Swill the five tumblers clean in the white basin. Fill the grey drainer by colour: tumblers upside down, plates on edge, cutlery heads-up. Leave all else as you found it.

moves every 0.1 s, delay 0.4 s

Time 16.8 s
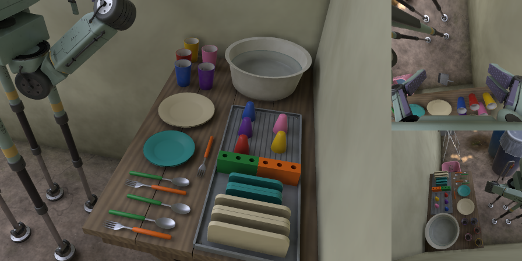C541 R397616562500600500538500593120e440592491

hold
B505499502
B516498508
B531496516
B544495523
B553494528
B556494529
B554494528
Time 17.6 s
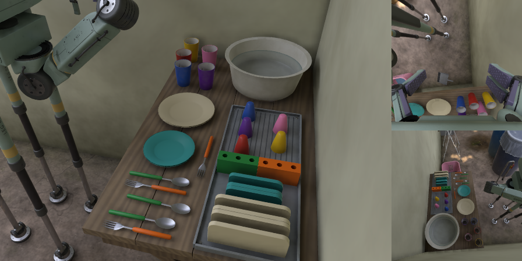C541 R399616561500600500536500593120e443592491

B546495524
B534496518
B521498511
hold
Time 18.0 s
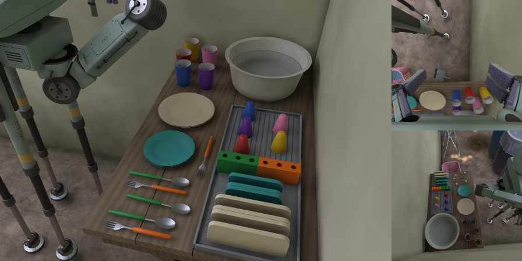C541 R414616557500600500529500596120e463592491

hold
hold
hold
hold
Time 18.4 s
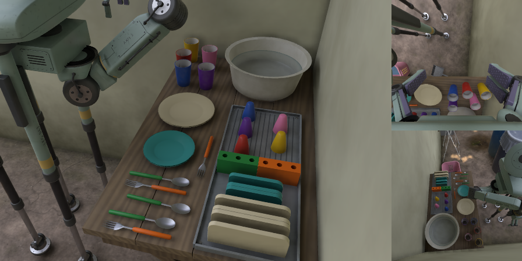C541 R426616555500600500524500597120e478592492

hold
hold
hold
hold
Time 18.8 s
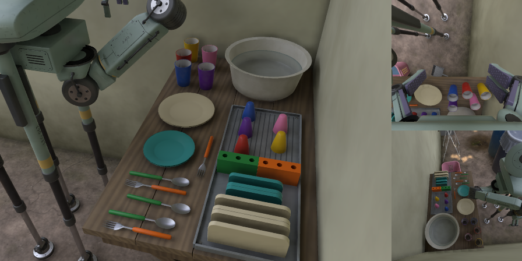C541 R425616556500600500524500597120e478592492

R507500500504504500500
R516501501508508500489
R531507501513514501500
R543514502518519502481
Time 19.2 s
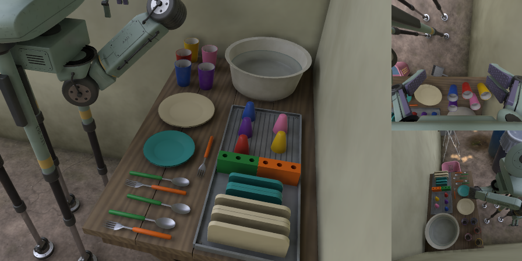C541 R425616556500600500524500597120e478592492

R552518502519522503500
R556519502519523505481
R557519503517523507500
R555519502515522508487e509541460
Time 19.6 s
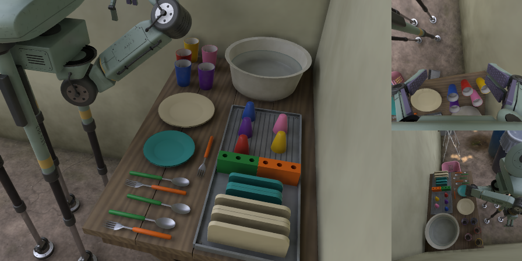C541 R434618556500599515539486591114e482595484

R555520502513523509500e506540465
R556521501510523510491
R557520501508522511500
R557520501506521512500
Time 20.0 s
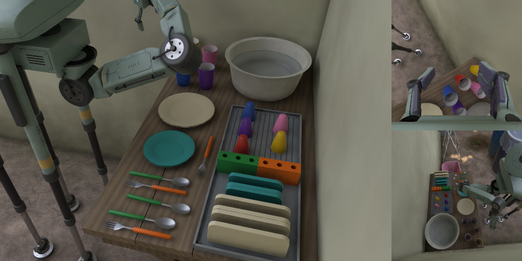C541 R456626557501592538565470570091e489611461

R557521501504521513500
R556521502501521513500
R553521502499520512500e503510504
R547522502497519511500e504507508
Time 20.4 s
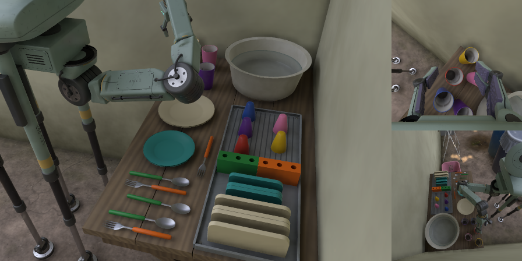C541 R483635558503585553590475535079e491627448

R531520503497514508500
R514515505497509505500
R504508504
hold
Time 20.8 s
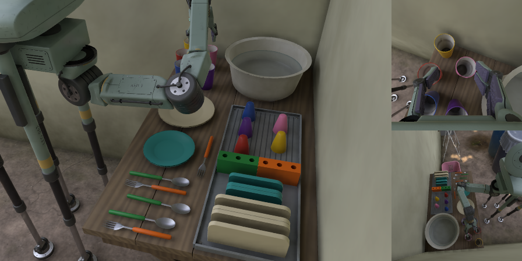C541 R507645558503585553600493505079e491634446

hold
hold
hold
hold
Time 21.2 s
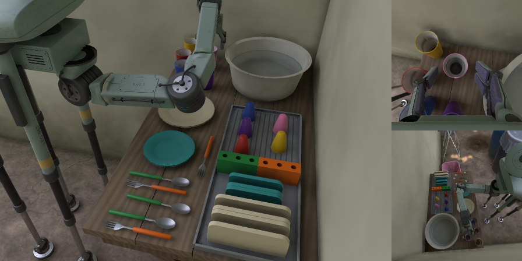C541 R513650560503587550600500494079e492635449

R498509502
R497519504
R499529504
R500536503500501500500
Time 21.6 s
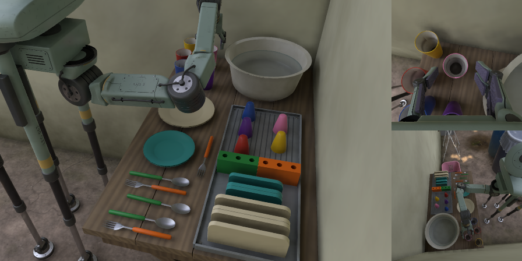C541 R513650560503587550600500494079e492635449

R500533503
R500524503
R500512502
hold
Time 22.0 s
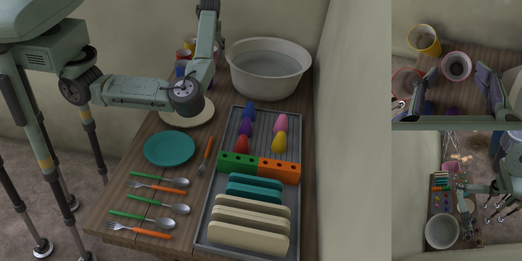C541 R512660561503587550600500494079e493639449

hold
R500500500500500500471
R500500500
hold
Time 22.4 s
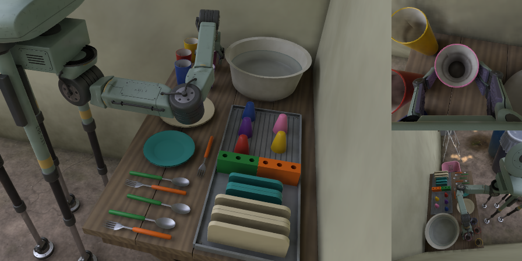C541 R512669562503587550600500493079e493644448

hold
hold
hold
hold
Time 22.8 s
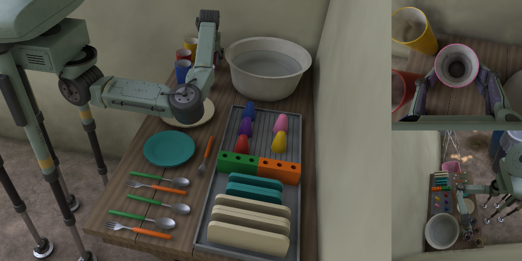C541 R512669562503587550600500493071e493644447

hold
hold
hold
R500492500
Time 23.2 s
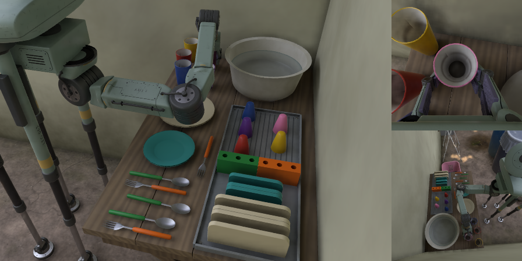C541 R512669562503587550600500493058e493644448

R500482500
R500467500
R501454499
R503445497
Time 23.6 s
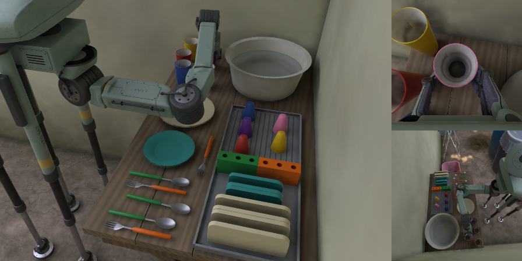C541 R512669562503587550600500493058e493644448

R508444493e499474509
R518453485
R530462476
R539475468500500502500
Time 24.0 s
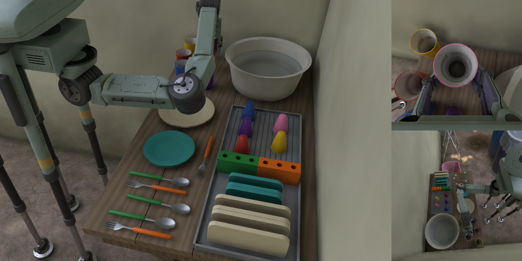C541 R513652562504587550600500493058e493637450

R544487464500501505500
R545496463498502507500
R546499462494502507500
R545501463490502506500
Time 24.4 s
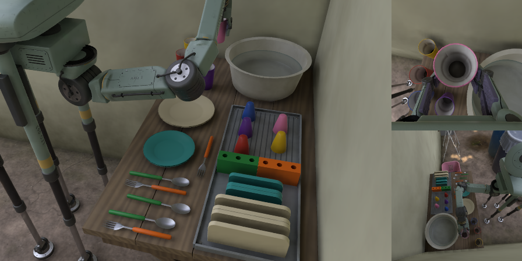C541 R523632554503587550600500493058e492627452

R546505462486502505500
R542514465483502503500
R538523468479502502500
R528537475475502501500
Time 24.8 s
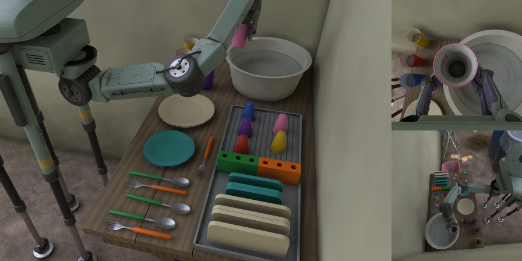C541 R543630537494589545599511491058e491624453

R517549484471502500500
R509555490468502498500
R504552496468502497500
R501538499475502497500
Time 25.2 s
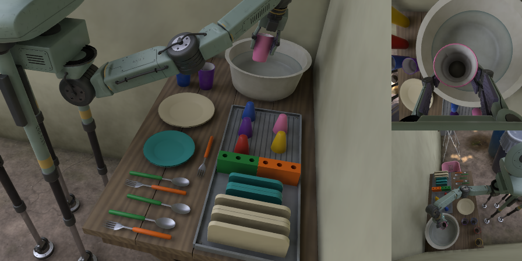C541 R560637522489597521598514485058e492616471

R500525500483501498500
R500513499492500499500
hold
hold
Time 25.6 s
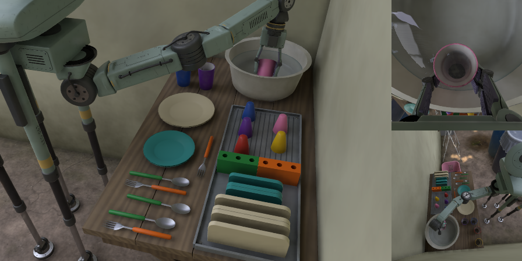C541 R563659518491597478597504478058e494621485

hold
hold
hold
R501504506501501499500
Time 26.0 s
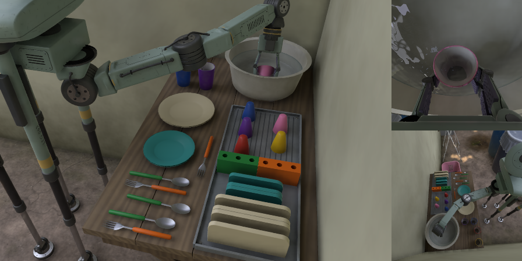C541 R563664518492594467597500477058e494624489

R503508513503501499500
R504510518505500499500
R505511522507500498500
R506512524508500497500
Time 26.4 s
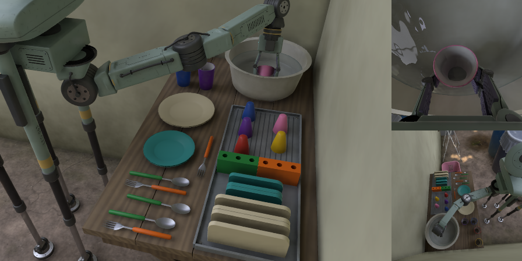C541 R563664518492594468597500477059e494624489

R506513525509500497500
R506513524510500498500
R504512521510500498500
R491507509507500498500
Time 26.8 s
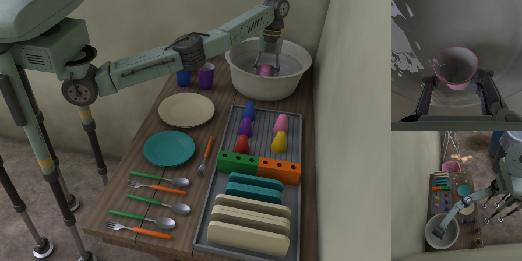C541 R565668525493596474597500476059e494626493

R478501494e505497447
R480499479
R492499468
R511500471
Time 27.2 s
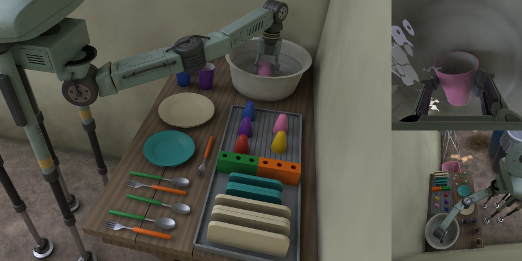C541 R566673536497599488597500476059e495629494

R528500481
R530501502503500499500
R524501521508500497500
R509502530511500496500
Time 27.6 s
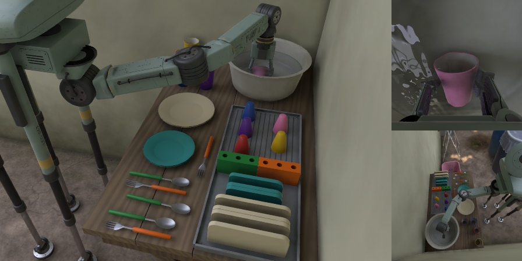C541 R560673528498599490597499476059e496628474

R489503531511500496500
R475501518509500497500
R467499500
R475499482
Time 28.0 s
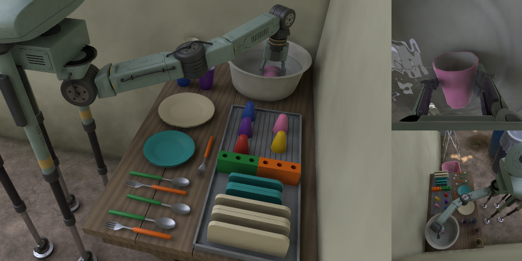C541 R572673530499600498597500476059e496629485

R492500469
R512501470
R528501482
R531501502503500500500
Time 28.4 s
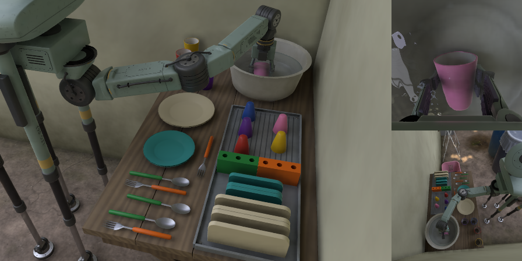C541 R561674534504600508597498476059e496630469

R525501521507500498500
R508503531510500496500
R489504532511500496500
R475501518508500497500
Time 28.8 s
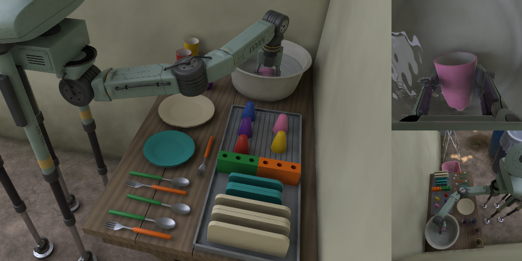C541 R568674525502600509597501476059e495631464

R467500500504499499500
R476500482
R491501469
R511501470
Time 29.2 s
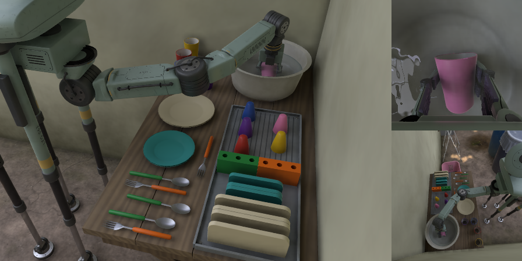C541 R568675537506597522597499476059e496633468

R527501482
R532501503505500499500
R526501522513500496500
R509502531518501494500
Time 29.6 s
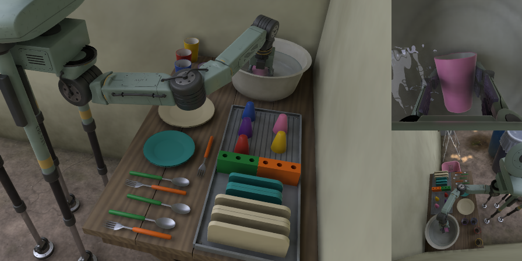C541 R561674528507597525597499476058e494635453

R489503532519501495500
R484501523514500496500
hold
hold
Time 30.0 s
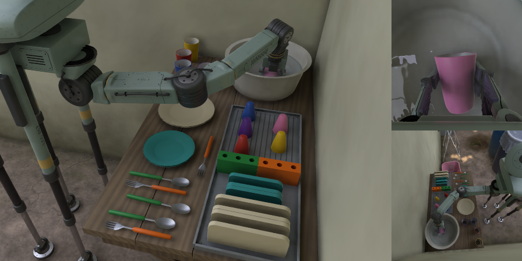C541 R572674530508594534597500477059e495637458

hold
R499497498495500502500
R498493494489500503500
R497487491483500504500
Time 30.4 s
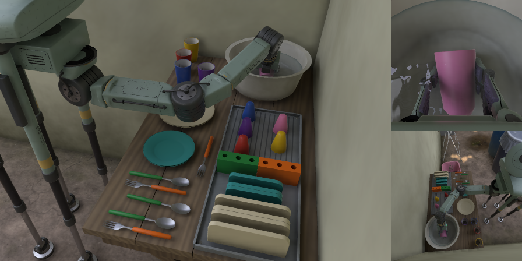C541 R568675539513585551597499476058e494644451

R497484488478500506500
R497482488477499506500
R496481488478499505500
R497481488482500504500
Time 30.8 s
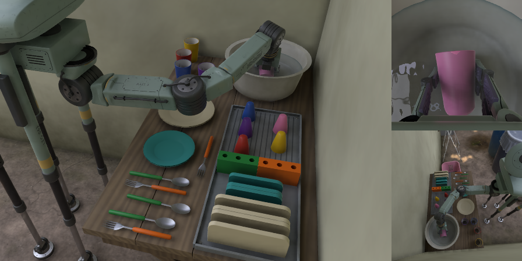C541 R568673538511589544597500476058e494641454

R498480489484500504500
R498479490486499503500
R498478491487497502500
R500477490490490501500
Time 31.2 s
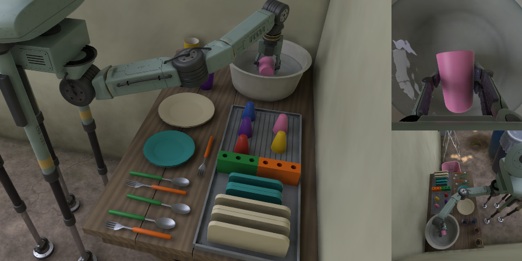C541 R566665532502599510597501477058e495627470

R502478491493482501500
R504480493495476500490
R506482494497473500500
R506483494497472499500
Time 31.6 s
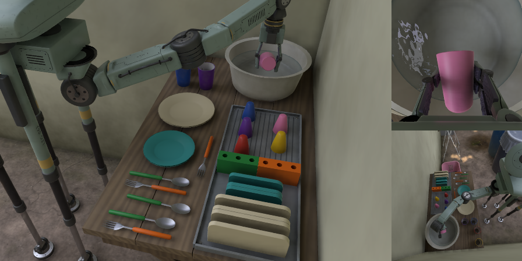C541 R566656527498600491598500480058e494620485

R506484495496472498500
R506484496495471498500
R506485496494472497500
R506487496494473496500
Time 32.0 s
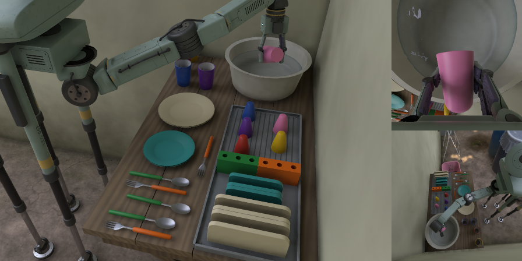C541 R567647524502599484599500517058e491615492

R505488496494473495500
R505490497495473494500
R504491498495473493500
R503492498495474492500
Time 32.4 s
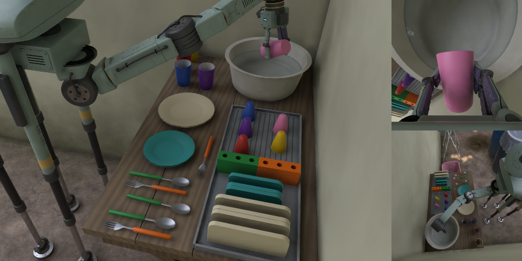C541 R570641523512597480585500552058e490611489

R503494498496477491500
R502496498497483491500e497498471
R501497499497490493500e499504480
R500498500498495495500
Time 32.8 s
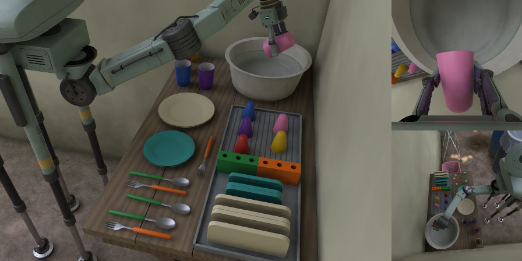C541 R572636521532593481552500585058e489607477

R500498500499498495500e502505493
R500498500499499495500
R500499500499500496500
R500499500499500496500e500502496
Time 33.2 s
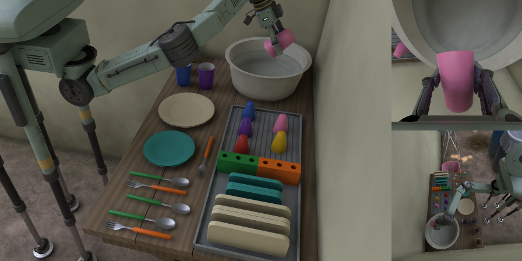C541 R573634520547587485532500595058e488607465

R500499500498499496500e501505495
R500499500498499496500
R500498500499499496500e501505495
R500498499499499496500
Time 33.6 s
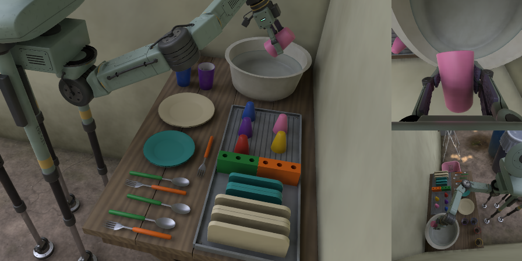C541 R573633521553583484530499595058e487608461

R500499499499499496500
R500498500499499496500
R500498500499499496500
R500499500498499496500e500503495
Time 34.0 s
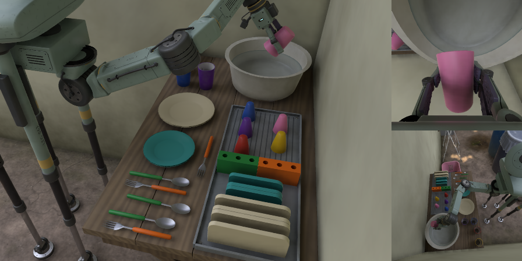C541 R573633520558579483529499596058e488609459

R499499500499499495500e502507494
R500499501499499495500
R500498500498499496500e502506498
R500498500499499496500
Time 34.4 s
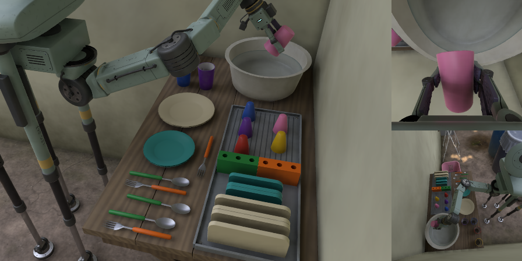C541 R573632520564575483527499596058e487609457

R500499500499499496500
R500498499498499496500
R499498500499499496500
R499498500499499496500
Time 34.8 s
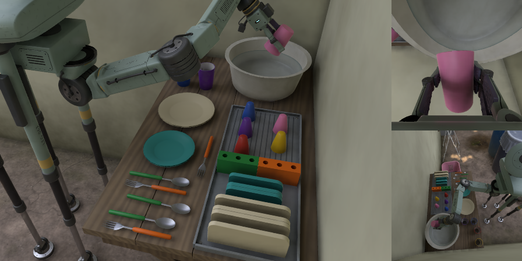C541 R572631521569571482525499597058e488612455

R500499500499499496500
hold
R500500500
hold
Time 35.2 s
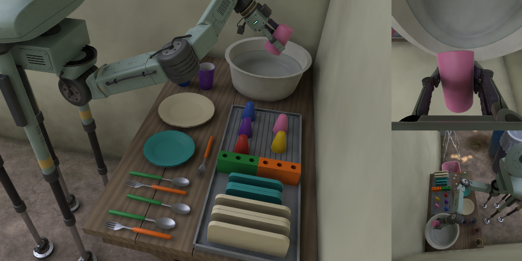C541 R572631520573566482524499597058e487612453

hold
hold
R500497493500500499500
R501495483499500497500
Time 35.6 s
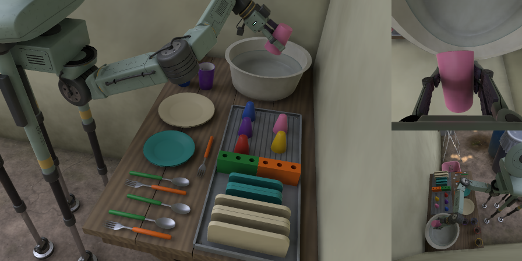C541 R572631520575563482523500597058e487612452

R502500466498501491500
R502507451498502485500e483510452
R502511443498501484500e478515446
R502512441499501487500e474516448
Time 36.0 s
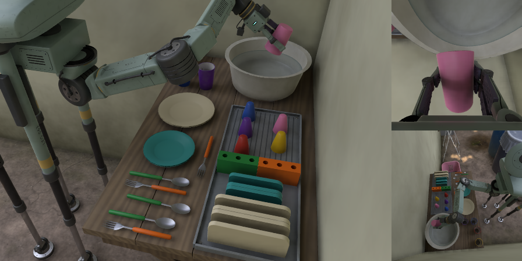C541 R572630519576563482523500597058e487612451

R501513440500501492500e472516453
R501513440501501498500e471516458
R501515439503502504500
R501519442504502508500
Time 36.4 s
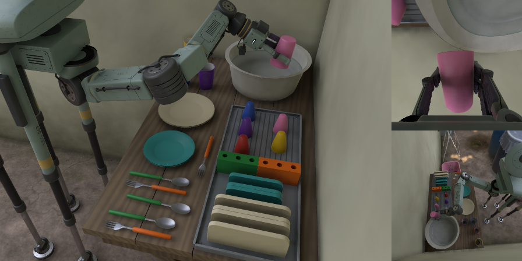C541 R573633497587545479525497597058e480615433

R501529454505501512500
R500539465505501514500
R499540482503501509500
R498537495
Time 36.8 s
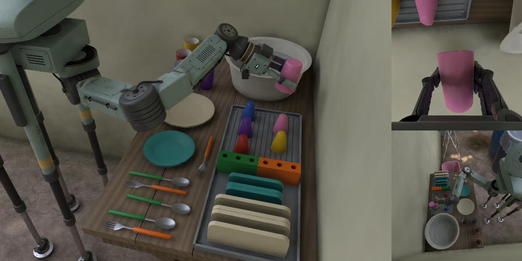C541 R574639470587545479527494596058e467622414

R496532502500500501500e501518497
R495529502
R496524501
R497520501
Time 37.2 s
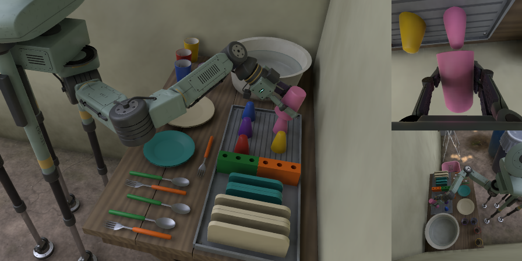C541 R574653458579558481529493596058e461628407

R498517500
R497515500
R497509500
hold
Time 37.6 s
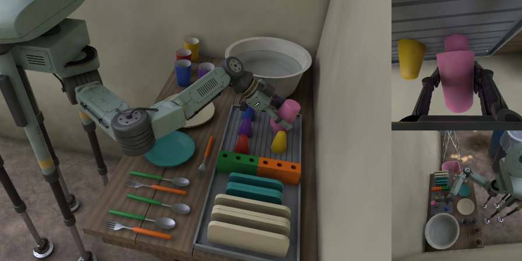C541 R572667458579558481529493596058e461635406

hold
hold
R500500500500500500500
hold
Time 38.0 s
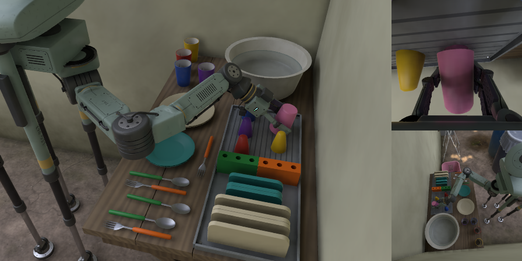C541 R572671459580558481528493596058e460638405

hold
hold
R501500500500500500514
hold
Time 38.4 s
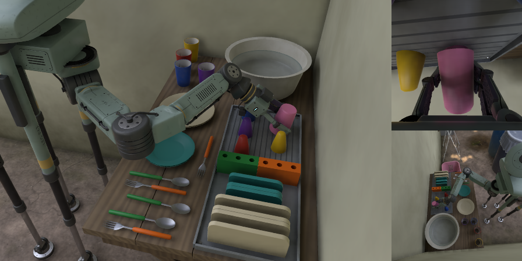C541 R572671459580557481528492596058e460638405

R500500500
hold
hold
hold
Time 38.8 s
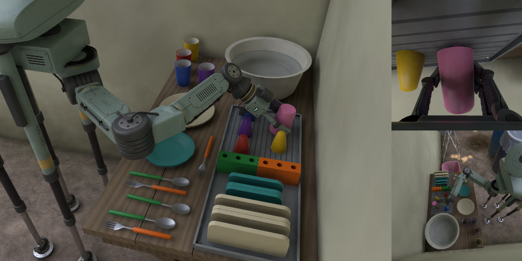C541 R572671459579558481528492596062e460638405

hold
hold
R494495501500500502500
R487488502
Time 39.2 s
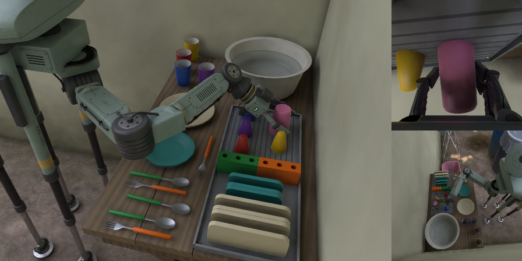C541 R572671459579558481528492596072e460638405

R478475506504502502500
R470464511510504503500
R464462520518506505500
R460464529524508507500
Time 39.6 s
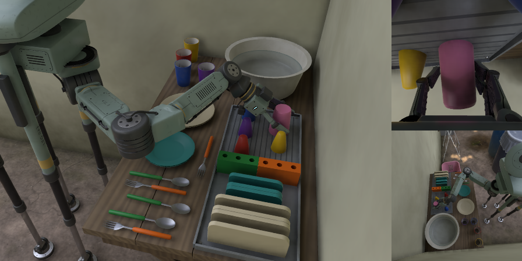C541 R571670459579559481528493596072e460637405

R459472537525510508500e505497504
R458476543525511509507e512498509
R459481547525512511500
R459484548525512512504
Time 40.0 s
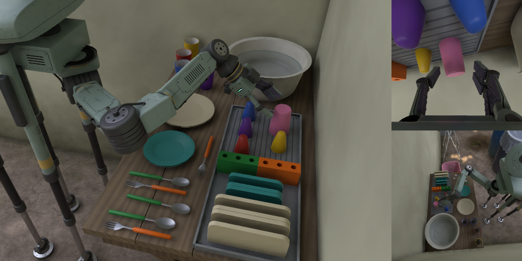C541 R556655465574566488536476590072e456631403

R461487549523513513500
R462489551523514514500
R464492552521514515500
R464493555521514516500
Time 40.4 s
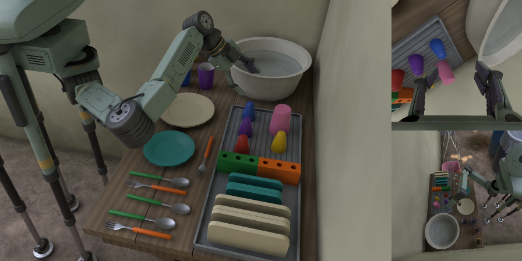C541 R538645484564577503554452569079e459629406

R467496556520514516500
R470499557519514517500
R472502559518515519500e526499534
R474504559516515519500e525501534
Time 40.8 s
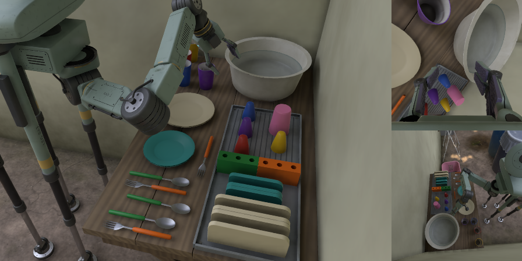C541 R522640506549585518576448538077e468626414

R476507560515515520500e523501536
R479508558514514520500e521505535
R480510559513514519500e520507538
R480510560511512518500
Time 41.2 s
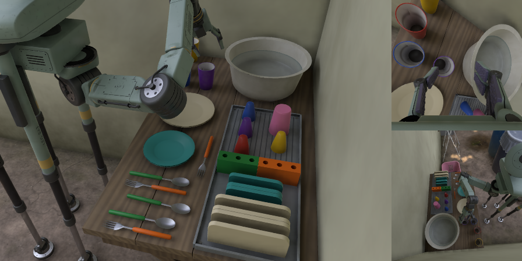C541 R509640531532589533593464506077e478623427

R482512558507507511500
R485514552503503504500
R490513537
R495511521
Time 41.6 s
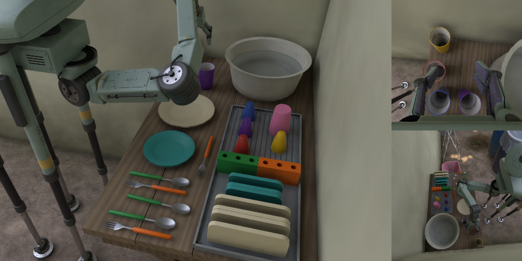C541 R501643554516588544598490483077e488624443

R498507509
R500502503
hold
hold
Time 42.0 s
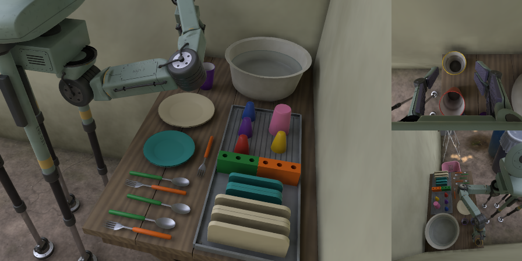C541 R493649576510587548597502476077e493623460

hold
R499509502
R498520503501500499500
R499530504
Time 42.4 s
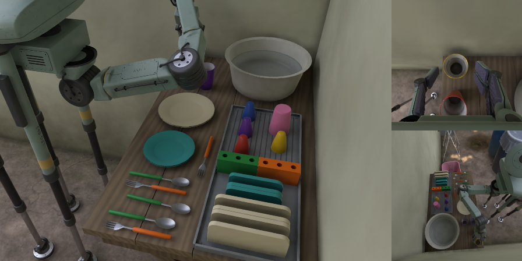C541 R493650578511587548597501476077e493624462

R501535504500500499500
R501532503
R500525502
R500513501
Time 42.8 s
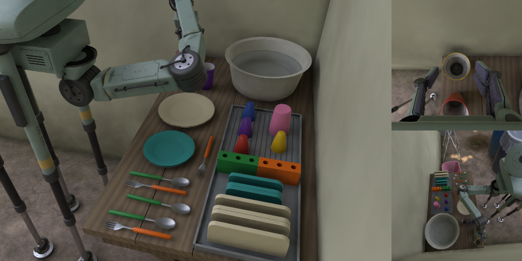C541 R493656579511587549597501476077e494625462

hold
hold
R501499500500500500473
hold
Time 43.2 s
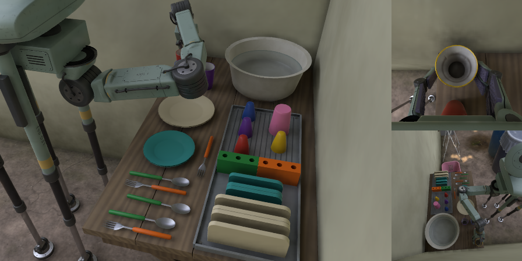C541 R493669580512587549597500476077e495631461

R500500500
hold
hold
hold
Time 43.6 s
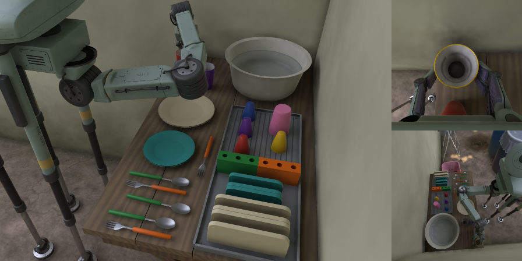C541 R493669580512587549597500476075e495631461

hold
hold
hold
hold
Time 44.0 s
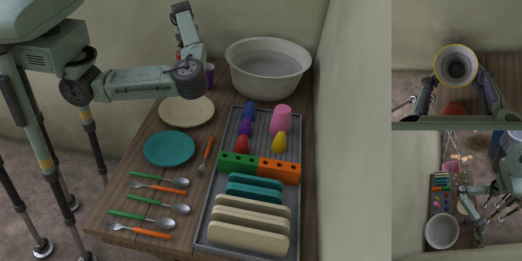C541 R493669580512587549597500476060e495631461

R500492500
R500481500
R501465498e498487503
R505452495
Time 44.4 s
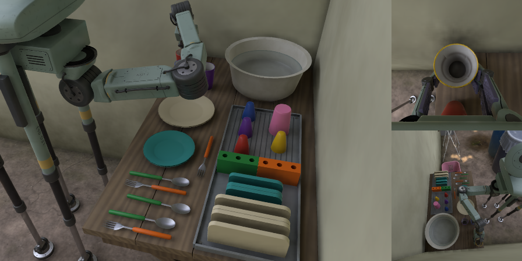C541 R493669580512587549597500476059e495631461

R514450484
R525455473
R534466463
R538476458
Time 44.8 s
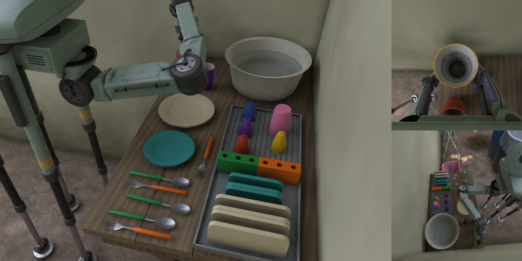C541 R494658579512587549597500476059e494628462

R540483458502500499500
R542486458504500499500
R545487457504500499500e495515477
R545488460
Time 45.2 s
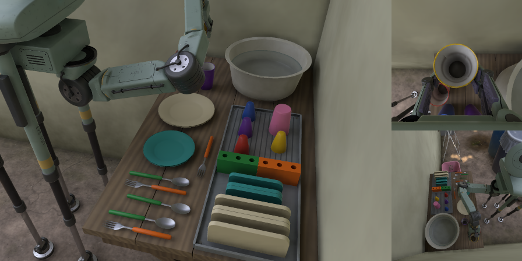C541 R505640566512587549597500476059e491622455

R548489462498500500500
R549490463495500501500
R549493465491501502500
R551497466486501502500
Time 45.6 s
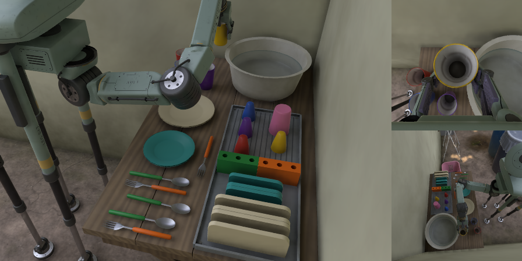C541 R524633548512584553597501477059e489627443

R549509468482500503500
R546522470478500504500
R532540479473501505500
R517553488469501505500
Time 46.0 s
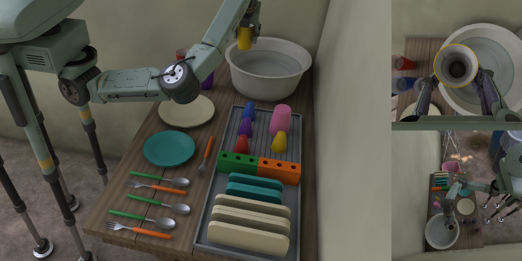C541 R546630531509589545597502477059e488624444

R507557494467500506500
R501553497467499506500
R499540500473499505500
R499523501483500503500
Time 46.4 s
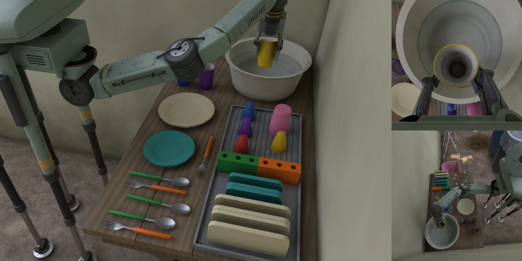C541 R562642520501599513597502477059e492617464

R500511500491500501500
hold
hold
R500501501
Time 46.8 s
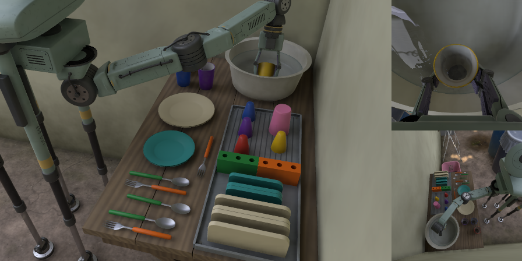C541 R563662518492596472597501477059e494622485

hold
hold
hold
R500501501
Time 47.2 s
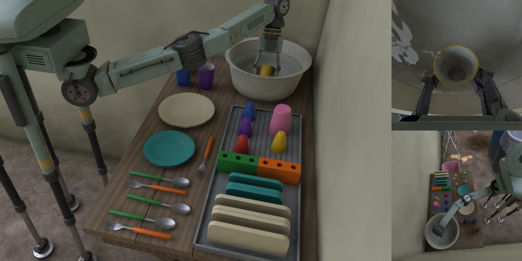C541 R563664518492594467597500477059e494624489

hold
hold
hold
R501503505502500500500
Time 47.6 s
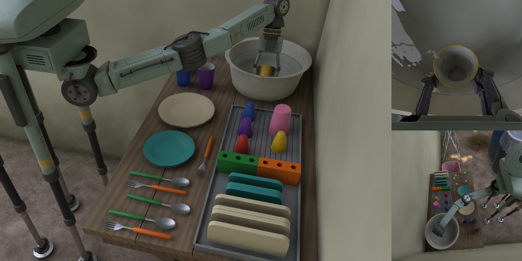C541 R563664518492594467597500477059e494624489

R502507512504501499500
R503510518506501498500
R505511522508500498500
R506512523509500498500
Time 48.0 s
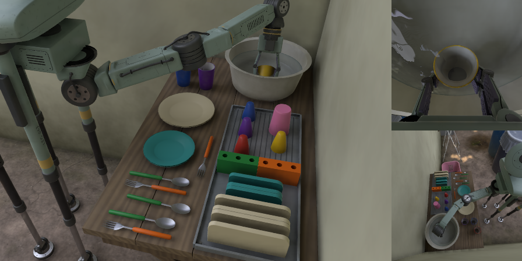C541 R563664518492594467597500477059e494624490

R506512524509500498500
R506512523509500498500
R504511520509500498500
R490506508506500498500
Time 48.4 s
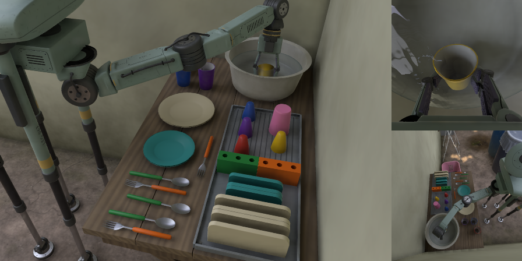C541 R565668527494597477597500476059e494626492

R476501493
R480499477501500500490
R495499467
R513500471
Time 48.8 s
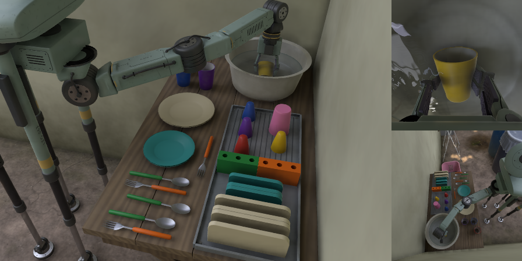C541 R566673536497599489597500476058e495629494

R528500483
R530501504504500499500
R523502523508500497500
R506502530511500496500
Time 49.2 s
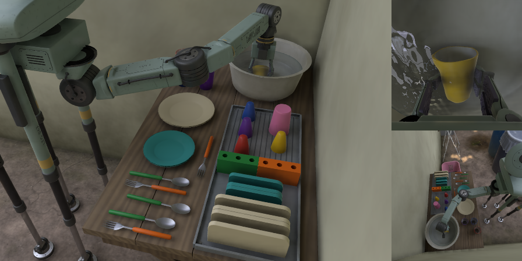C541 R561673526498599490597500476058e496629474

R488502530512500496500
R475500515508500497500
R467500499
R477500481
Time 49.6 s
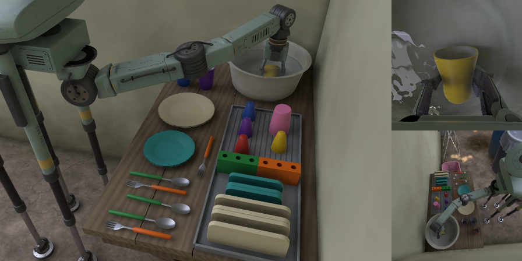C541 R572673530499600499597501476058e496629485

R492500468
R512501471
R529501483501500501500
R531501504504500499500
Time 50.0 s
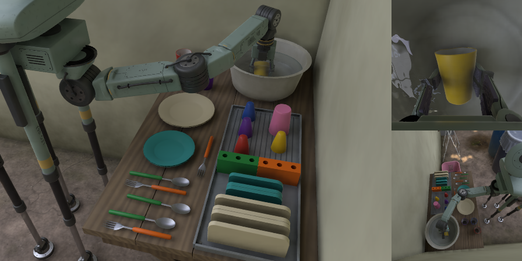C541 R561674534503600508597499476057e496631469

R524502523507500497500
R506502531509500496500
R487502531511500496500
R473500517508500497500
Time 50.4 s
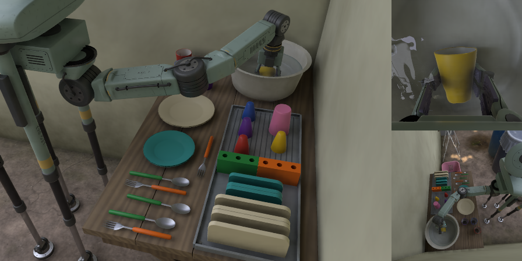C541 R568674524501599510597501476057e496632464

R468500498
R477500481
R493500468
R513500472
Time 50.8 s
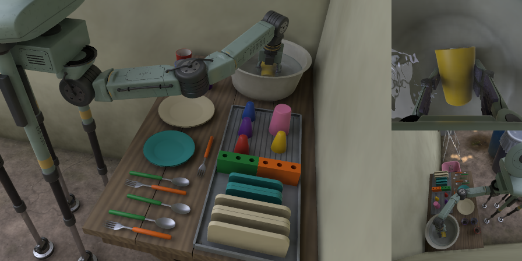C541 R569674536506597522597499476058e496634467

R528501484501500501500
R530501506506500499500
R525500524513500496500
R507501532518500494500
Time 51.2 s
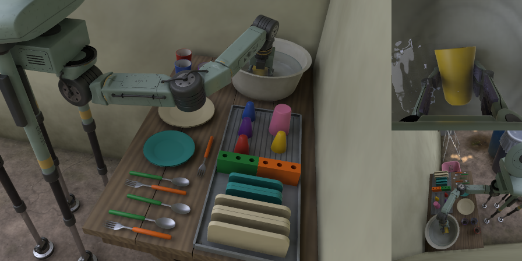C541 R561674529507597525597499476057e493636452

R488502532519500495500
R485501522514500497500
R492500509
hold
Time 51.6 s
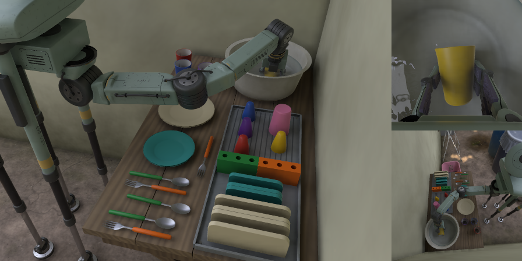C541 R573674532509592538597500476057e495638458

hold
R499497498495500501500
R499493494489500502500
R498488491482500504500
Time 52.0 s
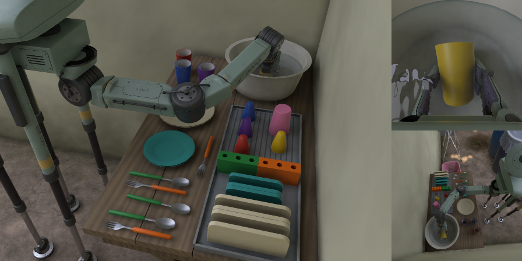C541 R568675539512585552597500476057e494646451

R497485488478500505500
R496482488477500505500
R497482488478500505500
R497481489481500504500
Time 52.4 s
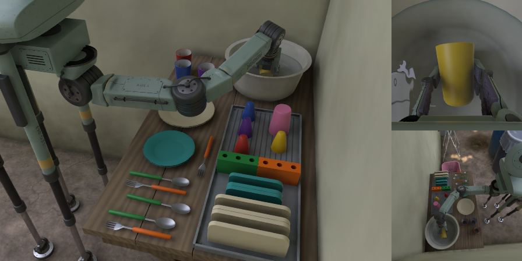C541 R568673538511589545597500476057e494642454

R497480489484500503500
R498479490486499503500
R499479491488497503500
R500478491490490502500
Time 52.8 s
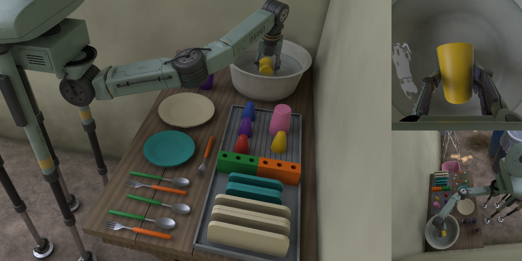C541 R566665532502599510597500476057e495628470

R502478491493482501500
R504480492495477500500
R505482494496473499500
R505483495496472499500
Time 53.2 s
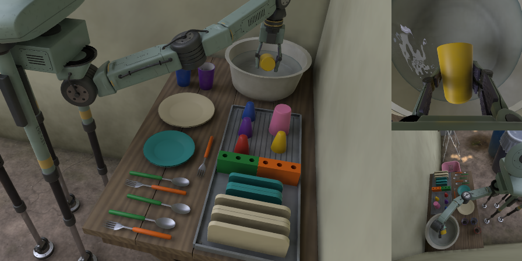C541 R566657528498600493598500478057e494620485

R506483495496471499500
R506484495495472498500
R505485495494472497500
R505487496494473496500
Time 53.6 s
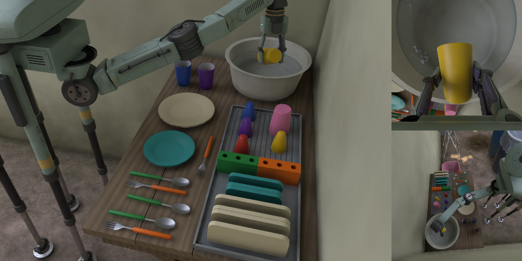C541 R567647524503599484599499517056e491616491

R505488497494472495500
R504490497495473494500
R504490497495473493500
R503492498495474492500
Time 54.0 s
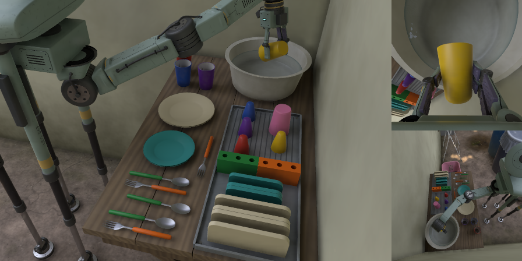C541 R570640522515597479582500557056e490612488

R502495499495477491500
R501496499496483492500
R501496499498491493500e499503482
R501498500499496494500e502507488
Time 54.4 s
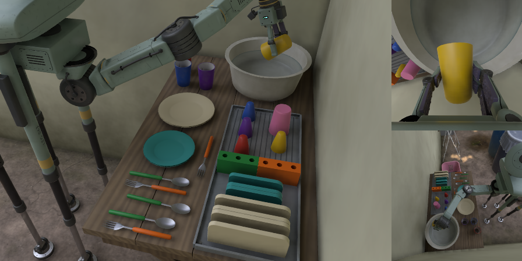C541 R571636521531593480556499583056e489607476

R500499500499498495500
R500499500498499496500
R500498500498499496500e500502496
R500499500499499496500
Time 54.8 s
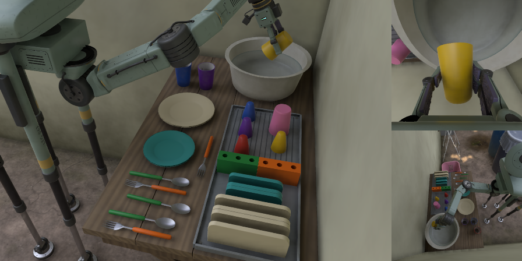C541 R572634520548586484532499595056e487606464

R500499499499499496500e501506494
R500498500499499496500
R500499500499499496500e502506495
R499498500499499496500
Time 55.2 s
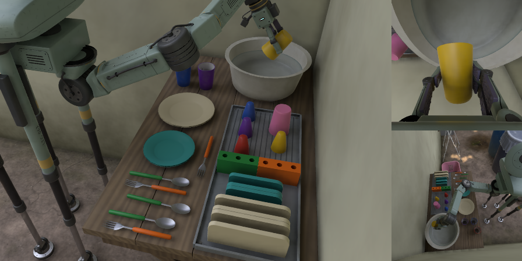C541 R572633521553583483530500595056e487607461

R499498500499499496500
R500498500498500496500
R500499500498500496500
R500499500499499496500e500504495
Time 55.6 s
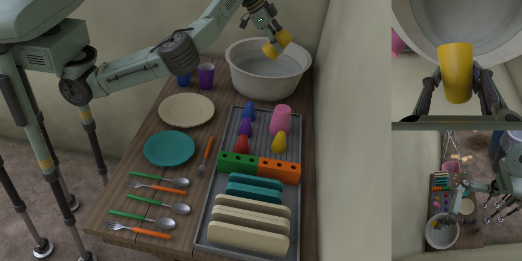C541 R572633520559579483528499596056e488610459

R500498499499498495500
R500499500499499496500e502508495
R500498500499499496500
R500499500499499496500e501505496
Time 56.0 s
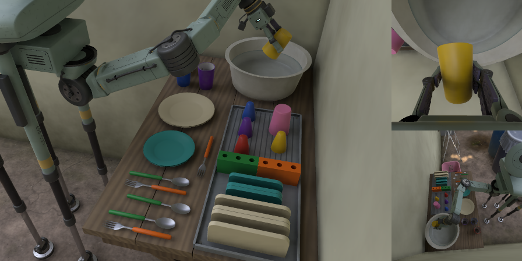C541 R572632521564575482528500596056e487609457

R499498500498499496500
R499498500498499496500
R500498500499499495500
R500499500499499496500
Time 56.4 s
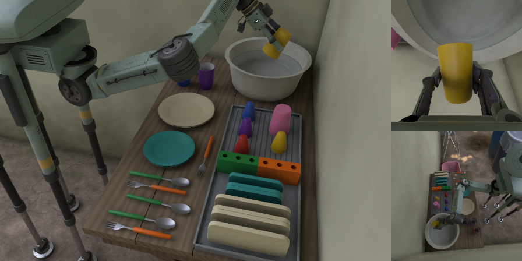C541 R572631520569570482525499597056e488612455

R500499500499499496500
hold
hold
R500500500
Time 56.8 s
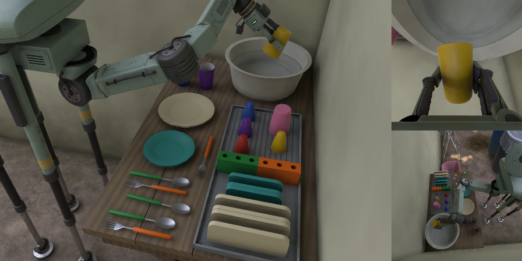C541 R572631520574565482524500597056e487612453

hold
R500499499
R500495493
R499492484500500498500
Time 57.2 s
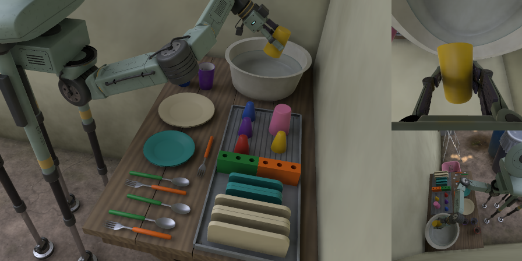C541 R572630520576563482523500597056e487612452

R498496466499501492500
R498503449497501486500e480507450
R498507439497501484500e474513442
R497508436498501486500e469515443
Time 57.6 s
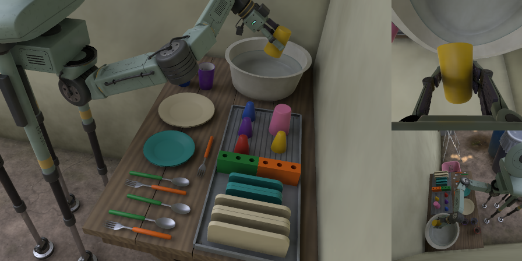C541 R572629518576562482523500597056e486612451

R497509436499501489500e466515448
R497509437500501492500e464516453
R497510435e462517457
R497510437501501500500e463516464
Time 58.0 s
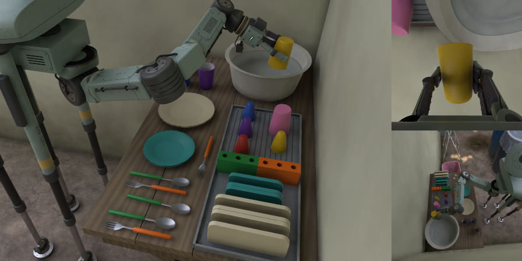C541 R570630496587545479524498597056e478614432

R496511436502501504500e463515469
R496513438503501507500e464512474
R497522442504501510500
R497531452505501511500
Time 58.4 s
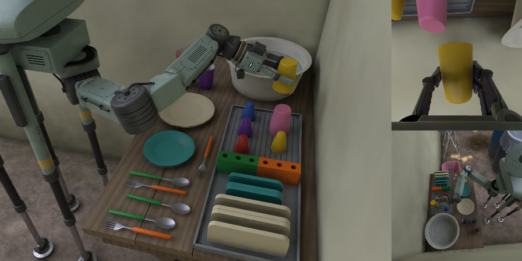C541 R569634468590537478525496597056e462621411

R497537472503501508500
R497538492
R497536500500501501500
R496532502
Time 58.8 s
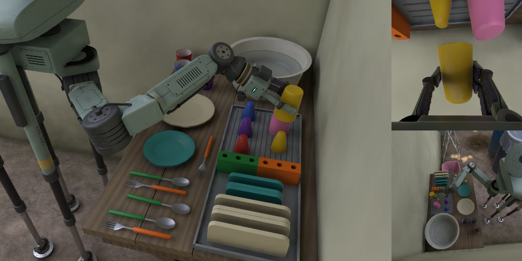C541 R568641444586546479526494596056e447627399

R497525501
R497521501e499514498
R498518500e499515498
R498515500e501509500
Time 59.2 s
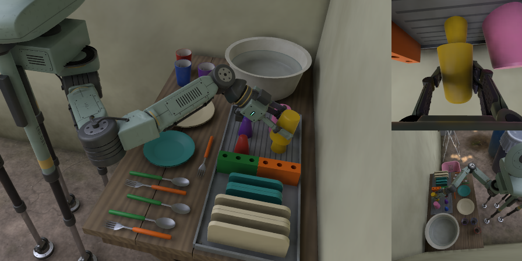C541 R566659437582553479528493596056e443634396

R498509499
hold
hold
R500501500500500500500
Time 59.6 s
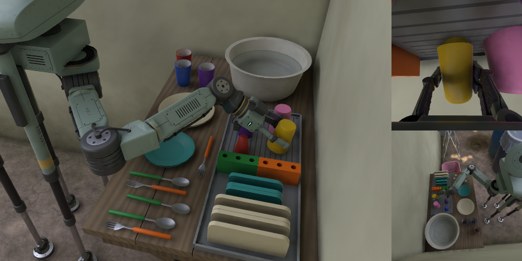C541 R566666438583552480528493596057e443641395

hold
hold
hold
R500500500
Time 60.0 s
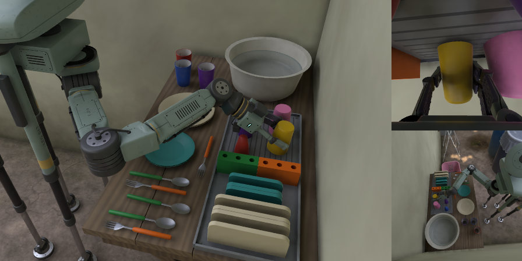C541 R565668438583552480528493596057e443642395

hold
hold
hold
hold
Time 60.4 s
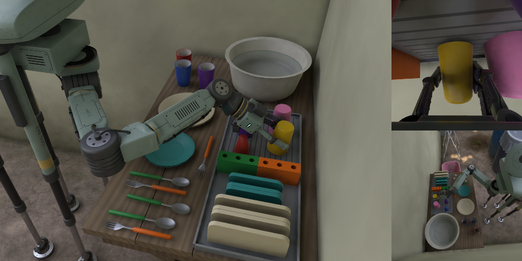C541 R565668438583551480528493596056e443642395

R500500500500500500515
hold
hold
hold
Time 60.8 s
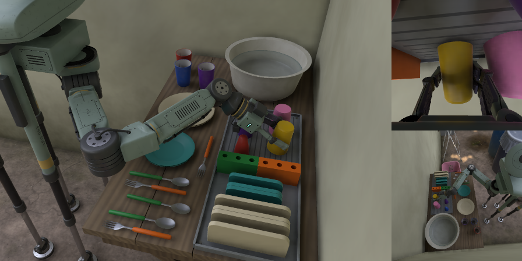C541 R565668438583552480528493596056e443642395

hold
hold
hold
hold
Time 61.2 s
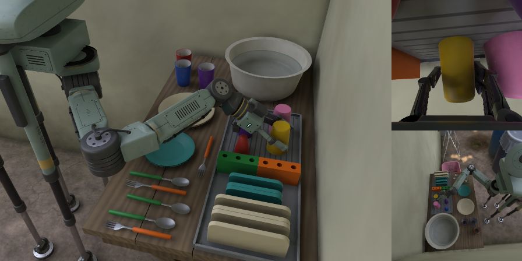C541 R565668438583552480528493596071e443642395

hold
hold
R500500499500500502500
hold
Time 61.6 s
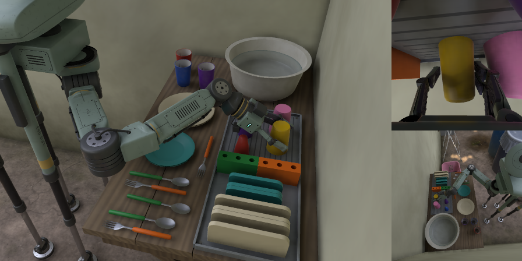C541 R565668438583552480528493596072e443642395

hold
hold
R495495501
R488487503
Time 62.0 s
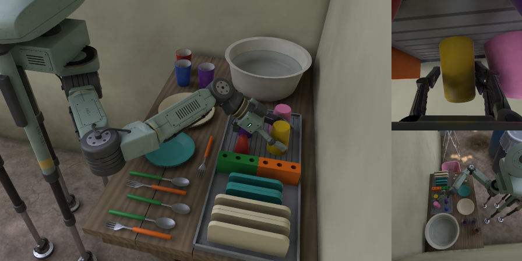C541 R565668438583553480528493596072e443641395

R477475508
R469467517501500501500
R464471531508501504500
R464480543517503507500
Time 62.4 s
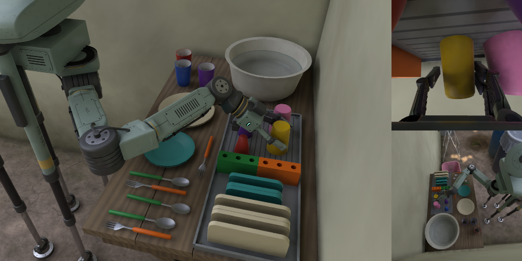C541 R564666438582553480528493596072e443640395

R465488550522505511500e513496505
R465492554525506513507
R466496556525507515500
R467498556524508516505
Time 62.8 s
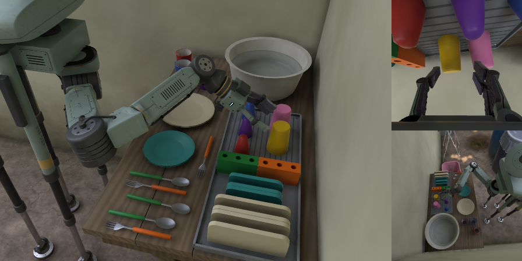C541 R550654448580557484529486595072e438633394

R467498556524509517500
R467498557523510518500
R467498557522511519500
R466498558521511520500
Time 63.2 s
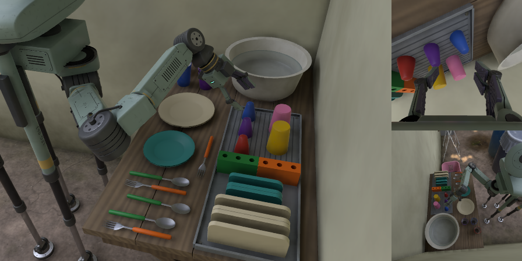C541 R536651468569573498541463583077e445631397

R466498557519511521503
R466498557518512522500
R467497557517512523500
R466497557515512524500
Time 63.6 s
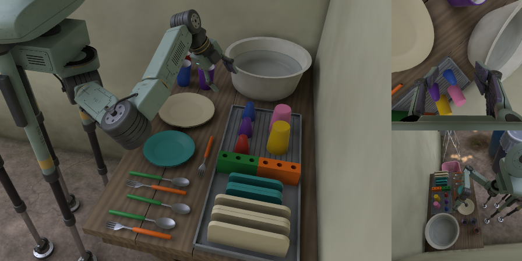C541 R520650495547587518566452557077e457629405

R467498556514512525500
R467498555512511524500
R469500553509510521500
R472502548507508517500
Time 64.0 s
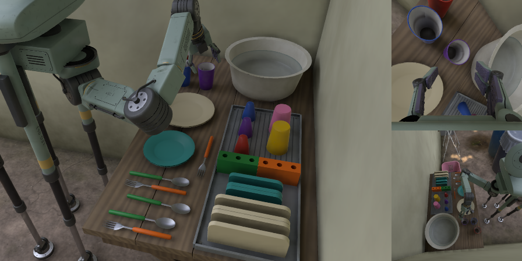C541 R505649520522591535588466532080e469626415

R480506536505504511500
R489508521
R495506510
hold
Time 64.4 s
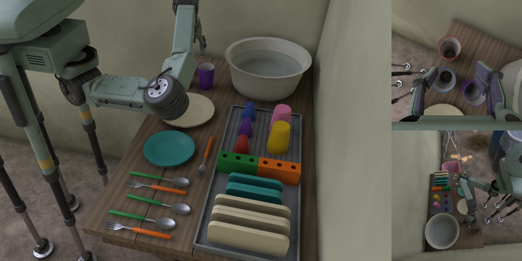C541 R491649543499588547599494513080e480625428

hold
hold
hold
R500508502
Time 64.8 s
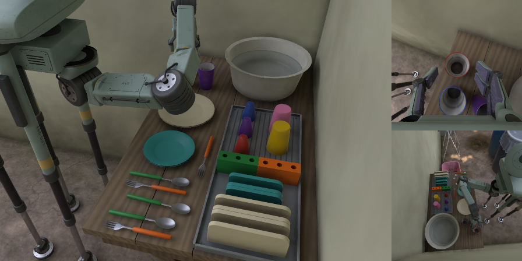C541 R487651551494587549599500511080e484625435

R500519503
R500529504
R500534505500501500500
R500531504e503515500
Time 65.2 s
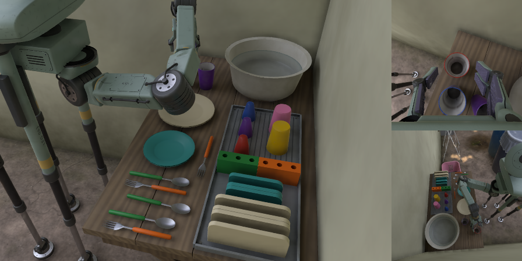C541 R487651551494587550599500511080e484626435

R500523503e503514500
R500511502
hold
hold
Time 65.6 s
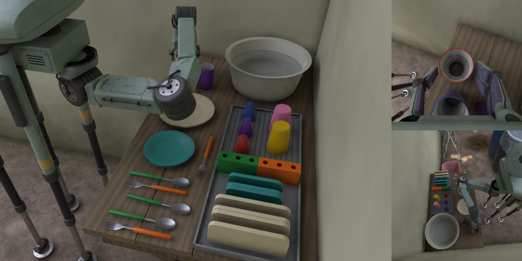C541 R487664553494587549599500511080e485630435

R500500499500500500470
hold
R500500500
hold
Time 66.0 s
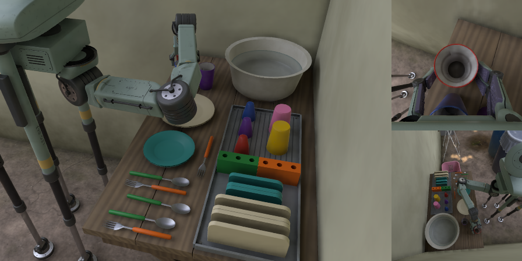C541 R487669554495587550599500511080e486634435

hold
hold
hold
hold
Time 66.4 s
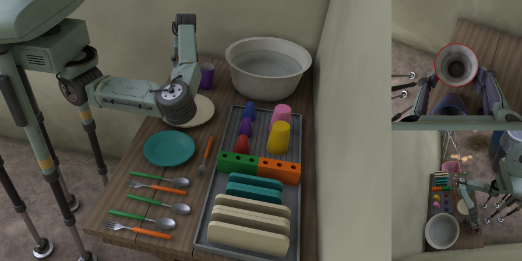C541 R487669554494587550599500511062e486634435

hold
hold
R500491500
R500481500
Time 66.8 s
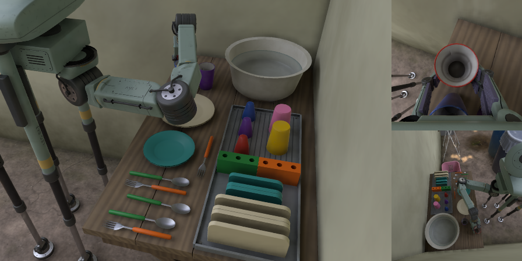C541 R487669554494587550599500511059e486634435

R500466500
R501451500
R506443498
R515444496
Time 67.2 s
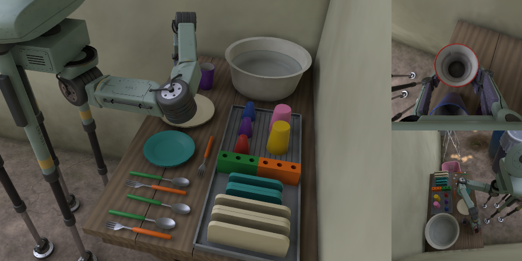C541 R487666554495587550599500511059e486633435

R530455492
R544466489
R553479486
R556489484500500501500
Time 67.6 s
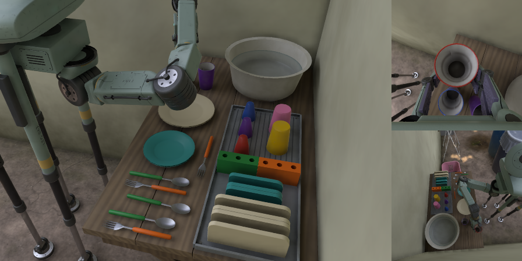C541 R489645553495587549599500511059e485624438

R559495481499501502500
R558498479497502502500
R558499476494501502500
R556501474492501502500
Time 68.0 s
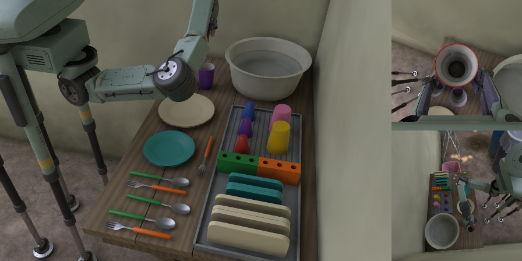C541 R509631548494587550599501511059e486619441

R556503471488501500500
R554505470485501499500
R548510471484501498500
R544516473483501497500
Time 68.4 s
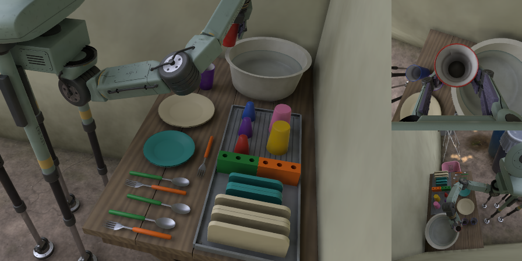C541 R534630538490589545599506510059e488619448

R536526477480501496500
R527541482475501495500
R519553487471501494500
R510557492470501494500
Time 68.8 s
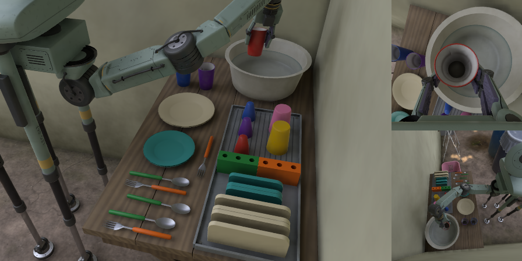C541 R553632527489595529599509508059e491613467

R503548496474501494500
R501532499482501496500
R500518500489500498500
R500508500
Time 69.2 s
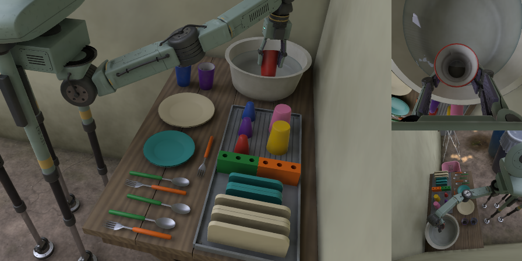C541 R566651518496599490600504504059e492616483

R500502499499500499500
hold
hold
R500504506502500500500
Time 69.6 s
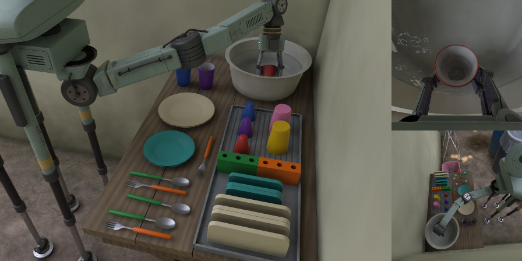C541 R566663518501594466600500503059e494621486

R500508513505500501500
R500511518506500501500
R500512522507500500500
R499513525509500500500
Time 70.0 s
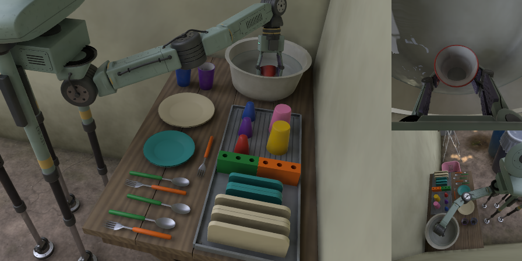C541 R566664518501594466600500503059e494621486

R499512525510500500500
R500512525510500500500
R498512521510500500500
R487507504
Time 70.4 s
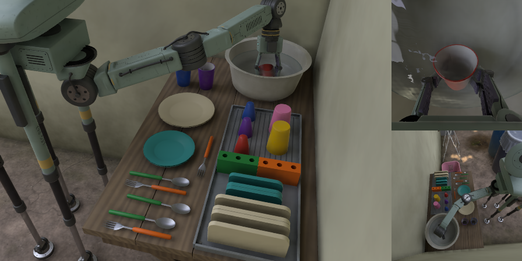C541 R566668526501597475600500502060e494623488

R478501485
R487500471501500501490
R506500466
R524501478
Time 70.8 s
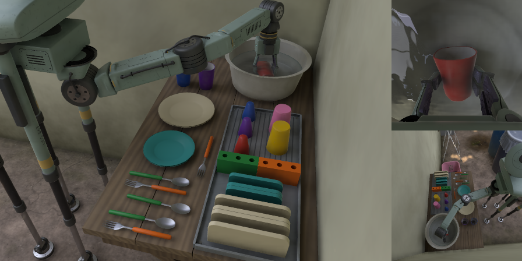C541 R565673536501599489600499502058e495627488

R533501495
R526502516504500499500
R514503530510500499500
R495504531513500499500
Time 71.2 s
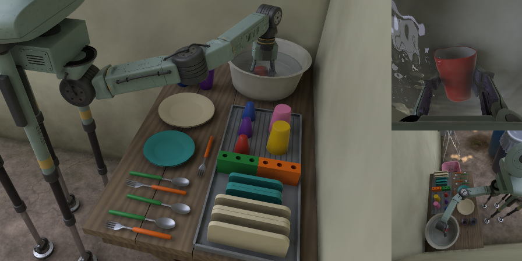C541 R563673524500600491600500502057e495626472

R478505524512500500500
R468501505508500500500
R470500488
R486500473
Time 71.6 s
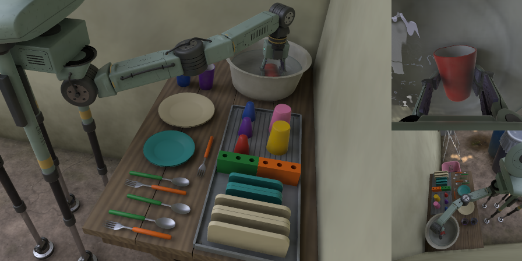C541 R572673530500600497600500502057e495628487

R505501468
R523501479
R532501496501500500500
R526502517504500500500
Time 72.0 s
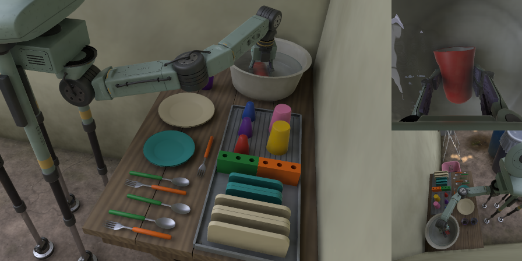C541 R560673532501600509600499502057e495629468

R513503530508500499500
R494504532511500499500
R478502524511500499500
R469501505508500500500
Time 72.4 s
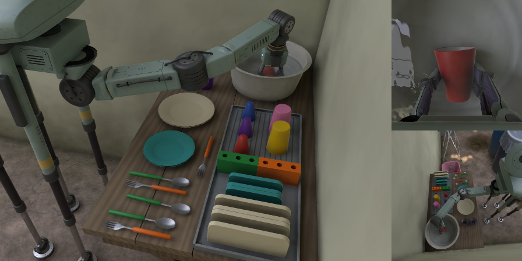C541 R570673526499599511600501502057e496629469

R470500488
R486500474
R505500469
R522501479
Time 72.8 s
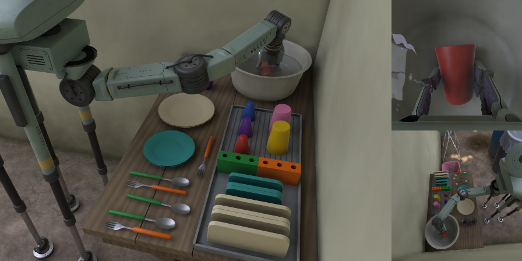C541 R568674536500597523600499502057e496632469

R531501496501500500500
R526500517507500500500
R514500531515500499500
R494502533519500499500
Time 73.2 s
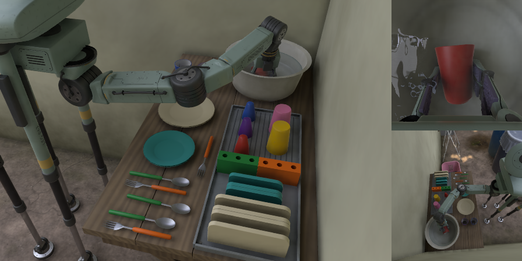C541 R563674526499596527600500502057e494634455

R479502526518500500500
R481501515512500500500
R492500505
hold
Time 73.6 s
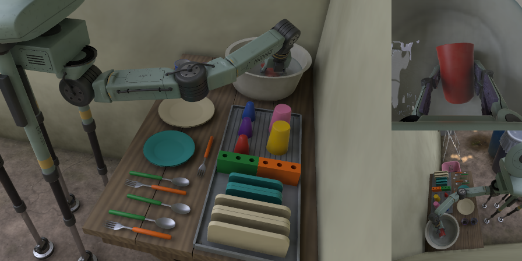C541 R572674532499593538600501502057e496636465

hold
R500496498495500500500
R500492494489500500500
R500488491482499500500
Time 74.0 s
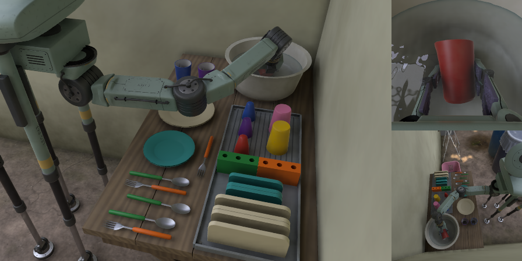C541 R566675539499585553600500502057e495643455

R500485487478499499500
R500482487476500499500
R500482487477500499500
R500481489481500500500
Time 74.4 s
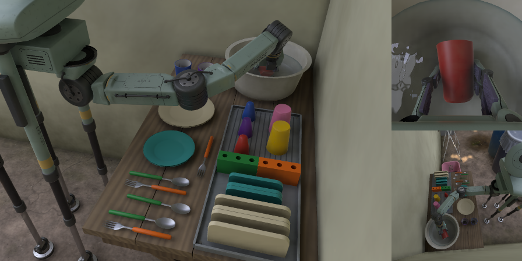C541 R566672537499590543600500502057e495639458

R500480489484500500500
R501479489485499499500
R501479490487498499500
R501477491490491499500
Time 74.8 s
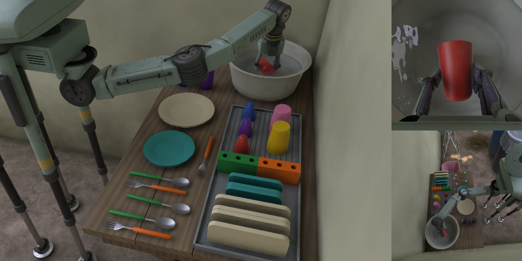C541 R566665532499599511600500503057e495626472

R502476492493484499500
R503477492495478499500
R504479494496473499500
R504480495496471498500
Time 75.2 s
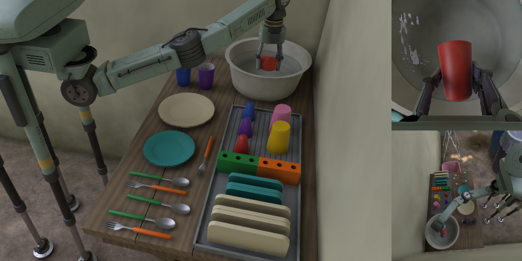C541 R566656527500600491600500506057e493619484

R504481495495472497500
R504482495494472495500
R503484496494472494500
R502487496494474493500
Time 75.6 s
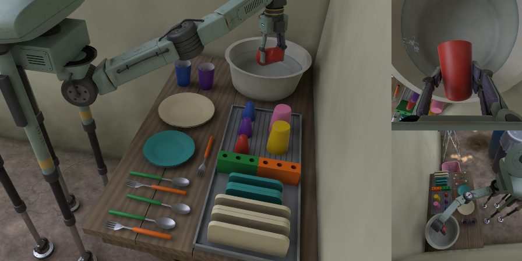C541 R568646524507599484591500540056e491614488

R502488497494474492500
R502491497494474491500
R501493497495477490500e497500466
R501495498496484491500e499508472
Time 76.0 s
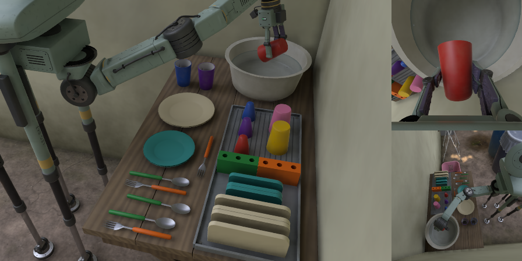C541 R569638522522596481567499575056e489609481

R501497499498491493500e499505482
R500497500498495494500
R500498500499498495500e501504493
R500499500499500496500
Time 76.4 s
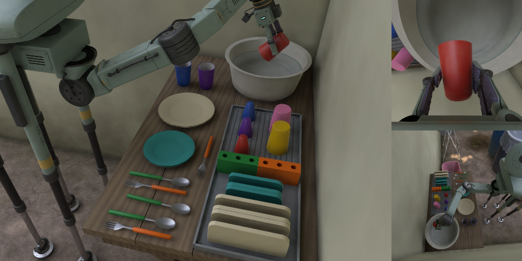C541 R570635521542590485536500593056e487606467

R500500499499500496500e502506495
R499498500499499496500e502504496
R500498500499499497500
R500499500499500496500
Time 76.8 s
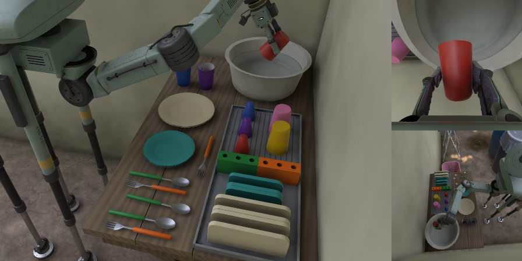C541 R570633521550585486529499596056e487608461

R500499500499500496500
R500499500499499496500
R500498500499499496500
R499499500499499496500e500502496
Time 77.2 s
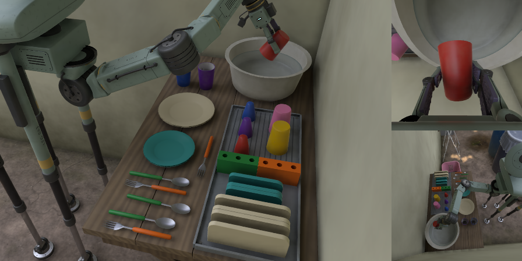C541 R570633521555582484528499596056e487609459

R499499500499499497500e502506497
R500499500498499497500e502507497
R500498500498500496500
R500498500499500496500e500503496
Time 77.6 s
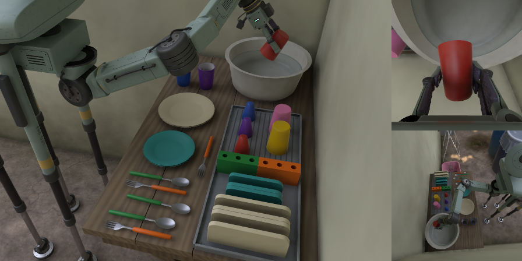C541 R570632521561578484527499596056e487609457

R500498500499499496500e500503495
R500499500499499496500
R500499500499499496500
R500498500499499496500
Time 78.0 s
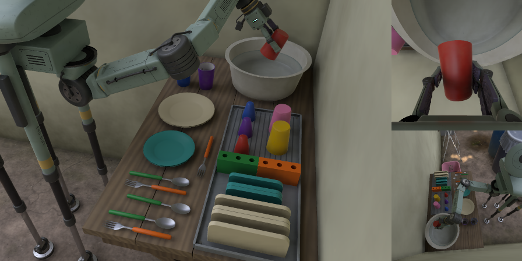C541 R570632521564575483526500596056e487611456

R499498499499499496500
R499499500499499496500
R500499500499500496500
R500499500499500497500
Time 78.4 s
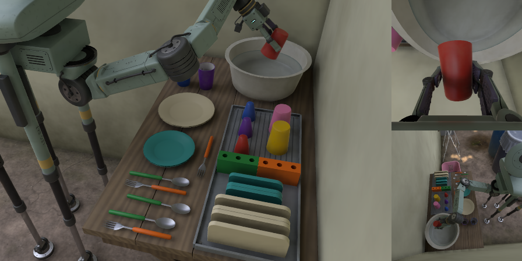C541 R570631521570570483525499597056e487611454

R500498500499499497500
hold
hold
hold
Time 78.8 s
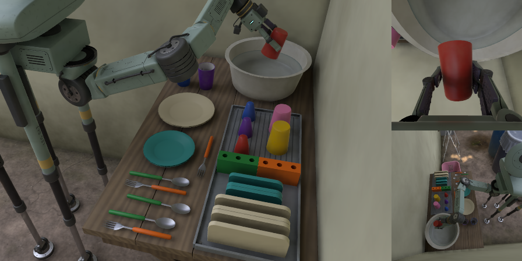C541 R569631521574565482524500597056e486611452

hold
hold
R497497493e501507494
R494495483500501499500e500512486
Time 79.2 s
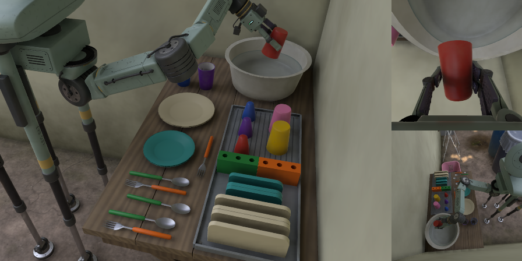C541 R569630521575563482523500597056e486610451

R489497467499502496500e492510470
R484500454498504493500e483505458
R480501446498505492500e476504451
R479503443499505492500e472505451
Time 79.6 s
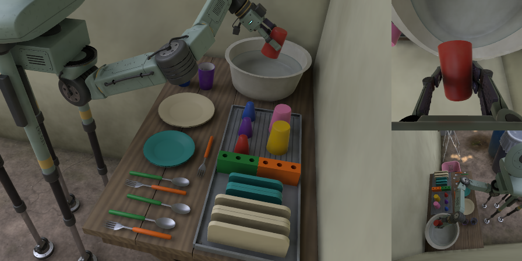C541 R569630520575564482523500597056e486612450

R479505442499506493500e469508452
R479507441499506495500e466508456
R479509441500506496500e463512457
R479510443501506497500e458507460
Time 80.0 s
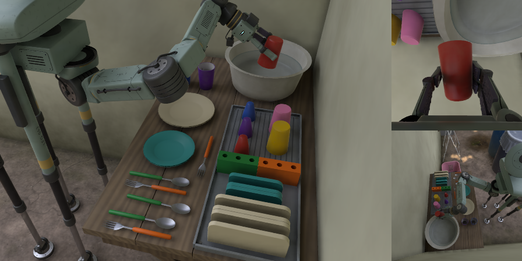C541 R561629499581555477528499596056e480615434

R479513442501506498500
R479514442502505500500
R480516445503505502500
R480518446502505502500e457520475
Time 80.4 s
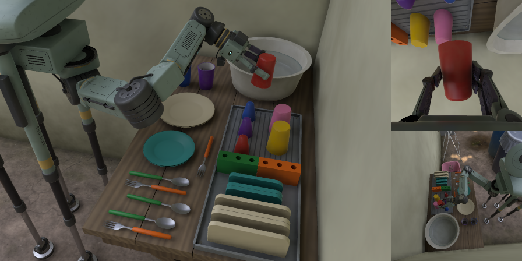C541 R552632473583548470536496593056e465619414

R481522449502505503500e459522479
R483526455502504504500e464524484
R489532472502503502500e475522489
R495535490e489517495
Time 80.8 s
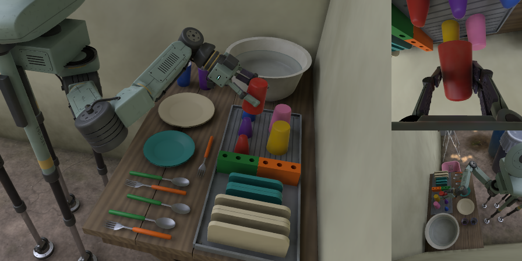C541 R543639448580549466543493590056e444625398

R497533500e497515498
R497529502e498515498
R498524502e498513498
R499520501e499510499
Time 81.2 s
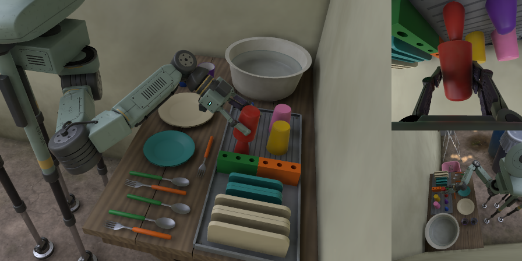C541 R536651433577552463547492588056e429635391

R499516501500500501500e500510499
R499512501e501507500
R500508500e500503500
R500503500
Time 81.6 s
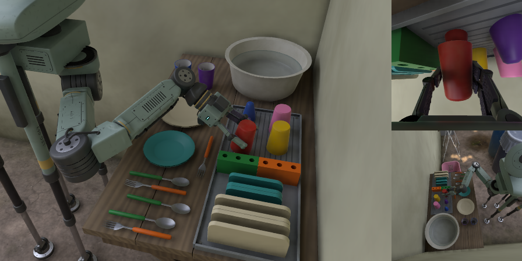C541 R535664433577552463547492588056e427641390

hold
hold
R500501500500500500500
hold
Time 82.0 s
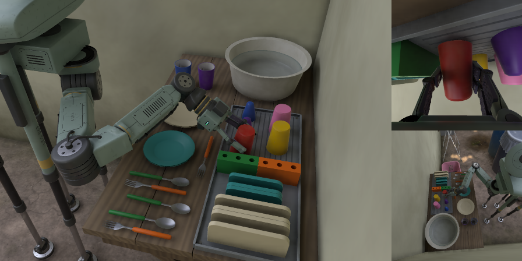C541 R535667433577552463547493588056e427644390

hold
hold
R500500500500500500500
hold
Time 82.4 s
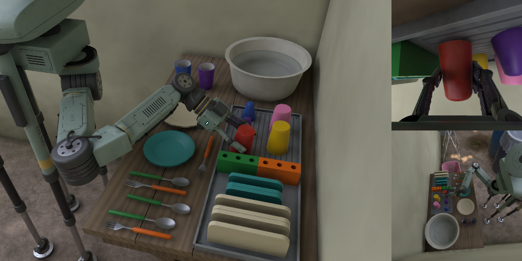C541 R535667433577551463547493588056e427644390

hold
hold
R500500500500500500515
hold
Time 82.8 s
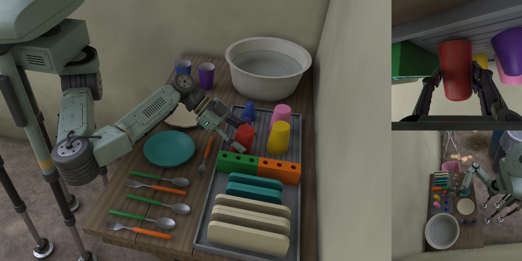C541 R535667433577551463547493588056e427644390

hold
hold
hold
hold
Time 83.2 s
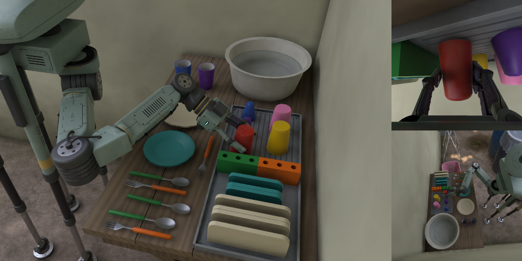C541 R535667433577551463547493588060e427644390

hold
hold
R496495502501500501500
R491489504502500502500
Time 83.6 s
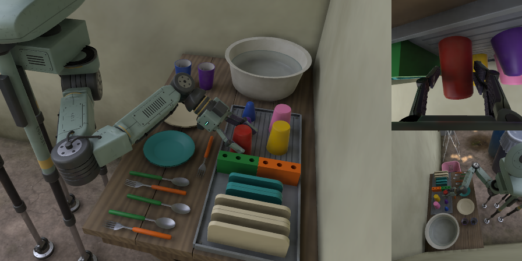C541 R535667433577551463547493588072e427644390

R484478509509501503500
R478468517518503505500
R477465529526505507500
R479467541530507509507
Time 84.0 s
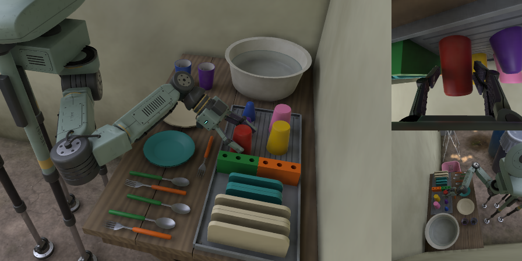C541 R534666434577552463547492588072e427643390

R484473549531509511500
R487477554531510513506e542491514
R489482556529510514500e539485517
R489485559529511516500e530473518
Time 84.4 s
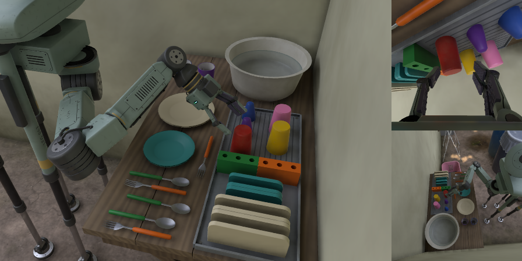C541 R525652443570567477553471579072e427639390

R489489559527512518500
R490493559526513519500
R490498559524513520500
R489502559523513522500
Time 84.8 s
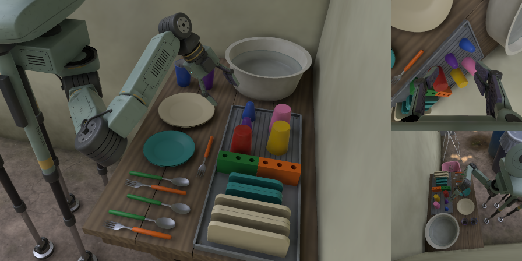C541 R519643467554584502571453552078e443634396

R489505559521513524500
R489509558519513525500
R490513554516512522500
R492516545512509518500
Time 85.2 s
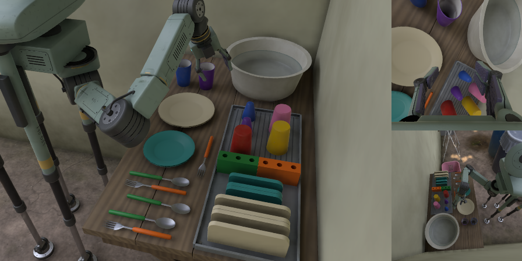C541 R514641493530591527591464520078e456627404

R495517531507505511500
R499516516
R500509505
hold
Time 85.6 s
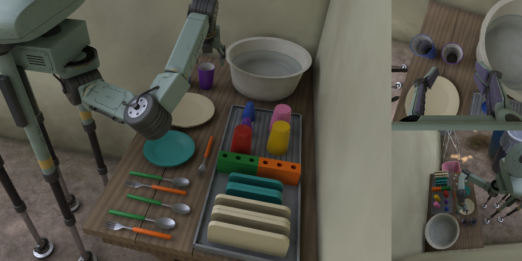C541 R510645517506588547600495496078e469630414

hold
hold
hold
R500510501
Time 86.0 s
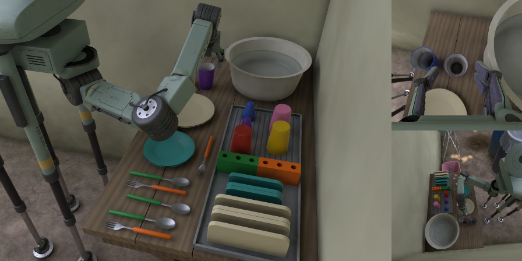C541 R509650523502587550600502493078e473633417

R500521503
R500531504500500499500
R499535504
R499532504
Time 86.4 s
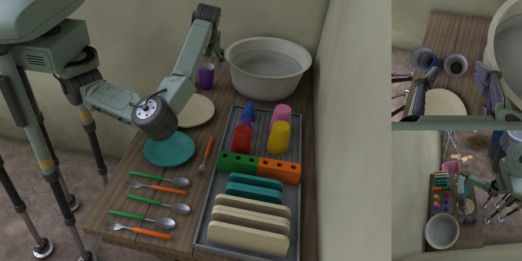C541 R509650523502586550600501493078e473633417

R499525503500500499500
R500513502
hold
R500500500
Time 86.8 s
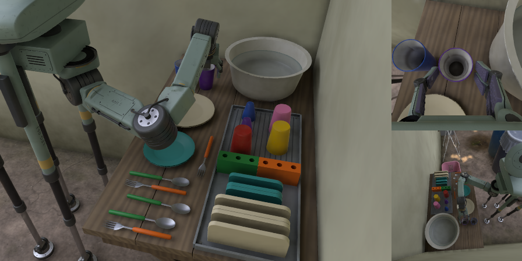C541 R509662525503586550600501493078e473640416

R500500499500500500472
hold
hold
hold
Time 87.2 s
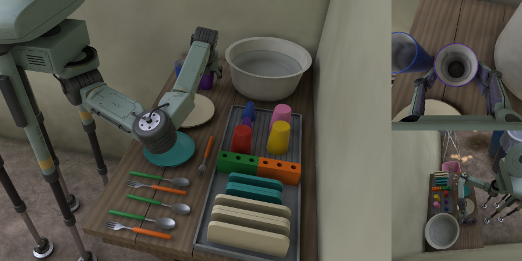C541 R509669526504586550600500493078e473643415

hold
hold
hold
hold
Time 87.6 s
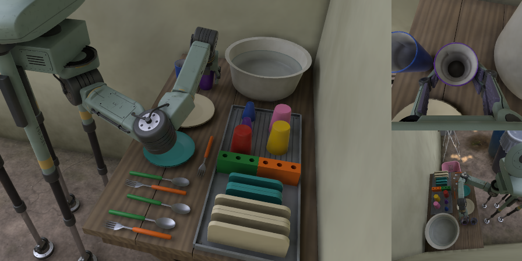C541 R509669525504586550600500493062e472643415

hold
hold
R500492500
R500482500
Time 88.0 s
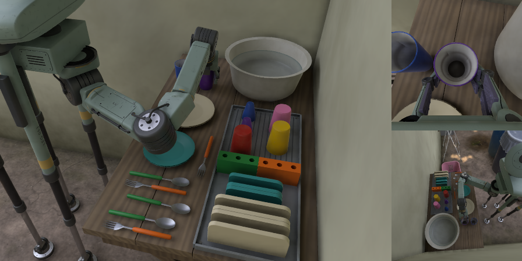C541 R509669525504586550600500493058e472643415

R500467500
R501455501
R503448501
R508444501500499499500
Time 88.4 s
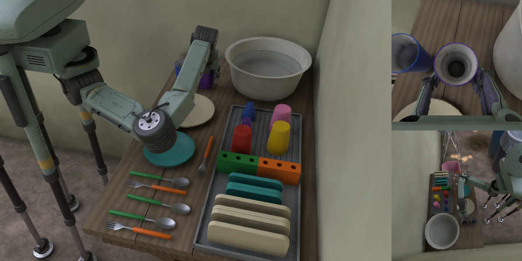C541 R509667525504586550600500493058e473642415

R521450503499499497500
R535459505497499496500
R547475505494499497500
R554489503492500497500
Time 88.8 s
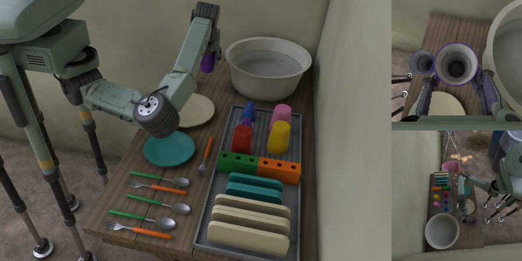C541 R510646525504586550600499494058e474632418

R558503499489500497500
R558514495485500498500
R554524491482500499500
R551531487479499499500
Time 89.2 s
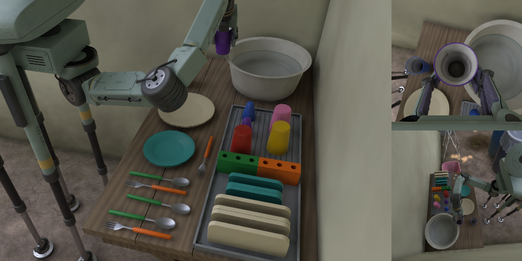C541 R523631527506589546600496496058e479620430

R546537485476499500500
R541541484473499501500
R529545488471499502500
R517546491471499502500
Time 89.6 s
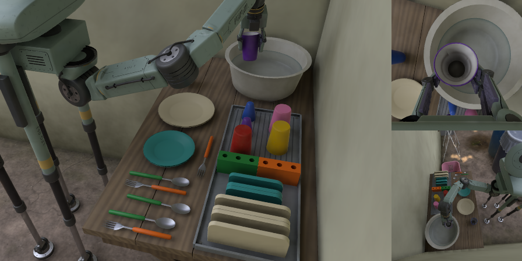C541 R550637525506597523600494498058e487614449

R508536495477499502500
R503524497484499501500
R500513499
R500506499498500500500
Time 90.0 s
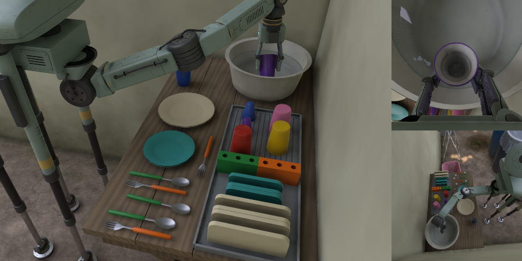C541 R565655519502599485600498502058e492616474

hold
hold
hold
hold
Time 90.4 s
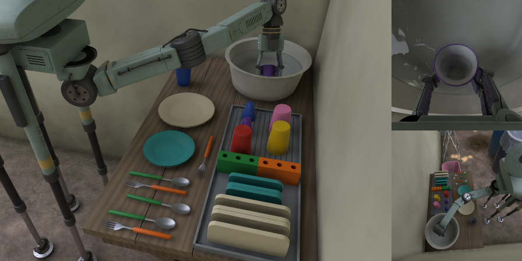C541 R566663518501594466600500503059e494621486

R500501500
hold
R500501500
hold
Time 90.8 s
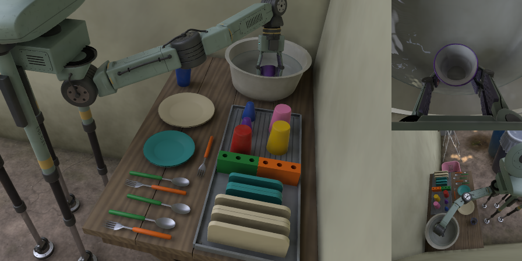C541 R566664518501594466600500503059e494621486

hold
hold
R500503506502500500500
R500507512504500500500
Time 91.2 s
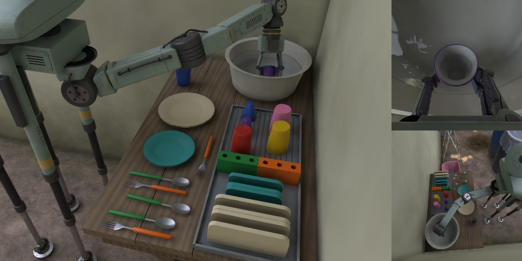C541 R566664518501594466600500503059e494621486

R499510519506500501500
R499511522507500501500
R500513525508500500500
R500513524509500500500
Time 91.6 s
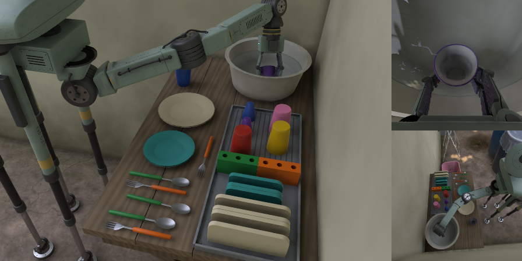C541 R566665520501595468600500503059e494621486

R500512524510500500500
R498512521510500500500
R487508505507500500500
R478502486
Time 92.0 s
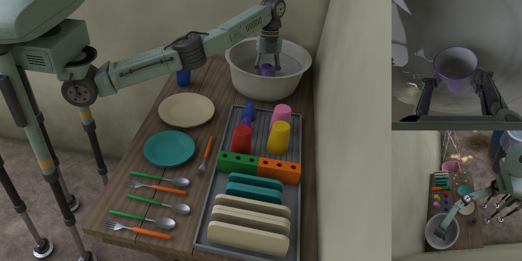C541 R566669529500597478600500502058e494624489

R488499470
R506499467
R523500479
R532501496500500500500
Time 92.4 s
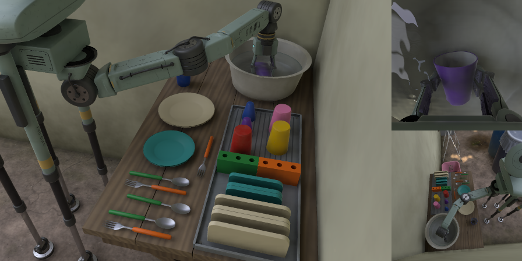C541 R562673534501599489600500503058e495626485

R526501516504500500500
R514502529509500499500
R495502531512500499500
R477502524512500499500
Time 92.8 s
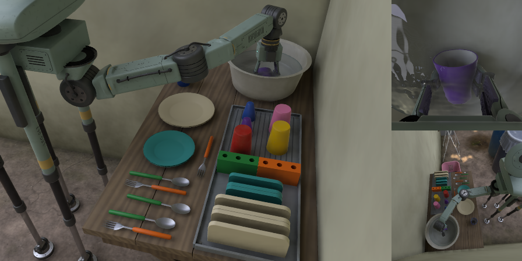C541 R567673524499600490600501502058e495626474

R469500504508500500500
R470499486
R487500473
R505500469
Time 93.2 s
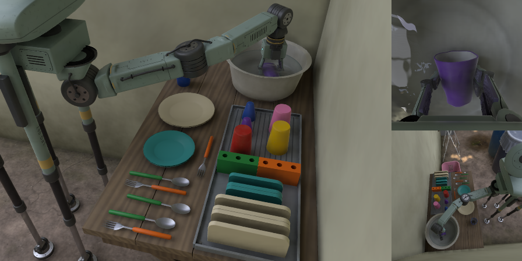C541 R569674535500600503600500502058e496628485

R522500479
R532500495501500500500
R526501516504500500500
R513502530508500499500
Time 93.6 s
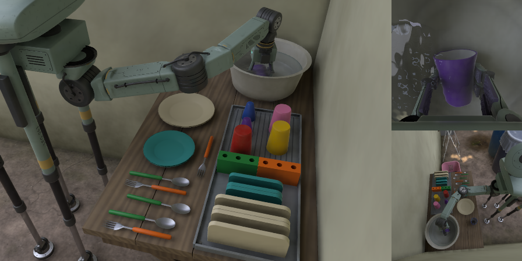C541 R561674528500600508600500502058e495628464

R494503532511500499500
R478502524511500499500
R469500505508500500500
R469500487
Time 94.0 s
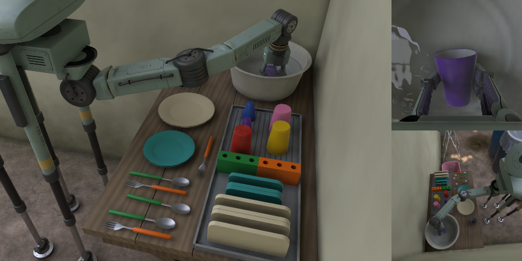C541 R572674529498599513600501502058e496630474

R486500473
R505501468
R523501479
R532501496501500500500
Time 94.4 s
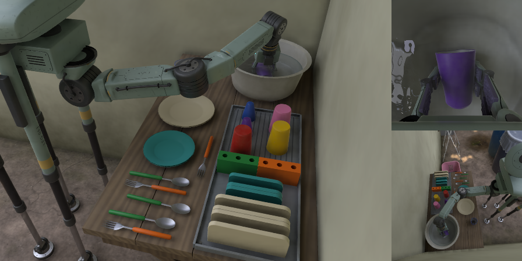C541 R564674536500597525600499503058e496632465

R526501517507500500500
R513501531514501499500
R494501532519501499500
R479501526519500500500
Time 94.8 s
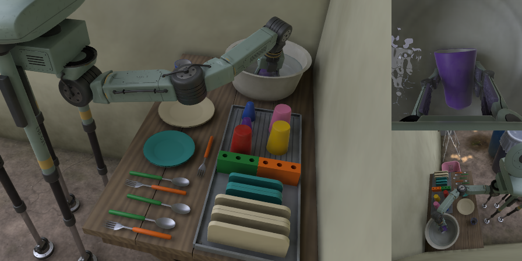C541 R567674525498596527600501503058e494633457

R482500514512500500500
R492500506
hold
R499501500
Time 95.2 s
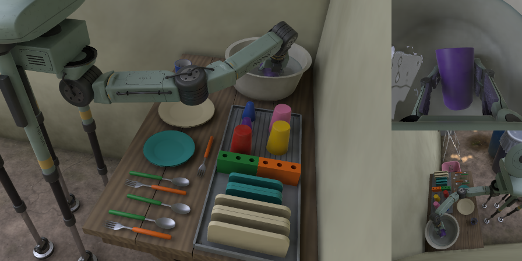C541 R569675537499589546600500502058e496638462

hold
R500500499
R500497497495500500500
R500492494488500500500
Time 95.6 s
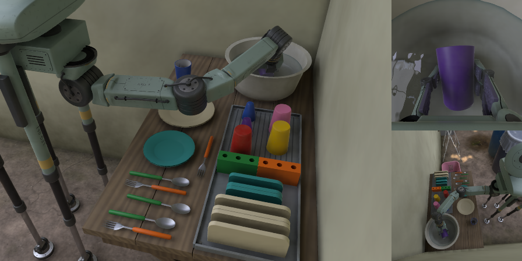C541 R566675539499585552600500502058e495642456

R499486490481499500500
R500483487476499499500
R500482486476500499500
R500481486477500499500
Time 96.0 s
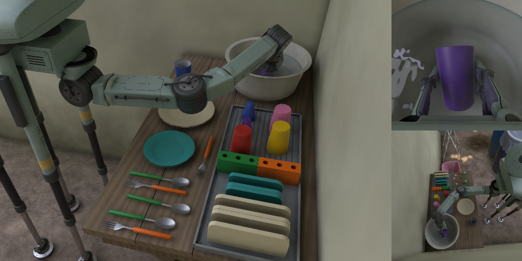C541 R566674538499588548600500502058e495641456

R500480487481500499500
R500478489483500500500
R501478489486499500500
R501477490487496499500
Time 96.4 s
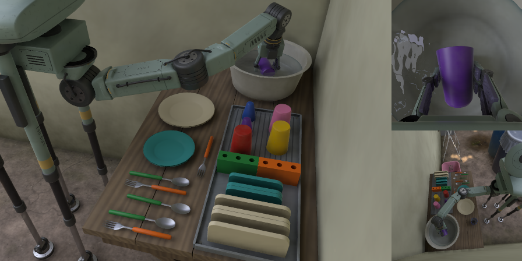C541 R566667533499599517600500503058e495628469

R502476491491487498500
R503476492494478499500
R504477493496474499490
R504478495496471498500
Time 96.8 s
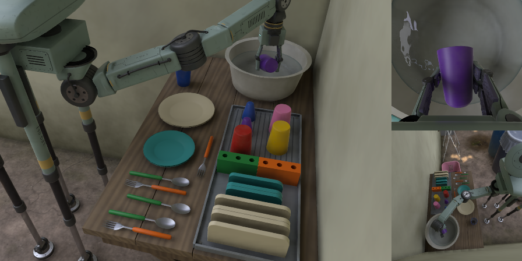C541 R566657527500600493600500504057e494620482

R504479495495470497500
R504481495494471496500
R503483495493472495500
R503485496493472493500
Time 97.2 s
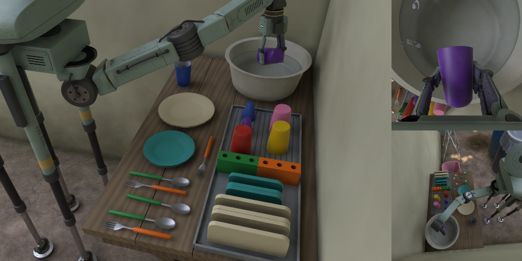C541 R567647524506599485593500536057e491614487

R502487496494472491500
R502490496494473491500
R501493497495477490500e496498466
R500495499496482490500e499506469
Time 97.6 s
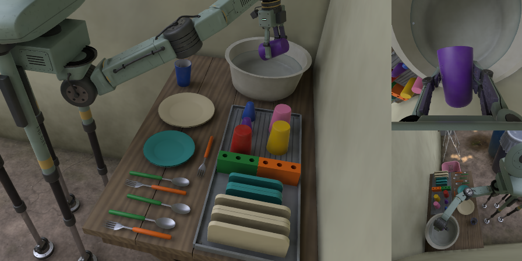C541 R569640522518597481572500569057e489609482

R500497499497489492500e501508479
R500498500498496494500
R500499500499499495500e502506494
R500498500499499496500
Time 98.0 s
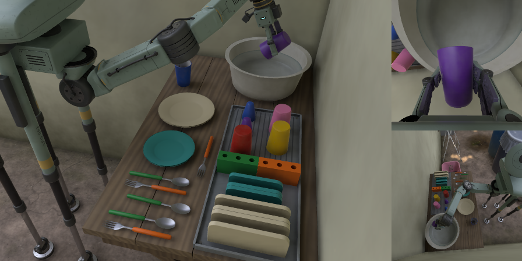C541 R570635521542590484536500593057e487605467

R500499499499499497500
R500498500499500496500
R500498500499500496500
R500498500499499496500
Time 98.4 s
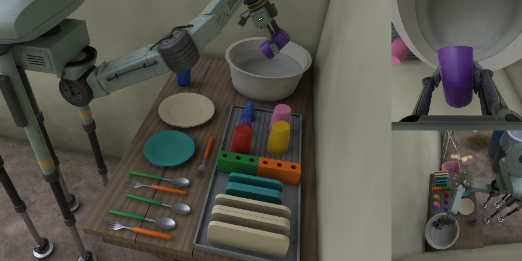C541 R569634521551585485529499596057e487608460

R500498500499499496500
R499499500499499496500e500502495
R499499500499499496500
R500499500499499496500e502506496
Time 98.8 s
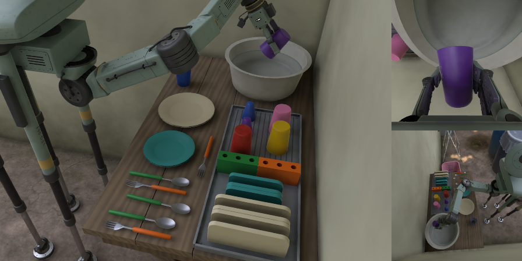C541 R570633521556582484529499596057e487608459

R500498500499499496500e503508497
R500499500498500496500
R500499500498500496500e501504497
R500498500499499496500
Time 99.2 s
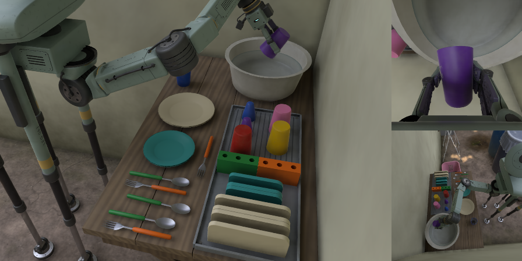C541 R569632521561578484527499596057e486608456

R500499500499499496500
R500498500499499496500
R499498500499499496500
R499498499499499496500
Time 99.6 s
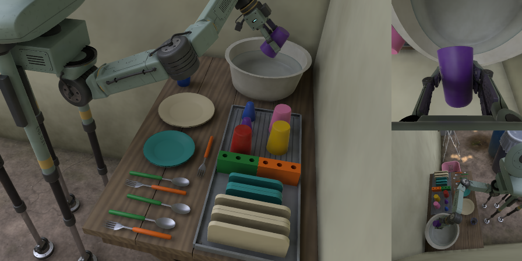C541 R569632521566573483526500597057e487611455

R500499500499499496500
R500499500499500496500
R500499500499500496500e500503497
R500498500499499497500e502506498
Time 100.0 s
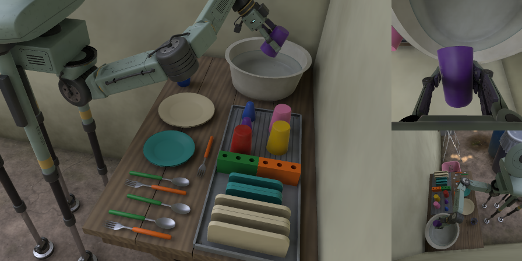C541 R569631521570569483524500597057e487611453

R500499500499499498500e502505499
hold
hold
hold
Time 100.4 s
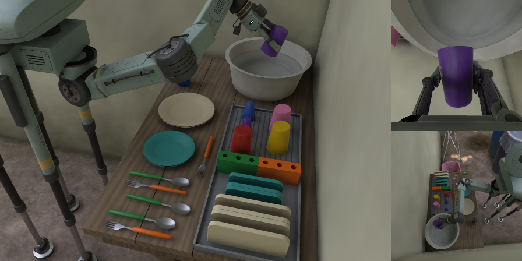C541 R569631521575564482524500597057e486611452

hold
hold
hold
hold
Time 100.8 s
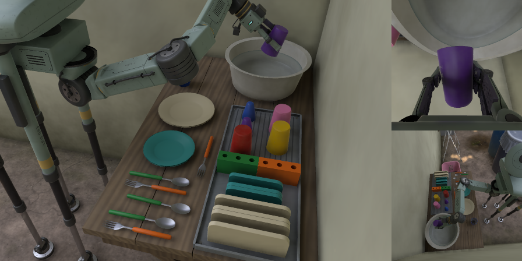C541 R569630521575563482523500597057e487612451

hold
hold
hold
hold
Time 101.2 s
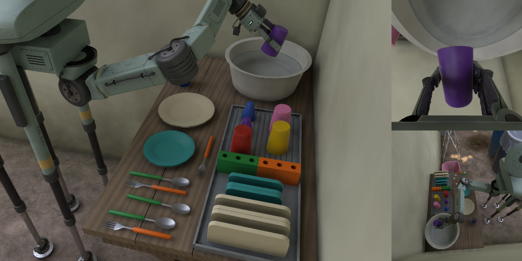C541 R569630521575563482523500597057e487612451

R497498492500501499500
R492497481500501498500
R486499465499503495500
R482502452498505492500
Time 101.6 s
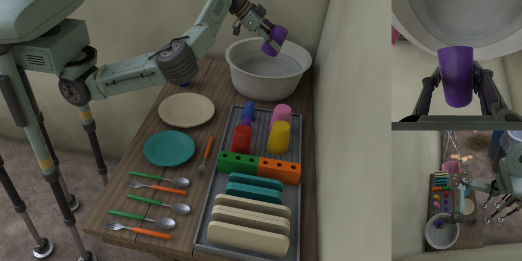C541 R569630521575563482523500597057e487612451

R479505444498506490500e475505451
R477508440499507491500e472509451
R477512439500508494500e468509453
R477515440501508496500e466511456
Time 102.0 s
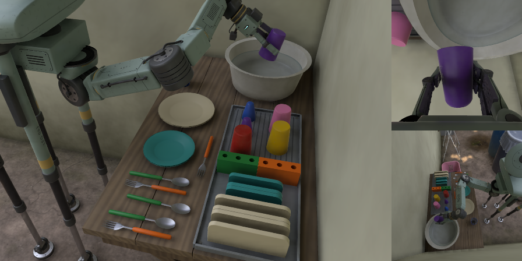C541 R565630509578558479526499596057e483611443

R477518441502507498500e465515460
R478521443502507500500e463517462
R479526445503507503500e464520467
R481531451503507505500
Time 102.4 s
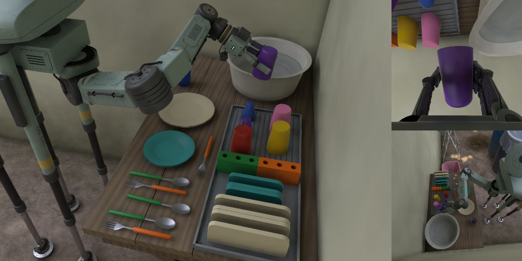C541 R555634484582548471535496594057e470614422

R487535469
R493538487501502502500
R497535498
R497531502e503516498
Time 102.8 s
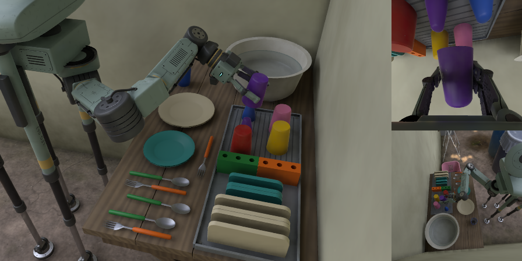C541 R545644459579551465544493589057e454622404

R497526502
R497523502
R499517501
R499513501
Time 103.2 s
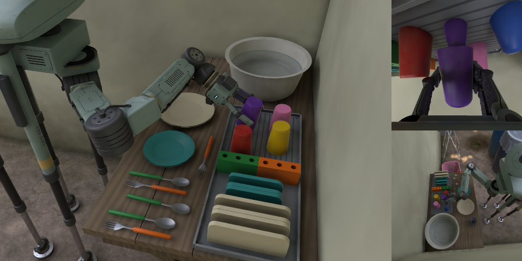C541 R542660454576553463547493588057e448629399

R499508501
hold
R499505500
hold
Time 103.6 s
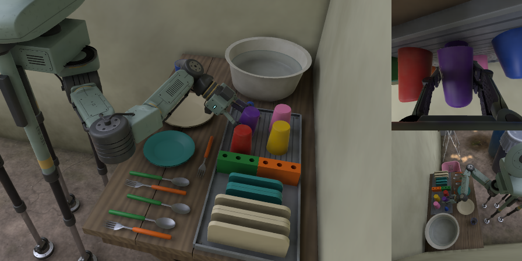C541 R541669454577552463547493588057e449634398

R501500500500500500500
R501500500
hold
hold
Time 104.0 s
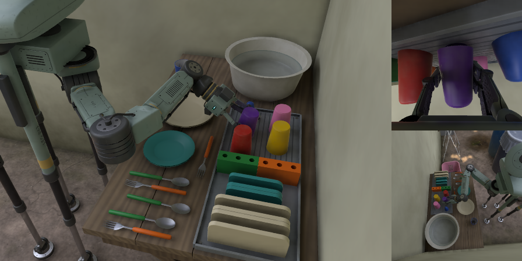C541 R541669454577552463547493588057e449635398

R500500500500500500515
hold
hold
hold
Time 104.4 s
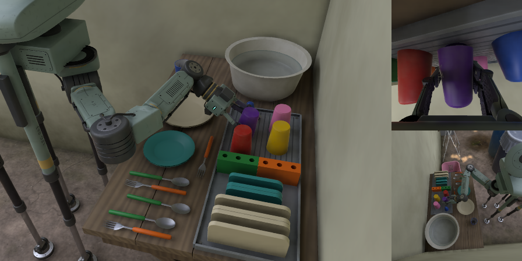C541 R541669454577551463547493588057e449635399

hold
hold
hold
hold
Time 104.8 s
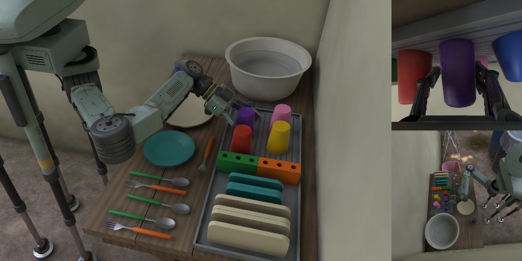C541 R541669454577551463547493588072e449635399

R500500500501500501500
R499500500501500502500
hold
R500499500
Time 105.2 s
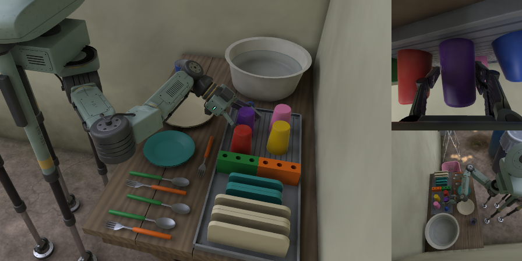C541 R541669454577551463547493588072e449635399

hold
hold
R496497502503500501500
R491493504507501502500
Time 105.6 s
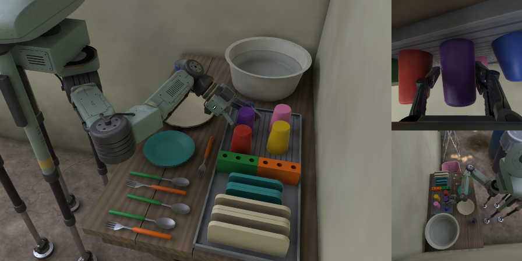C541 R541669454576553463547493588072e449634398

R482485513514502505500
R474478523522503508500
R469478535526505510500
R467484543527507512507
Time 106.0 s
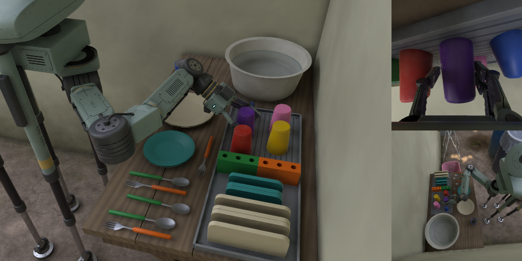C541 R540668455576555465547491588072e449634398

R467489549528508514500e519494512
R466490551528509516505e519490513
R466491551526509518500
R467492551525510519500
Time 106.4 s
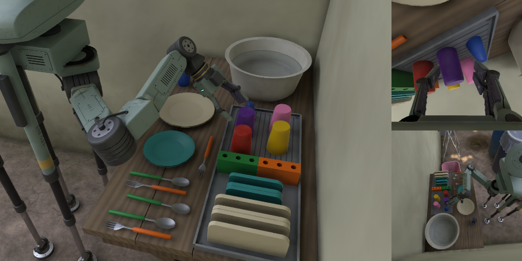C541 R530660464568570479553472580072e449636398

R466492552524511520500
R466491552522511521500
R466490552521511523500
R467491550519511524500
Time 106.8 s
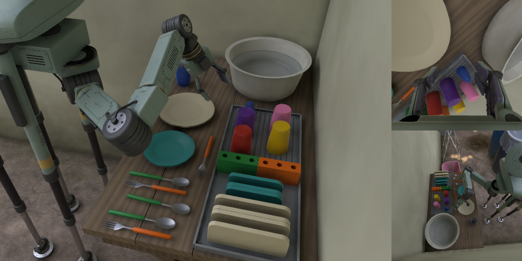C541 R514655489546589507573458554078e457634404

R467492549518510524500
R470494547516510523500
R478501535511508519500
R488507522507505513500
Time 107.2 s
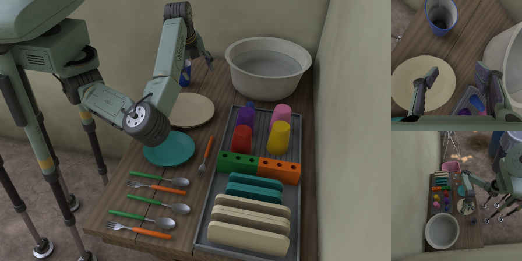C541 R499651511520593531591471528078e468634412

R496507510505502507500
R499503504
hold
R500500500
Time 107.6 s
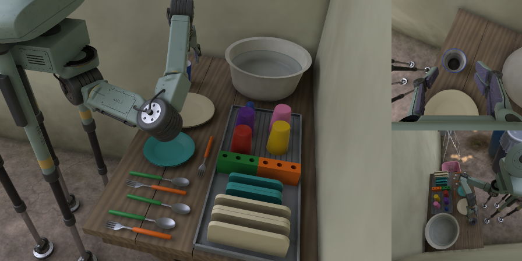C541 R488650528498588547599496512078e476637419

hold
hold
R500509501
R499519502
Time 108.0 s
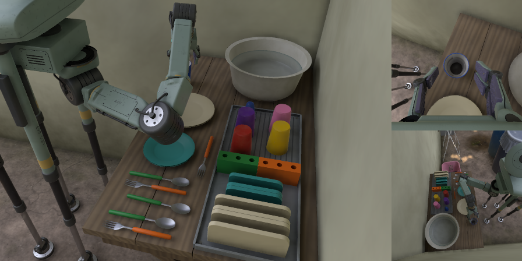C541 R487651530495587550599500511078e476640420

R499528503500501501500
R499533504
R499531504
R499522503
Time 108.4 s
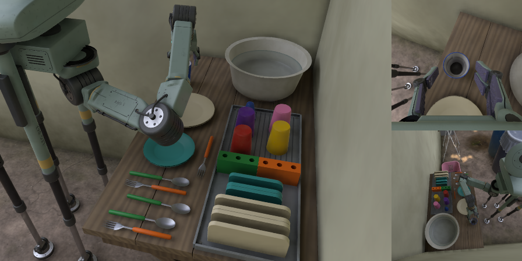C541 R487653530495587550599500511078e476641420

R499511501
R500504500
hold
R500500500500500500472
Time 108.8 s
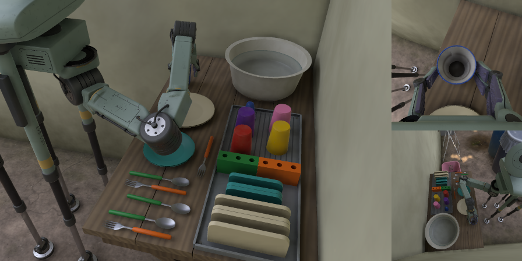C541 R487667531494587550599501510078e476648418

hold
hold
hold
hold
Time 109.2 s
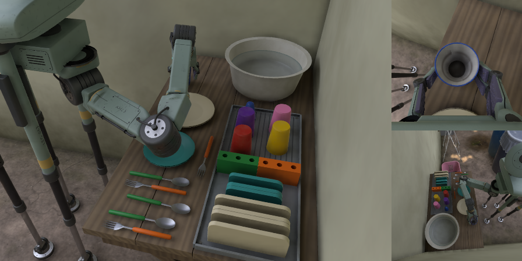C541 R486669532494587550599500510078e475650418

hold
hold
hold
hold
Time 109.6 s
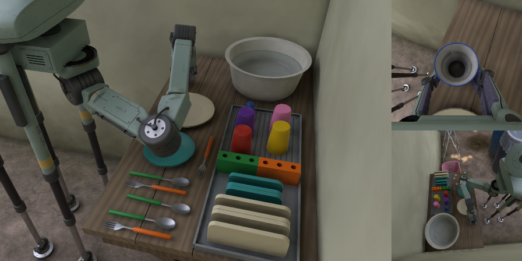C541 R486669532494587550599500510059e475650418

hold
R500491500
R500479500
R501463500
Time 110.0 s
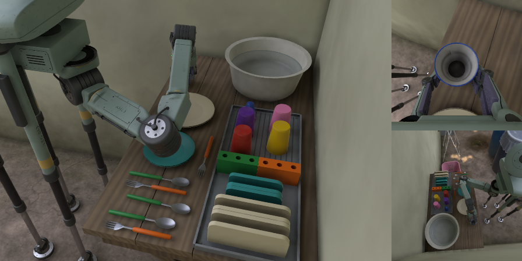C541 R486669532494587550599500510059e475650418

R502449500e507472510
R508443501e508468514
R517443501e509468518
R534452501
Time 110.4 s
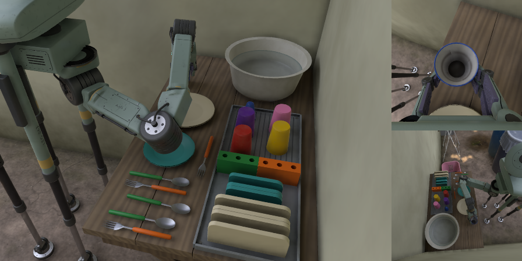C541 R487665531495587550599500510059e476647419

R549467501499500500500
R560481499492502498500
R562492498484504495500
R565497495476506493500
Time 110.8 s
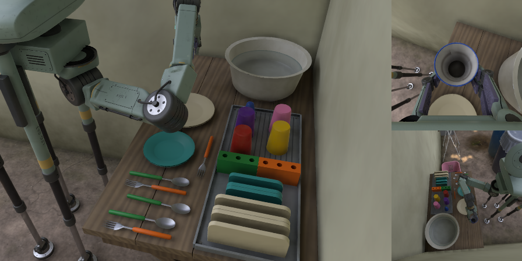C541 R492638532494587550599500511059e479633424

R566500490472508493500
R564501486472509494500
R564502482474510494500
R561508480477510496500
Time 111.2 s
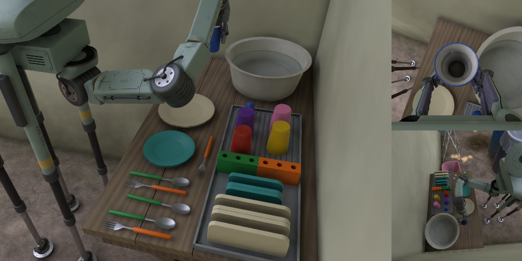C541 R518630531498594535600499508059e484621437

R557517480480510498500
R546534484483510500500
R531549488485509501500
R517558492488508504500
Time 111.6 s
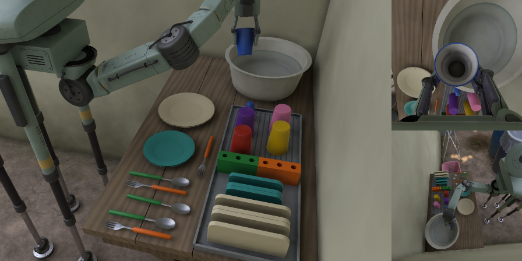C541 R542631526506600500600494497059e487607462

R506557496492507506500
R501544498495505505500
R500527499497503503500
R500513500
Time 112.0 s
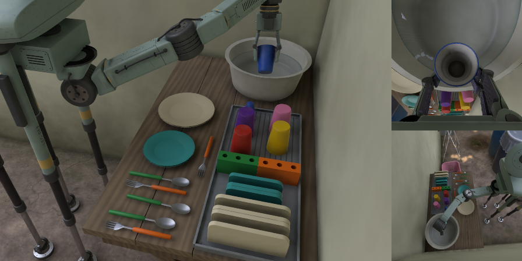C541 R562647519501596472598494483059e491612484

hold
R500501500
hold
R501502500
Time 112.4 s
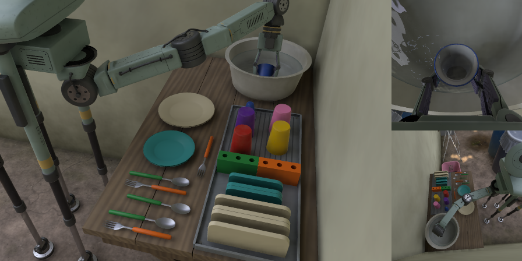C541 R563663518492594466597499476059e494622489

R502505505502500500500
R502509511504500500500
R504511517506500499500
R505512521508500499500
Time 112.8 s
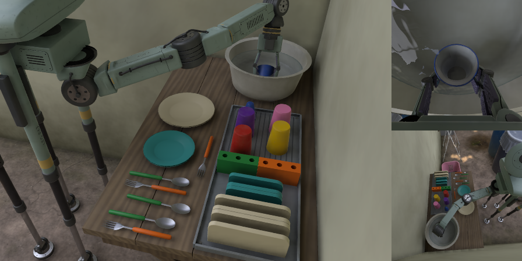C541 R563663518493594466597499476059e494622489

R506513523509500498500
R506513525510500498500
R506512524510500498500
R504511521509500497500
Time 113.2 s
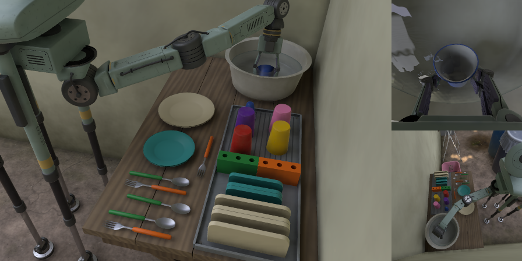C541 R564667524493596473597500476059e494624492

R491506508506500498500
R477502494
R479501479
R492501468
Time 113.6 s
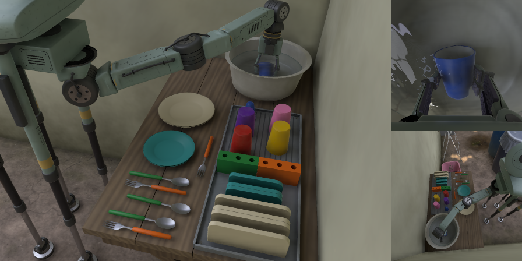C541 R567672534496599487597501476058e494627495

R511501469500500501490
R528501480
R531502502503500499500
R524502521508500497500
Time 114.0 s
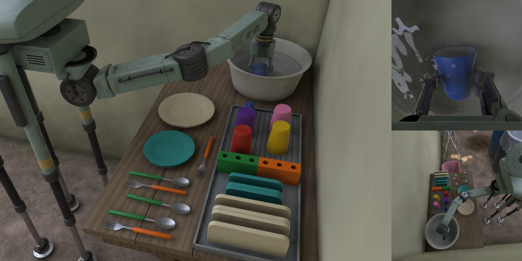C541 R560673530498600490597500477057e496627478

R508504530511500496500
R489503531512500496500
R474502519509500497500
R467501500
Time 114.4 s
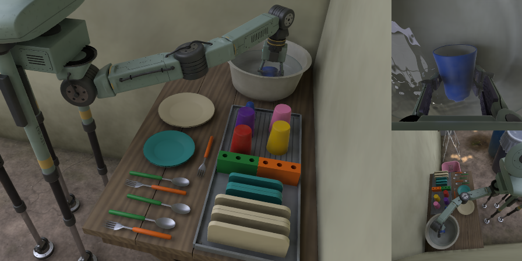C541 R570673526497600494597502476057e496628482

R475500482
R492500468e496505467
R511501470
R528501481
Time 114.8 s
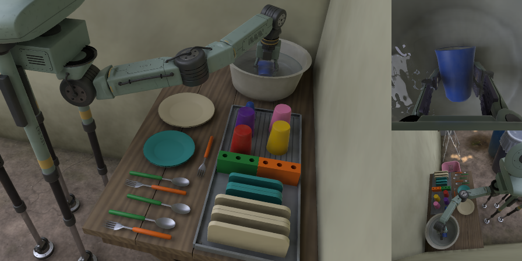C541 R564674536502600508597500477057e496629475

R531501503503500499500
R524502522508500497500
R508503531510500496500
R489504532511500497500
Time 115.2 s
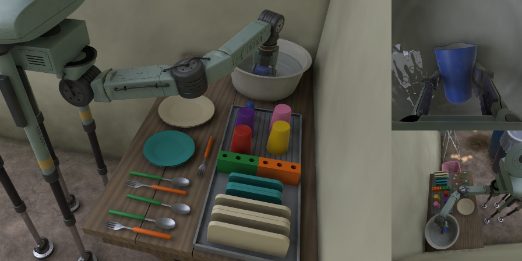C541 R564674525501600509597501476057e495631462

R474501518508500498500
R467500501504500499500
R476500482
R491500469
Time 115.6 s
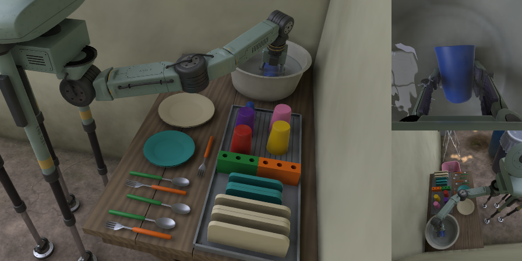C541 R571674534504598520597500476057e496632471

R511500471
R527501482
R531501502505500499500
R526500522513500496500
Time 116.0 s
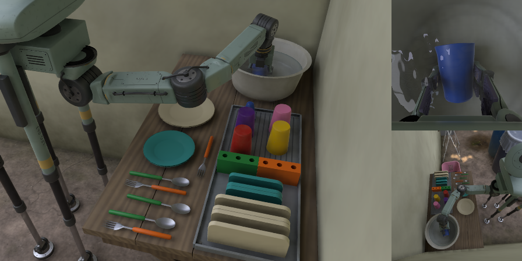C541 R560674532507597525597500476057e494635455

R509502532518500495500
R490504533519501495500
R485502522514501496500
R491500509
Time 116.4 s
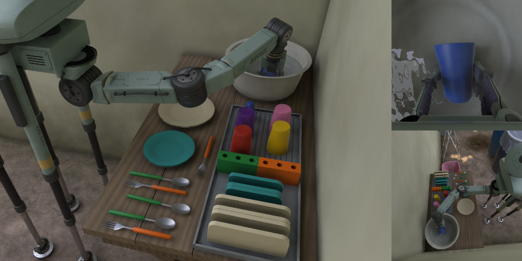C541 R571674528506595531597501477057e495636457

hold
hold
R499497498495500501500
R498493494489500503500
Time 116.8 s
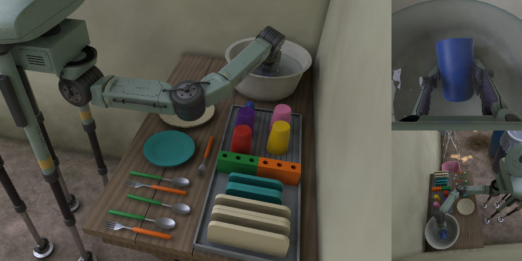C541 R568675539513585551597500476057e494644451

R497487491483499504500
R497484488478499505500
R497482488477500505500
R497481488478500505500
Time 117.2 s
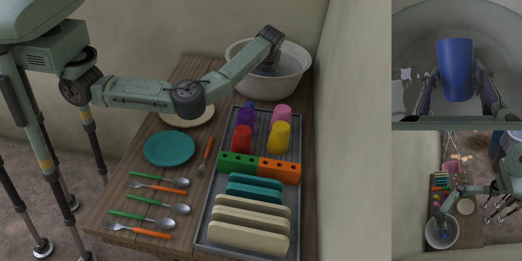C541 R568674538511588547597501476056e494643452

R497481488481500504500
R498480489484500503500
R498479490486499503500
R498479490487497503500
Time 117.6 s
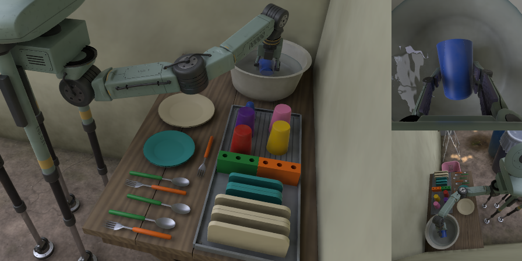C541 R567667533504598518597501477056e495630465

R499478491490490501500
R501478492493482500500
R503479492495477500500
R504481494496473500500
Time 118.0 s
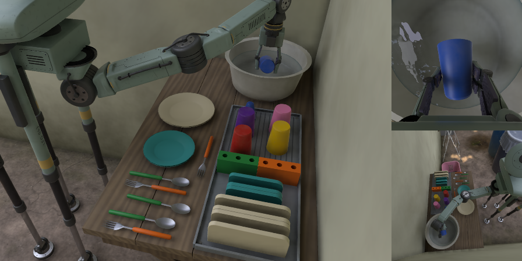C541 R566659529499600497597501477056e494621481

R504483495496472499500
R504483495496471498500
R504484496496471498500
R503486497495472498500
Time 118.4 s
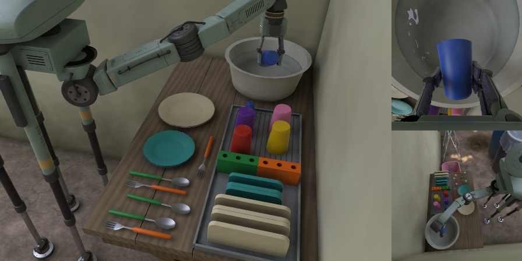C541 R566649525501599485600500506056e492616490

R503487497494473496500
R503488497494473495500
R503489497494473494500
R502490497495473493500
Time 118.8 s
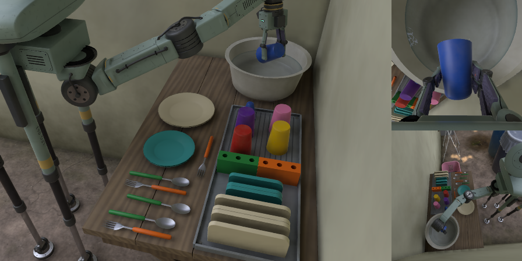C541 R568642523511598481588500548056e490612488

R501493498496474492500
R501494498496476491500
R500496499496483491500e498502473
R500497500497491493500e501509482
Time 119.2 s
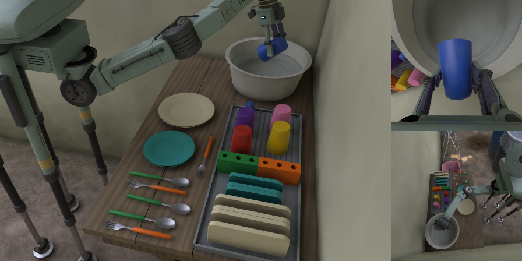C541 R569637522525594479564500577056e489608478

R501498500498496494500
R500498499499498495500
R499498500499499496500
R500499500499500496500
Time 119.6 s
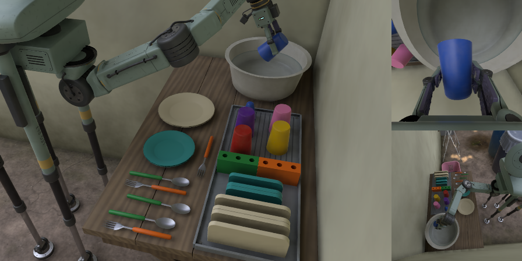C541 R569634521545588485533499594056e487606464

R500499500499499496500e501503496
R500499500499499496500
R500499500499499496500e502506496
R500498500498499496500
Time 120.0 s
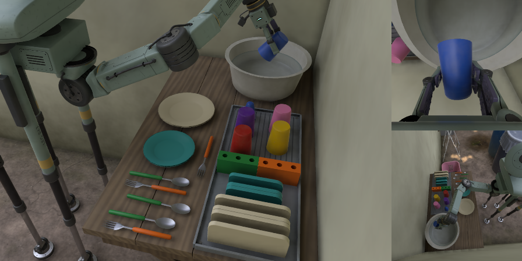C541 R569633521552584484530499595056e487607460

R500498500498499496500e501504496
R499498500499499496500
R500499500499499496500
R500499500499499496500
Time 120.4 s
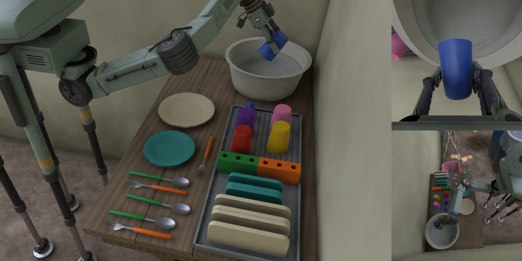C541 R569633521557580484529499596056e487608458

R500499500499499495500
R499499500499499496500e501506495
R499498500499499496500e503509497
R500498500498499496500
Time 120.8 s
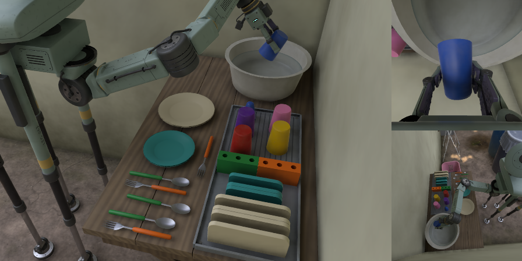C541 R569632521563576483527499596056e487609456

R500498500498499496500e501503498
R500498500499500496500
R500499500499499496500
R500499500499499495500
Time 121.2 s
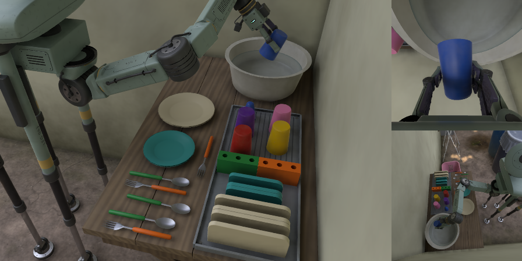C541 R569632521568572483525499597056e487611454

R499499500499499496500
R500499499499499497500
R500499500
R500499500500500499500
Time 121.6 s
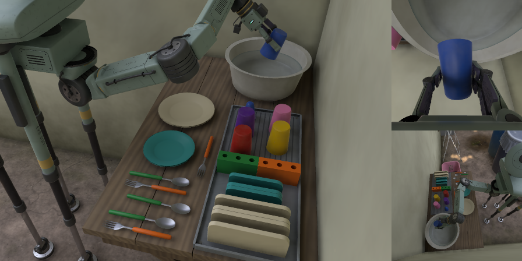C541 R569631521572567482524500597056e487612453

hold
R500500500
hold
hold
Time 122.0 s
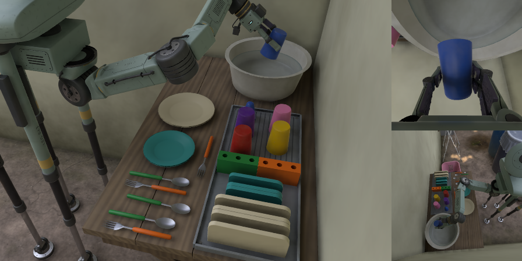C541 R569630521575564482523500597056e486612451

hold
R497496493500500499500
R493493484499501497500
R486494468497504488500
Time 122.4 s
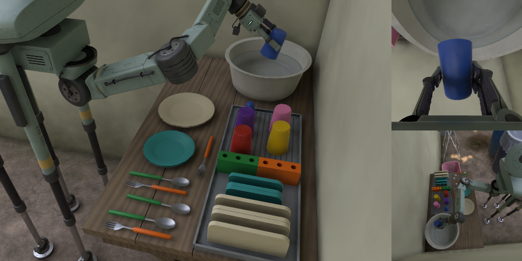C541 R569630521575563482523499597056e486611451

R480498454495507480500e479497458
R476503445496508481500e475501454
R474507443499509487500e474503457
R473511442502510494500e472506458
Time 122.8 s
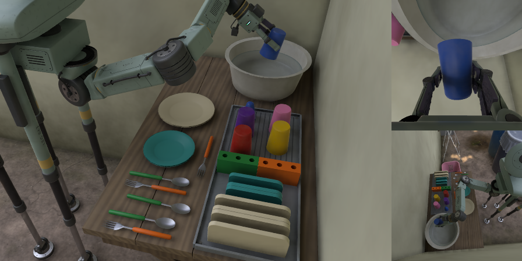C541 R567628516578560481525499597056e485611448

R475517444504510502500e473510462
R480532455506509510500e481517470
R486544469507507513500e491521480
R492546484504505509500e499521489
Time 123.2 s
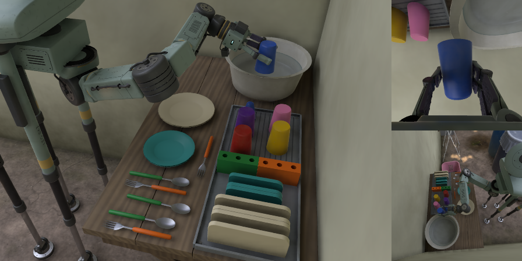C541 R556630493587538469535495594056e474611428

R496542495
R497536501
R496530503
R497525502501500501500
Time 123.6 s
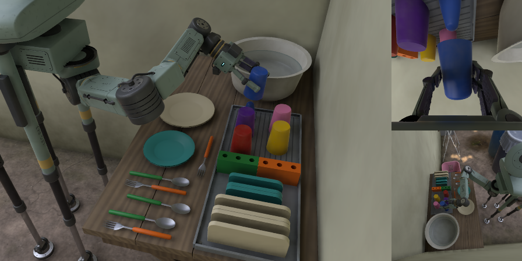C541 R548645475578551463546493588056e465617415

R498522501
R499518500
R499513500e502509499
R499507500
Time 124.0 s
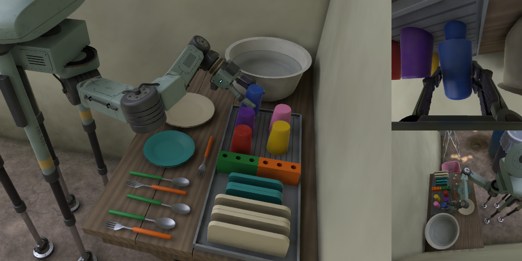C541 R546660476577552463547493588056e467624414

hold
R500504500
hold
R500500500500500500500
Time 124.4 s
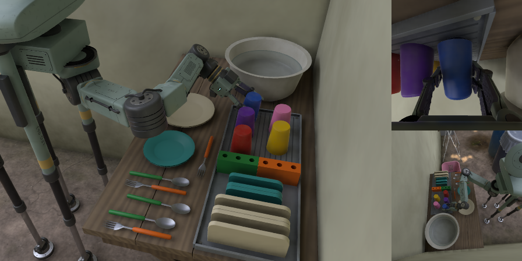C541 R546666476577552463547493588056e468627414

hold
hold
hold
R500501500500500500516
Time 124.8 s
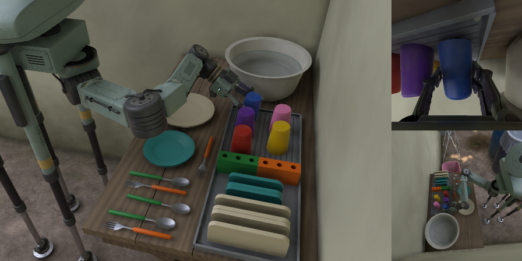C541 R546666476577552463547493588056e468628414

hold
hold
hold
hold
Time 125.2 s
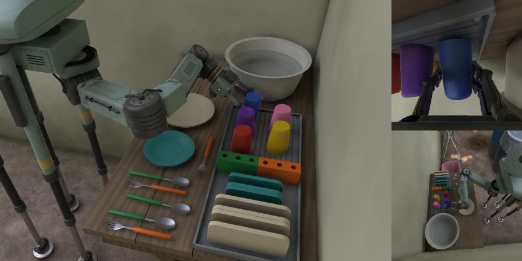C541 R546666476577552463547493588056e468628414

hold
hold
hold
R496495502500500501500
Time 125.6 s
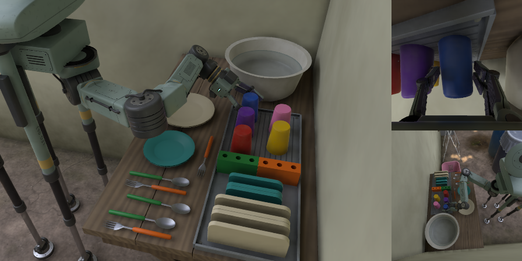C541 R546667476577552463547493588072e468628414

R491489504
R483478508
R476469510
R469465511e497484503
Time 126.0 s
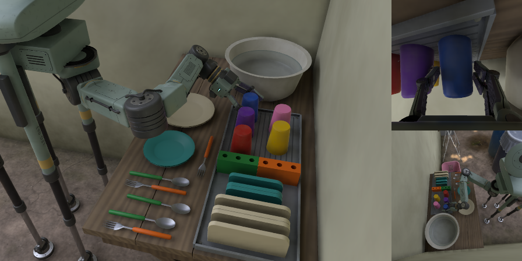C541 R546667476577552463547493588072e468628414

R468468510e494477504
R476477507e490471504
R485485504e492478503
R493494502
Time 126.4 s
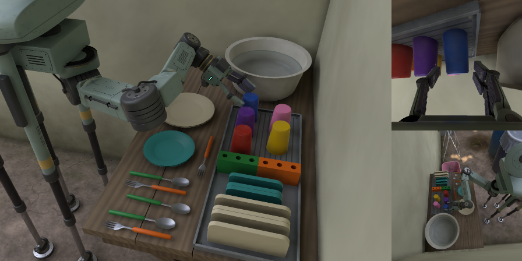C541 R537656479577552463547493588072e467622414

hold
hold
hold
B500499500
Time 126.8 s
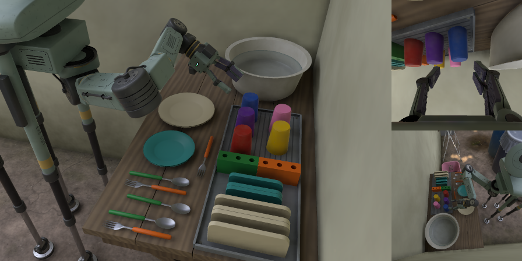C541 R528647482577552463547493588072e464613416

B500497499
B499493499
B499488498
B499484498
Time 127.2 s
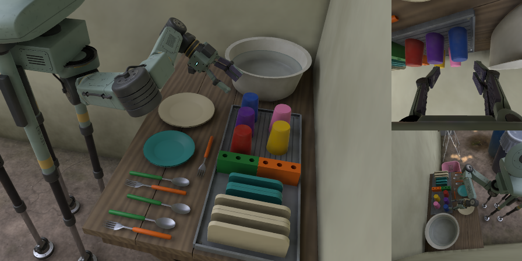C541 R528647482577552463547493588072e464612416

B499481497
B498478496
B498475496
B498472496
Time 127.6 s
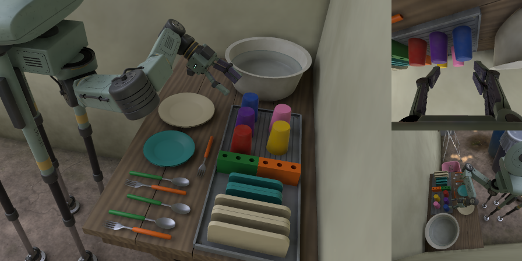C541 R526647478576552462548493588072e463612413

B498469495
B497465494
B497464494
B497461494
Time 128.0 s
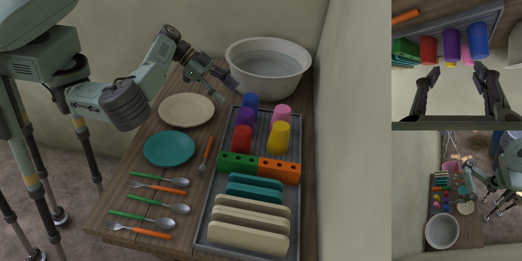C541 R523647468576552462549493587072e459612403

B497460494
B497459494
B497457493
B497456493
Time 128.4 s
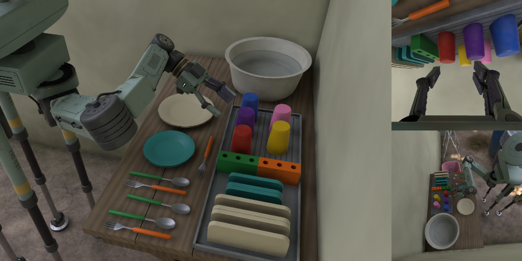C541 R518647449575552460550493586072e453612387

B496457493
B496457493
B497456493
B497456493
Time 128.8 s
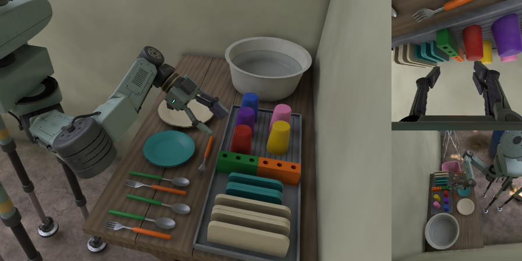C541 R512647430575552459552493585072e445612367

B497457493
B496458493
B497461494
B497464494
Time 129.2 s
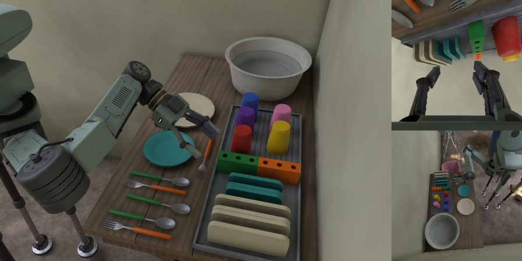C541 R504647406574552457554493584072e436612347

B497466495
B498468495
B498469495
B498473495
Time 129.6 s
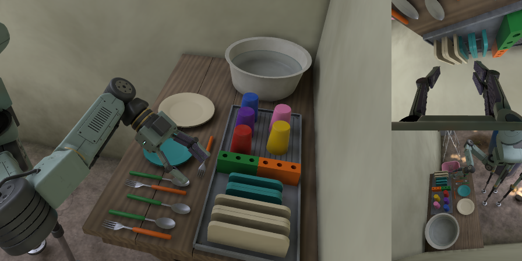C541 R496647386573552456555493583072e427612328

B498476496
B498479497
B499483498
B499487498
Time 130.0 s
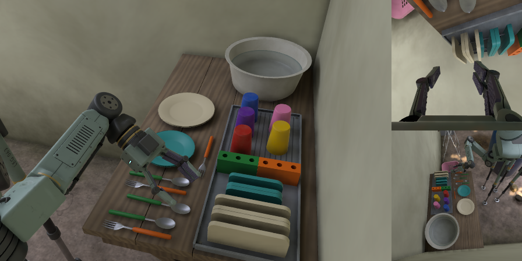C541 R490647370572552455557493582072e420612313

B499491498
B500494499
hold
hold
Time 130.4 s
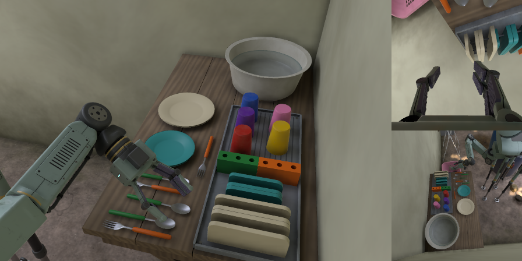C541 R486647361572552454557493582072e416612303

hold
hold
hold
R496499501501498505491
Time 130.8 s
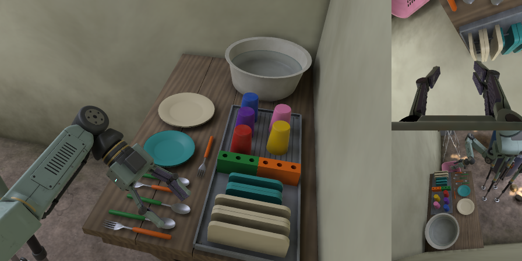C541 R485647358572552454558493581072e414612300

R490500503503497512470
R480510506506494521500
R472522508509491528460e494513490
R467529510511489531464e488508488
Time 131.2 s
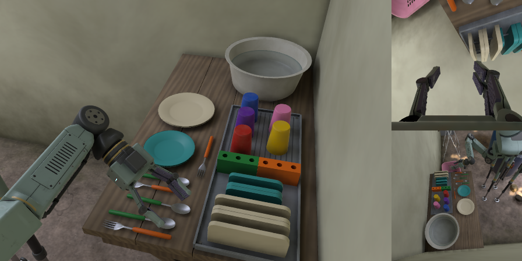C541 R485647359571553454557494582072e414612301

R466530510512488531500e487507489
R470532509513487531500e494521488
R477533507513487528500e497523489
R486528505511490521500e496513493
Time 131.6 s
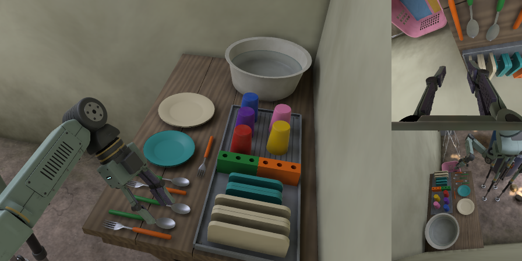C541 R476653361553578468549503587043e412615298

R494519502508493513500e498510496
R499510500504496507500e500508497
hold
hold
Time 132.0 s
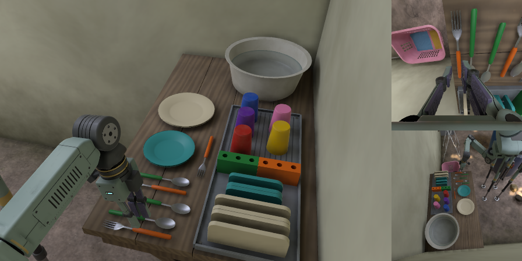C541 R464667365519598491529503596020e409622293

hold
hold
R501508501
R502516502
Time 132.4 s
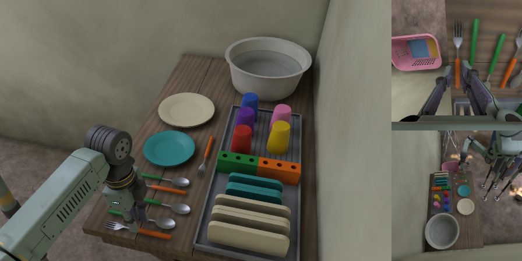C541 R463670365510599497524500597020e408625292

R502517502501500500500
R501514501
R499509500
hold
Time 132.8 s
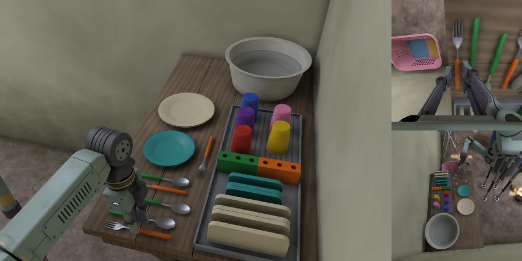C541 R463672365510599497525500597020e409625292

R500501500
hold
R500500500500500500486
hold
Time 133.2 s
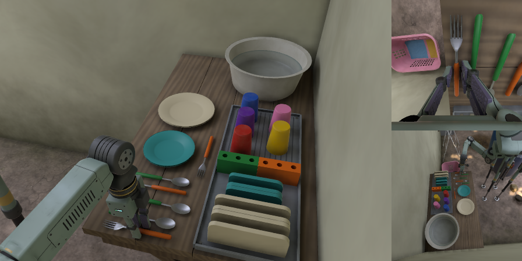C541 R464678366510599498525500597020e409628292

hold
hold
hold
hold
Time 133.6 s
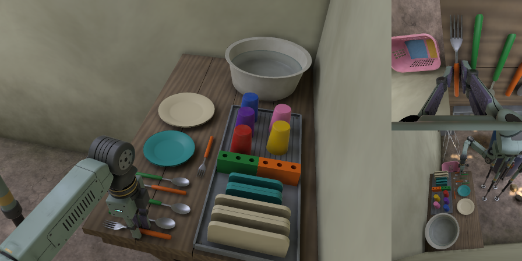C541 R464678366510599498525500597019e409628291

hold
hold
R500492500
R501483501501501500500
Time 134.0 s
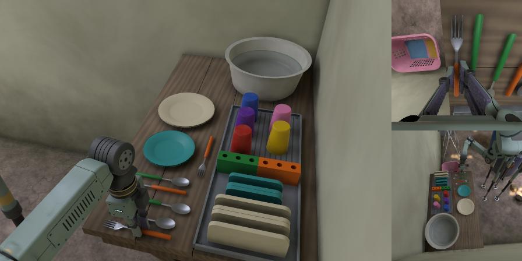C541 R464678366510599498525500597011e409628291

R506473506504507498500
R512468513509515495500
R518471520514522493500
R522478525518526492500
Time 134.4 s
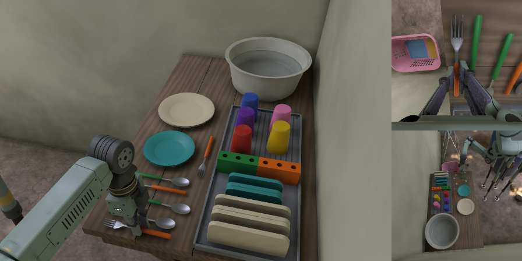C541 R464675366510599498525499597010e409628292

R524483527519528493500
R526484529520529493500
R527485531520529494500
R529486531520528495500
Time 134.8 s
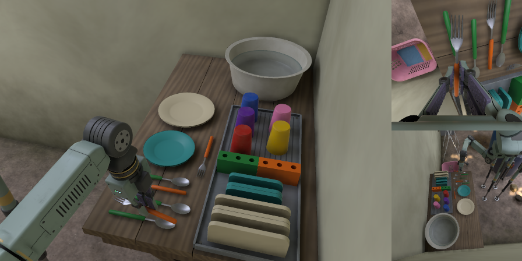C541 R470663373519598510548482586010e409624293

R532486531521528496500
R534486532522529496500
R538485530521529496500
R541485527521528496500
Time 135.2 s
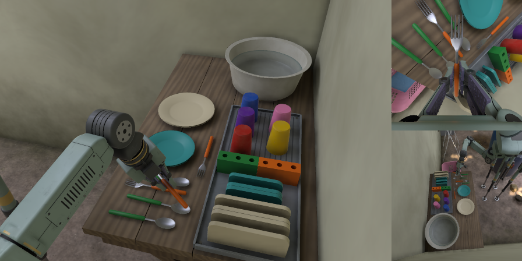C541 R481656386536590526575456549010e413624295

R544485523521528496500
R546485520520529495500
R548486515520529494500e523501523
R549487511520528493500
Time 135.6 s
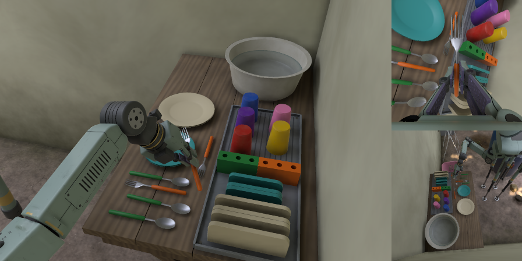C541 R495650397551580533584445504010e420622301

R550488507520528491500
R551489505520528489500
R549491502519527488500
R547494501519527486500
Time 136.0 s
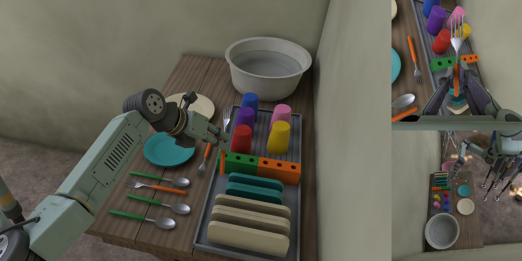C541 R515644406569566529571447453010e430621310

R546498500519527484500
R543503498518525482500
R539510495518523481500e518523533
R531516494517521481500e514512533
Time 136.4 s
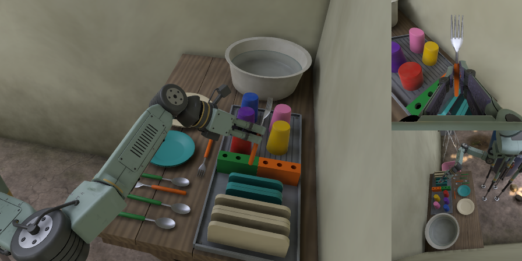C541 R539638409588546512531463413010e440624322

R521514494512516484500e508498526
R513510496508510489500e504488520
R506504497e502488512
R502501499501501499500e500495503
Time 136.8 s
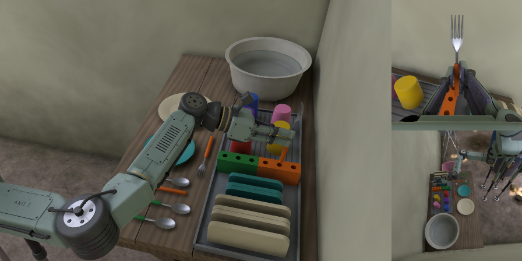C541 R557641408597522487490487401010e449634337

R500500499e500499500
hold
hold
hold
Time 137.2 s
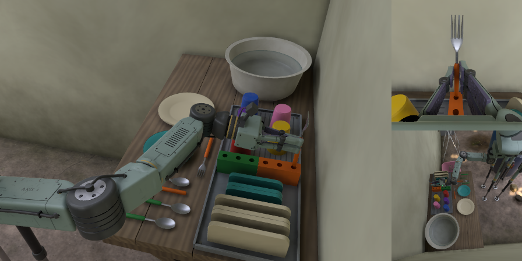C541 R562644406597511477477500403010e452631346

R500502501e501498503
R500505502e500494504
R500506502499500500500e500494504
R500506500e500495503
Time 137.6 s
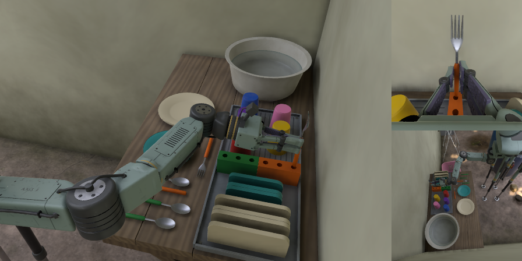C541 R562644406597511477477500403010e452631346

R500505500e500495503
R500505500e500495503
Re500496502
R500501500
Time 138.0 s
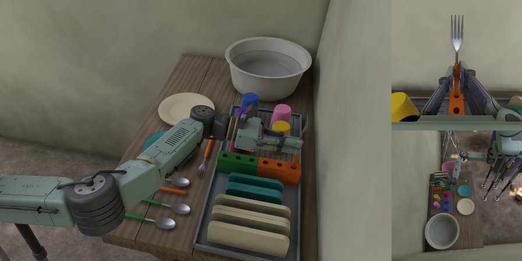C541 R562646407597510477477499403010e452629347

hold
hold
R500509500e500497503
R499518500e500495505
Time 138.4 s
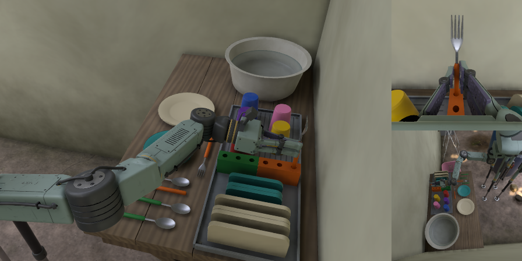C541 R562648407597510477477499403010e451627348

R499522501500501500500e501496509
R500520500e501495510
R500512500e500496505
R500503500501500500510
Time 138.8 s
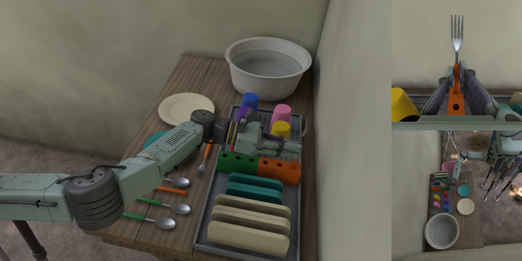C541 R562650407597510477477499403010e451627348

hold
hold
hold
hold
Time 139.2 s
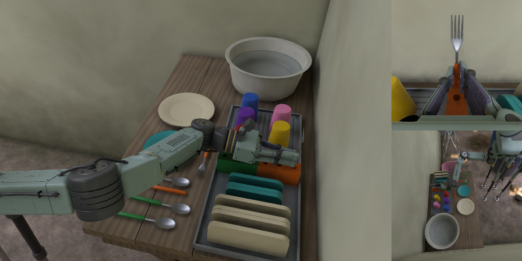C541 R562657407597510476476499403010e452625352

hold
hold
hold
hold
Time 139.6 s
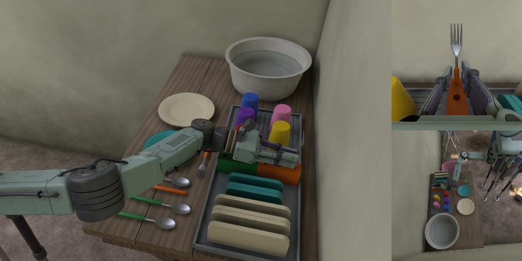C541 R562657407597510476476500403021e452625351

hold
hold
hold
hold
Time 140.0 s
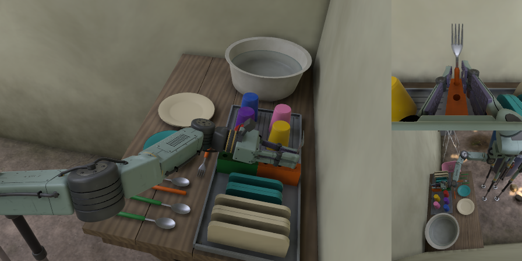C541 R562657407596510476476500403021e452625351

hold
hold
hold
R496499501504500503500
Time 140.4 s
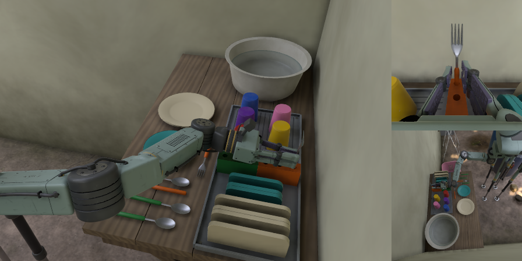C541 R562657407596510476476500403021e452625351

R490497502509500507500
R483493504516502512500
R476491506522504516500
R472491509526505519500
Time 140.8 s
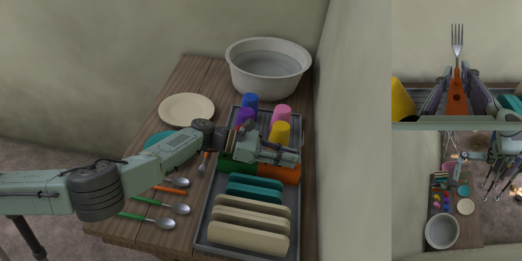C541 R562657407596511476476501403021e452625351

R471493510526507520500e496493493
R469495513526510520500e498495500
R469497514525513520500
R469500515524514520500
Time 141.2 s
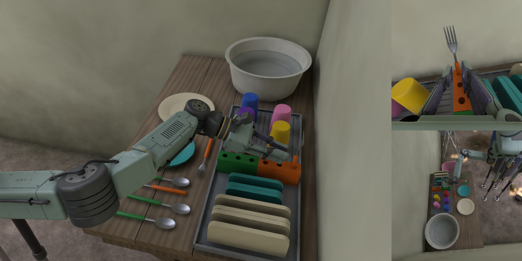C541 R553654409591536479470521407021e450622347

R468503516523516520500
R467506517522518520500
R467508517520520520500
R468510516518521520500
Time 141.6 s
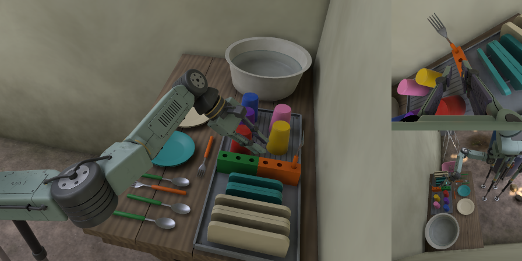C541 R540652415573567486447542426021e449620345

R468513517517522520500
R468515517515523520500
R468518517513524520500
R473522514510524519500
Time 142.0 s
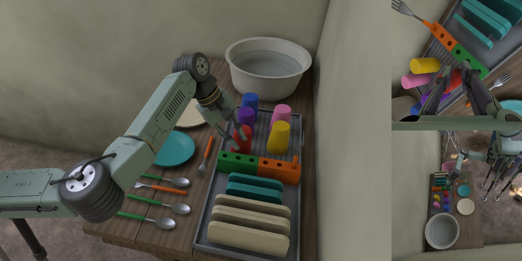C541 R525654422547588495418541459021e451623349

R479526511508523518500e503511505
R488523506506518514500e501504501
R496516501504512509500e501504500
R500507499502505504500e501505500
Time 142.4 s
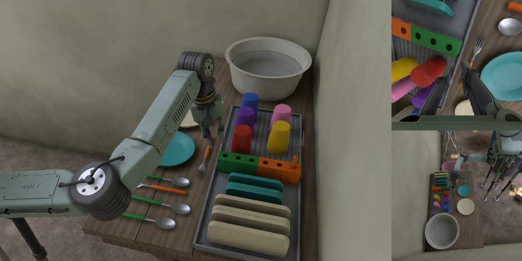C541 R511661429519598505402519499021e453629354

R500502500
R500500500500500500500
R500500500
hold
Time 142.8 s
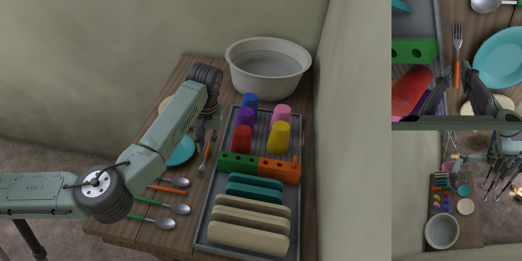C541 R507670431503599510403500523021e454632355

hold
R501503504
R501506507
R501510505
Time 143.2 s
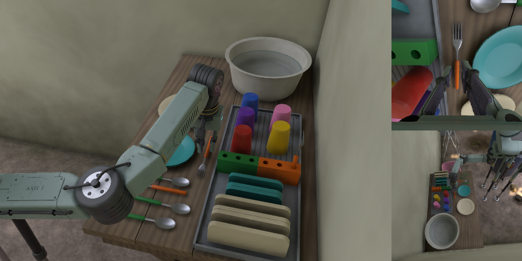C541 R507670431502599510403500524021e454633355

R500513501
R500514500
R500513500
R500509500
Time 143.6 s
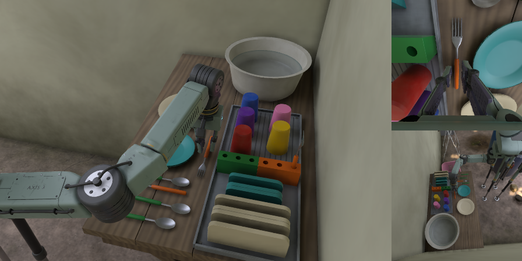C541 R507672433502599510403500523021e454634356

R500504500
R500502500
R500502500500501500486
hold
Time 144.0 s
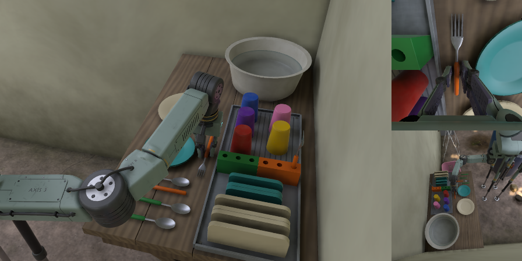C541 R507678433502599510403500523021e454636355

R500502500500500500500
hold
hold
hold
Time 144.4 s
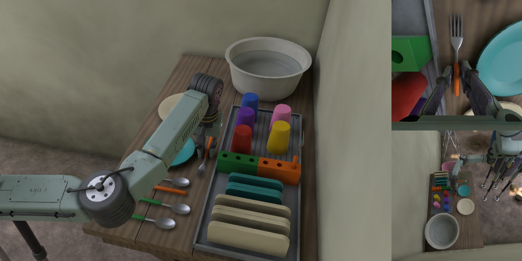C541 R507678433502599510403500524017e454637355

hold
hold
R501496499498495497500
R501489499494490494500
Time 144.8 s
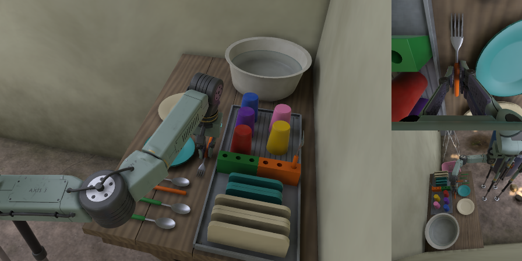C541 R507678433502599510403500524011e454637355

R501478499489483489500
R501469499484477486500
R504463497481474484500
R507460496479474484500
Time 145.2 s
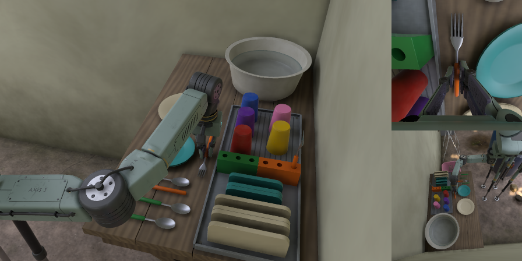C541 R507677433505600508402503519011e454636355

R512459493478476485500
R517459490476477485500
R523458486475478485500
R527459484475479484500
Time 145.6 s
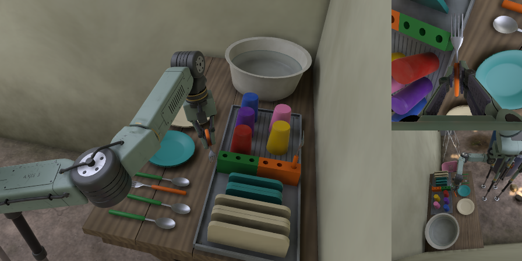C541 R509663432527596489405524481011e453625359

R533462480475480483500e493486493
R539469476475481482500e501504485
R546486473475482481500e504514477
R550504471475483479500e506523470
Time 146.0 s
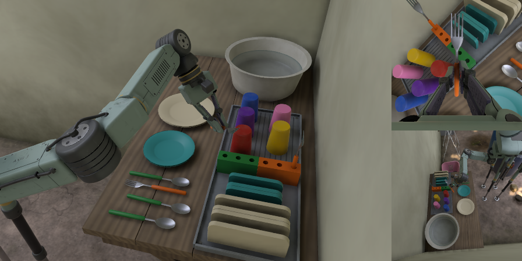C541 R517645427554579470425529441011e448611363

R549518474477483478500e505526469
R544525478479484478500e502521472
R531522486485487483500e500510483
R519515494491491490500e500505492
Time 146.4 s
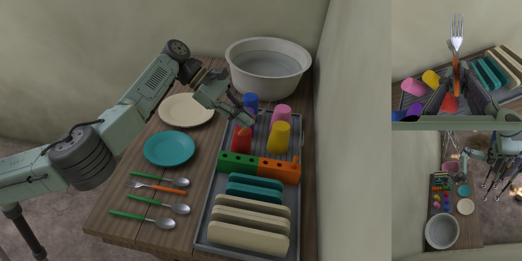C541 R535634416581547464452517414011e447609358

R509509498496495495500e500503497
hold
hold
hold
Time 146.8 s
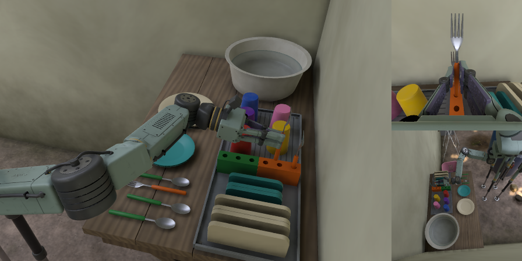C541 R552642409596513474474501403011e448617348

hold
R500503501
R500506503500501500500
R500507502
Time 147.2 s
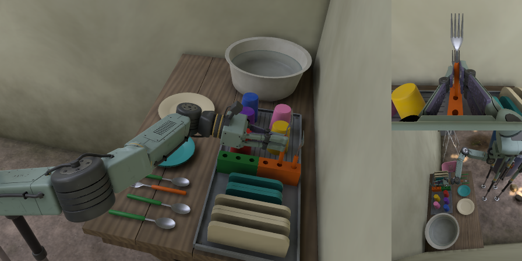C541 R553644408597510477477500403011e448618347

R500507501
R500506500
R500505500
R500503500
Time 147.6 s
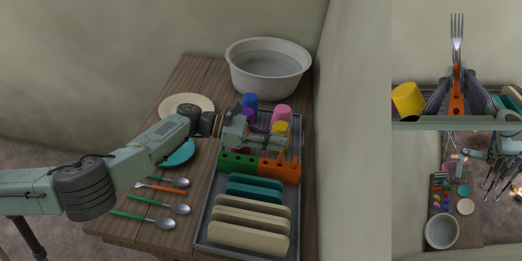C541 R553646409597510476476500403011e449619347

hold
hold
R500508500
R500517500499500500500
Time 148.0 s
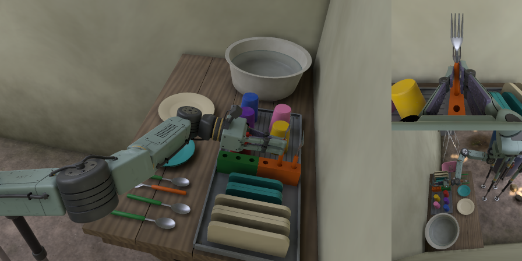C541 R553648409597510476476500403011e449620348

R500521500499499500500
R500518501
R500511500
R500504500500500500510
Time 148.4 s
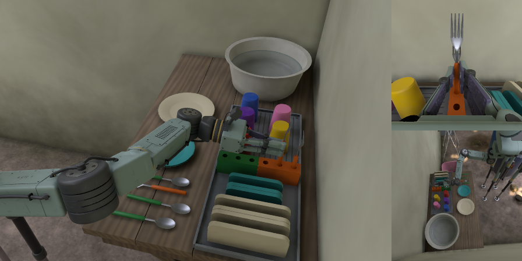C541 R553651409597510476476500403010e450621348

hold
hold
hold
hold
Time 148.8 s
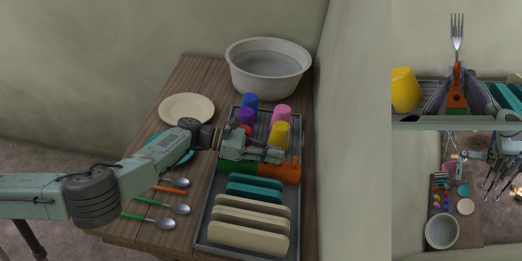C541 R553657409597510477477499403010e451625348

hold
hold
hold
hold
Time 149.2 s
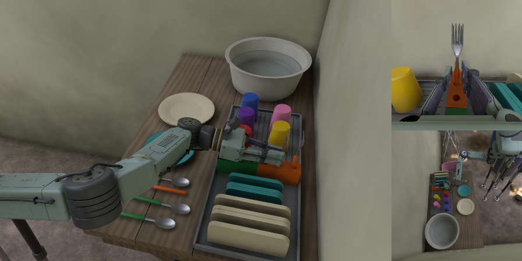C541 R553657409597510477477499403021e451625348

hold
hold
hold
hold
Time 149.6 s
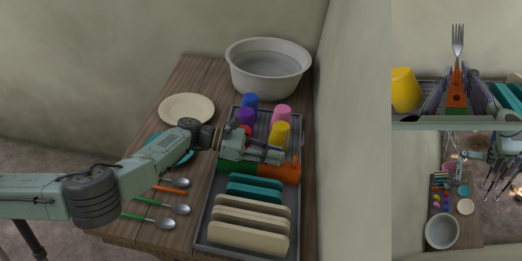C541 R553657409597510477477499403021e451625348

hold
R495498501495499504500
R489496503490499508500
R481494506484497513500e492472502
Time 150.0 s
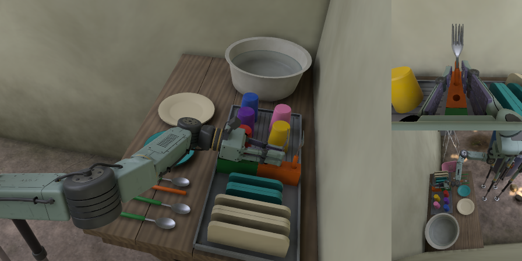C541 R553657409597510477477499403021e451625348

R474495510477495518500e490468503
R469496511474493520500e493482498
R468500513474491521500e498498494
R469502514474489521500e500504495
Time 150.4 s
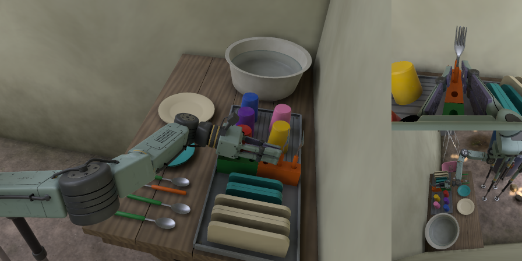C541 R550656410596516477479487403021e450622348

R469503515474488521500e501504499
R468504515474486521500e504510501
R468504514475485521500e503507501
R467505512476483521500e500499502
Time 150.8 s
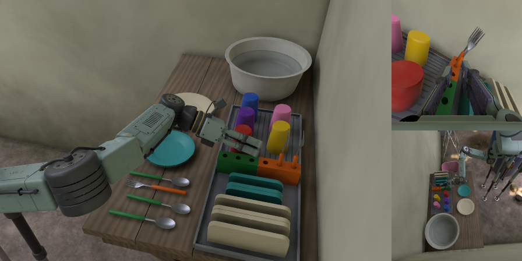C541 R536655415591535479500448415021e447614347

R467504510478482520500e501501501
R465504506478480520500e500500498
R466505502480479520500
R466504497481478519500
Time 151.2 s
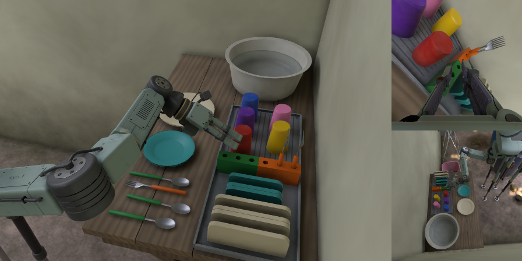C541 R522656421582554480536425444021e448616346

R466504492482476519500
R469504487483476519500
R469504483484474519500
R470504480486473519500
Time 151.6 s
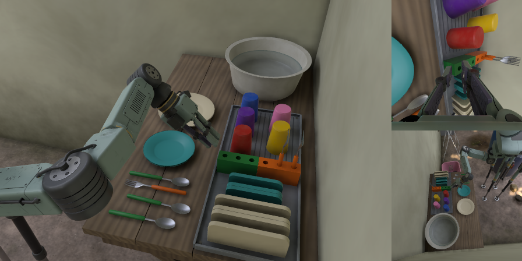C541 R507658424568571484570430486021e447615345

R473504478488473518500e492507475
R474504476489471518500
R475505476490471518500
R475505476492471517500
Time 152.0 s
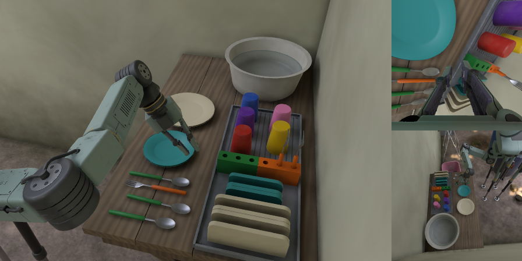C541 R494660419555583487582449525021e443611338

R475507477493469516500e489510476
R479512479495470516500e491513479
R483516484497472515500
R490517491498478511500
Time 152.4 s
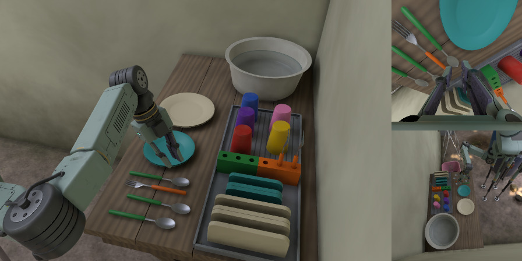C541 R481662408533594492568482571021e439614327

R496513496499486507500
R499508499500493504500
hold
hold
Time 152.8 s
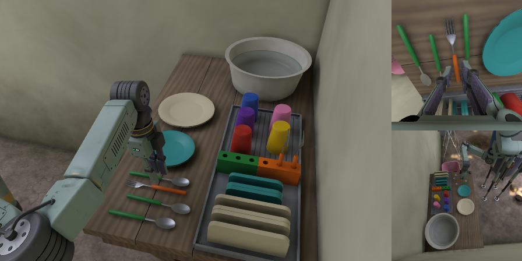C541 R472667400514599497533498594021e435620318

hold
hold
R502508500
R504517501499500500500
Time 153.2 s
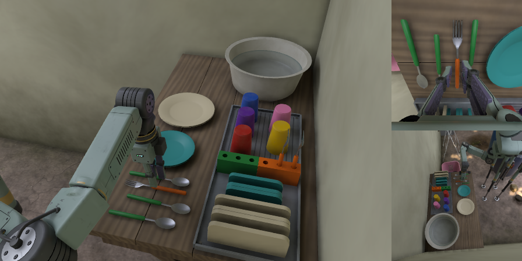C541 R471670399510599498524500597021e436624317

R503518501
R500514500
R499509499
R500505500
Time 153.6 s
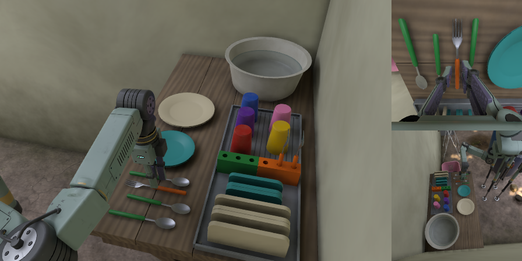C541 R472672400510599497524500597021e436625317

hold
hold
R500500500500500500486
hold
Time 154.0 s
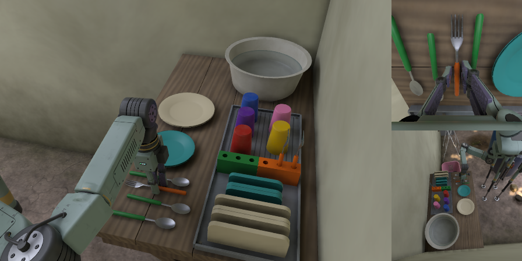C541 R472678400510599497524501597021e437627317

hold
hold
hold
hold
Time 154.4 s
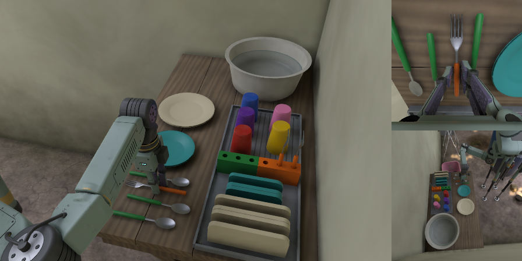C541 R472678400510599497524501597019e437628317

hold
hold
R500492500
R501483500502502499500
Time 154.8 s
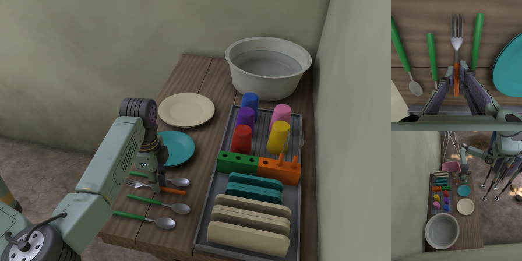C541 R472678400510599497524501597011e437628317

R503475503508511497500
R505471506514522496500
R509474511517527496500
R515479517519529496500
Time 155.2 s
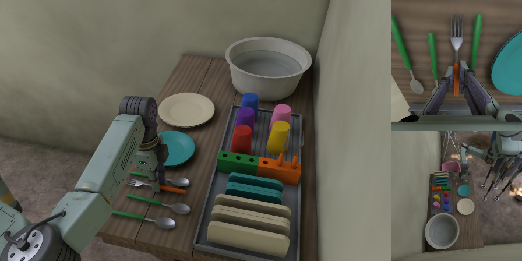C541 R472675400510599497525500597010e437627317

R518484521519529497500
R519487522518529498500
R521488524519530498500
R523489524519530498500
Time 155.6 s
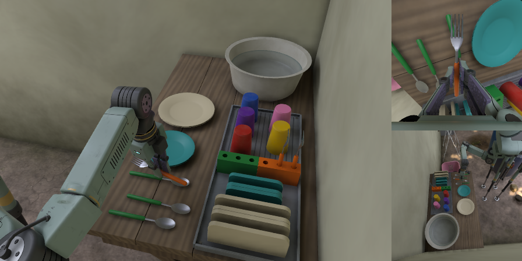C541 R476664404518597514554479581010e433625313

R525489525519530499500
R526489524518529499500e509501511
R529489521517530499500e509501511
R532489517518530498500
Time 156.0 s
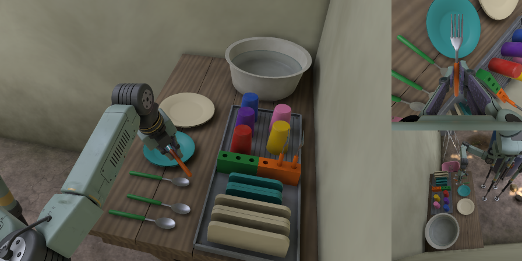C541 R484658413530591529582459541010e434625313

R535488511517530497500
R538487505517531496500
R538487499517531494500
R537488492516530492500
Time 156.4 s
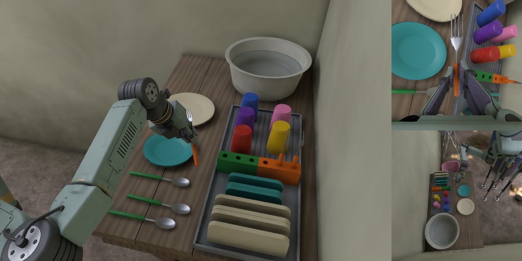C541 R497653423546581535588454490010e438625318

R536489487516529490500
R535489484516529488500
R533491483516529485500
R532492483515528483500
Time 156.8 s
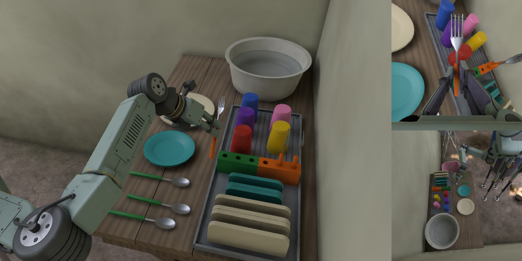C541 R511648425564571530573458446010e440624324

R529493484515525482500
R529495485516525480500
R526500487515523479500e513516522
R523504490514520479500e510503523
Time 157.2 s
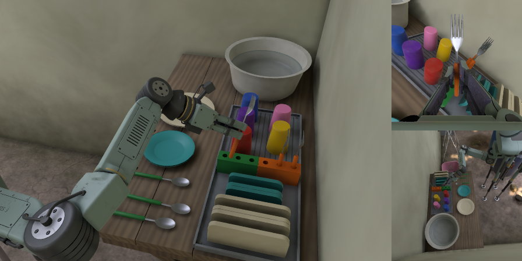C541 R528643418586550511530468410010e443625327

R515505494511514483500e507499519
R509505496507509489500e504493515
R505504498503505495500e502492510
Re500495503
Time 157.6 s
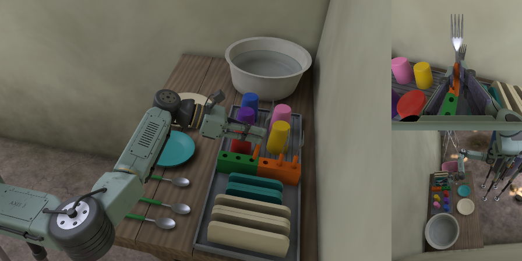C541 R540642412597523487489489401010e448632335

R499500499500500500500
hold
R500500500
hold
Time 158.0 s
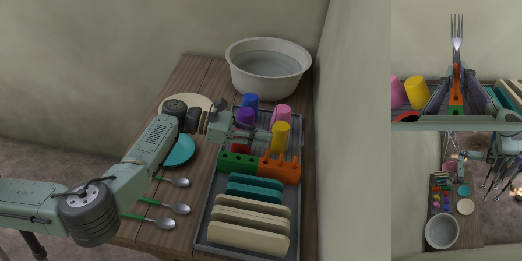C541 R544644411597510477477500403010e450630341

hold
hold
R501504501e501498504
R501507503500501500500e501496506
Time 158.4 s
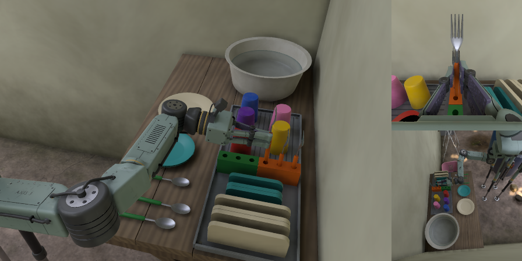C541 R543644411597510477477500403010e450629341

R501507503e500494505
R500507501e500493505
R500506500e499493502
R500505500e499494502
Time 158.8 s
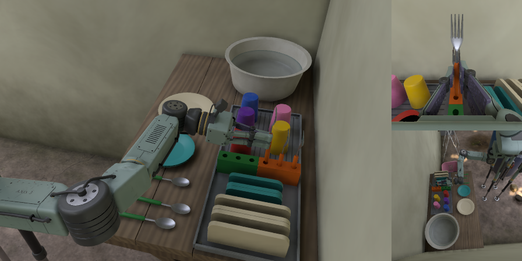C541 R544644411597510477477500403010e450629342

hold
hold
R500500500
hold
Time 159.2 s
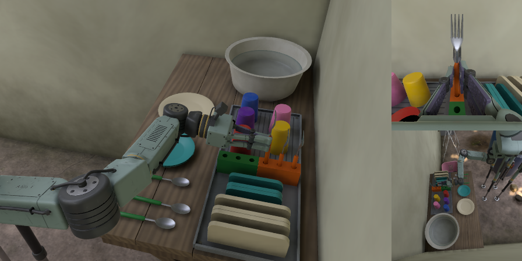C541 R544647411597510476476500403010e450626344

R500502500
R500509500e500496503
R499517500499500500500e500493506
R499519500e501498505
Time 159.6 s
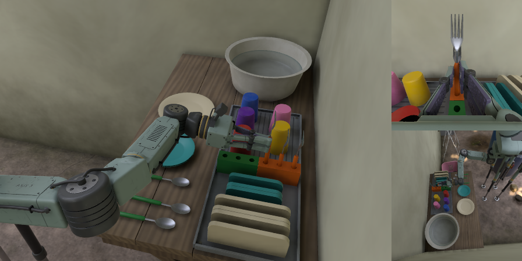C541 R544648411597510476476500403010e450625344

R500518501500499501500
R500512501
R500504500500500500510
hold
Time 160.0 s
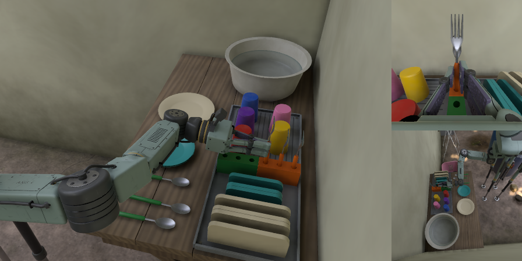C541 R544653411597510476476499403010e450624345

hold
hold
hold
hold
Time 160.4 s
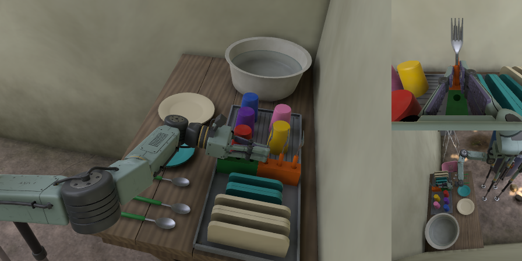C541 R544657412597510477477499403015e451626346

hold
R493497502
R483494504498499501500
R468494508491497507500
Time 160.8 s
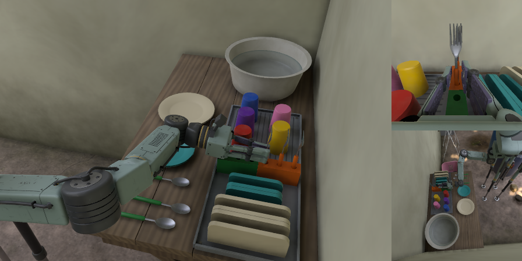C541 R544657411597510477476499403021e451626346

R455496511484495512497e491472498
R446501514478493516500e488466500
R443505515474491518492e490473500
R441508515473488519500e495491497
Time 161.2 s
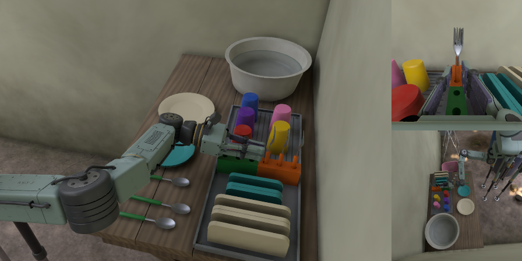C541 R539656413597511477478496403021e450624345

R441509515473487519500e498497497
R441510515473485519500e500502499
R440508516474483518500e499495504
R441509516475482517500e500494507
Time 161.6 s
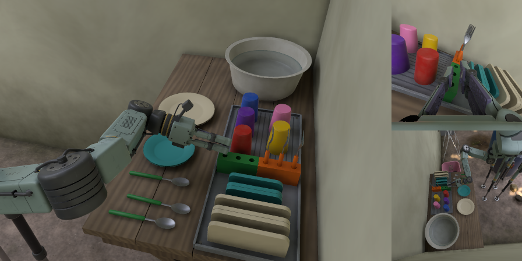C541 R515656419595527483495460408012e446612344

R440509516476481516500e504501510
R440510516476479516500e504501513
R442509515477479515500e502495516
R444510515479478514500
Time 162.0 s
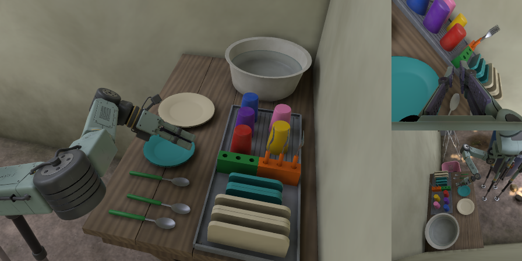C541 R489660425588546490529431433012e445611344

R450512514482479513500
R468515510487484510500
R487515505491489506500
R498510502496494503500
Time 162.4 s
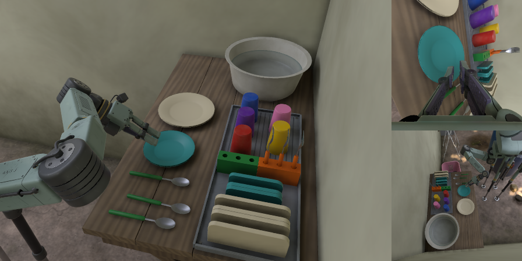C541 R463664432578563497560424473012e446610349

R500503501499498502500
hold
hold
hold
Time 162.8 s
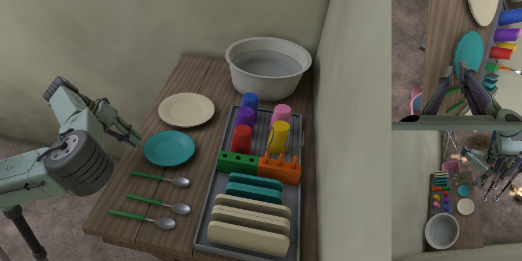C541 R452669435570571501571430500012e447609354

R503505501
R506510502
R508510502
R509508502
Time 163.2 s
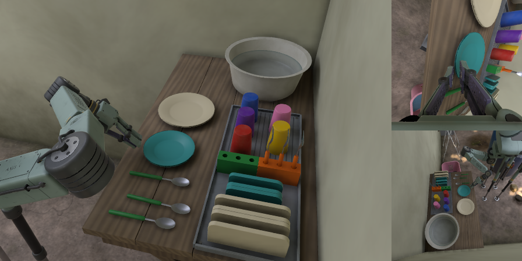C541 R452670436569572501572431502012e447610354

R509505501
R507502500
R504500500
hold
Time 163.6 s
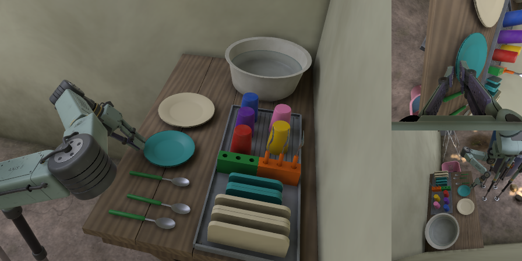C541 R455674436569572501572431502012e448611354

hold
R500500500500500499488
hold
R501500500
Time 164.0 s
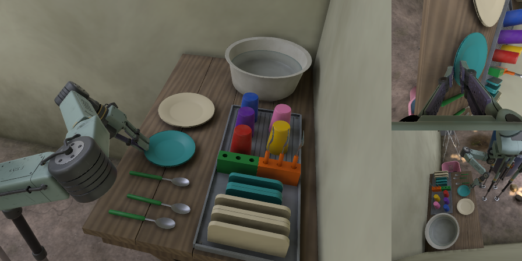C541 R457674436569572501572431502012e448612353

hold
hold
hold
hold
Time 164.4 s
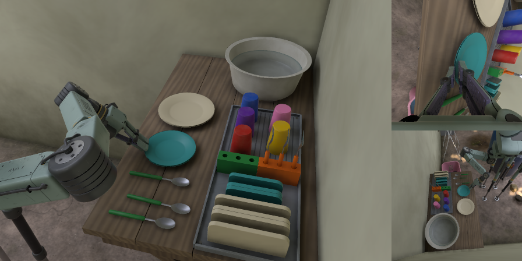C541 R457674436570572501572430502007e448612354

hold
hold
hold
R498496500501500499500
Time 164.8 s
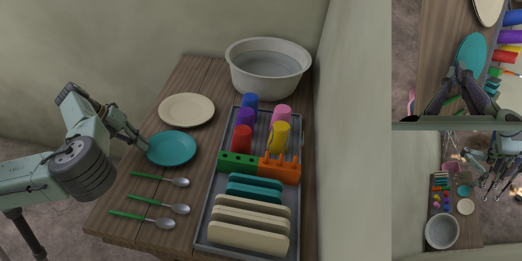C541 R457674436570572501572430502004e448612353

R494492500501500496500
R489493500500500490500
R487496500500500484500
R488497500501500484500
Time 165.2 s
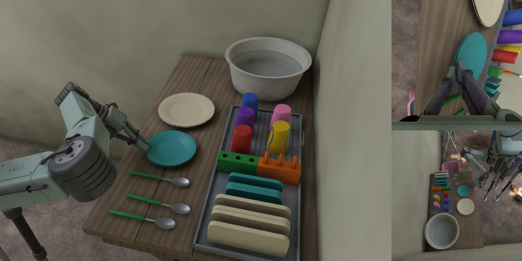C541 R457674436570571501571430502004e448612354

R490497500501500488500
R494498500500500493500
R498500500499500498510
hold
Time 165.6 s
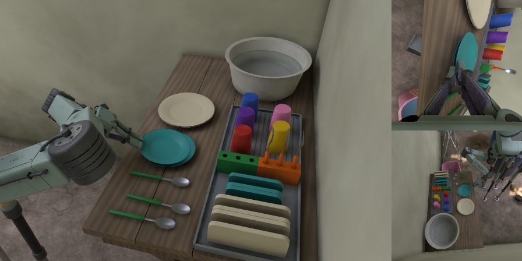C541 R453672436582558502558418501003e447608360

R501500499500500500500
hold
hold
R503502501
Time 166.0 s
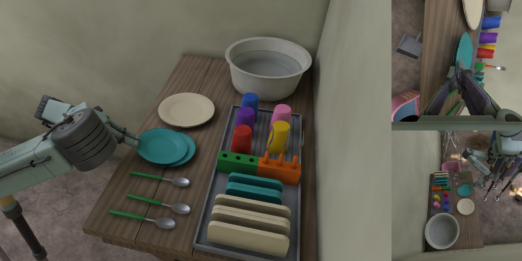C541 R451671436586550503550414501005e446606367

R505504501
R506505500
R506505500500500500484
R504503500
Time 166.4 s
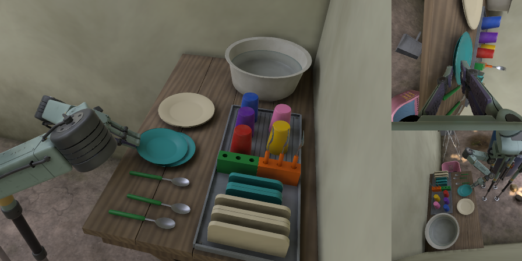C541 R451671436586550503550414501016e446606366

hold
hold
hold
hold
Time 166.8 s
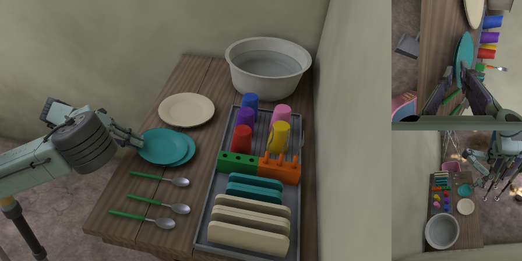C541 R454673436586550502550414501014e447607366

hold
hold
R500492501503502501500
R502482500508504502500
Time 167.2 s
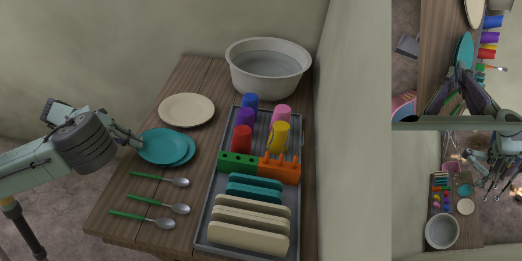C541 R454673436586550502550414501004e447607365

R512471493516507504500
R524465485522510506500e494507443
R535464478526513507500e492517433
R542467473527514506500
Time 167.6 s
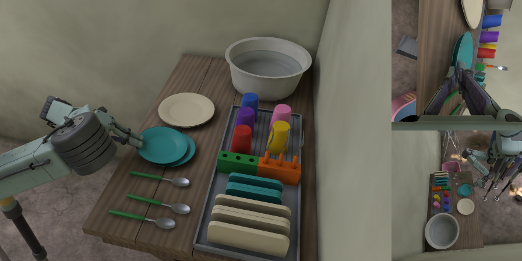C541 R454671437586551503552414497004e447607365

R545469470528515505500
R545471469528515505500
R545472469528515504500
R545473469528516503500
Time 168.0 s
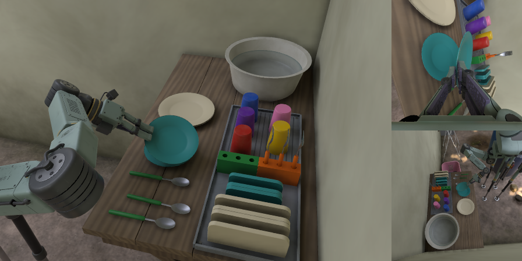C541 R465656429581558507556427461004e444610343

R545473468528516503500
R544473468528515503500
R544474467528514502500
R544478467528514501500
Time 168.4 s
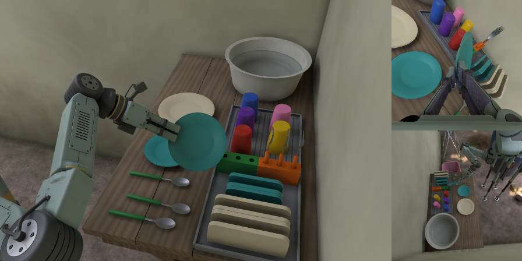C541 R482645418578561514550452428004e438622320

R544486468527514500500e497535492
R542496472526512500500
R531505482519508500500
R519508491512505499500
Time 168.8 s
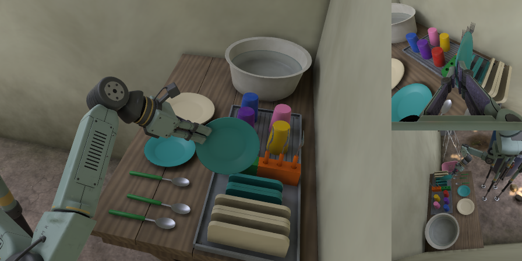C541 R502633403579558521531491405004e433635310

R507506498506503499500
hold
R500500501
hold
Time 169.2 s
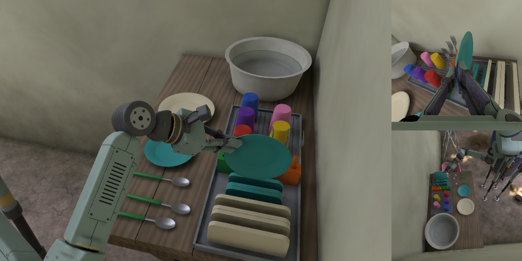C541 R519631392582550527515527405004e433649308

hold
hold
R500506501498499501500
R500513501497499501500
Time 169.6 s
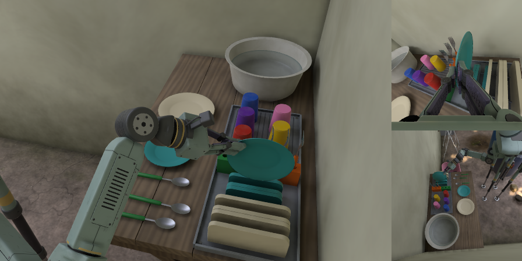C541 R521632391583548528512532406004e432652308

R500520500498500501500
R499524499
R499525499
R500523499
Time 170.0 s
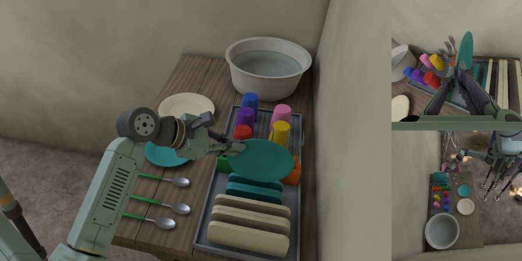C541 R522634391583549527513531406004e432652308

R500518499
R500512498
R500506498
hold
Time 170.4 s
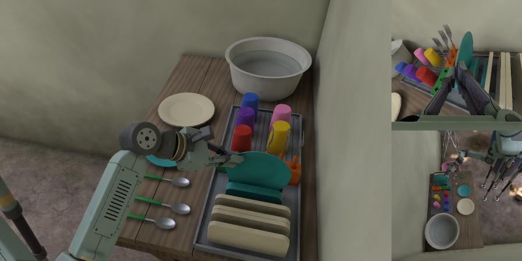C541 R521643391583550527513530406004e431658307

hold
R500500500500500500500
hold
hold
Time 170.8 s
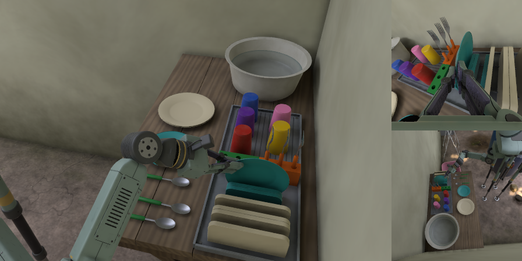C541 R521649391582549528513531406004e429662307

hold
R500499499500500500512
hold
R500500500
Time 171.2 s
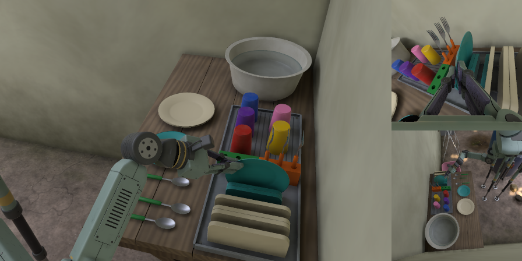C541 R521649391582549528513531406004e429662307

hold
hold
hold
hold
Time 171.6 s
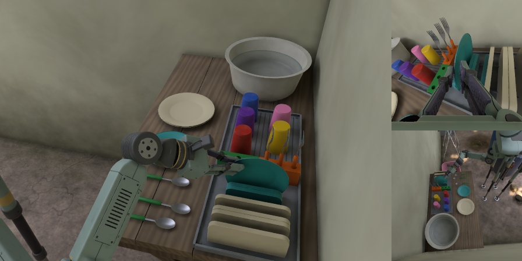C541 R521649391582549528513531406017e429662307

R492496497493498501500
R481493497487495502496
R467496509480491503500
R457504524473487504500
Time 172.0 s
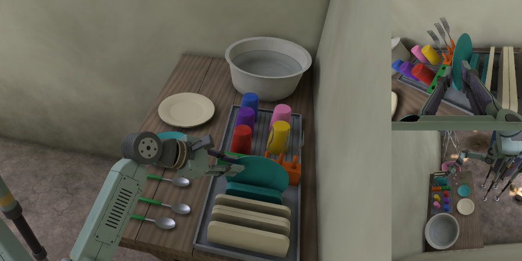C541 R521649391582549528513531406018e429662307

R452511536468484503500
R452515541468482502500
R452518542468480500500
R452519541469480497500
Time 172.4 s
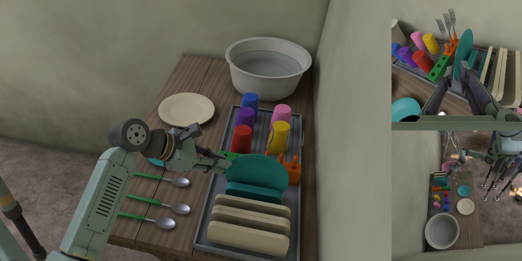C541 R514647392579556524519514403015e429654305

R449519540470480495500
R449518535471481493500
R447518533470480491500
R446519531470481489500
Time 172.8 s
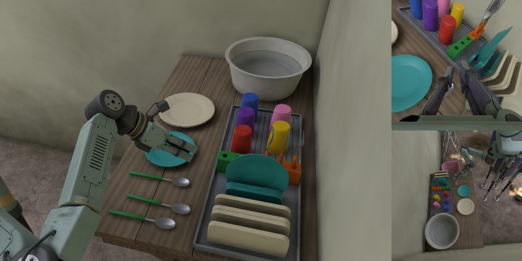C541 R490654411573567513547465419014e436636313

R450519528472484487500e513470577
R455519525473486486500e509478585
R471519517479490488500
R488517509486494492500
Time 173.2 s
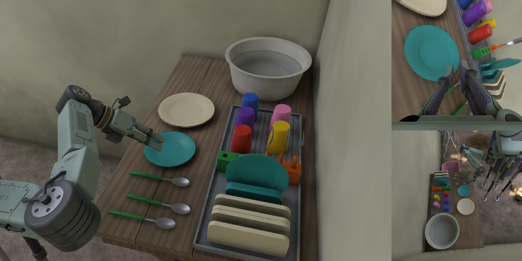C541 R467662426579561506558429460014e443619332

R497510503494498497500
hold
R500501500500500501500
hold
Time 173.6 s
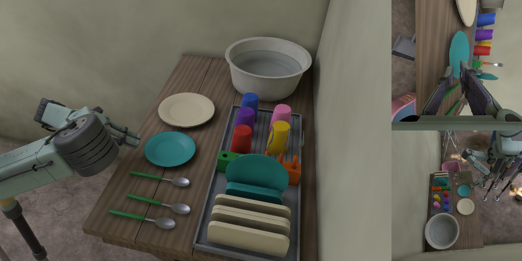C541 R451671435589545502545411499014e447608365

hold
hold
R502505501
R504509503501500500500
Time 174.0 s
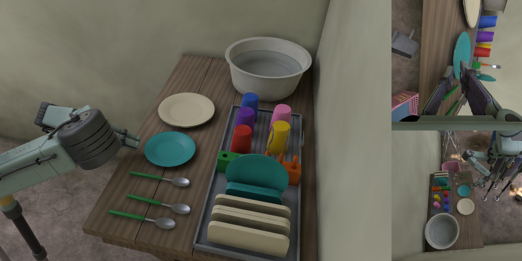C541 R451672435590544501544410502014e448609370

R506510503
R508509502501500500500
R511505502
R512502501
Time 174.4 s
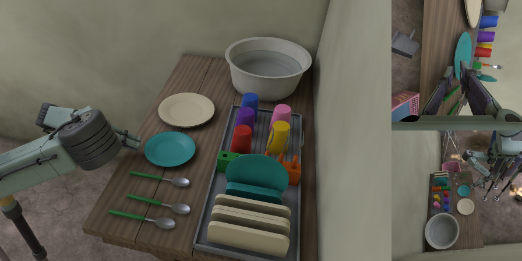C541 R452674435590544501544410502014e448609370

R512500500
R511499500
R506500500
hold
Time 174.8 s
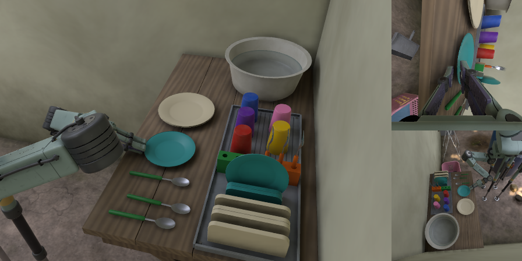C541 R456677437590544502544410501014e449611370

hold
R500500500500500500486
hold
hold
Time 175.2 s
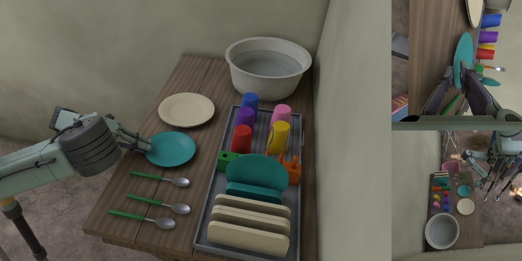C541 R459677436590544502544410501014e448610367

hold
hold
hold
hold
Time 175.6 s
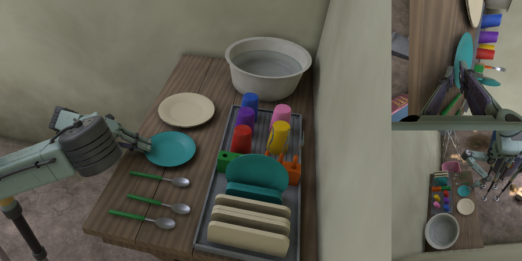C541 R459677436590544502544410501008e448610367

hold
R501500500
hold
hold
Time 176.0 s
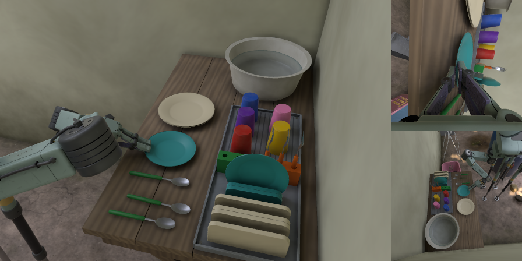C541 R459677436590544502544410501004e448610367

hold
R500492500
R501483499
R508470493501500500500
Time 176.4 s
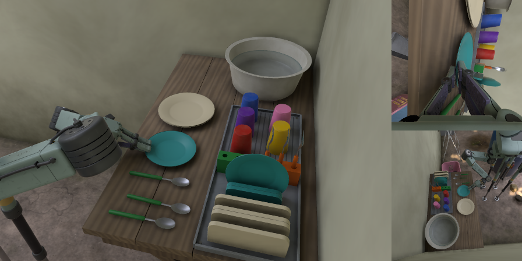C541 R459677436590544502544410501004e448610367

R517460487504501499500e493496457
R525455481514504500500e493509442
R530455477524508501500e490514436
R530454472530510502500
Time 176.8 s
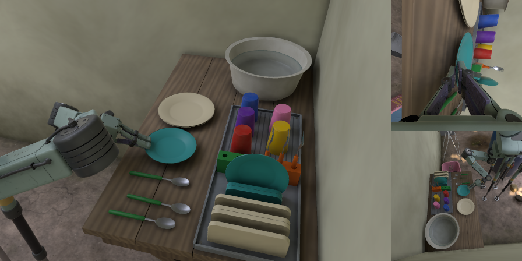C541 R460672436589545502545411501004e447608365

R527459468531511502500
R523463460532512503500e477526439
R518467453533512504500e471530440
R514472450532511504500
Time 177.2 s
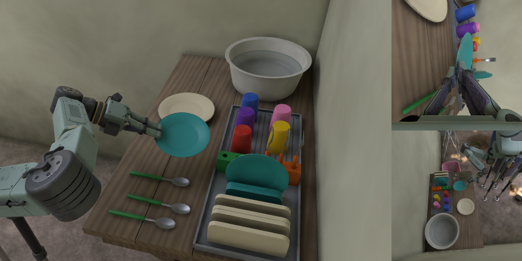C541 R471652427589546506546415475004e443609341

R515477448531511505500
R524484451530511506500
R535490458530511506500
R546497468529512507500
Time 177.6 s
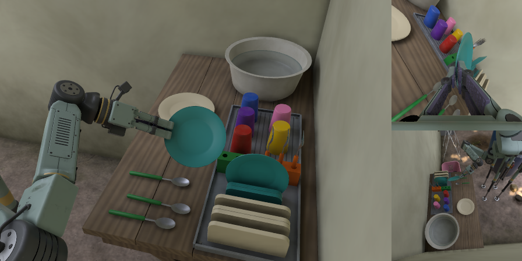C541 R480636409588546514542441431004e433621315

R553502476529512508500
R554505482528511508500
R549505486525510507500
R536503490518507505500
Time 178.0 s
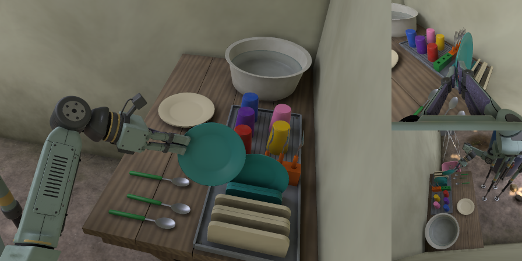C541 R492630389586547521532484407004e422641298

R522502495511504502500
R510501498505502501500
R502500501501501500500
hold
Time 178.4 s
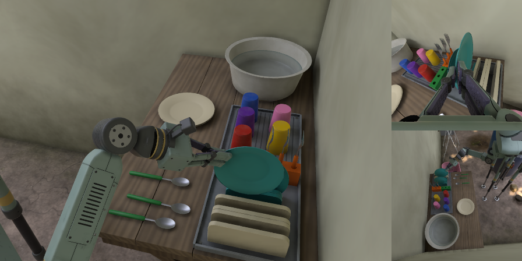C541 R515632381583548527516526405004e425655301

hold
hold
hold
R500500500
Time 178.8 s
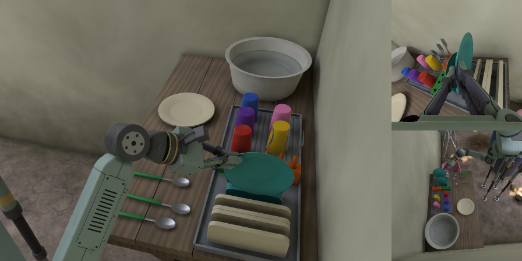C541 R518632380583547528513533406004e427658303

R500503501499500500500
R501509502
R501516502499500500500
R500522500
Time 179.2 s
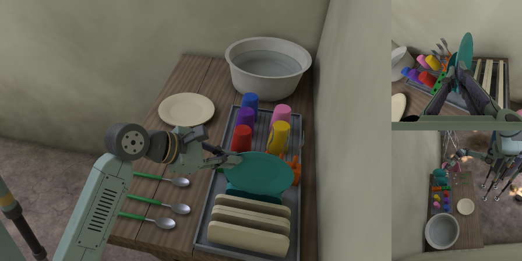C541 R518632380583547528513532406004e427658303

R500525499
R500525499
R500521499
R499515499
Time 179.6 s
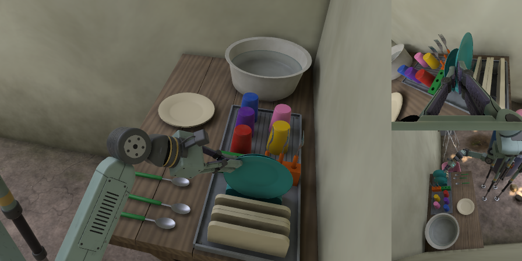C541 R519637381583548527513531406004e426660303

R499509500
hold
hold
hold
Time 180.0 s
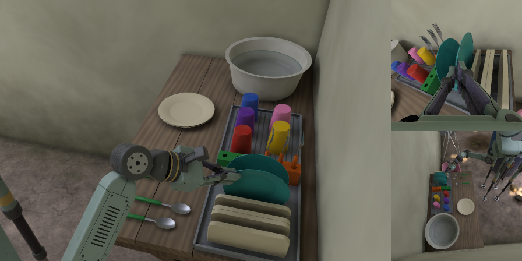C541 R519647380583548527513531406004e423667302

R500500499499500500512
hold
hold
hold
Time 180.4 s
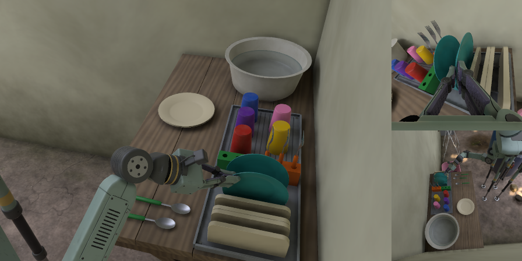C541 R518649380583548527513531406004e423669302

hold
hold
hold
hold
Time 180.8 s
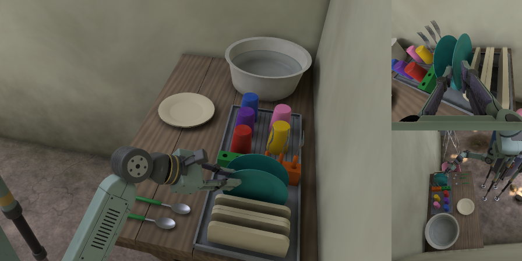C541 R518649380583548527513530406018e423669302

R494496498497498499500
R485493499492494498500
R474494512484489497500
R467499530478485496494
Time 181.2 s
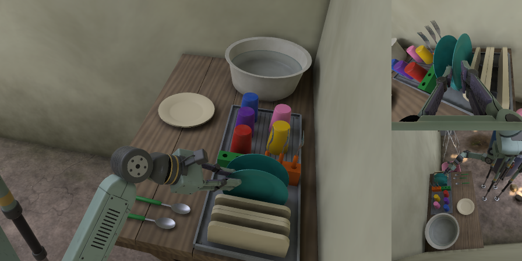C541 R518649380583548527513530406018e423669302

R466505543474482495500
R469510549474480495496
R470512553474479494500
R470512554474479494500
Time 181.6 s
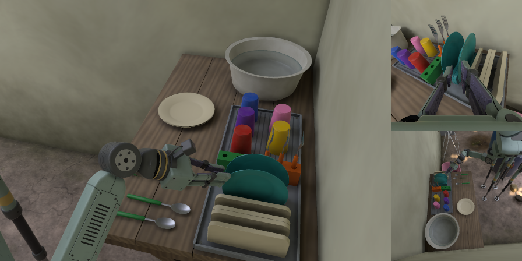C541 R510647384582550528525513404018e421665300

R472512552474479494500
R471512554474477494500
R471512554475477493500
R472512553476477493500
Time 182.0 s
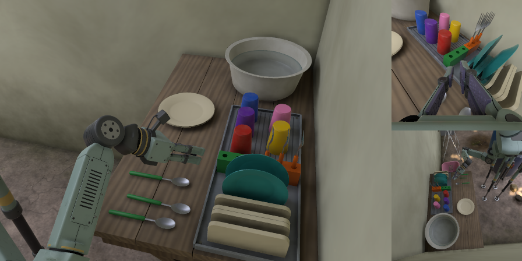C541 R496651405578554531552473419014e428652303

R471512554476477493500
R472512552477477493500
R472512552478476492500
R472513553479476492500
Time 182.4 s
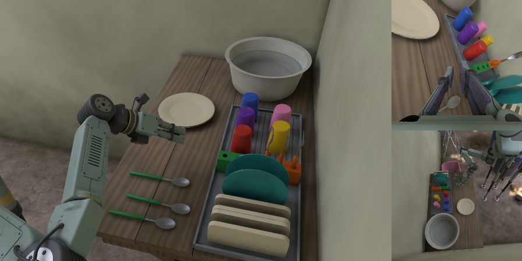C541 R484656429573560534568441457014e439637316

R474514550481478493500
R478514545484482494500
R488514530491490497500
R496514515
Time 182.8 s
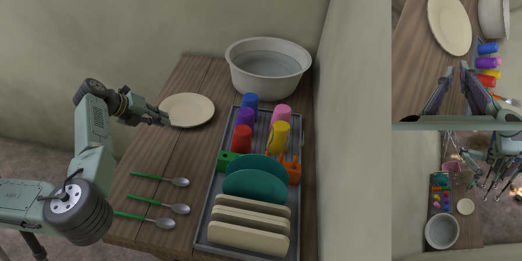C541 R471662452567564537567426507014e447624338

R501509505
R501504501
hold
hold
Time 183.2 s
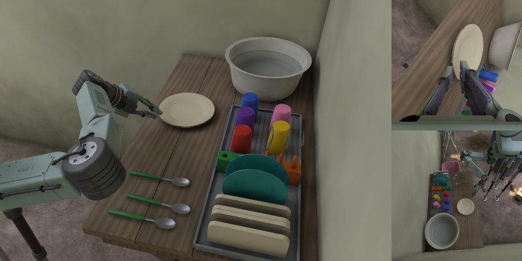C541 R463668469564567538557426535014e451618359

hold
R502504502500499500500
R505509505
R507510506
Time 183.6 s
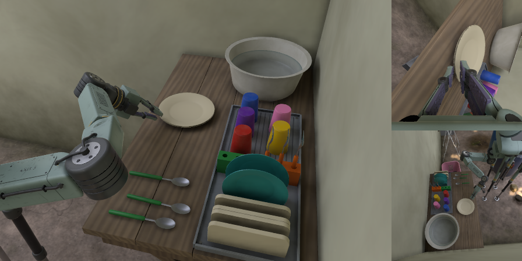C541 R464670470564567538557426534014e451619360

R507507505
R507504504
R505502503
R503501502
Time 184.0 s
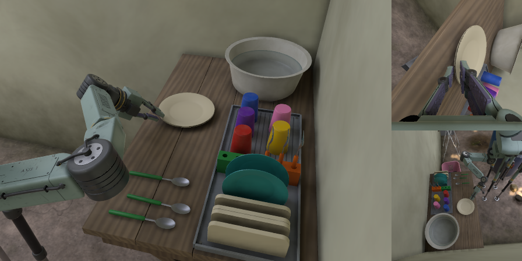C541 R465673471563567539557426535014e452621361

hold
hold
R500500500500500500486
R501500501
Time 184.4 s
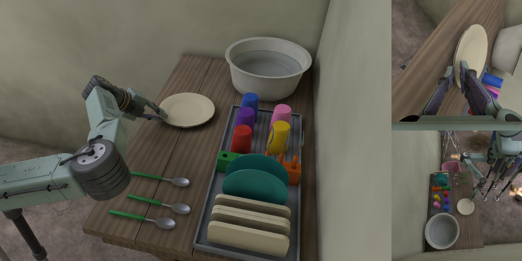C541 R468674473563567539557426535014e452622362

hold
hold
hold
hold
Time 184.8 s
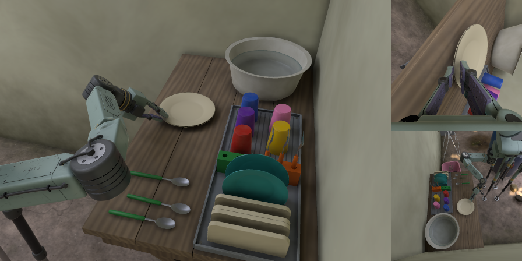C541 R468674473563567539557426535012e452622362

hold
hold
hold
hold
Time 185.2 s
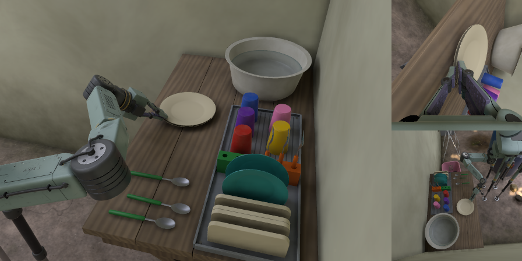C541 R468674473563567539557426535004e452622362

R498497499501500498500
R495494497503500495500
R491495494506500490500
R489497493508500486500
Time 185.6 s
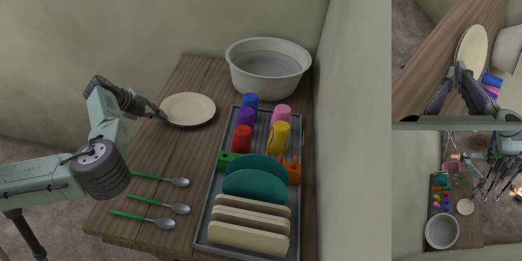C541 R468674473563567539557426535004e452622362

R490498494508500486500
R492499495506500490500
R495499497504500495500
R499499499502500498510
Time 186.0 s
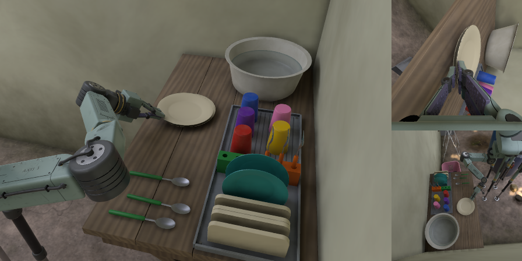C541 R465672471570557543548418530003e452622361

R501500500
hold
hold
hold
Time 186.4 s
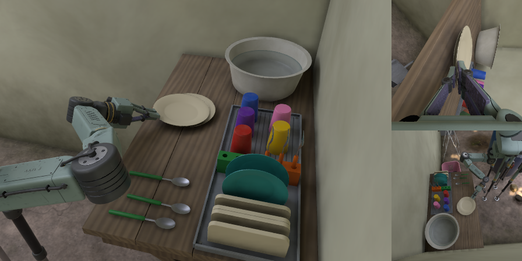C541 R462672470577544547537410523003e452623361

R502502501
R505504503
R506504504
R506503504500500500484
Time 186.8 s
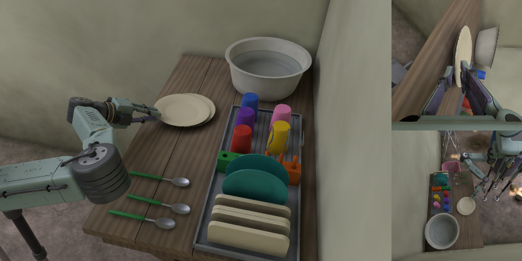C541 R463672470577543547537410523016e453623361

R503502502
hold
hold
hold
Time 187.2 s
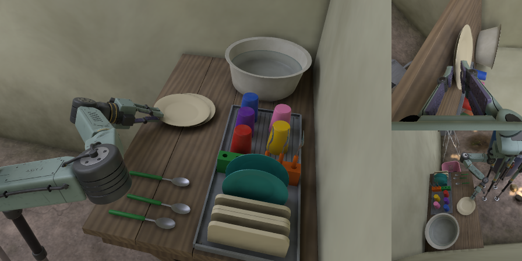C541 R465673471577543547537410523016e453624361

hold
hold
hold
R500491499
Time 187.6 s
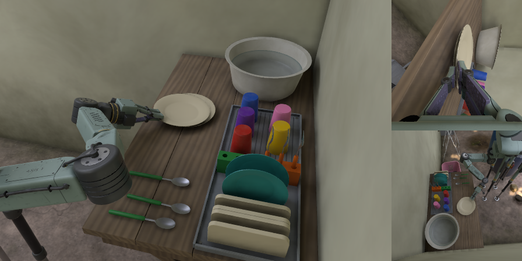C541 R465674471577543547537410523004e453625362

R501480496500501501500
R503468485504504503500
R505459472510508506500
R507455461517514510500
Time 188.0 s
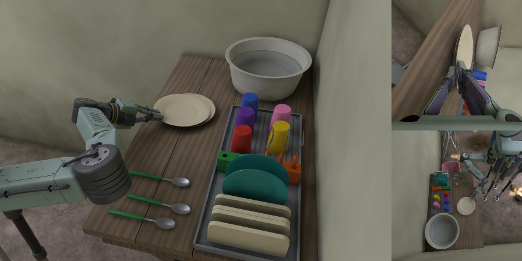C541 R465673471577544547537410523004e453625362

R508455456523518513500
R509457453525520514500
R510459452525521514500
R510460450525521513500
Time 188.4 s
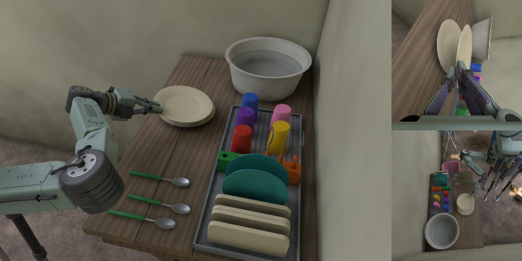C541 R467659462577545545545412510004e451620353

R509462449525521512500
R509465446526522512500
R508469445526522512500
R506473443525521511500
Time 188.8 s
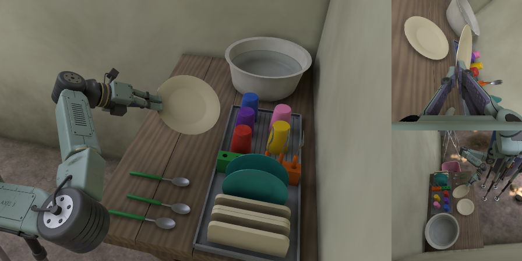C541 R470642444579547539559425470004e446624334

R506476441525521510500e475509465
R507479439526522509500e471509463
R510482439526522509500e468508465
R518487441525521508500e467510467
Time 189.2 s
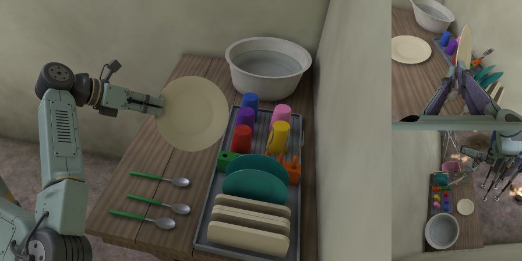C541 R473626421581548532554457428004e440631319

R528490444524520507500
R540497455519516505500
R550504466513511503500
R555509477506506501500
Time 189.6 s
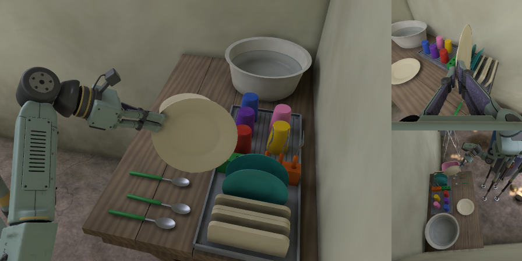C541 R476617395583550525531496405004e428636304

R551512485
R540510491
R525506495
R511502498
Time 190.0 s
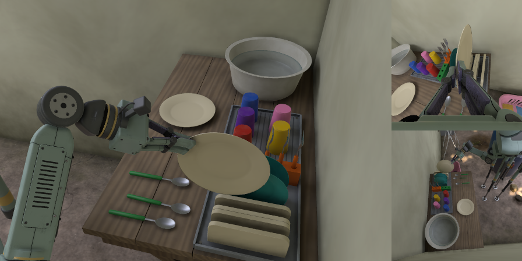C541 R493615375584551520507526404004e421644298

hold
hold
R500500501
hold
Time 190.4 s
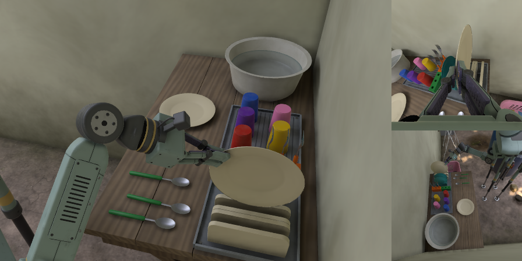C541 R510619370584551519505528404004e424648299

hold
hold
R501504502500499499500
R502510504500498498500
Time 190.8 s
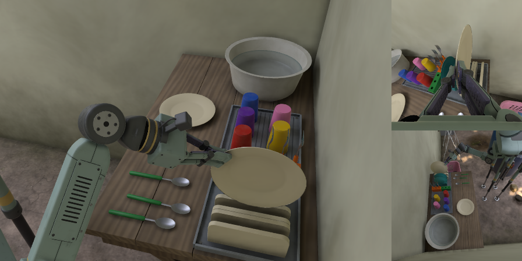C541 R511620370584551519505527404004e424648299

R502517503
R500522500
R500526500
R500526499
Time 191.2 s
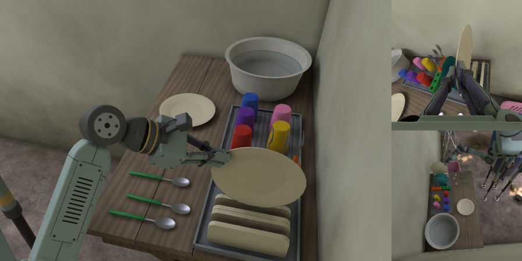C541 R511621370584550520507527404004e424649300

R500526499e494523499
R499522499
R499516500
R500511500
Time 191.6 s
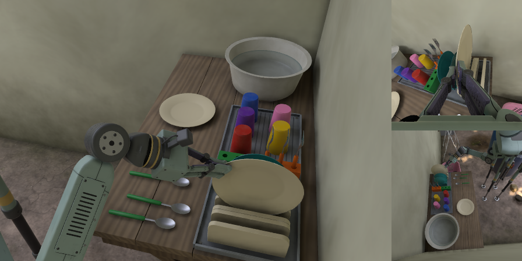C541 R512631371585549521508527404004e422656299

R500506500
hold
hold
R500500500501500501512
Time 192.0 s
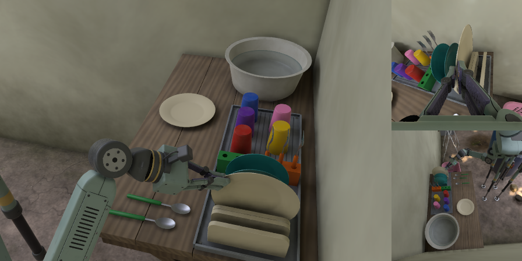C541 R511640370585549521507527404004e419664298

hold
R500500500500500500500
hold
hold
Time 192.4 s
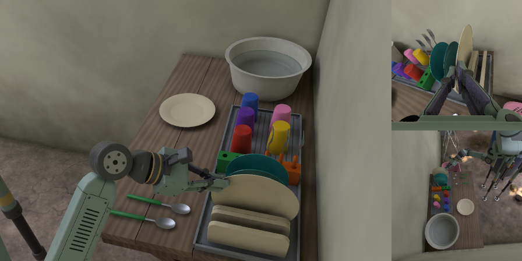C541 R511641370585549521508527404004e419665298

hold
hold
R493496499497496498500
R486493500493490496496
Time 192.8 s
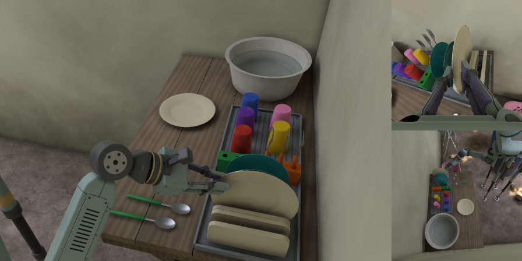C541 R511641370584549521507528404018e419665298

R480496515488484492500
R478504535483478489500
R481511548480475486500
R486515552479475485500
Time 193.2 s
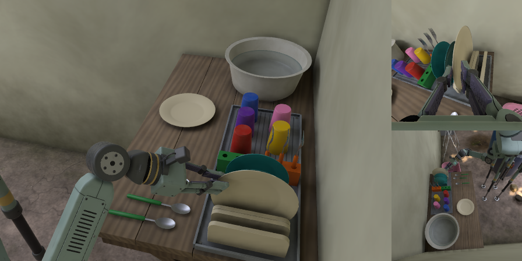C541 R509640370584548523512524404018e418665297

R488517552479476484500
R488517553479476484500
R487518551479476483500
R486518551480476482500
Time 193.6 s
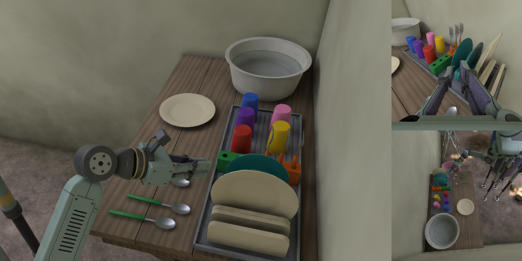C541 R501642386582542539545494411014e415667296

R485518549480477482500
R482518550480477481500
R480517549481478480500
R478518549481477479500
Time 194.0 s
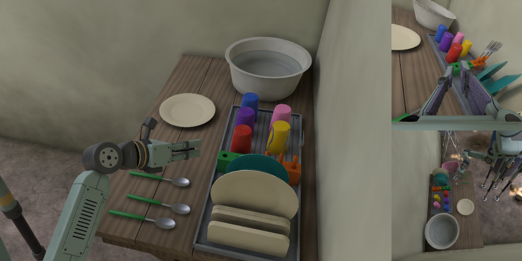C541 R496649406576537553564459436014e419667299

R478519548481477479500e520476514
R478519547482478480500
R477521547483478480500
R481521542485480481500
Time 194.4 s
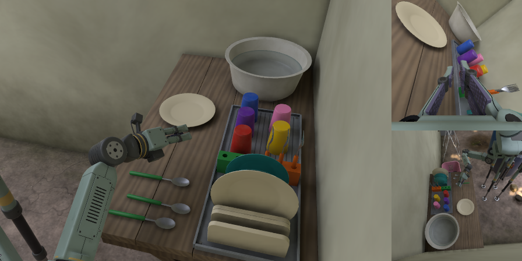C541 R487658431565534568561423481014e426663303

R489519529489484485500
R496516516493489491500
R500509505496495496500
R500503501
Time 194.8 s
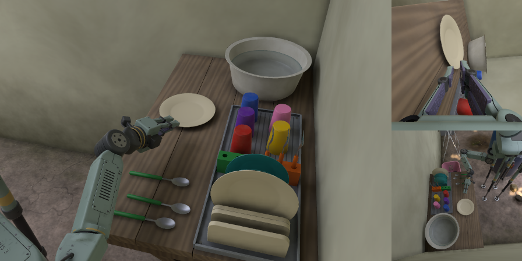C541 R477667451551536578533408521014e436653312

R500500500500500500500
hold
hold
R502505502
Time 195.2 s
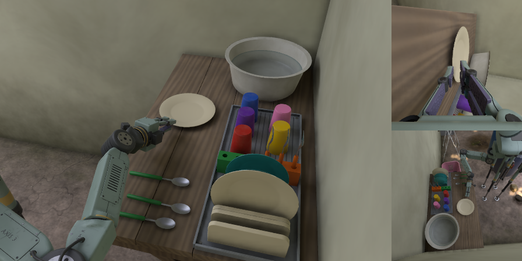C541 R475672458544538581518407533014e440648317

R503510505
R503511508
R504509509
R505505511e507501512
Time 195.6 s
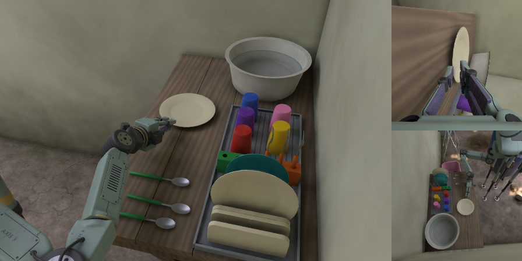C541 R475672458544537581518407533014e440648318

R507502512
R506500512
R506500509
R503499505
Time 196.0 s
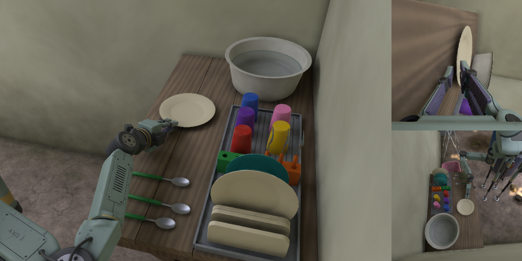C541 R477677461544538581518407533014e442653321

R501499502
hold
R500500500500500500486
hold
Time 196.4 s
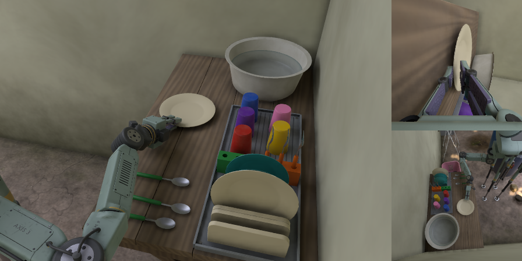C541 R480677466544538581518407533014e445652325

hold
hold
hold
hold
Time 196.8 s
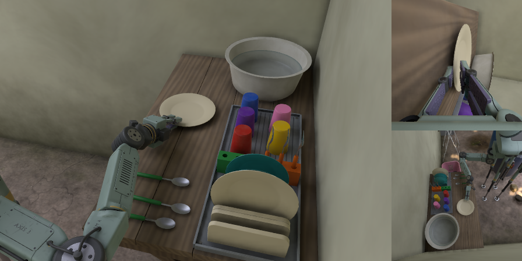C541 R480677466544538581518407533012e445652326

hold
R500500501
hold
hold
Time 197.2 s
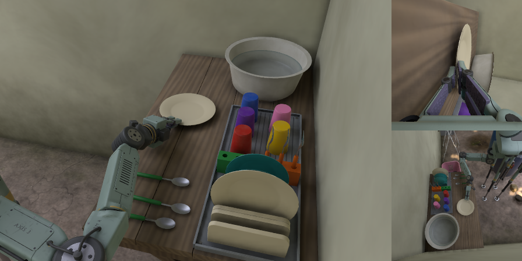C541 R480677466544538581518407533003e445652326

hold
R499492500501503504500
R497482498502506508500
R494468490503510513500
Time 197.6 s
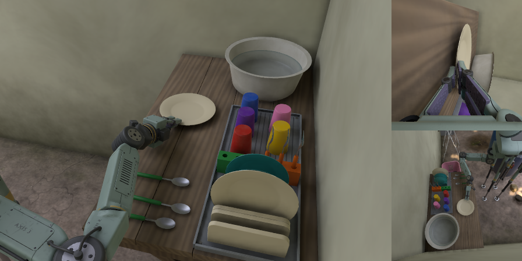C541 R480677466544538581518407533003e445652326

R492458480505515519500
R490453469506519522500e492473488
R490454462507521523500e488473483
R490455458509523522500e486477482
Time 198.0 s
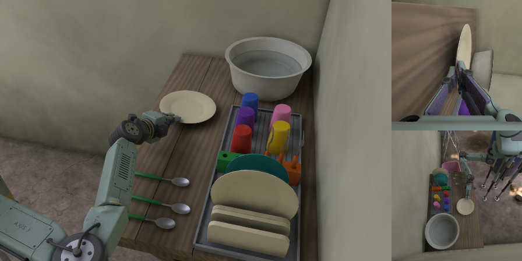C541 R479672465546540579528409530003e446650327

R491456457510525521500e485477482
R492457456511526520500e484477483
R492459454512526519500e482480482
R491461451514527517500e480484481
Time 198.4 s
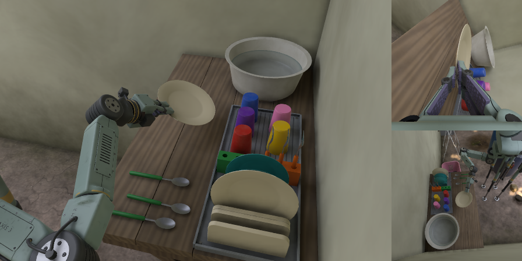C541 R475654453552549570559420512003e442639321

R490464450515528515500
R489467447517530514500
R489470445518530513500
R489475445518529510500
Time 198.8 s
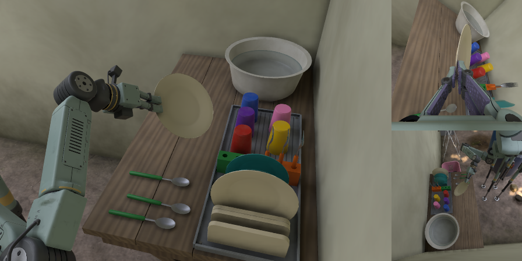C541 R470633431561557555578446469003e435629313

R489479444520529509500
R492483441522529507500e467511473
R499488441522528505500e469517476
R514493443523527503500
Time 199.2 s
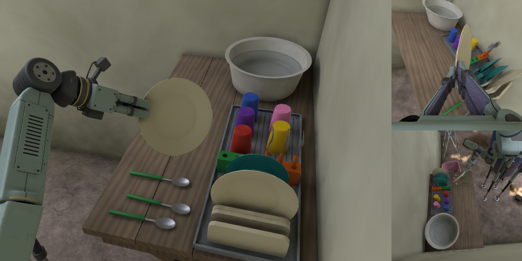C541 R465619408570558541563475427003e424624304

R529497448522525502500
R543503456516518501500
R551508467508510500500
R556512476
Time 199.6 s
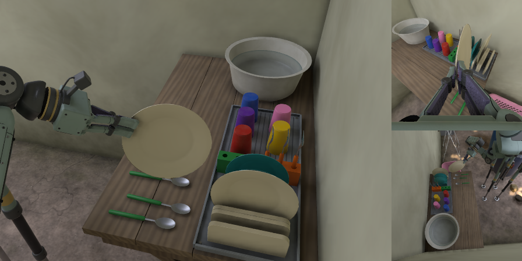C541 R463613383579555527528508404003e410628292

R558513482501501499500
R557514486e518517509
R553513487
R540509491
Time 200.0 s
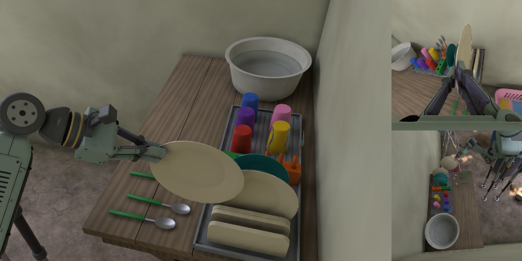C541 R479614367583552520506527404003e405638288

R524505494
R511503497
hold
hold
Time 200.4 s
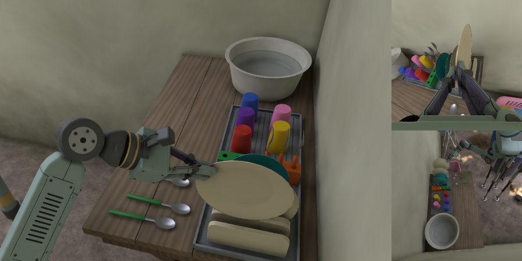C541 R506620360583552520505529404003e411645291

hold
hold
R501506503499501498500
R501514504499501497500
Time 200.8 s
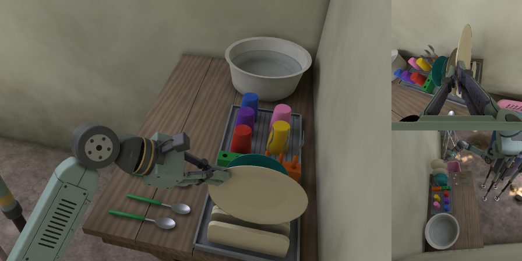C541 R510622359584551520505528404003e413646292

R500523502499501497500
R500528500500500499500
R500531499
R500530499
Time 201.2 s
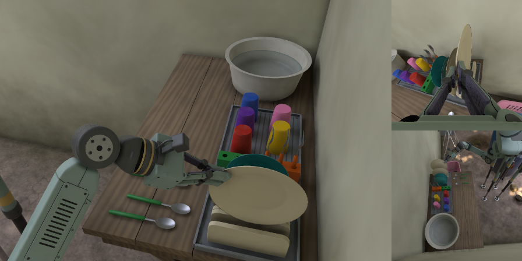C541 R510624360585550518505527404003e413647292

R499523499
R500515500
R500507501
R500502501
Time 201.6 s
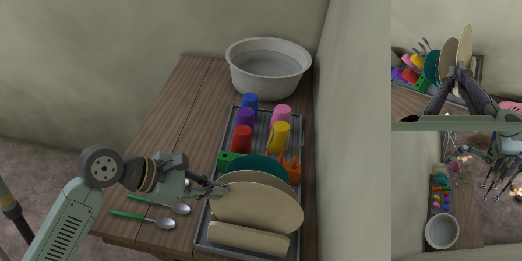C541 R510636359586548518505527404003e410655291

hold
hold
R500501500500500501512
hold
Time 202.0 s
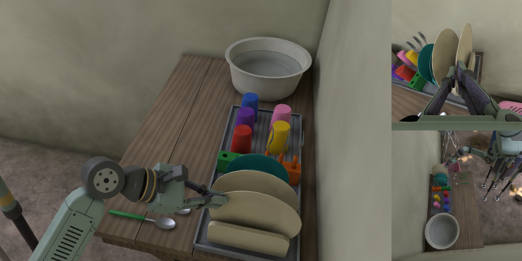C541 R510641359586548518505526404003e408661290

R501500500
hold
hold
hold
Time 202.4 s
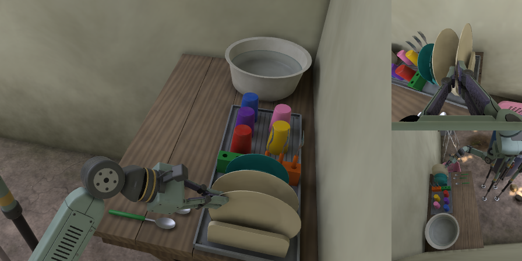C541 R510642359585549518506526404006e408661290

hold
hold
R493497498500501504503
R484495499500501510500
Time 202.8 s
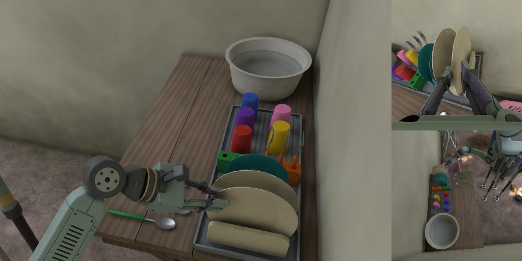C541 R510641359585549518505526404018e409660290

R471502507500501520500
R461513518499502528500
R459524528498502533500
R461532534498503535500
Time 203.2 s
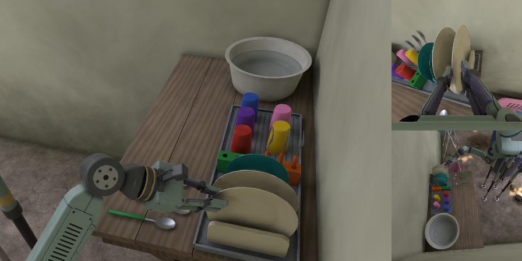C541 R508641359583552517503527404020e409659290

R461536537496504536500e525455522
R463535536495504534500e519450522
R464534534496504533500e519456526
R469534529496504531500e524478528
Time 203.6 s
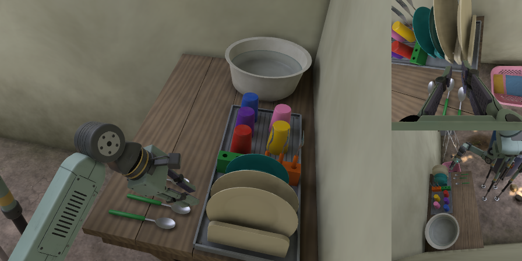C541 R492648368555582515490524403021e414645293

R481528518497503523500e521496522
R491520508498502514500e512498513
R496511503499501507500e505497506
hold
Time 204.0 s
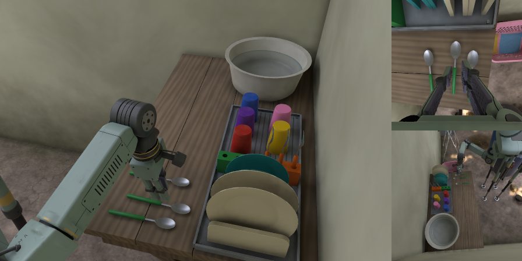C541 R476663383509599506475508404021e424627303

hold
R501500500500500500500
hold
R500500500
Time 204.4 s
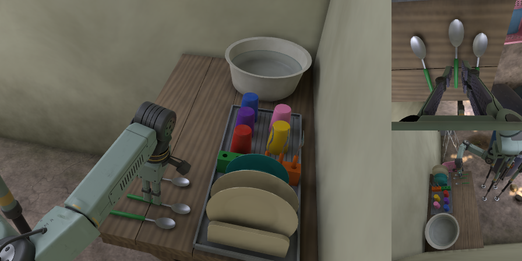C541 R472670387491599503472500404021e430625309

hold
hold
R499508501
R498515501500501501500
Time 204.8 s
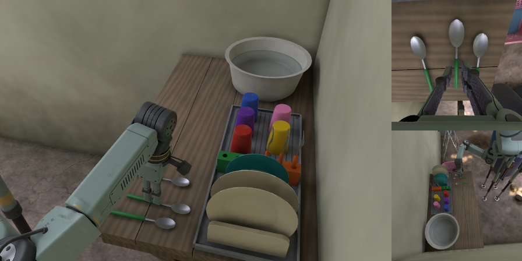C541 R473670387490599503472500404021e430625309

R498517501
R500514500
R500509500
R500504500
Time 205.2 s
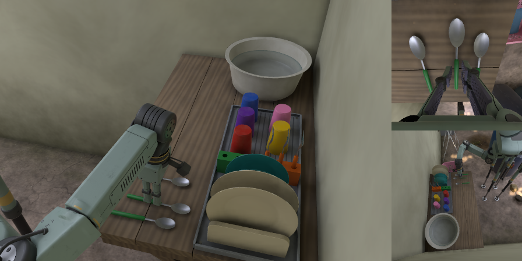C541 R472673387490599503472500404021e430625309

hold
hold
R500500500500500500485
hold
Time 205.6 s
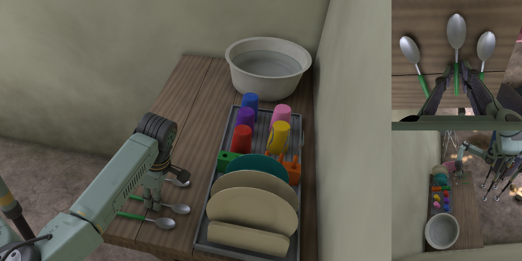C541 R472677387490599503471500404021e431628309

hold
hold
hold
hold
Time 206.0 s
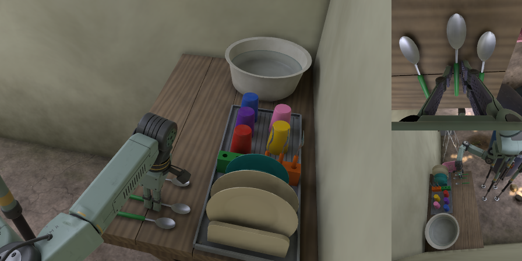C541 R472678387490599503471500404018e431628309

hold
hold
R500493500499500496500
R503484501498499491500
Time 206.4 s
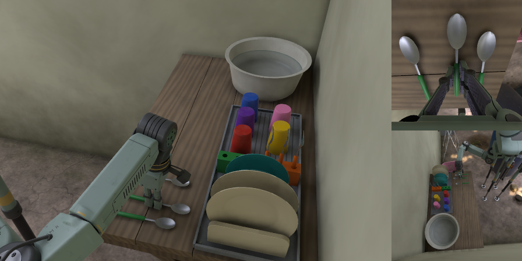C541 R472678387490599503471500404011e431628309

R513474506496499484500
R526468512494499478500
R537467519492499474500
R545469524492499470500e510475527
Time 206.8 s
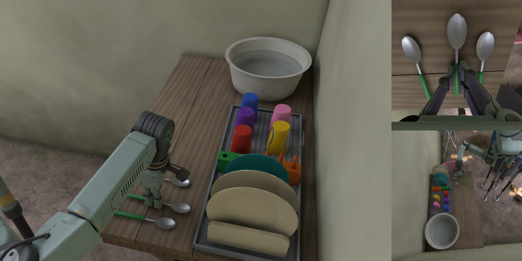C541 R472676387494600502471500404010e430627309

R548473525492499469500e515491526
R548474524492499468500e519502526
R550472526492499467500e519502528
R548472525492499467500e518503529
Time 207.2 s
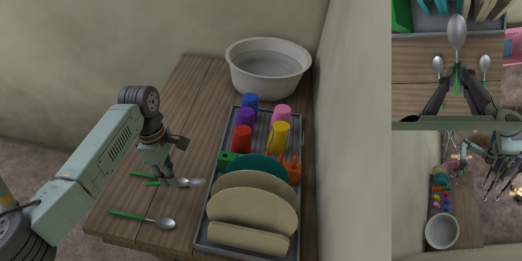C541 R485662393528596492473500404010e430615314

R549473525491499466500e518506530
R549476523491499466500e516505530
R548485518492499467500e513504527
R544495511493499470500e511506522
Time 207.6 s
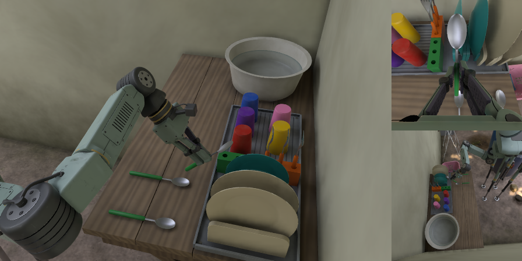C541 R506650404568571483475501403010e438613326

R532504504494499478500e508508514
R518508500496499486500e504504509
R508506498498499493500e500499502
hold
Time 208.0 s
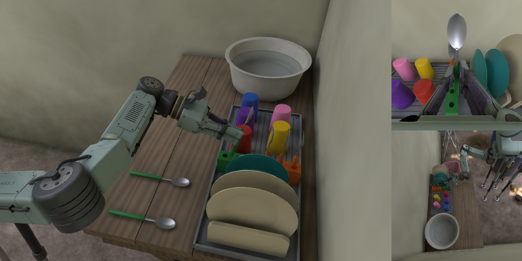C541 R527642413593529477476501403010e445615339

hold
hold
hold
hold
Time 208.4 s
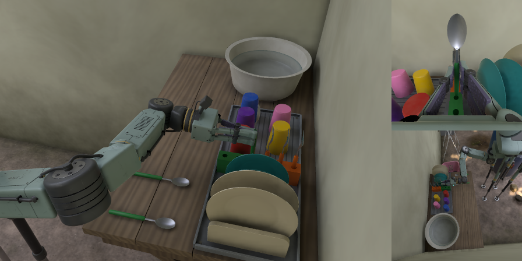C541 R534644413597510477477500403010e447616344

R501504501
R502507502500501501500
R501508501
R500506500
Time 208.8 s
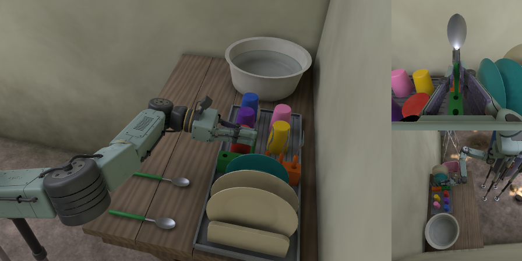C541 R534644413597510477477500403010e447616344

R500506499
R500506500
hold
hold
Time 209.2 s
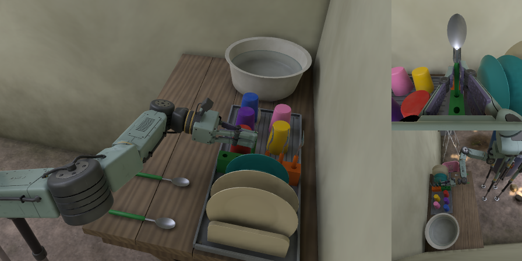C541 R535646414597511476476500403010e448618345

hold
R500506499
R500512500
R500519500
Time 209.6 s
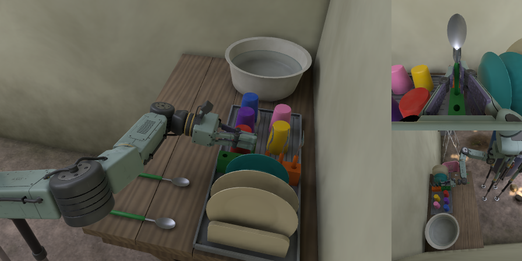C541 R534648414597511476476500403010e448619345

R500522500
R500520500
R500514500
R500507500
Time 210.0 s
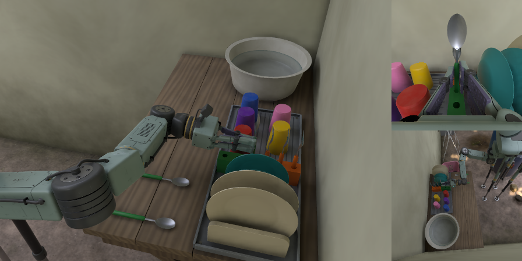C541 R534652414597511476476500403010e449620345

R500502500500500500510
hold
hold
hold
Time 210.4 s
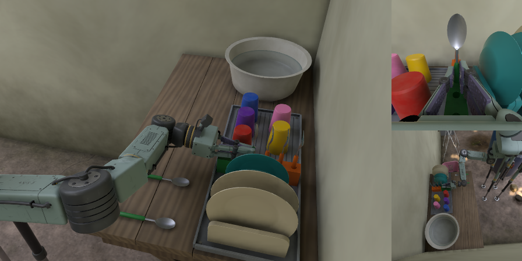C541 R535659413597511476476500403010e450625345

hold
hold
hold
hold
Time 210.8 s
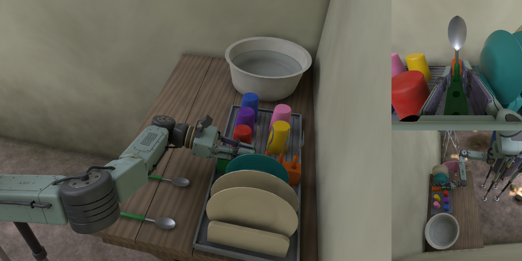C541 R535660413596511476476500403021e450625346

hold
hold
hold
hold
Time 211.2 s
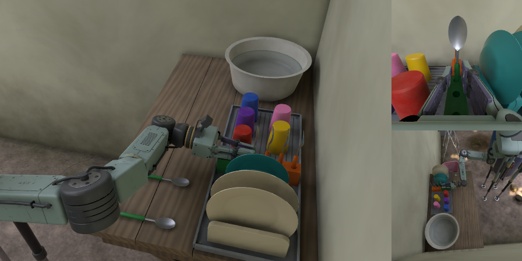C541 R535660413597511476476500403021e450625346

hold
hold
hold
hold
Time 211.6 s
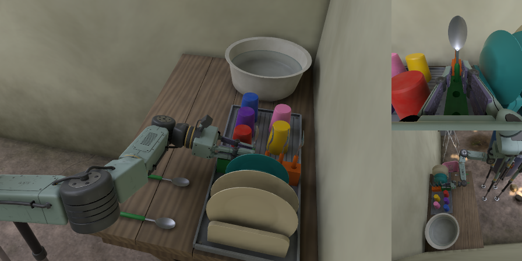C541 R535660413597511476476500403021e450625346

hold
hold
hold
hold
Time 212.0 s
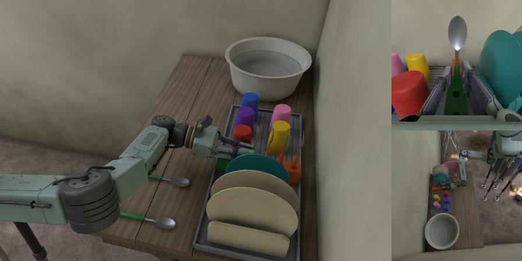C541 R535660413597511476476500403021e450625346

hold
hold
hold
hold
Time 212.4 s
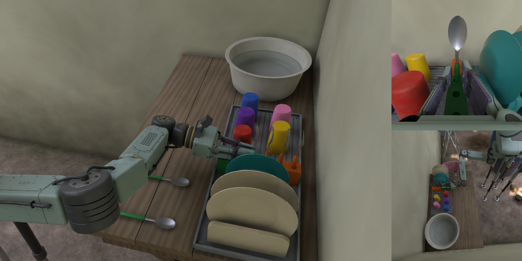C541 R535660413597511476476500403021e450625346

hold
hold
R493497502501500505500e497491498
R484495502502500510500
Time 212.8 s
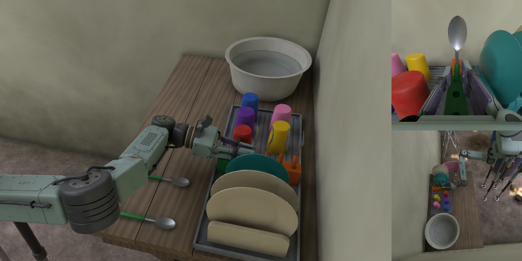C541 R535660413597511476476500403021e450625346

R470494495504500518500
R458498486507500526500
R450501477508500531500
R448505470508500533500
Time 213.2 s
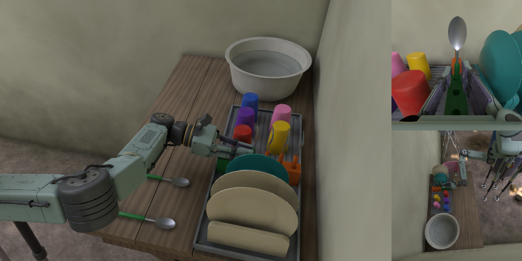C541 R533659414596514476476499403021e450624345

R448508466508501534500
R450509466508501534500
R450508466508500534500
R448508465508500534500
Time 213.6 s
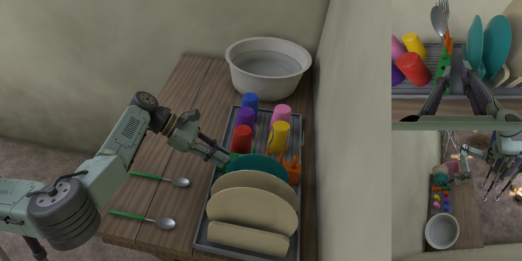C541 R513658407582554480477500403021e444618334

R447508465508501535500e477506470
R448508466508501535500e475500473
R451508468507501532500e473494476
R457510471506500527500e477501479
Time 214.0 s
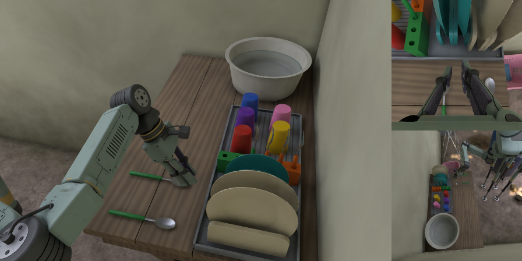C541 R491662392546588489477500403021e434621316

R471513480504500517500
R487515491502501508500
R496510497
hold
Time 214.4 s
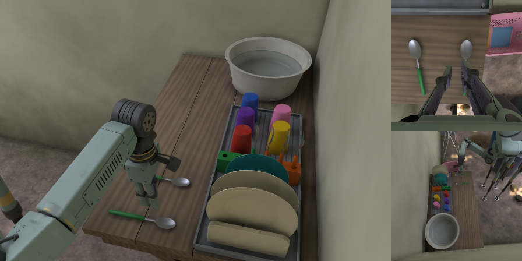C541 R472665379505600499476500403021e423622304

hold
hold
hold
R497503501
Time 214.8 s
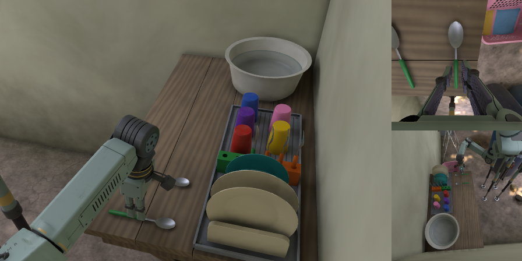C541 R464670374490599503476500403021e419625299

R495506502499499500500
R496510502
R499513501
R500514500
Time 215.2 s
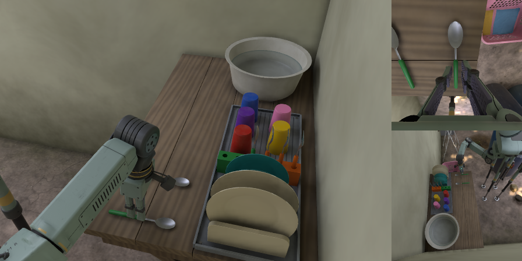C541 R464670374490599503475500403021e419625299

R500513500
R500509500
R500504500
R500501500
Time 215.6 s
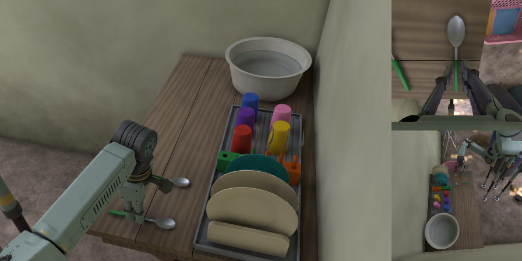C541 R462675375489599502476499403021e420627299

R500501500500500500486
hold
hold
hold
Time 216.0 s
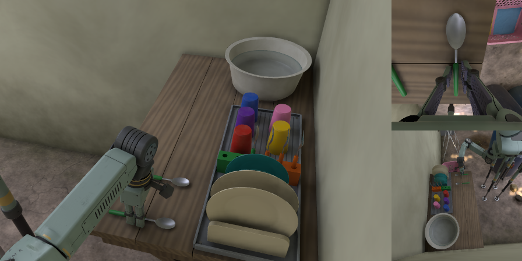C541 R462678375490599502476499403021e420628299

hold
hold
hold
hold
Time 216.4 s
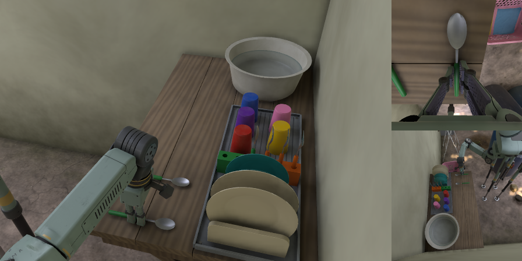C541 R462678375490599502476499403011e420629298

R501492500499500495500
R504482502498500488500
R516474511495500479500
R529471522493500472500
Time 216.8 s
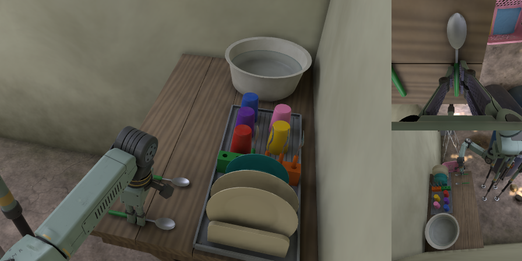C541 R462678375490599502476499403011e420629298

R539474530492500468500e514470525
R546477534492500466500e524483530
R549477537492500466500e530490535
R549476538493500466500e532496538
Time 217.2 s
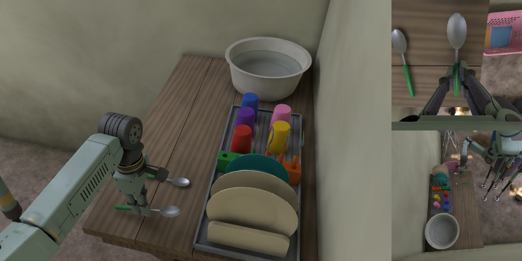C541 R466671377508600498476500403011e418622299

R546473536493500467500e529498539
R546471536493499468500e526496541
R545469535493499469500e525503540
R546469533493500470500e523504541
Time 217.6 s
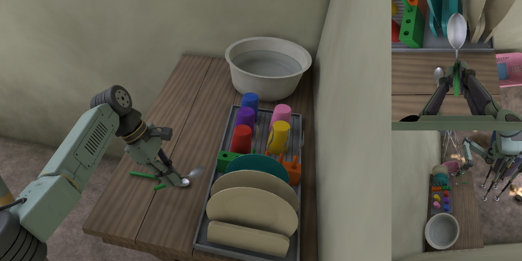C541 R487659393558580485476499403011e428613312

R546479527494500473500e517501537
R546488521494500475500
R535499510495499481500
R521507501497499489500
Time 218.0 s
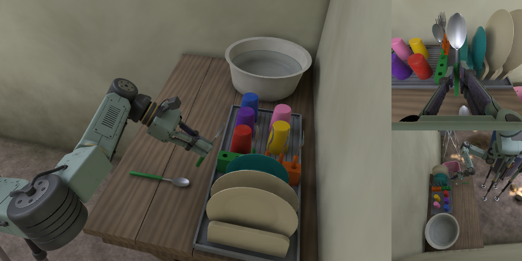C541 R507646408587544479476500403011e440612330

R510507497499500495500
hold
hold
hold
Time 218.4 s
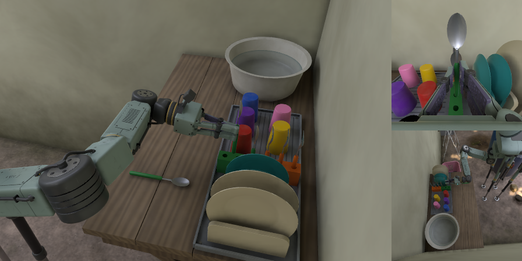C541 R524642416596513477476500403011e446614344

R500500499
hold
hold
hold
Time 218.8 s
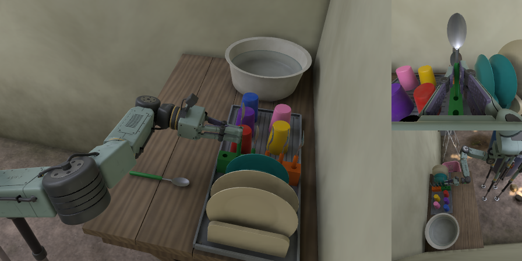C541 R525643415597510476476501403011e447615344

R500504501499500500500
R501508503
R501509502
R500506500
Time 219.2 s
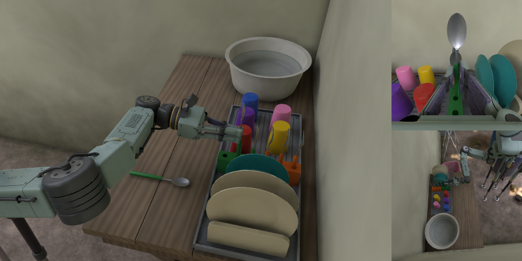C541 R525643415597510476476501403011e447615344

R500505500
R500506500
hold
hold
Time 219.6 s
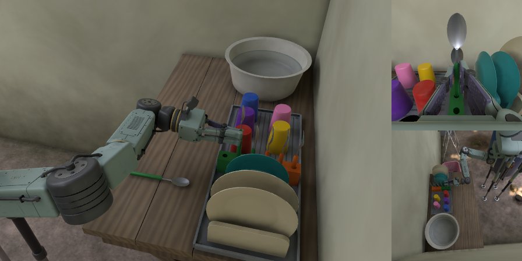C541 R525646416597510476476500403011e448617345

hold
R500506500
R500512500
R500519500
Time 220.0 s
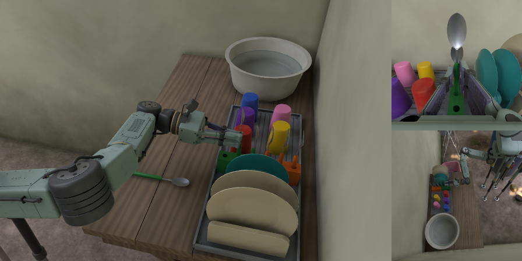C541 R525648416597510476476500403011e448618345

R500522500499499500500
R500520500
R500515500
R500508500
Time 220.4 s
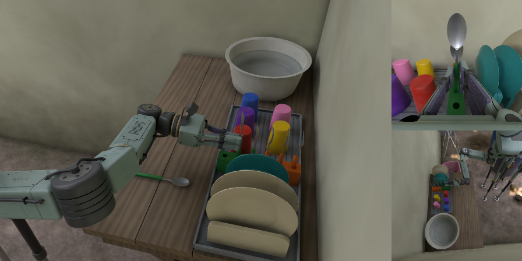C541 R525652416597510476476500403011e448619345

R500503500500500500510e500498502
hold
hold
hold
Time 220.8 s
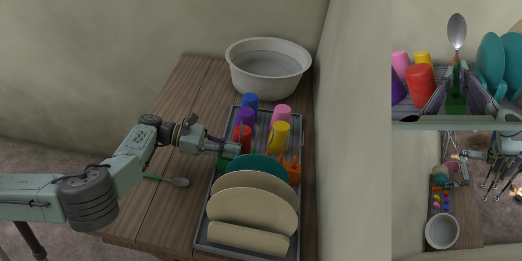C541 R525659416597510477477499403011e450624345

hold
hold
hold
hold
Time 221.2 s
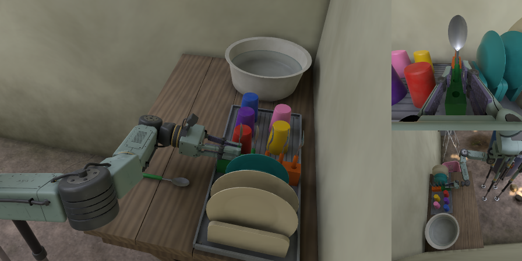C541 R525660416597510477477499403020e450623346

hold
hold
hold
hold
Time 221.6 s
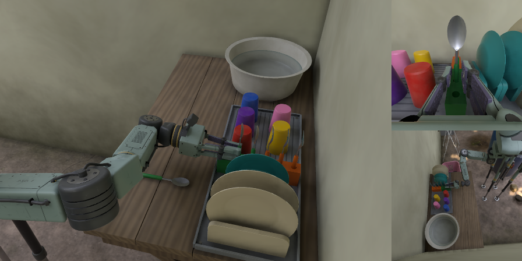C541 R525660416597510477477499403021e450623346

hold
hold
hold
hold
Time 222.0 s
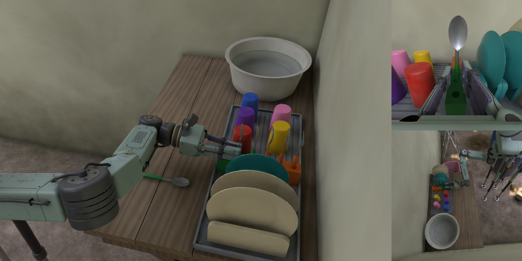C541 R525660416597510477477499403021e450623346

hold
R494497502502500506500
R485495503503500513500
R473494502505500522500
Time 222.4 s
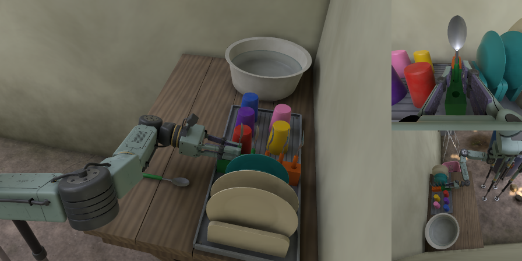C541 R525660416597510477477499403021e450623346

R464498499507501530500
R457502496508500534500
R455507494508500536500
R454509491509500537500
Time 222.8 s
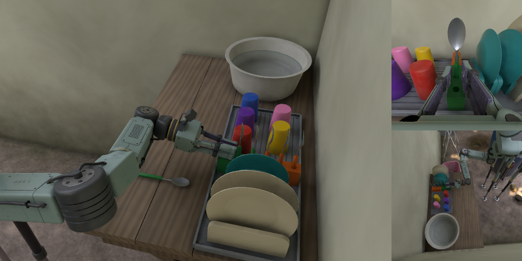C541 R521658416594524477477499403021e449622344

R455510491509500536500e493502483
R453510490508500537500e492498485
R454509491508500536500e493499486
R456511492508500536500e495504487
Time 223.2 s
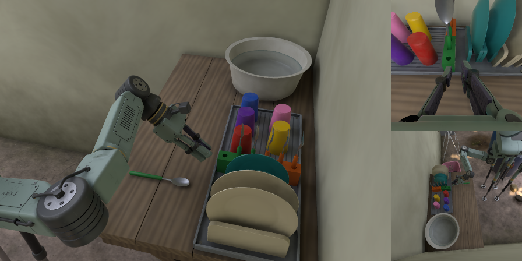C541 R502660414570569483477499403021e446621336

R459513492508500535500e496507488
R473514495506500527500e497505492
R487514497504501518500e500506497
R496509499502501509500
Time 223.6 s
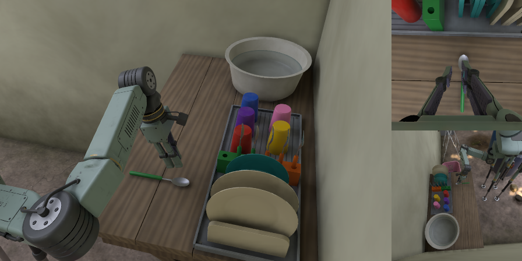C541 R484663411532595493478500402021e443622329

hold
hold
hold
hold
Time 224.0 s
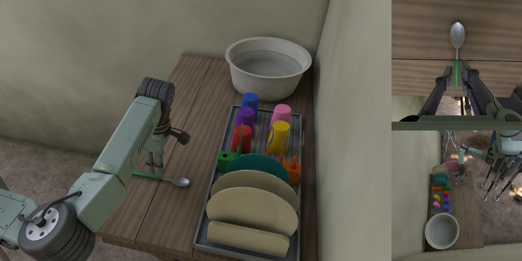C541 R472669409491600502478500403021e442624326

hold
R498509501
R496518502500501500500
R497519501
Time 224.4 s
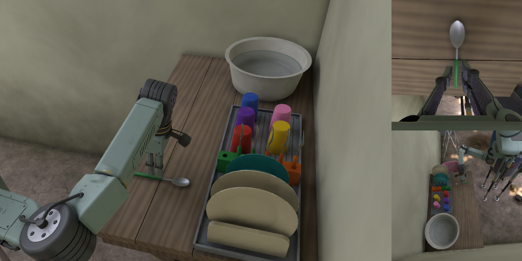C541 R472670409490599503478500403021e442625326

R499514500
R500509500
R500505500
hold
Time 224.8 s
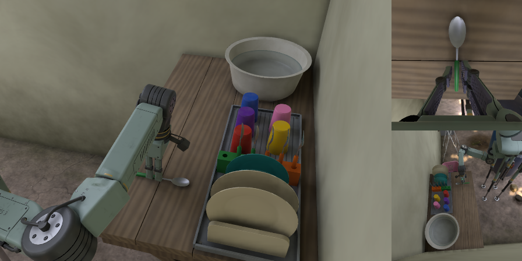C541 R471675409490599503477500403021e442627325

R500501500500500500486
hold
hold
hold
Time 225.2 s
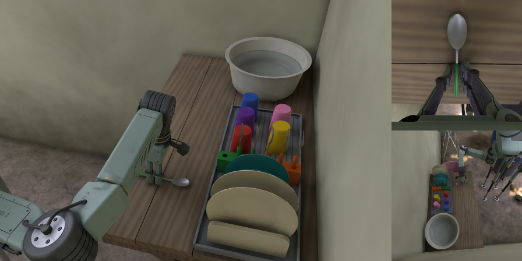C541 R471678409490599503477500403021e442628325

hold
hold
hold
hold
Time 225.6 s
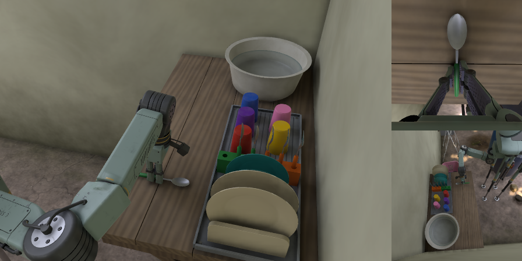C541 R471678409490599502477500403011e442628325

R500492500499500495500
R502481500497500488500
R510468502494500478500
R520462504492500470500
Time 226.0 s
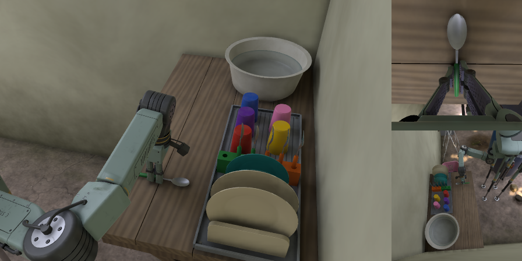C541 R471678409490599502477500403010e442628325

R534470508492500466500e495467515
R545482511492500466500e506490519
R549481513491500464500e509495522
R544475512492500464500e509499521
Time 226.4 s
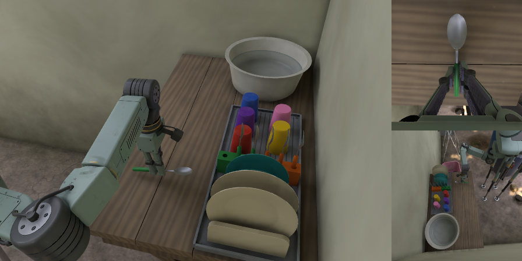C541 R473670409508600498477500403010e440620325

R540468510492500463500e507496520
R538466509491500463500e508500519
R538470506491500464500e507500519
R536480504492500467500
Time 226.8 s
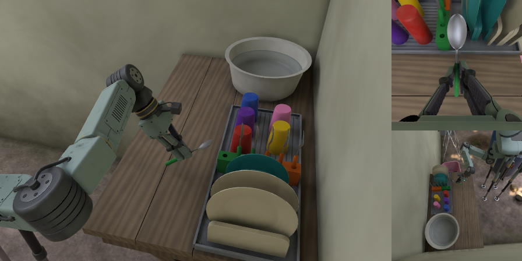C541 R493658414561577484476499403010e441611333

R528491501494500474500
R518503498496500483500
R509506497498500491500
hold
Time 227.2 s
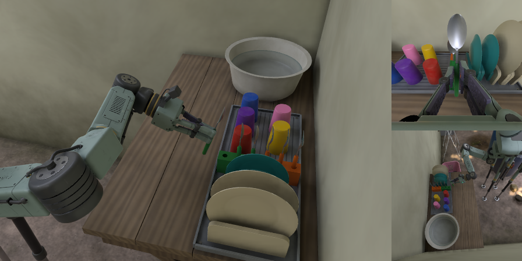C541 R509644418592533477476500403010e444611342

hold
hold
hold
R500502501499499500500
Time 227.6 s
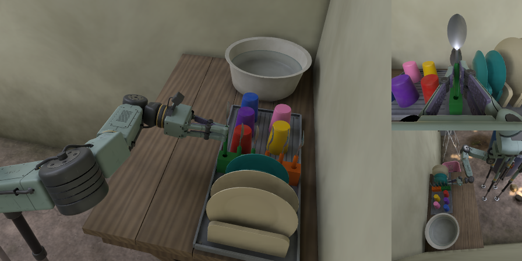C541 R516644417597511476476500403010e446612346

R500504502
R501506502
R501507501
R500506500
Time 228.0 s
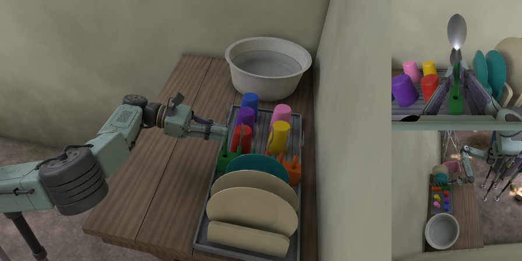C541 R516644417597511476476500403010e446612346

R499505500
R500503500
hold
R500500500
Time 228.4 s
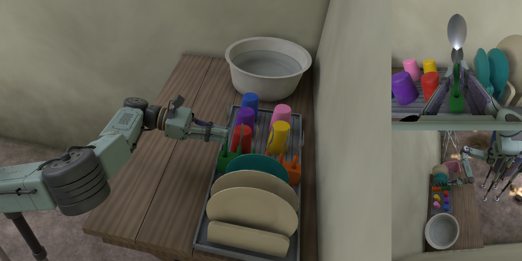C541 R516647418597510477477499403010e446613347

hold
R500501500
R500506500
R500511500
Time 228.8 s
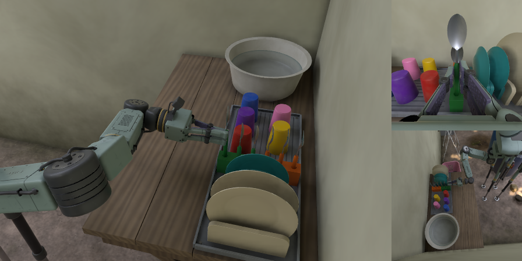C541 R516648418597510477477499403010e447614347

R499518501
R499523500
R500520500
R500514500500501500500
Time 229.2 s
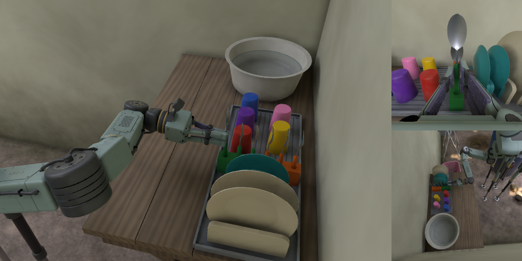C541 R516650418597511477477499403010e447614347

R500507500
R500503500500500500510
hold
hold
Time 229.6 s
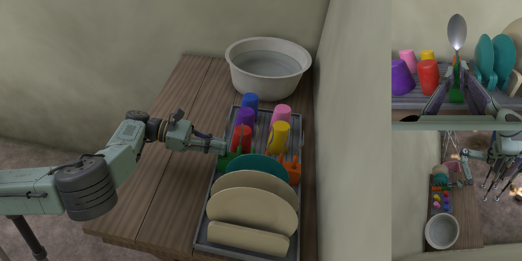C541 R516658418597510477477499403010e449619348

hold
hold
hold
hold
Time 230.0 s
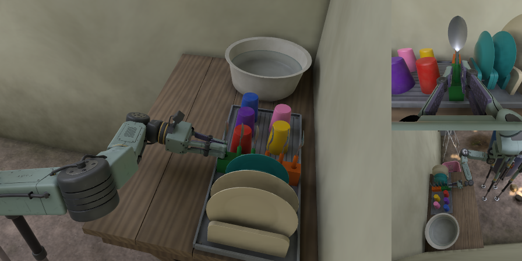C541 R516659418597510476476499403020e450620349

hold
hold
hold
hold
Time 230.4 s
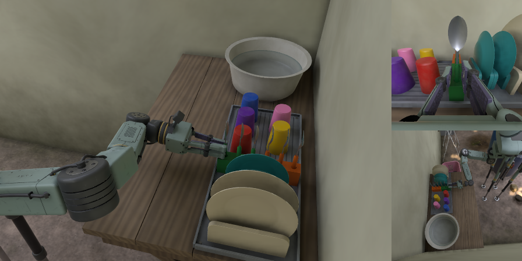C541 R516659418597510476476499403021e450620348

hold
hold
hold
hold
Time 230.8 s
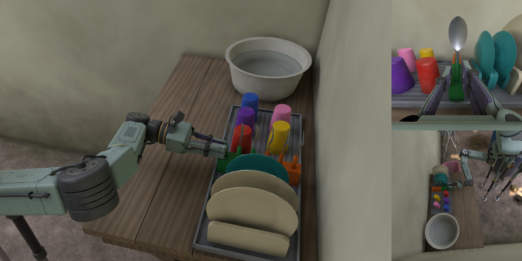C541 R516659418597510476476499403021e450620348

hold
hold
hold
hold
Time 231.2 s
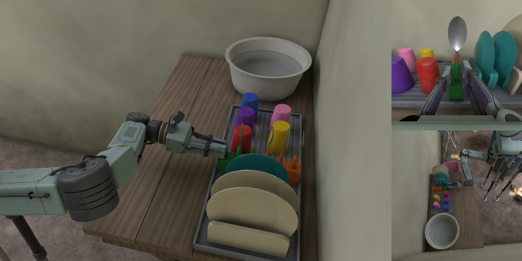C541 R516659418597510476476499403021e450620348

hold
R494497501500500501500
R486494503500500503526e497492501
R475488507502500511500e495487497
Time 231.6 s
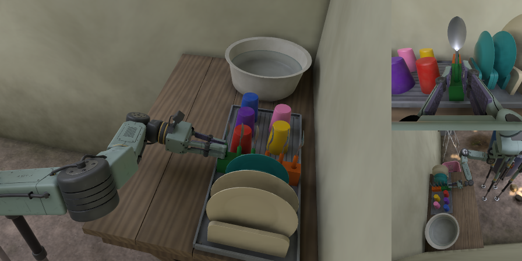C541 R516659418597510476476499403021e450620348

R465482509505500519540e493486493
R459474509506501524540e493487492
R459469510506501527533e494489495
R462467510506500526500
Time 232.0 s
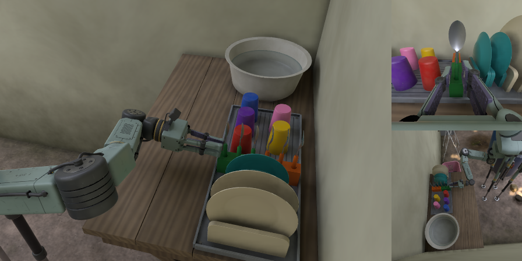C541 R512658419596514477477499403025e449619349

R466469508506500523500
R476477505504501515500
R486485504502501507500
R494494502
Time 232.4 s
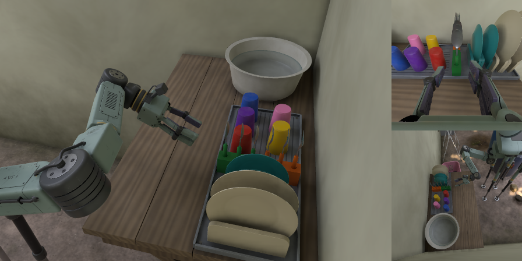C541 R494646424584549479477499403059e446613346

R498498500500500501500
R500500500
hold
hold
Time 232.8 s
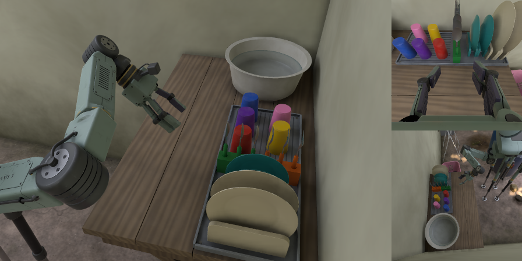C541 R485637426574565482477500403069e445610347

hold
hold
hold
hold
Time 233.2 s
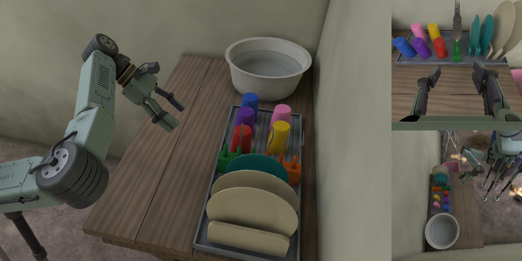C541 R485637426573565482477499403069e445610347

hold
hold
hold
hold
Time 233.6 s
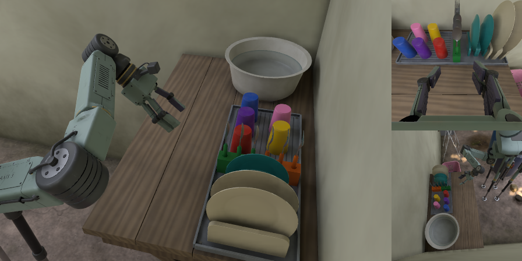C541 R485637426573565482477499403070e445610347

hold
hold
hold
hold
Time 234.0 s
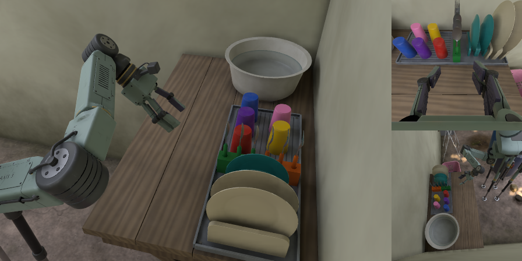C541 R485637426573565482477499403070e445610347

hold
hold
hold
hold
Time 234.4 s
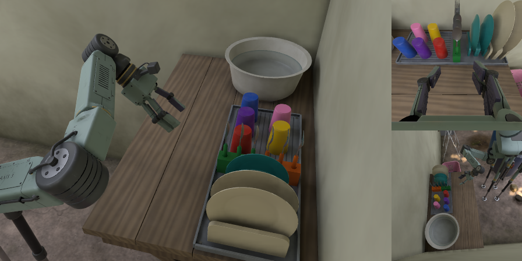C541 R485637426573565482477499403070e445610347

done
